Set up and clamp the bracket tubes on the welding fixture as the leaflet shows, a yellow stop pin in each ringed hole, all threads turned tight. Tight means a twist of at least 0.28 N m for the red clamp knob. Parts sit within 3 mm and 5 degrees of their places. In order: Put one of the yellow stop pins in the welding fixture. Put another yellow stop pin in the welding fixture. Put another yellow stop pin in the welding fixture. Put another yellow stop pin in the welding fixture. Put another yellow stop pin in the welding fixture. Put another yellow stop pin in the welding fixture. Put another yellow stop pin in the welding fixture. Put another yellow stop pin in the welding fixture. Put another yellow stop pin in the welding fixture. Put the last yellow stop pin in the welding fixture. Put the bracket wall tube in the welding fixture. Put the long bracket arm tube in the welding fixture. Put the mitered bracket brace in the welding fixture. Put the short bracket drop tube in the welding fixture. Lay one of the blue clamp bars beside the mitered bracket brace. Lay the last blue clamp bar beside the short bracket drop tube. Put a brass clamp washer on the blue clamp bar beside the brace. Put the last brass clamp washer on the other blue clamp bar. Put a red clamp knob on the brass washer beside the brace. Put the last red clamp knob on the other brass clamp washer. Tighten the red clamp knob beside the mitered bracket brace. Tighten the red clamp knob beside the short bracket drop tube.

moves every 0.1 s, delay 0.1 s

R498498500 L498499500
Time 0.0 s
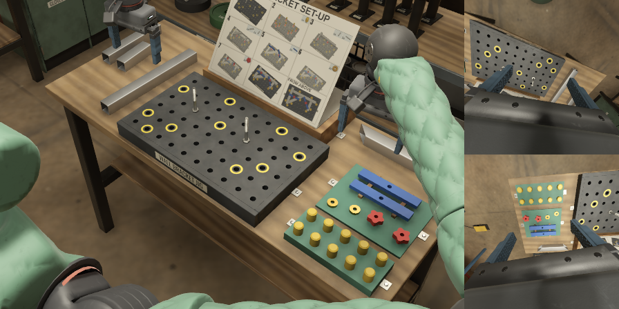C546 R571691449500600500415500553110e580658324 L444687517500600500415500553110e321653536

B502503498
B508511492
L498499500 B517521483
R498499502 B525530476
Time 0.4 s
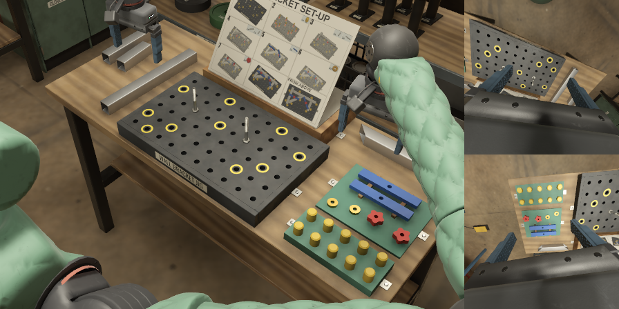C546 R571691448500600500416500554110e579658325 L446687519500600500416499554110e322653538

B530536471
B533539469
B534540468
B530536472
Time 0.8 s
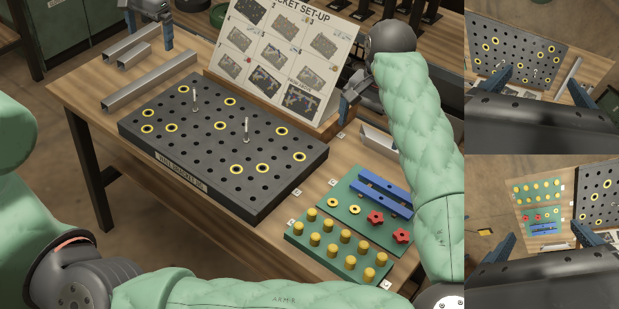C546 R571691453500600500421500561110e570657328 L452688534500600500421500561110e330654561

B524529477
B517520484
B508510492
hold
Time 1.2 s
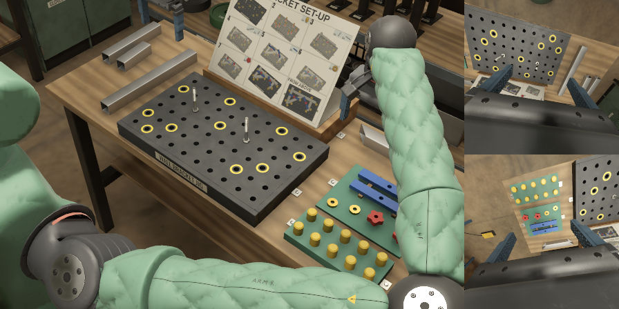C546 R572691456500600500424500565110e562658330 L457687543500600500424500565110e339653579

hold
hold
hold
hold
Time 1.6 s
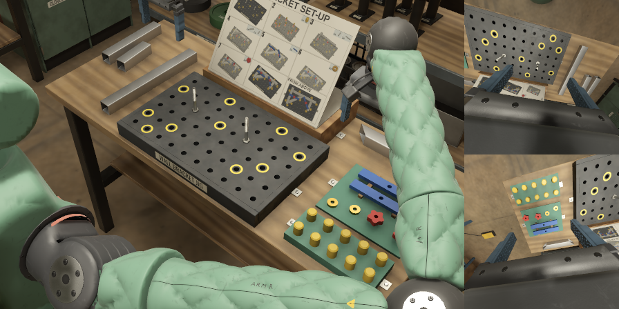C546 R572691454500600500425500566110e561658330 L458687542500600500424500566110e339653580

R498498502
hold
hold
hold
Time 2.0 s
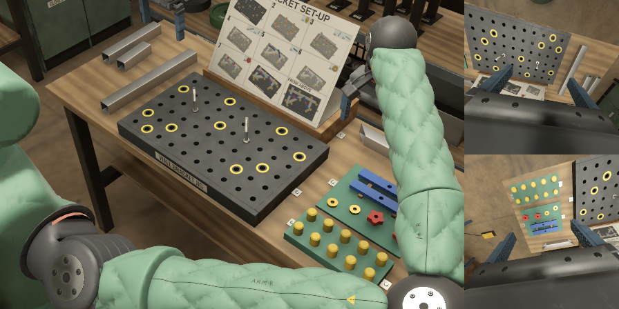C546 R572691455500600500424500566110e561658331 L458687543500600500424500565110e339653580

hold
hold
R497499502500500501500
R494501503501501502500
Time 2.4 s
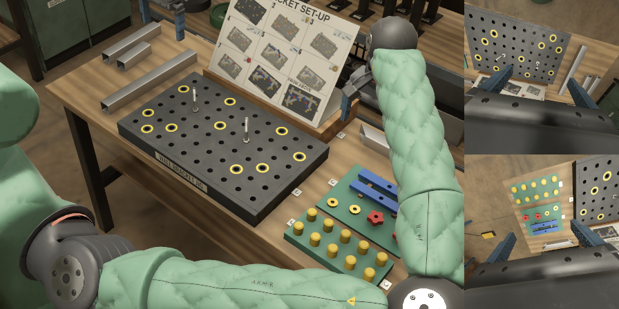C546 R572691455500600500425500566110e561658331 L458687543500600500424500566110e339653580

R491503506503502503500
R488505508504502505500
R484507511505503508500
R481509513505504510500e504504507
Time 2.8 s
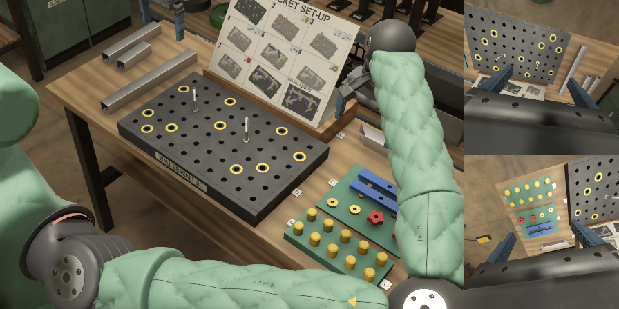C546 R568693458494600504426493567110e562659331 L458687543500600500424500565110e339653580

R478509516506506512500e503502506
R474509518507507513500e504504507
R471508520508508515500e505508507
R469508521508510518500e505509507
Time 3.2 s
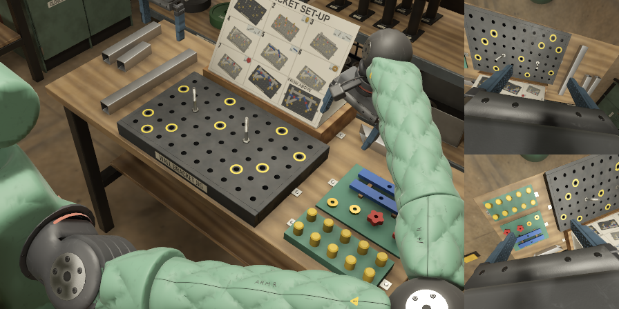C546 R559698465478597514435475572110e563661332 L458687543500600500424500566110e339653580

R468506523508512520500e505509507
R466504524507513522500e505509507
R465501526506515525500e506512508
R466498527506517528500e506514507
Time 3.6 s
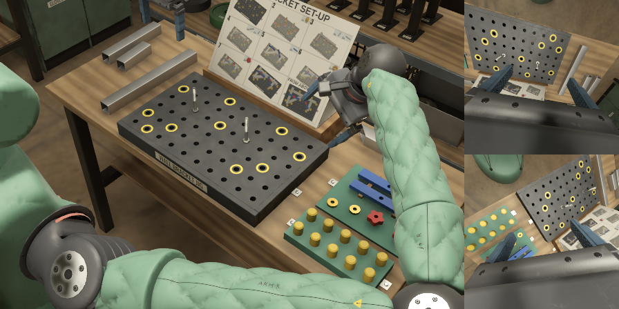C546 R545701475452582531464449578110e565666332 L458687543500600500424500566110e339653580

R469495527505519529500e506515507
R473492527503520531500e506515507
R477490528500522534500e506516507
R482488529498523536500e505514505
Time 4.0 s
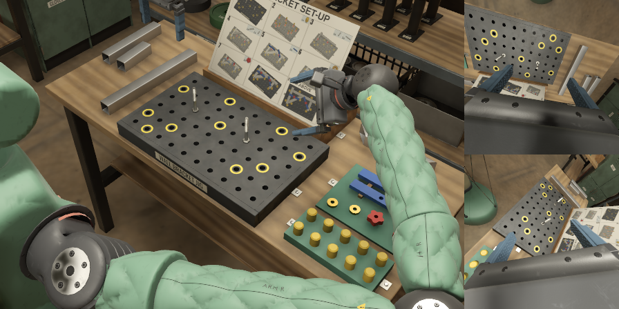C546 R535699485434559547504440580110e566670333 L458687543500600500424500565110e339653580

R489489529497525538500
R497490529495526539500
R505494528492527541500
R512499526489527543500
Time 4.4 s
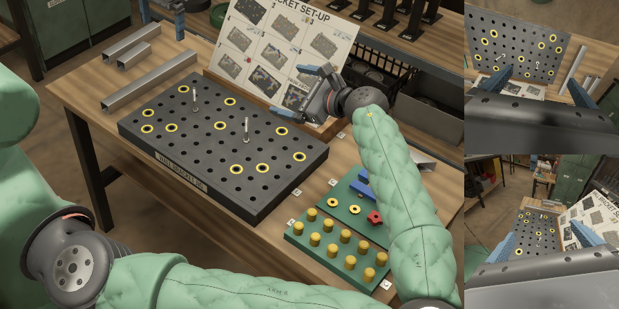C546 R532696497432526569559463572110e567677333 L458687543500600500424500565110e339653580

R520506524487527544500e504516504
R526513522485528546500
R530516518484528544500
R530510513485528541500
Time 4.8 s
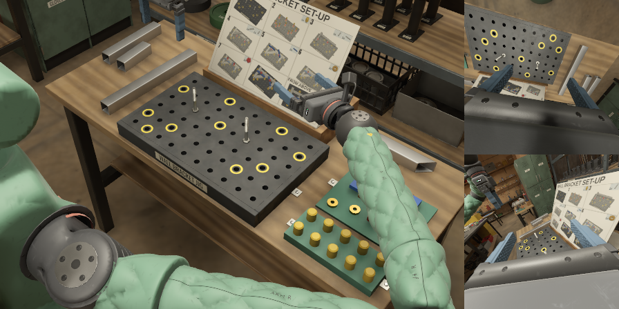C546 R541699507454505588587523544110e568683332 L458687543500600500424500566110e339653580

R530500509487527537500
R529496505488526532500
R529499502488525528500e501502503
R527504499488524526500
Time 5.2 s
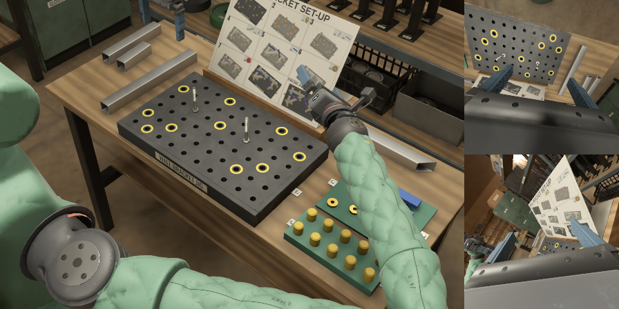C546 R553701511486508599572570504110e568686330 L458687543500600500424500566110e339653580

R525510495486524526500
R521515491485523525500e502501506
R515517487485522524500e502501506
R510521482484521524500e502502505
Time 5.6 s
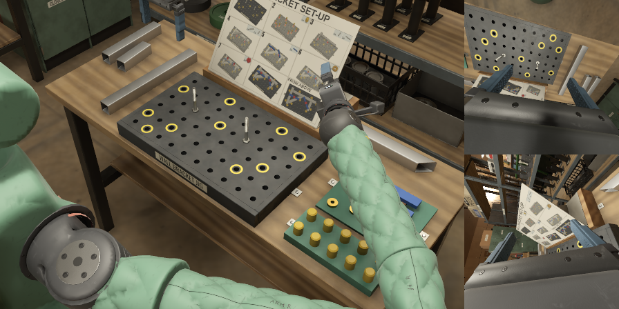C546 R563706508512528595538587469110e568687330 L458687543500600500424500566110e339653580

R505520478484520523500e502502504
R499522475483518521500e502502505
R494523473482517520500e502500507
R491521471482516519500e502500506
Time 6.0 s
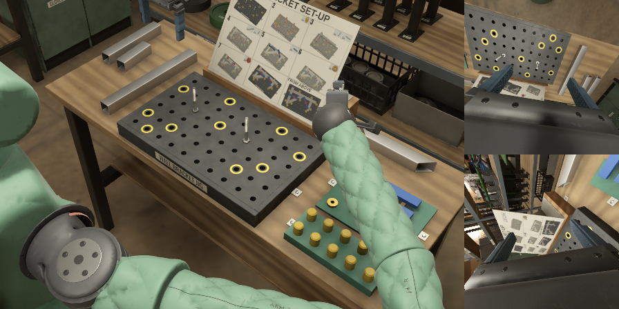C546 R565716499524554581498583444110e568688329 L458687543500600500424500565110e339653580

R488519469482515518500e502500505
R485517467482514516500e502500505
R482515466482513515500e502500506
R481512466482511514500e502501506
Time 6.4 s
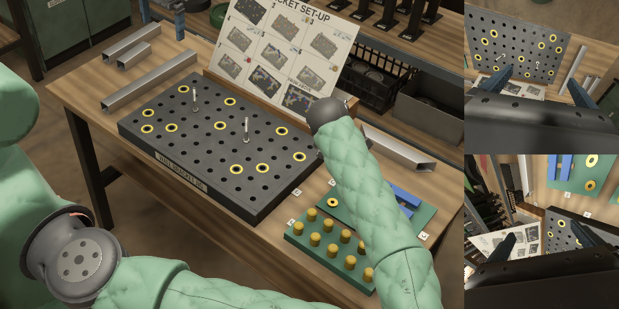C546 R561724486522578558465562430110e568688329 L458687543500600500424500565110e339653580

R480509467483510513500e502501506
R480507467483509511500e502500507
R481504469484507510500e502500507
R481502469484506509500e502500506
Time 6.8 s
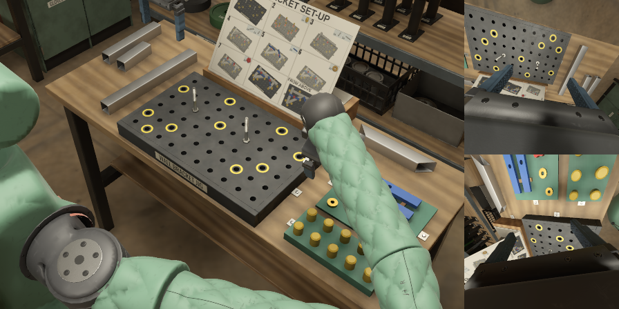C546 R553728472514593535447537424110e568689329 L458687543500600500424500565110e339653580

R482501471486506507500e502502506
R484499474487505506500
R486498477488504505500
R487496479489503505500
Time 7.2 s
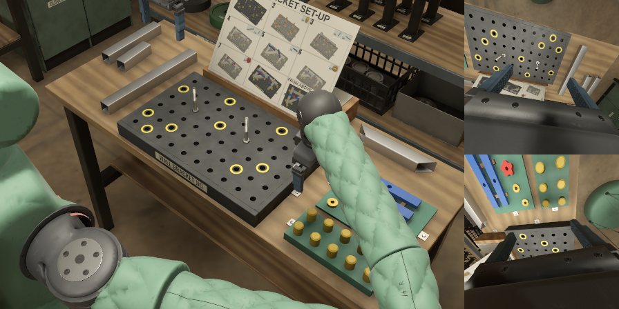C546 R547729460506599516438516423110e568689329 L458687543500600500424500566110e339653580

R489496482491502504500
R491496485493502503500
R493496488494501502500
R494496491495501502500
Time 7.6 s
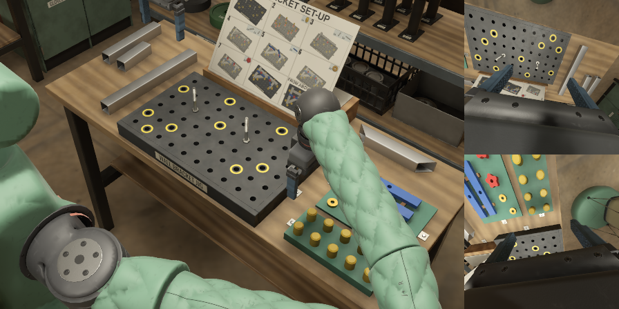C546 R543728453501600504435504424110e567688329 L458687543500600500424500565110e339653580

R496497494
R497498497
hold
hold
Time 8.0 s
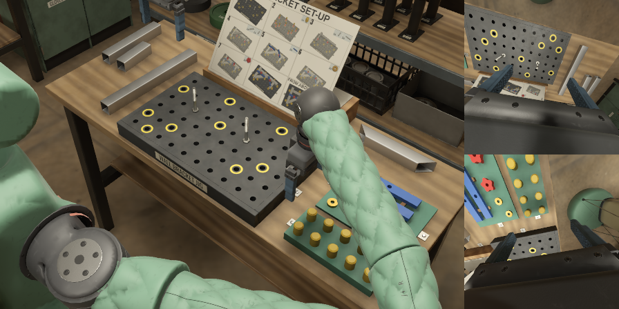C546 R542728451500600500434500425110e567688328 L458687543500600500424500565110e339653580

hold
hold
hold
R497497500
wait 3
R498506500500500500460 L494504506
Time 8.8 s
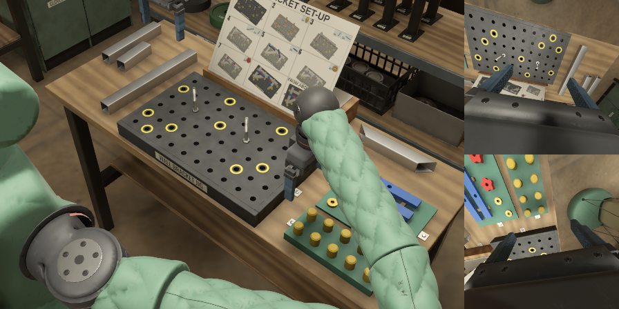C546 R542727451500600500434500425110e567688329 L458687543500600500424500566110e339653580

R498515500499500500460 L488510513
R498530500499500500460 L479520526
R498543501500500499460 L471527536e468525504
R498551500500500499463 L466534544500499500500e460529503
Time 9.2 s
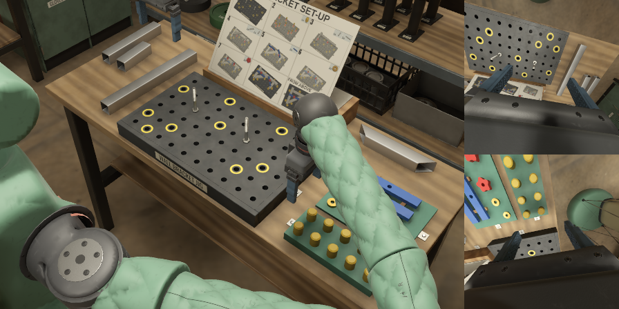C546 R542734451500600500434499425077e568690329 L454691548500600500425500566110e334658581

R499548499 L464535546e460529501
R499541498 L463537547500499500500e460532500
R499533499 L463537547e461531498
R499521500 L464537546e464529496
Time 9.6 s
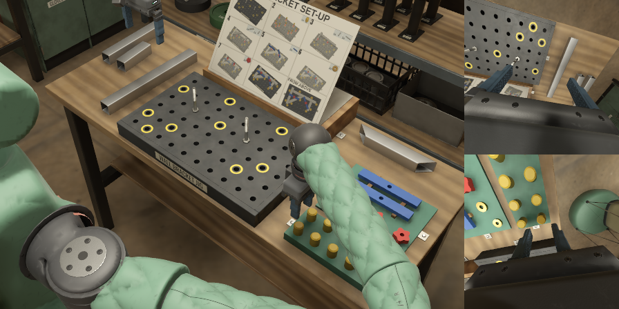C546 R542754451500600499434500425040e568696328 L440706567500600500424500565110e316669581

R500513500 L463538547e466526494
R500507499 L465538545501499500500e469522493
R499505499 L468537541
R499503499 L475534531
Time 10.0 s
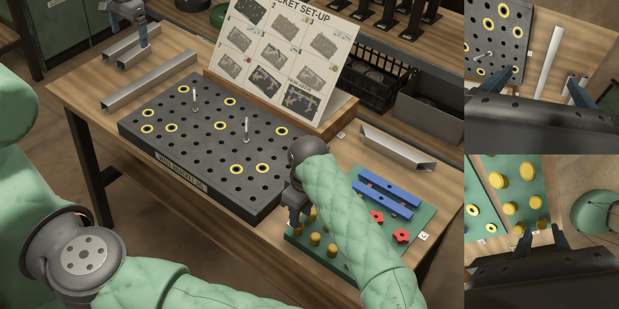C546 R542761451500600499434500425040e568698328 L425722586500600500423500564110e300680578

L483530521
L491523512
L496515505
L499506500
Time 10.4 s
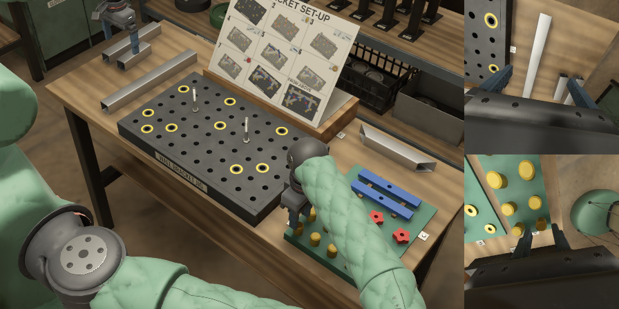C546 R542762451501600499434500425040e568698328 L417735596500600500423500564110e293686576

L499501499
hold
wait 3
R500499499 L499497499
hold
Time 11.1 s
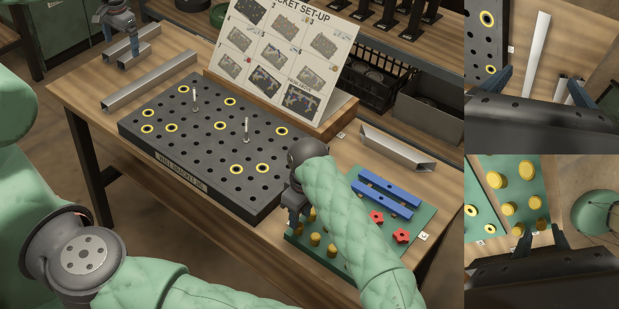C546 R542762451500600499434500425040e568698328 L417737596500600500423500564110e292687576

hold
R500499499
hold
R500500499
R499506499
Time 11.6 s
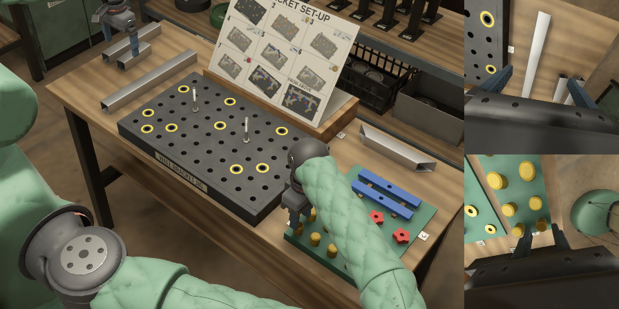C546 R542762451500600499434500425040e568698328 L417737596500600500423500564110e292687576

R499514500
R500519500
R500518499
R499513499
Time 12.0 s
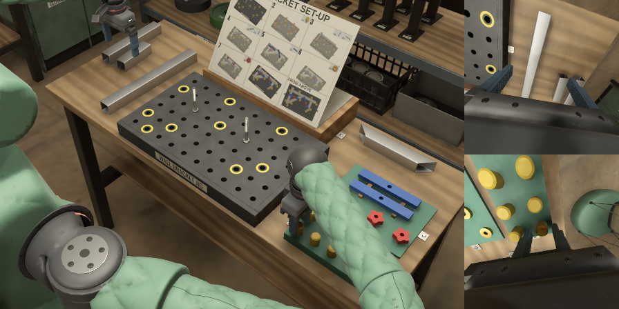C546 R542768451500600499434500425040e568700329 L417737596500600500423500564110e292687576

R499507499500500500475
R500503499
hold
hold
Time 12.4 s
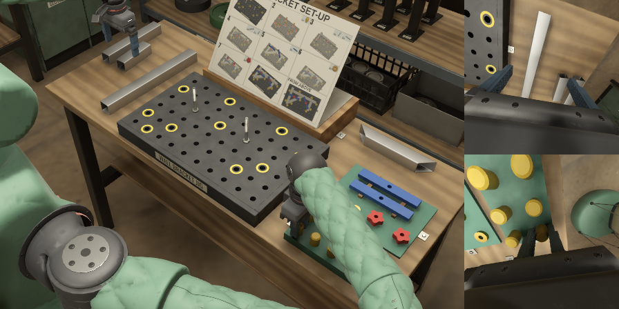C546 R542772451500600499434500425025e568701329 L417737596500600500423500564110e292687576

L500499499
hold
R499498500
R499491500
R499481500
R500469500
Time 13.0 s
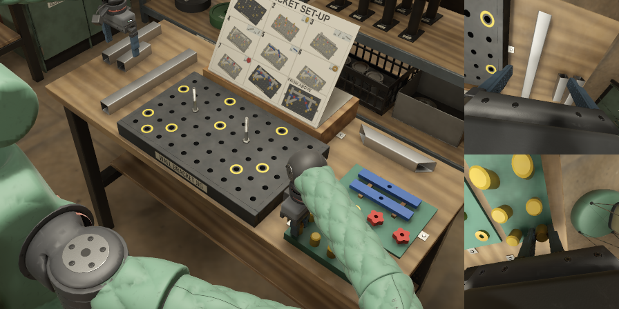C546 R542770451500600499434499425024e568701329 L417737596500600500423500564110e292687576

R500462502
R502464510 L499498499
R504473521
R508483537e513492542
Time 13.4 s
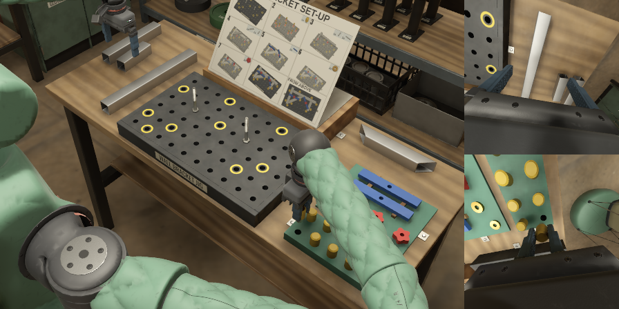C546 R543757454500600499434500425024e568698330 L417737596500600500423500564110e292687576

R510489551e515491557
R511492561e515493565
R509492564e512496568
R507491566e509496570
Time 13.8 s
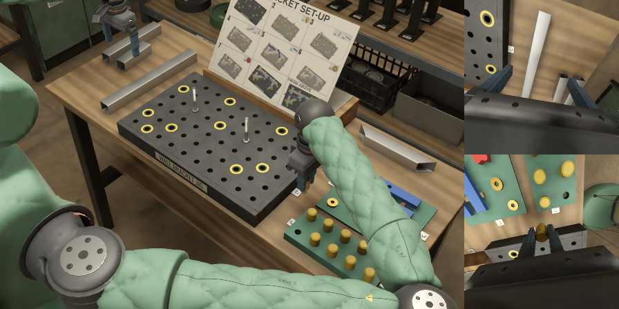C546 R547753475500600499434499425024e573695349 L417737596500600500423500564110e292687576

R505491564e505495570
R502493558
R499495549
R497502536
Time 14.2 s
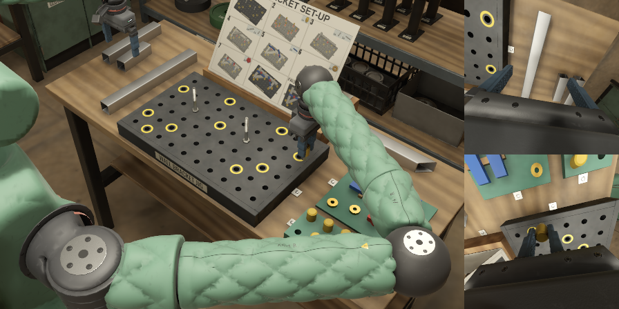C546 R548750501500600499434499425024e576692375 L417737596500600500423500564110e292687576

R498509524
R499514512
R500515504
R500512500
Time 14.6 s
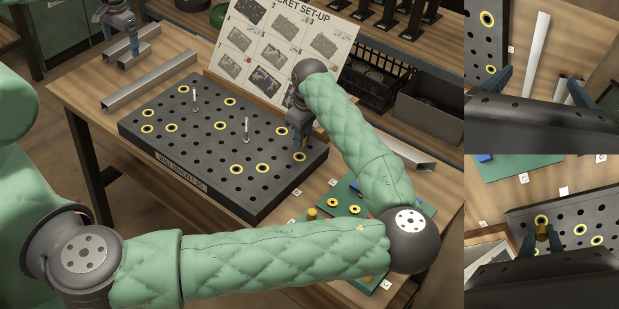C546 R547754511500600499434499425024e575694387 L417737596500600500423500564110e292687576

R500508499
R500503499
Re500501504
hold
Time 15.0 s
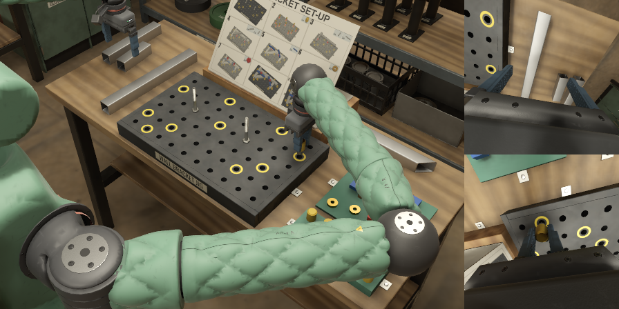C546 R547758511500600499434499425024e575696388 L417737596500600500423500564110e292687576

hold
hold
hold
hold
R500498498
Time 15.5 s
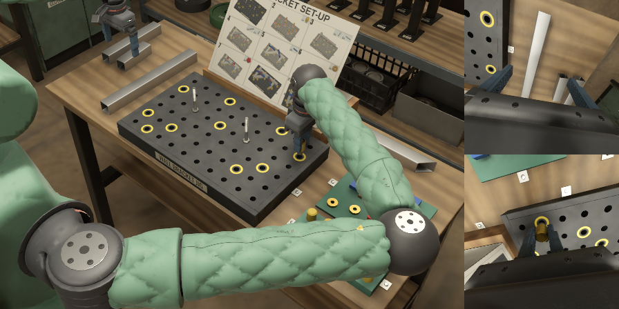C546 R548758511500600499434500425024e575695387 L417737596500600500423500564110e292686576

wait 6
R500503499
R500507499
R500509499
R501507499
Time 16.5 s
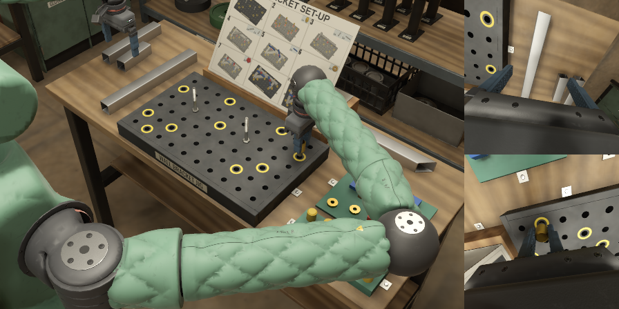C546 R548760511500600499434500425024e575696387 L417737596500600500423500564110e292686576

R500509498
R500510498
R500509499
R501506499
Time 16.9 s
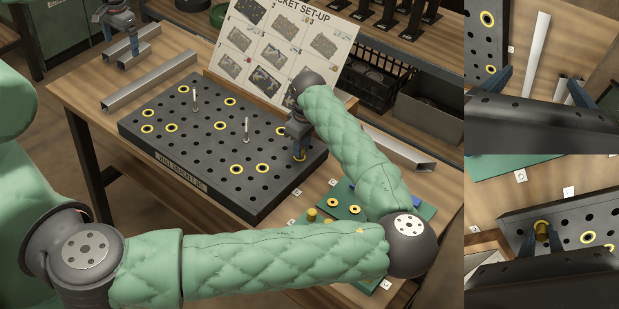C546 R548764510500600499434499425024e575698387 L417737596500600500423500564110e292686576

R500503499
R500500498501501500512
hold
R500499499500500500500
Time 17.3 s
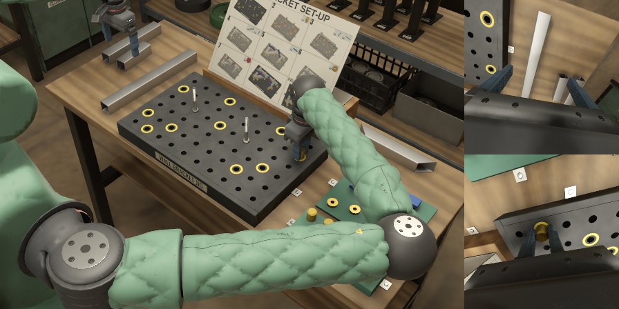C546 R548766511500600500434500425025e575699387 L417737596500600500423500564110e292686576

R500498499
R500497499
hold
R500496499
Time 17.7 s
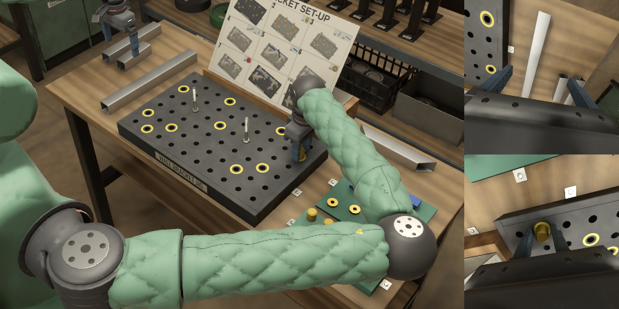C546 R548766511500600499434500425036e575699387 L417737596500600500423500564110e292686576

R500490499
R500483498
R500476497e500490503 Le507500503
R500471494500500500504e500487499
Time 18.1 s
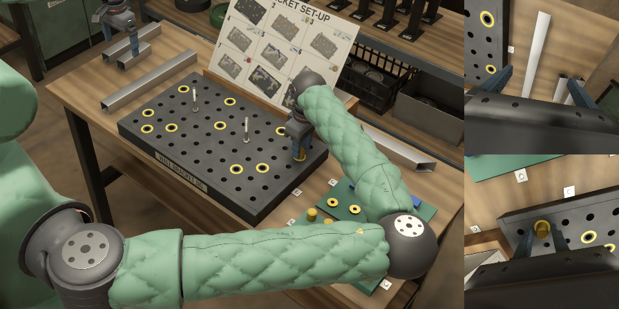C546 R548762511500600499434500425036e575698387 L417737596500600500423500564110e292686576

R501473484
R502481471
R503490455
R503496443
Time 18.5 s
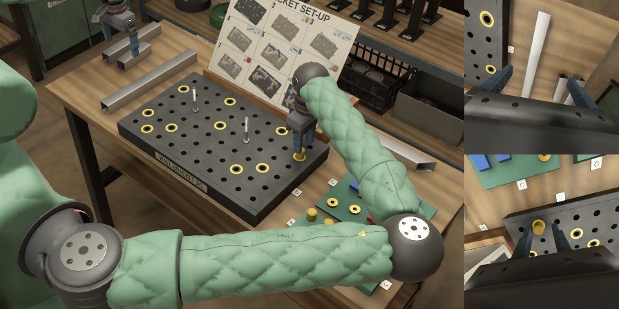C546 R548753505501600499434500425040e576693381 L417737596500600500423500564110e292686576

R504500435
R504502436e495503440
R504505441e492503445
R503508447e491504451 Le506502503
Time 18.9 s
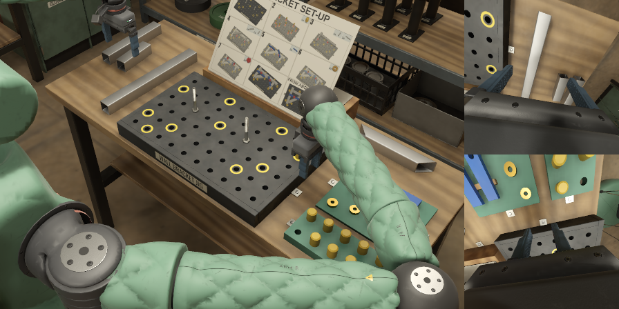C546 R550752480500600500434500425040e575695356 L417737596500600500423500564110e292686576

R502514460
R502513473
R500516485
R500511494500500500500
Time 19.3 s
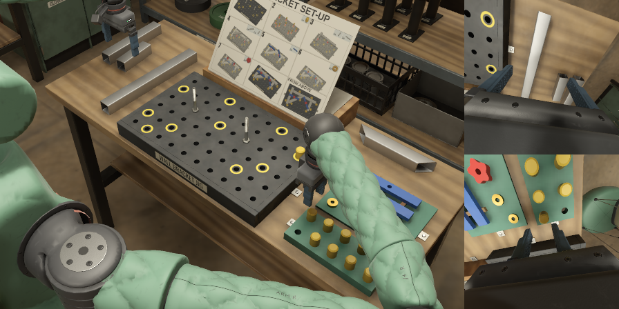C546 R551758463500600500434500425040e571697339 L417737596500600500423500564110e292686576

R500508499
R500507499
hold
hold
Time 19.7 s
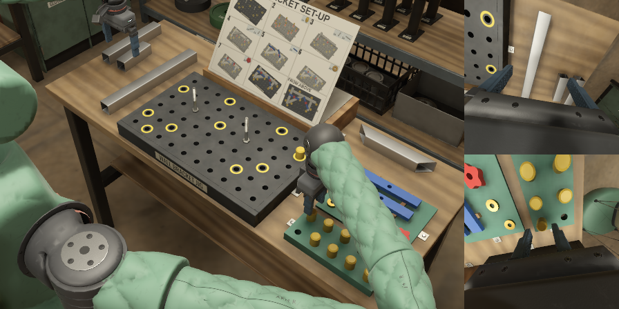C546 R551762462500600499434500425040e571698337 L417737596500600500423500564110e292686576

hold
hold
R499499500
R499499501
hold
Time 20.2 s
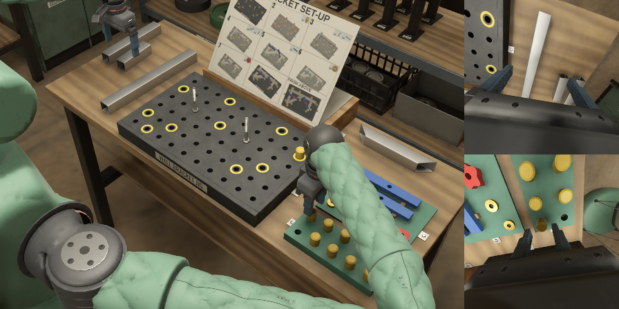C546 R551762462500600499434500425040e571698337 L417737596500600500423500564110e292686576

hold
hold
R499506499
R499514500
R499519500
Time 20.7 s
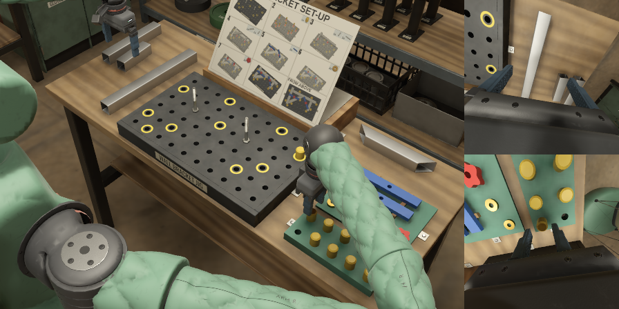C546 R551763462500600500434500425040e571699338 L417737596500600500423500564110e292686576

R499518499
R499514499
R500508499501500500475
R500503499
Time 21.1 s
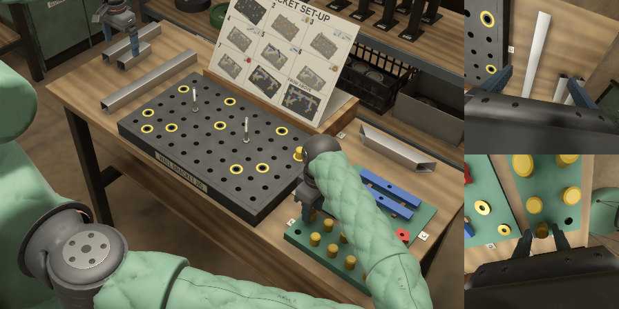C546 R551771462500600499434500425040e571701338 L417737596500600500423500564110e292686576

R499500499500500500500
R499499499
hold
hold
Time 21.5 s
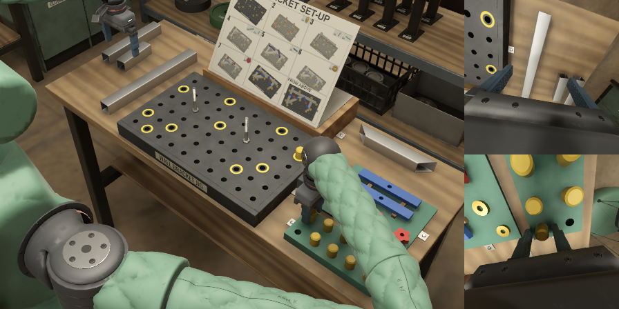C546 R551772462500600500434500425040e571702338 L417737596500600500423500564110e292686576

hold
hold
hold
hold
hold
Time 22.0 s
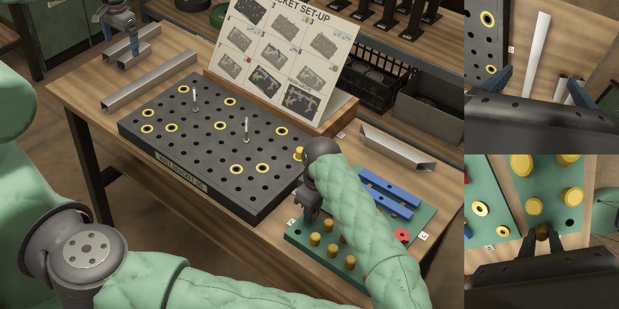C546 R551772462500600500434500425024e571702338 L417737596500600500423500564110e292686576

hold
R499497499
R499491499
R500483500e502492504
R500472500
R498465501
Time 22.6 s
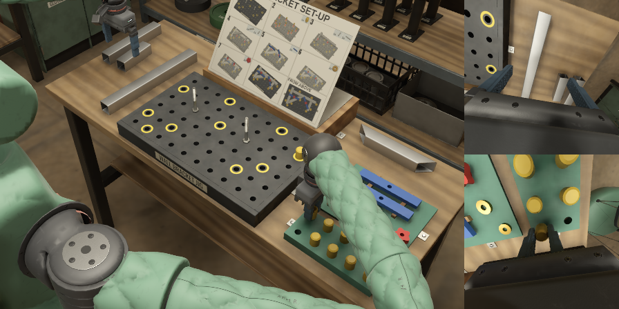C546 R551768462500600500434500425024e571700338 L417737596500600500423500564110e292686576

R494466507
R488472515
R478479528
R469484539e511492552
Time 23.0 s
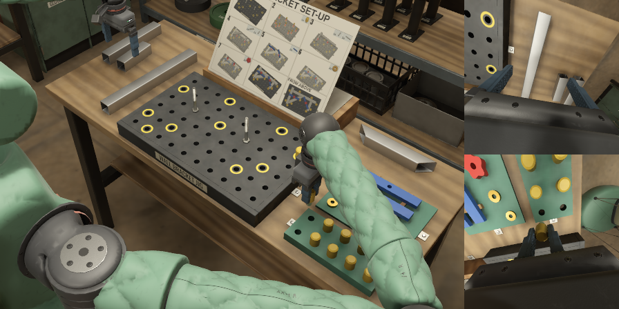C546 R548756467500600500434500425024e572697341 L417737596500600500423500564110e292686576

R462487548
R461489549
R461493548
R465496543e501498563
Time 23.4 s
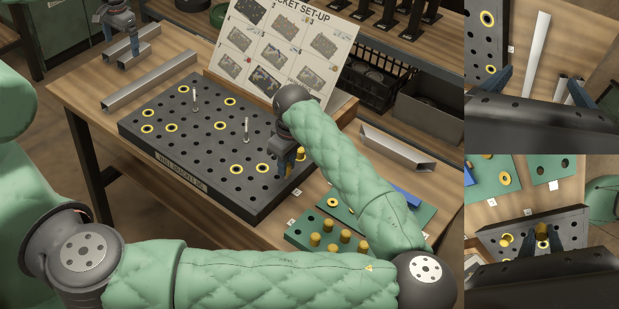C546 R533751486500600499434500425024e575694364 L417737596500600500423500564110e292686576

R473502534e499500551
R479507525e499503537
R488511514
R495512505
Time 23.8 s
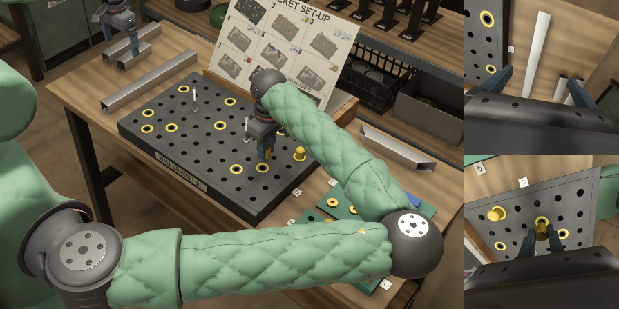C546 R522753500500600499434500425024e575693384 L417737596500600500423500564110e292686576

R499509500
R500506499
R500503499
hold
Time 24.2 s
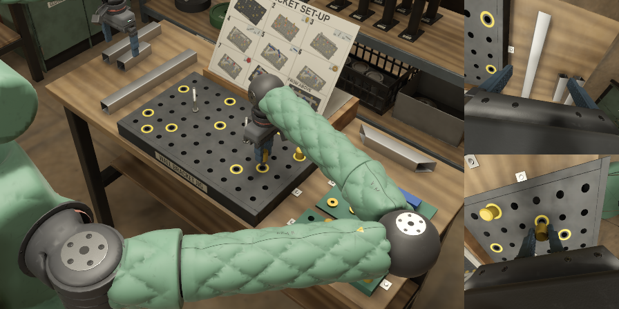C546 R521757501500600500434500425024e575695386 L417737596500600500423500564110e292686576

hold
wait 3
R500498497
hold
hold
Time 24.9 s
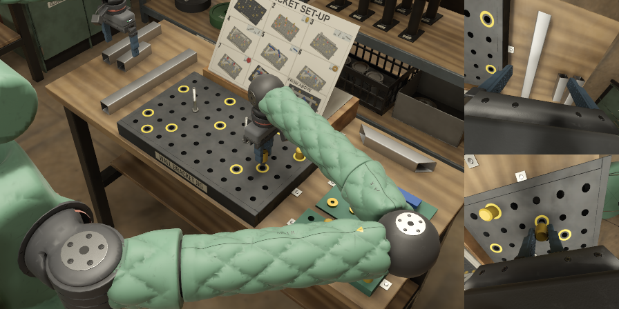C546 R521758500500600500434500425024e575696386 L417737596500600500423500564110e292686576

hold
R501504499
R500508499
R500510498
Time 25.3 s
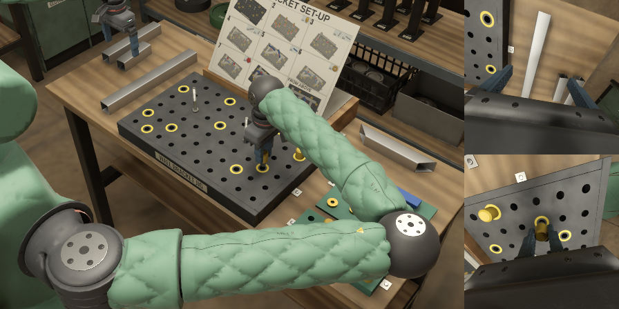C546 R521759500500600500434500425024e575696386 L417737596500600500423500564110e292686576

R500508499
R500509499
R500510498
R500509498
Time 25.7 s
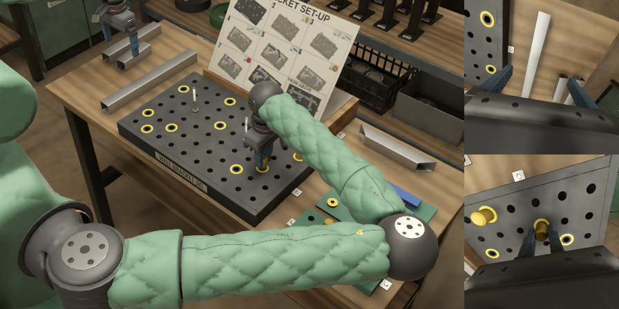C546 R521763500500600500434500425024e575698386 L417737596500600500423500564110e292686576

R501507499
hold
R500500498500500500512
R500499498
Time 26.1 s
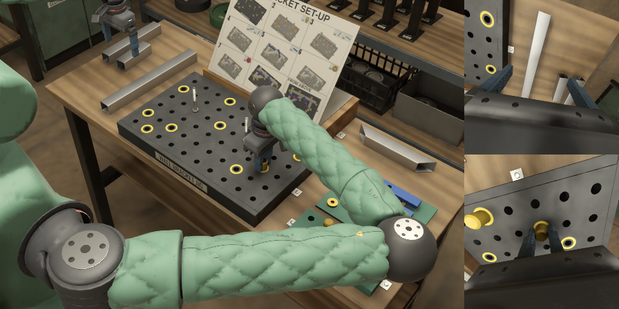C546 R521766500500600500434500425024e575700387 L417737596500600500423500564110e292686576

hold
R500498499
R500497499
R500497499
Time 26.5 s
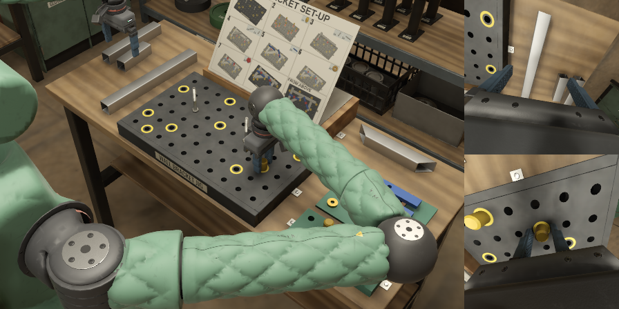C546 R521766500500600500434500425036e575700386 L417737596500600500423500564110e292686576

R500496499
R500490499e501495504
R500482498e500492502
R501474497e500489501 Le507499503
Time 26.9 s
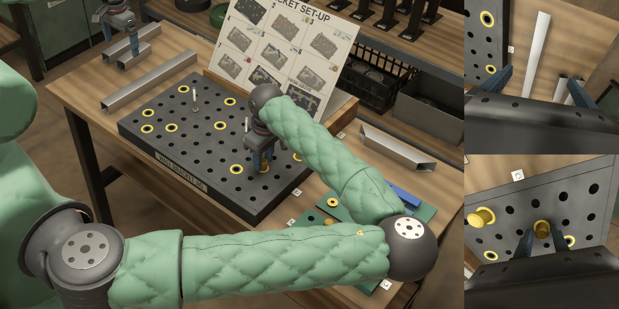C546 R522763500500600500434500425036e575699386 L417737596500600500423500564110e292686576

R502471493500500500504e500489497
R507475485
R513481473
R522489458
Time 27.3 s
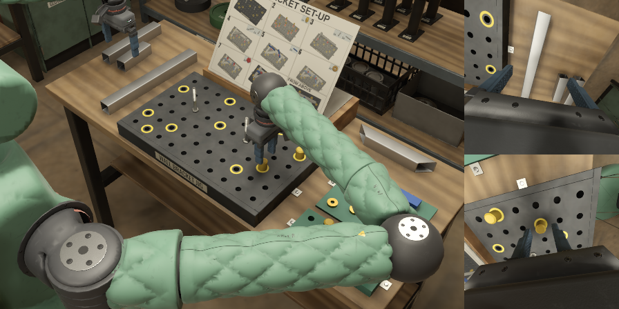C546 R523753496500600500434500425040e576694383 L417737596500600500423500564110e292686576

R527496447
R529500441e495502437
R529500440
R530500440
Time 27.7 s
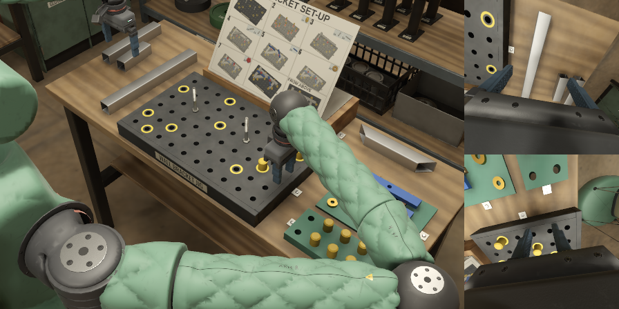C546 R534752475500600500434500425040e575694359 L417737596500600500423500564110e292686576

R530502441
R528504445
R525508451e483505449
R519512462e485503463
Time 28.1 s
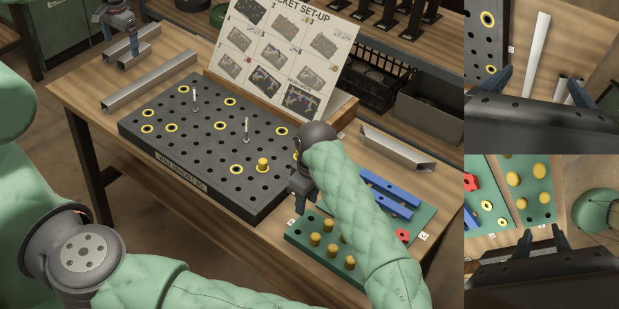C546 R546753452500600500434500425040e569696331 L417737596500600500423500564110e292686576

R512515474
R506516486
R502511495
R500508499
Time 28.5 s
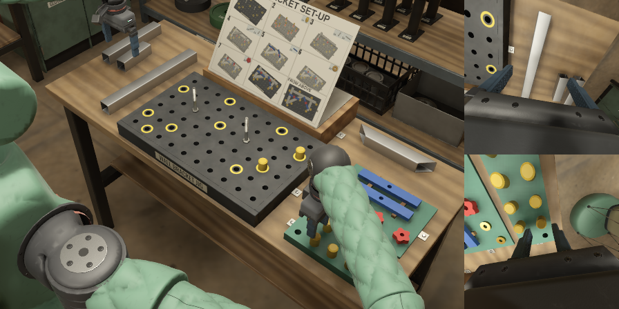C546 R551760443500600500434500425040e563698317 L417737596500600500423500564110e292686576

R499506500
R499503500
hold
hold
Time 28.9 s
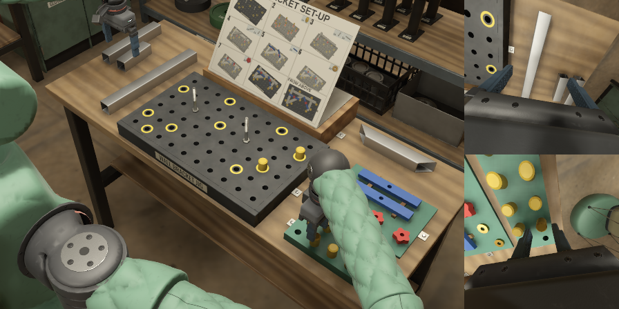C546 R551762443500600500434500425040e563699317 L417737596500600500423500564110e292686576

hold
hold
hold
R499499500
R498499501
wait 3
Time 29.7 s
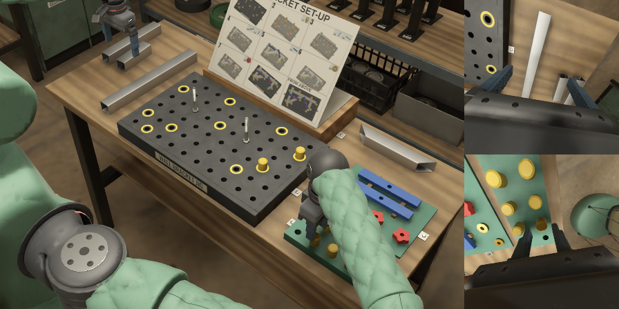C546 R551762443500600500434500425040e564699318 L417737596500600500423500564110e292686576

R499506500
R499513500
R499519500
R499518499
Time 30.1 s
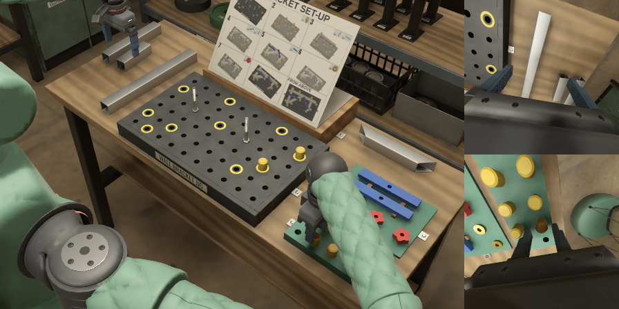C546 R551766444500600500434500425040e564700318 L417737596500600500423500564110e292686576

R499514499
R500508499500500500475
hold
hold
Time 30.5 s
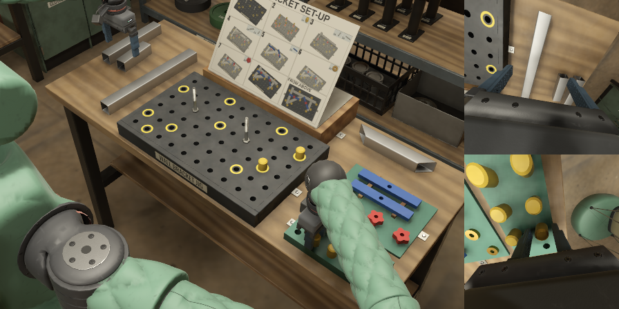C546 R551772443500600499434499425039e564701319 L417737596500600500423500564110e292686576

hold
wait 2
R499497500
R499490500
R499481500
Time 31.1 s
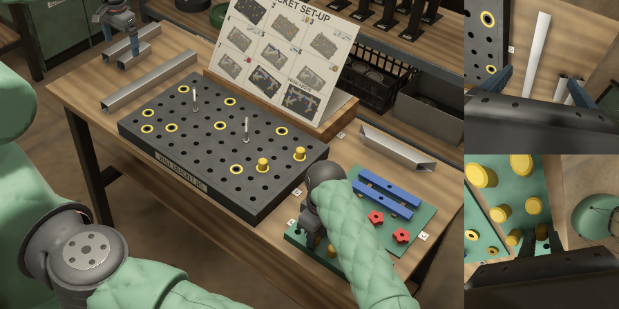C546 R551772444500600499434499425024e564701319 L417737596500600500423500564110e292686576

R499470500
R499464503e503490506 Le504500502
R500465512
R501473525
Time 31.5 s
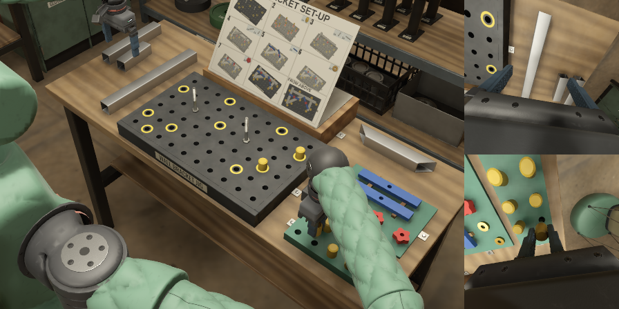C546 R551760445500600500434500425024e564699319 L417737596500600500423500564110e292686576

R502481543
R502486559
R501490567e521493574
R500491567
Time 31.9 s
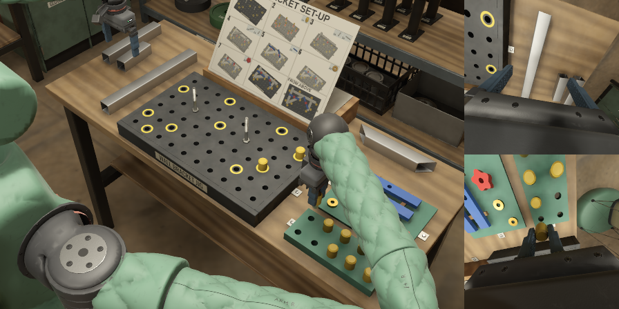C546 R552753464499600499434499425024e570696336 L417737596500600500423500564110e292686576

R497490568501500499500
R495490568
R493491566e505497572
R492492562e501496568
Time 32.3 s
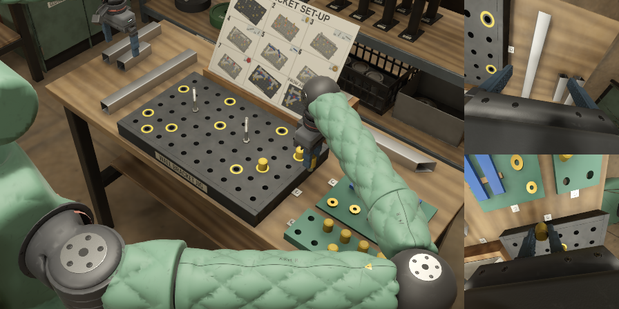C546 R551750492500600499434499425024e575694365 L417737596500600500423500564110e292686576

R488495563e497495571
R483498563
R479499561
R477500556
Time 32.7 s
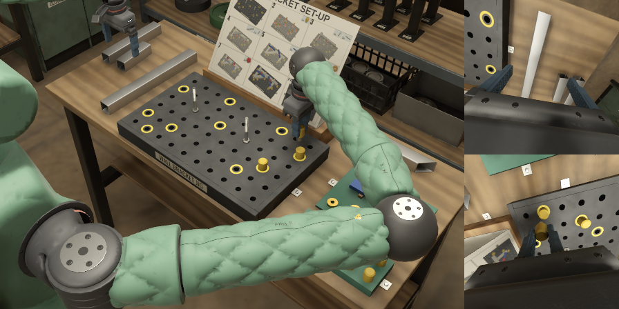C546 R545749518500600499434499425024e575691392 L417737596500600500423500564110e292686576

R480507544e488504553
R484513532
R492516517
R497515507
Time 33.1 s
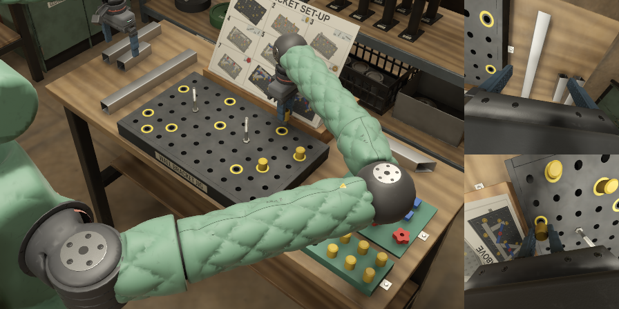C546 R537753536500600499434500425024e570692412 L417737596500600500423500564110e292686576

R499512500
R499508499
hold
R500500499
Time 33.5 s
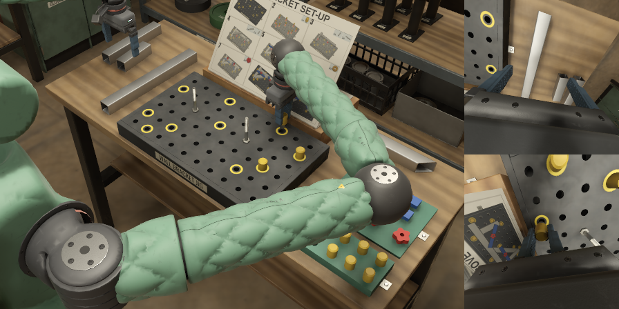C546 R536758537500600500434500425024e570695415 L417737596500600500423500564110e292686576

hold
hold
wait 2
R501499497
hold
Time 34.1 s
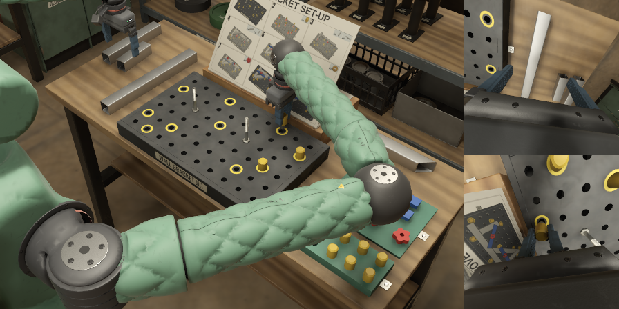C546 R537758537500600500434500425024e570695415 L417737596500600500423500564110e292686576

hold
hold
R499502499
R499506499
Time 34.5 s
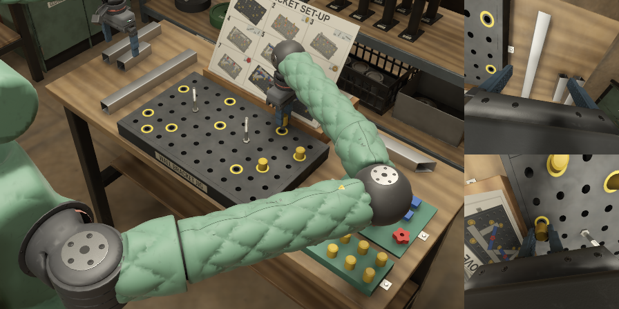C546 R537758537500600500434500425024e570696414 L417737596500600500423500564110e292686576

R499509499
R500508499
R500509498
R500510498
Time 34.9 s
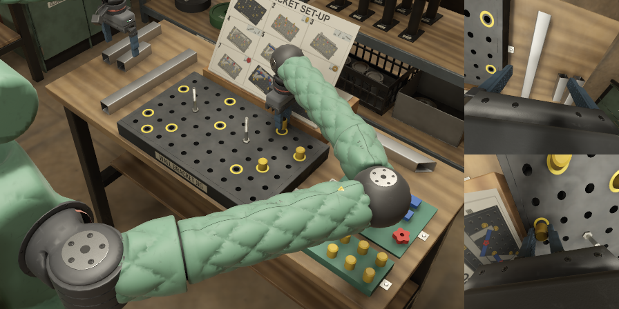C546 R537762537500600500434500425024e570697415 L417737596500600500423500564110e292686576

R500509498
R500507499
hold
R500500498500500500512
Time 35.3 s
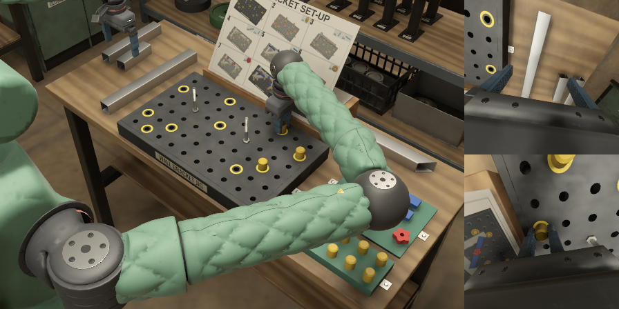C546 R536766537500600500434500425024e570700415 L417737596500600500423500564110e292686576

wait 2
R500498499
hold
R500497499
hold
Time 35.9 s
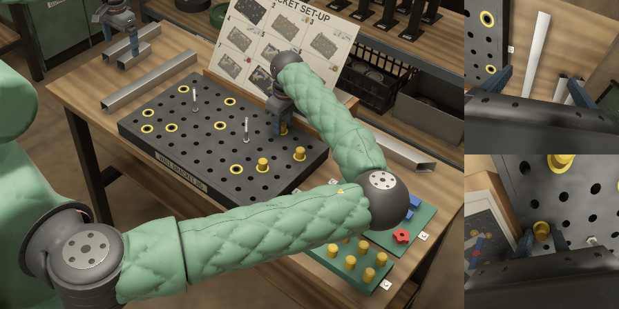C546 R536766537500600500434500425036e570700415 L417737596500600500423500564110e292686576

R500497499
R500496499
R500489499e499496506
R500481498e498491506
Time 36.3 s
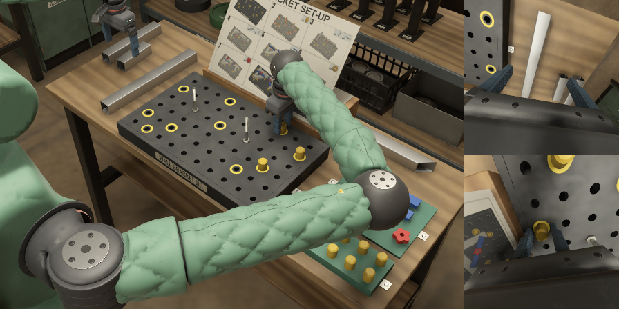C546 R537765537500600500434500425036e570700415 L417737596500600500423500564110e292686576

R501473496
R502470491500500500504
R505473479
R509481464
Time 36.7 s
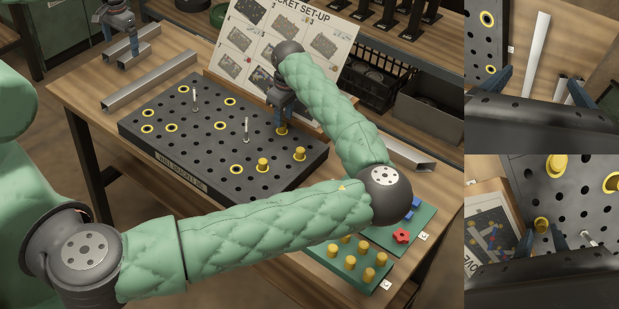C546 R537756536500600500434500425036e570695413 L417737596500600500423500564110e292686576

R515490448e510498456
R518496437e510499445
R519499433e508502439
R518501432e505506437 Le507500503
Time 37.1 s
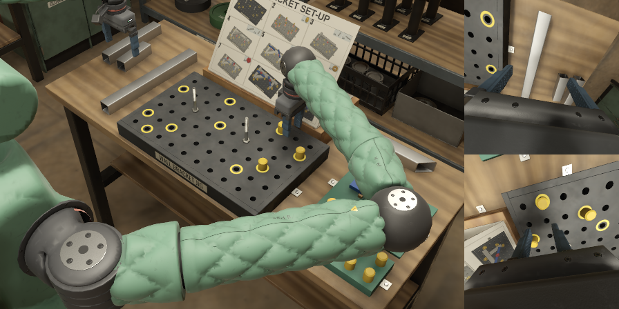C546 R542751517501600500434500425040e574692394 L417737596500600500423500564110e292686576

R519501432e502505436
R520500431
R518502432
R519501432
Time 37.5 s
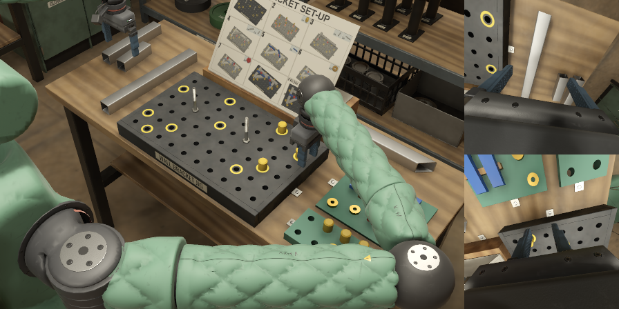C546 R550752489500600500434500425040e576694365 L417737596500600500423500564110e292686576

R518503435e488503439
R517506440
R512510453
R509514467
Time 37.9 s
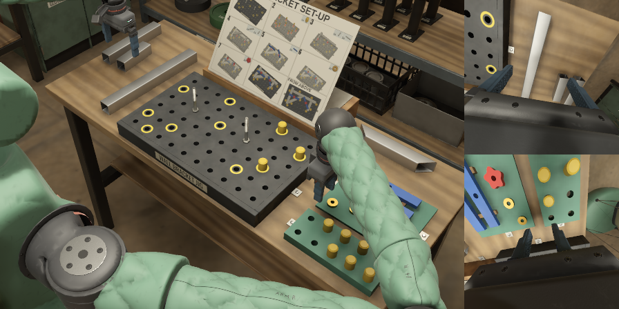C546 R558754463500600500434500425040e571696337 L417737596500600500423500564110e292687576

R505516482
R502514492500500500500
R499510498
R499507499
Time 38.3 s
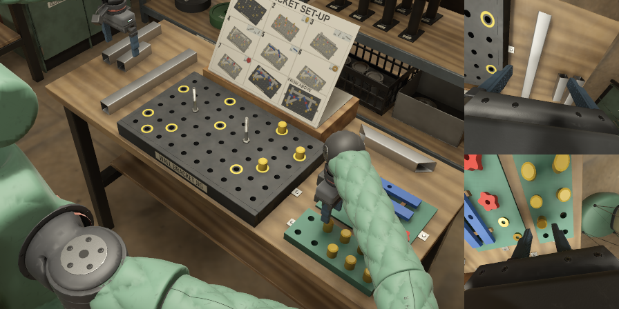C546 R561760454500600500434500425040e568698327 L417737596500600500423500564110e292687576

R499503499
hold
hold
hold
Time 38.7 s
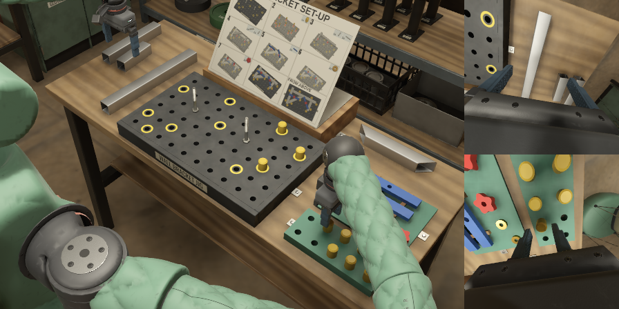C546 R561762453500600500434500425040e567699327 L417737596500600500423500564110e292687576

hold
R499499500
R499499501
R498499501
hold
R499498500
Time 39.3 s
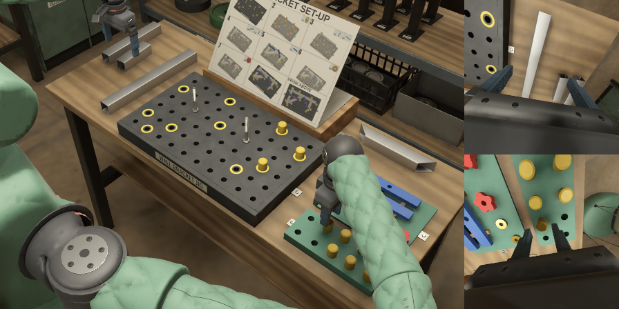C546 R560762454500600500434500425040e568699328 L417737596500600500423500564110e292687576

hold
R500500499
R499506499
R499513499
R499518499
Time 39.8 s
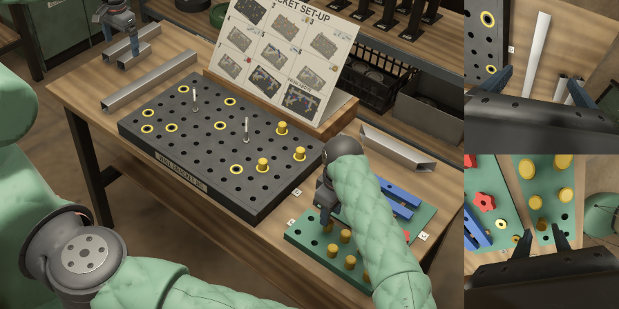C546 R560763454500600500434500425040e568699328 L417737596500600500423500564110e292687576

R500519499
R500514500
R499508499500500500475
R499502499
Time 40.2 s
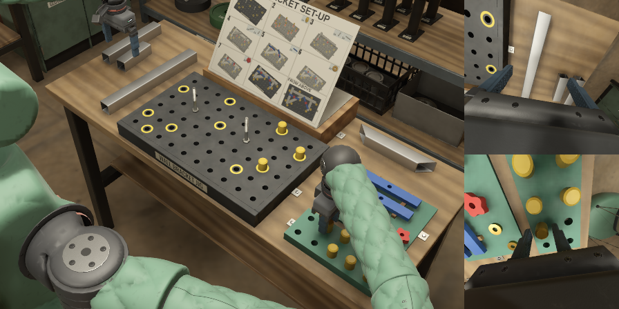C546 R560771454500600500434500425040e568701328 L417737596500600500423500564110e292687576

hold
hold
hold
hold
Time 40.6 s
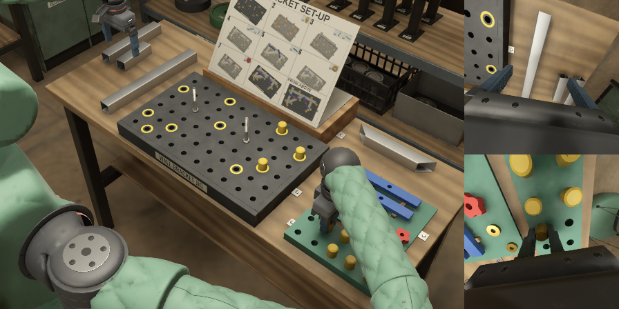C546 R560772454500600500434500425024e568702328 L417737596500600500423500564110e292687576

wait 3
R499491499
R499482499
R499470500
R498463502
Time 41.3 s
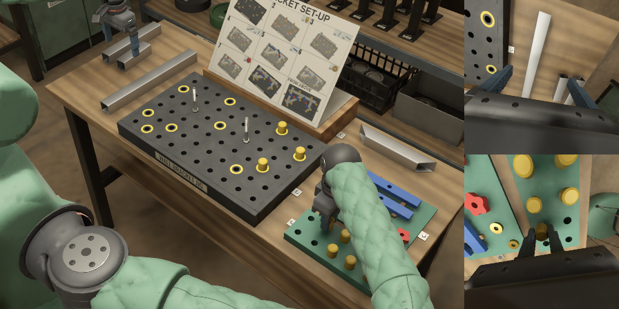C546 R560766454500600500434500425024e568700328 L417737596500600500423500564110e292687576

R495465508e505489513 Le504500502
R490472517
R482481531
R474486544
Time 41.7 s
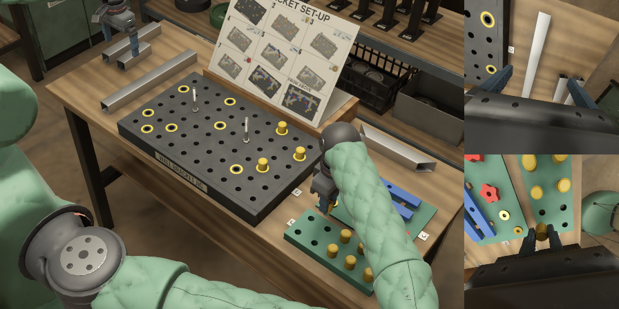C546 R558755459500600500434500425024e569697331 L417737596500600500423500564110e292687576

R466489550e515495564
R460490550e512492565
R454490546e509494565
R449490543e507495563
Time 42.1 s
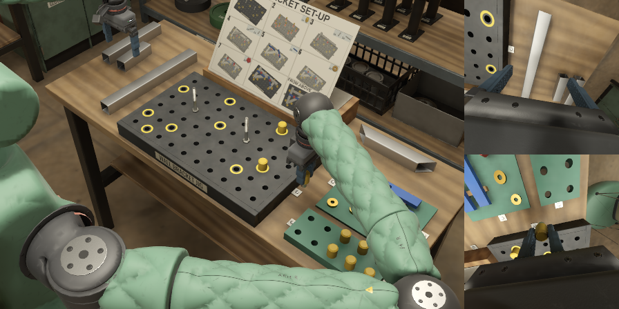C546 R543751479500600499434500425024e574694353 L417737596500600500423500564110e292687576

R446490536e504494559
R443495530e501495557
R444497524
R446501519
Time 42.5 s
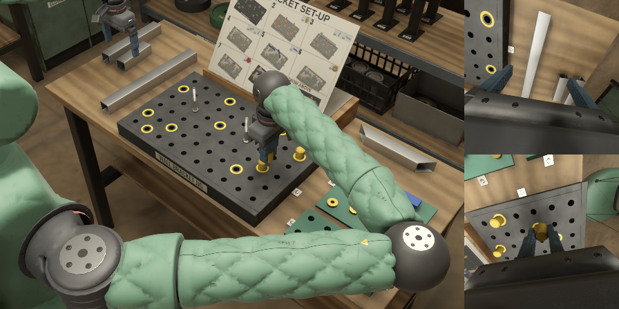C546 R521749494500600500434500425024e576691377 L417737596500600500423500564110e292686576

R456507513
R468514508
R483516504
R493514501
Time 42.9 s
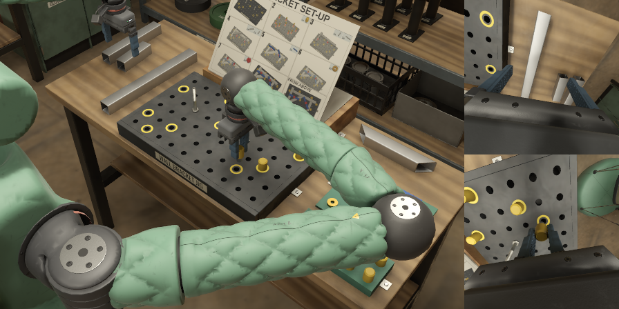C546 R504753499500600499434500425024e574693393 L417737596500600500423500564110e292687576

R498510499
R500507498
hold
R500500499
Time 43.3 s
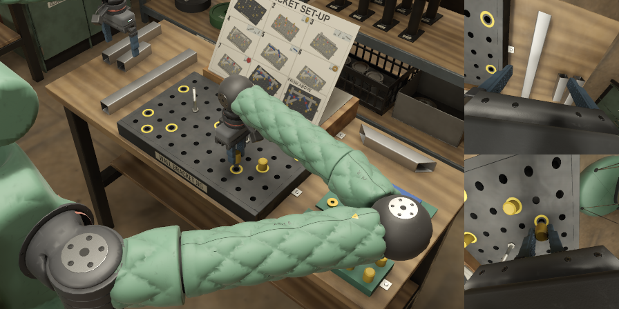C546 R503758499500600500434500425024e574695395 L417737596500600500423500564110e292687576

hold
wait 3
R501498498
R501498497
hold
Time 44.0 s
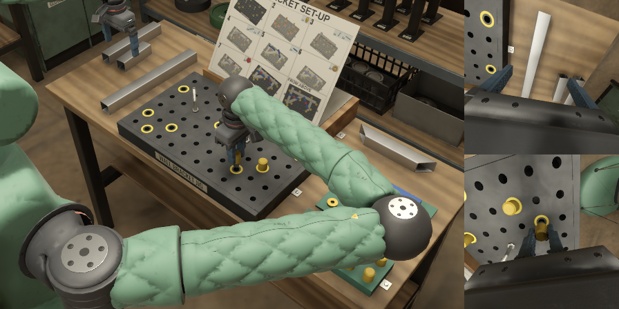C546 R504758499500600500434500425024e574696395 L417737596500600500423500564110e292687576

hold
hold
R500503499e500501503
R500507499e499503505
R500509499e499505505
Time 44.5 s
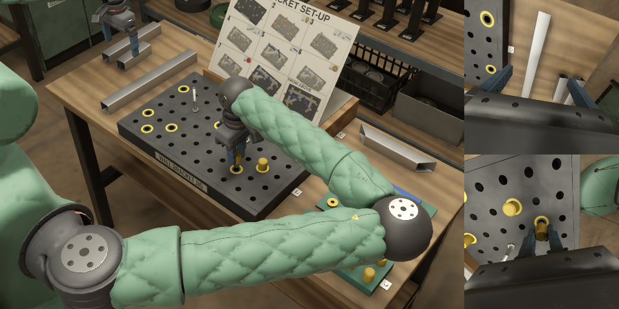C546 R504758499500600500434500425024e574696395 L417737596500600500423500564110e292686576

R500509499
R500509499
R500510498
R500509498
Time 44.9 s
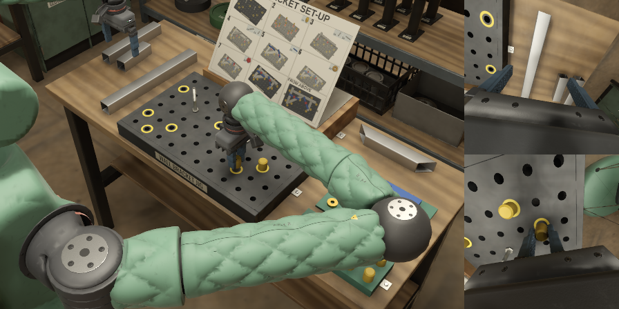C546 R504763499500600500434500425024e574697395 L417737596500600500423500564110e292687576

R500507498
hold
R500501498500500500512
R500499499
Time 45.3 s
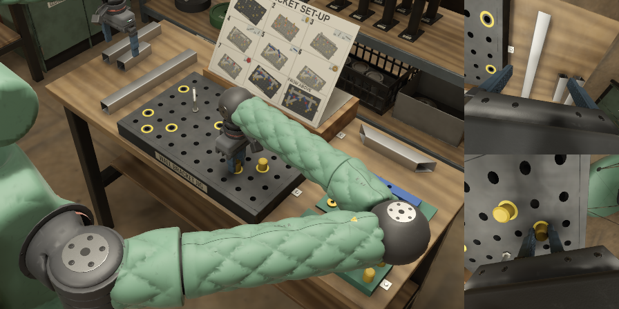C546 R504766499500600500434500425024e574699395 L417737596500600500423500564110e292687576

hold
R500497499
hold
R500497498
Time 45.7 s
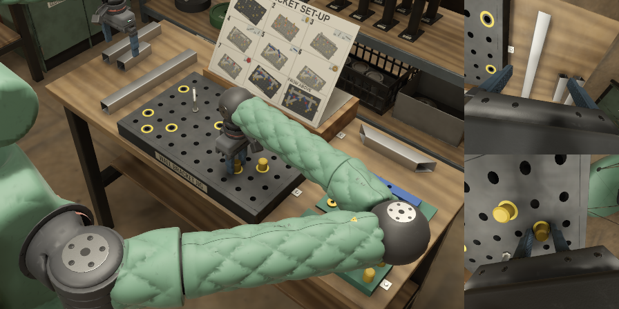C546 R504766499500600500434500425036e574699395 L417737596500600500423500564110e292687576

R500496498
R500489499
R500481499
R502474497
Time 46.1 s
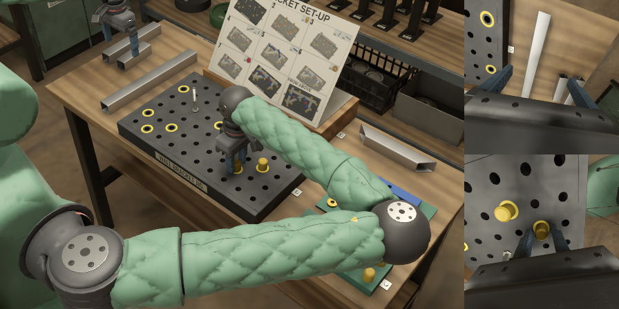C546 R504764499500600500434500425036e574698395 L417737596500600500423500564110e292687576

R505471493500500500504
R513475483e502487480
R523481472
R535490460
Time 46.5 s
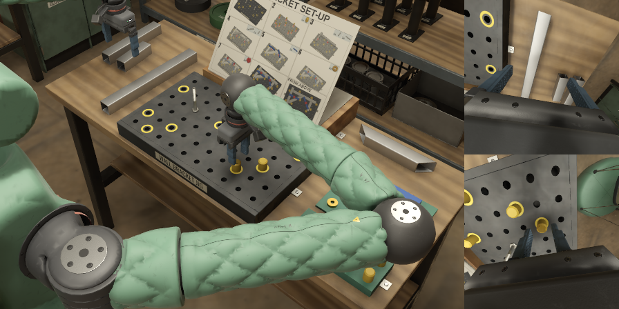C546 R506754496500600500434500425040e575693390 L417737596500600500423500564110e292687576

R542497451
R545500447e498505430
R545500447e494504430
R545500448e490504432
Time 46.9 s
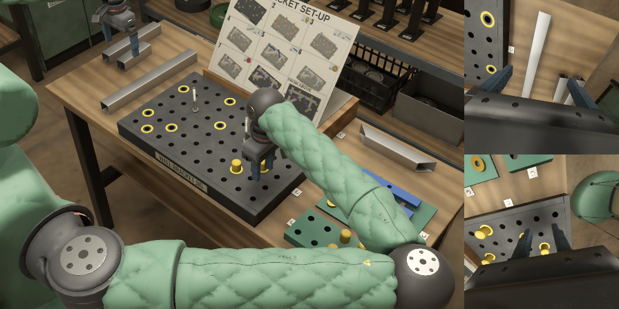C546 R522752478500600500434500425040e575694363 L417737596500600500423500564110e292687576

R546502446e486508432
R546500446e483508433
R545500448e481507440
R543503450e479505446 Le507502503
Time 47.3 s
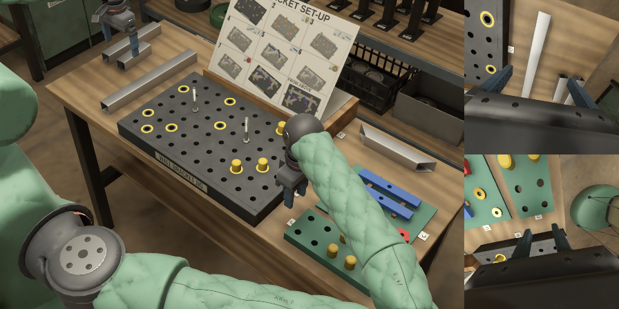C546 R541752457500600500434500425040e570696333 L417737596500600500423500564110e292686576

R541507453
R531511464500500499500
R522513475
R512515485
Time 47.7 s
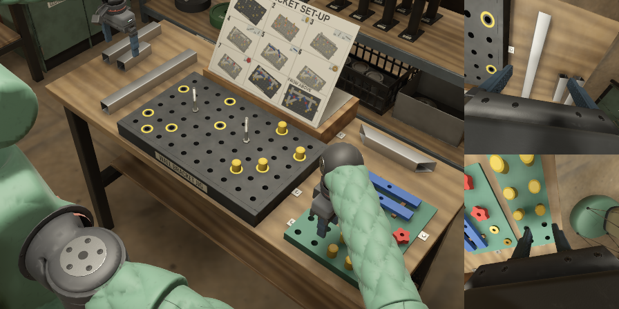C546 R557755438500600500434500425040e561698312 L417737596500600500423500564110e292687576

R504513494
R500510499
R499507500
R499503499
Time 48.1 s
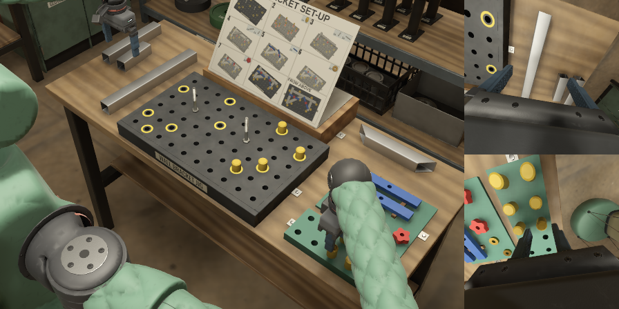C546 R561761435500600500434500425040e559700308 L417737596500600500423500564110e292687576

hold
hold
hold
hold
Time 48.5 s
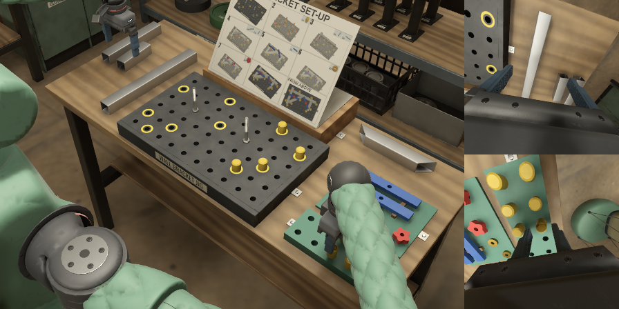C546 R561762434500600500434500425040e559700308 L417737596500600500423500564110e292687576

hold
R499498501
R498498501
R498499501
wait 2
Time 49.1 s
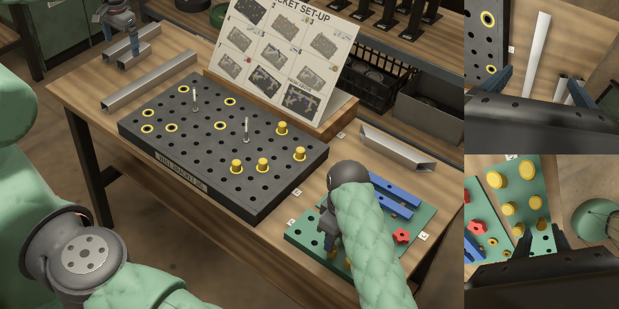C546 R561762435500600500434500425040e559700309 L417737596500600500423500564110e292687576

hold
R499506499
R499513500
R499519500
R500518500
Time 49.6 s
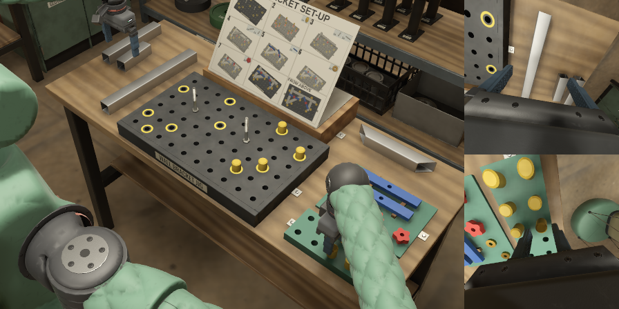C546 R560765435500600500434500425040e559701309 L417737596500600500423500564110e292687576

R499514499
R499507499500500500475
R499502500
R499500500
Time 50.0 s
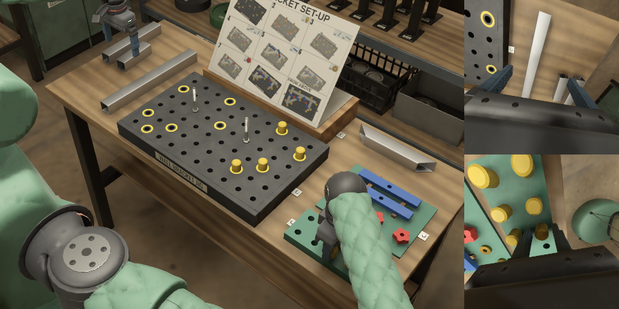C546 R561772435500600500434500425040e559702309 L417737596500600500423500564110e292687576

hold
hold
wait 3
R499497499
R499491499
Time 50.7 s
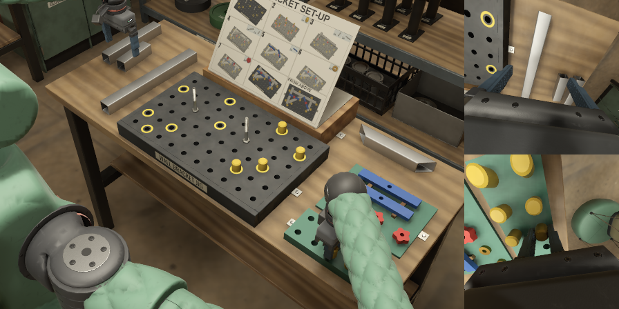C546 R560772435500600500434500425024e560702310 L417737596500600500423500564110e292687576

R499482500
R499471500
R499464502e503491506 Le504500502
R497466510
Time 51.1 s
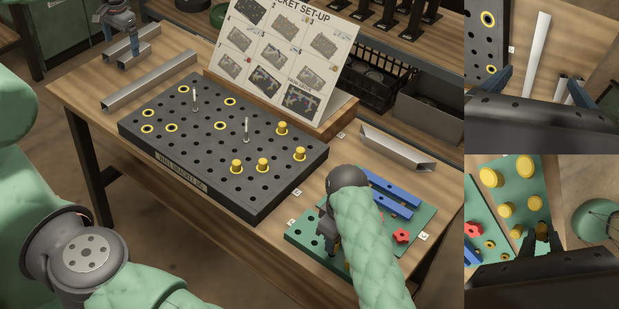C546 R560764435500600500434500425024e559701309 L417737596500600500423500564110e292687576

R494474521
R489483538
R486489552
R483493561
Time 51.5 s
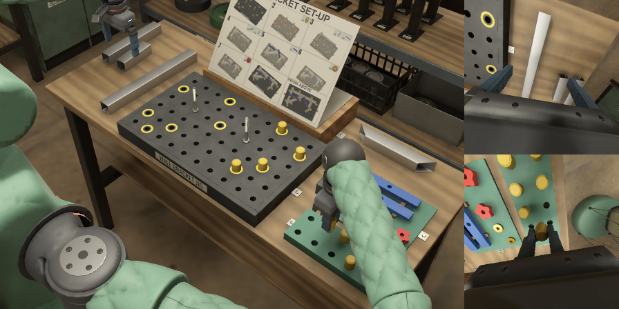C546 R557755446500600500434500425024e564698318 L417737596500600500423500564110e292687576

R482495564e524495572
R481495563e519492574
R479495564 Le504501502
R477495563e512498574
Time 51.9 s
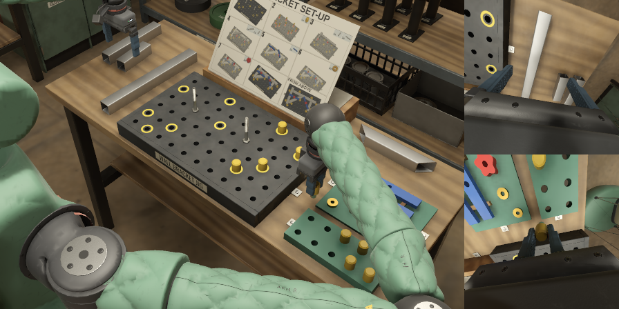C546 R551754472500600499434499425024e573695345 L417737596500600500423500564110e292687576

R476494564e508499576
R476498561e504502572
R476496561e500499571
R474496560e496499571
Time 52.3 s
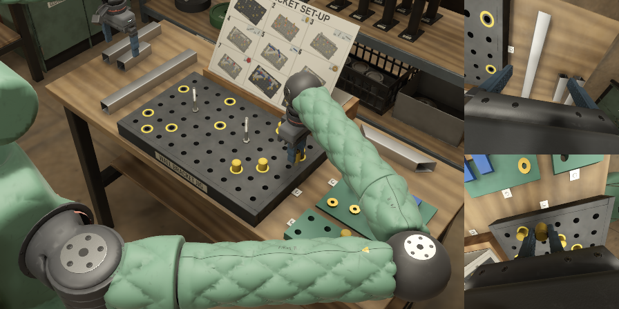C546 R541752499500600499434499425024e576694374 L417737596500600500423500564110e292686576

R472496559e492501571
R470494560e488500573
R469495559e485499570
R469496557e482501567
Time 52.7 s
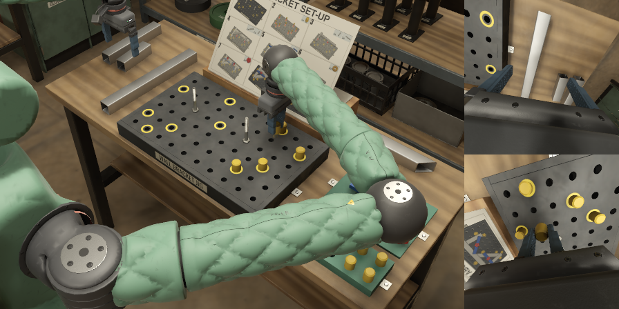C546 R529751524500600499434499425024e573692402 L417737596500600500423500564110e292687576

R468495557e479501565
R465495557e475501566
R464495554e472502564
R463497552e470504561
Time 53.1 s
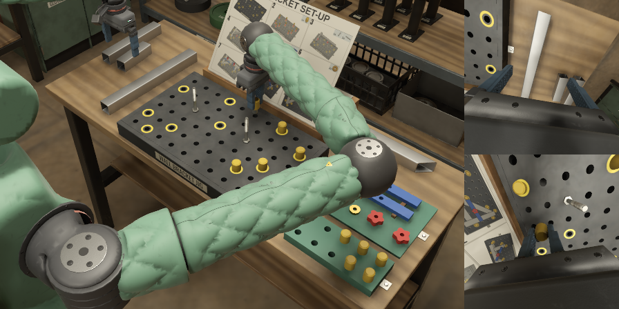C546 R515750548500600499434499425024e565691428 L417737596500600500423500564110e292687576

R465500548e469504556
R471506539
R478510529
R488512516
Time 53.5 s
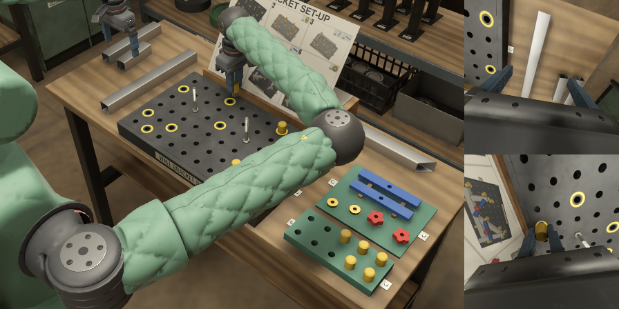C546 R501752567500600499434500425024e553691449 L417737596500600500423500564110e292687576

R495513506
R500510500
R500507499
hold
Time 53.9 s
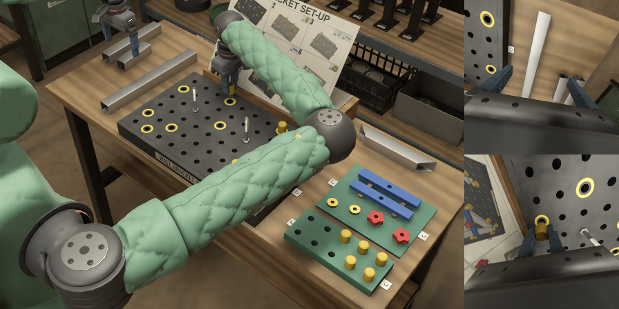C546 R499757570500600500434500425024e550695454 L417737596500600500423500564110e292686576

hold
hold
hold
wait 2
R501498498
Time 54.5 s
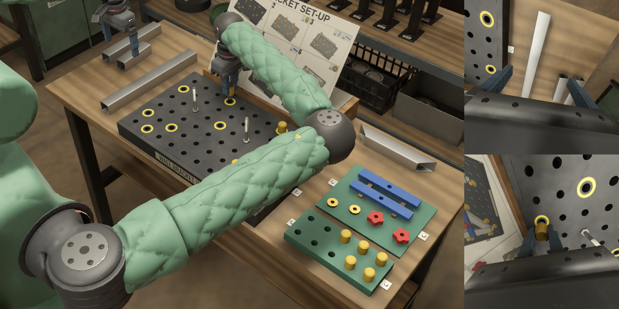C546 R499758570500600500434500425024e550696454 L417737596500600500423500564110e292687576

R501498497
hold
hold
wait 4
R499502499
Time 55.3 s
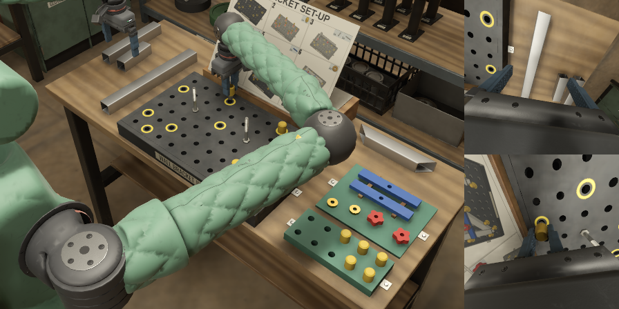C546 R499758570500600500434500425024e550696453 L417737596500600500423500564110e292687576

R499507499
R499509499e495506507
R500508499 Le504500502
R500508499
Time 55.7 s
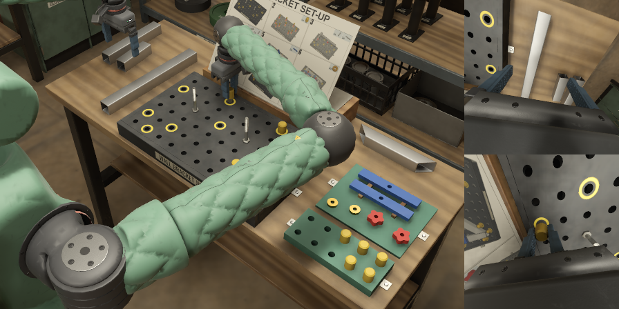C546 R499761570500600500434500425024e550697454 L417737596500600500423500564110e292687576

R500509498
R500510498
R500506499
R500502499
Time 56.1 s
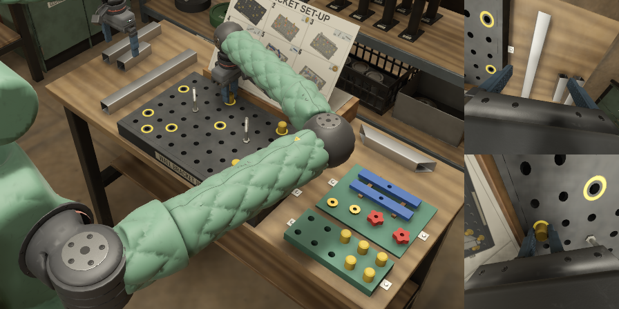C546 R499766570500600500434500425024e550698454 L417737596500600500423500564110e292686576

R500500498500500500512
R500499498
hold
R500498499
R500497499
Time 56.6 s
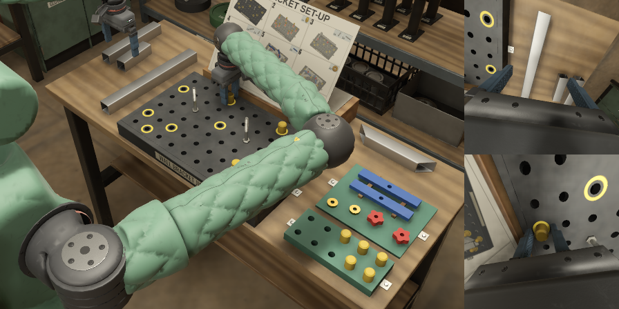C546 R499766570500600500434500425036e550699454 L417737596500600500423500564110e292686576

R500496499
R500495498
R500489498
R500481498
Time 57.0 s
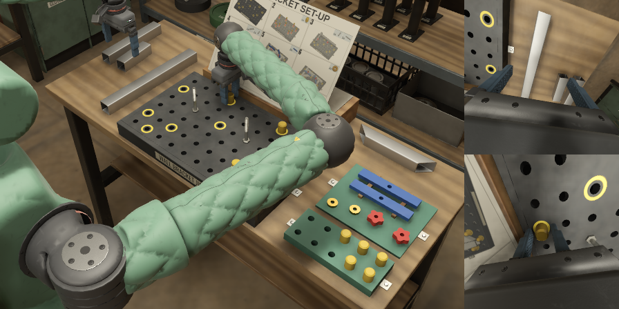C546 R499765570500600499434500425036e550698454 L417737596500600500423500564110e292686576

R501472496
R504467492500500500504
R511466479
R519469465e517489473
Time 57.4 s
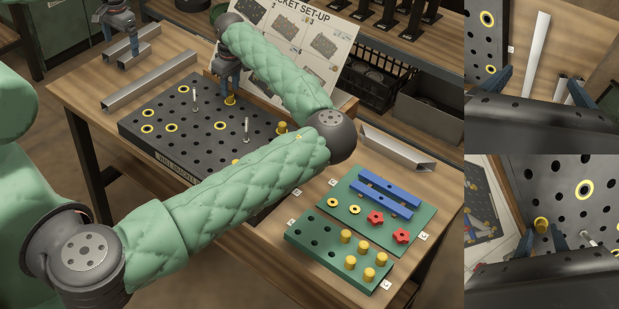C546 R499756568500600500434500425036e551694452 L417737596500600500423500564110e292686576

R526475452e524491459
R531479444e526492451
R534483440500500500500e526495446
R533486440e523499446
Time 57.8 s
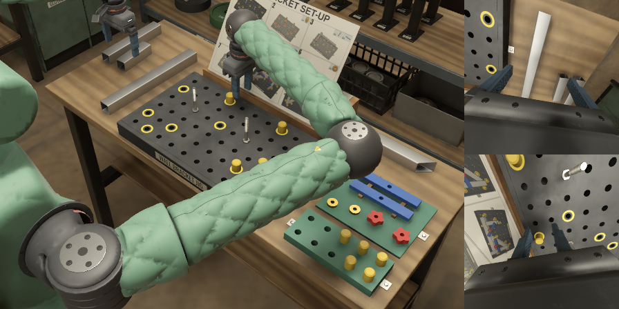C546 R510745551500600500434500425040e561689435 L417737596500600500423500564110e292686576

R533493440e521502443
R534499439e518504442
R535504437e516508439
R534506439e513510439
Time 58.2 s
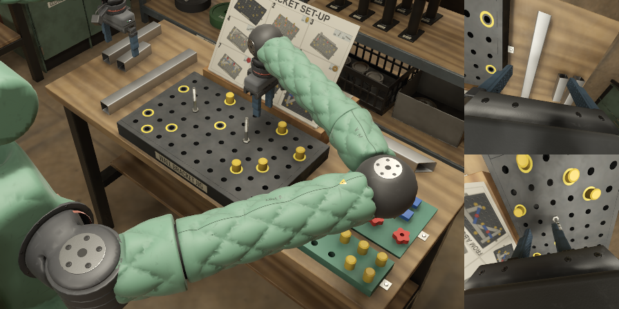C546 R524742527500600500434501425040e571688409 L417737596500600500423500564110e292686576

R535507437e510509436
R534507437e506508437
R533507438e503510436
R534507439e499509438
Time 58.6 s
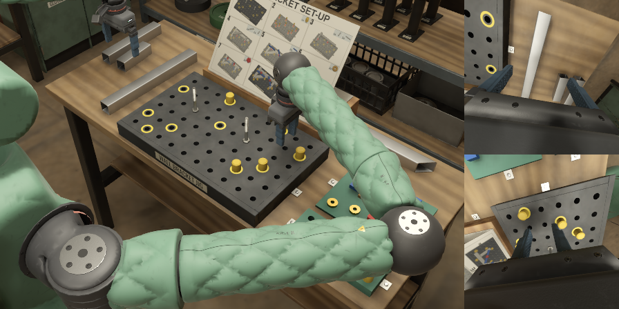C546 R538745502500600500434501425040e575690381 L417737596500600500423500564110e292686576

R534507439e496510438
R534507438e493510436
R534506439e490507439 Le506500503
R533509440e487508441
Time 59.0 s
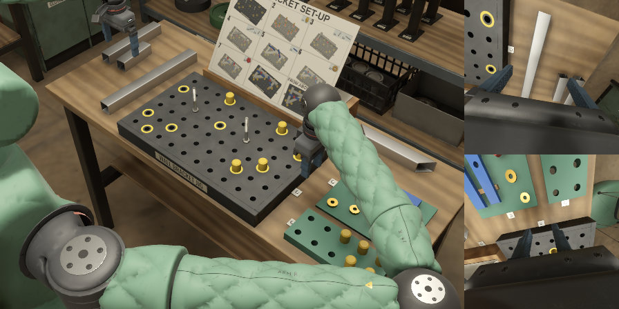C546 R552748477500600500434500425040e574694352 L417737596500600500423500564110e292686576

R531510443e485509446 Le507504503
R530510447e484506452
R524517456
R517517469
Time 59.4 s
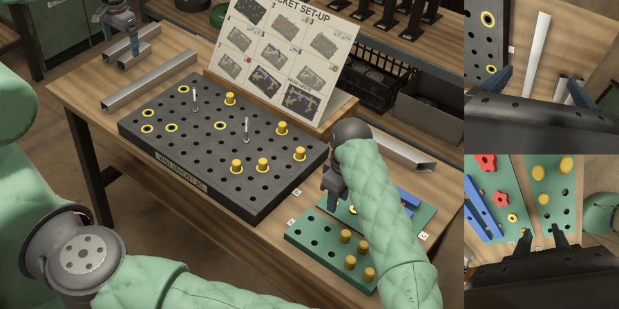C546 R565753454500600500434500425040e567697327 L417737596500600500423500564110e292687576

R509518483
R503514493
R500510499
R499506500
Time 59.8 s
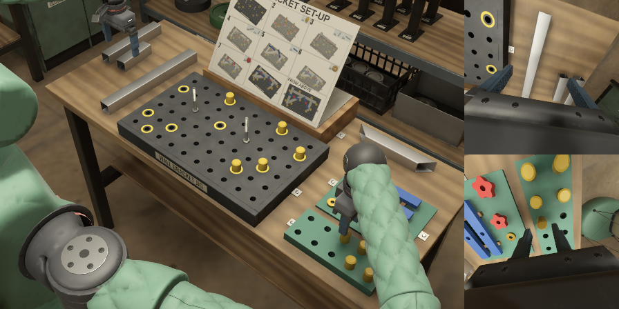C546 R570760445500600500434500425040e564699319 L417737596500600500423500564110e292687576

R499503500
hold
hold
hold
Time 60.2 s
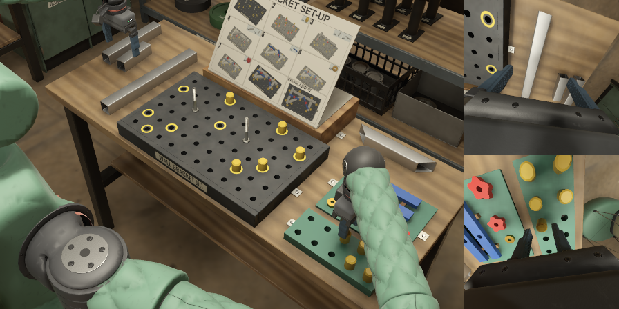C546 R570762445500600500434500425040e564700319 L417737596500600500423500564110e292687576

hold
hold
R498498501
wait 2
R499499500
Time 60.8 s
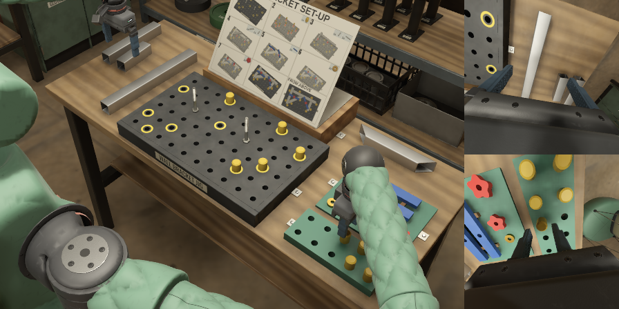C546 R570762446500600500434500425040e564700319 L417737596500600500423500564110e292687576

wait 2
R499505499
R499512499
R499517499
R500518499
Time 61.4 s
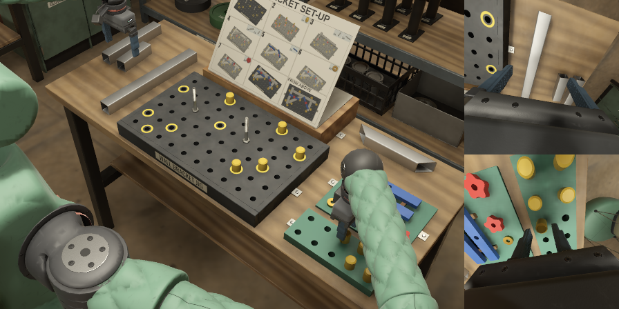C546 R570766446500600500434500425040e564700319 L417737596500600500423500564110e292687576

R500515499
R499510499500500500475
hold
R499500499
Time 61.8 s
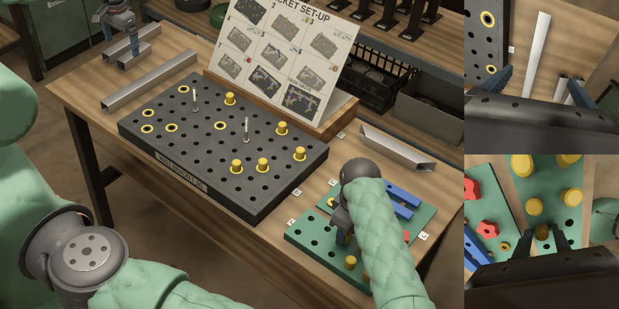C546 R570772446500600500434500425035e565702320 L417737596500600500423500564110e292687576

hold
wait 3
R499492500
R499483500
R499472500
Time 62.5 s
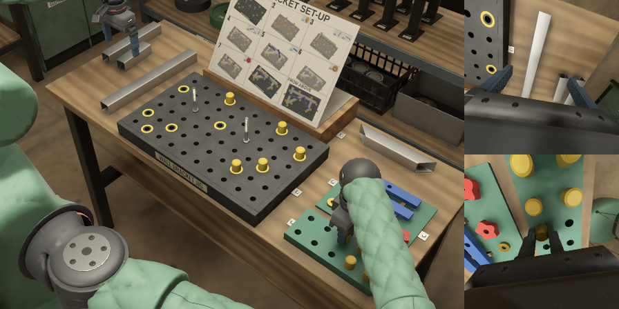C546 R570771446500600500434500425024e565702320 L417737596500600500423500564110e292687576

R499464501e502490505 Le504500502
R497464509
R495470521
R492479538
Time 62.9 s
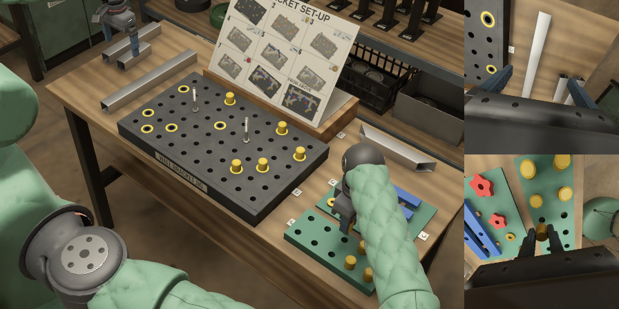C546 R569759447500600500434500425024e565698320 L417737596500600500423500564110e292687576

R489486553
R486490563e521495568
R484491566e518493572 Le504501502
R481490565e514494571
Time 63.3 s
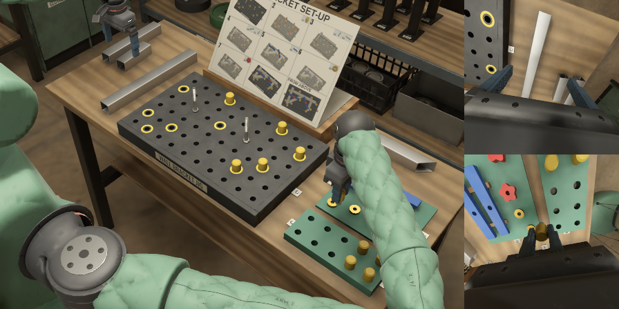C546 R566753467500600499434499425024e572696341 L417737596500600500423500564110e292686576

R478491562e509497572 Le504505502
R474489563e506493573
R472493559
R471490553
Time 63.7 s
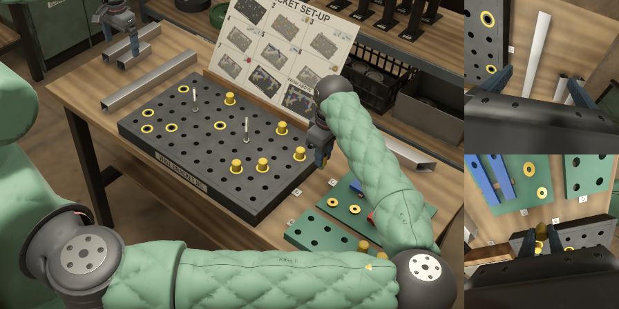C546 R557750493500600499434499425024e576693368 L417737596500600500423500564110e292687576

R470493544
R464494540e495498554
R455494541e493497556
R449493541e490496558
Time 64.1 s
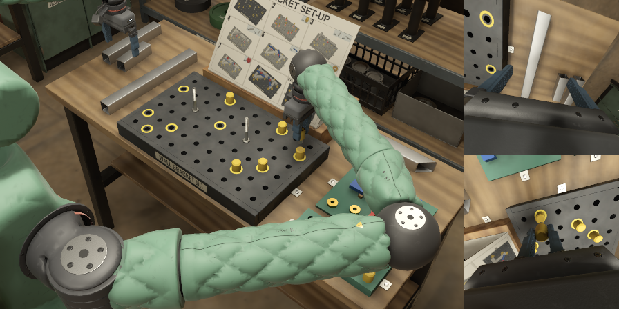C546 R544748514500600499434500425024e575692391 L417737596500600500423500564110e292687576

R446494541e487497559
R444495538e484500560
R442497535e482502559
R441502528e482502552
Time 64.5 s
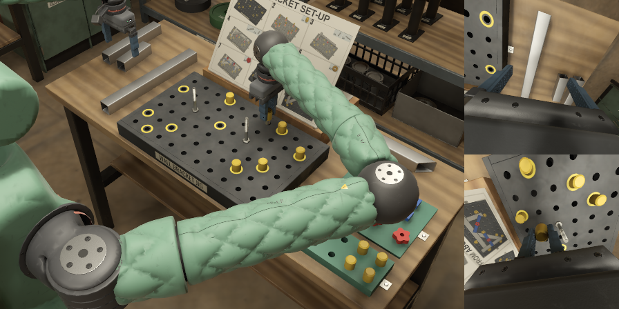C546 R522746531500600499434500425024e570689413 L417737596500600500423500564110e292687576

R442508521e481504548
R449513515
R459517512
R476517506
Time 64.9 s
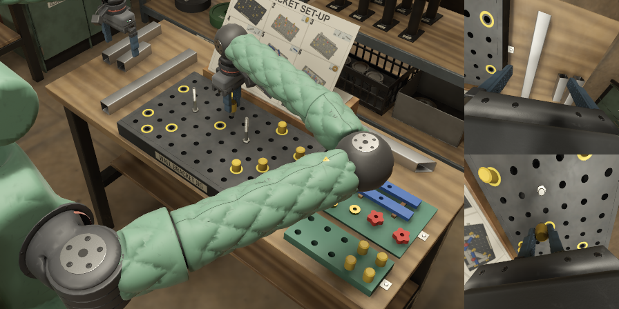C546 R498749541501600499434500425024e563690432 L417737596500600500423500564110e292687576

R487516502
R497512499
R499508499
R500504499
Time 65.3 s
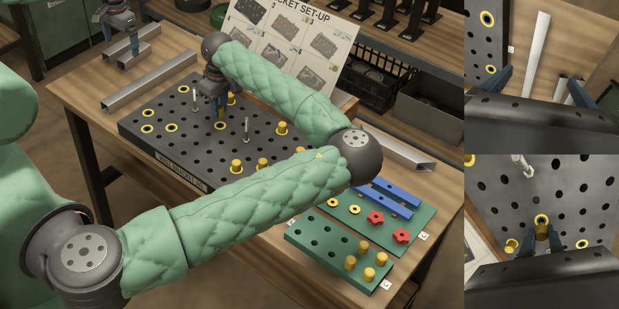C546 R492756543500600500434500425024e560694437 L417737596500600500423500564110e292687576

hold
hold
hold
hold
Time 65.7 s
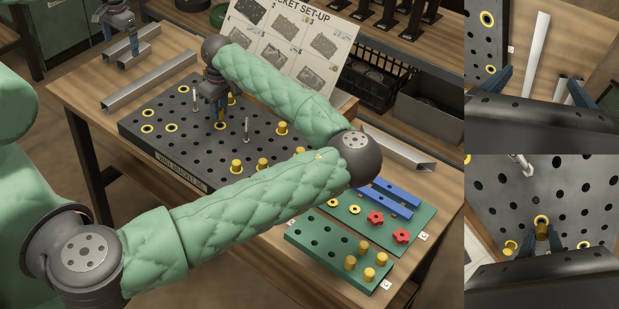C546 R492758543500600500434500425024e560695437 L417737596500600500423500564110e292687576

hold
R500498498
R501498497
hold
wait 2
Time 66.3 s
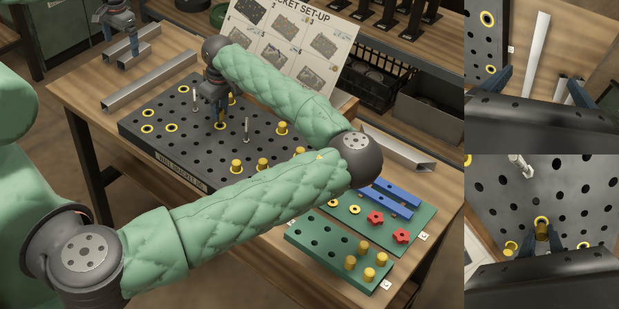C546 R492758542500600500434500425024e561695436 L417737596500600500423500564110e292687576

R500503498
R500507498
R500509498
R500508499
R500509499e497505506
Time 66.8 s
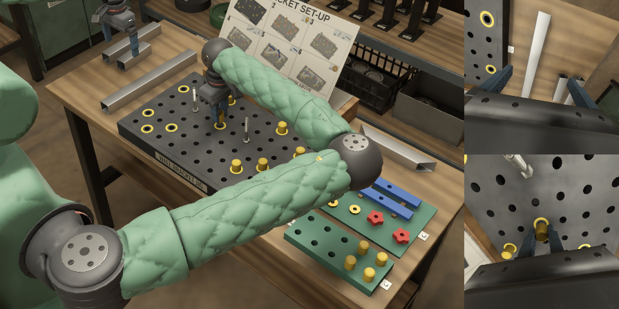C546 R492761542500600500434500425024e561697436 L417737596500600500423500564110e292687576

R500510498
R500509498
R500507498
hold
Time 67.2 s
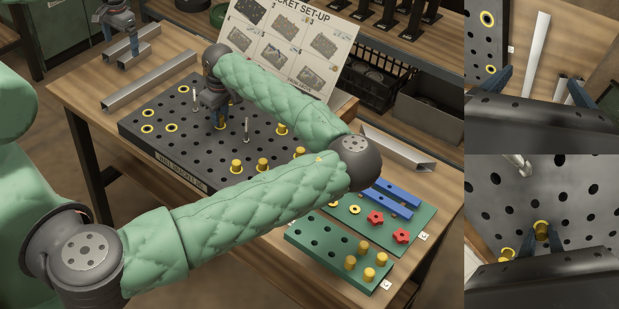C546 R492765542500600500434500425024e561698437 L417737596500600500423500564110e292686576

R500500498500500500512
R500499498
hold
R500497499
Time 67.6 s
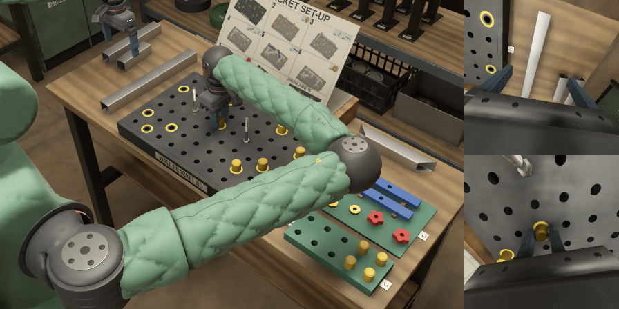C546 R492766542500600500434500425036e561699437 L417737596500600500423500564110e292686576

hold
R500496499
R500495499
R500489499
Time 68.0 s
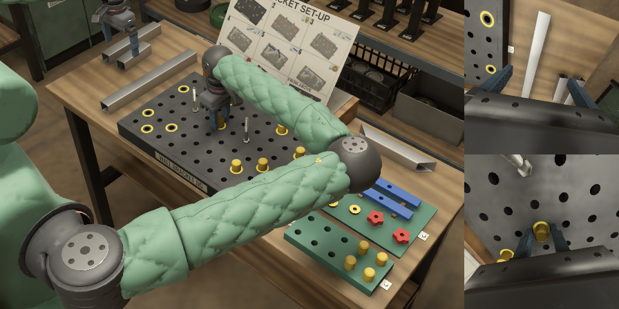C546 R492766542500600500434500425036e561698437 L417737596500600500423500564110e292686576

R500481498
R502471496
R504463492500500500504
R512461481e506482485
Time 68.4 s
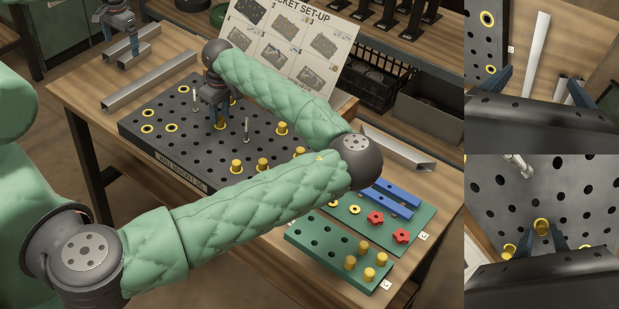C546 R492759542500600500434500425036e561695436 L417737596500600500423500564110e292686576

R521461468e513481469
R530469455e518489455
R534478447e519495447
R536491443e518501442
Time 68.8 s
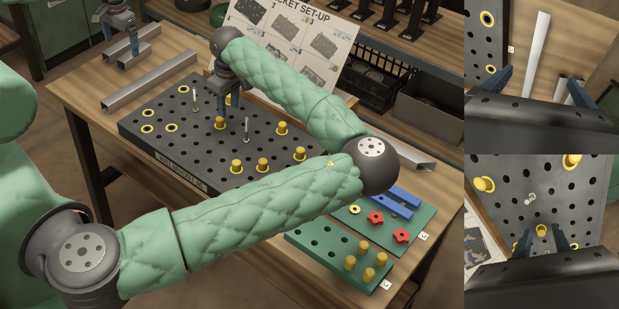C546 R500744531500600500434501425040e566688423 L417737596500600500423500564110e292686576

R537498443e516504439
R537504443e513507438
R537505443
R538505442
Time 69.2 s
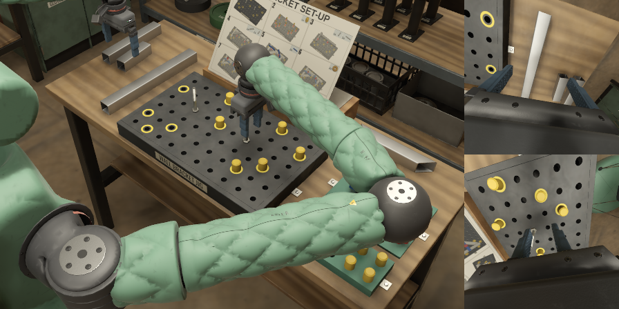C546 R515743508500600501434501425040e574688396 L417737596500600500423500564110e292686576

R539506441
R538506442e499509435
R537506443e496507434
R536506443e492507435
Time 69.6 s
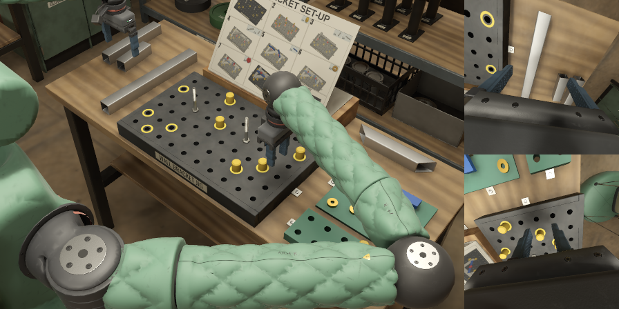C546 R531746484500600500434500425040e575692366 L417737596500600500423500564110e292686576

R537506442e488507436
R537506443
R538504444
R538506442
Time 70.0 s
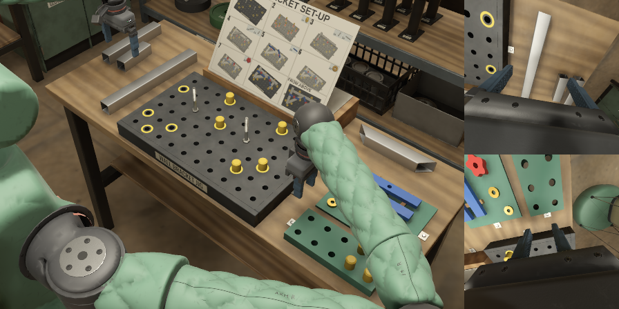C546 R546749462500600500434500425040e571695337 L417737596500600500423500564110e292687576

R537506443
R536508445e476504450
R532511450
R525515462
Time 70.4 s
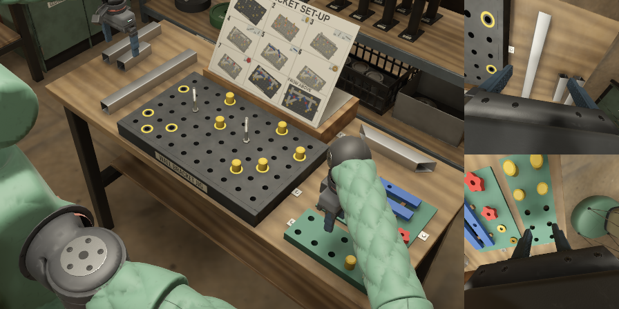C546 R562752439500600500434500425040e561698312 L417737596500600500423500564110e292687576

R517518474
R509516486
R503513494
R499509499
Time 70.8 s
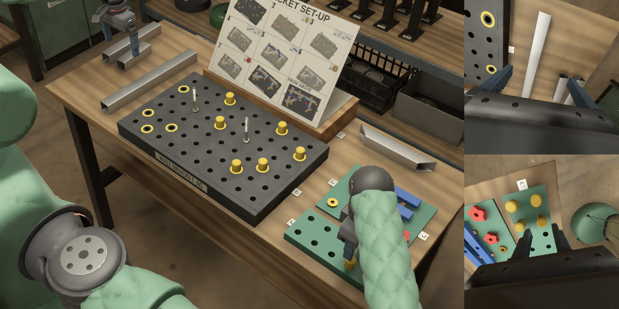C546 R570759427500600500434500425040e555700301 L417737596500600500423500564110e292687576

R499506500
R499503500
hold
hold
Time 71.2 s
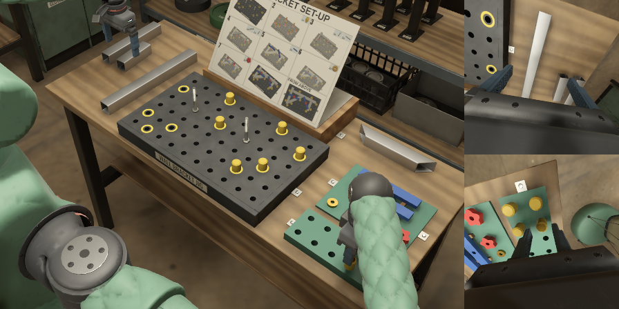C546 R570762426500600500434500425040e554700301 L417737596500600500423500564110e292686576

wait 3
R497499500
R497499501
hold
R499498500
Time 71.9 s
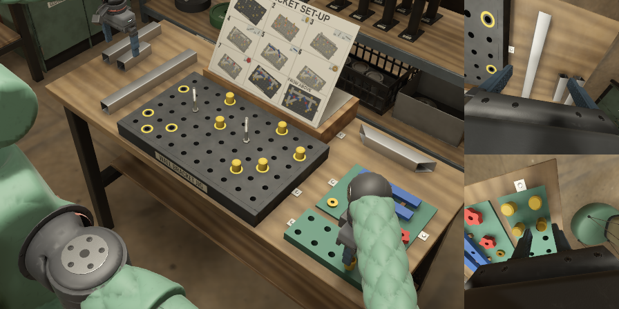C546 R570763427500600500434500425040e555700301 L417737596500600500423500564110e292686576

hold
R499499499
R499505500
R500512500
R500518500
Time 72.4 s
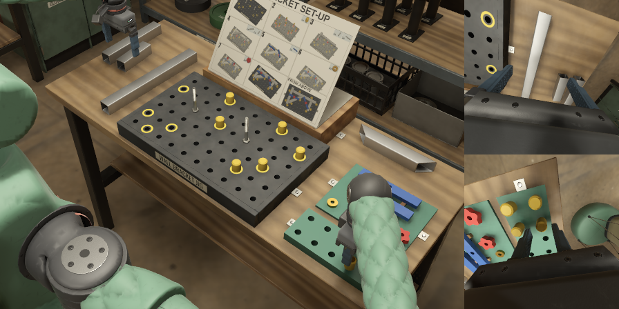C546 R570764427500600500434500425040e555700301 L417737596500600500423500564110e292686576

R500518499
R499515499
R499509500500500500475
R499503500
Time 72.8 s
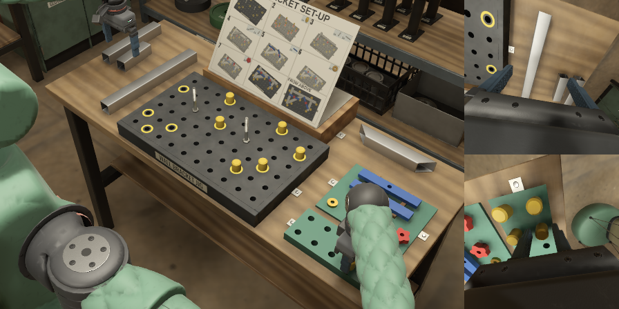C546 R570771427500600500434500425040e555701302 L417737596500600500423500564110e292686576

hold
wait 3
R499497499
R499491499
R499482500
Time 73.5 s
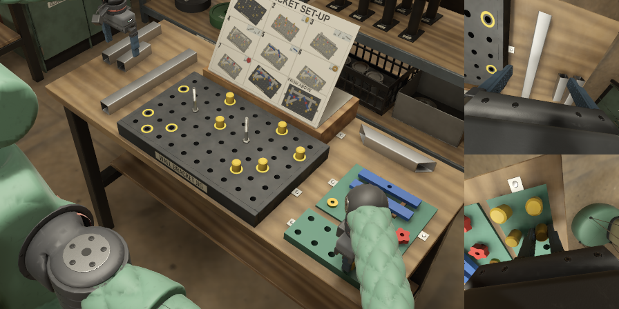C546 R570772427500600500434500425024e555702302 L417737596500600500423500564110e292686576

R499472501
R498464502
R494466508
R489472518
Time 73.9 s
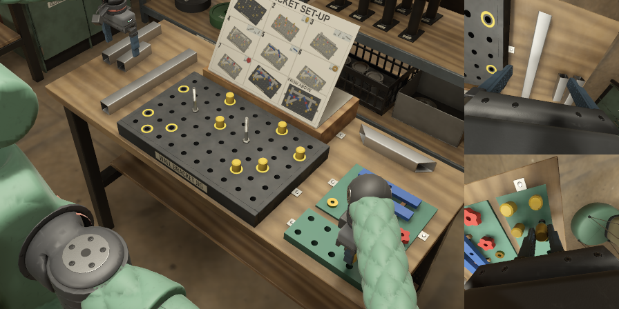C546 R570762427500600500434500425024e555701302 L417737596500600500423500564110e292686576

R481480534e521493536 Le505499502
R474487547e527492550
R468490556e530493562
R467492558e528494565 Le503503502
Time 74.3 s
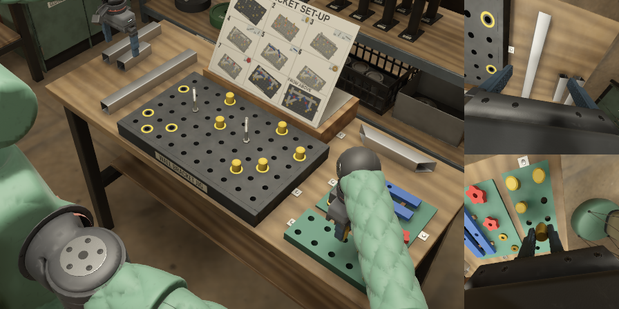C546 R563754440500600500434500425024e562698313 L417737596500600500423500564110e292686576

R466493558e525495566
R464493558e522494570
R462492555
R459492553
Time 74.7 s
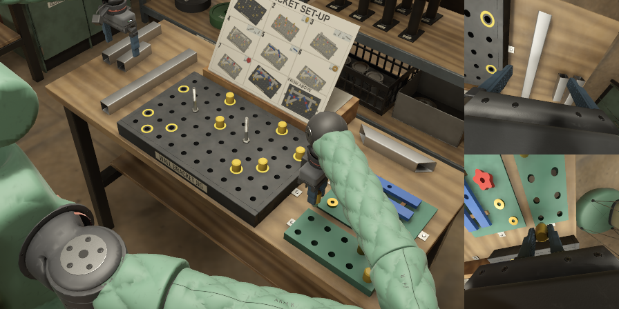C546 R550752464500600499434500425024e571695339 L417737596500600500423500564110e292687576

R457493552e511497571
R457493552e507493572
R456494550
R454495548
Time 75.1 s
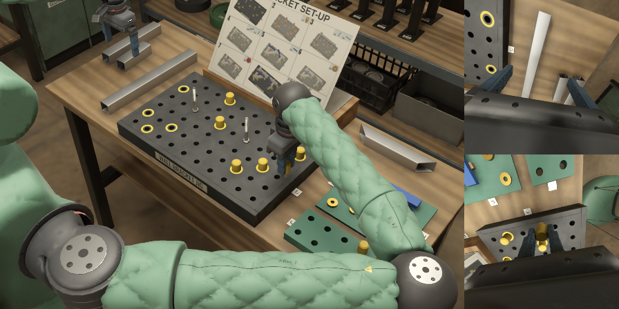C546 R532749486500600499434500425024e576693367 L417737596500600500423500564110e292687576

R452496545e496500570
R449498543e492497570
R449499541e489499568
R448499540e485500568
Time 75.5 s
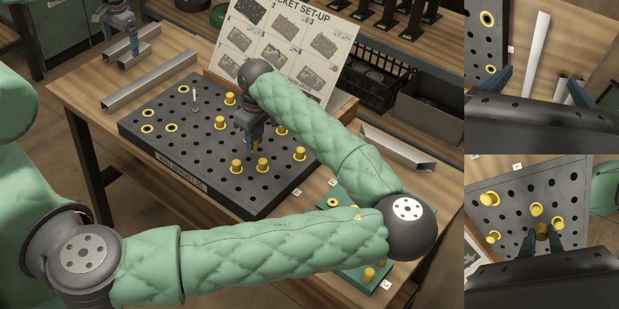C546 R512748505500600499434500425024e574691395 L417737596500600500423500564110e292687576

R447498539e482501567
R445499538e478500567
R444498535e476500563
R442498532e473502562
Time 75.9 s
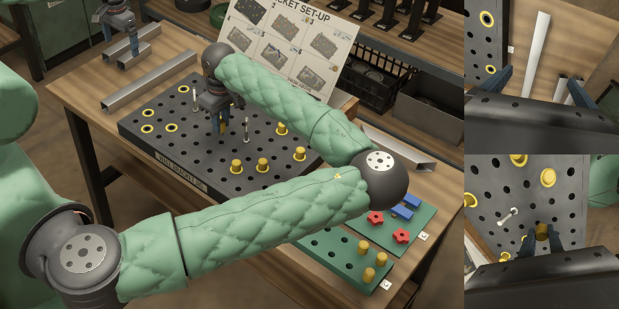C546 R490749522500600499434500425024e567690422 L417737596500600500423500564110e292687576

R442500530e471504559
R446502527e470504554
R454507523e472506546
R465511517
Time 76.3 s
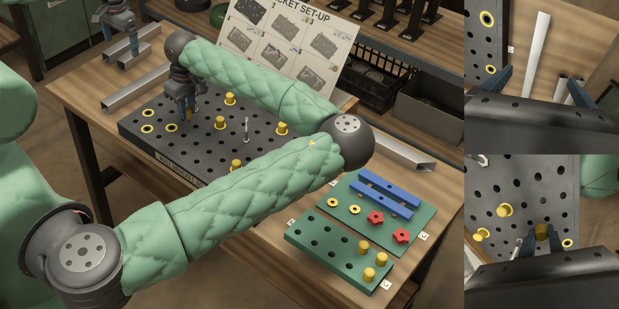C546 R467749535500600499434500425024e555689445 L417737596500600500423500564110e292687576

R479514510
R490514504
R497511500
R499507498
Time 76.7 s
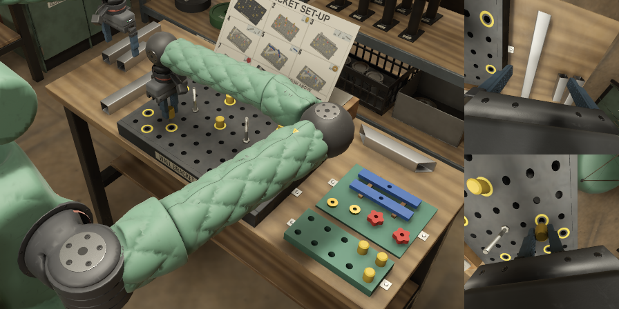C546 R457755540500600500434500425024e549692455 L417737596500600500423500564110e292687576

R500503498
R500500499
hold
hold
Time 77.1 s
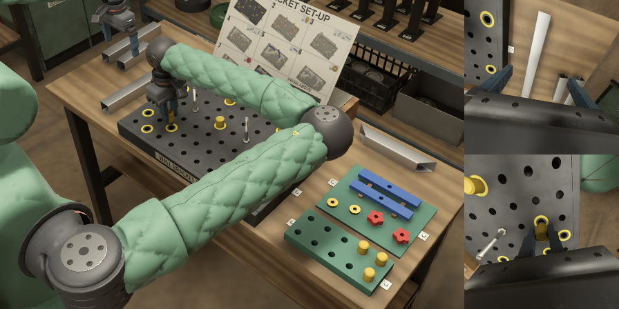C546 R456758540500600500434500425024e549694455 L417737596500600500423500564110e292687576

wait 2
R501498498
R501498497
R501498497
hold
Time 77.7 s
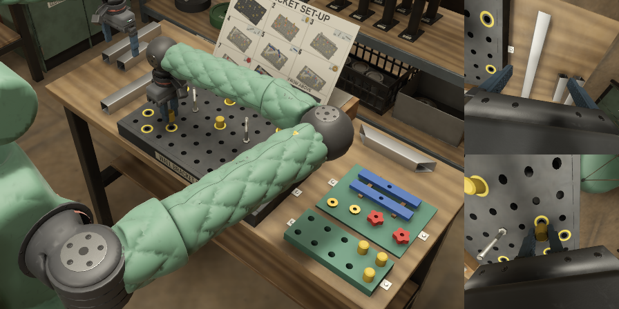C546 R457758540500600500434500425024e549694455 L417737596500600500423500564110e292687576

hold
R500503499
R500507499
R500509499
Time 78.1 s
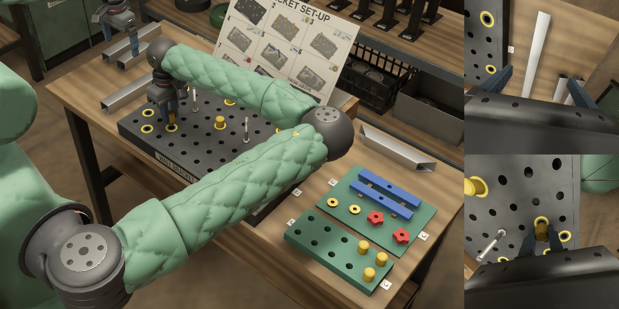C546 R457759540500600500434500425024e549694455 L417737596500600500423500564110e292687576

R500508499
R500509498
R500510498
R500509498
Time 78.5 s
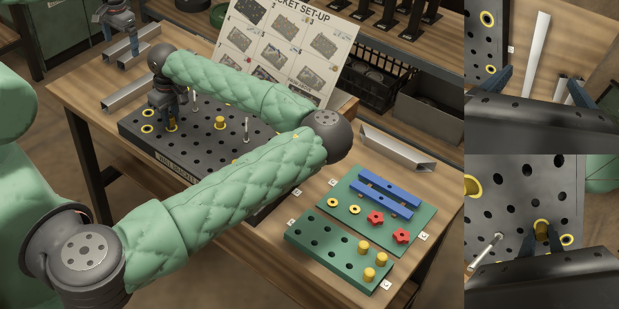C546 R457763540500600500434500425024e549697455 L417737596500600500423500564110e292687576

R500507498
hold
R500500498500500500512
hold
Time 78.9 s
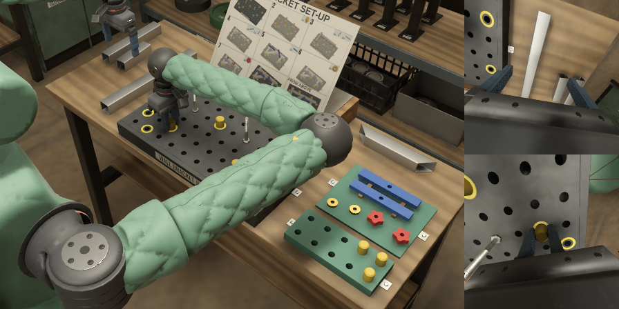C546 R457766540500600500434500425024e549699455 L417737596500600500423500564110e292687576

R500498499
hold
R500497499
R500497499
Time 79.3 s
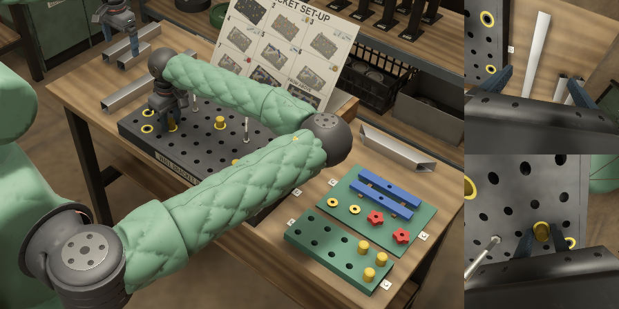C546 R457766540500600500434500425036e549699455 L417737596500600500423500564110e292687576

R500495499
R500488499e498494503
R501480498 Le504500502
R502472496e500486499
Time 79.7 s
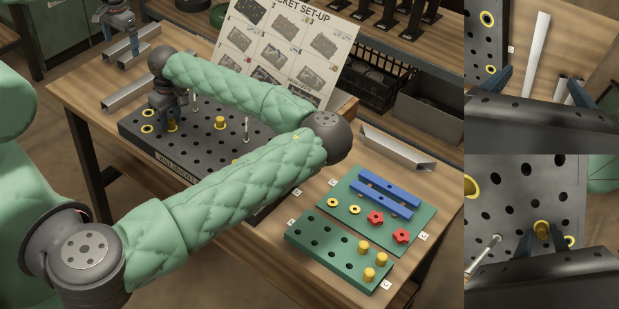C546 R457763540500600500434500425036e549698455 L417737596500600500423500564110e292686576

R506473492500500500504
R516471486
R528481475
R541490464
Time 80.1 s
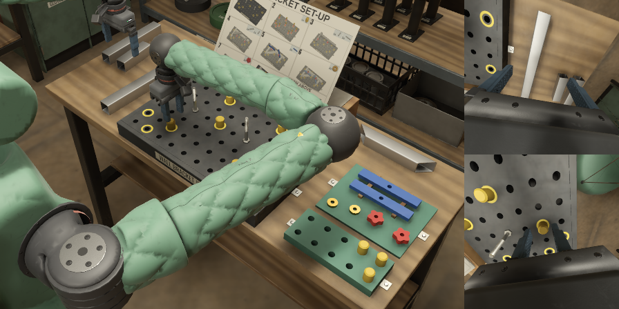C546 R461753537500600500434500425040e552691451 L417737596500600500423500564110e292687576

R550496457e531501445
R554499453e530501439
R553499453e527502437
R554500453e523506436
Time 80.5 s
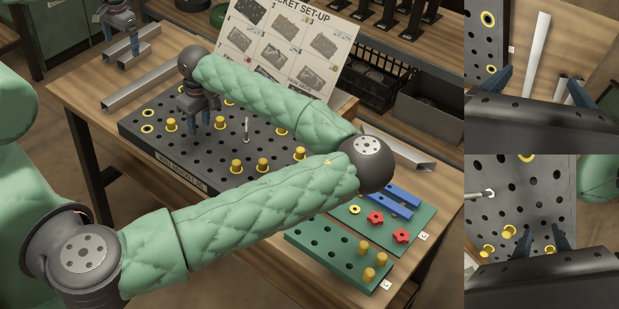C546 R481751520500600501434500425040e564690429 L417737596500600500423500564110e292687576

R553500454e520505434
R553500454
R554499453
R554499452e508505432
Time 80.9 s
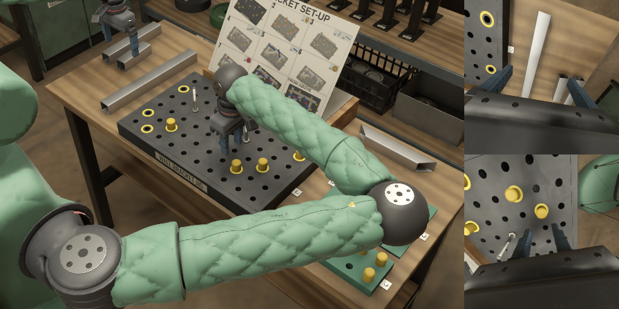C546 R503752501500600500434500425040e573692400 L417737596500600500423500564110e292687576

R554500452e504504433
R553499454e500504436
R554500454e497505435
R553500454e494507437
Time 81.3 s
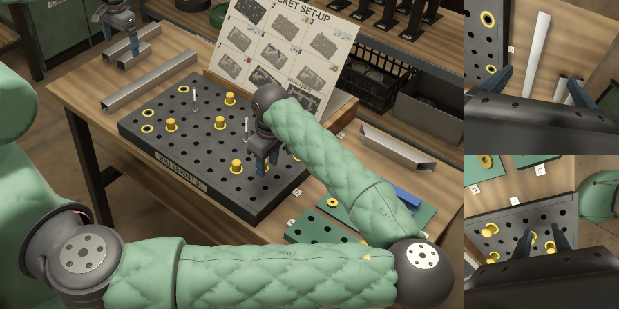C546 R526752482500600500434500425040e576693370 L417737596500600500423500564110e292686576

R553499454e491505440
R553500454e489506443
R554500453e487506446 Le507502503
R553500453e485506451
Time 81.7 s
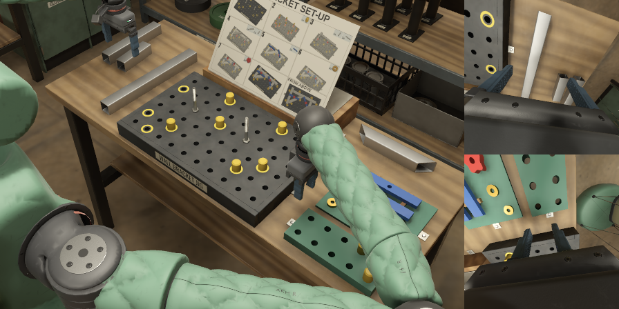C546 R548752464500600500434500425040e572695342 L417737596500600500423500564110e292686576

R552501454e484506454
R551501457e485504462
R547504459e486505468
R538510467e489504477
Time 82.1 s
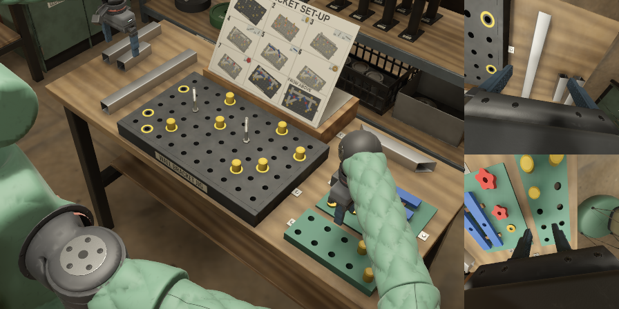C546 R569753446500600500434500425040e565697321 L417737596500600500423500564110e292687576

R526515476
R514515487
R506513494
R500510499
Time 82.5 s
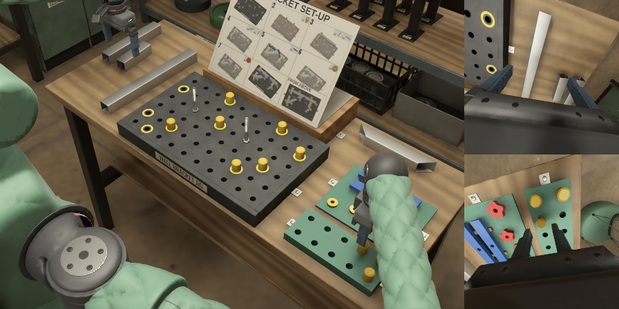C546 R579759437500600500434500425040e561699312 L417737596500600500423500564110e292687576

R499507500
R499503500
hold
hold
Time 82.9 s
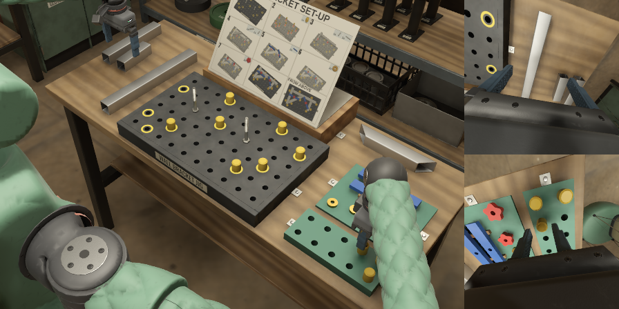C546 R580762437500600500434500425040e561700312 L417737596500600500423500564110e292687576

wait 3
R498498501
R497498501
hold
R499499500
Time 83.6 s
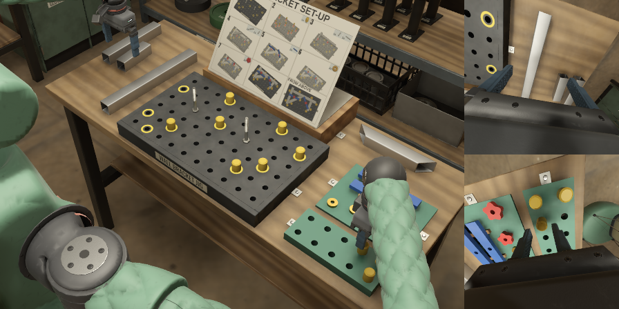C546 R579762437500600500434500425040e561700312 L417737596500600500423500564110e292687576

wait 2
R499504499
R499512499
R499518499
R499518500
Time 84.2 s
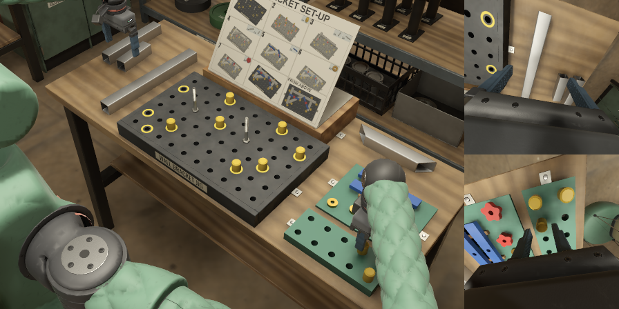C546 R579765437500600500434500425040e561700312 L417737596500600500423500564110e292687576

R499515500
R499509500500500500475
R499503499
hold
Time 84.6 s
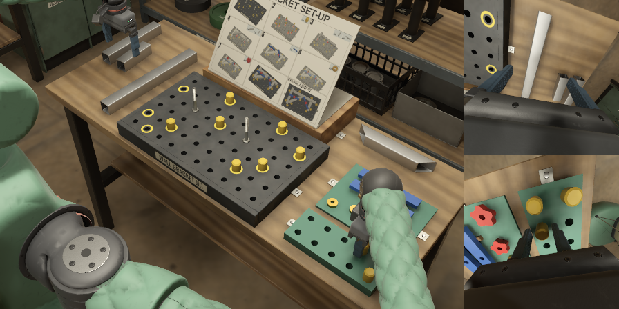C546 R579771437500600500434500425040e561701313 L417737596500600500423500564110e292687576

hold
hold
R499499500
hold
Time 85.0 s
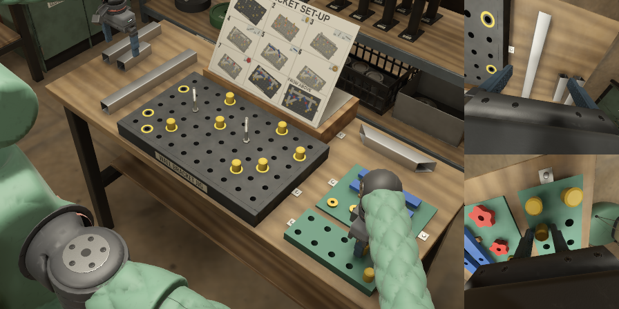C546 R579772437500600500434500425025e561701313 L417737596500600500423500564110e292687576

hold
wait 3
R499492500
R499484500
R498472500
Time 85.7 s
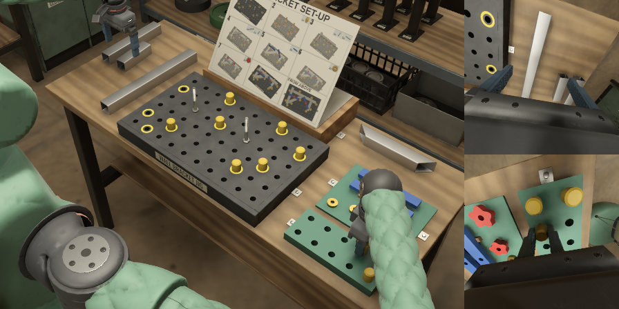C546 R579771437500600500434500425024e561701313 L417737596500600500423500564110e292687576

R498464501
R493464507
R487471516e509493519
R476480529e515493533
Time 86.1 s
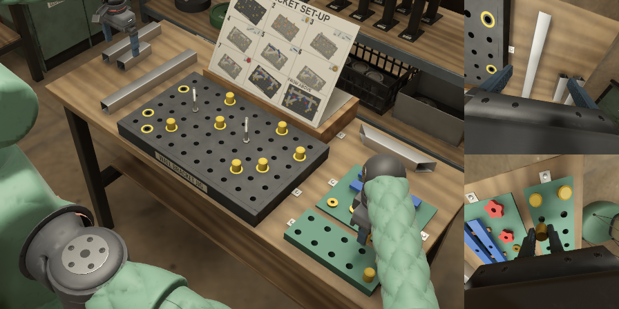C546 R578759439500600500434500425024e561700313 L417737596500600500423500564110e292687576

R467485542e519492543
R460491550e522495555
R458491553e521495560
R455492554e519493564
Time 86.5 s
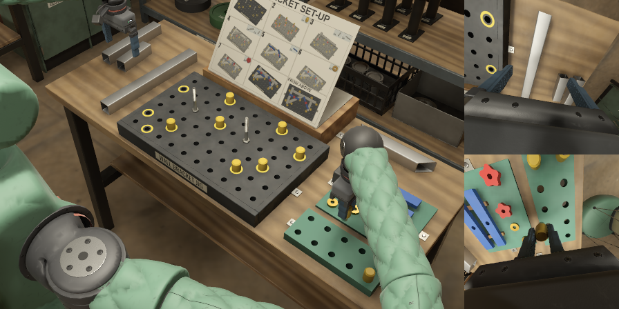C546 R567753454500600500434500425024e568697327 L417737596500600500423500564110e292687576

R454493552 Le505503502
R453492550
R451490548
R450495545
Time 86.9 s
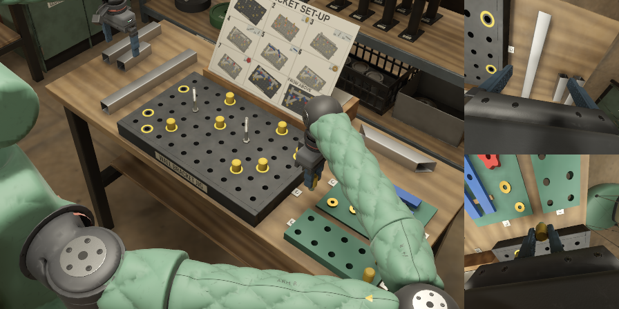C546 R548750476500600500434500425024e574693352 L417736596500600500423500564110e292687576

R449493545
R448495542
R446496540e498498566
R443497538e494495568
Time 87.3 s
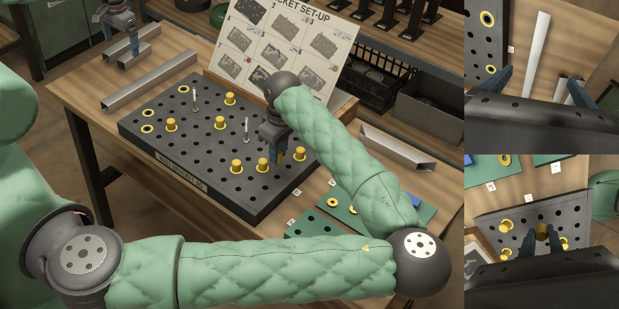C546 R527749494500600500434500425024e576692378 L417737596500600500423500564110e292687576

R444497535e491495565
R441498535e488498567
R442498535e484501568
R442498534e480501568
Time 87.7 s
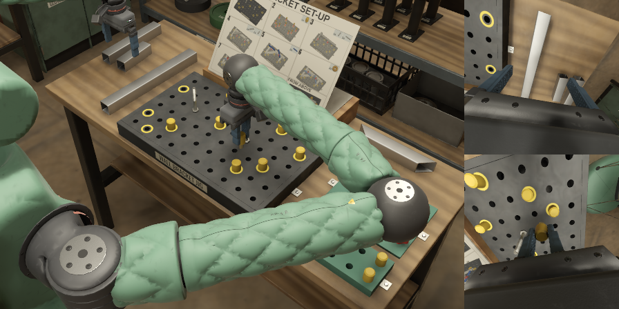C546 R503748510500600499434500425024e572689404 L417737596500600500423500564110e292687576

R442499533e477501566
R441499531e474501564
R438499528e470501564
R438498525e469500559
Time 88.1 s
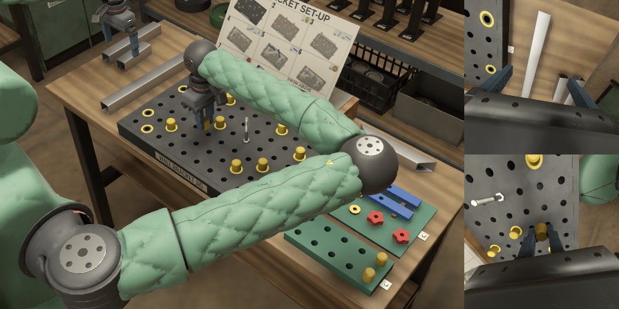C546 R479749524500600499434500425024e563688430 L417737596500600500423500564110e292687576

R438498524
R440499522
R445500519
R456506514
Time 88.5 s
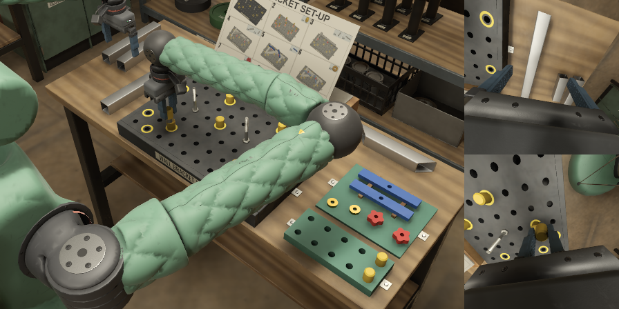C546 R454749534500600500434500425024e550688453 L417737596500600500423500564110e292687576

R468512510
R482515505e485509518
R491515501e492509510
R498511499
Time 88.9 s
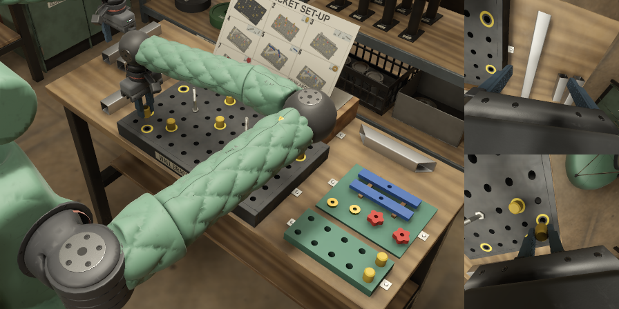C546 R439754539500600500434500425024e541690465 L417737596500600500423500564110e293687576

R499508498
R500504499
hold
hold
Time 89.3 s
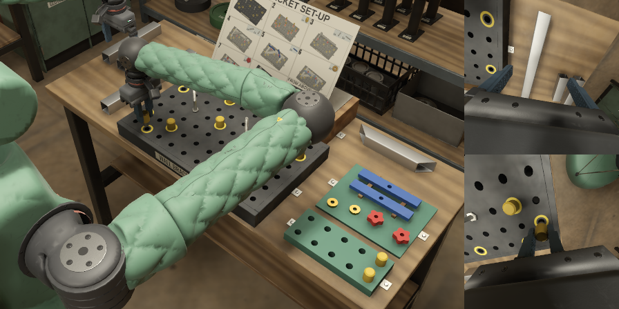C546 R439758539500600500434500425024e540692465 L417737596500600500423500564110e292687576

R500498498
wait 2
R501498498
R501498497
hold
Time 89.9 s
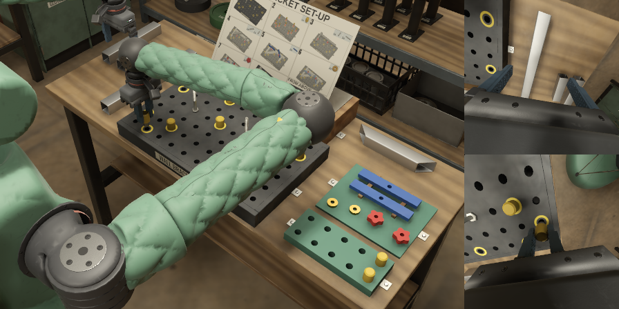C546 R439758539500600500434500425024e541692465 L417737596500600500423500564110e292687576

hold
hold
R500503499
R500507499
R500509498
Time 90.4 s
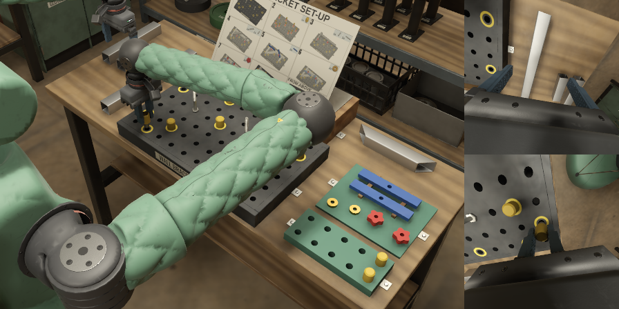C546 R439759539500600500434500425024e541693465 L417737596500600500423500564110e292687576

R500508499
R500509499
R500511498
R500509498
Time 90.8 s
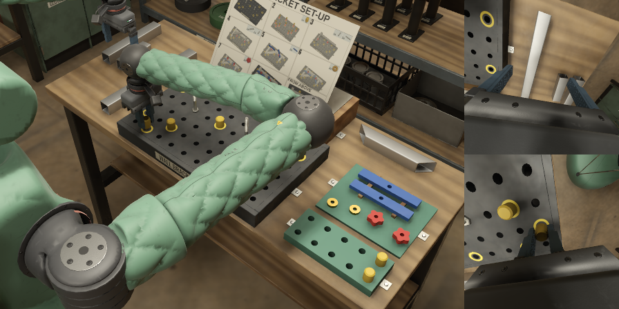C546 R439763539500600500434500425024e541696465 L417737596500600500423500564110e292687576

R500506499
R501503499
R501500498500500499512
hold
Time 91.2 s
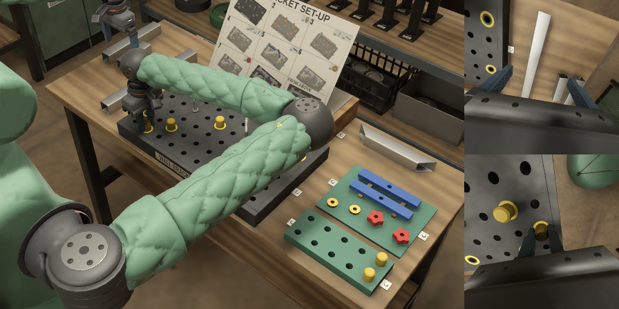C546 R439766539500600500434500425024e541697465 L417737596500600500423500564110e292687576

hold
R500498499
hold
R500496499
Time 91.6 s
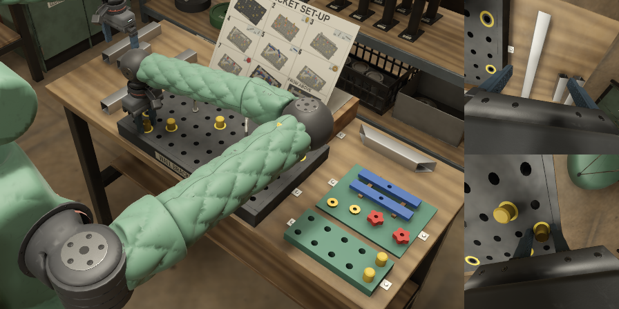C546 R439766539500600500434500425036e541697466 L417737596500600500423500564110e292687576

R500495499
R500489499
R500482498
R502474497
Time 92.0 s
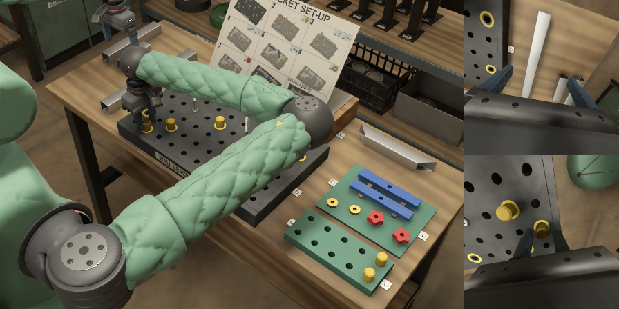C546 R439763539501600500434500425036e540696466 L417737596500600500423500564110e292687576

R505470494500500500504e505485494
R515473485e511486486
R526480475e521493474
R540489465e532500459
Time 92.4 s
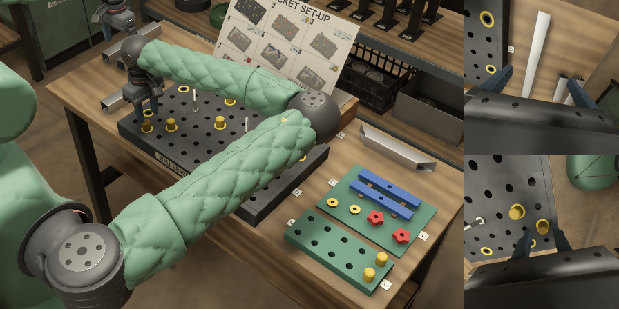C546 R443753535501600500434500425040e543690462 L417737596500600500423500564110e293687576

R548495458e536501449
R552499454e537503442
R552499453e535504438
R552499452e532505435
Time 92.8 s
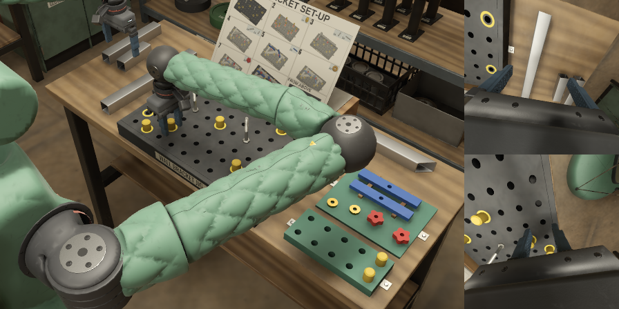C546 R463752519500600500434500425040e557689442 L417737596500600500423500564110e292687576

R552500453e529505432
R553500453e525507430
R553500453e522506426
R552499454e516505428
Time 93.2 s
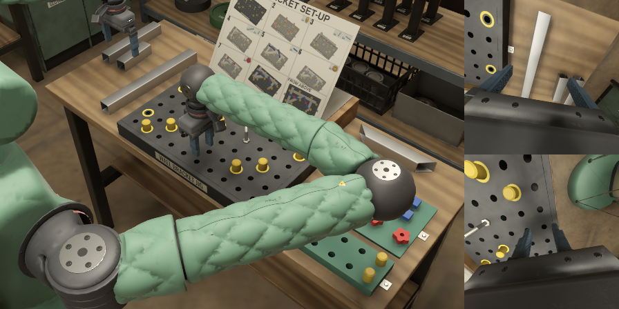C546 R484752500500600500434500425040e570690413 L417737596500600500423500564110e292687576

R552499454e512504426
R552499453e508505424
R553500452e503508424
R553500453e499506424
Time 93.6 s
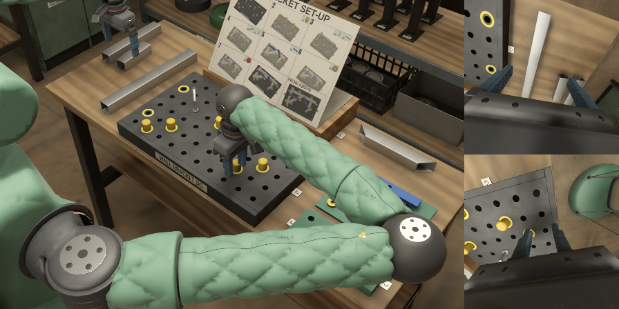C546 R506752482500600500434500425040e575691381 L417737596500600500423500564110e292687576

R552500454
R551500455
R552499454500500500500
R552500454e483504436
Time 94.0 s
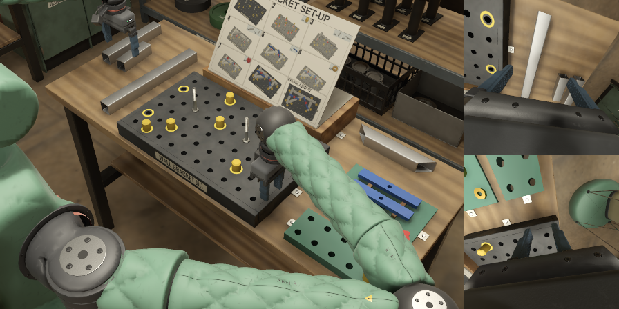C546 R527752463500600500434500425040e573694349 L417737596500600500423500564110e292687576

R552500453e482505440 Le505498502
R552499454e480507445
R551499454e478504451 Le506498503
R553501453
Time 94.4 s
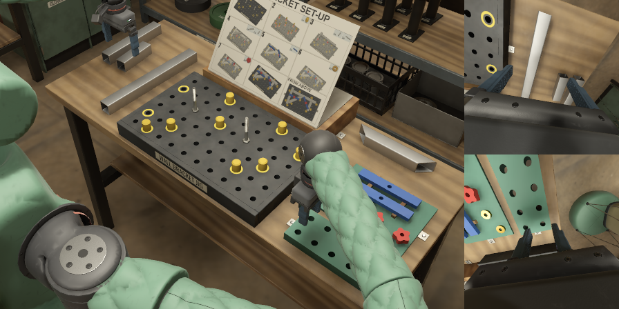C546 R549752444500600500434500425040e565697322 L417737596500600500423500564110e292686576

R552500455
R549500457
R545504460
R535510468
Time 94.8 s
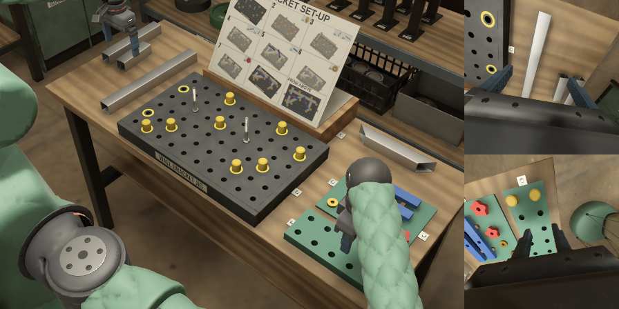C546 R570754426500600500434500425040e555699302 L417737596500600500423500564110e292687576

R525515477
R513515488
R504512496
R500509499
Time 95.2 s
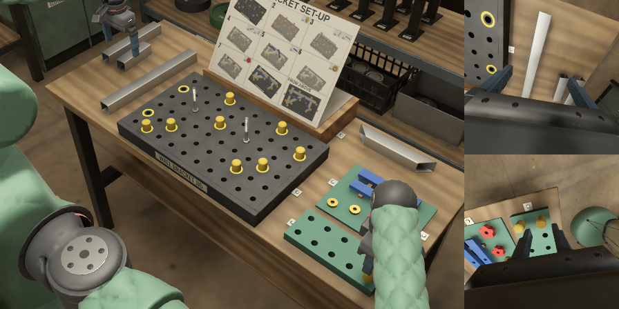C546 R580760418500600500434500425040e550700295 L417737596500600500423500564110e292687576

R499507499
R499503500
hold
hold
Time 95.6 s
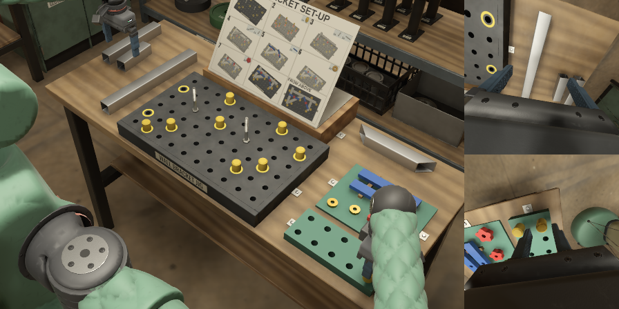C546 R580763418500600500434500425040e550701295 L417737596500600500423500564110e292687576

hold
hold
hold
R497498501
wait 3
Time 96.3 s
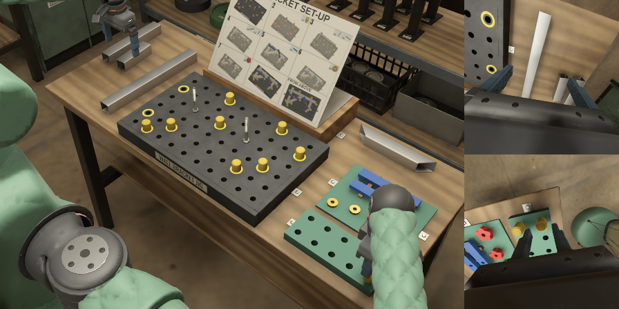C546 R579762419500600500434500425040e551701295 L417737596500600500423500564110e292687576

R498506501
R498514501
R498518501
R499518500
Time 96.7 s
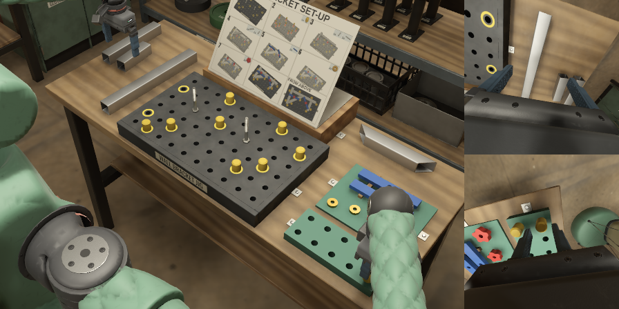C546 R579765419500600500434500425040e551701296 L417737596500600500423500564110e292687576

R499513500
R499508499500500500475
hold
hold
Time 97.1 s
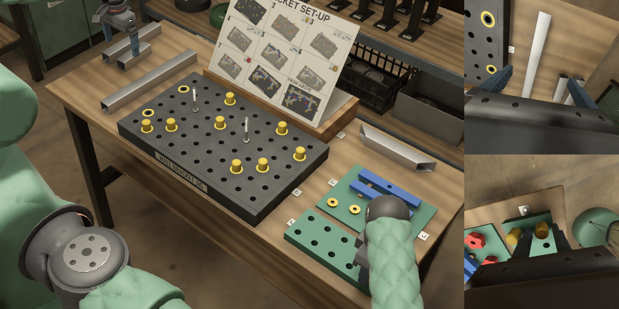C546 R579771419500600500434500425040e551701296 L417737596500600500423500564110e292687576

hold
hold
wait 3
R499497500
R499490500
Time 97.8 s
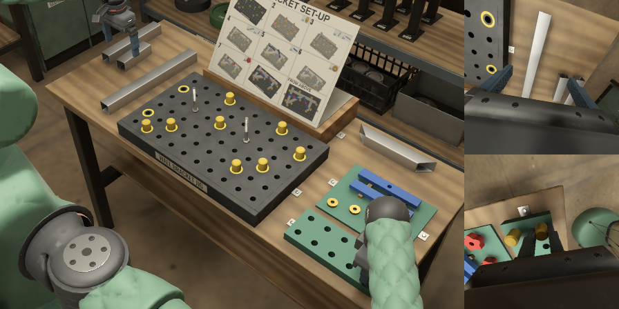C546 R579772419500600500434500425024e551702296 L417737596500600500423500564110e292687576

R499481500
R498470501
R498464503
R495466511
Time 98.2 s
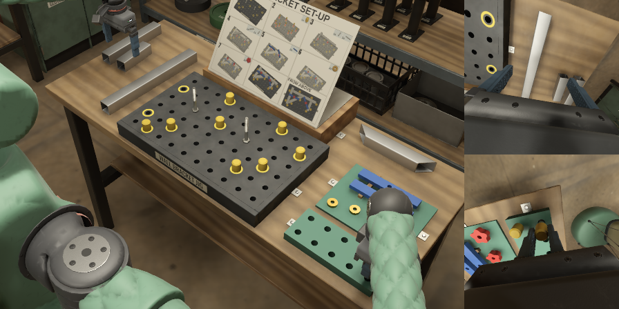C546 R579764419500600500434500425024e551701296 L417737596500600500423500564110e292687576

R492473522
R487481540e525493538 Le505501502
R483487554e531492551
R480491562e532490559
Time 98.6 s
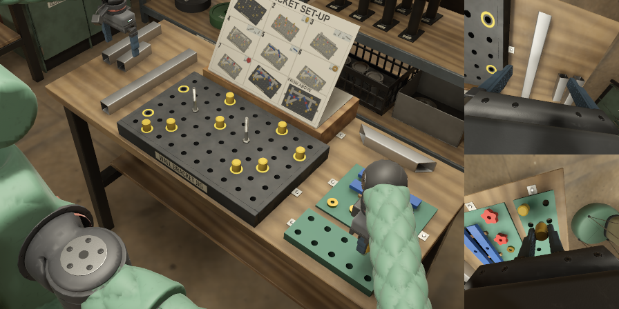C546 R575754431500600500434500425024e556699303 L417737596500600500423500564110e292687576

R478493563
R478492564
R478493564
R477494564
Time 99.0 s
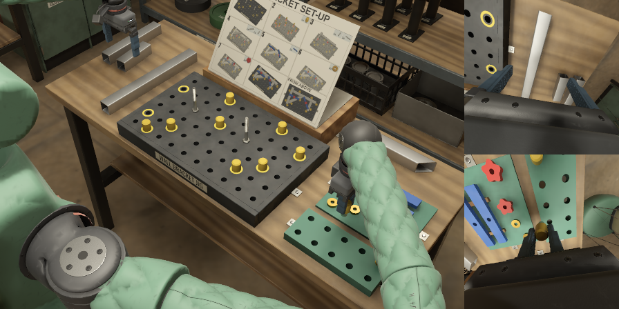C546 R567752457500600499434499425024e567696327 L417737596500600500423500564110e292687576

R476493564e517493572
R473493563e513493572 Le504497502
R471492562e510495571
R469493561e506495573
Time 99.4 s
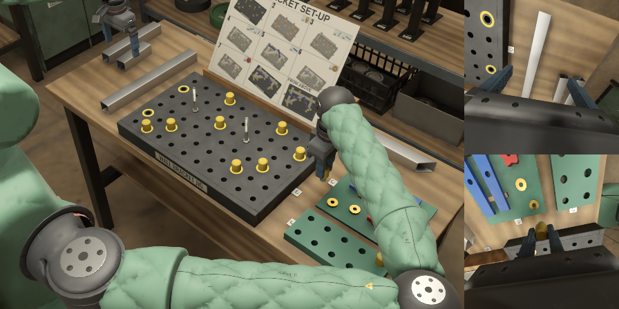C546 R557750484500600499434499425024e574693355 L417737596500600500423500564110e292688576

R469495559e502497572
R468496558e499499569
R465496558e495498571
R462498556e492500569
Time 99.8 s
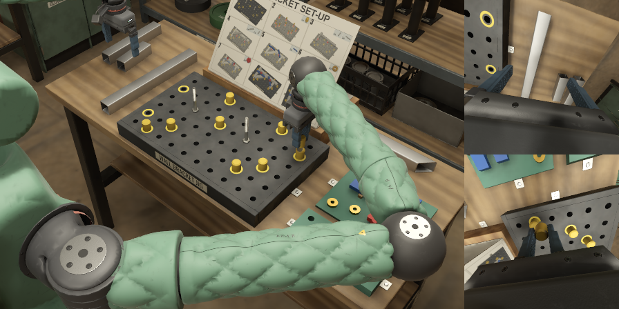C546 R543748509500600499434500425024e575691382 L417737596500600500423500564110e292686576

R460498552e488501568
R457498551e485500567
R456498550e482501566
R455498550e479502565
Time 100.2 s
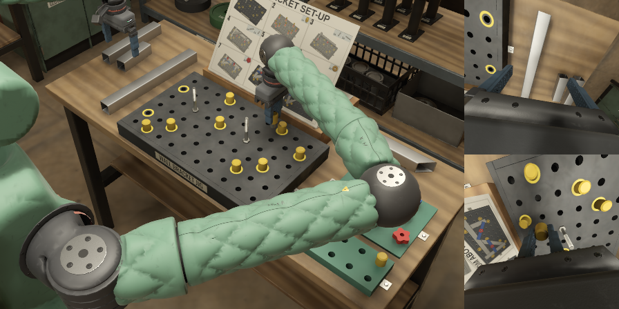C546 R526748531500600499434499425024e571690409 L417737596500600500423500564110e292687576

R456499549e476504564
R454499550e472502564
R454498548e470501560
R452498545e467503559
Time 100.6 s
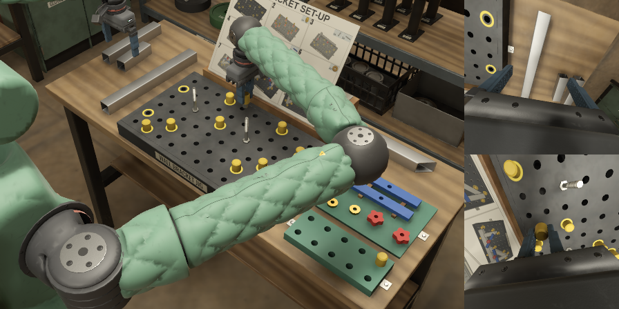C546 R507749552500600499434499425024e562689434 L417737596500600500423500564110e292686576

R450497542e465506557
R447498540e462504555
R444498538e459504554
R446500535e459506549
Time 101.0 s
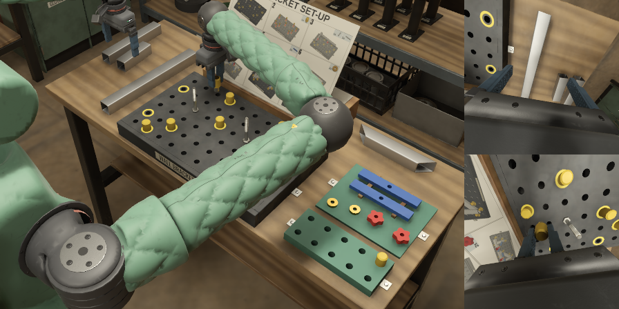C546 R486749570500600499434499425024e548689456 L417737596500600500423500564110e292686576

R447502532e458509547
R456507527e463509538
R466511520
R481514511
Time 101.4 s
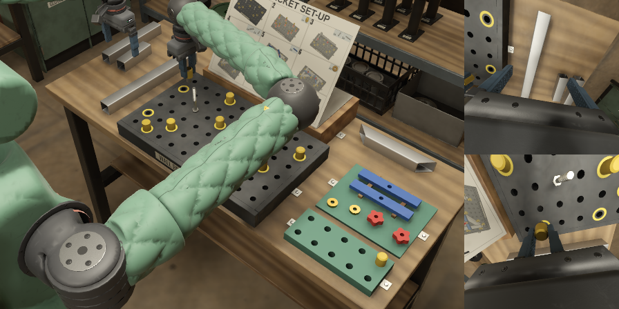C546 R466751583500600499434500425024e533690473 L417737596500600500423500564110e292686576

R491514504
R499511500
R499507499
hold
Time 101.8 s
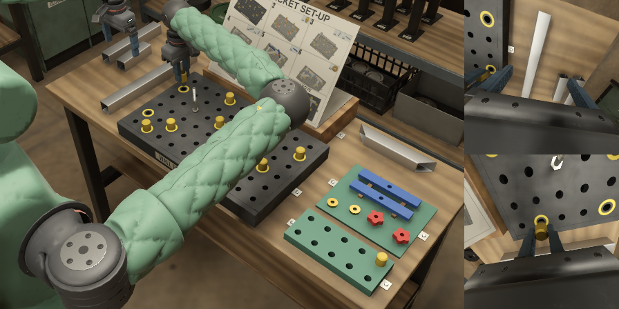C546 R462757585500600500434500425024e529694477 L417737596500600500423500564110e293686576

hold
hold
hold
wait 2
R501498498
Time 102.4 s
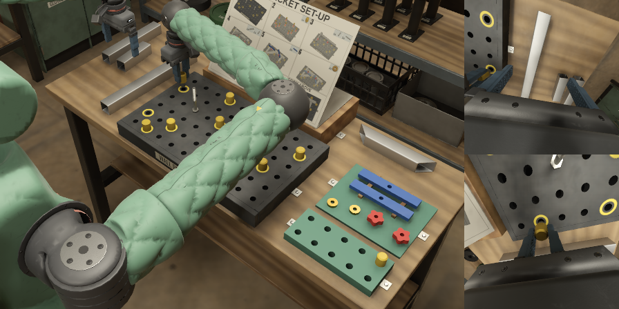C546 R462758585500600500434500425024e528694477 L417737596500600500423500564110e292686576

R502498497
hold
hold
hold
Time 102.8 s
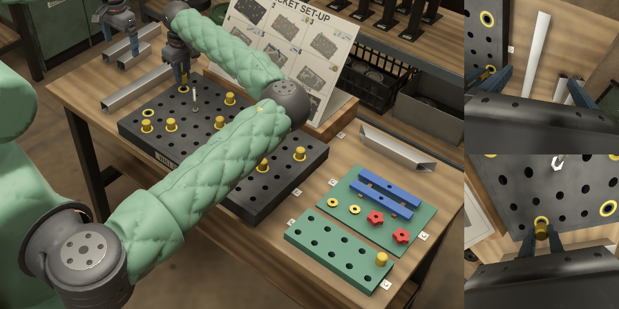C546 R463758585500600500434500425024e529694477 L417737596500600500423500564110e292686576

R499503499
R499507499
R499508499
R500507499
R500509499
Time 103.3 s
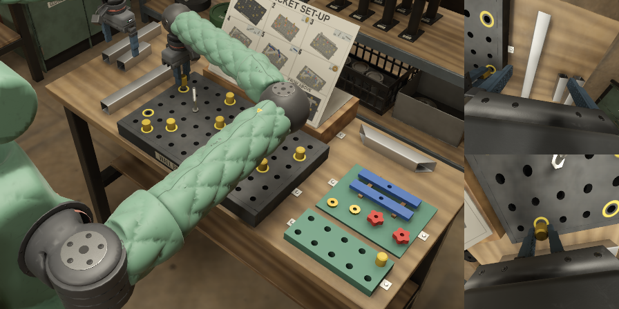C546 R462761585500600500434500425024e529696477 L417737596500600500423500564110e292686576

R500511498e495508504
R500509498
R500505498
R500502498
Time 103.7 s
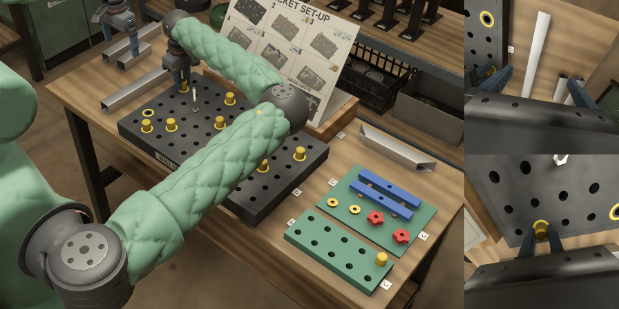C546 R462765585500600500434500425024e529698477 L417737596500600500423500564110e292686576

R500500498500500500512 L500499499500500500460
R500499498 L498501506500500500460
L496504515500500500460
R500498499 L493510530500500500460
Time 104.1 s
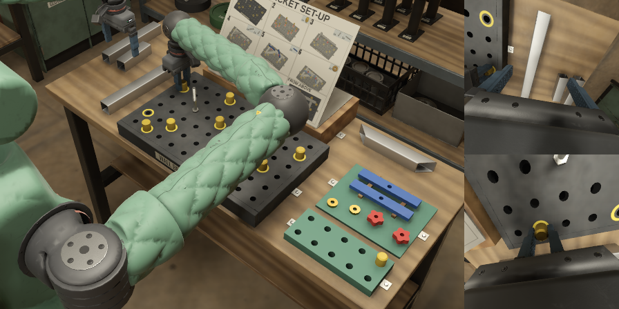C546 R462766585500600500434500425032e529698477 L417737597500600500423500564105e292687576

R500497499 L490515544500500500465
R500496499 L486519555
R500495499 L485520558e507508504
R500488498 L485522561e512507506
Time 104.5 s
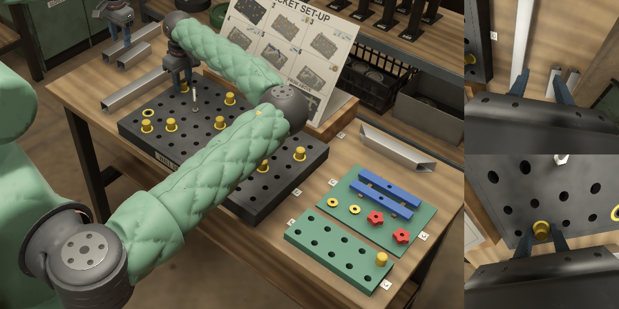C546 R462766585500600500434500425036e528698477 L413744614500600499423500564048e292689576

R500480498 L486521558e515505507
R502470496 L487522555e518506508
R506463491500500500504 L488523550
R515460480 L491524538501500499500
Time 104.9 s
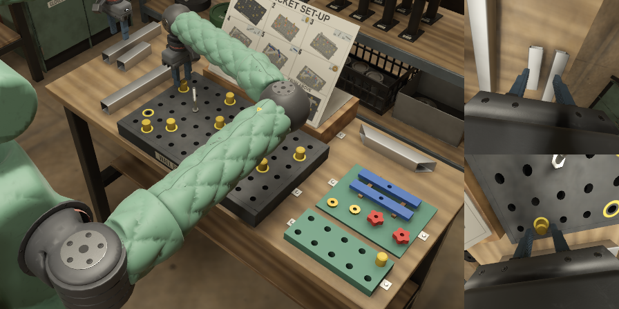C546 R462759585500600500434500425036e529694477 L407753639500600499423501564048e295691578

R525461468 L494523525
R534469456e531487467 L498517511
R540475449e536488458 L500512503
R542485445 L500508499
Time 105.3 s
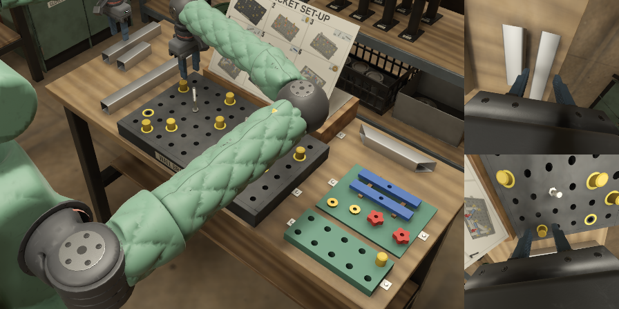C546 R472744574500600500434500425040e540687466 L404763651501600499423501564048e298694579

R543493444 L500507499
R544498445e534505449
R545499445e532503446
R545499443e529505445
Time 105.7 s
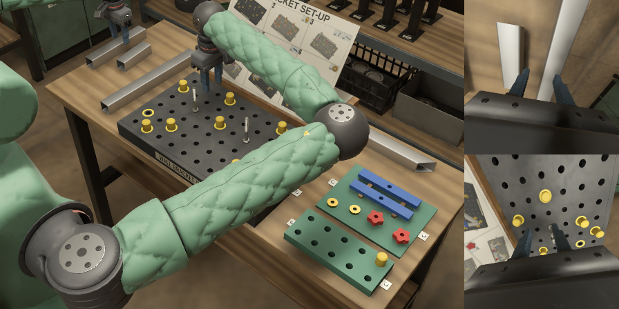C546 R489741552500600500434500425040e556685444 L404767651501600500423501564048e299696579

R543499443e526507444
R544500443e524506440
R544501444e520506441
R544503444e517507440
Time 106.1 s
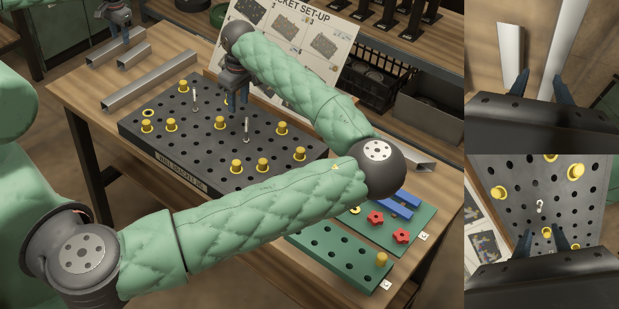C546 R507741530500600500434500425040e568686418 L404767651501600500423501564048e298696579

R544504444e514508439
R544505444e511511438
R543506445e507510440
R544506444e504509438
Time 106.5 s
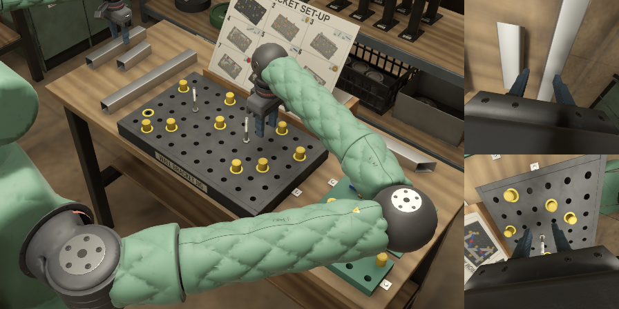C546 R525742507500600500434500425040e574688390 L404767651501600500423501564048e299696579

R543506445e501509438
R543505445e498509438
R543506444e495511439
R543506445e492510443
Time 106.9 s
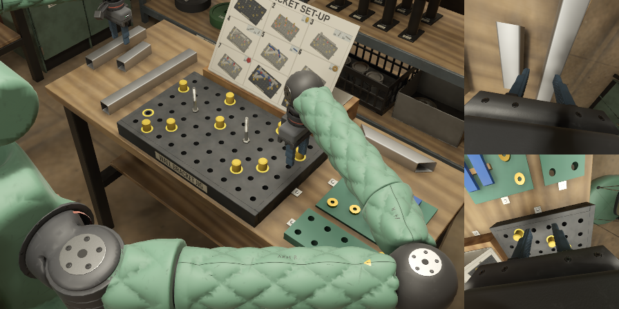C546 R543746485500600500434500425040e575691362 L404767651501600500423501564048e299696580

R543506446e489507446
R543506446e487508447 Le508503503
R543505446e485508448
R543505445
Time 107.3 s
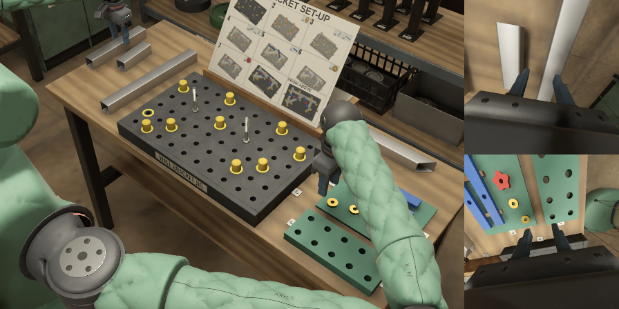C546 R561749463500600500434500425040e570695336 L404767651501600500423501564048e299696580

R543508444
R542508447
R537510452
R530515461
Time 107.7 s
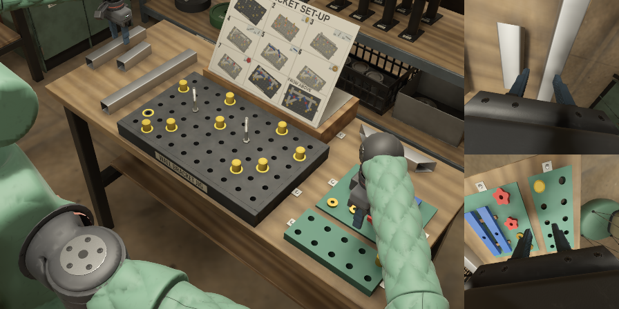C546 R579752441500600500434500425040e562698315 L404766651501600500423501564048e299695580

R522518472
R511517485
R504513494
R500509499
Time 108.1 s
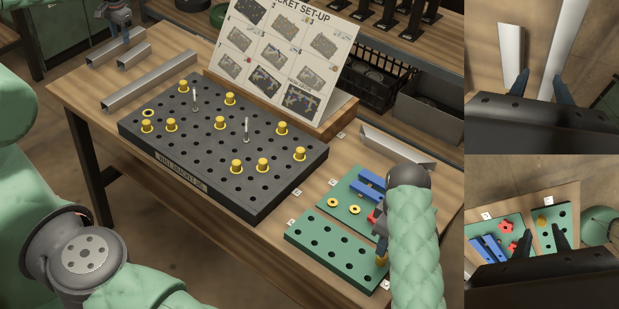C546 R589759429500600500434500425040e558700306 L404767651501600500423501564048e299695580

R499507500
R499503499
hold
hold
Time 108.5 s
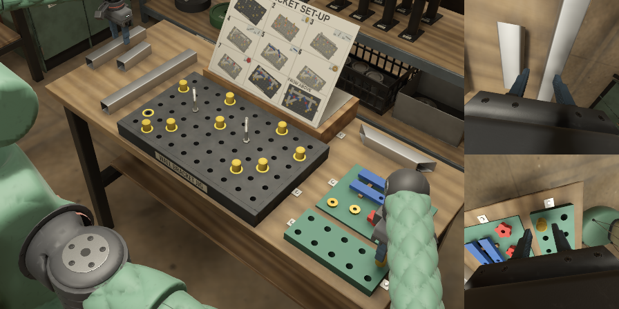C546 R589762429500600500434500425040e557700306 L404767651501600500423501564048e299695580

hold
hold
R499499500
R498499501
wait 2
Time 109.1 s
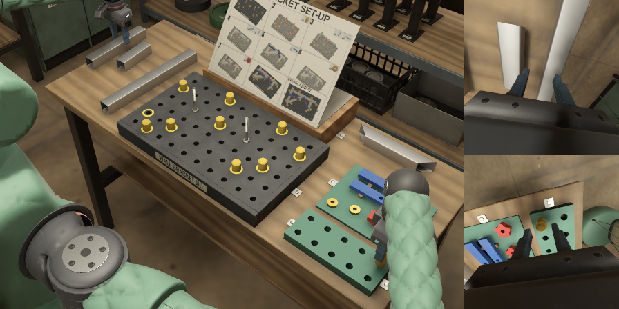C546 R589762429500600500434500425040e558700306 L404767651501600500423501564048e299695580

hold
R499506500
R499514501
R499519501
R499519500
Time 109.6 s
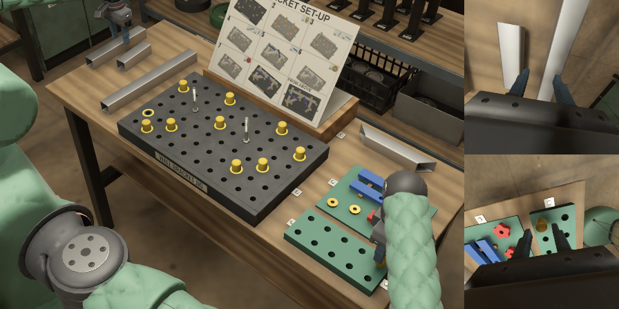C546 R588765429500600500434500425040e558701307 L404767651501600500423501564048e299695580

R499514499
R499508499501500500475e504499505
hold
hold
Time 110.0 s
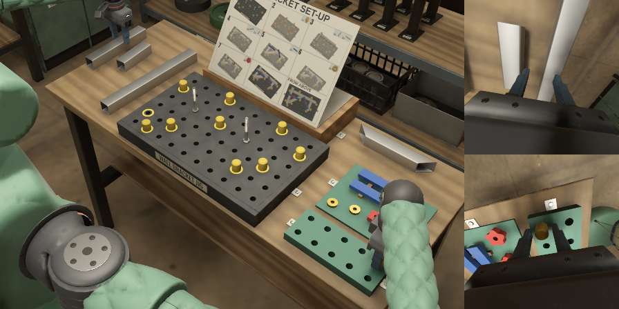C546 R588772429500600500434500425040e558702307 L404767651501600500423501564048e299695580

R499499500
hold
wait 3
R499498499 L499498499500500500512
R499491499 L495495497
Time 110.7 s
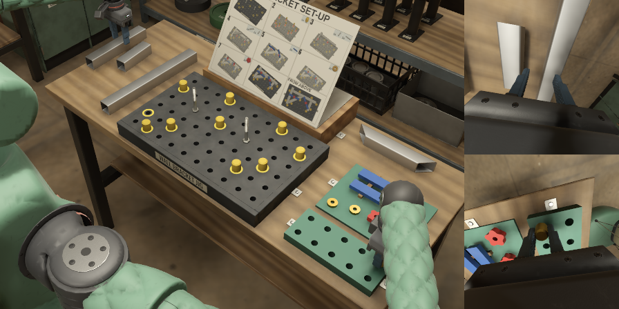C546 R588772429500600500434500425024e558701307 L404767651501600500423501564048e299695580

R499481499 L489491494
R499470500 L479488490500499500500
R497463502 L472488486
R491465509 L472493487
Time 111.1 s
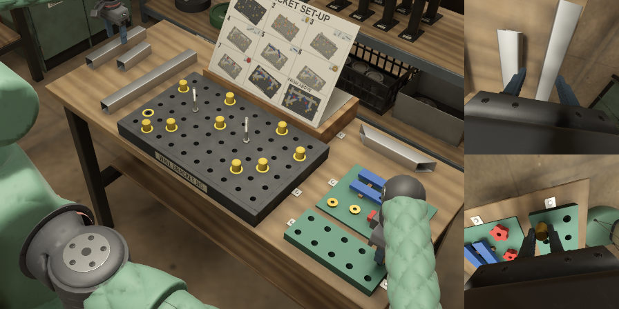C546 R588766429500600500434500425024e558700306 L400764649500600500423500564060e295695578

R483472519 L480500490
R472482533e517494532 L490506495e499503499
R462489544499500500500e521493543 L496508498e503502502
R456492551e523494550 L499507499e505502503
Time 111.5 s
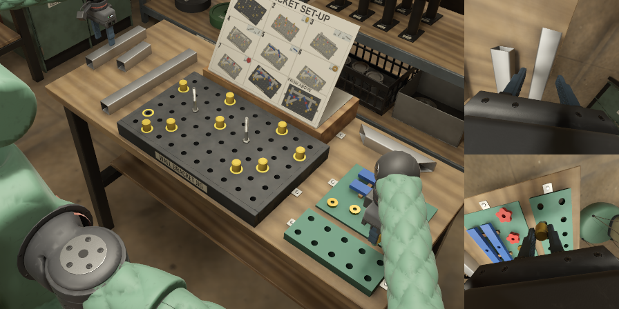C546 R582755437500600500434500425024e561699312 L391764644501600500423500563060e287696574

R454493551e522495553 L499506499e507501504
R453493551e521496557
R453493551e519494560
R452493550 Le506501503
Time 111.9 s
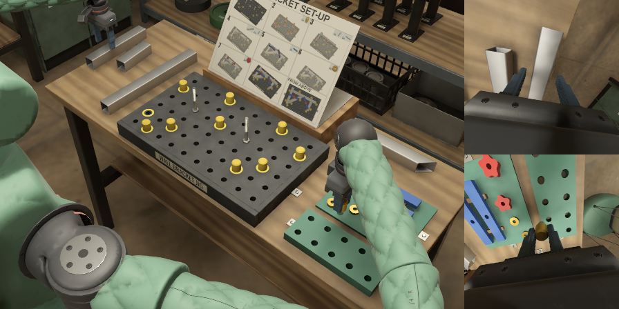C546 R564752458500600499434500425024e569696331 L392767645500600500423501563060e287696574

R451493549e515496563
R451492547e512497564 Le507496503
R450497546e509499565
R450494546e505497569
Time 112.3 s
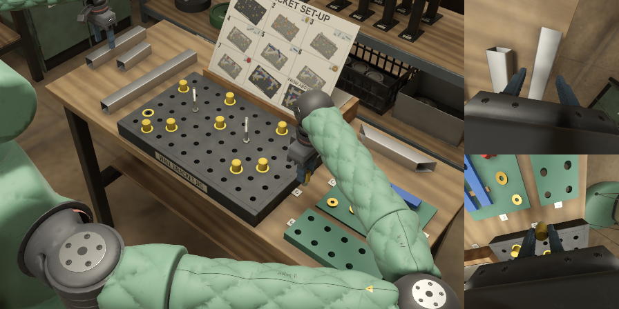C546 R544750478500600499434500425024e575693356 L391767645501600500423501563060e286695574

R450493545e502495568
R447496544e498496572
R447497543e495497570
R446498543e491499572
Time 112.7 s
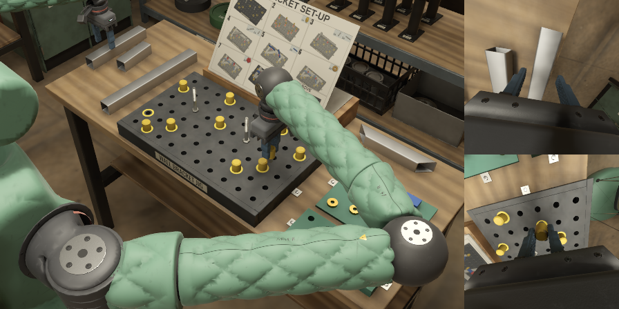C546 R523749497500600499434500425024e575691383 L391767645501600500423501563060e286696574

R447498541e488500569
R446498541e484501570
R445498541e480500570
R444499542e476501570
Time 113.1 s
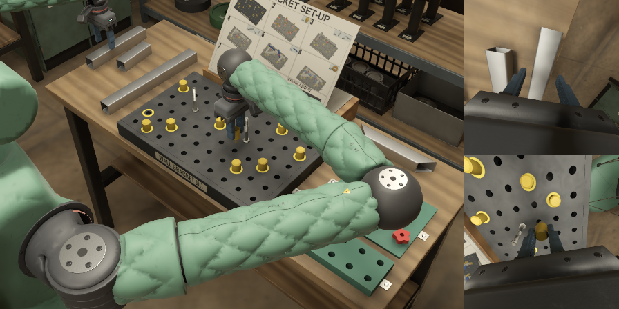C546 R500748515500600499434500425024e571689410 L391767645501600500423501563060e286696574

R446498540e474502565
R443498540e469503567
R444498538e467502562
R442499537e463503562
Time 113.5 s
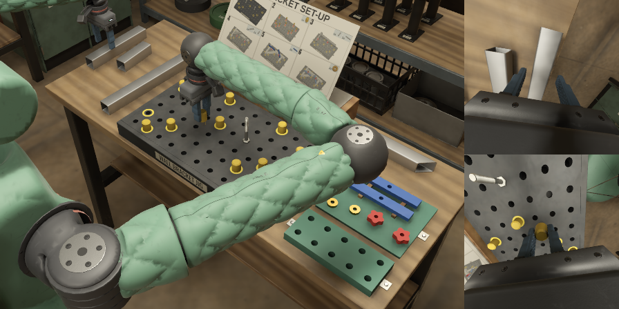C546 R477748532500600499434499425024e560688437 L391767645501600500423501563060e286696574

R442499536e460502559
R444499533
R446502530
R456506525
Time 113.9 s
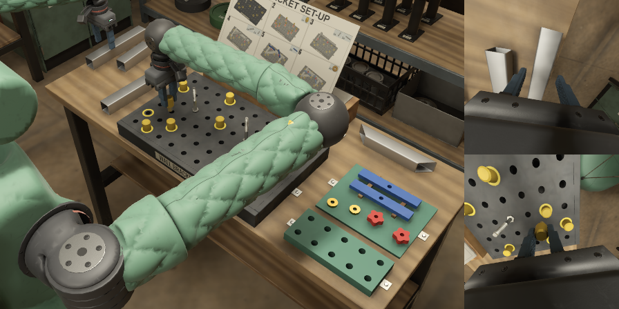C546 R453749548500600499434499425024e544688461 L391767645501600500423501563060e286696574

R465512519
R481515511e481511520
R491514504
R498511500
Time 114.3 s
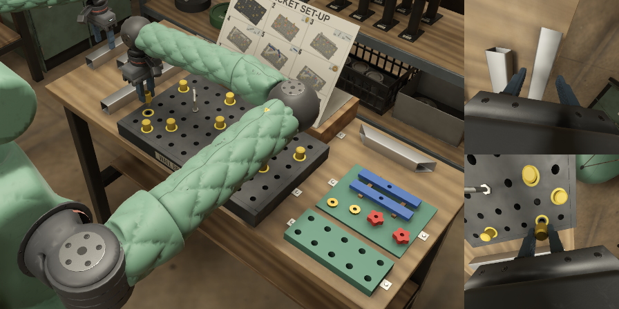C546 R438754556500600499434500425024e533691473 L391767645501600500423501563060e286696574

R500508498
hold
hold
hold
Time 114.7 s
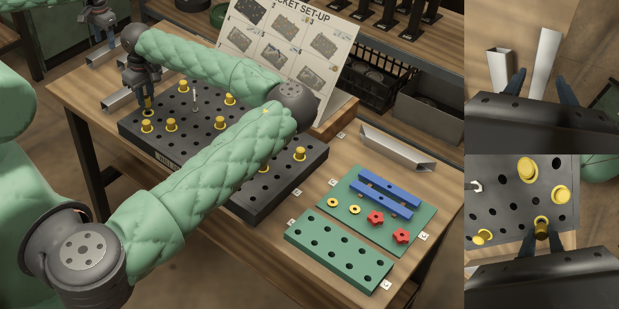C546 R438758557500600500434500425024e532693473 L391767645501600500423501563060e286696574

hold
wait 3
R501498497 L501497498
hold
hold
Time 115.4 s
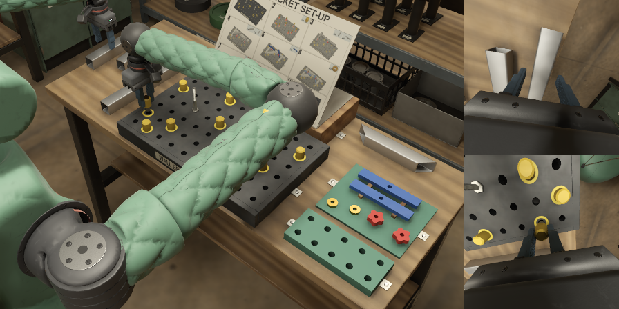C546 R438758556500600500434500425024e533693473 L392767645501600500423501563060e286696574

R500498499
hold
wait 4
R500502499 L504499503
R499506500 L509501509
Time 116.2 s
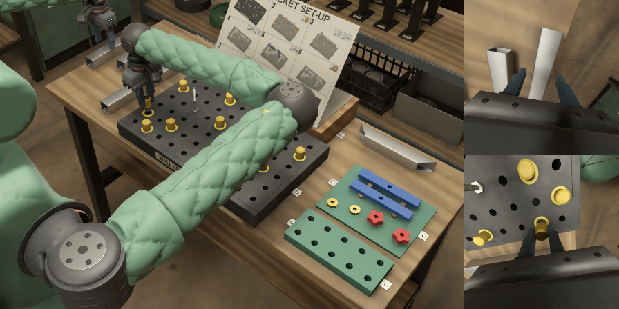C546 R438758556500600500434500425024e533693473 L392767645501600500423501563060e286696574

R499509500 L515504516
R500508499 L516505519
R500509499 L513507515
R500510498 L508508509
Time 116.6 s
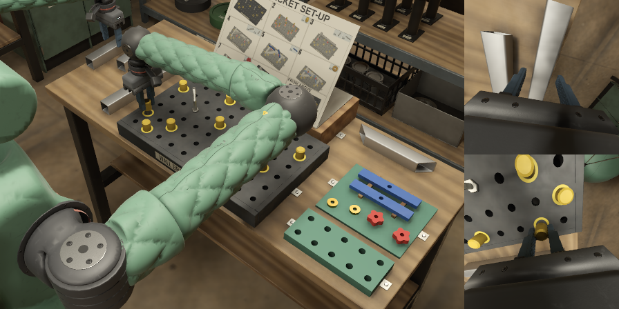C546 R438762557500600500434500425024e532695474 L397769652501600499423501563060e293696577

R500509498 L504510503
R500506498 L501511500
L500509498
L500506498
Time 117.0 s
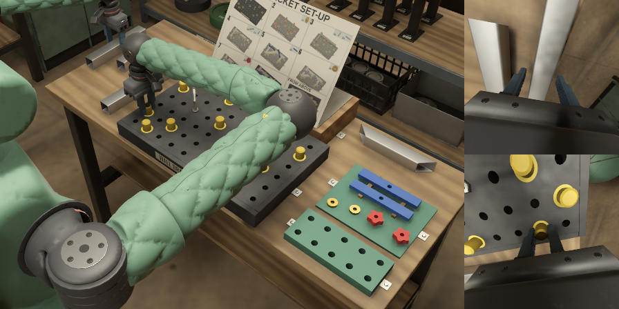C546 R438766557500600500434500425024e532698474 L399774653501600500423501563060e297698579

L500502499
hold
hold
L500497498500500500466
hold
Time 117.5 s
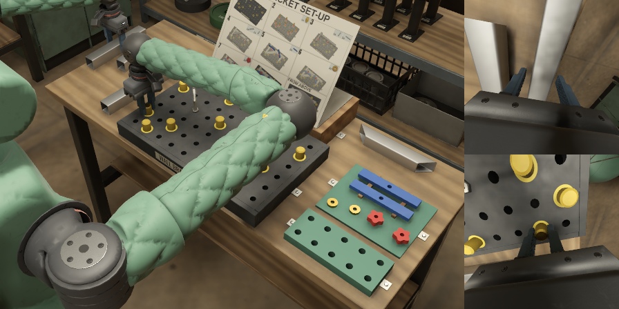C546 R438766557500600500434500425024e532698474 L399776653501600500423501563060e297698579

hold
L500498499
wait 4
R500498499
hold
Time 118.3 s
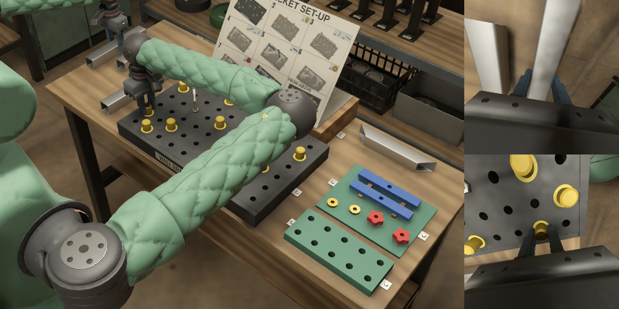C546 R438766557500600500434500425024e532698474 L399775653501600500423501563040e297698579

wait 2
R500499498500500500512 L500490499
L500481499
R500498498 L501468498
L502459496
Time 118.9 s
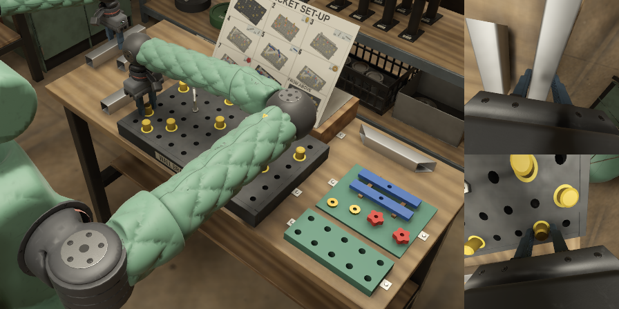C546 R438766557500600499434500425036e532698474 L399773654501600499423501563040e297698579

R500496498 L507460489
R500495498 L513467480
R500490499 L524477465e510495504
R501482499 L532480454e513494505
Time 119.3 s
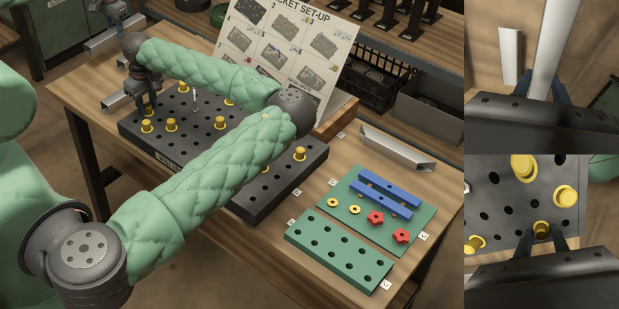C546 R438765557500600500434500425036e533698474 L401760649501600500422501563040e296695578

R502473498 L538483446500501500500e516494506
R506470494 L538485445e519496507
R516470487 L540485443500501500500e522495508
R529476478 L540486443500501500500e526495509
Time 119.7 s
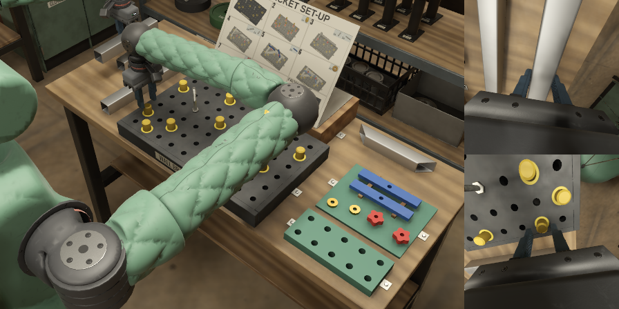C546 R439756556500600500434500425036e533693473 L415754630501600500423500564040e299691579

R542482469 L539486443
R551487462 L540485443500501500500
R555489459500499500500e538499451 L539486443
R555489459e535498449 L539486444
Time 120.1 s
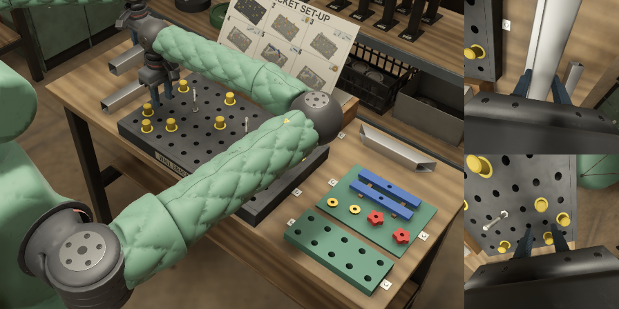C546 R454749545500600500434500425036e546689458 L432749607500600500423500564040e307689582

R554489460e533497446 L539487444499501500500
R555490459e530500444 L538488444e543494509
R555489460e527501443 L536490448500501500500e543493508
R554489460e524503444 L533494453e542494506
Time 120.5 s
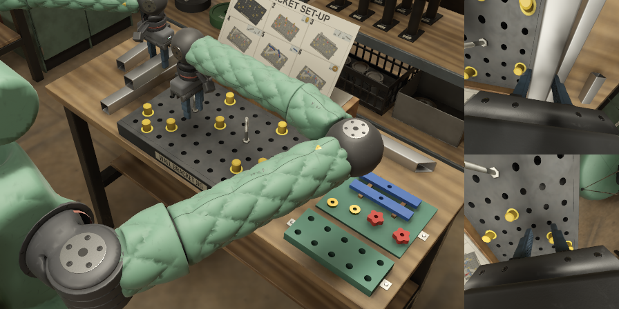C546 R477745529500600500435500424036e561687434 L447745585500600500424500565040e321686586

R554490460e521503442 L526504462500501500500e536501505
R554489460500499499500e518501440 L518510473e528505504
R554489460e515501438 L510514484e517509504
R554489460e512503440 L504512493e512508502
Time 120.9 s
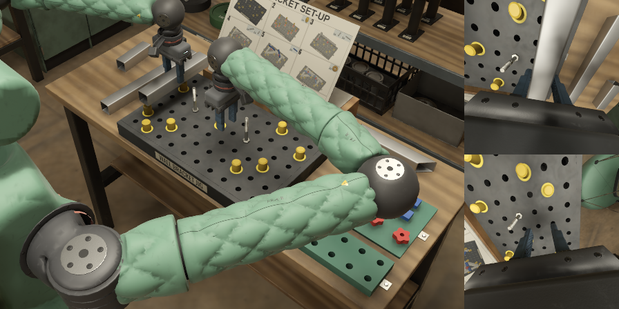C546 R500741513500600500435500424036e571687409 L459747569500600500425500566040e334684588

R555490459e509505440 L501509497e506507502
R555490459e506506442 L500506499e507505501
R554490460e503505444 L500502499
R554490460500499500500e500504446
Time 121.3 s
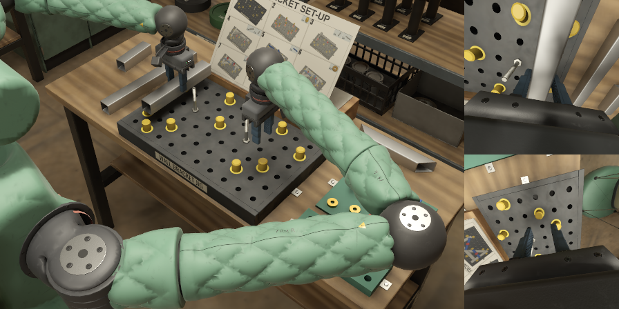C546 R523737497500600500436500424036e575687382 L460752568500600500425500566040e335687588

R556489459e498505446
R554489460e496505452
R552492462e495506456
R547495465e494504465
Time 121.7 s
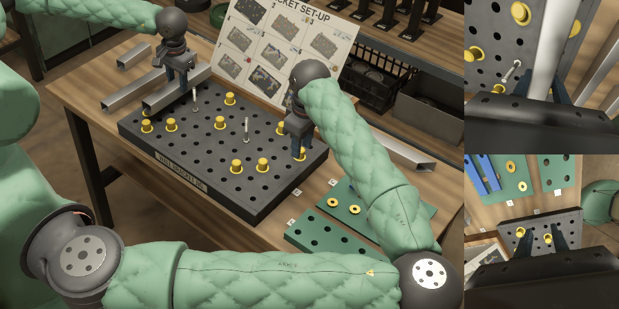C546 R546733481500600501436500423036e574689357 L460753568500600500425500566040e336687588

R538502471
R529507478
R516511488499499500500
R507509495
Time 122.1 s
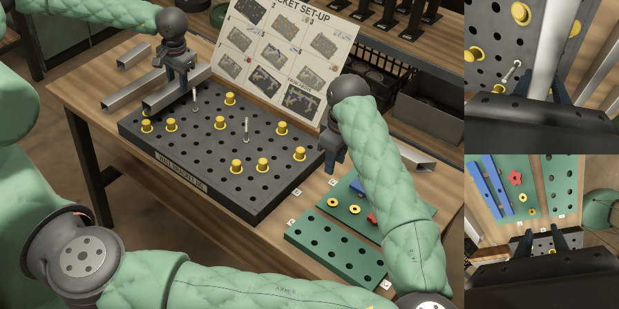C546 R562734469500600501436500423036e572691343 L460753568500600500425500566040e336687588

R501505499
hold
hold
hold
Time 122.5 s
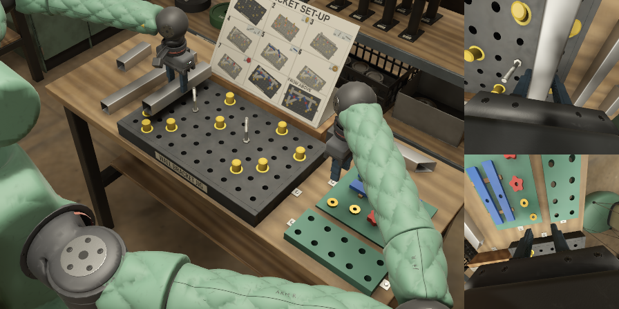C546 R565737467500600500437500423036e572692341 L460753568500600500425500566040e336687588

hold
R498498500
R497498501 L497498501
R496498501
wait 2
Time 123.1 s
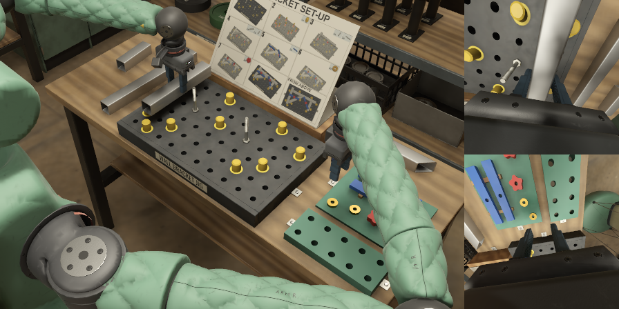C546 R564737467500600500437500422036e572692342 L460753568500600500425500566040e335687588

hold
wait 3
L498504500
L497512499
L497517499
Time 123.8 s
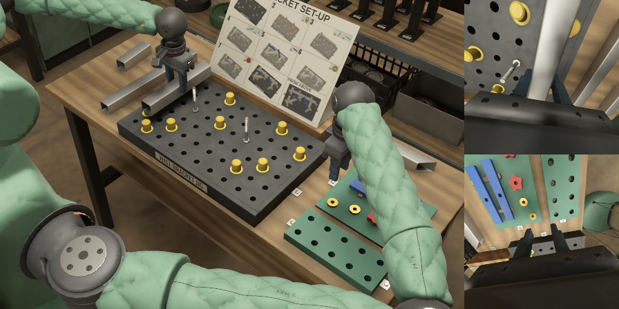C546 R564737468500600500437500423036e572692342 L460754568500600500425500566040e335687588

L498516500
L498512500
L498507499
L496502500
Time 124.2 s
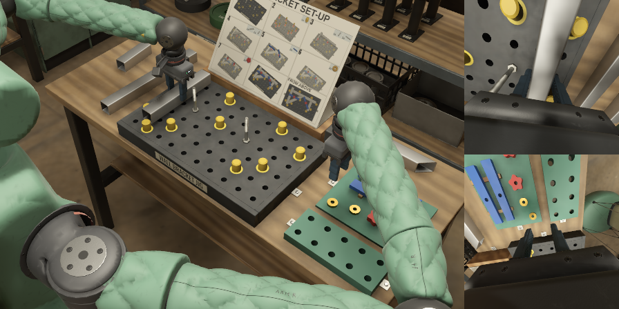C546 R564737468500600500437500423036e572692342 L459761568500600500425500566040e335691588

L495500500
L495499500
L497499500
hold
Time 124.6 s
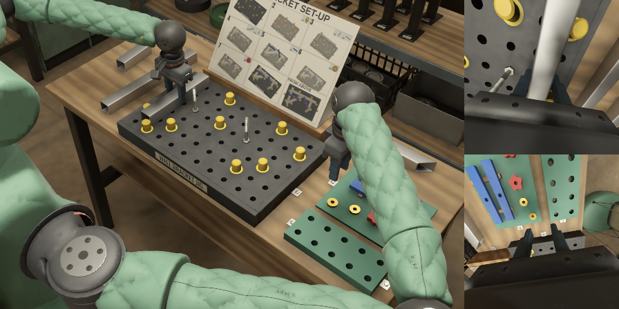C546 R564737467500600500437500423036e572692342 L458763568500600500425500566040e334692588

L499499500
hold
hold
R505501506500500500524 L499500500500500500510
R513503513 L499499500
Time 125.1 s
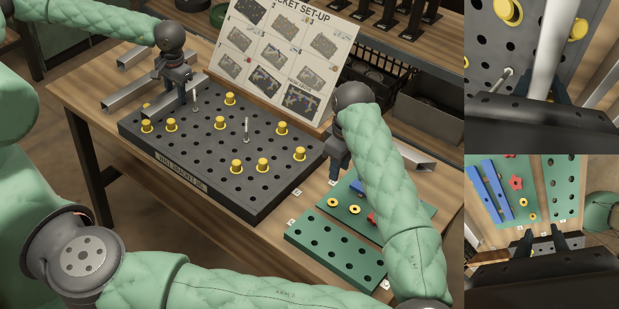C546 R564737468500600500437500422036e572692342 L458763568500600500425500566040e334692588

R526508525 L499498500
R537511535e508503540
R545514542e508501546 L499497500
R548515545e507503551 L498496500
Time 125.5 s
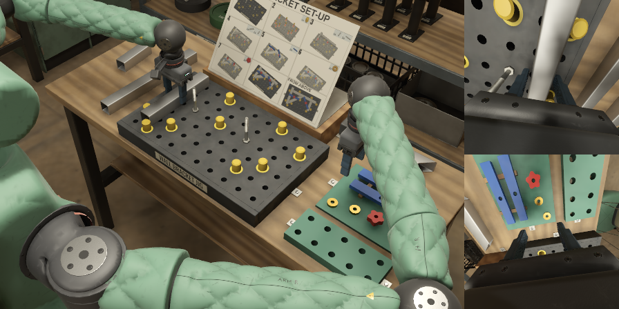C546 R576742479499600499437499422060e574693351 L458763568500600500425500566050e334692588

R550515546e506507556 L498488499
R549515546e504507559 L498480500
R549514546e501507558 L496473501
R549516545501500498500e499510562 L490474503500500500510
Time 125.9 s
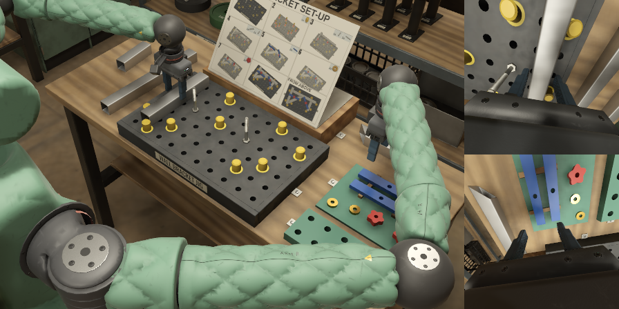C546 R597749498499600499437498423060e576694370 L458758568500600500425500566050e334690588

R547517543e497510565 L476480508
R543519541e493511564 L462490514
R534521533e494514555 L447500520500501499500e449508491
R524522523e494515544 L437510524e441511486
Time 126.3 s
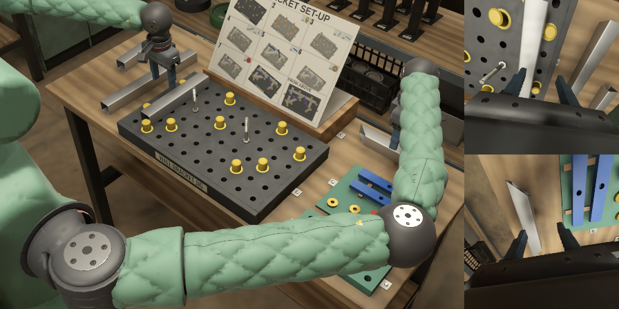C546 R615757515499600499437499422060e575696392 L447752572500600500425500566060e324687586

R513516512 L435511525500501500500
R505514504 L438516523
R502508500 L452516518
R501509499 L464520514500501501500
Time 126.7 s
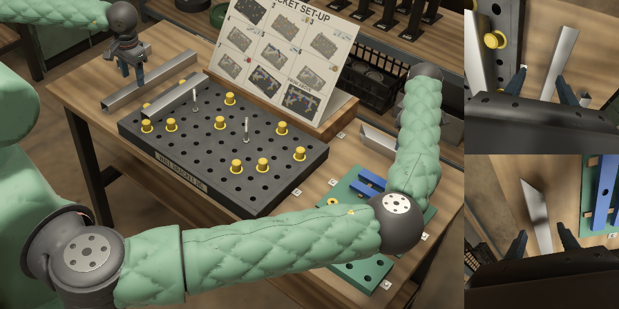C546 R620764520500600500437500423060e573700401 L422757582501600500426501567060e298692579

L481519507
R500502499 L492515503
L498510500
L500507499e508500504
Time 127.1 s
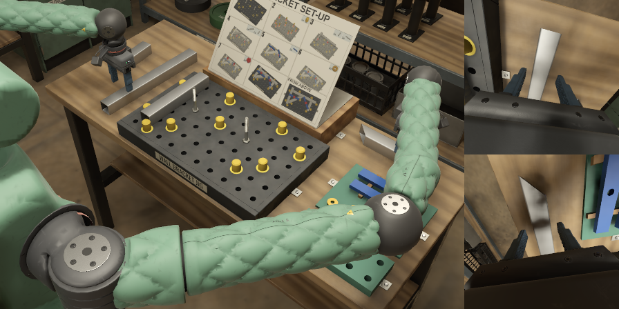C546 R620766520500600500437500422060e573702402 L415765585500600500426500568060e289696575

L500503498
hold
hold
hold
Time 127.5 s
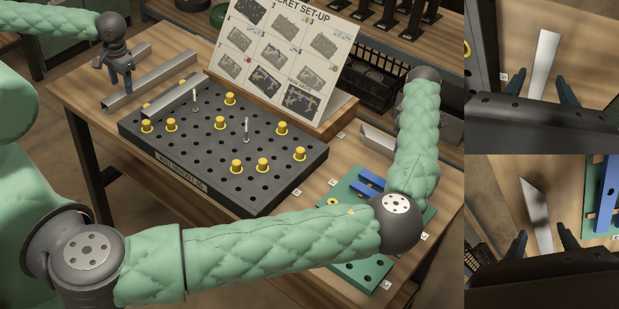C546 R620766520500600500437500422060e573701402 L414767585500600500426500568060e289696575

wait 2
R501498498 L501498498
R501499497
L501498498
hold
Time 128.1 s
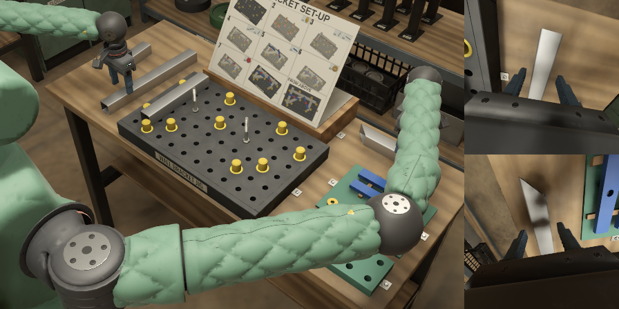C546 R621766520500600500437500423060e573701402 L415767585500600500426500568060e289696575

R500498499
L500498499
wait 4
L506499505
L513500512
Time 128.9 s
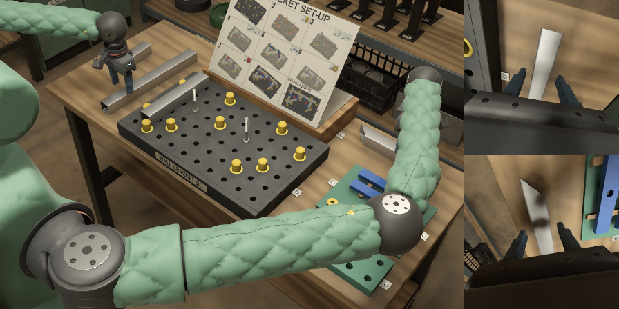C546 R621766520500600500437500422060e573701402 L415767585500600500426500568060e289696575

L524501524
L532502534e539497516
L535502537
L530502532
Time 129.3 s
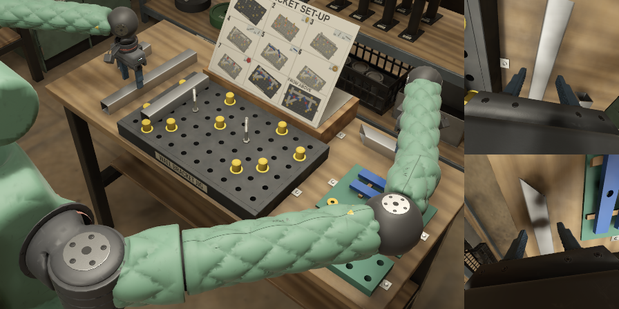C546 R621766520500600500437500423060e573702402 L424768594500600499426500568060e299695580

L523503523
L514506515
L506510507
L502513502
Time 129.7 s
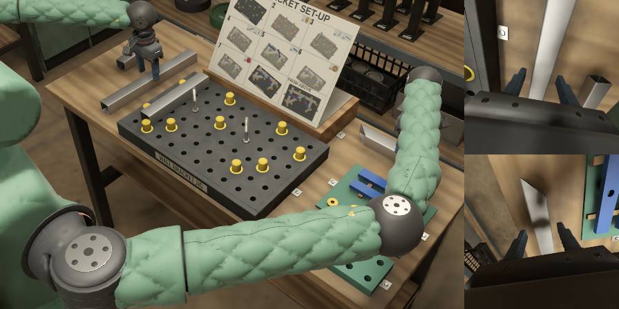C546 R621766520500600500437500422060e573702401 L433770605500600499426500568060e309695583

L500513499
L500508499500500499466
hold
L499499499
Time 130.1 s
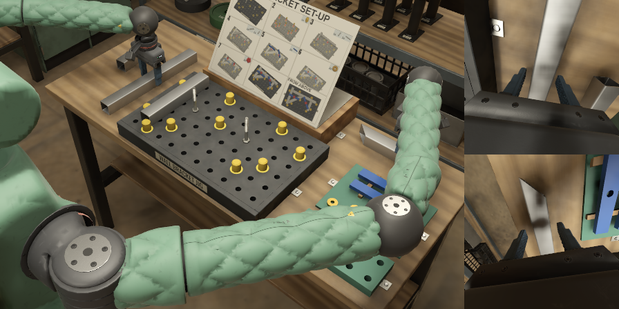C546 R621766520500600500437500423060e573702401 L434775606500600500426500568060e311697584

hold
hold
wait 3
L500497499
L500490499
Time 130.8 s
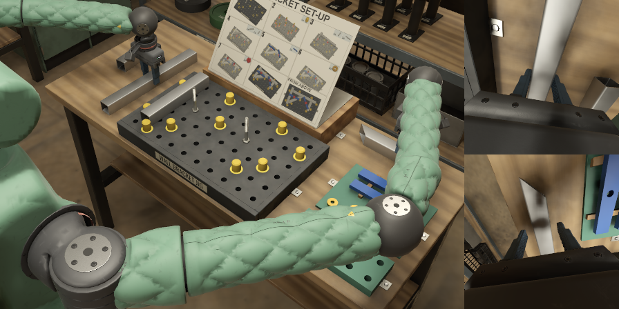C546 R621766520500600500437500423060e573702401 L434775606501600500426501568040e310698584

L500479498
L501464498501499500500e508489502
L503452496501498500500e509484502
L511450490500494500500e517485504
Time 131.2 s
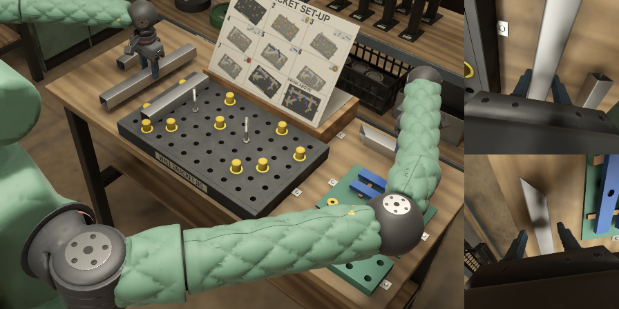C546 R621766520500600500437500422060e573701401 L434767606500600500426500567040e310696583

L520458482500488500500e525489506
L534462474500481500500e536486508
L542462467500477500500e544483508
L547462462500474500500e551483508
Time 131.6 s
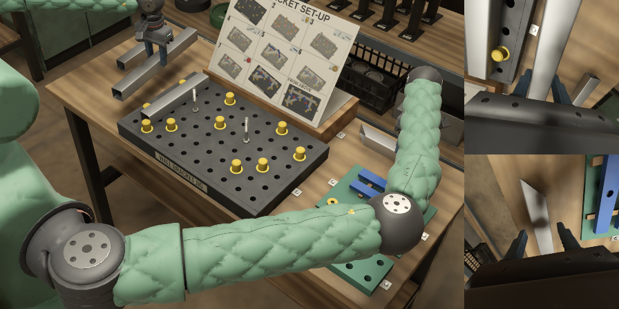C546 R621766520500600500437500423060e573701401 L444751598500600500413500549040e316689585

L549461460501473500500e555483507
L550464459501472499500e557482505
L549471460500472499500e557485503
L549478462500472499500e560486500
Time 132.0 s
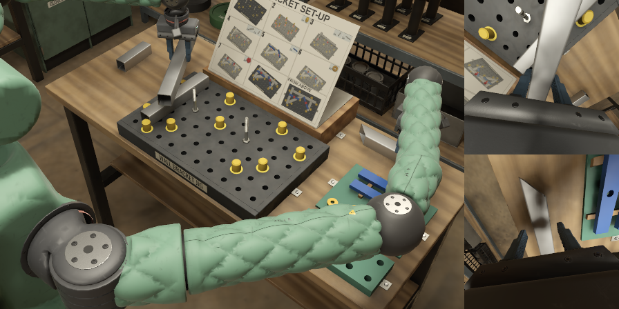C546 R621766520500600500437500422060e573701401 L467737581500600500400500505040e340679587

L548484462500473500500e561487498
L547492462500473500500e561492496
L547496462500473500500e559497495
L547501462500473499500e561498492
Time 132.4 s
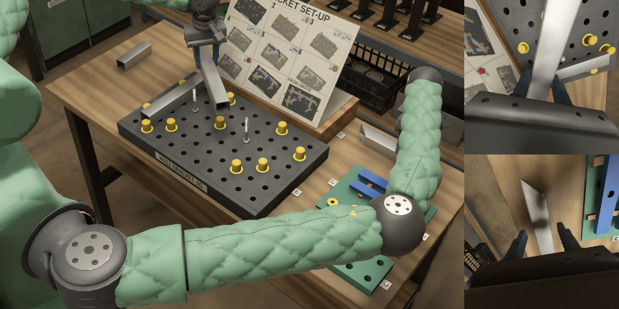C546 R621766520500600500437500422060e573701401 L485734567500600500405500469040e356675587

L546503463500474499500e559499490
L542507466500476499500e555502489
L536512470500478500500e550506489
L527517477500483500500e541511491
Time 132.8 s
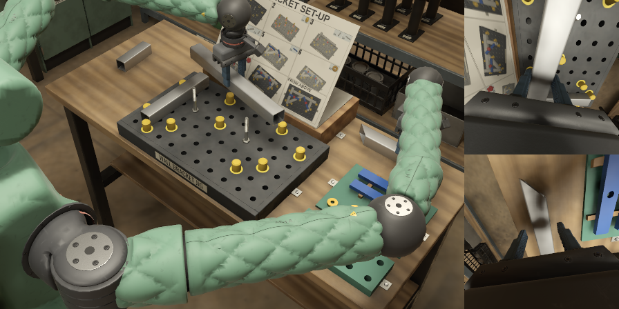C546 R621767520500600500437500422060e573701401 L504737553500600500423500436040e378673583

L519520484500488499500e530514494
L510520491500494499500e522515496
L503517497e514514498
L500510500500500500500e509512499
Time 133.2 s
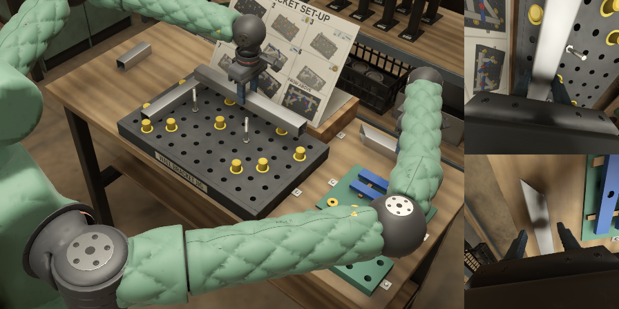C546 R621767520500600500437500422060e573701401 L512747546500600500434500425040e389676581

L498506501e508510499
L498501501e507508499
L498498500e506506499
Le506505499
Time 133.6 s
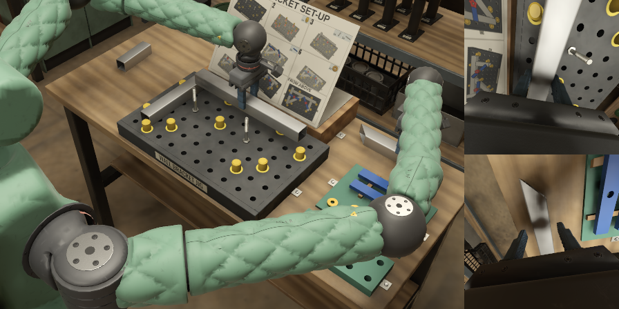C546 R621766520500600500437500423060e573701401 L512750547500600500434500425040e390678581

hold
hold
hold
L498496501
L497496501
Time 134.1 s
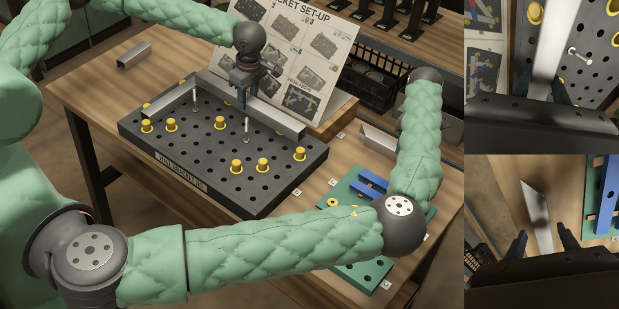C546 R621766520500600500437500423060e573701401 L512750547500600500434500425040e390678581

L497496501
hold
hold
hold
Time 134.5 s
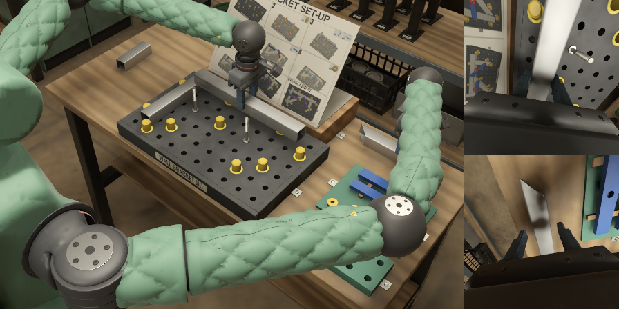C546 R621766520500600500437500422060e573701401 L511750547500600500434500425040e390678581

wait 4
R497497501
hold
hold
hold
L498503500500499500500
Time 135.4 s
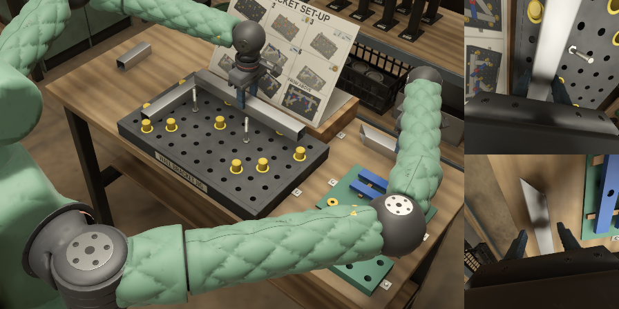C546 R621766520500600500437500422060e573701401 L511750547500600500434500425040e390678581

L498510500
L497510501
R498499500 L497503501
R496501502500502500500 L497505501
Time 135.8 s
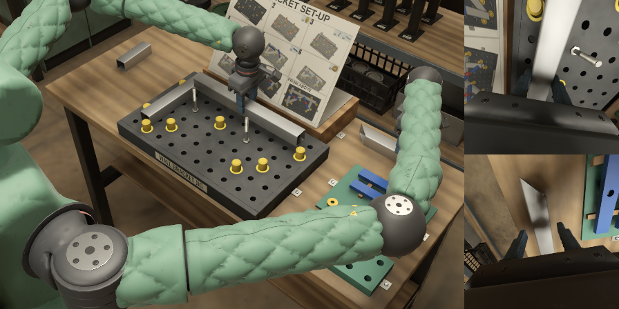C546 R621766520500600500437500422060e573701401 L511755547500600500435500424040e390680581

R494505503500503500500 L498511500
R494512504500503500500 L499514500
R496517503 L499512500e507511499
R498517501500501500500 L500506501e509509498
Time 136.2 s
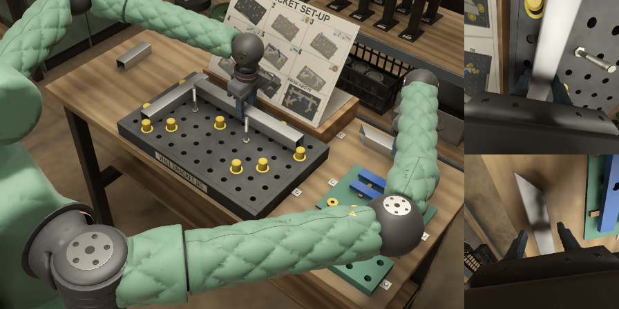C546 R619770521500600500434500425060e573702402 L511761548500600500435500424040e390683582

R498514500 L501501501e508506498
R498509499 L500498501e508506498
R498505499 L499499500e505506499
Le505507499
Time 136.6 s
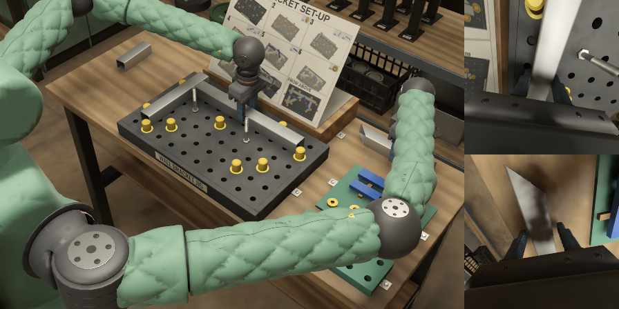C546 R619776521500600500434500425060e573705403 L511763548500600500434500425040e391684582

R499500500
R499499500500500500466
hold
hold
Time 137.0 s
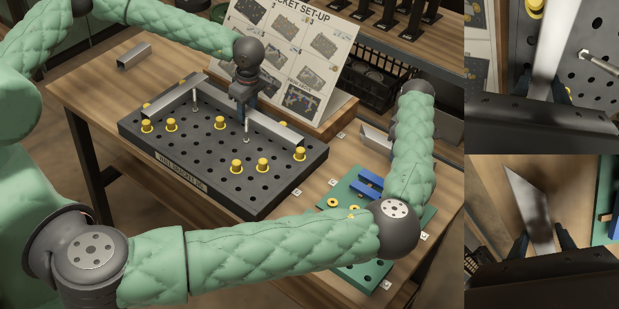C546 R619777521500600500434500425042e573706403 L511763548500600500434500425040e391685582

hold
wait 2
R499489500 L498500500500500499510
R498478500 L499499500
R497464499
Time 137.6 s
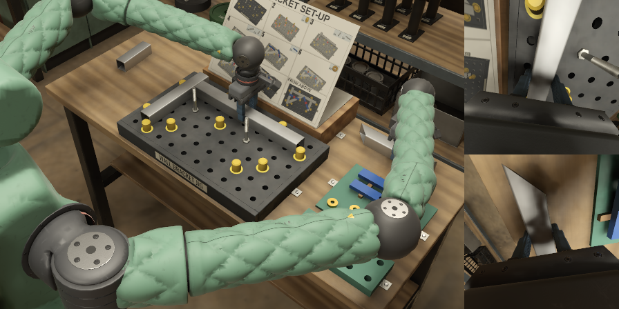C546 R619776521500600500434500425040e573706403 L511763548500600500434500425040e391685582

R495455497500502500500 L498498500
R489457490500505500500e501485496 L497496500
R480462481501510500500e503488483 L498494500
R469469467500516500500e505492468 L499489499
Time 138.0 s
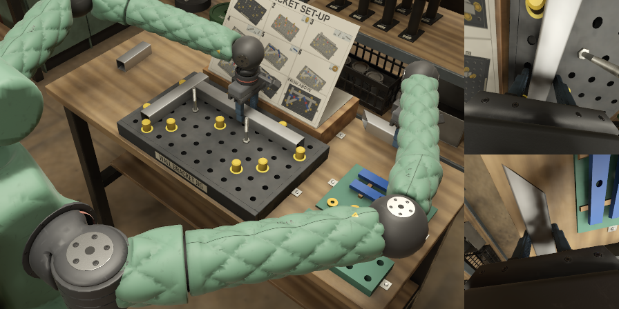C546 R617761519500600500430500428040e574700400 L511762548500600500434500425050e390684582

R460472458500522500500e505494458 L499482499e506501498
R452473456500524501500e503493455 L497473501e502491498
R447474458500525501500e501494458 L493472505500502500510
R443472463500526501500e500494466 L486474514500506500500
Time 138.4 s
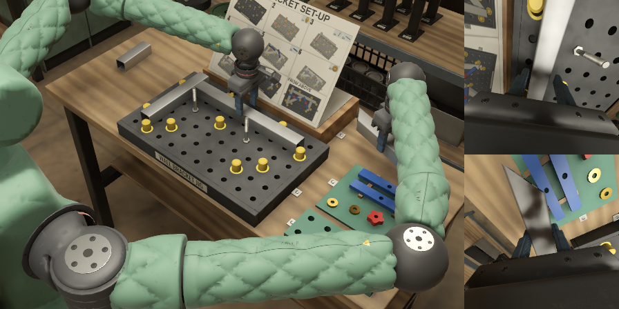C546 R600751502501600500412501452040e576695380 L511755548501600500434500425050e389682582

R441474470500526501500e499494474 L477484521500510500500
R438473484500525501500 L467493533500514500500
R435474496500526501500 L458500541500518500500
R433476507500526501500 L453503546500520500500
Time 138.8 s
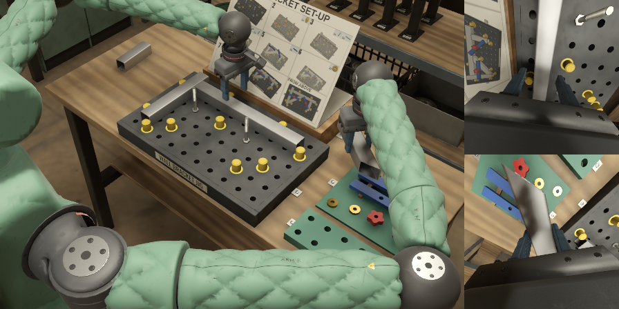C546 R576741492501600500401501487040e575691366 L500749559501600500423501436060e379678584

R432479513500526501500e500490526 L451503548500521501500e456508508
R432486521500526500500e500489537 L451502547500522501500
R433493527500527500500e500494545 L451501547500522500500
R434498533500527500500e498496555 L451503547500522500500
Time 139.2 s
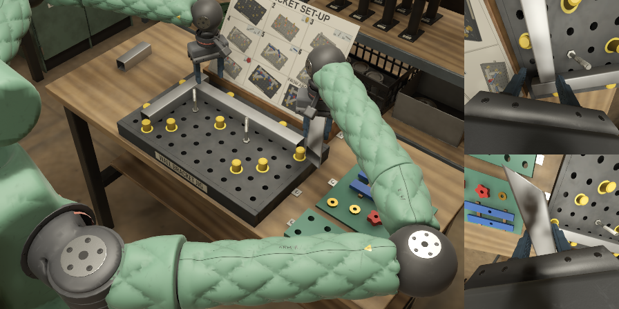C546 R550734498501600500403501524040e575687372 L481751578500600500407500463060e358681588

R436501535500527501500e496496557 L452503548500521500500
R437502537501527501500e493498561 L452503548500521500500
R438501537501527500500e490498563 L451503548500522500500
R438500538501526500500e486496566 L451503547501522500500
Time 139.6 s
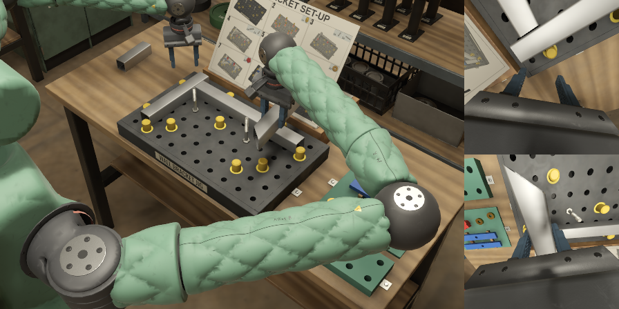C546 R524736513500600500420500560040e574684393 L461753598501600499400501492060e337684588

R439500538501526500500e483495565 L452502546501522500500
R441501538500527500500e480497565 L453502546501521501500
R442501537500527500500e477498564 L453503545500521501500
R442501538501527500500e473497564 L453503546500522501500
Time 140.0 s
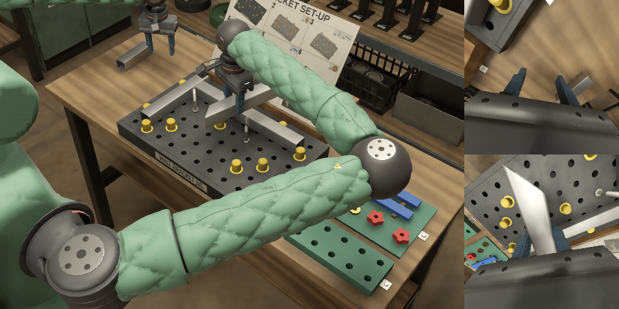C546 R499737528500600499448501585040e567681418 L441755617500600500403500523060e320687586

R443502537501525500500e471499561 L454503544501521500500
R449504533501523500500e471502555 L459504539501519500500
R456508527501520500500e474505546 L466506533501516500500
R469515520501515500500e479511536 L476511523500512500500
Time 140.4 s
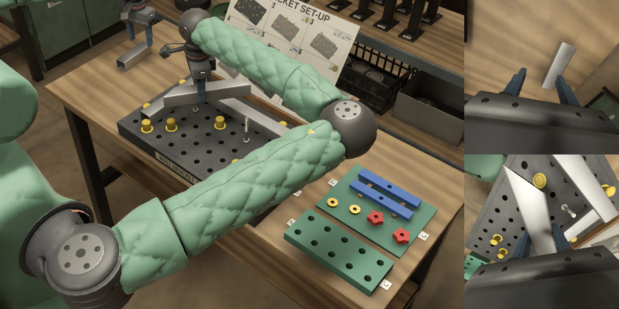C546 R476739543500600499480501598040e556679442 L423757635500600500413501549060e308690583

R479522513501510500500e484516528 L483515516500508500500
R489523507500506500500e491516517 L491516508
R496518502e495513510 L498512502501502500500
R500511499e497509506 L500508499
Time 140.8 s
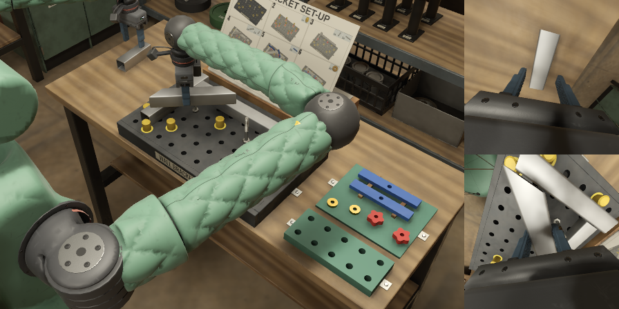C546 R468749549500600499493501600040e550683452 L417764642500600499418501558060e305692582

R500506498 L500505498
R500501498
hold
L500499499
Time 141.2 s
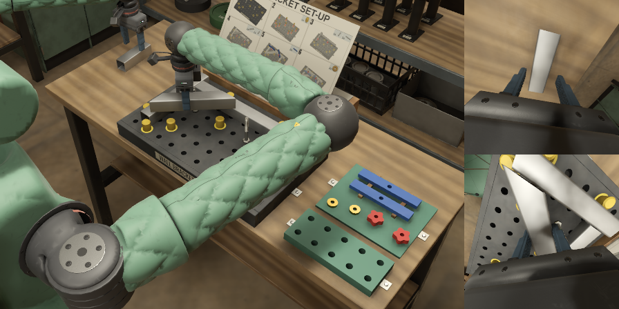C546 R468752549500600499493501600040e550685453 L417767641500600500419500558060e305694582

hold
hold
hold
R501497498 L501497498
R502498497 L502496497
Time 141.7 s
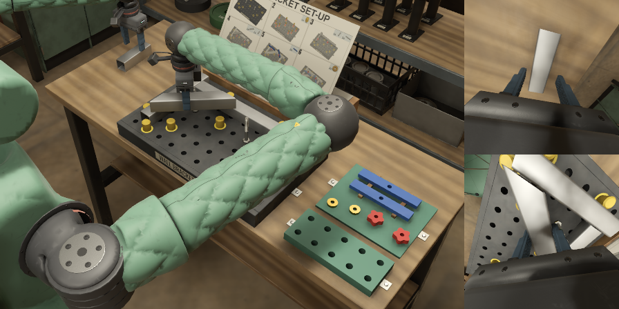C546 R468752549500600499493501600040e550685453 L417767642500600500419500558060e305694582

hold
hold
hold
hold
hold
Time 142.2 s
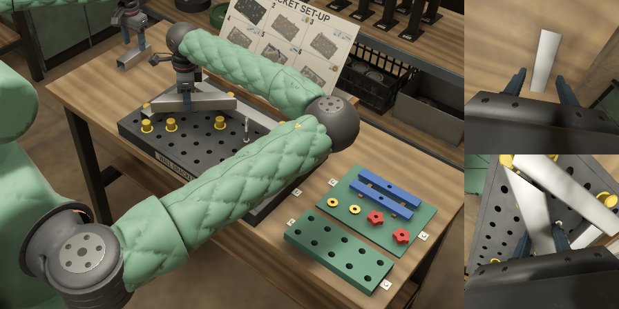C546 R469752549500600499493501600040e550685452 L417766641500600500419500558060e305694582

L500498498
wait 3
R501504499
R502510499501501499500
R501510501
R501505502 L500499498
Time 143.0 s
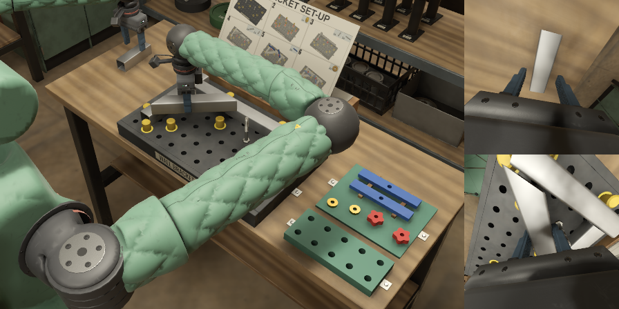C546 R469755549500600500493500600040e550687452 L417766641500600500419500558060e305694582

R500507501 L499504496
R500512499 L497511494
R500515499 L497516495
R500513499500500500500 L499516497
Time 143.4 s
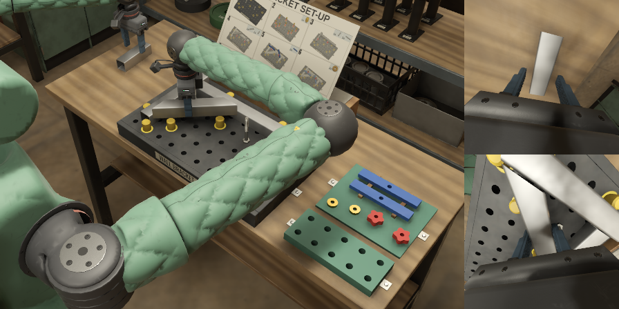C546 R469760550500600500494500600040e550690453 L417769640500600500419500558060e305694582

R500509498 L500513498
R500505498 L500508498
hold
L500499499
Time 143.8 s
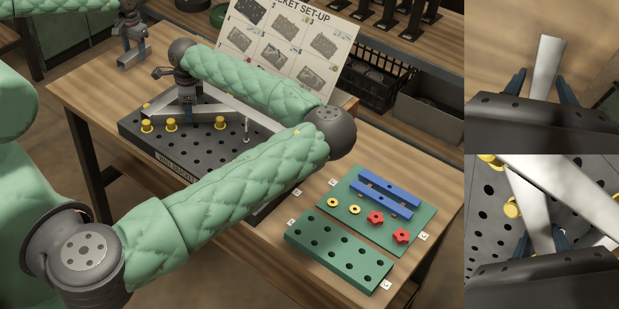C546 R469765550500600500494500600040e550693453 L417775640500600500419500558060e305697582

hold
L500498499500500500466
hold
hold
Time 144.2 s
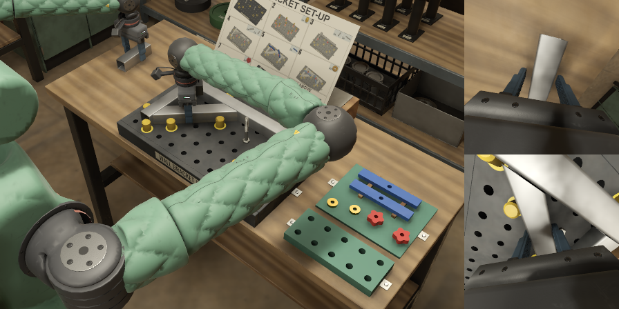C546 R469765550500600500494500600040e550693453 L416776640500600500419500558053e305697582

hold
hold
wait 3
R500500498500500500510
R500499499 L500496499
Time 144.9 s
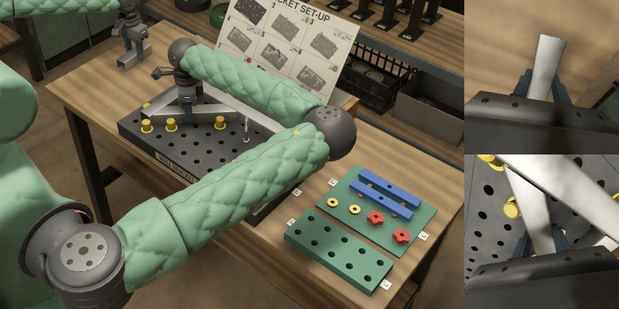C546 R469765550500600500494500600040e550693453 L416775640500600500419500558040e305697582

L500490499
R500497499 L500481499
R500496498 L501468498
R500495498 L502461496e507489502
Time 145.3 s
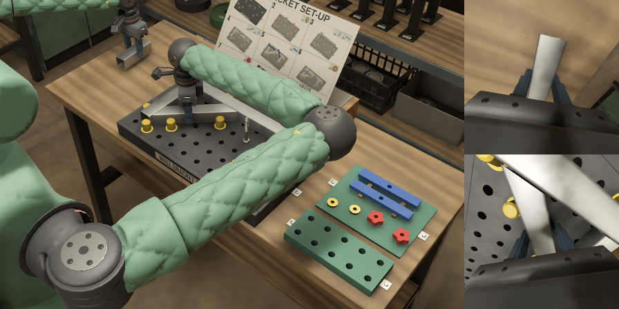C546 R469765550500600500494500600050e550693454 L416771640501600500419501558040e305696582

R500489498 L507461489
R500479498 L515467480
R500463499e497483502 L526473466
R500450499e495476503 L535476456500501501500
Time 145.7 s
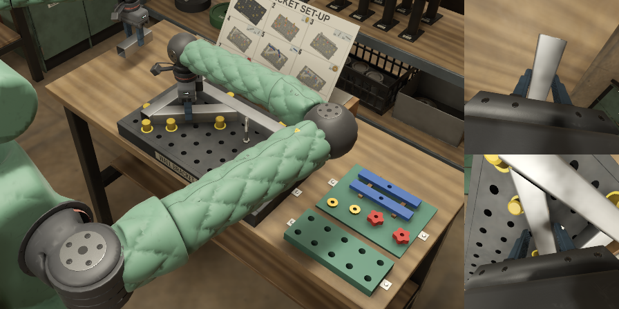C546 R469759549500600500494500600050e550691453 L421758634501600500419500558040e305691582

R501450498500499500500e496477501 L539479449
R504458496500498500487 L541480448500502500500
R512469492500494500500 L541480447e534492508
R521480487500489500500 L541481447e535489507
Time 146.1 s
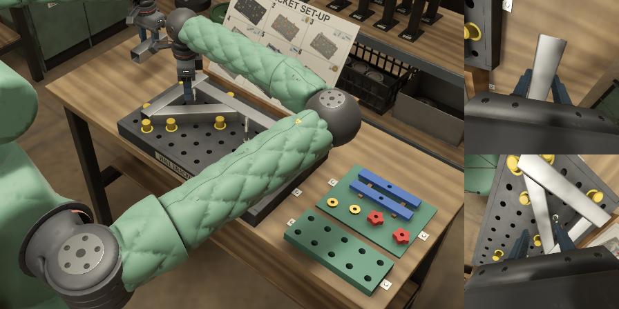C546 R470741549500600500492500600050e550680451 L437750615500600500420500560040e312688584

R534491480500482500500 L542481446500501500500e538489507
R544498474500477500500 L541481448e542493507
R552501469500473500500 L542479446499502500500e544491506
R554504467500472500500 L541481446e546490504
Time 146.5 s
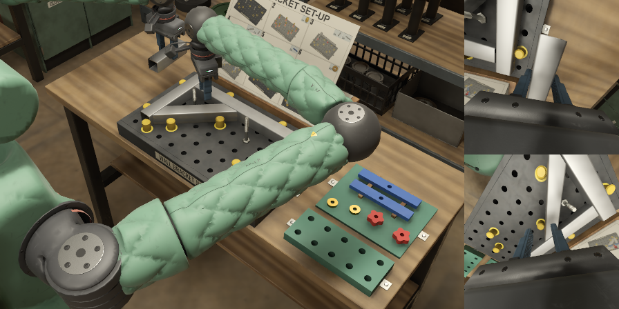C546 R485738541500600500465500594037e557679440 L454743594500600500420500560040e326683586

R554504467500471500500 L540482448500501500500e547492503
R555502468500471500500 L540484448500501500500e549492502
R554503468499471500500 L540487448e552492500
R555504467499471499500 L542491446500501499500e555493498
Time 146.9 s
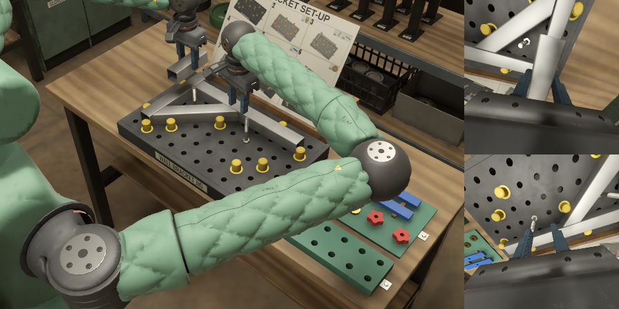C546 R508740528500600500431499572037e567683419 L471737573500600500421500562040e343678587

R556507467500470499500 L542495446500502500500e558496496
R556508467500470500500 L542496446500502500500e559497494
R556511467500470500500 L543497445e562498491
R555511467500471500500 L542497446500501499500e559498489
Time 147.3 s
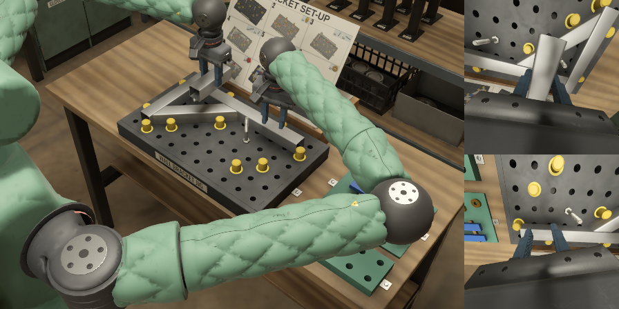C546 R531743515500600500407500538037e573688398 L488736551499600500423499563040e364674586

R555512467500471500500 L542498446e561499486
R554512468500471500500 L540498447500502500500e561500483
R554512469500470499500 L538499449e559501481
R554512468500470499500 L534501455e552503481
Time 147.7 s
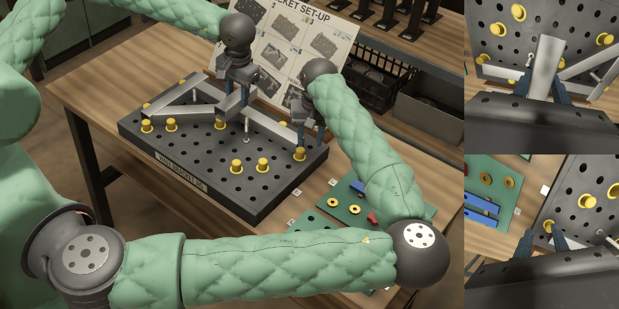C546 R554749502499600500400499498037e576692379 L506736529499600500424499565040e388672581

R555511468500470499500 L528504463499501499500e542506484
R553510469500471499500 L520509472
R553510470500471499500 L514517479
R550511471500472500500e498506479 L510524485
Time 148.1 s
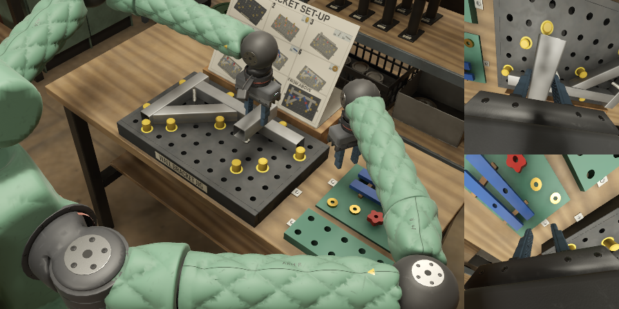C546 R580755487500600500412500452037e575696361 L518741514500600500425500566040e407673573

R544512475500476500500 L506523493
R537512478500480499500 L502517497
R527516483500485499500 L499510499
R518518488500489499500 L498505500
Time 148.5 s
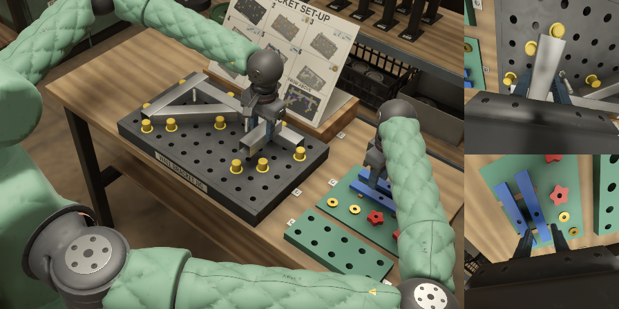C546 R595760479500600500428500430037e574697354 L520749512500600500425500566040e410677573

R510518493500493499500 L498502500
R503514497
R500509500
R499506500
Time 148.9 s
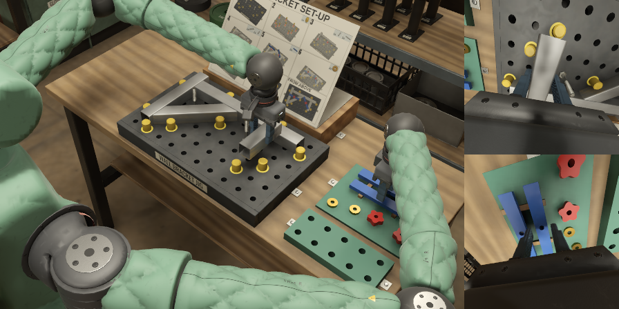C546 R599767476500600500434500425037e574700352 L520750512500600500425500566040e410679573

R498503500
R498500500
hold
hold
hold
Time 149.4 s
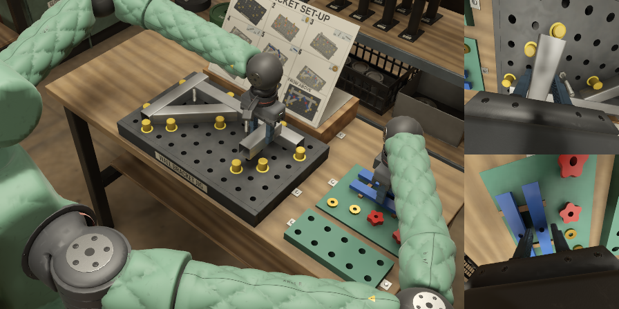C546 R599769477500600500434500425037e574701352 L520750512500600500425500566040e410679573

L498498500
R498497501 L497498501
R497497502 L497498501
L497498501
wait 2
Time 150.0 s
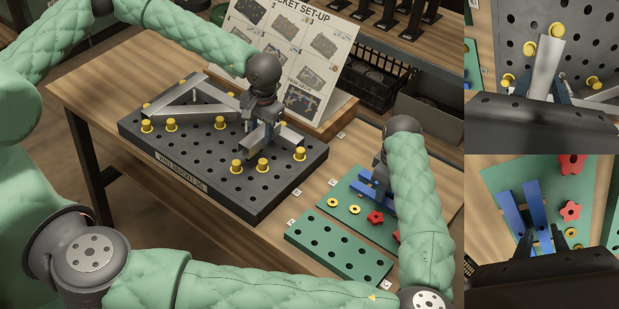C546 R599769477500600500434500425037e574701353 L520751512500600500425500566040e409679573

hold
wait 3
L499505500
L499511500
L499511501500501500500
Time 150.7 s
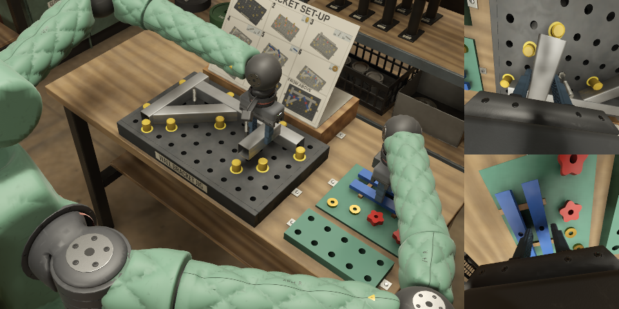C546 R599769477500600500434500425037e574701353 L520752512500600500425500566040e409679573

L501506502
L500507501
R498499500 L499512500
R498503501 L498515500
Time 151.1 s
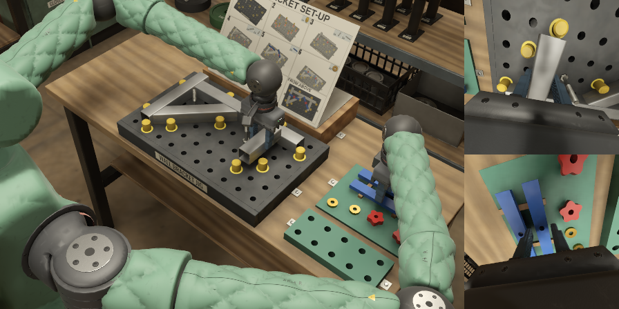C546 R599769477500600500434500425037e574701353 L520757513500600500425500566040e410682573

R497507502 L499514500
R497510502 L500508498e509507496
R498510501e502502511 L501504497
R498507500e501503509 L500500498
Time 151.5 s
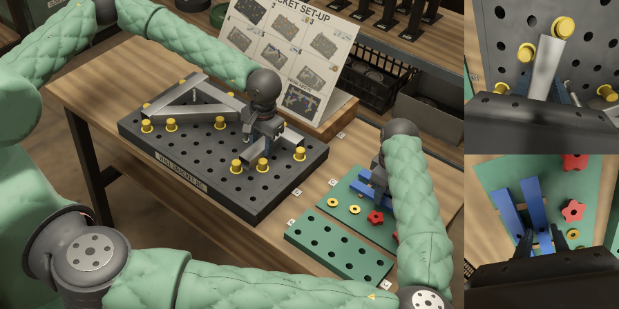C546 R598773478500600500434500425037e574702354 L520763512500600500425500566040e411685573

R499503500500500500500e501505508
R498501500e501503507
L498501500
L499499500
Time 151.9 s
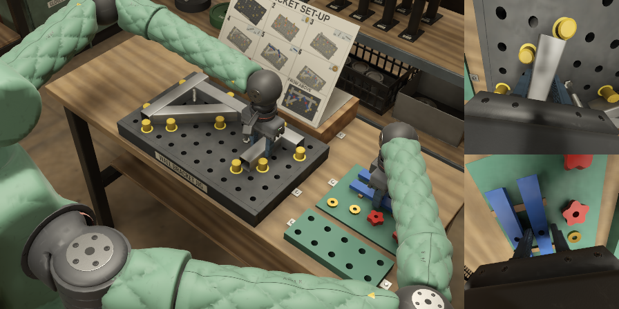C546 R598775478500600500434500425037e574702354 L521763512500600500425500566040e412685573

R499497500500500500481
R499498500
hold
hold
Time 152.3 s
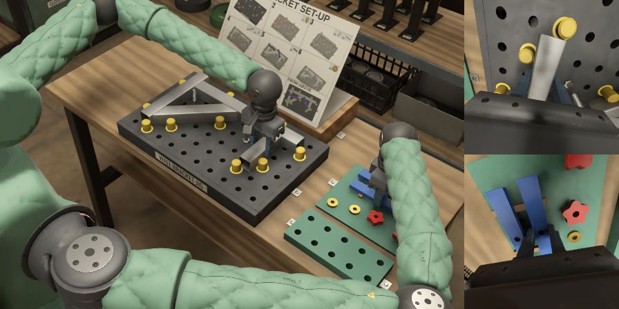C546 R598775478500600500434500425028e574702354 L521763512500600500425500566040e412685573

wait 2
L499500500500500500510
R499497500 L499499500
R499490500
R499481500 L498497499
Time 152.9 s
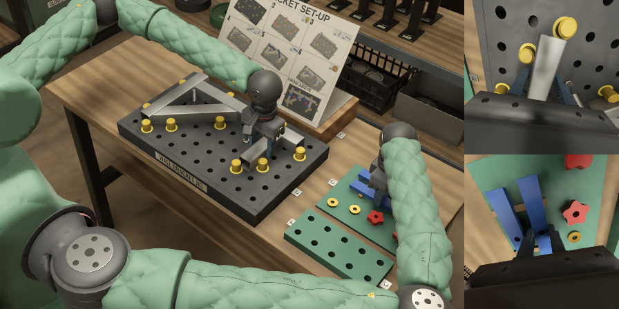C546 R598775478500600500434500425028e574702354 L521763512500600500425500566050e412685573

R498468500 L498496499
R495460501 L498494500
R488461506 L498488500
R479468513e502491517 L498480500e504500498
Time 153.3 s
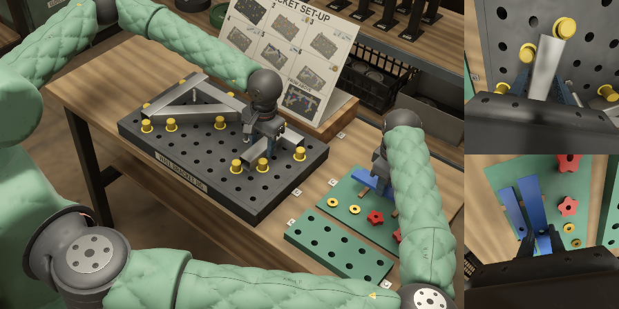C546 R597763478500600500434500425028e574700353 L521762512500600500425500566050e411685573

R465475523e503492526 L497467501500499500500e501488498
R453479531e504494533 L495457503500498500500e498480498
R445482535e504496538 L491458507500497499500e493480500
R443483536e503498541 L485467511500495500500
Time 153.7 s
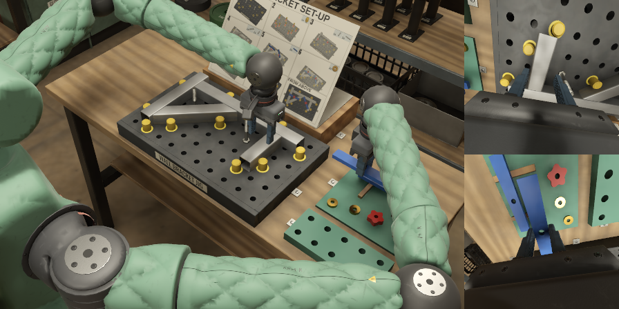C546 R582754488500600500434500425028e575696360 L520749513500600500424500565050e409678573

R442483537e502497544 L474476520500491500500
R443484537e500495548 L463483529500487500500
R444484536e499495548 L453489538500484500500e451500519
R443483537e497496551 L447492542500481500500e445500519
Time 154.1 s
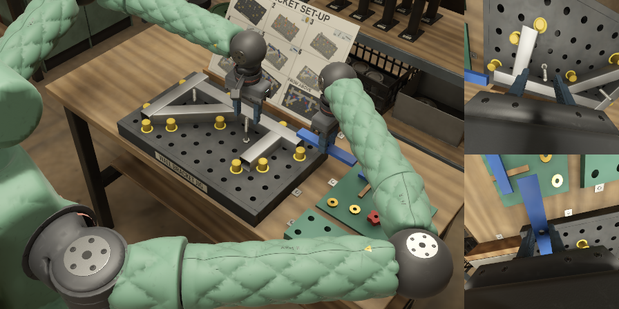C546 R559749503500600500434500425028e576693376 L508740522500600500416500554050e398673577

R442482537e495494553 L445491544500480500500e440499518
R443486535e493495553 L445495543500480500500e441504514
R444485535e491495554 L446494543500481501500e441504511
R445485536e488495556 L446493543500481501500e441503508
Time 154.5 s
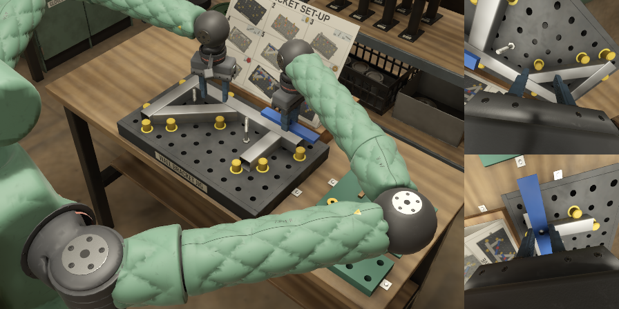C546 R536743518500600500434500425028e574690395 L486738540501600500404501528050e371672584

R444486536e485495558 L446493544500480500500e440505505
R443487537e482495559 L445493544500480500500e438507503
R443488536e480496558 L446494543500481500500e441510500
R442489537e477496559 L445493544500481501500e442509497
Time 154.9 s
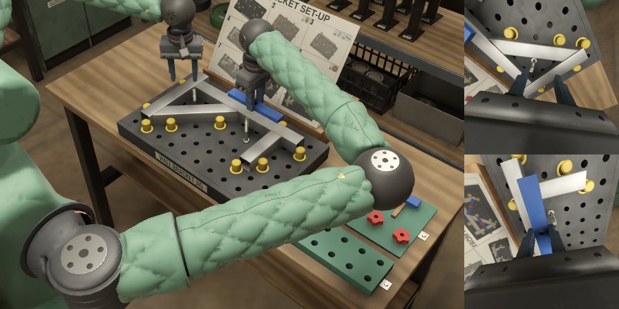C546 R513739533500600500434500425028e569686416 L464735558500600500400500500050e344672586

R444489535e474497558 L447493543500481501500e446508494
R445490535e471496557 L447492543501480500500
R448492533e471499552 L448493541501480500500
R450495532e469501551 L448493542500480501500
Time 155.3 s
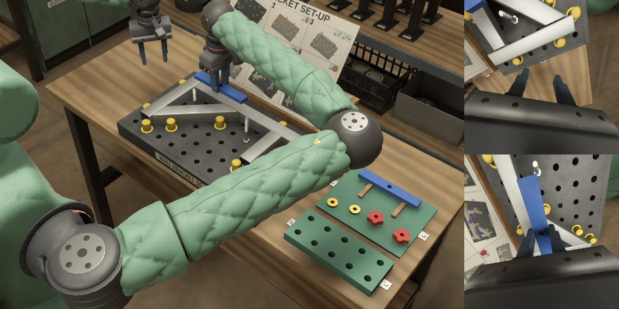C546 R490736549500600500434500425028e558683439 L442733576501600500404501473050e318675583

R459500525e473505542 L453495538500483501500
R468506520e478508533 L457498534500484501500
R482511511e486510521 L466504526501488500500
R492512504e492512513 L476509519501491500500
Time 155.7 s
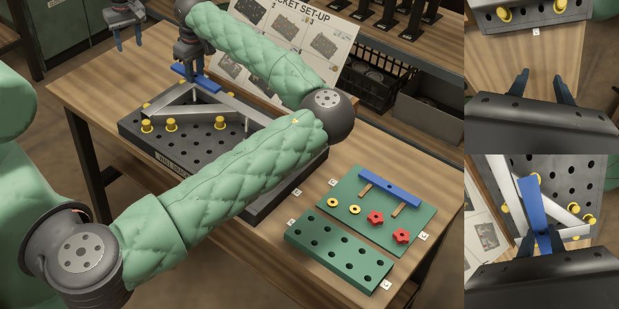C546 R474737559500600500434500425028e548683455 L422733592500600499413500450050e298679578

R499509499e496510507 L487511510501495500500
R500505498e497507505 L494510504500497501500
R501502498 L498506500
L499501499500500500500
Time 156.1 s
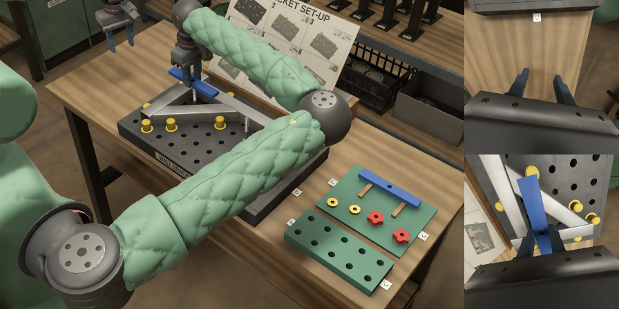C546 R473742560500600500434500425028e547685457 L417738596500600500417500444050e292682576

hold
hold
hold
hold
R501497498 L502498498
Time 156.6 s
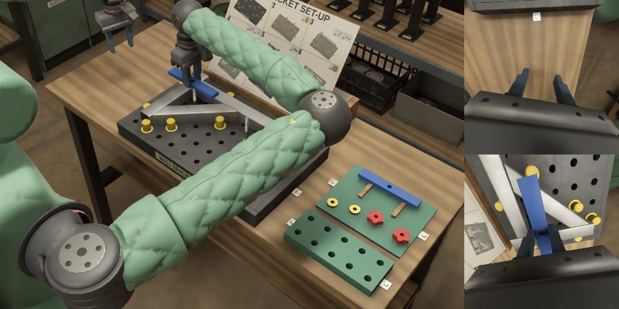C546 R473742560500600500434500425028e547686457 L417738596500600500417500445050e292683575

R502497497 L503498497
hold
hold
hold
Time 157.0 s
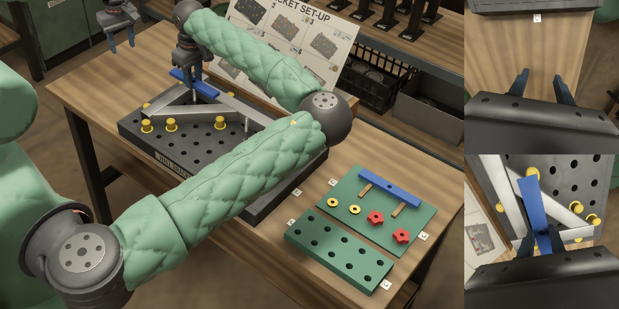C546 R473742559500600500434500425028e547686456 L418738596500600500417500445050e293683576

R499501498
R500506498
R500507498
R500504498
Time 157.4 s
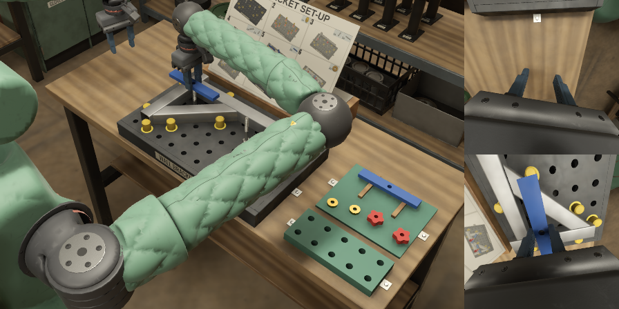C546 R473744559500600500434500425028e547687456 L418738596500600500417500445050e293683576

R500502498
R500502498
hold
R500499499
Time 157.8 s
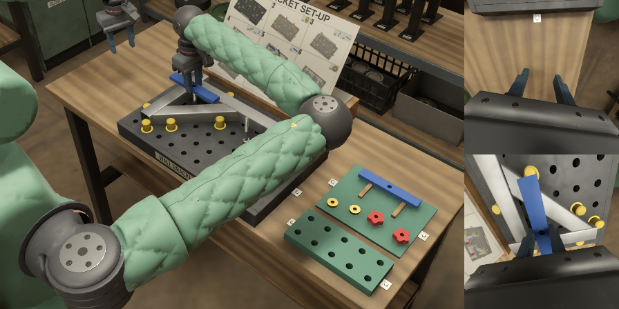C546 R473747559500600500434500425028e548688456 L418738596500600500417500445050e293683576

hold
hold
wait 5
R499503498
R499510498
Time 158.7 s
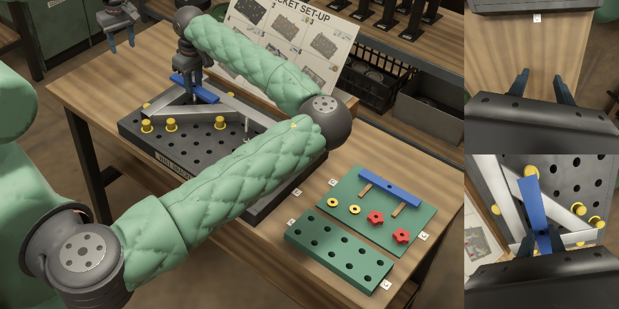C546 R473747559500600500434500425028e547688456 L418738596500600500417500445050e293683576

R500516498
R500516499e498512504
R500513499e497510505
R500509498e496508506
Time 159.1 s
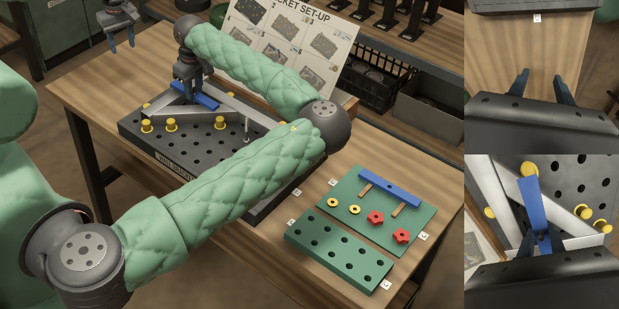C546 R473754559500600500434500425028e548692457 L418738596500600500417500445050e293683576

R500506498e496508506
R500504498e498507503
Re498506503
R500501499500499500514
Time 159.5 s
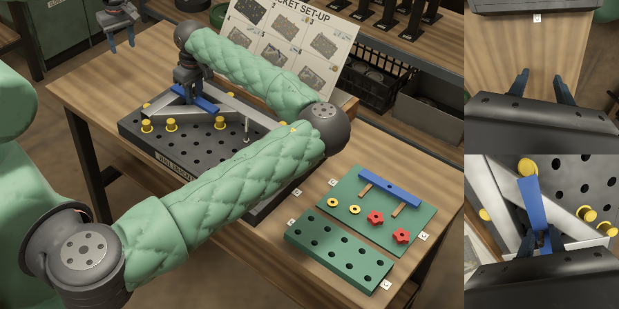C546 R473757559500600500434500425028e548693457 L418738596500600500417500445050e292682576

R500500499
R500500499500500500500
hold
R500498498
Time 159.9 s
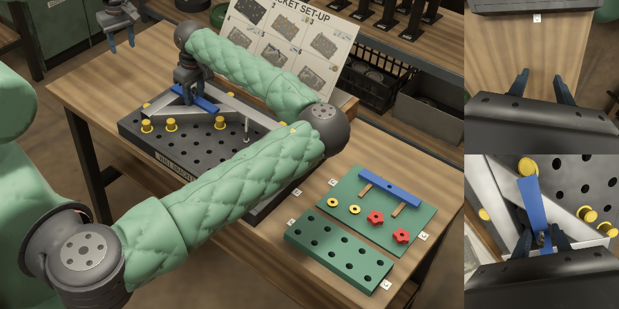C546 R473757559500600500434500424042e548694457 L418738596500600500417500445050e293683576

R500497498
R500495498
R500489499
R500481499500500500504
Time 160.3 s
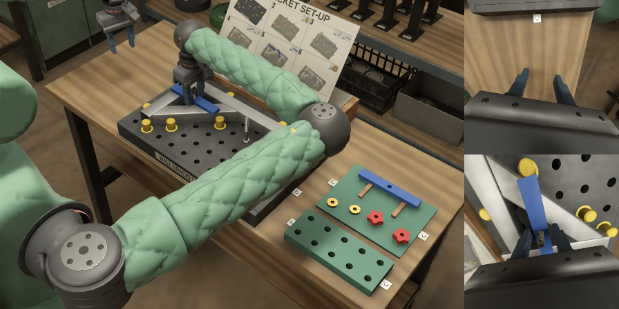C546 R473757559500600500434500424042e548694457 L418738596500600500417500445050e293683576

R500470498e496487504
R501464497e497484502
R503468497e498488501
R507479495e500494499
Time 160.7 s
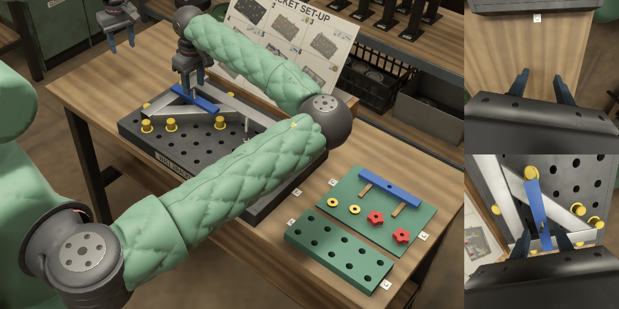C546 R473745559500600500434500424046e548688456 L418738596500600500417500445050e293682576

R516488490
R528493484
R542497476
R553498469e525503460
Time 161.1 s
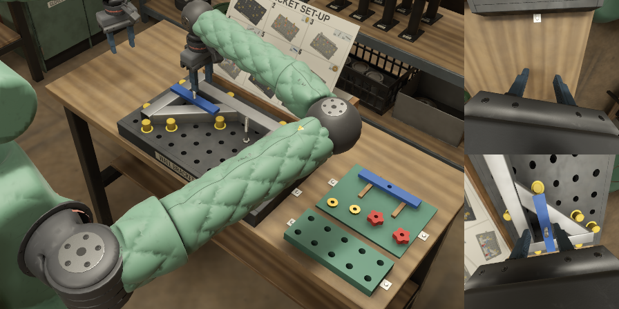C546 R481741555500600500434500424046e551685451 L418738596500600500417500445050e293682576

R559498465
R559498465
R560499466e522507454
R559501467e519506455
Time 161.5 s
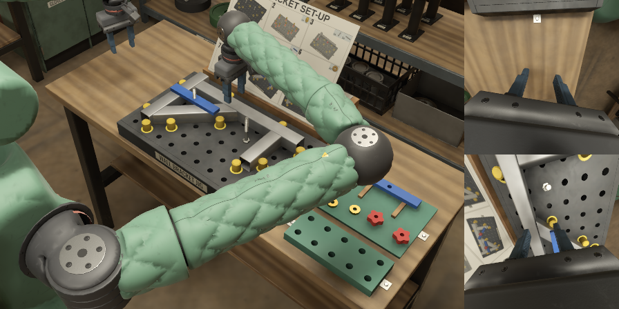C546 R505741541500600500434500424046e563686431 L418738596500600500417500445050e292683576

R560503466e517507455
R559507465e515511455
R559509466e512509458
R559511466e510511460
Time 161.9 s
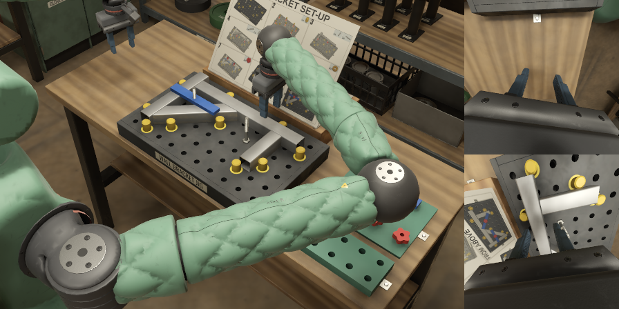C546 R530743528500600500435500424046e570688410 L418738596500600500417500445050e292683576

R558511467e508512463
R558511467e506509464
R559512466e505509464
R560512466e504511465
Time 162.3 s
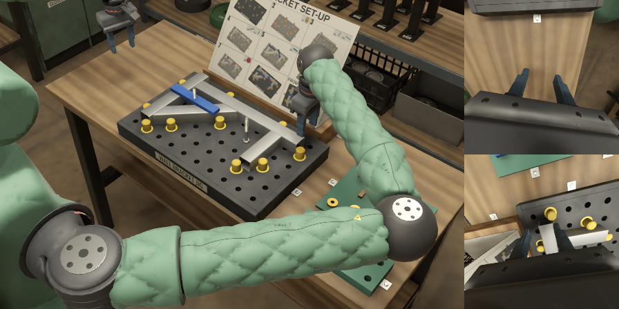C546 R554748515500600500435500424046e574691392 L418738596500600500417500445050e292683576

R558511467e502509470
R558512466e501509473 Le507501503
R559511466e501510476
R558510467e500506478 Le506495503
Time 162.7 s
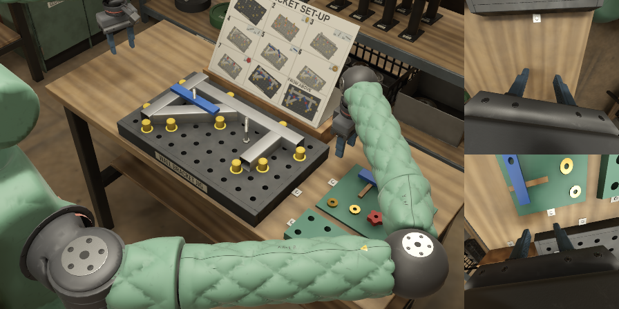C546 R578753502500600500434500424046e576695376 L418738596500600500417500445050e292684576

R554516467e500510483
R549517471e499511488 Le507506503
R538516479e500508495
R527522484e500510499
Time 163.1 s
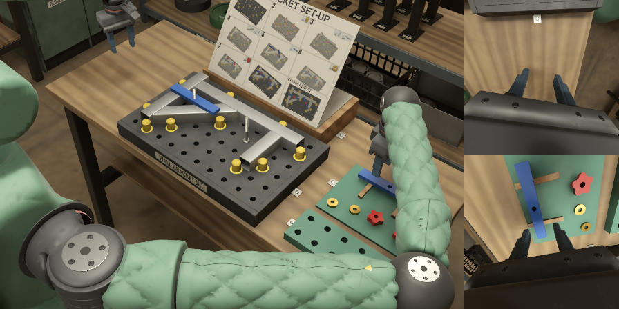C546 R600760490500600500435500424046e576697366 L418738596500600500417500445050e292682576

R514517492
R505513496
R500508499
R499507499500501500500
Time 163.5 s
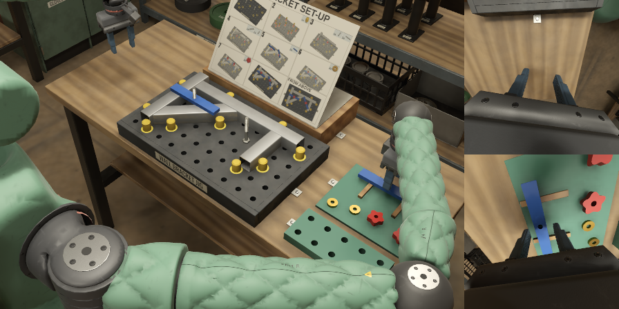C546 R606767487500600500435500424046e575700364 L418738596500600500417500445050e292683576

R499504500
hold
hold
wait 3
R499498500
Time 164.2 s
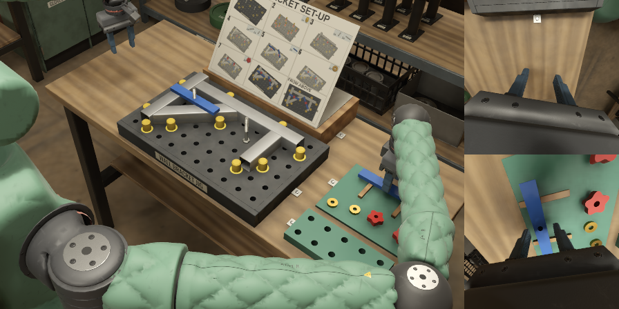C546 R605769487500600500434500425046e576701364 L418738596500600500417500445050e292683576

hold
hold
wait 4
R499504500
R500508502500499500500
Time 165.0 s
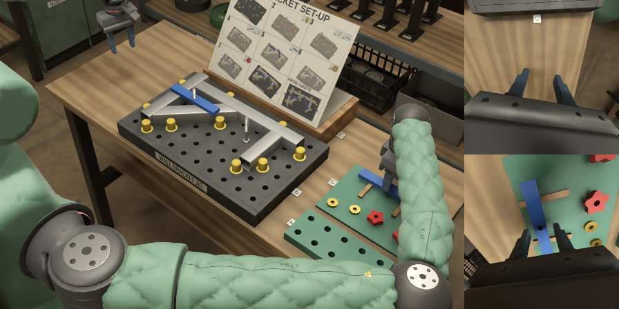C546 R605769487500600500434500425046e576701364 L418738596500600500417500445050e292683576

R500511502
R500510501
R499509499
R499505499500500500472
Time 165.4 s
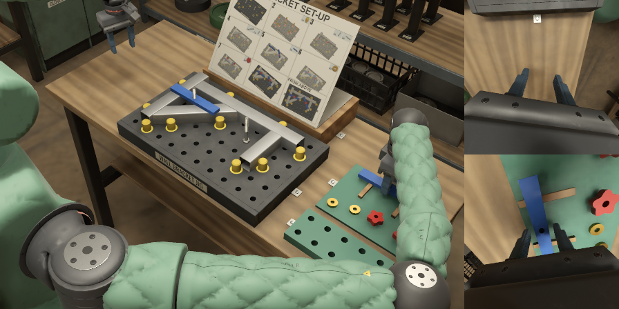C546 R605774488500600500435499424046e576703365 L418738596500600500417500445050e292683576

hold
R500499499
hold
hold
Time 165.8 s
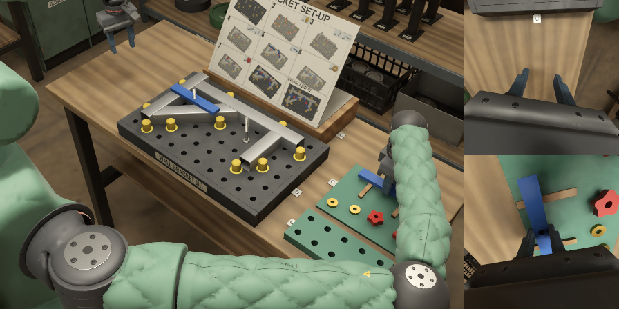C546 R605775488500600499435499424028e576703365 L418738596500600500417500445050e292683576

hold
R500498499
R499491499
R499482499
R499469500e501489506
R497460500
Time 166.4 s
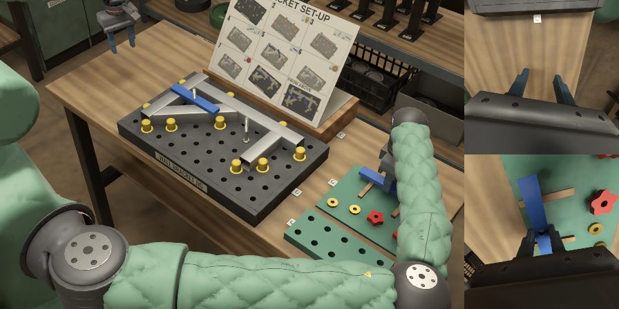C546 R605771488500600499435499424028e576703365 L418738596500600500417500445050e292683576

R489459504501502499500
R478467508500505500500
R463474515500509500500
R451478520500512500500e501492520
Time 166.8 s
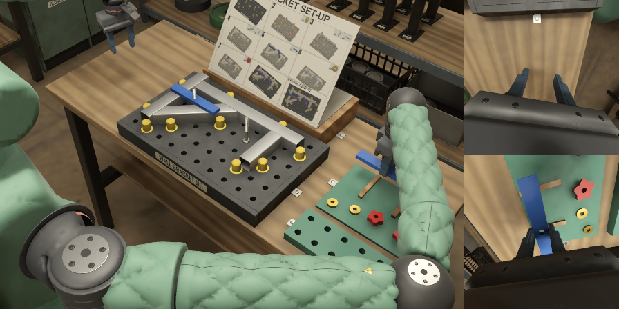C546 R600757490500600500431500428028e576698365 L418737596500600500417500445050e292683576

R442480523500513500500e501492524
R440481524500514500500e501494528
R438482524500514500500e500495532 Le506501503
R438482524500515501500e499492535
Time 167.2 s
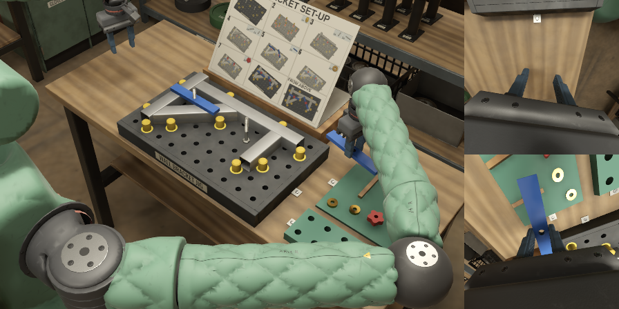C546 R577750500501600500418501442028e576694371 L418738596500600500417500445050e292682576

R437482525500515501500e499494536
R440480525500514500500e498494539
R439480524500514500500e497492540
R439484523500514500500e495491542
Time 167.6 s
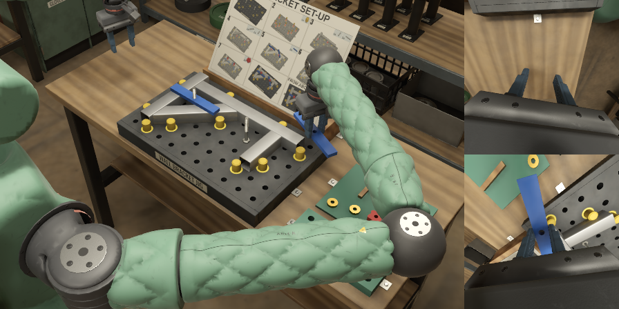C546 R552743510501600500408501460028e575690383 L418738596500600500417500445050e292682576

R439481524500515501500e493490546
R441482523500514501500e492491545
R445485521500513500500e491494544
R452489518501511500500e490494540
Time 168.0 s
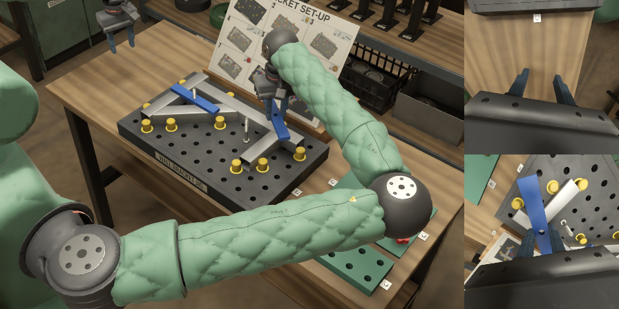C546 R527738520500600499402500480028e573686400 L418738596500600500417500445050e292683576

R461496515501509500500e491497534
R471502510500507500500
R483508506500505500500
R492511502
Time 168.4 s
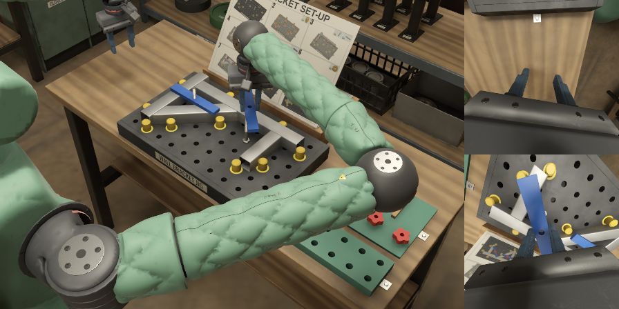C546 R512737526501600499400501492028e569683412 L418738596500600500417500445050e292683576

R498509499
R500506498
hold
R499499499
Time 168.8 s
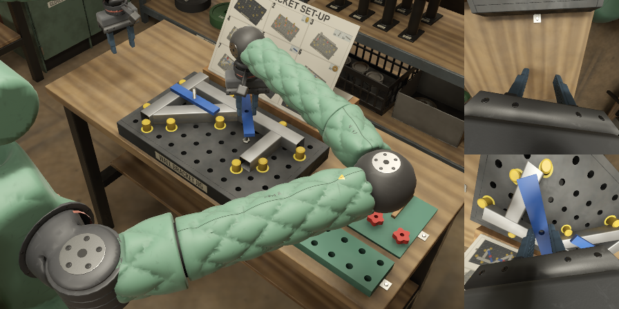C546 R511742526500600500400500494028e569686414 L418738596500600500417500445050e292683576

hold
hold
hold
hold
R501498498
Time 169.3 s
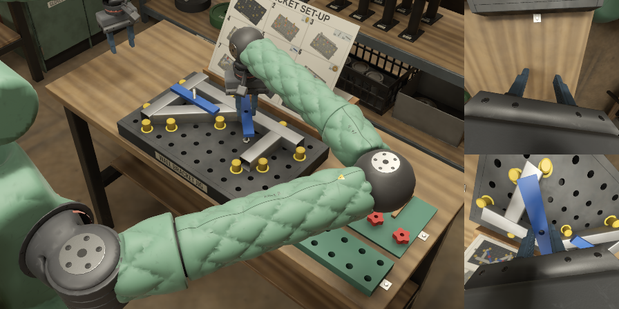C546 R510742526501600500400500493028e569686414 L418738596500600500417500445050e292683576

R502498497
hold
hold
hold
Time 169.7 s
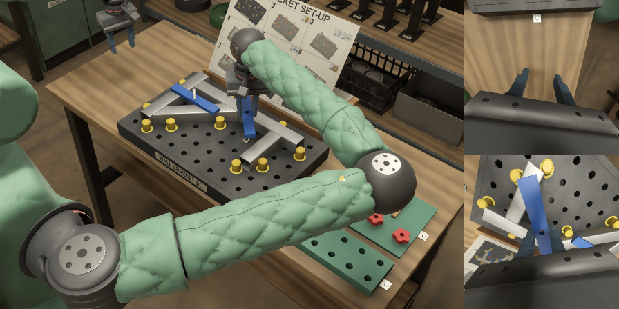C546 R511742526500600500400500493028e569686414 L418738596500600500417500445050e292683576

R499501499
R499505499
R500506499
R500504499
R500502499
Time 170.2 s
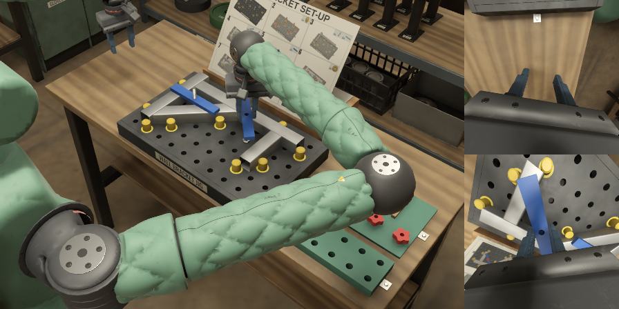C546 R511745526500600500400500493028e569687414 L418738596500600500417500445050e292683576

R500502498
hold
hold
hold
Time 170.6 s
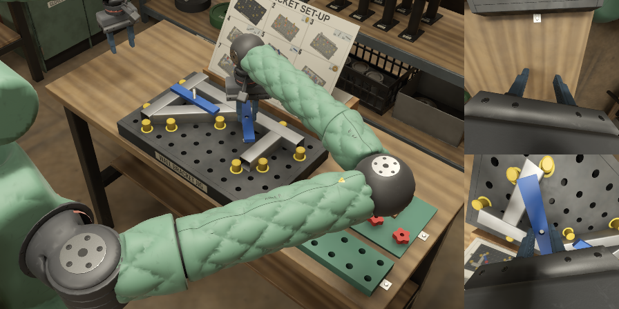C546 R511747526500600500400500493028e569688414 L418738596500600500417500445050e292683576

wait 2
R500504499
R500511499e499506505
R500516499
R499515499
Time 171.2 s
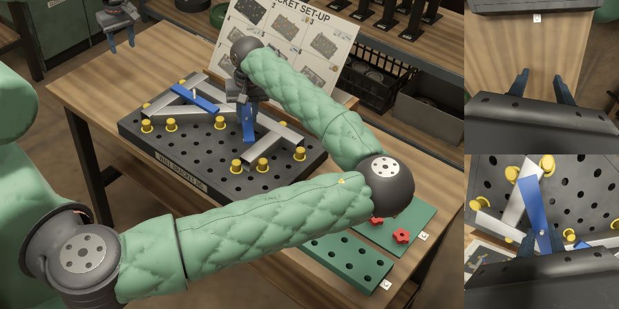C546 R511749526501600500400501493028e569689414 L418738596500600500417500445050e292683576

R499514498
R500510498
R500506498
R500503499
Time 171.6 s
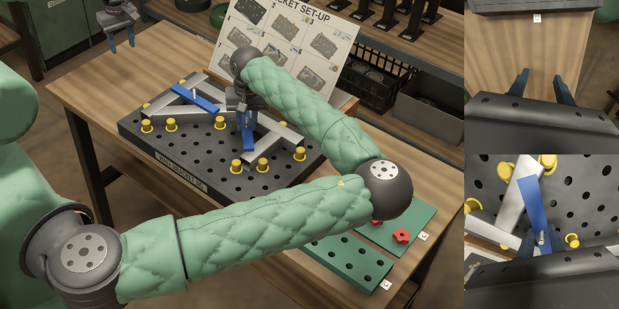C546 R511756526501600500400501493028e570693415 L418738596500600500417500445050e292683576

R500501499
R500501499500500500514
R500500499
hold
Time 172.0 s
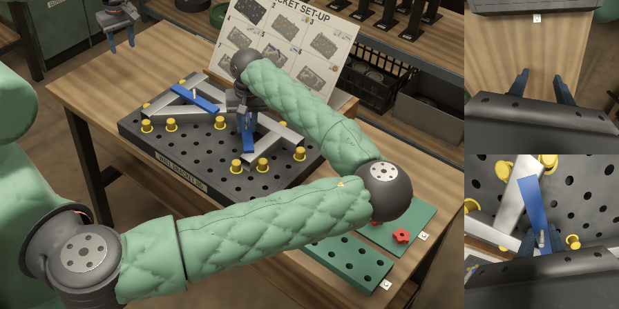C546 R511757526500600500400500493028e570693415 L418738596500600500417500445050e292683576

R500499499
R500496498
R500489498
R500481498
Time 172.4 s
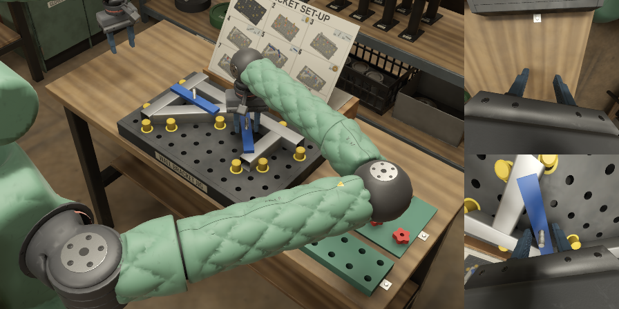C546 R511757526500600500400500493042e570693415 L418738596500600500417500445050e292683576

R500471498e498489504
R501465498500500500503e498485503
R501468498e498487503
R503480496e499494501
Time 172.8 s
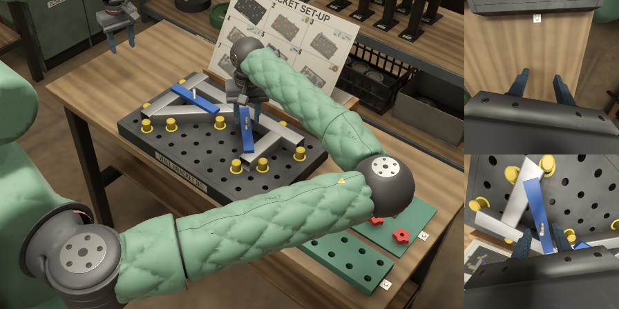C546 R511747526501600500400500493042e569688414 L418738596500600500417500445050e292683576

R510491491500499500500e502499493
R518500483500497500500e505506484
R530509472500496501500e509509468
R541514462500495501500
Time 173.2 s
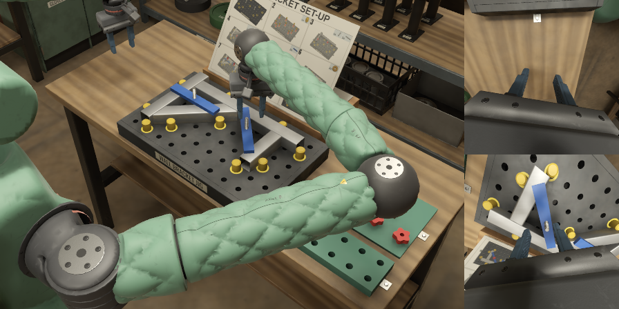C546 R514742523501600500400501492045e571686409 L418738596500600500417500445050e293683576

R547517457500494500500
R547517456500493500500
R548518456500493500500e506513447
R549519455500494500500e503511448
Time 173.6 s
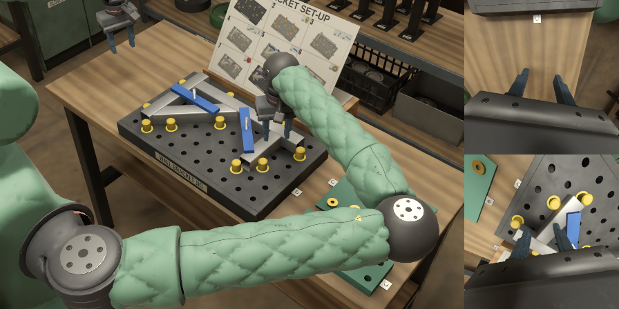C546 R532749507500600500401500483045e575691388 L418738596500600500417500445050e292683576

R548519456500494499500e501511450
R549520456500494499500e499513452 Le507502503
R545519459500494500500e497509459
R541523462500494500500
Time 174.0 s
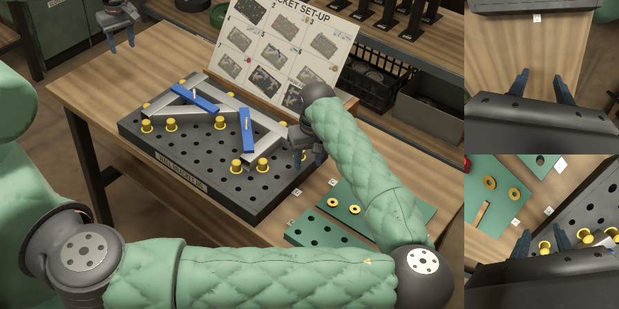C546 R552757490500600500403500474045e576695365 L418737596500600500417500445050e292682576

R530522473500496500500
R521522481500498500500
R510518491500499499500
R504514495500499499500
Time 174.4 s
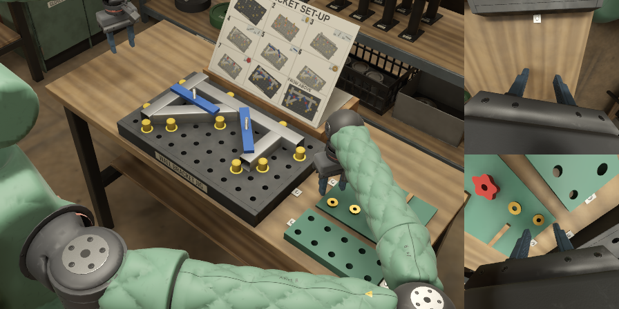C546 R566767478499600500405499468045e574699352 L418737596500600500417500445050e292683576

R499509499
R499507499
hold
hold
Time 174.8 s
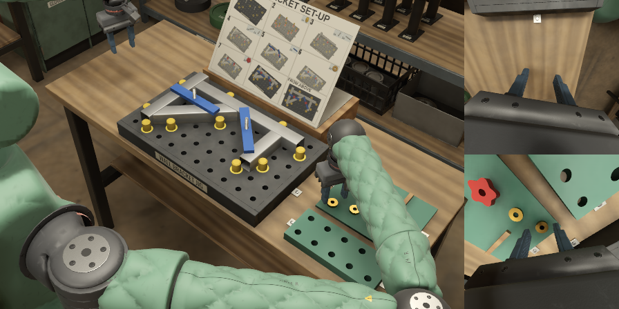C546 R567772477500600500405500468045e574701351 L418738596500600500417500445050e292683576

hold
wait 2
R499499500
R499499501
hold
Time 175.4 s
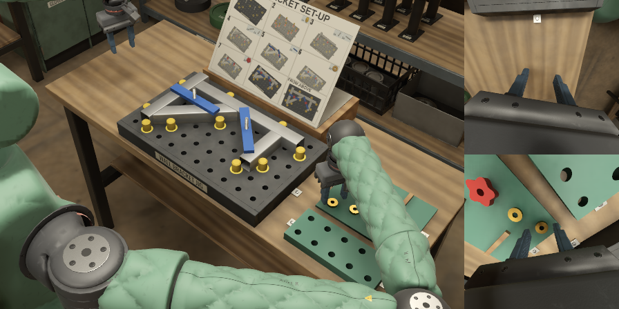C546 R567772477500600500405500468045e574701351 L418738596500600500417500445050e292683576

hold
hold
R499506500
R499512501
R499513501
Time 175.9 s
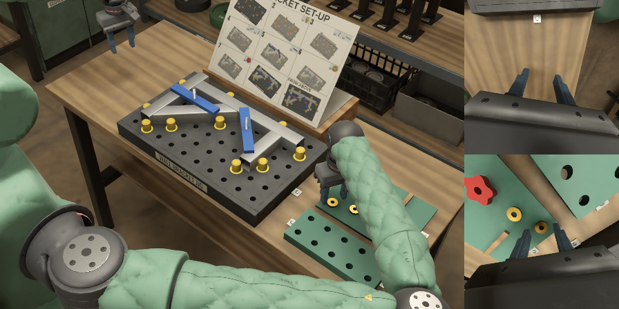C546 R567774478500600500405500468045e574702352 L418738596500600500417500445050e292683576

R500509500500500500473e501503508
Re501500508
hold
R499500499
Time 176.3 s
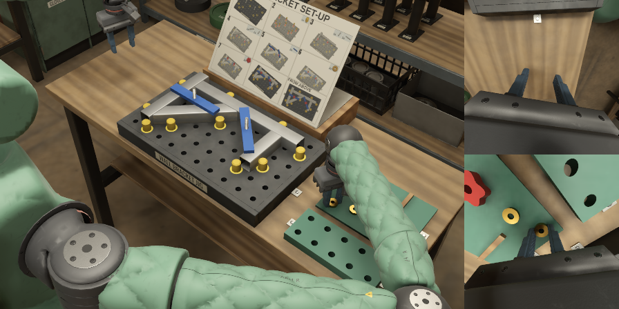C546 R567778478500600500405500468025e574703353 L418738596500600500417500445050e292682576

hold
hold
R500498499500500500490
R500491499
R500482499
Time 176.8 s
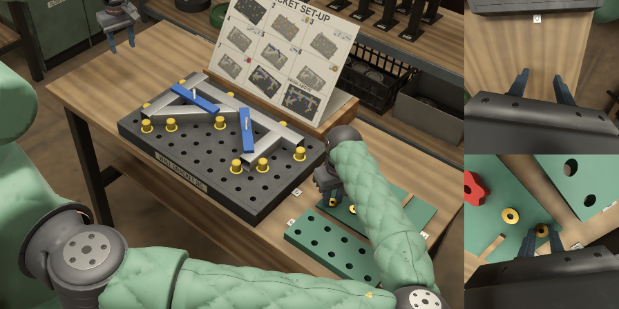C546 R567778478500600500405500468026e574703353 L418738596500600500417500445050e292683576

R499470500
R496462502
R489462508e502488514 Le507500503
R480467516e503488524 Le507500503
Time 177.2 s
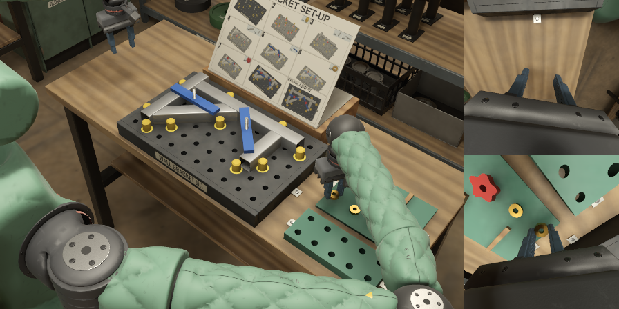C546 R566768478500600500405500468025e574700352 L418738596500600500417500445050e292683576

R467472528e504489538
R457475538e504491551 Le507503503
R451476543e504492556
R449475544e501489561
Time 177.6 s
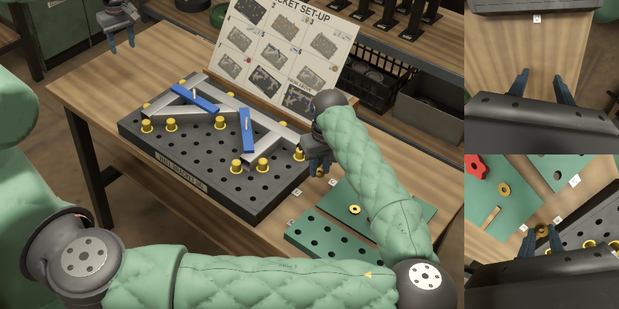C546 R554756489500600500405500468025e575695364 L418738596500600500417500445050e292684576

R449480542e498491562
R450480541e496494560
R450476543e493491563
R449480542e490492564
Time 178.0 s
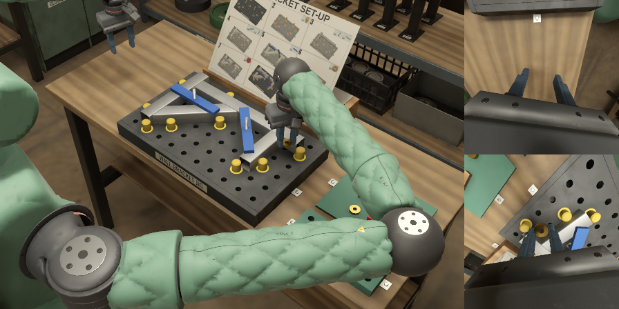C546 R534747507501600500405500468025e575690387 L418738596500600500417500445050e292683576

R450482543e486491565
R451484542e484493562
R450487543e480494564
R448489544e476495566
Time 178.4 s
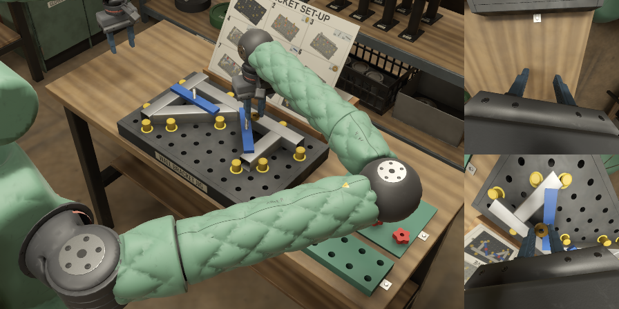C546 R513740525501600499405500468025e570685412 L418738596500600500417500445050e292683576

R448491544e473495564
R449490544e471497561
R451491542e469498558
R453494539e468499554
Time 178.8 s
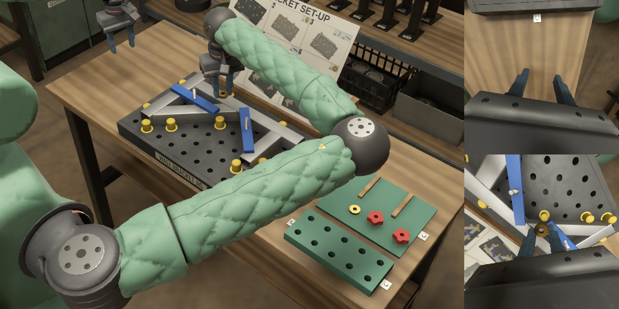C546 R492737543500600499405500468025e559682437 L418738596500600500417500445050e292683576

R461501532
R471507524
R482511515
R492513506
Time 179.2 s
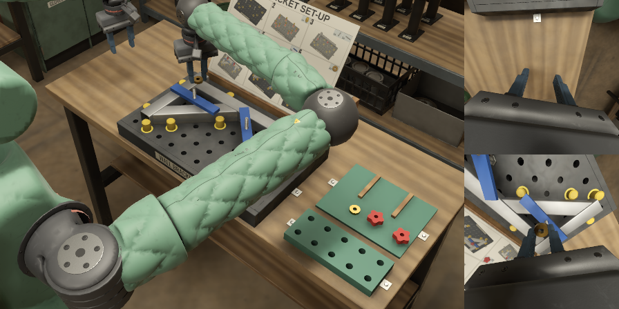C546 R475737557500600499405500468025e548682454 L418738596500600500417500445050e293683576

R498511500
R500508498
hold
hold
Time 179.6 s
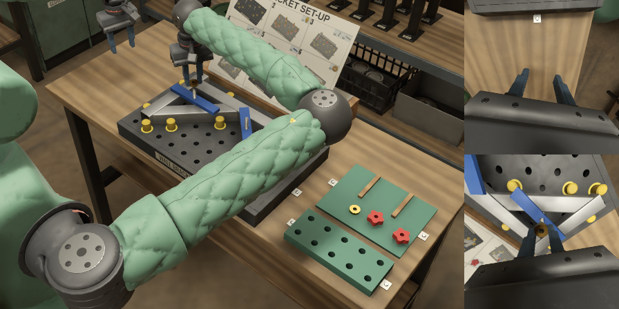C546 R473742559500600500405500468025e547685457 L418738596500600500417500445050e293683576

hold
hold
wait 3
R501498498
hold
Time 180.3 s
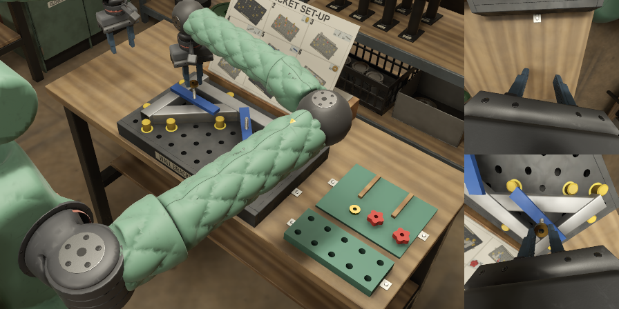C546 R473743559500600500405500468025e547685457 L418738596500600500417500445050e293683576

hold
hold
R499503499501500500500
R499506500502500500500
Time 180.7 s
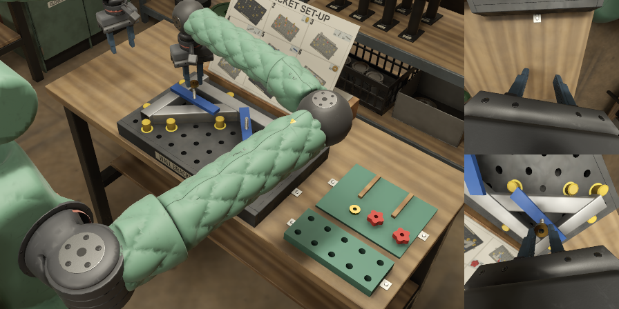C546 R473743559500600500405500468025e547685456 L418738596500600500417500445050e293683576

R499507500
R500505499
R500505498
R500504498
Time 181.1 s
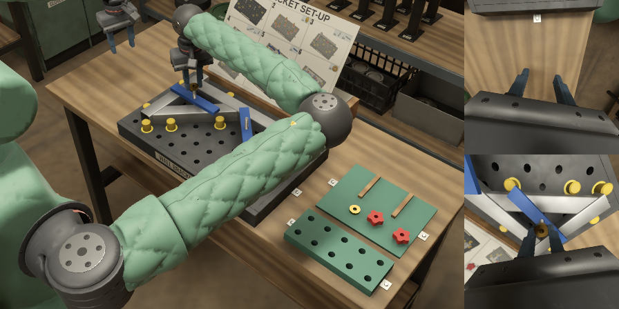C546 R473746560500600501405501468025e547687456 L418738596500600500417500445050e293683576

Re497502504
hold
hold
hold
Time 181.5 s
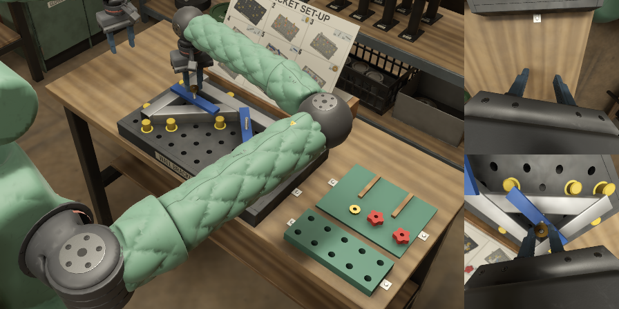C546 R473747559500600501405501468025e547687456 L418738596500600500417500445050e293683576

R500504499
R501511499
R500514499
R500513499
R500510498
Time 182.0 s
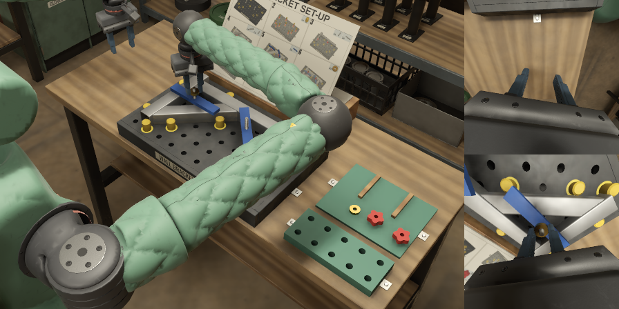C546 R473751560500600501405501468025e548689457 L418738596500600500417500445050e293683576

R500507498
hold
R500500499500500500515
R500499499
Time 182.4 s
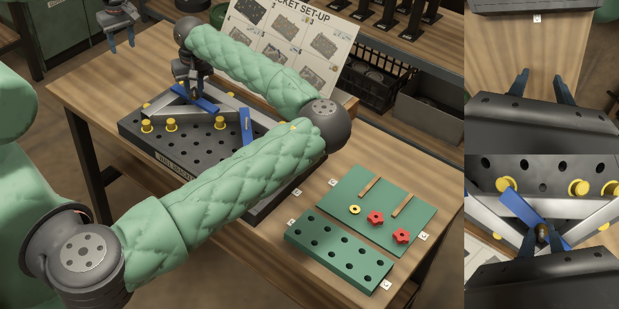C546 R473754560500600502405501468025e548691457 L418738596500600500417500445050e293683576

hold
R500498499
R500495498
R500488498
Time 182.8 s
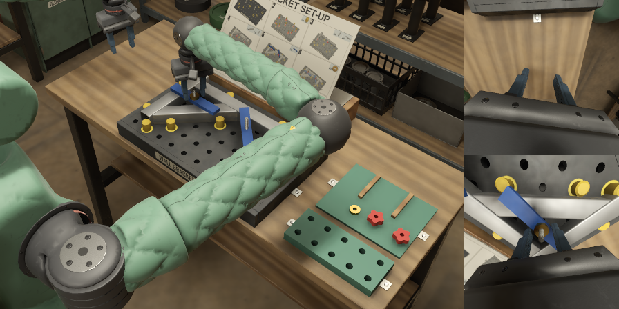C546 R473754560500600501405501468040e548691457 L418738596500600500417500445050e293683576

R500481498501500500504
R501473498e498488501
R502469497
R505474495
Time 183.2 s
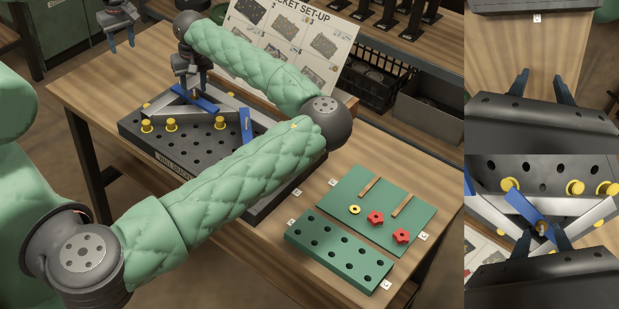C546 R473748559500600502405501468044e548688456 L418738596500600500417500445050e293683576

R509485491
R520493482
R532496472
R544498462e525504461
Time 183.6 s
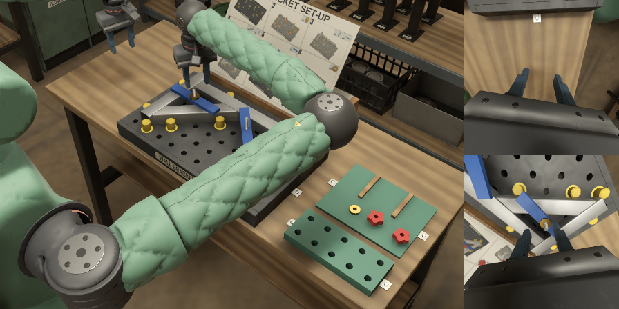C546 R477741556500600502405501468044e551684452 L418738596500600500417500445050e293683576

R549498457e527503453
R551498456499500500500e526503450
R552500455e524508449
R551503456e521508449
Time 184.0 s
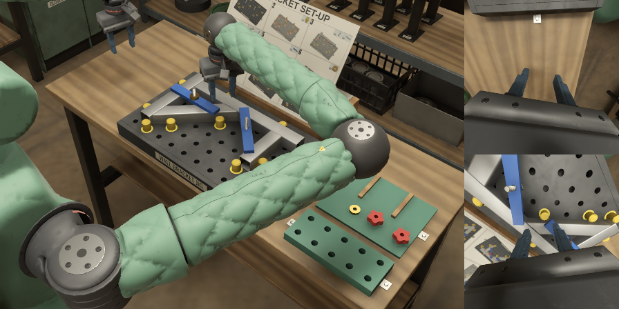C546 R497741540500600502405501468044e563684431 L418738596500600500417500445050e292683576

R552506455e519510447
R551509457e516510448
R552512456e514512446
R551514456e511511447
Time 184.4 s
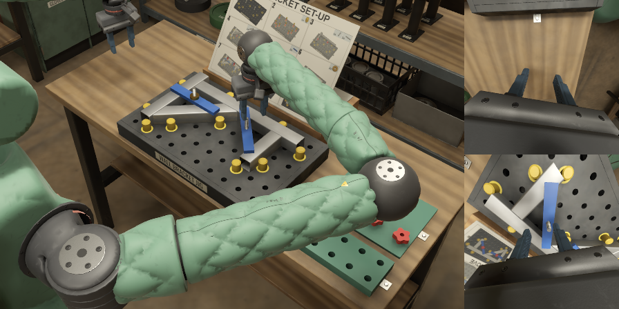C546 R518743523500600501405501468044e571687407 L418738596500600500417500445050e292683576

R551515456
R551515456499500500500
R552515455e504513450
R551515456e501509454
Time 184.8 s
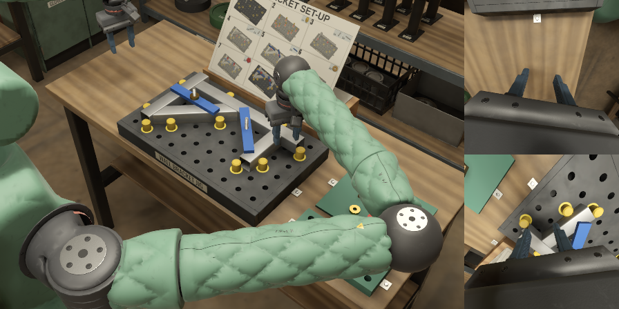C546 R539750505500600501405500468044e575692383 L418738596500600500417500445050e292683576

R550515457e499507456
R551517456
R549513458
R547517460
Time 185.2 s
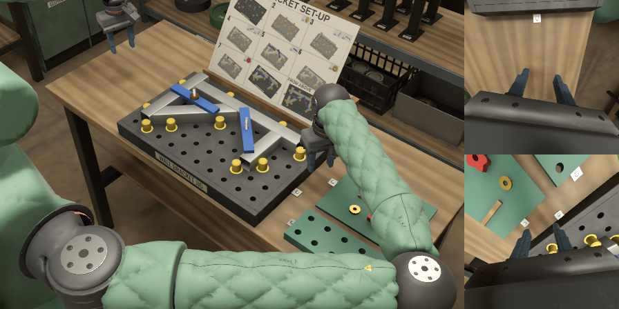C546 R560756488500600501405500468044e575695362 L418738596500600500417500445050e292683576

R544520463e495507470
R532521472e497507483
R521520481e498508491
R511518490
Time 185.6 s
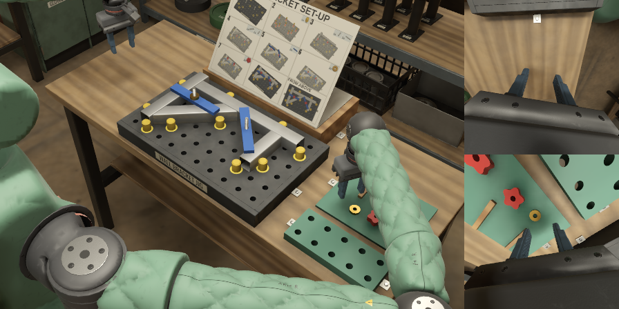C546 R578765473500600500405500468044e573698347 L418738596500600500417500445050e292684576

R504514496
R500509499
R499506499
R499503499
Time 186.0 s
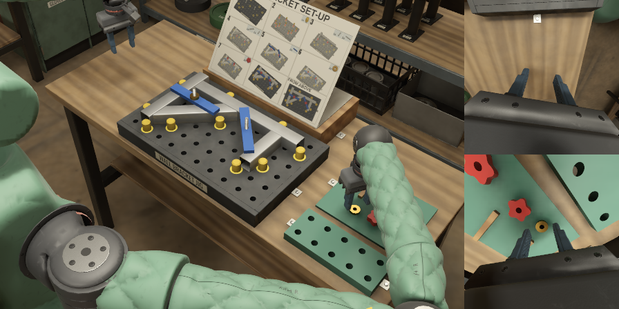C546 R581771471500600500405500468044e573701345 L418738596500600500417500445050e292683576

hold
hold
hold
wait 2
R498499501
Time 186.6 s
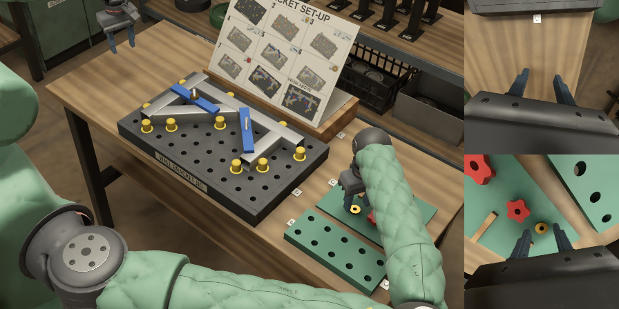C546 R581772471500600500405500468044e573701345 L418738596500600500417500445050e292683576

hold
hold
hold
R499505501
R499512503
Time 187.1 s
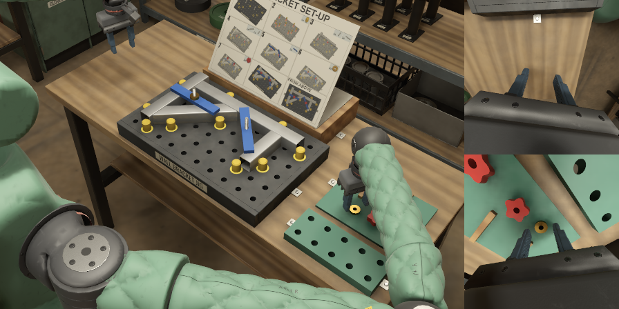C546 R580773471500600500405500468044e573701345 L418738596500600500417500445050e292683576

R499513502
R499509500500500500474
R499504499
hold
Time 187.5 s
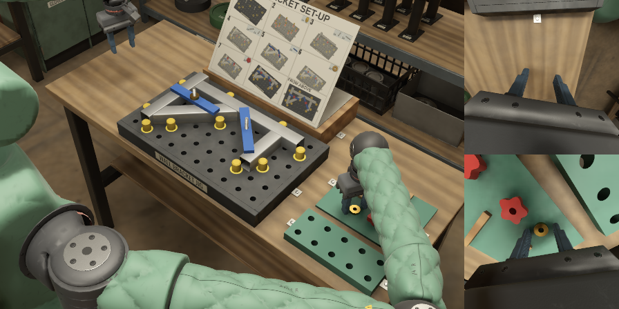C546 R580777472500600500405500468044e573703347 L418738596500600500417500445050e292683576

hold
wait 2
R500497500
R500491500
R499482500
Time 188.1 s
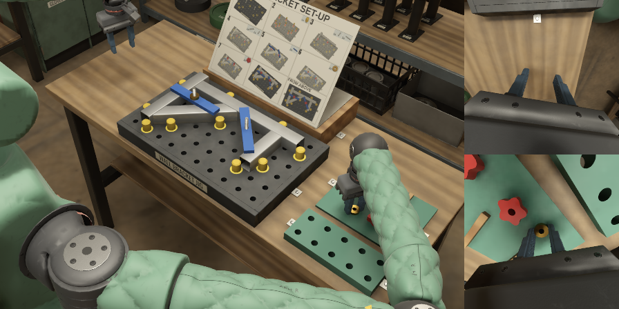C546 R580778472500600500405500468027e573703347 L418738596500600500417500445050e292683576

R499471499e502490505
R497464500
R491462506
R482467513
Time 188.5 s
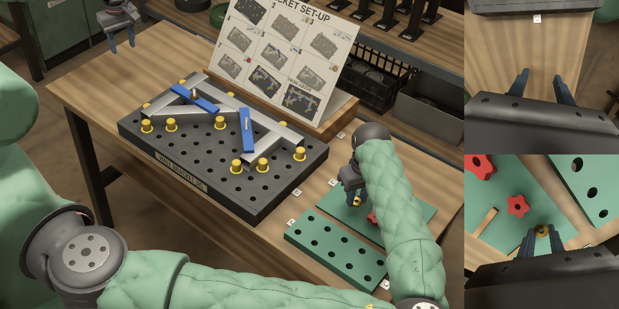C546 R580768472500600500405500468027e573699346 L418738596500600500417500445050e292683576

R469471525
R458476533499500500500e507491540
R451478538e506490547 Le507499503
R449478539e505489549
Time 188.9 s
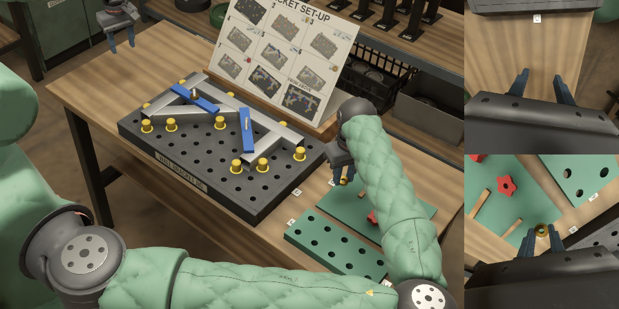C546 R569756481500600500405500468027e575696355 L418738596500600500417500445050e292683576

R449480538e503493551
R449476539e501489555
R450479537e499492556
R449479538e497491557
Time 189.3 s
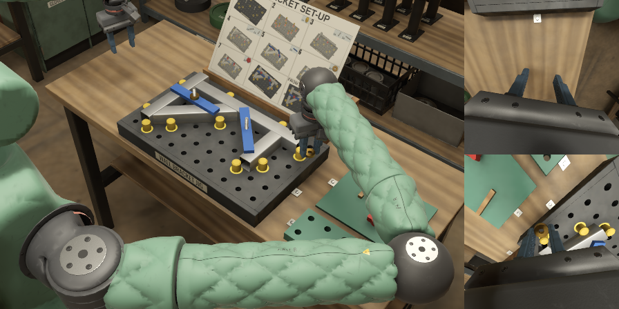C546 R548748497500600499405500468027e576691374 L418738596500600500417500445050e292683576

R450479539e494489559
R451479538
R453483535
R457486532
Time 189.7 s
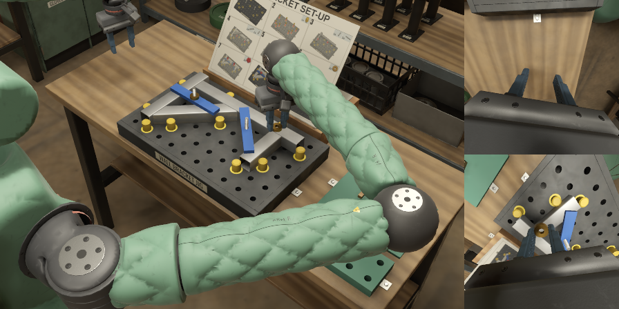C546 R527740513500600499405500468027e573686396 L418738596500600500417500445050e292683576

R465494526e490498542
R475501518e491500533
R485508510e495504520
R493511504
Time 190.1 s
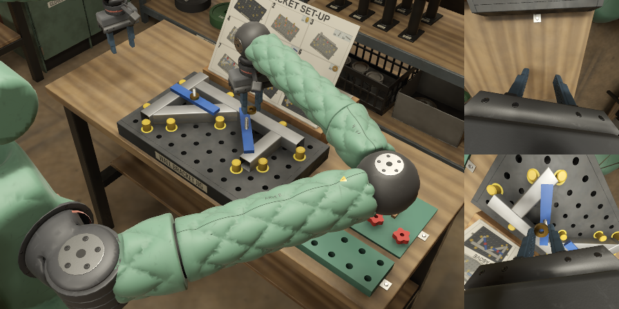C546 R512738525500600499405500468027e569684412 L418738596500600500417500445050e292683576

R498510500
R500507499
hold
R500501499
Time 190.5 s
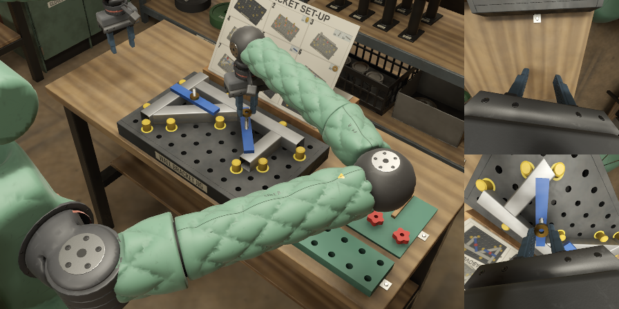C546 R510742526500600500405500468027e569685414 L418738596500600500417500445050e292683576

hold
hold
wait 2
R501498497
hold
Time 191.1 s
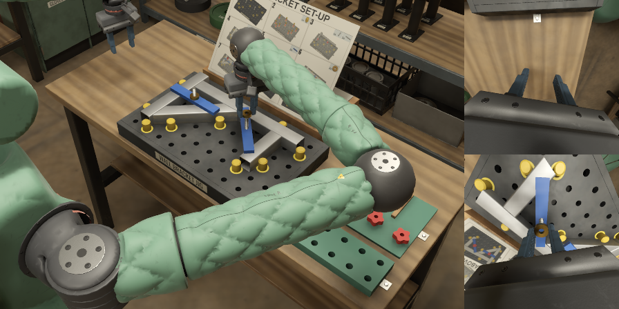C546 R510743527500600500405500468027e569686415 L418738596500600500417500445050e292683576

hold
hold
R500503499
R500507500
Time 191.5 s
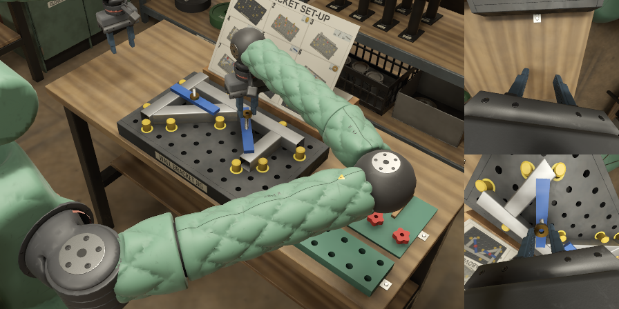C546 R511742526500600500405500468027e569686414 L418738596500600500417500445050e292683576

R499508500
R499505499
R500504498
R501503498
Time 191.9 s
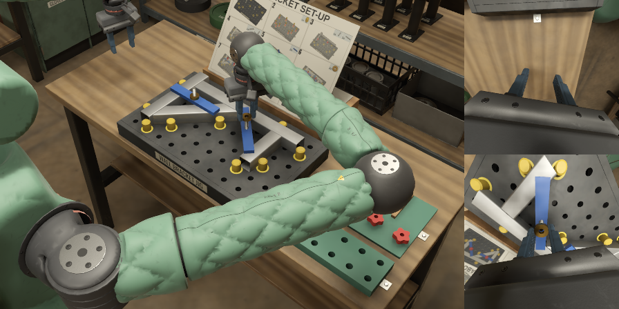C546 R510746527500600499405500468027e569687415 L418738596500600500417500445050e292683576

R500502499
hold
hold
hold
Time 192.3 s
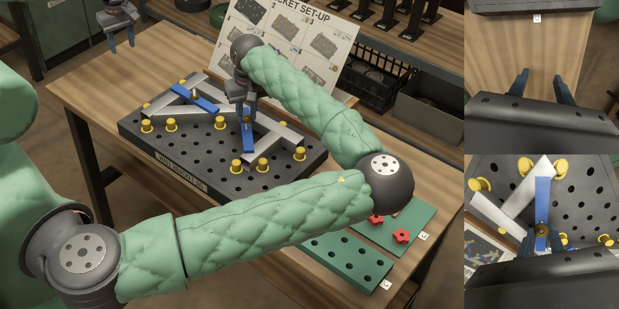C546 R511747527500600500405500468027e569688415 L418738596500600500417500445050e292683576

R500504498
R500510498
R500514498
R500513499
R500510499
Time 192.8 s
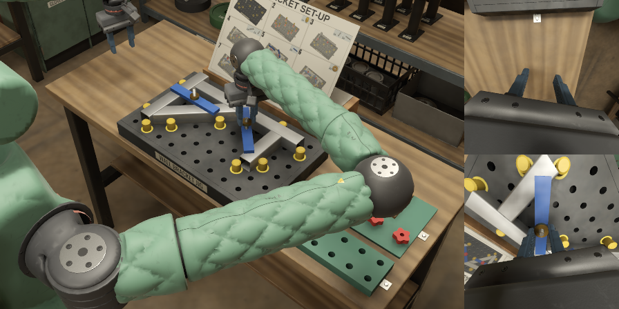C546 R511751526500600500405500468027e569690415 L418738596500600500417500445050e292683576

R500507499
hold
R500500498500500500513
hold
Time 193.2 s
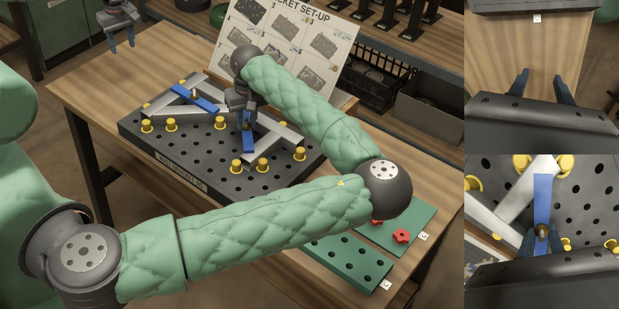C546 R511754527500600500405500468027e569692415 L418738596500600500417500445050e292683576

hold
R500498499
hold
hold
R500496498
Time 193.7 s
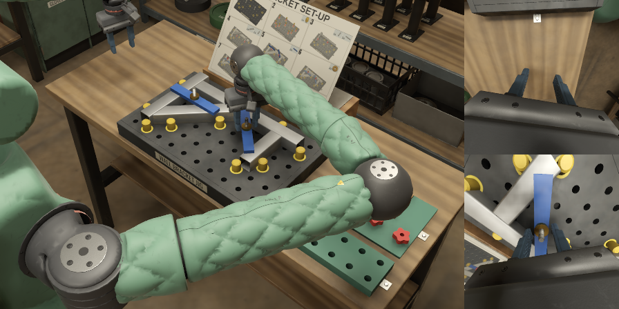C546 R511754527500600499405500468040e569692415 L418738596500600500417500445050e292683576

R500489498e499496503
R500480499501500500516e498491504
R501472499e498488503
R502469497500500500500e498487502
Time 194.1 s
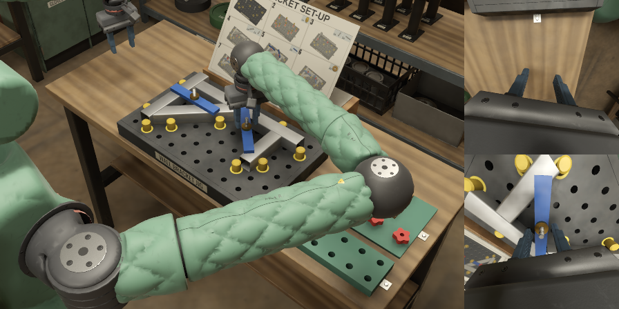C546 R511751527500600500405500468045e569690415 L418738596500600500417500445050e292683576

R505475494500499500500e500491497
R511484490500498500500
R523495480500496500500
R536501470500494500500
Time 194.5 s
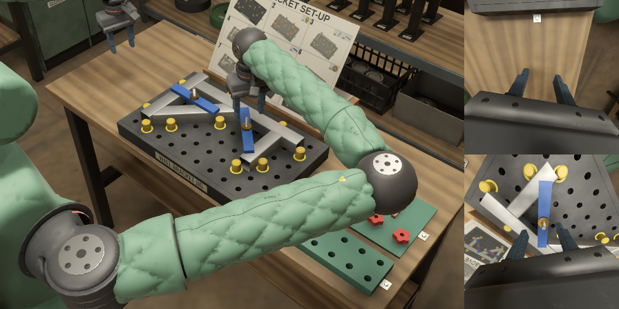C546 R513741525500600500406500466056e570685412 L418738596500600500417500445050e292683576

R547507461500491500500e511510453
R552511457500490500500e510512448
R554512456500490500500e507511448
R553512456500490500500e505511447
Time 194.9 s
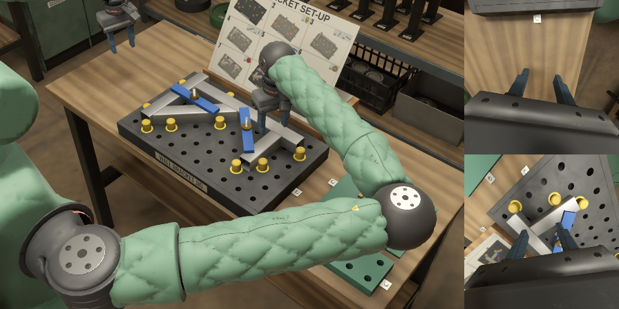C546 R530744511500600500410500456056e574688392 L418738596500600500417500445050e292683576

R553511457500490500500e502511451
R553512456500490500500e500510453
R554514455500490500500
R555512455500490499500
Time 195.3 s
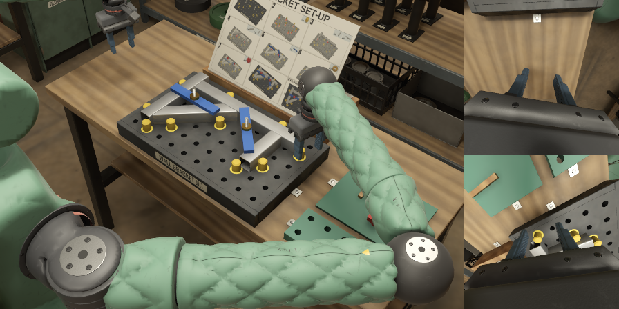C546 R552749494500600500417500444056e576692369 L417738596500600500417500445050e292684576

R555513454500490499500
R554512456500491500500e494507462
R551514458500491500500e494506469
R546516463500491500500e494505473
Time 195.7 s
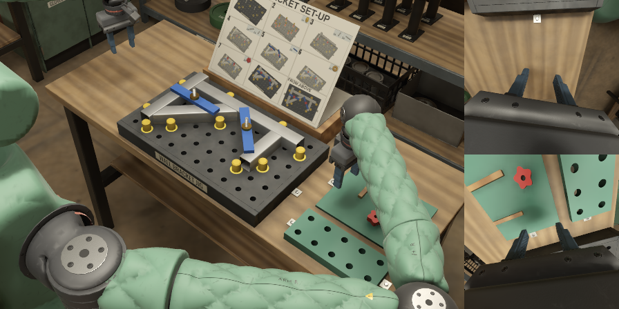C546 R575755475500600500426500433056e573696349 L418738596500600500417500445050e292683576

R536519470500493499500
R525520479500496499500
R513518489
R505514495500499500500
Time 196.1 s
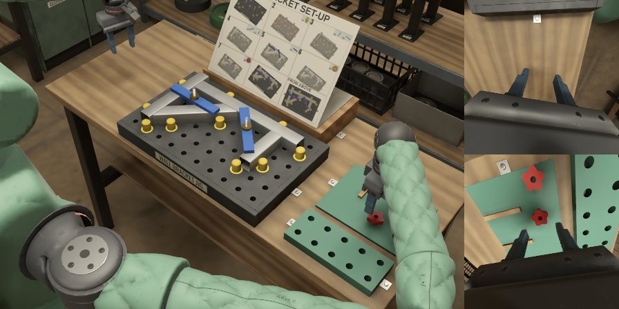C546 R591763463500600500433500426056e571698338 L418738596500600500417500445050e292683576

R500510499
R499507500
hold
hold
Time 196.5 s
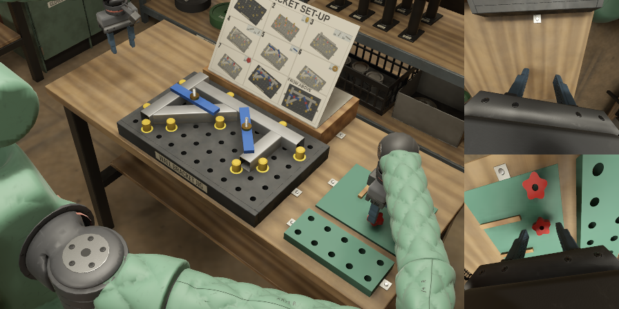C546 R592768462500600500434500425056e571700337 L418738596500600500417500445050e292683576

R499498499
hold
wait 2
R498498500
R498498501
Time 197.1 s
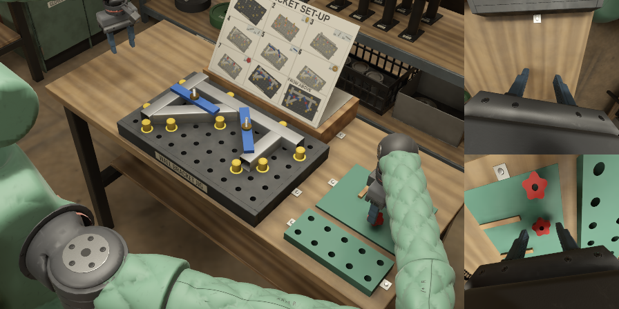C546 R592769462500600500434500425056e571700337 L418738596500600500417500445050e292683576

hold
hold
R499499500
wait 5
R499503499500498500500
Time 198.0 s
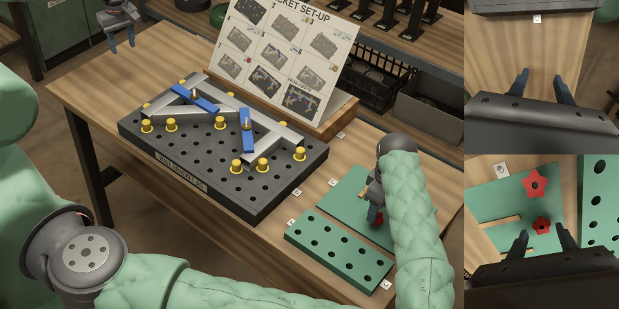C546 R592769462500600500434500425056e571700338 L418738596500600500417500445050e292683576

R498509500500497500500
R499514500
R499514500500499500500
R499511499
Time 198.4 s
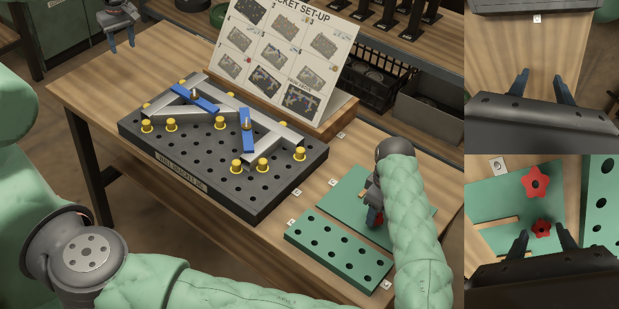C546 R592773463500600500436500423056e571701338 L418738596500600500417500445050e292683576

R499506499500500499472
R499502499
hold
hold
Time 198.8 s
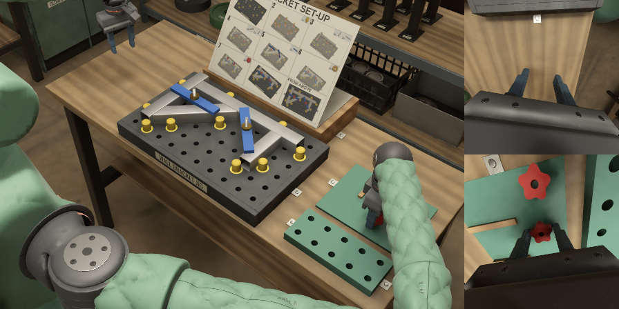C546 R592776462500600500436500423039e571703338 L418738596500600500417500445050e292683576

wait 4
R500497500
R500490500
R499481499
R498470500e502491504
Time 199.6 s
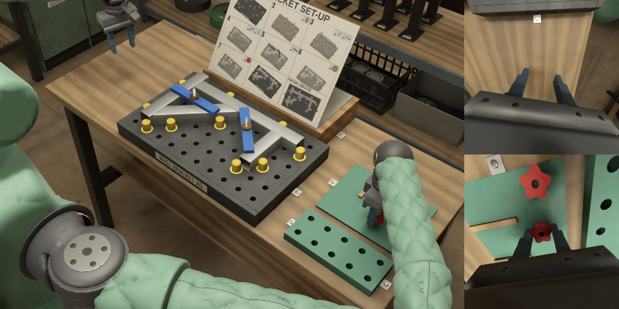C546 R592774463500600500436500423038e571702339 L418738596500600500417500445050e292683576

R496463502e502489507
R489463508e503489512
R480470516e505491520
R466476527500501500500
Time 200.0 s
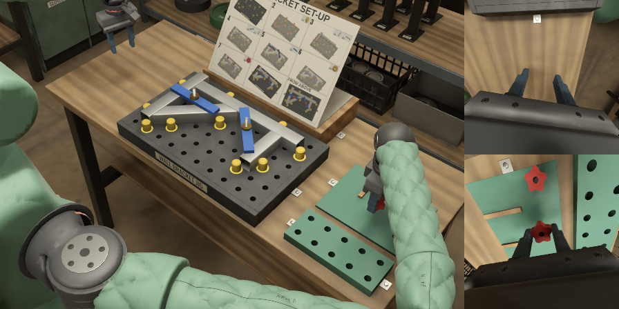C546 R589761465500600500436500423038e571698339 L418738596500600500417500445050e292683576

R455480536500503501500
R448483541500503501500
R447483543500503500500e508492550
R446484543500502500500e507492552
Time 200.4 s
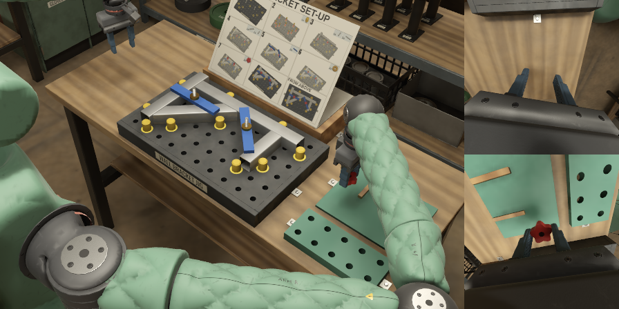C546 R571753480500600500434500425038e574696351 L418738596500600500417500445050e292683576

R447483542500502500500e505492555
R448484541500503500500e503493556
R448485541500503500500e501494557
R447484542500503501500e498493561
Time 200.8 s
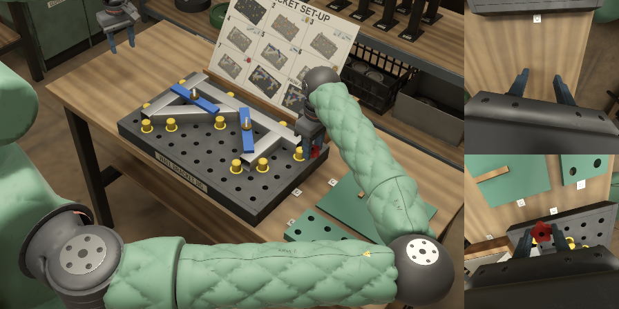C546 R549747497501600499431500428038e576692371 L418738596500600500417500445050e292683576

R448484542e495491562
R449484542501502500500e492490562
R448484542501503500500
R446485542501503500500
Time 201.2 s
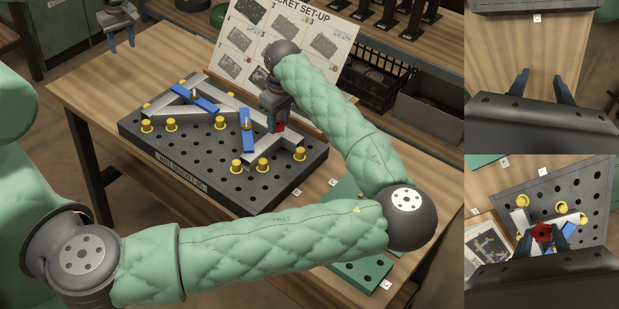C546 R528741515500600499428500430038e574687394 L418738596500600500417500445050e292683576

R447487541500503500500e483493564
R448489541500502500500e480493563
R447489543501502500500e477495563
R447490543501503500500e473497564
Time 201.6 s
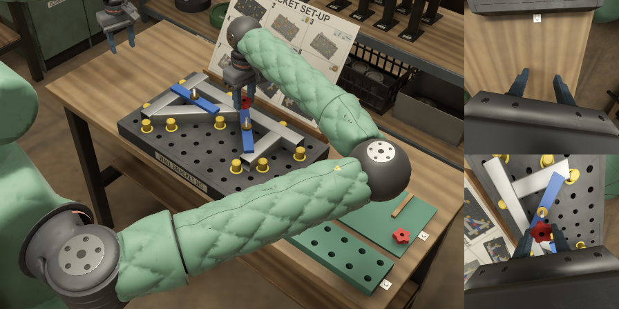C546 R506737533500600499426500433038e567683419 L418738596500600500417500445050e292683576

R448491541501503500500e471495560
R448492540501503501500e468497559
R452495538e468500554
R460501532500502500500
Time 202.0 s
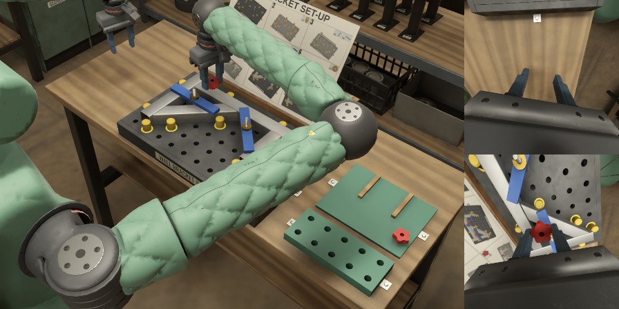C546 R484734550500600500423500436038e556680442 L418738596500600500417500445050e292683576

R470507524
R481512514501501500500
R492512505
R498510500
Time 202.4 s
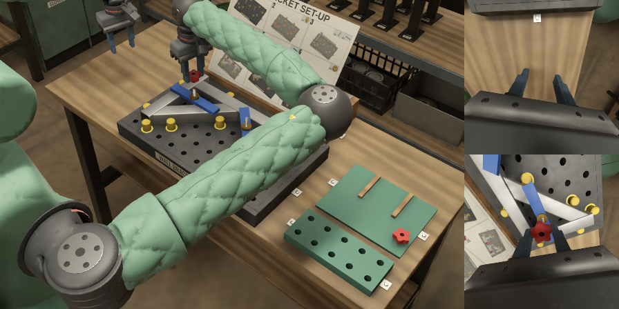C546 R473738559501600500422500438038e547681456 L418738596500600500417500445050e293683576

R500507498
R500504499
hold
hold
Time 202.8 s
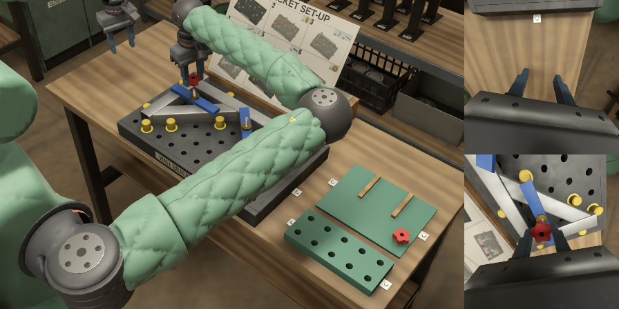C546 R473741560500600500422500438038e547683457 L418738596500600500417500445050e293683576

R500498498
hold
hold
R501498498
R501498497
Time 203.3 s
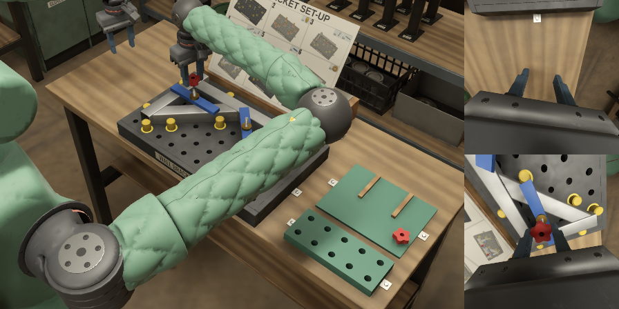C546 R473741559500600500422500438038e547683457 L418738596500600500417500445050e293683576

R501498497
hold
hold
R500503499
R500507498
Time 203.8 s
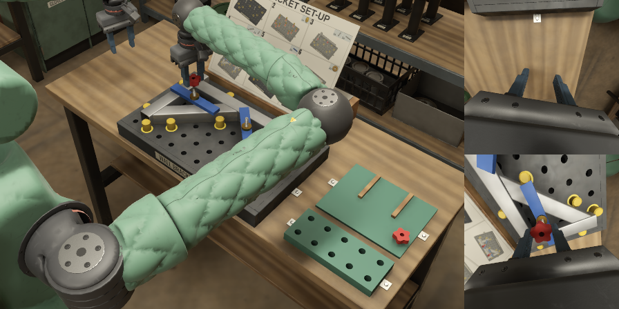C546 R473741559500600500422500438038e547683456 L418738596500600500417500445050e293683576

R500508498
R500505499
R500504499e497502504
R500503498e497502504
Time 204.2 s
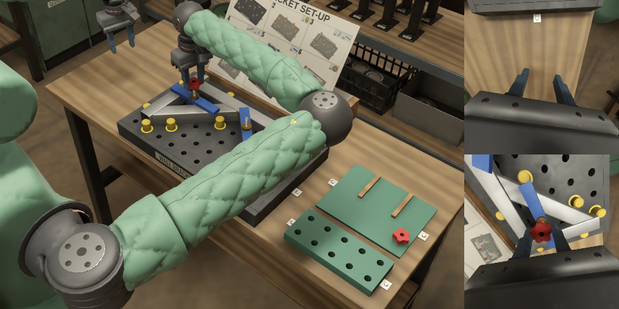C546 R473744559500600500422500438038e547685456 L418738596500600500417500445050e293683576

R500501498
hold
hold
hold
R500502499
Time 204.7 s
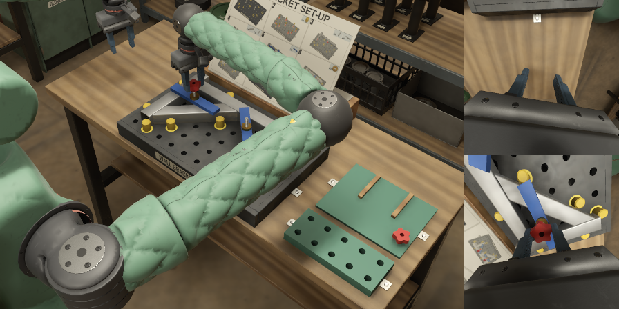C546 R473745559500600500422500438038e547685456 L418738596500600500417500445050e293683576

R500506499
R500508498
R500506498
R500504498
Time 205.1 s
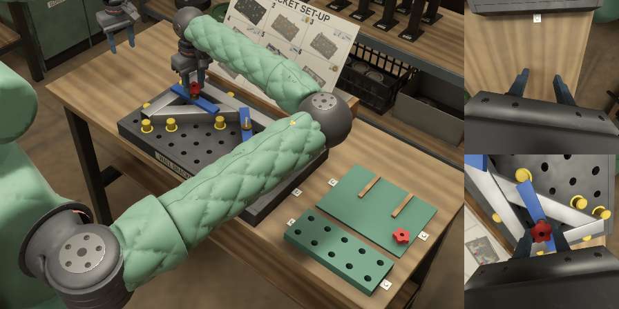C546 R473748559500600500422500438038e547686456 L418738596500600500417500445050e293683576

R500502499
hold
R500499498500500500511
hold
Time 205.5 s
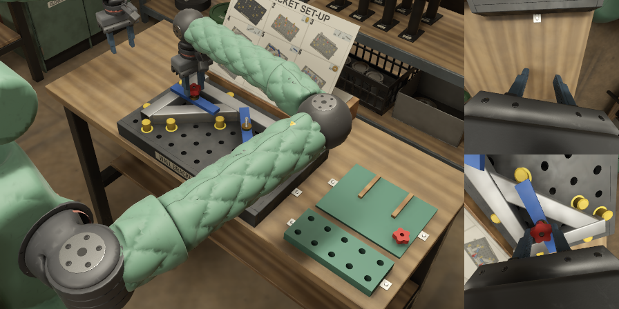C546 R473749559500600500422500438039e547687456 L418738596500600500417500445050e293683576

hold
R500498499
hold
R500497499
hold
R500497498
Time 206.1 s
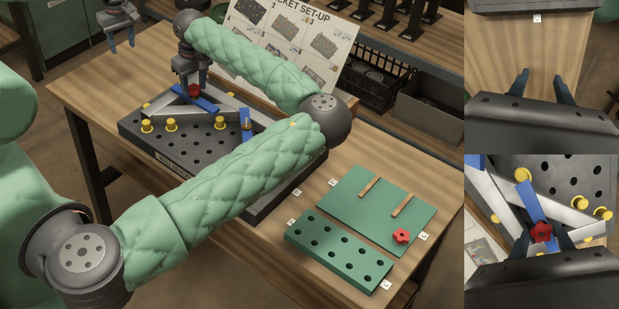C546 R473749559500600500422500438050e547687457 L418738596500600500417500445050e293683576

R500496498
R500489498
R501481498
R504475496
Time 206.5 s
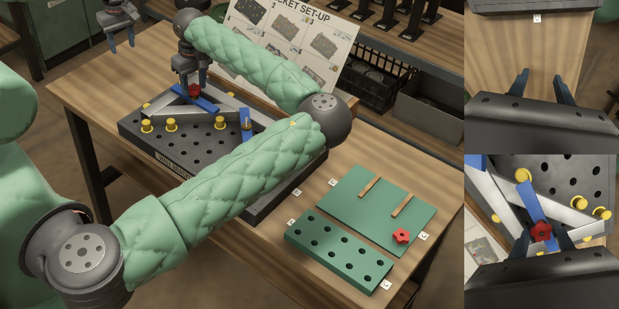C546 R473748559500600500422500438050e547687456 L418738596500600500417500445050e293683576

R509474491500499500506
R520482482500496500500e511495484
R532491472500494500500e519498472
R544500462500493500500e527505459
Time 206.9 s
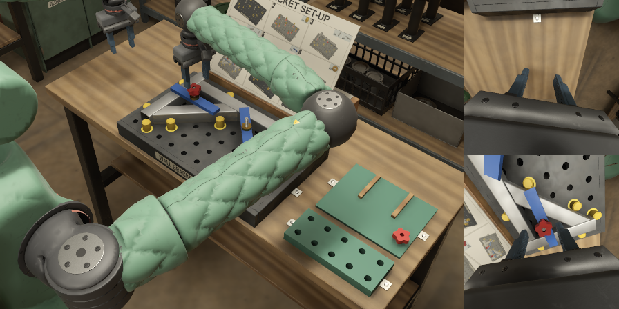C546 R477739556500600500423500436056e550682452 L418738596500600500417500445050e293683576

R549505456500492500500e529511452
R552507454500491500500e528511448
R552508454500490500500e525513448
R553508454499490500500e523513446
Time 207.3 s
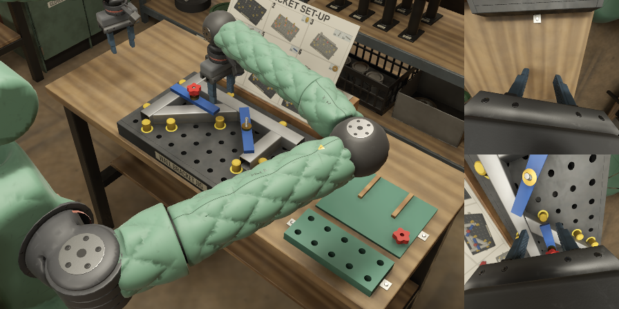C546 R496740540500600500431501428056e562684431 L418738596500600500417500445050e293683576

R552508454499491500500e519511447
R552508454500491500500e516510446
R553507454500491500500e514511444
R553508453500491500500e511511444
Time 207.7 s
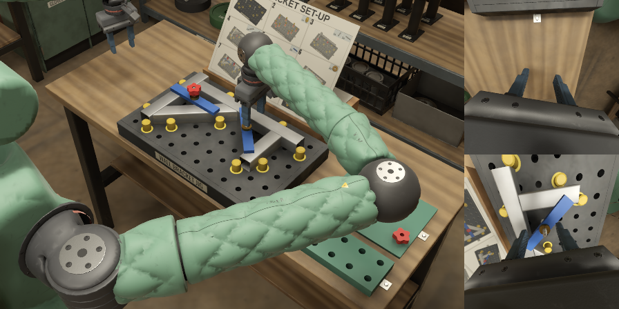C546 R518744522500600500442500419056e571688406 L418738596500600500417500445050e292683576

R553508454500491500500e508510445
R553507454500491500500e505508446
R552507454500491500500e502509449
R554508453500490500500e500510448 Le507499503
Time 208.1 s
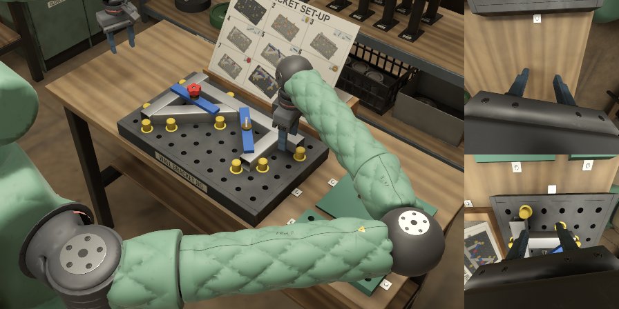C546 R540748503500600500453500412056e575691381 L418738596500600500417500445050e292683576

R553508454500490500500e498508453
R553508454500491500500e497507454
R553509453500491499500 Le506500503
R553507454500491499500e494508461
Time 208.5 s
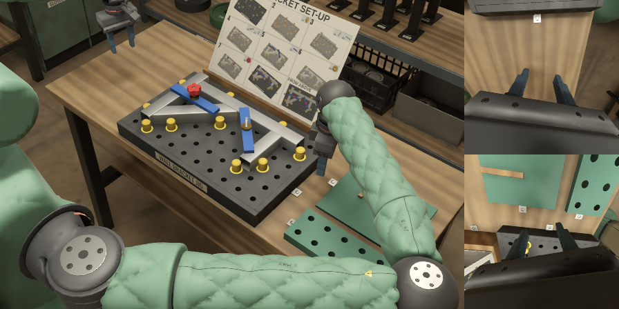C546 R562752485499600500465500406056e575694358 L418738596500600500417500445050e292683576

R552510454499491500500e493507463 Le508504503
R553506455500491500500e492503466
R552509455500491499500e492508470
R548508458500491499500e492504473
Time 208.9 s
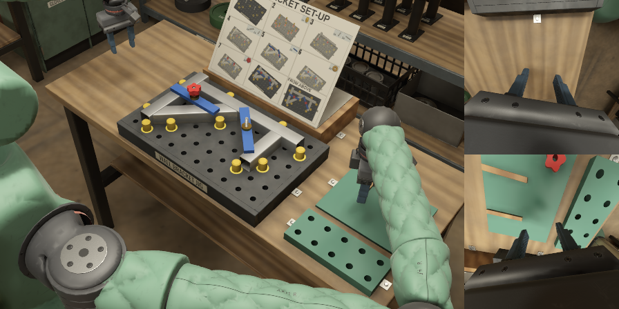C546 R584756466499600500478500403056e571697340 L418738596500600500417500445050e292683576

R543512461500492499500
R535516469500494500500
R524518479500496500500
R513517489
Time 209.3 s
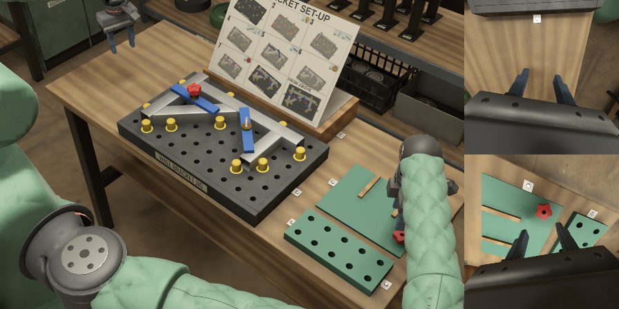C546 R602761450500600500489500401056e568699328 L418737596500600500417500445050e292683576

R504513495
R499509499
R498506500
R499503500
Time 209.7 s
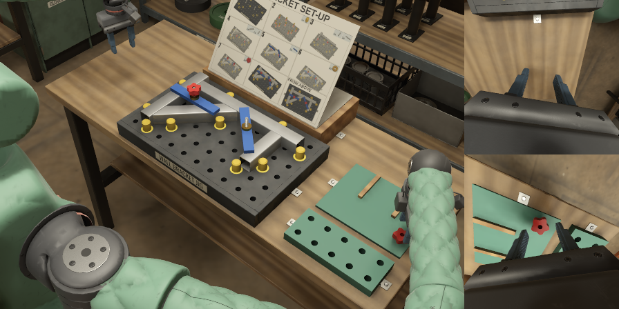C546 R606767447500600500490500400056e567700327 L418738596500600500417500445050e292683576

hold
hold
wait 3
R498499501
R497499502
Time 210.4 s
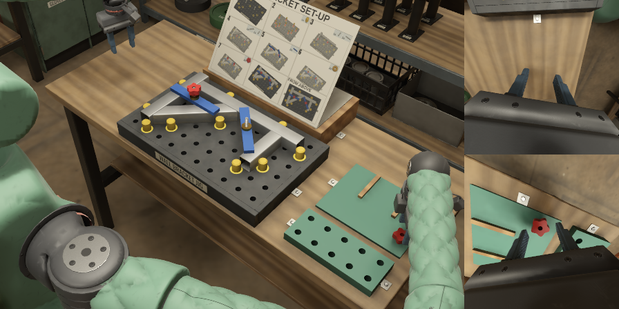C546 R606769448500600500490500400056e567701327 L418738596500600500417500445050e292683576

hold
hold
hold
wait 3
R499499500500503500500
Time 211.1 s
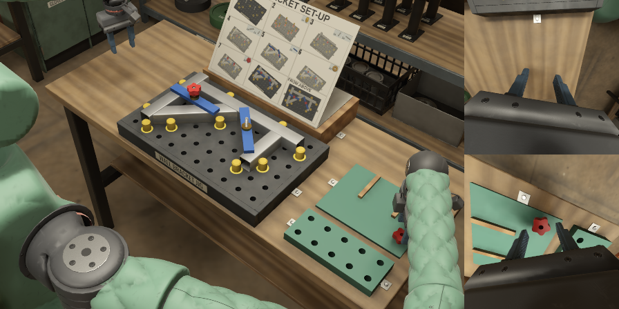C546 R605769448500600500490500400056e568701327 L418738596500600500417500445050e292683576

R499501500500507500500
R499504500500510500500
R499507500500512500500
R499510500500509500500
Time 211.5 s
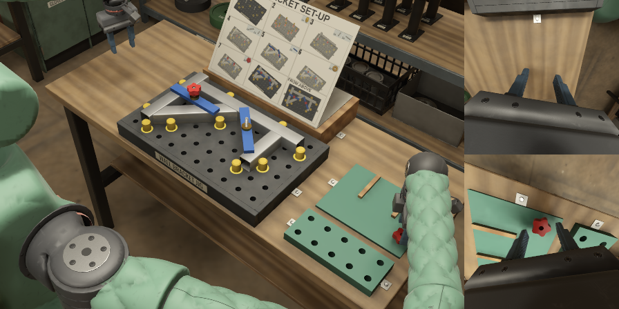C546 R605770448500600500480500402056e568701328 L418738596500600500417500445050e292683576

R499512500500505499500e503502508
R499510500e503500508
R499506500500500500472
R499502500
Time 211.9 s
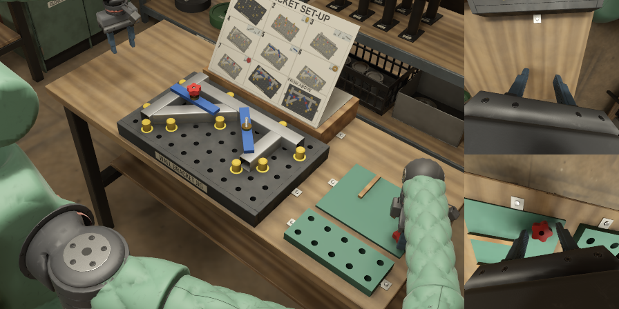C546 R605776448500600500474500404056e568702328 L418738596500600500417500445050e292683576

hold
hold
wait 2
R499497499 L499499499500499500506
R499491499 L501498498500496500500
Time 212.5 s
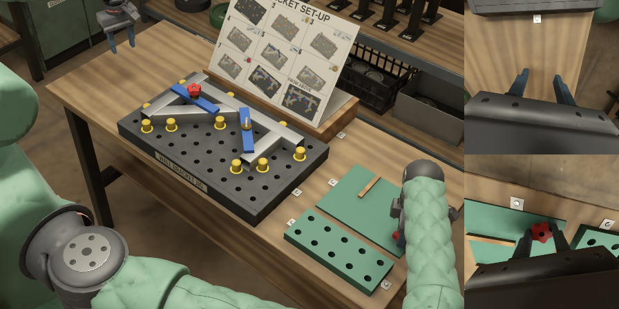C546 R605776449500600500474500403038e568702329 L418738596500600500417500445050e292683576

R499481500 L504498496500492500500
R498470500 L508498494500486500500
R497462501500499500500 L512498491500479500500
R492463506500495500500 L514497489500474500500
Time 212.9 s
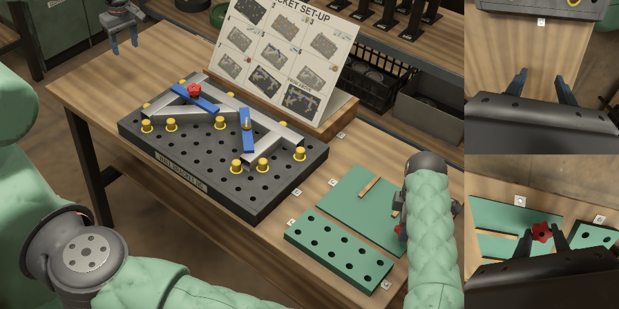C546 R605768449500600500474500403038e568701328 L421737594500600500426500433056e294683577

R485470512500491500500 L516497488500471500500e519492507
R474478521500485500500 L516497488500471500500
R465483527500479500500e508494525 L516497489500471500500
R459486533500475500500e510495531 L516498488500471500500
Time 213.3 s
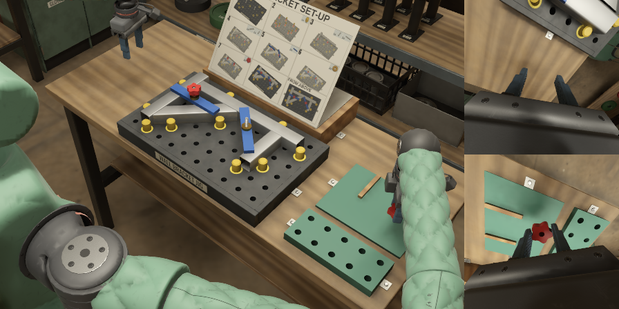C546 R598757455500600500490500401038e569698330 L427736589500600500458500409056e300680579

R456485536500472500500e510494535 L516497488500471499500
R454486537500472500500e510494537 L516497487501471499500
R455486536500472500500e509495539 L516498488500471500500
R454484537500472500500 L517495488500470500500e524492506
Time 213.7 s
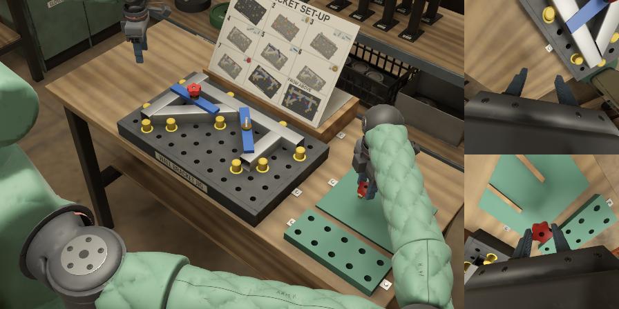C546 R580752469500600500528500404038e572696341 L435736585500600500498500400056e307678581

R454485536500472500500 L516497488500470500500e523493506
R455484536501473501500e507497544 L516496488500471500500e523491505
R455487536500472501500e506501547 L516498487500471500500e524495505
R455486537500472500500e505499550 L517496487500471499500e524494504
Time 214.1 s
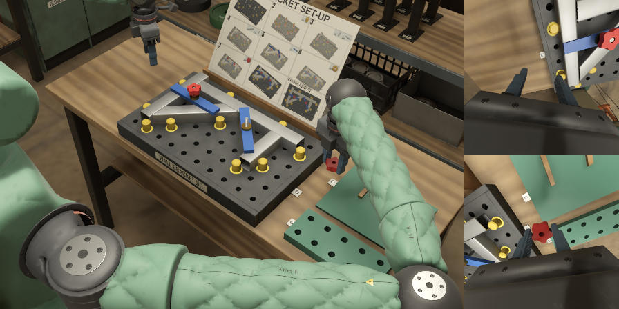C546 R562746484500600500563500422038e574692356 L442735580500600500539500408056e314674582

R455485537500472500500e503494550 L517497487500471499500e524494504
R455485535500472500500e501495551 L516497488500471500500e524492503
R454485536500472500500e499494553 L516497487500471500500
R454485537501472500500e497496555 L517496487500470500500
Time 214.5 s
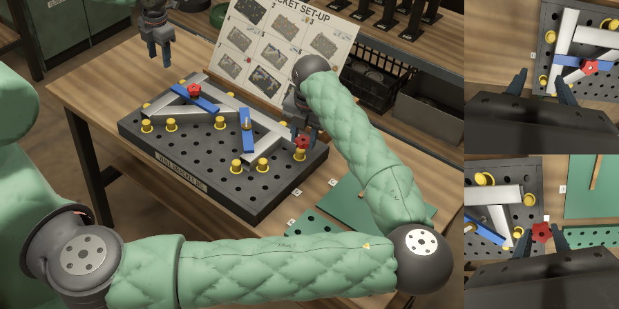C546 R544741499501600499589499454038e576690375 L449735575500600500573500432056e322671583

R455486536501473501500e495497554 L517497487500471500500
R457487534500473501500e493496553 L516497488500471500500
R459488533500474500500e491494552 L516497487500471500500
R461488531501476500500 L517496487500470500500
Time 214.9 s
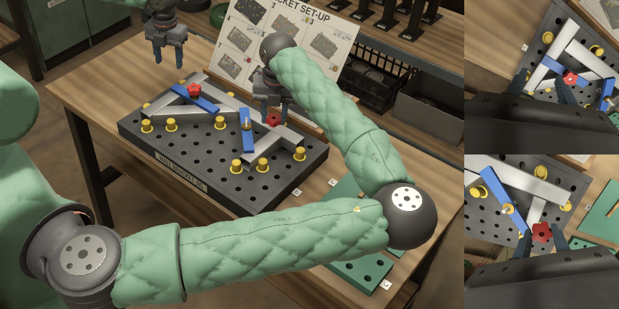C546 R525736514500600499600500491038e574687395 L456734571500600500595500468056e330667584

R467493525501480500500 L517496487500471500500
R475500519500484501500 L517497487501471500500
R481506515500487500500 L518496486501471500500
R489511508500492500500 L517497486500471500500
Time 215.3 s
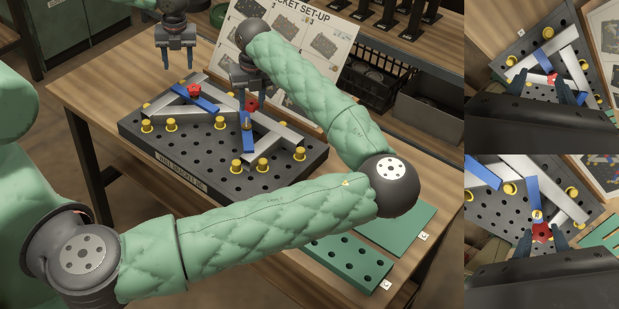C546 R513735525500600499598500518038e570685411 L463733566500600500600500508056e338664584

R494513503 L517497486500471500500
R498510500 L516499488500472500500e524494499
R499507499 L516502488500474500500e524495499
R500503498 L512508490500480499500e521501500
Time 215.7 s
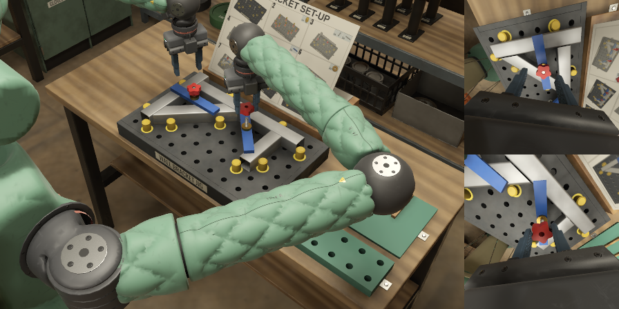C546 R510740527500600499597500523038e569688415 L470733561500600500588500547056e346660583

L508513492500485500500e518505501
Re499500503 L504514496500492500500
L502513498500496500500
L500510499
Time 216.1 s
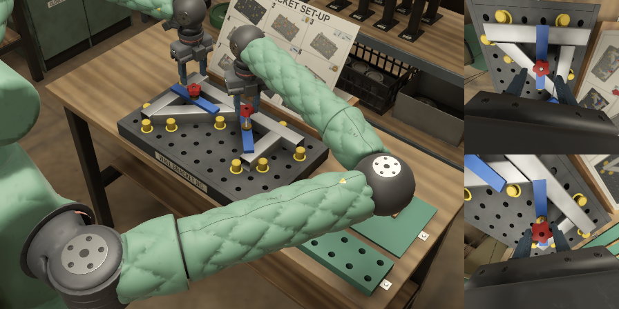C546 R510741526500600500597500523038e569688415 L473739559500600500578500562056e351660583

L499507499
L500503499
hold
hold
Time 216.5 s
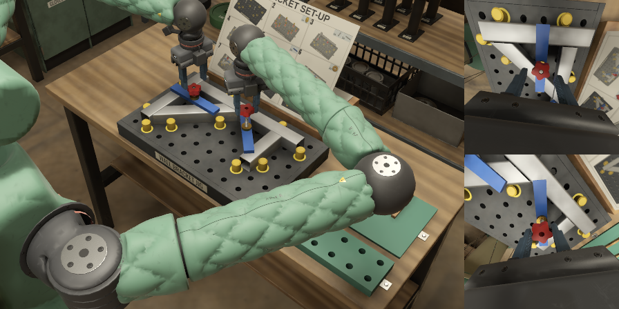C546 R510740526500600500597500523038e569688415 L473742559500600500578500563056e352662584

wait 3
R500499498 L498499499
R501499498
hold
hold
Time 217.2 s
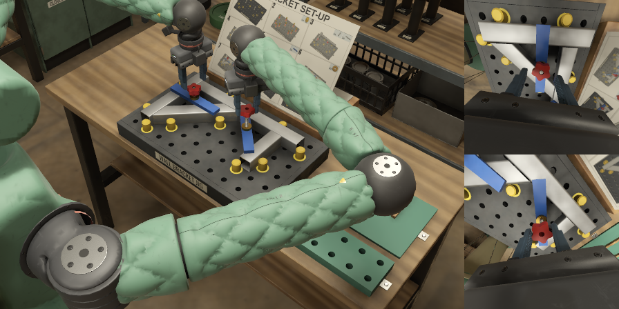C546 R511741526500600500597500523038e569688415 L473742559500600500578500563056e351662584

hold
R499503499
R499507499
R499507499
R500505499
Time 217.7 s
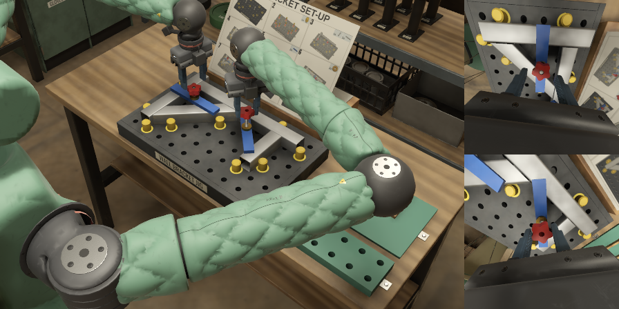C546 R511743526500600499597500523038e569689415 L473742559500600500578500563056e351662584

R500504499
R500504499
hold
hold
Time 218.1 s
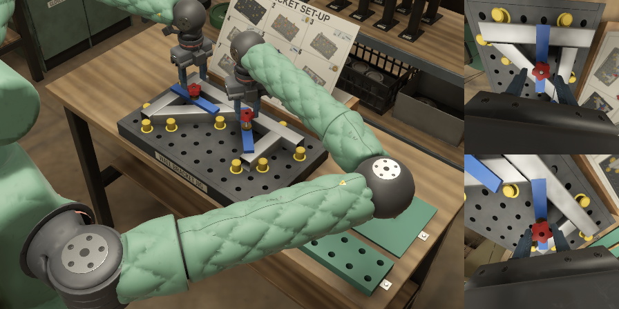C546 R511745526500600499597500523038e569690415 L473742559500600500578500563056e351662584

hold
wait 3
R500502498 L499504499
R500506498 L499510499
R499508499 L499514499
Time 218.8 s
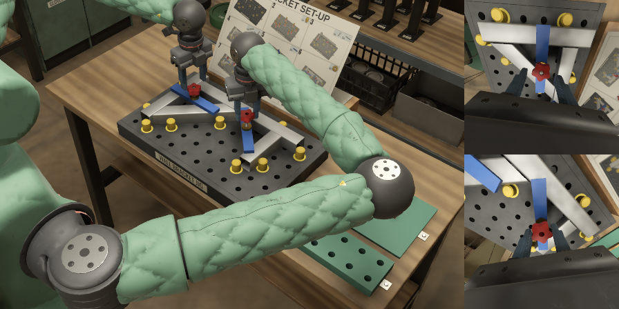C546 R511746526500600500597500523038e569691415 L473743559500600500578500563056e351662584

R500507499 L500513499
R500504499 L500510499
R500502499 L500506498
L499502498
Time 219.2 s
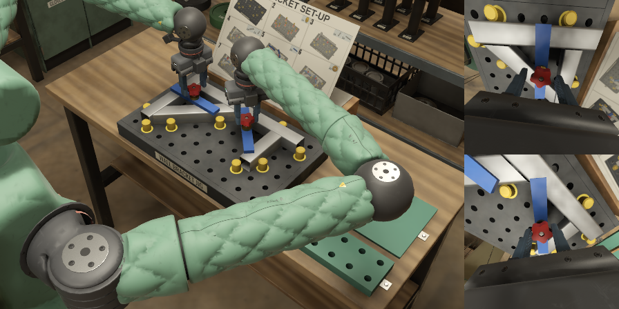C546 R511749526500600499597500523039e570692415 L473749559500600500578500563056e352665585

R500500499
hold
L500498499500500500472
hold
hold
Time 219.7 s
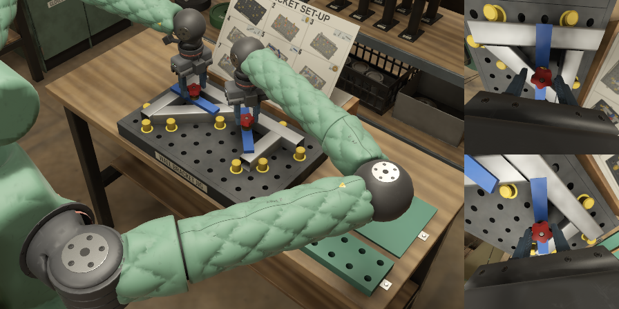C546 R511749526500600499597500523038e570693415 L473749559500600500578500563056e352665585

hold
hold
hold
R500500499501511500500 L500499499500512500500
R500500499501525500500e499501503 L500499499500525500500e506505501
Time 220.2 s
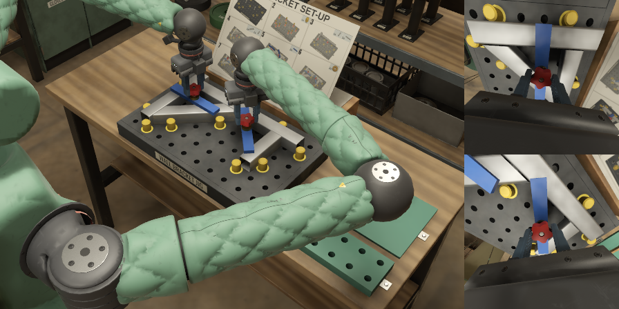C546 R511749526500600499597500523038e570693415 L473749559500600500578500563038e352665585

R500500499500541500500 L500499499500541500500
R500500499500552500500e499499503 L500499499500552500500
R500500499500558500500 L500499498500557500500
R500500498500559500500 L500499498500558499500e503512503
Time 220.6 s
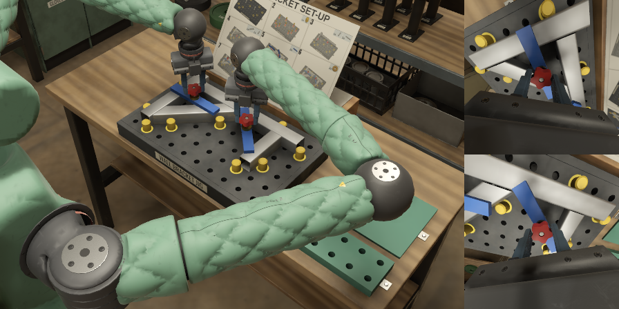C546 R511749526500600500596500472038e569692415 L473749559500600500599500515038e352668585

R500500498500560500500 L500499498500560500500
R500500498500560500500e499500504 L500499498500560500500e506510502
R500500498500559500500 L500499498500559500500
R500500498500561500500 L500499498500560500500e504510502
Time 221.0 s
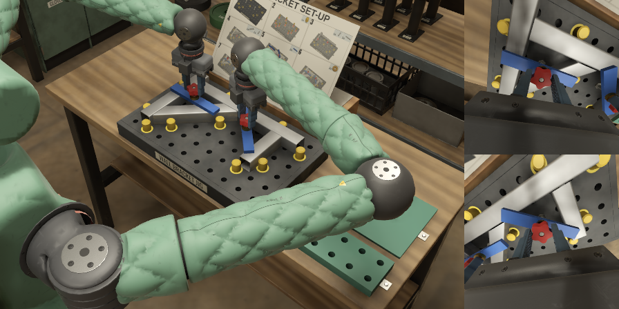C546 R511749526500600500545500411038e570691414 L473749559500600500579500438038e352671586

R500500498500560500500e498499505 L500499498500559500500
R500500498500560500500 L499499498500560500500
R500500498499559500500 L499499498500559500500e504511502
R500500498499560500500 L499499498500560500500
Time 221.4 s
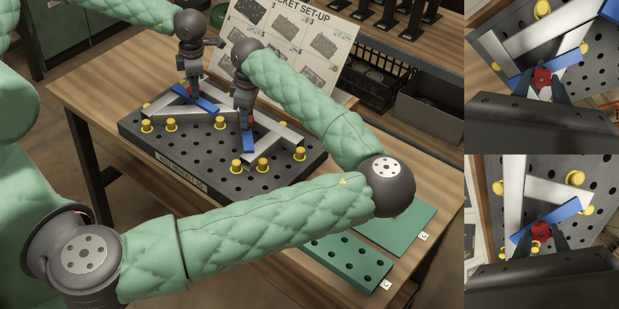C546 R511749526500600500463500407038e569689414 L473749559500600500507500400038e351674587

R500500498500559500500e499499505 L499499498500559500500e505509501
R499500498499559500500 L499499498500559500500
R500500498499559500500 L499499498500559500500
R499500498500559500500e499500505 L499499498500559500500e505509501
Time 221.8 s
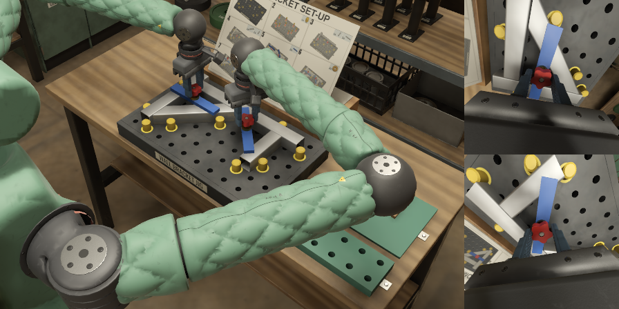C546 R511749526500600500406500466038e569688414 L473749559500600500430500429038e351676587

R499500498500559500500 L499499499500559500500
R499500499499560500500e498497506 L499499499500560500500
R499500499499560500500 L499499499500560500500
R499500499500559500500 L499499499500559500500e505507501
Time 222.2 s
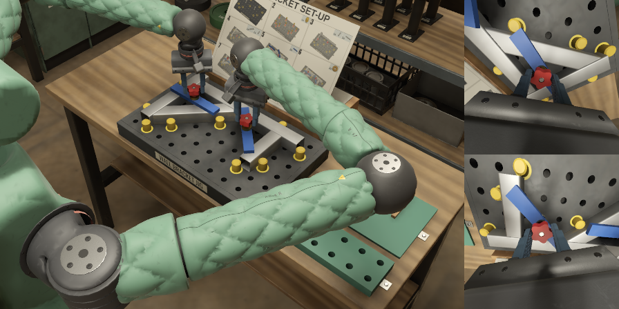C546 R511749526500600500412500547038e569686414 L473749559500600500400500504038e350679588

R500500499500560500500 L499499499500560500500
R500500499500557500500e499498503 L500499499500557500500
R500500499500547500500 L500499499500547500500
R500500499500536500500 L499499499500536500500
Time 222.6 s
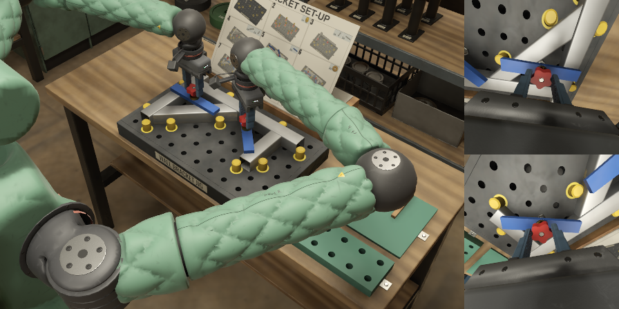C546 R511749526500600500474500597038e569684414 L473749559500600500435500576038e350681588

R500500499500520500500 L499499499500520500500e505502500
hold
hold
hold
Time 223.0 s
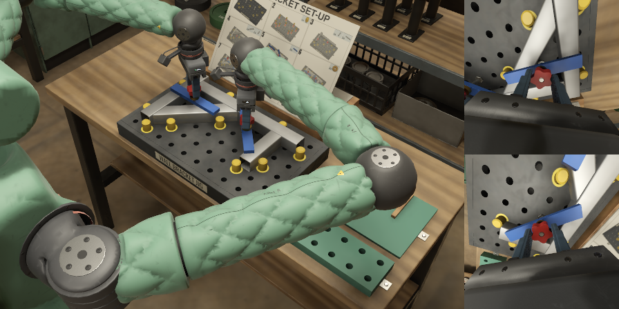C546 R511749526500600500508500600038e569683414 L473749559500600500464500593038e350681588

R500499499500500500500
hold
hold
hold
R500499499500500500510 L500499499500500500510
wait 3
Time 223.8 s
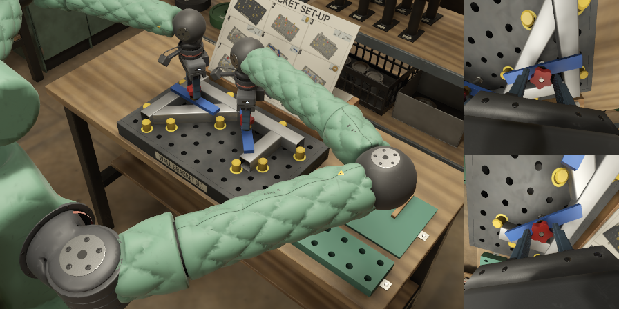C546 R511749526500600500509500600049e569684414 L473749559500600500465500594048e350681588

R499498499500495500500 L499498498500495500500
R499499498500484500500 L499498498500485500500
R499499498500470500500 L500498499501471500500
R500499498500456500500e500507504 L501498499501456500500e508498499
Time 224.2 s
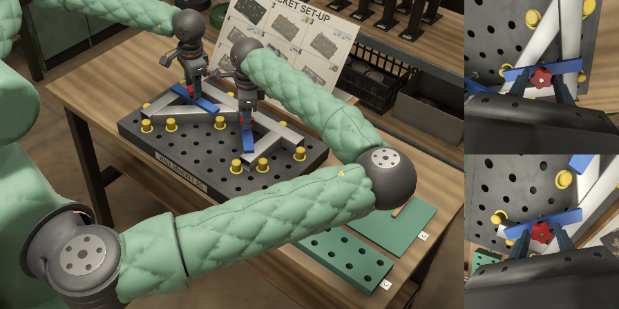C546 R511750526500600500494500600048e569684415 L473749559500600500452500588048e350681588

R500498499500446500500 L500498498500446500500
R500499499500442500500e500507504 L500498498500441500500e507497499
R499499499500440500500 L500499499500440500500
R500499499500440500500e500507503 L501498499500441500500e505497500
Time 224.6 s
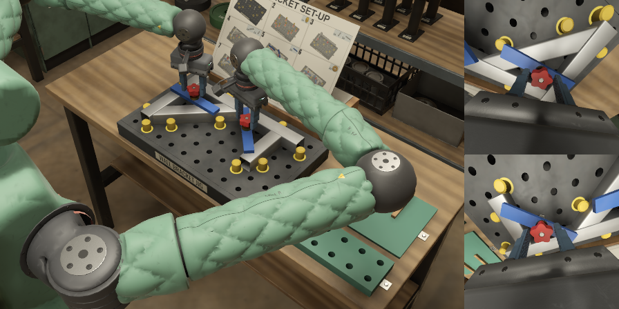C546 R511749526500600500428500569048e569686414 L473749559500600500405500531048e350680588

R500499499500440500500 L500499499500440500500
R500498499500442500500e500507503 L500498499500441500500e506496499
R499499499500441500500 L499499499500441500500
R500498499500440500500e500505502 L500498499500441500500
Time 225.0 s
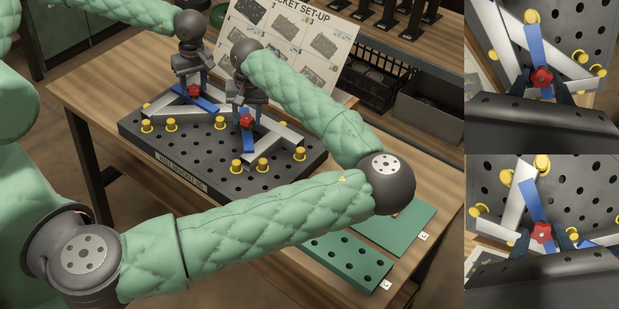C546 R511750526500600500400500492048e569688414 L473750559500600500413500450048e351677587

R500499499500440500500 L500498499500440500500
R500498499500440500500 L500498499501440500500e507495499
R499499499500440500500 L499499499501440500500
R499499499500442500500e499506504 L500499499500442500500e507494499
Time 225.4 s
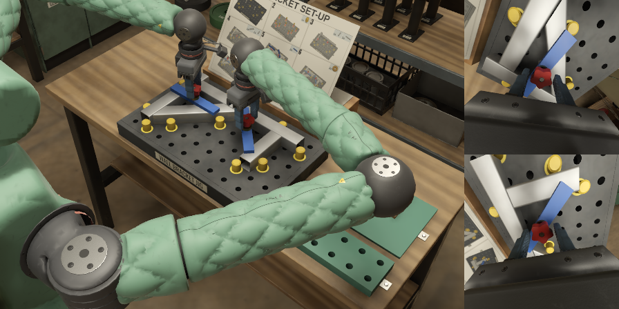C546 R511749526500600500440500420048e569689414 L473749559500600500480500402048e351675587

R499500498500442500500 L499499499500442500500
R500498499500441500500e499504504 L500498499500441500500
R500499499500440500500 L499498498500440500500
R500498499500441500500 L500498499500441500500e506495499
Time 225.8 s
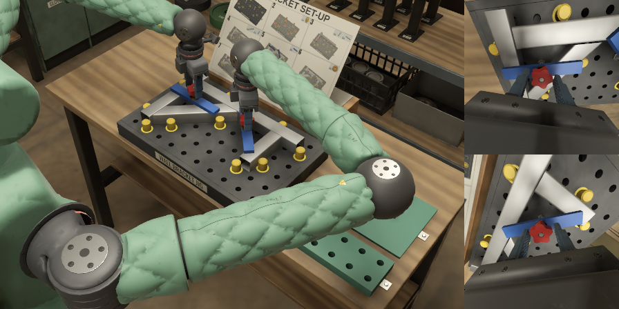C546 R511750526500600500518500402048e569690414 L473749559500600500559500419048e351672586

R499498499500440500500 L499498499501440500500
R500498499500440500500e499505504 L500498499501440500500
R500499499500441500500 L500499499500441500500e506497499
R500499499500442500500 L500499499500441500500
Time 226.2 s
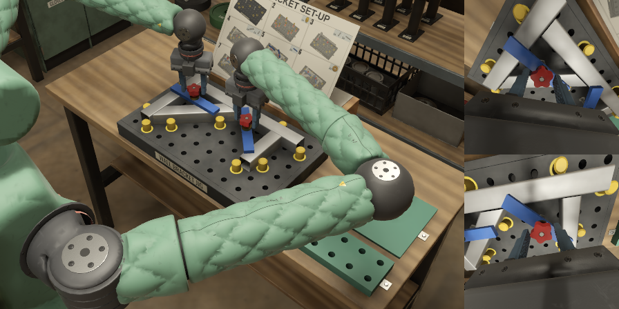C546 R511750526500600500586499449048e569692415 L473749559500600500600500490048e352669586

R499498499500446501500 L500498499500446500500e506494499
R499499498500457501500 L499498498500457500500
R500499499500470500500 L499498499500471500500
R500499499501485500500 L500499498500485500500
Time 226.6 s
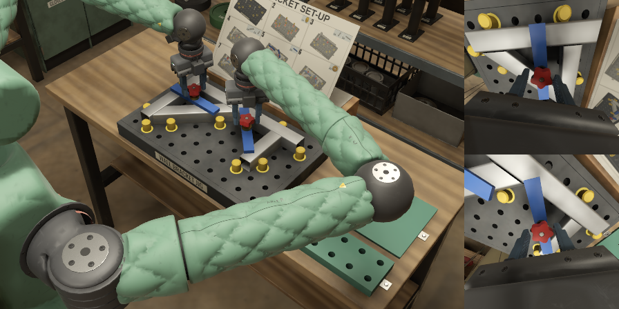C546 R511749526500600500599500515048e570693415 L473749559500600500583500556048e352666585

R500498499501495500500 L500499499500495500500
hold
R499499499500500500480 L500498499500500500480
hold
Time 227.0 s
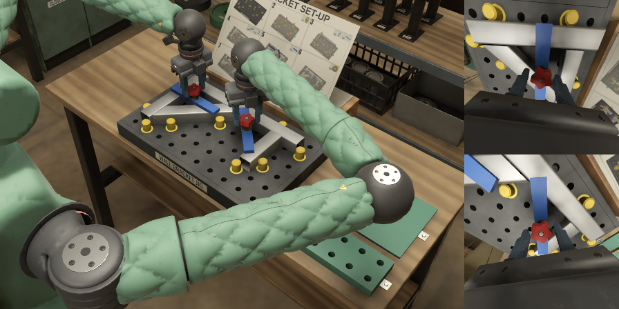C546 R511749526500600500597500524048e570693414 L473749559500600500578500563048e352665585

hold
hold
hold
hold
R500498499500505500500 L499499499500505500500
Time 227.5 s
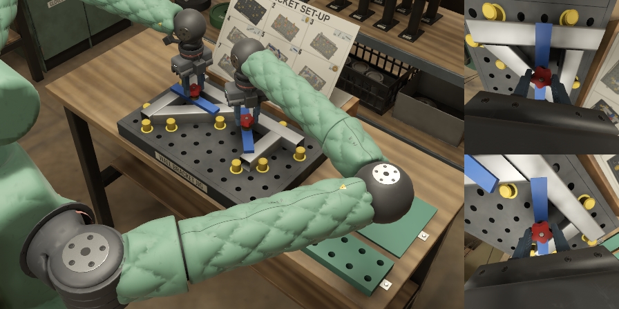C546 R511750526500600500597500524038e570694414 L473749559500600500578500563038e352665585

R500498499500515500500e499498503 L499499499500515500500
R500498499500529500500 L499499499500529500500e506506501
R500498499500544500500 L499499499500544500500
R500498499500555500500 L500499499500555500500
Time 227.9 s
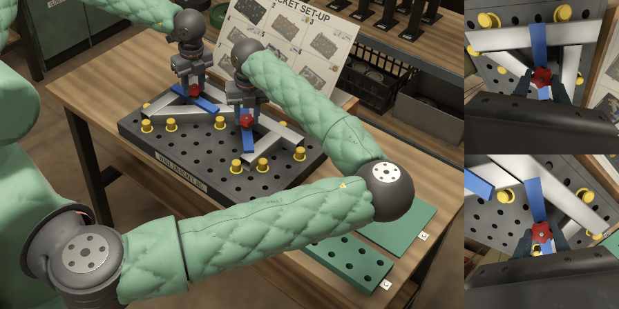C546 R511750526500600500600500504038e570692414 L473749559500600500589500546038e352666585

R500498499500559500500e499501504 L500499499500559500500e505512503
R500498499500560500500 L499499499500560500500
R500498499500560500500 L499499499500559500500
R500498499499560500500e499500505 L499499499500560500500e504511502
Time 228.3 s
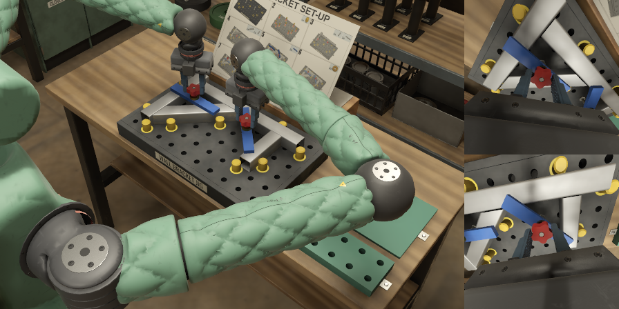C546 R511750526500600500573500432038e570692414 L473749559500600500595500469038e352669586

R500498499499559500500 L499499499500559500500
R500498499500560500500e499498503 L499499499500560500500
R500498499500560500500 L499499499500560500500
R500498498500560500500e499499504 L500499498500560500500e505510502
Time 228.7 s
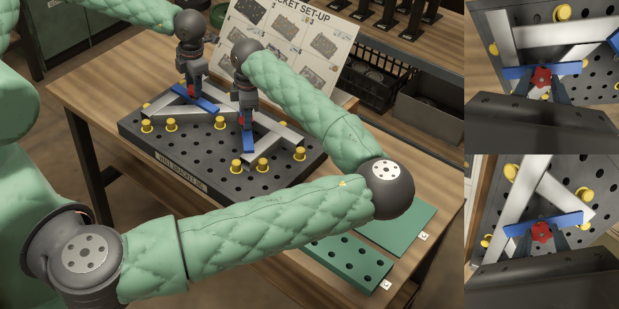C546 R511750526500600500498500400038e570691414 L473749559500600500541500409038e351673586

R500498498500559500500 L500499499500559500500
R500498498499560500500e499498504 L500499499500560500500e505507501
R500498498499560500500 L499499499500560500500
R500498498500560500500e498498505 L499499499500560500500
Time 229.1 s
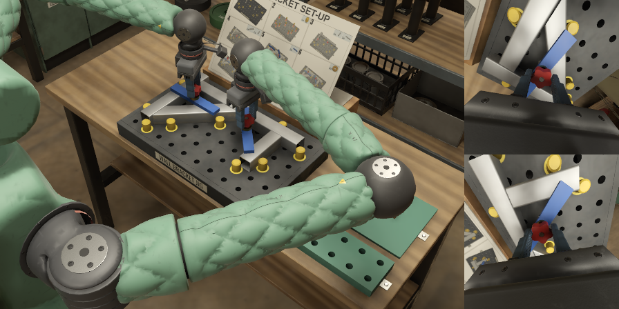C546 R511750526500600500424500435038e569689414 L473749559500600500460500408038e351675587

R500498498500560500500 L499499499500560500500
R500498498500559500500e499499504 L500499499500559500500e506508501
R500498498500559500500 L500499499500559500500
R500498498500560500500e499498503 L500499499500560500500
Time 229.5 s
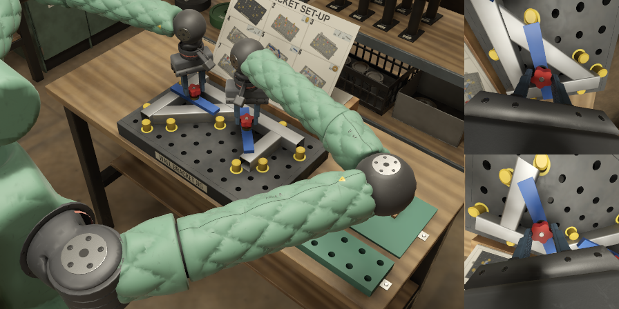C546 R511750526500600500401500513038e569688414 L473750559500600500405500469038e351678587

R500498498500559500500 L499499499500559500500
R500498498500558500500e499498504 L499499499500558500500e504508501
R499498498500559500500 L499499499500559500500
R500498498500555500500e499498503 L500499499500555500500
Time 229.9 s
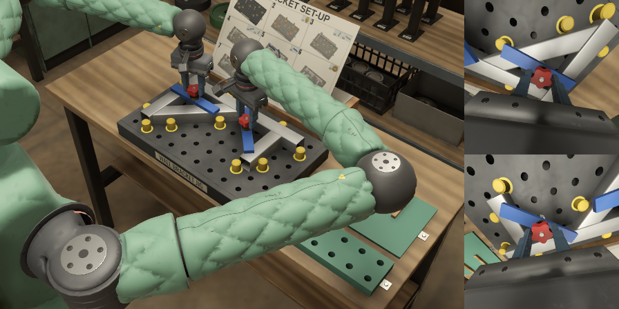C546 R511750526500600500444500583038e569686414 L473750559500600500414500550038e350680588

R500498498500544500500 L500499499500544500500
R500498498500530500500 L500499498500530500500
R499498498500516500500 L499499499500515500500
hold
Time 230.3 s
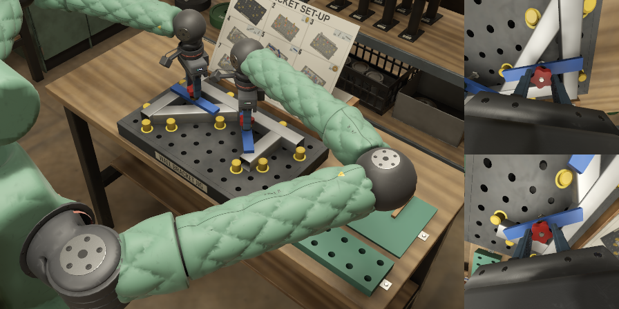C546 R511750526500600500503500600038e569684414 L473750559500600500460500592038e350682588

hold
R499498499500499500510 L499499499500500500510
hold
hold
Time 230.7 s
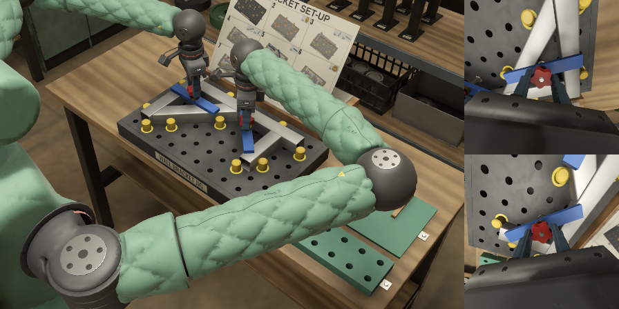C546 R511750526500600500508500600038e569684414 L473750559500600500464500593038e350682588

L500498499
R500499499
R500499498500491500500 L500498498500491500500e508498499
R500499498500479500500 L500498498500478500500
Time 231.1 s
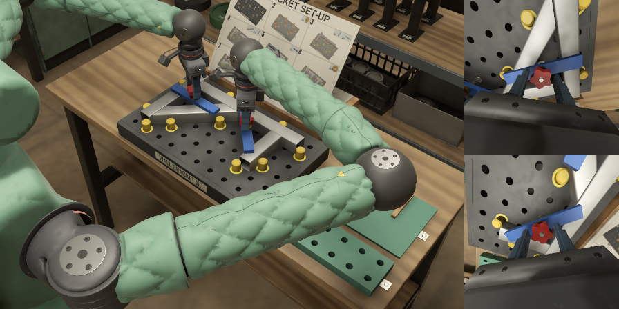C546 R511750526500600500507500600048e569684415 L473750559500600500463500593048e350683588

R500498499500462500500e500505503 L500498498500462500500
R500498499500450500500 L500499499500450500500
R500499499500443500500e500507503 L500499499500444500500
R500500499500440500500 L500499499500441500500e507497499
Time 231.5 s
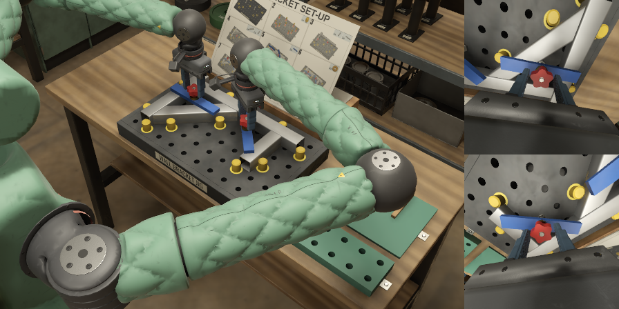C546 R511750526500600500452500587048e569685414 L473750559500600500419500558048e350680588

R500499499500441500500 L500498499500441500500
R499498499500442500500e500507503 L500497499500441500500
R499499499500441500500 L499499499500440500500
R500498499500442500500e499507504 L499499499500442500500e508497499
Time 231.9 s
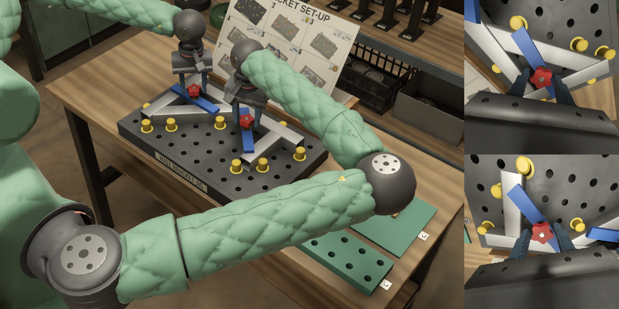C546 R511750526500600500403500523048e569687414 L473750559500600500402500478048e350678588

R500499499500441500500 L500499499500441500500
R500498499500441500500e499507505 L500498498500442500500
R499499498500441500500 L500498498500442500500
R499499499500442500500e499505504 L500498499500441500500e507495499
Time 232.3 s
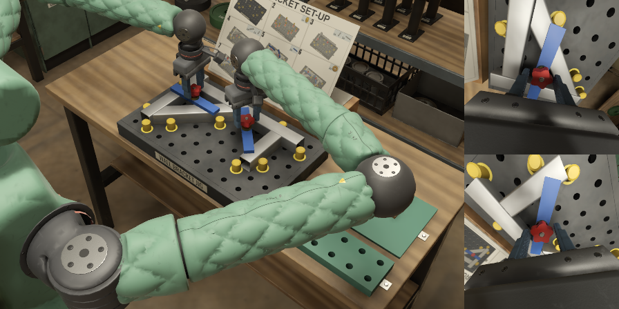C546 R511750526500600500418500443048e569689414 L473750559500600500450500413048e351676587

R500499499500441500500 L500499499500440500500
R500498499500441500500e499504504 L500498499500442500500
R500499498500441500500 L499498499500442500500e506496499
R499498499500442500500 L499498499500441500500
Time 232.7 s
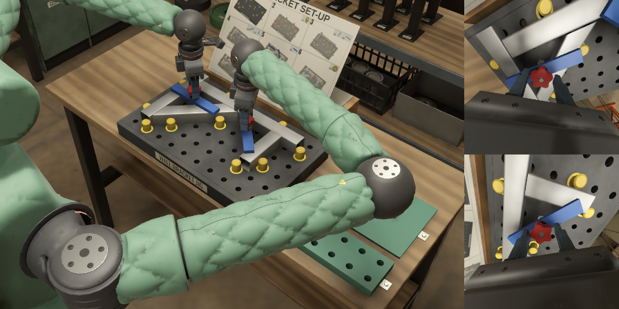C546 R511750526500600500488500401048e569690414 L473750559500600500531500405048e351674587

R499498499500441500500 L500498498500441500500
R499499499500440500500e499508504 L500499499500440500500e507497499
R500499499500441500500 L500499499500441500500
R500499499500441500500e499505503 L499498499500441500500e508493498
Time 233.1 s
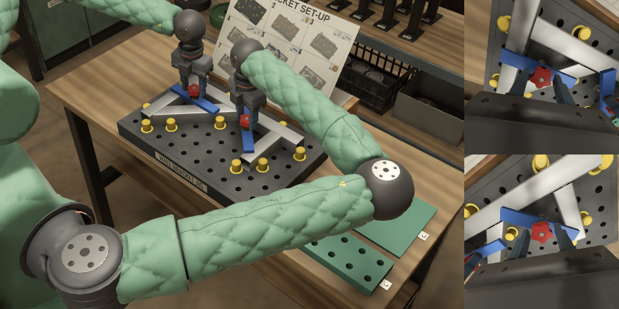C546 R511750526500600500566500425048e569692415 L473750559500600500592500460048e351671586

R500499499500442500500 L499498499500442501500
R500498499501441500500e499504503 L500498499500440501500
R500499499500450501500 L500499499500450500500e507497499
R500498499500461500500 L500498499500461500500
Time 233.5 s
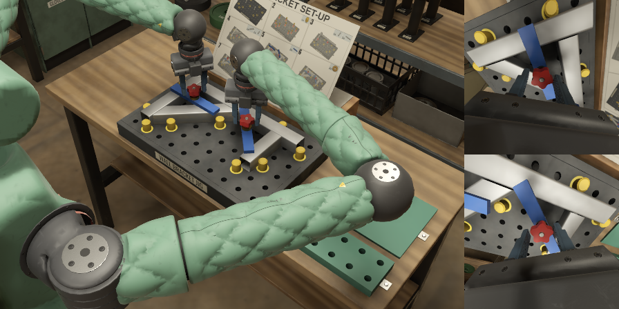C546 R511750526500600500600500496048e570692415 L473750559500600500592500540048e352667585

R499498499500478500500 L499498499500478500500
R499499498500491500500
R500499499
R500499499500500500480 L500498498500500500480
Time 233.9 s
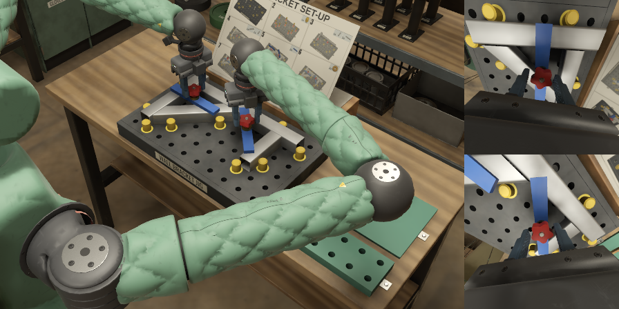C546 R511750526500600500597500524048e570692415 L473750559500600500578500563048e352666585

hold
hold
hold
R500498499501501500500 L499498499500501500500
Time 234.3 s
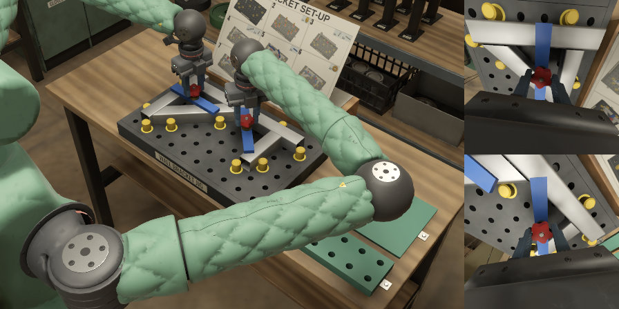C546 R511750526500600499597500524039e570692415 L473750559500600500578500563039e352666585

R500498499501510500500 L499498499500510500500
R500498499500521500500 L499499499501521500500
R500498499500537500500 L499499499501537500500e507507501
R500498499500550500500 L499499499500551500500
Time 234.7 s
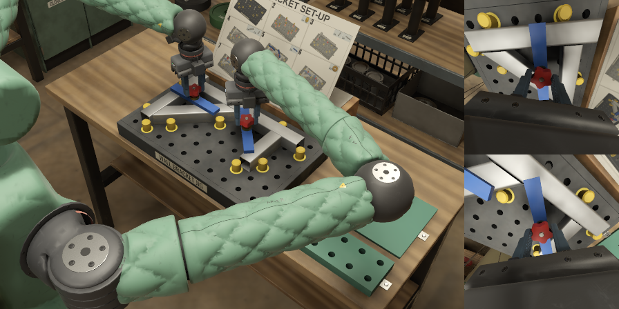C546 R511750526500600500600500504038e570693414 L473750559500600500588500547038e352667585

R500498499500558500500e499499503 L499499499500558500500
R500498499500560500500 L499499499500560500500e504512503
R500498499500559500500 L499499499500559500500
R500498499500559500500 L500499499500559500500
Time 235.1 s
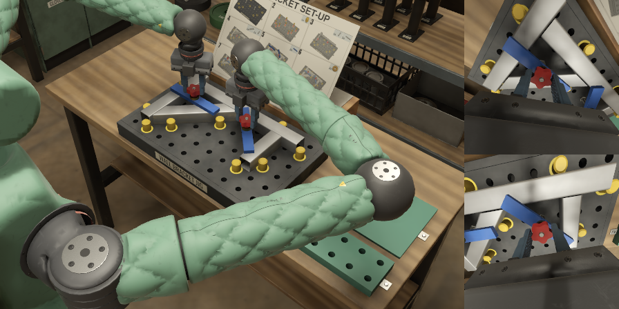C546 R511750526500600500572500431038e570692414 L473750559500600500595500469038e352669586

R500498499500559500500e499501504 L500499499500559500500e504511502
R500498499500559500500 L499499499500558500500
R500498499500560500500 L499499499500559500500e503509502
R500498499500559500500 L499499499500559500500
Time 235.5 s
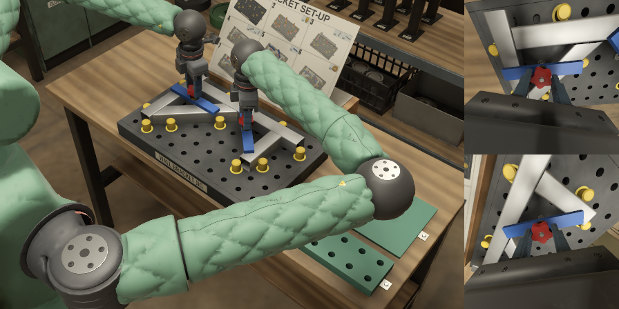C546 R511750526500600500498500400038e570691414 L473750559500600500541500409038e351672586

R500498498500560500500e498498505 L500499499500560500500
R500498498500559500500 L500499499500560500500e504510502
R500498498499559500500 L500499499500560500500
R500498498499559500500 L500499499500559500500e503509502
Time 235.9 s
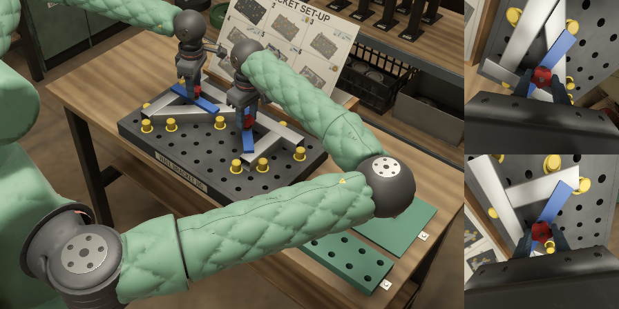C546 R511750526500600500424500435038e569689414 L473750559500600500459500409038e351675587

R500498498500560500500 L499499499500559500500
R500498498500560500500e499499503 L499499499500559500500
R500498498499559500500 L500499498500559500500e506509501
R500498498499559500500 L500499498500559500500
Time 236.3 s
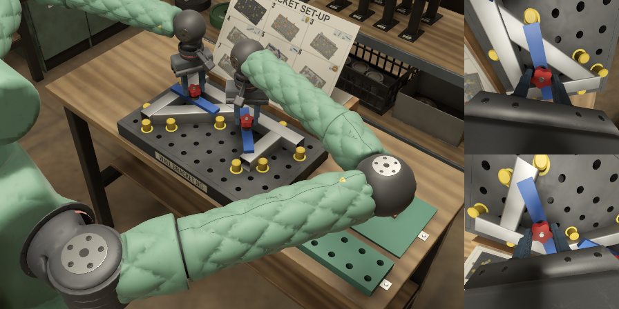C546 R511750526500600500401500513038e569688414 L473750559500600500405500469038e351678587

R500498498500560500500e499499504 L500499498500560500500e505508501
R500498498500559500500 L499499499500559500500
R500498498500559500500e498497505 L499499499500559500500
R499498498500558500500 L499499499500558500500
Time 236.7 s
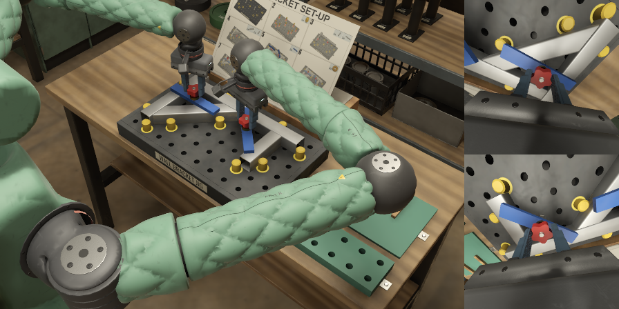C546 R511750526500600500443500582038e569687414 L473750559500600500413500550038e350680588

R499498498500550500500 L499499498500551500500e505507501
R500498498500538500500 L500499498500538500500
R500498498500522500500 L500499498500522500500
R500498498500510500500
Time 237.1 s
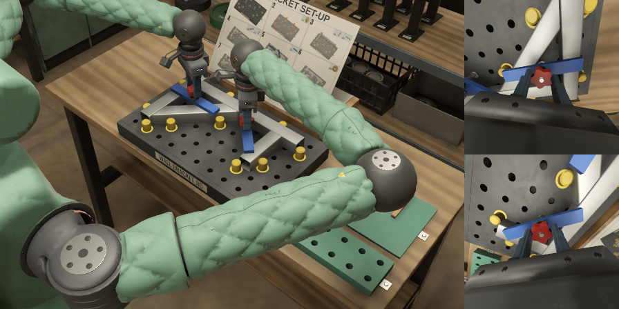C546 R511750526500600500504500600038e569685414 L473750559500600500461500592038e350682588

L499499499500502500500
hold
hold
R499498499500499500510 L499499499500500500510
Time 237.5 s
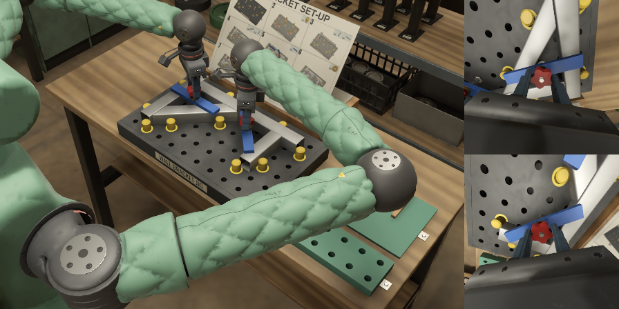C546 R511750526500600500508500600038e569685414 L473750559500600500464500593038e350682588

hold
hold
R500499499500500500500 L500498499
L500498499500499500500
R500499499500491500500 L500498498500490500500
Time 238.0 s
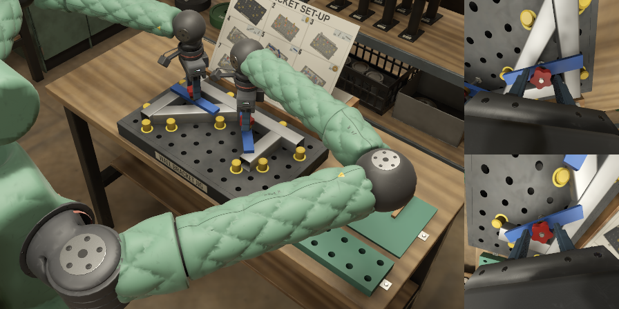C546 R511750526500600500508500600048e569685414 L473750559500600500465500594048e350682588

R500498498500478500500e499504504 L500498498500478500500
R500498498500463500500 L500498499500463500500e507497499
R500498499500450500500e499504504 L500498499500450500500
R499499499500443500500 L500498499500443500500
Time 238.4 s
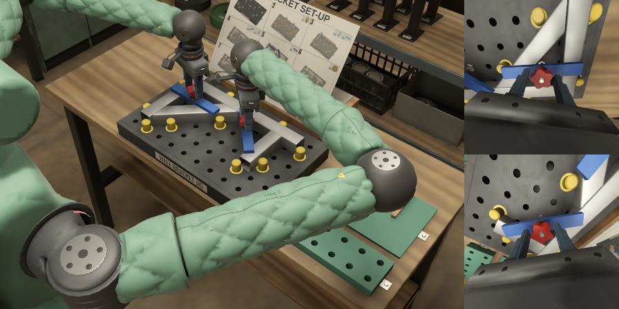C546 R511750526500600500480500598048e569685414 L473750559500600500439500580048e350681588

R499499499500442500500 L500499499500442500500
R500499499500441501500e500508503 L500498499500441500500e506498500
R500499499500441501500 L500498499500442500500
R500498499500441500500 L500498498500441500500e507495499
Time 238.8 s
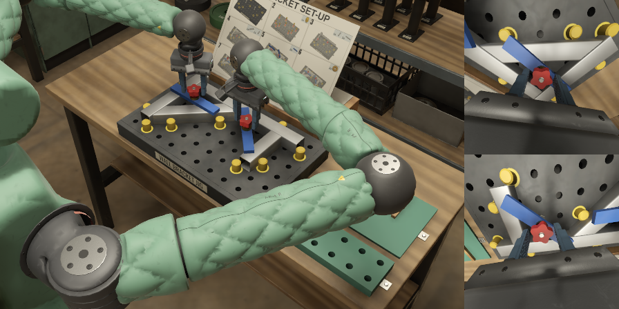C546 R511750526500600500415500552048e569687414 L473750559500600500400500510048e350680588

R499499498500441500500e499508505 L499500498500441500500
R500498499501442500500 L500498499500442500500
R500498499501440500500e499506504 L500498499500440500500
R500499499500440500500 L500499499500440500500
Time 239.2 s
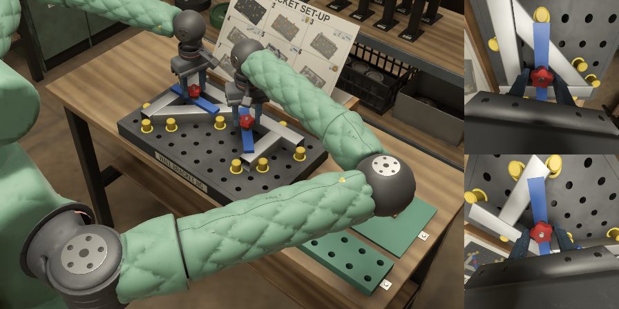C546 R511750526500600500404500472048e569689414 L473750559500600500425500433048e351677587

R499499499500440500500e499505505 L499499499500440500500e506496499
R499499499500441500500 L499498499500440500500
R499498499500440500500 L500498498500440500500e507495499
R500499498500441500500 L500499498500441500500
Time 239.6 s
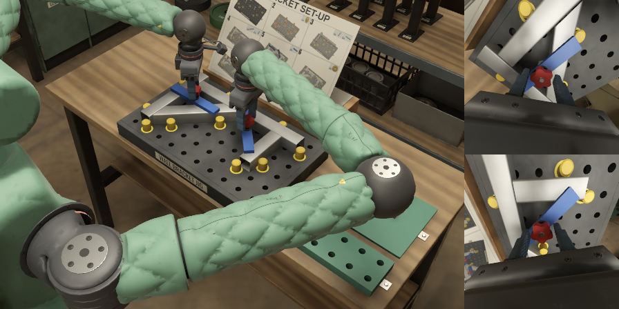C546 R511750526500600500457500410048e569690414 L473750559500600500501500400048e351674587

R500499499501441500500e499505503 L500498499500441500500e506495499
R500499499501440500500 L500498499500440500500
R499498499500440500500 L500498499500441500500
R499498499500440500500e499506504 L499499499500441500500e507496499
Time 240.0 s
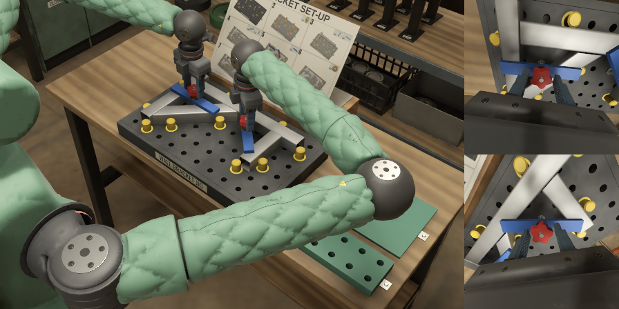C546 R511750526500600500538500408048e570691414 L473750559500600500574500433048e351671586

R500499499500441500500 L499498500500441500500
R500499499500441500500e499504503 L500498499500440500500e508493498
R500499498500442500500 L500499498500441500500
R500498499501451500500 L500498499500451500500
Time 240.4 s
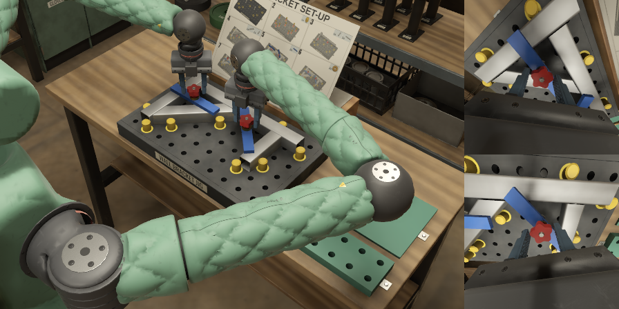C546 R511750526500600500595500467048e570692415 L473750559500600500599500511048e352668586

R500499499500462500500e500505502 L499498499500462500500
R499499499500478500500 L499499499500478501500
R499498499500490500500
L500499499500498500500
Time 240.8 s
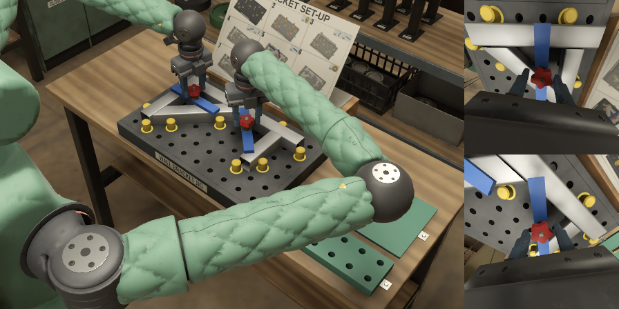C546 R511750526500600500598500522048e570693415 L473750559500600500579500562048e352666585

R500498499500500500480 L500499499500500500480
hold
hold
hold
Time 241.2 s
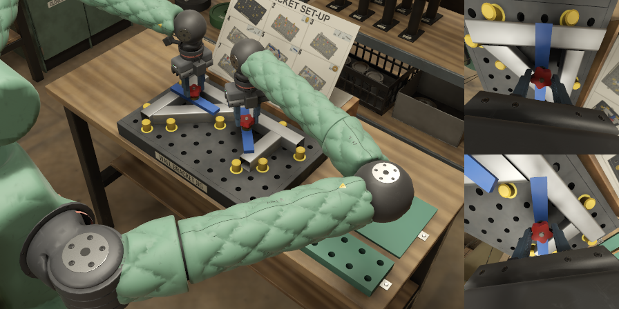C546 R511750526500600500597500524039e570693415 L473750559500600500578500563039e352666585

R500499499500501500500 L500498498500501500500
R500499499500510500500 L500498498500510500500
R500499499500522500500 L500498498500521500500e505504501
R500499499500537500500 L500498498500537500500
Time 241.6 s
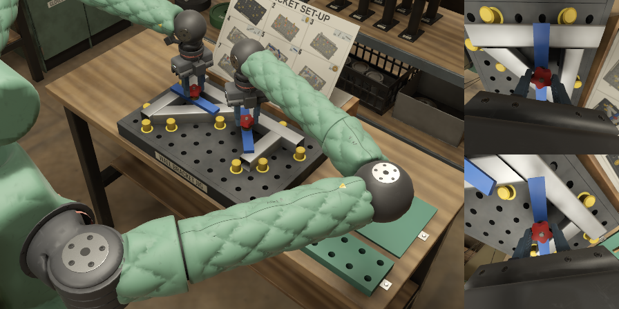C546 R511750526500600500599500515039e570693415 L473750559500600500583500556038e352667585

R500499499500550500500e499499503 L500498498500550500500
R500499499500557500500 L500498498500557500500e503511503
R500499499500560500500 L499498498500560500500
R500499499500559500500 L499498498500560500500e503511503
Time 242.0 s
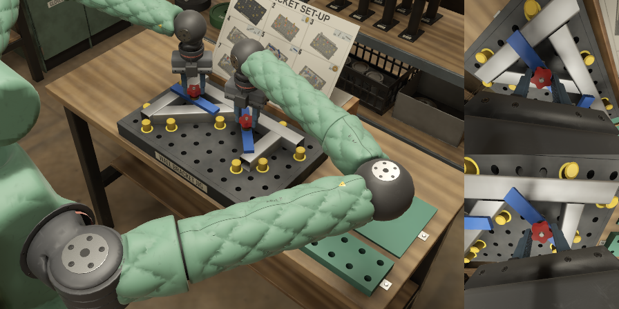C546 R511750526500600500585500448039e570692414 L473750559500600500600500490038e352669586

R500499499500560500500 L499498498500561500500
R500499499500559499500 L499498498500560500500e504510502
R500499499500560499500 L499498498500560500500
R500499499500560500500e499498503 L499498498500560500500
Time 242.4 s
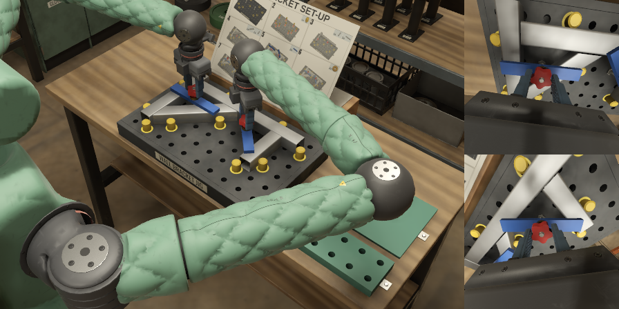C546 R511750526500600500519500402039e570691414 L473750559500600500559500419038e352672586

R500499499500560500500 L499498498500560500500e503510502
R500499498500560499500 L499498498500560500500
R500499498500559500500 L499498498500560500500
R500499498500559500500e499502504 L499498499500560500500e505509501
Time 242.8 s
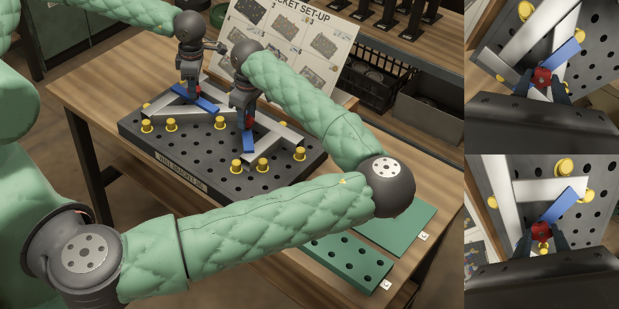C546 R511750526500600500439500421039e569689414 L473750559500600500480500402038e351675587

R500499498499560500500 L499498499500560500500
R500499498499559500500e499500504 L499498499500559500500
R500499498499559500500 L499498499500560500500
R500499498499559500500e499499504 L499498499500560500500e506508501
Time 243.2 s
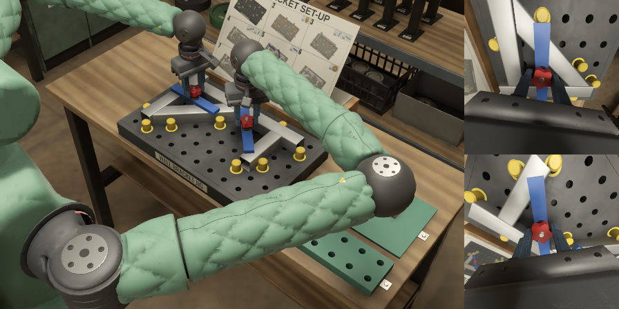C546 R511750526500600500400500493038e569689414 L473750559500600500413500450038e351678587

R500499498500559500500 L499498499500559500500
R500499498500560500500e498498505 L499498499500560500500
R500499498500559500500 L499498499500559500500e505509501
R499499498500560500500 L500498499500560500500
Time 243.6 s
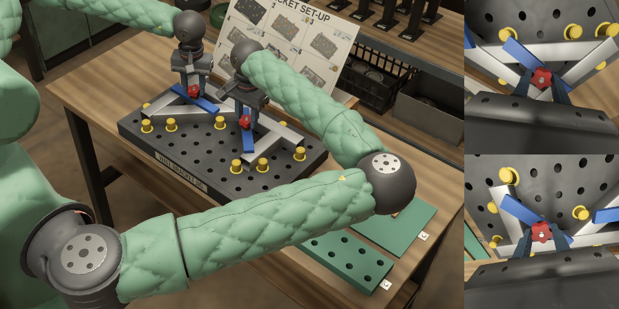C546 R511750526500600500427500568038e569687414 L473750559500600500405500531038e350680588

R499499498500559500500e499500504 L500498499501559500500e505508501
R499499498500550500500 L500498499501550500500
R499499498500539500500 L500498499500539500500
R499499498500523500500 L500498499500523500500e507503500
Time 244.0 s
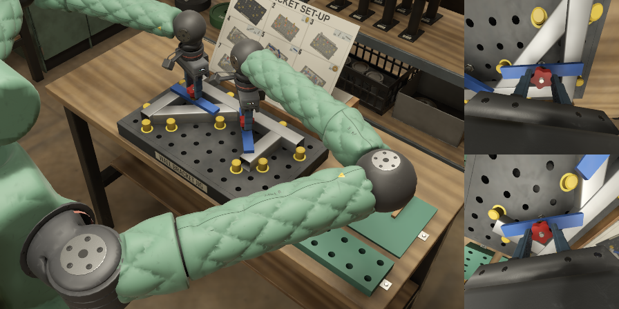C546 R511750526500600500494500600038e569685414 L473750559500600500452500588038e350682588

hold
hold
R500499499500500500500
hold
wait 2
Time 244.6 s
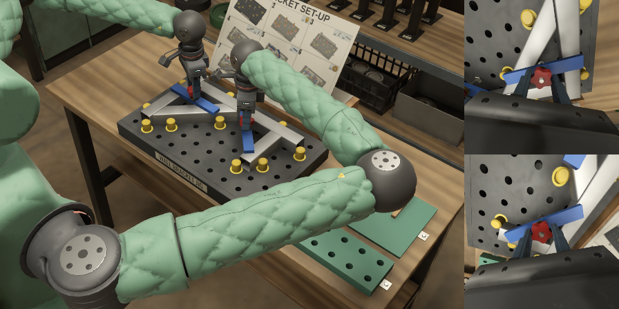C546 R511750526500600500508500600038e569685414 L473750559500600500464500593038e350682588

R500499499500500500510 L500498499500500500510
hold
hold
hold
hold
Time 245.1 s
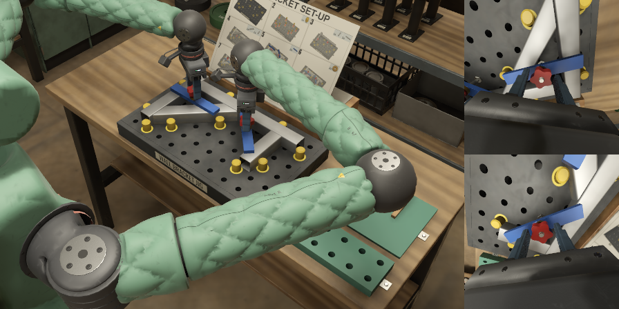C546 R511751526500600500508500600048e569685414 L473750559500600500464500593048e350682588

R499498498500492500500 L499499498501493500500
R499498498500481500500 L499499498501482500500
R499499498500466500500 L500498498500466500500
R499499499500452500500e499506504 L500498499500452500500e506499500
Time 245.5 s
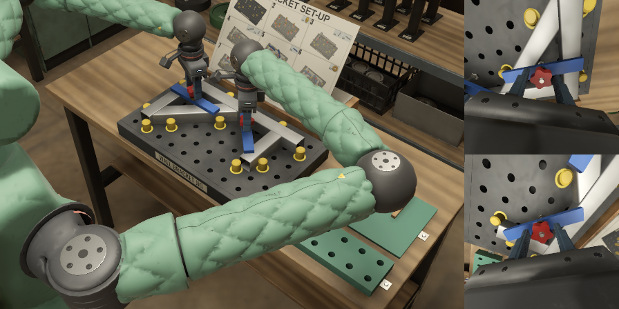C546 R511750526500600500496500600048e569686414 L473750559500600500454500589048e350682588

R500499499500444500500 L500499499500444500500
R500498499500441500500e499506504 L500499499500441500500e505498500
R500499499500440500500 L500498499500440500500
R499498499500440500500e499506504 L500497499500440500500e504496500
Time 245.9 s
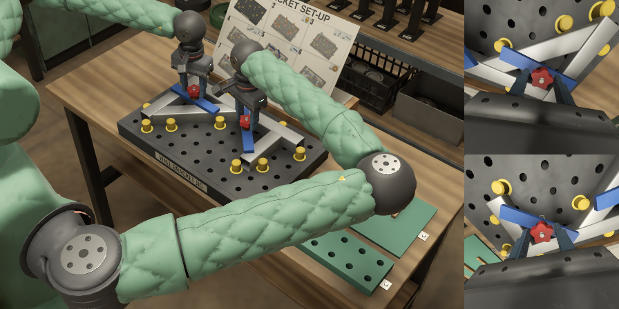C546 R511751526500600500430500572048e569687414 L473751559500600500406500535048e351680588

R499499499500441500500 L500498499500441500500
R499498499500440500500 L500498499500440500500e506495499
R500499499500440500500e499506504 L499500499500440500500
R500499499500441500500 L499499499501441500500
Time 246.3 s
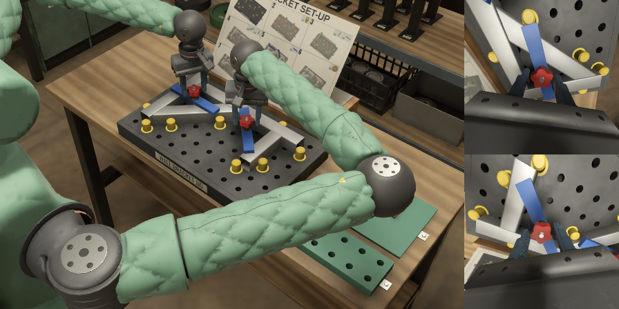C546 R511750526500600500400500496048e569689414 L473750559500600500412500453048e351678587

R500499499500442500500 L499498498501442500500
R500498499500441500500e499507504 L500498498500441500500e505496500
R500499498500440500500 L500499499500440500500
R499498499500440500500e499505505 L500498499500440500500
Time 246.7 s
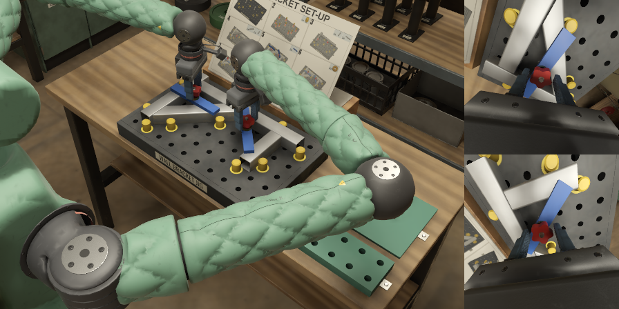C546 R511751526500600500436500423048e570691414 L473750559500600500475500403048e351676587

R499499499500441500500 L500499499500441500500
R500498499500440500500e499504504 L500498499500440500500e506496499
R500499499500441500500 L499499499500441500500
R500498499501441500500e499505503 L500497499501441500500e507494498
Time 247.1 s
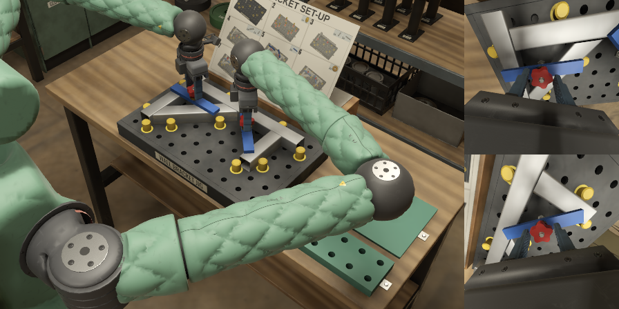C546 R511751526500600500514500401048e570692415 L473751559500600499555500417048e351673587

R499498499501440500500 L499498499501440500500
R500499498500440500500e499505504 L500498499500440500500
R500499499500440500500 L500498499500440500500
R500499499500442500500e499505504 L500499499500442500500e507495499
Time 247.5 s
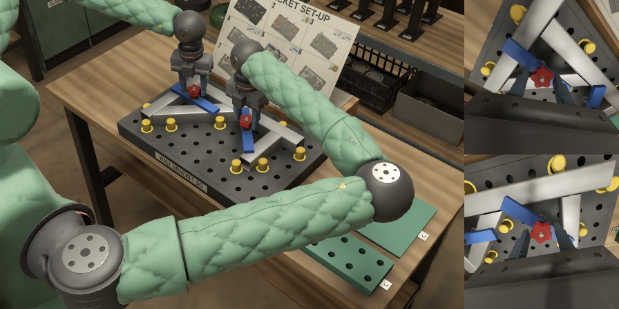C546 R511750526500600500584500445048e570693414 L473750559500600500599500486048e351670586

R499499499500448500500 L499500498500448500500
R499498499500459500500 L500498499500459500500
R499498499500475500500 L500498499500475500500
L500498499500489500500
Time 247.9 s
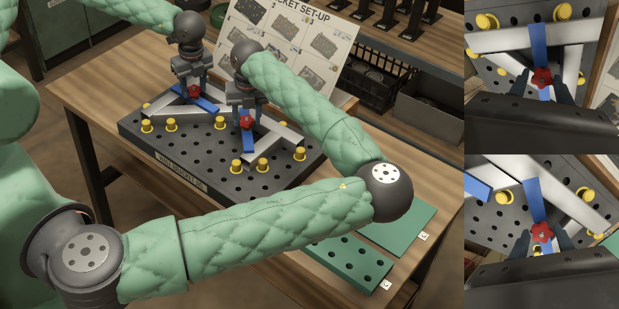C546 R511750526500600500599500514048e570694415 L473750559500600500584500555048e352667585

hold
R500499499500500500480 L499498499500500500480
hold
L500499499
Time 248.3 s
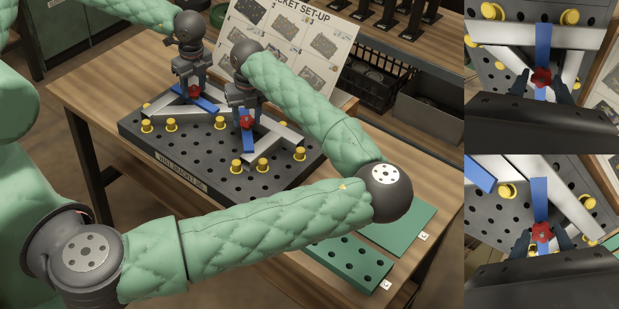C546 R511750526500600500597500523048e570694415 L473750559500600500578500563043e352667585

hold
hold
R500498499501507500500 L500499498500507500500e507501500
R500498499501518500500e499501503 L500499498500518500500
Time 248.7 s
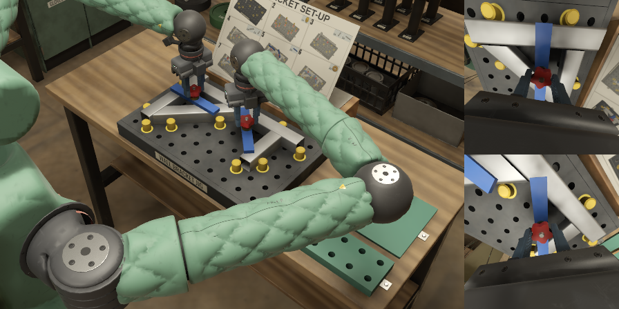C546 R511751526500600499597500523039e570694415 L473750559500600500578500563038e352667585

R500498499500532500500 L500499498500532500500
R500498499500545500500e499499503 L499499498500545500500
R500498499500553500500 L499499499500553500500
R500498499500556500500 L499499498500556500500e506511502
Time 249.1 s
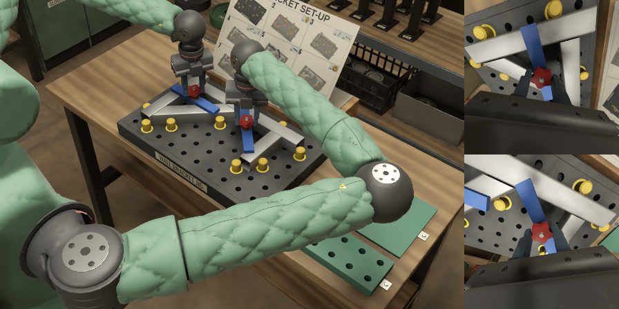C546 R511751526500600500599500483038e570693415 L473750559500600500596500528038e352668585

R500498499500557500500 L500499498500557500500
R500498499500555500500e499501504 L500499498500556500500
R500498499500555500500 L499499498500556500500
R500498499500555500500e499498503 L499499498500555500500
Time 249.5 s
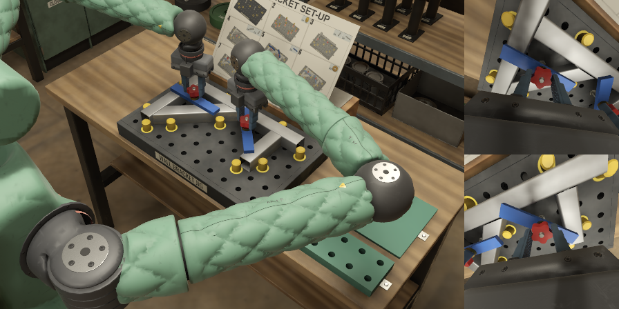C546 R511751526500600500557500418038e570692414 L473750559500600500587500451038e352671586

R500498499500556500500 L499499498500555500500e505509501
R500498498500555500500 L499499498500556500500
R500498498500555500500 L499499498500556500500
R500498498500556500500e499501504 L499499498500556500500e503510502
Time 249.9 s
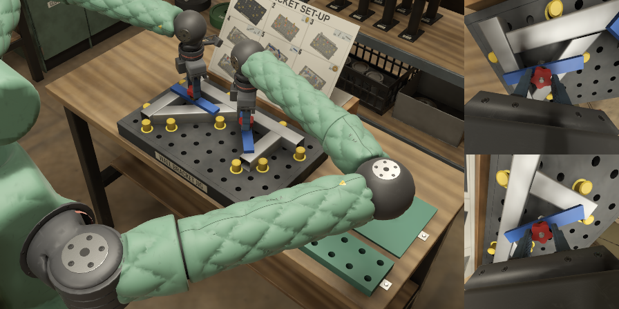C546 R511751526500600500483500401038e570691414 L473750559500600500527500404038e351674587

R500498498500556500500 L499499499500556500500
R500498498500556500500 L499499499500557500500
R500498498499555500500e498500505 L499499499500555500500e503509502
R500498498499556500500 L499499499500555500500
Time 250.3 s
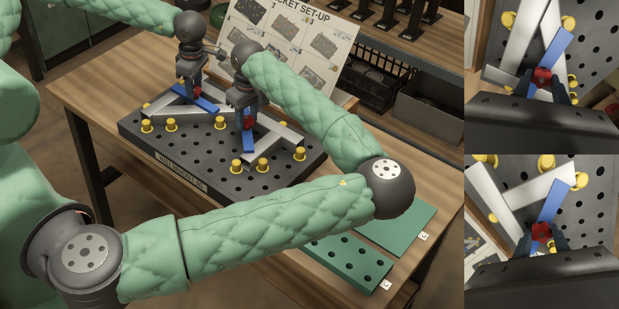C546 R511751526500600500418500443038e570691414 L473750559500600500450500413038e351677587

R500498498499557500500e498498505 L499499499500557500500e505507501
R500498498499556500500 L499499499500556500500
R500498498499555500500e499500504 L500499499500555500500
R500498498499555500500 L500499499500555500500
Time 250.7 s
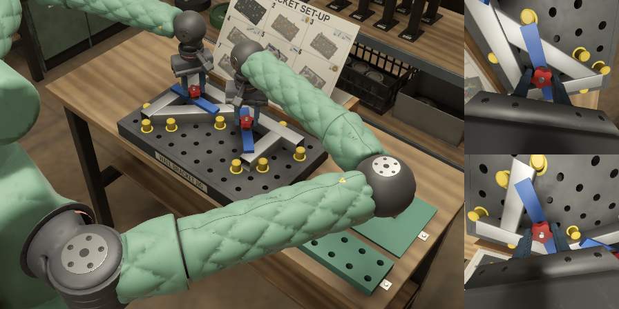C546 R511751526500600500402500518038e569689414 L473750559500600500403500474038e351678588

R500498498500549500500e499499503 L500499499500549500500
R500498498500538500500 L499499499500538500500e506505500
R500498498500525500500 L499499499500525500500
hold
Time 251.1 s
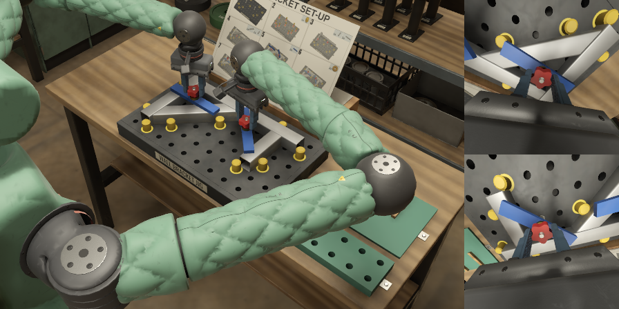C546 R511751526500600500434500575038e569687414 L473750559500600500408500540038e351680588

hold
R500498498500501500500 L500499499500501500500
R500498498500508500500 L500499499500508500500
R500498498500515500500 L500499499500515500500
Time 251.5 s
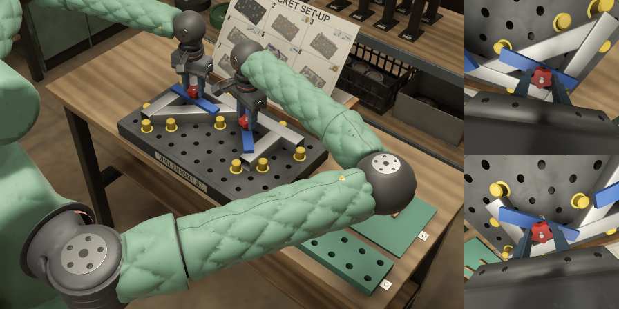C546 R511751526500600500442500582038e569687414 L473750559500600500413500549038e351680588

R500498498500522500500 L500499499500522500500
R500498498500527500500e499499503 L499499499500527500500
R499498498500527500500 L500499499500527500500
R499498498500525500500 L500499499500525500500
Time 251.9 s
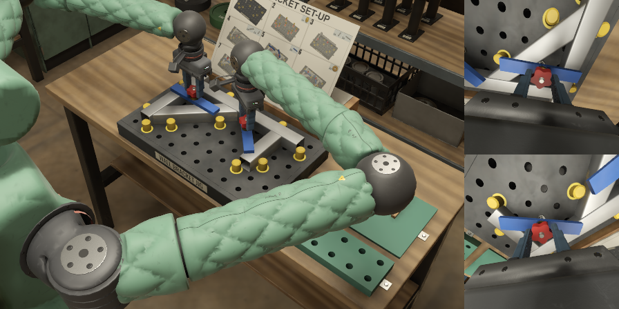C546 R511751526500600500468500595038e569687414 L473750559500600500431500572038e350682588

R500498498500522500500 L500499499500522500500e507503500
R500498498500521500500 L500499499500521500500
R500498498500519500500 L500499499500519500500
R500498499500516500500 L500499499500516500500
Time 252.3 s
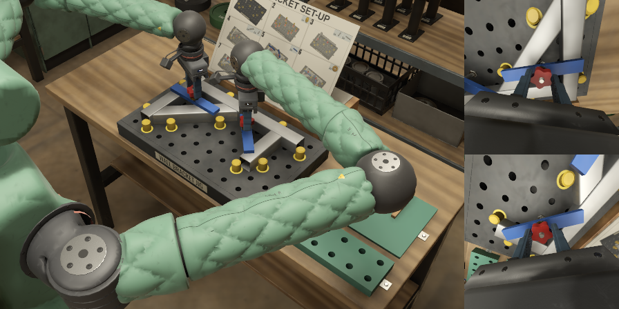C546 R511751526500600500500500600039e569686414 L473751559500600500457500590038e350682588

R500498499500513500500 L499499499500513500500
R500498498500510500500 L499499498500510500500
R499498498500507500500 L499499498500507500500
hold
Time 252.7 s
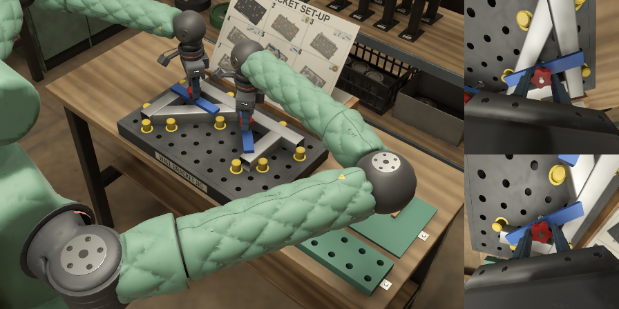C546 R511751526500600500516500599039e569686414 L473751559500600500473500596039e350683588

hold
R500498499500502500513 L500499499500502500513
hold
hold
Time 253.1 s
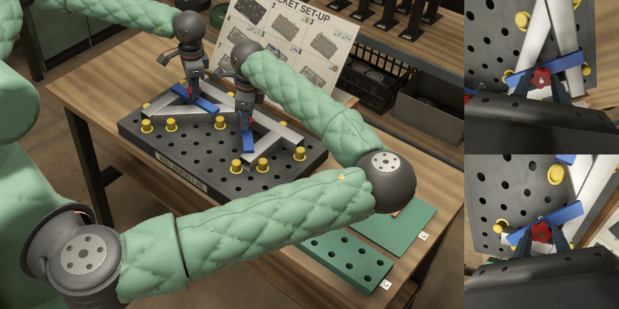C546 R511751526500600500519500598039e569686414 L473751559500600500475500597039e350683588

R500498498500501500500
R500498498 L500497499
R499491499 L500490498
R499482499e498493504 L499481498
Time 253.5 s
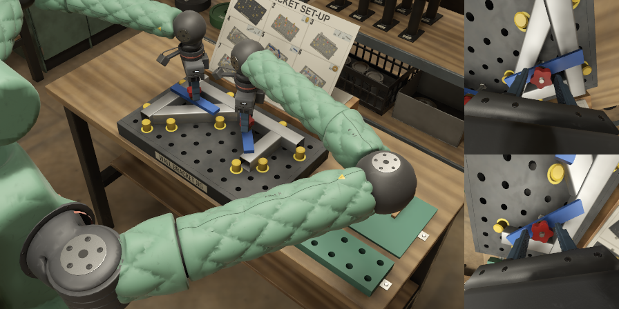C546 R511750526500600500520500598052e569686414 L473750559500600500476500597052e350683588

R500470497e498487501 L497469499
R500462492e499485497 L493462499e497486498
R502460482e502486487 L483461499e488485497
R504464469e505489475 L470464500
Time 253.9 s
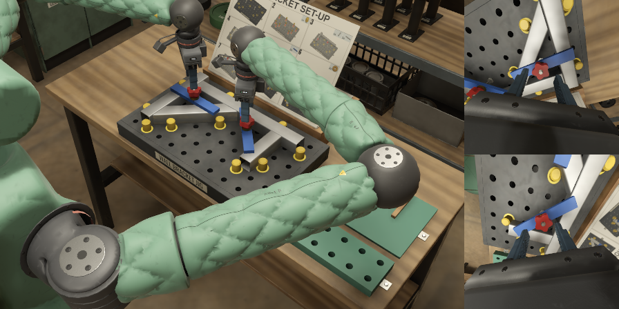C546 R511738524500600500520500598052e569681413 L471738559500600500476500597052e348678588

R506470457e507492464 L457470500
R507472449 L449473501
R506478453 L453479500
R506483462 L463483501
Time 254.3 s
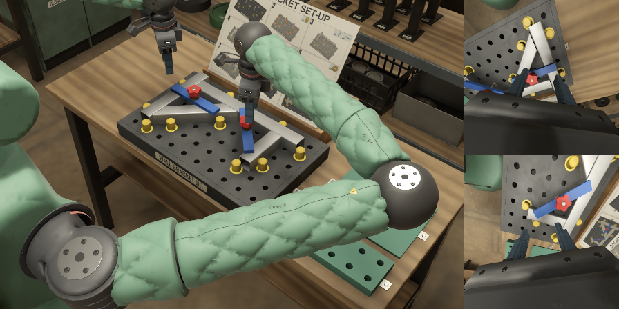C546 R513726507500600501520499598052e572675397 L453727559501600500476500597052e332674586

R505489474 L475488501
R503494484 L485493500
R501497492 L492497500
R500498496
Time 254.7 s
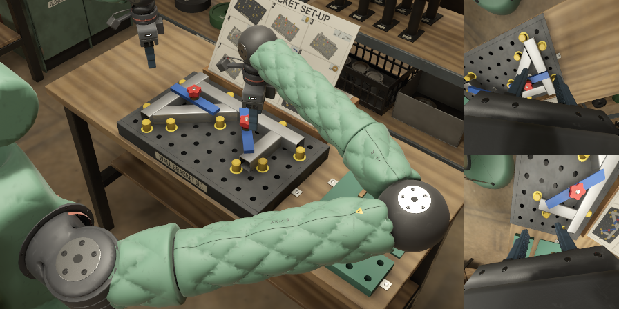C546 R515723498500600500520500598052e573675386 L444722560501600500476500597052e320675584

hold
hold
L500498498
hold
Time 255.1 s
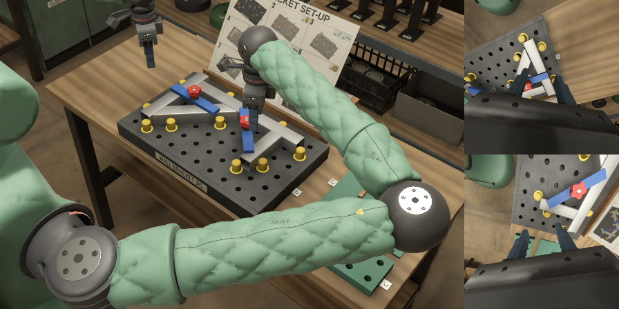C546 R515722497500600500520500598052e573675385 L444722560500600500476500597052e320675584

hold
hold
hold
hold
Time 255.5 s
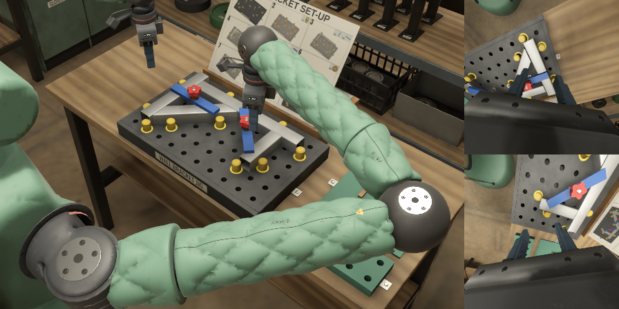C546 R515722497500600500520500598052e573675385 L444722560500600500476500597052e320675584

done
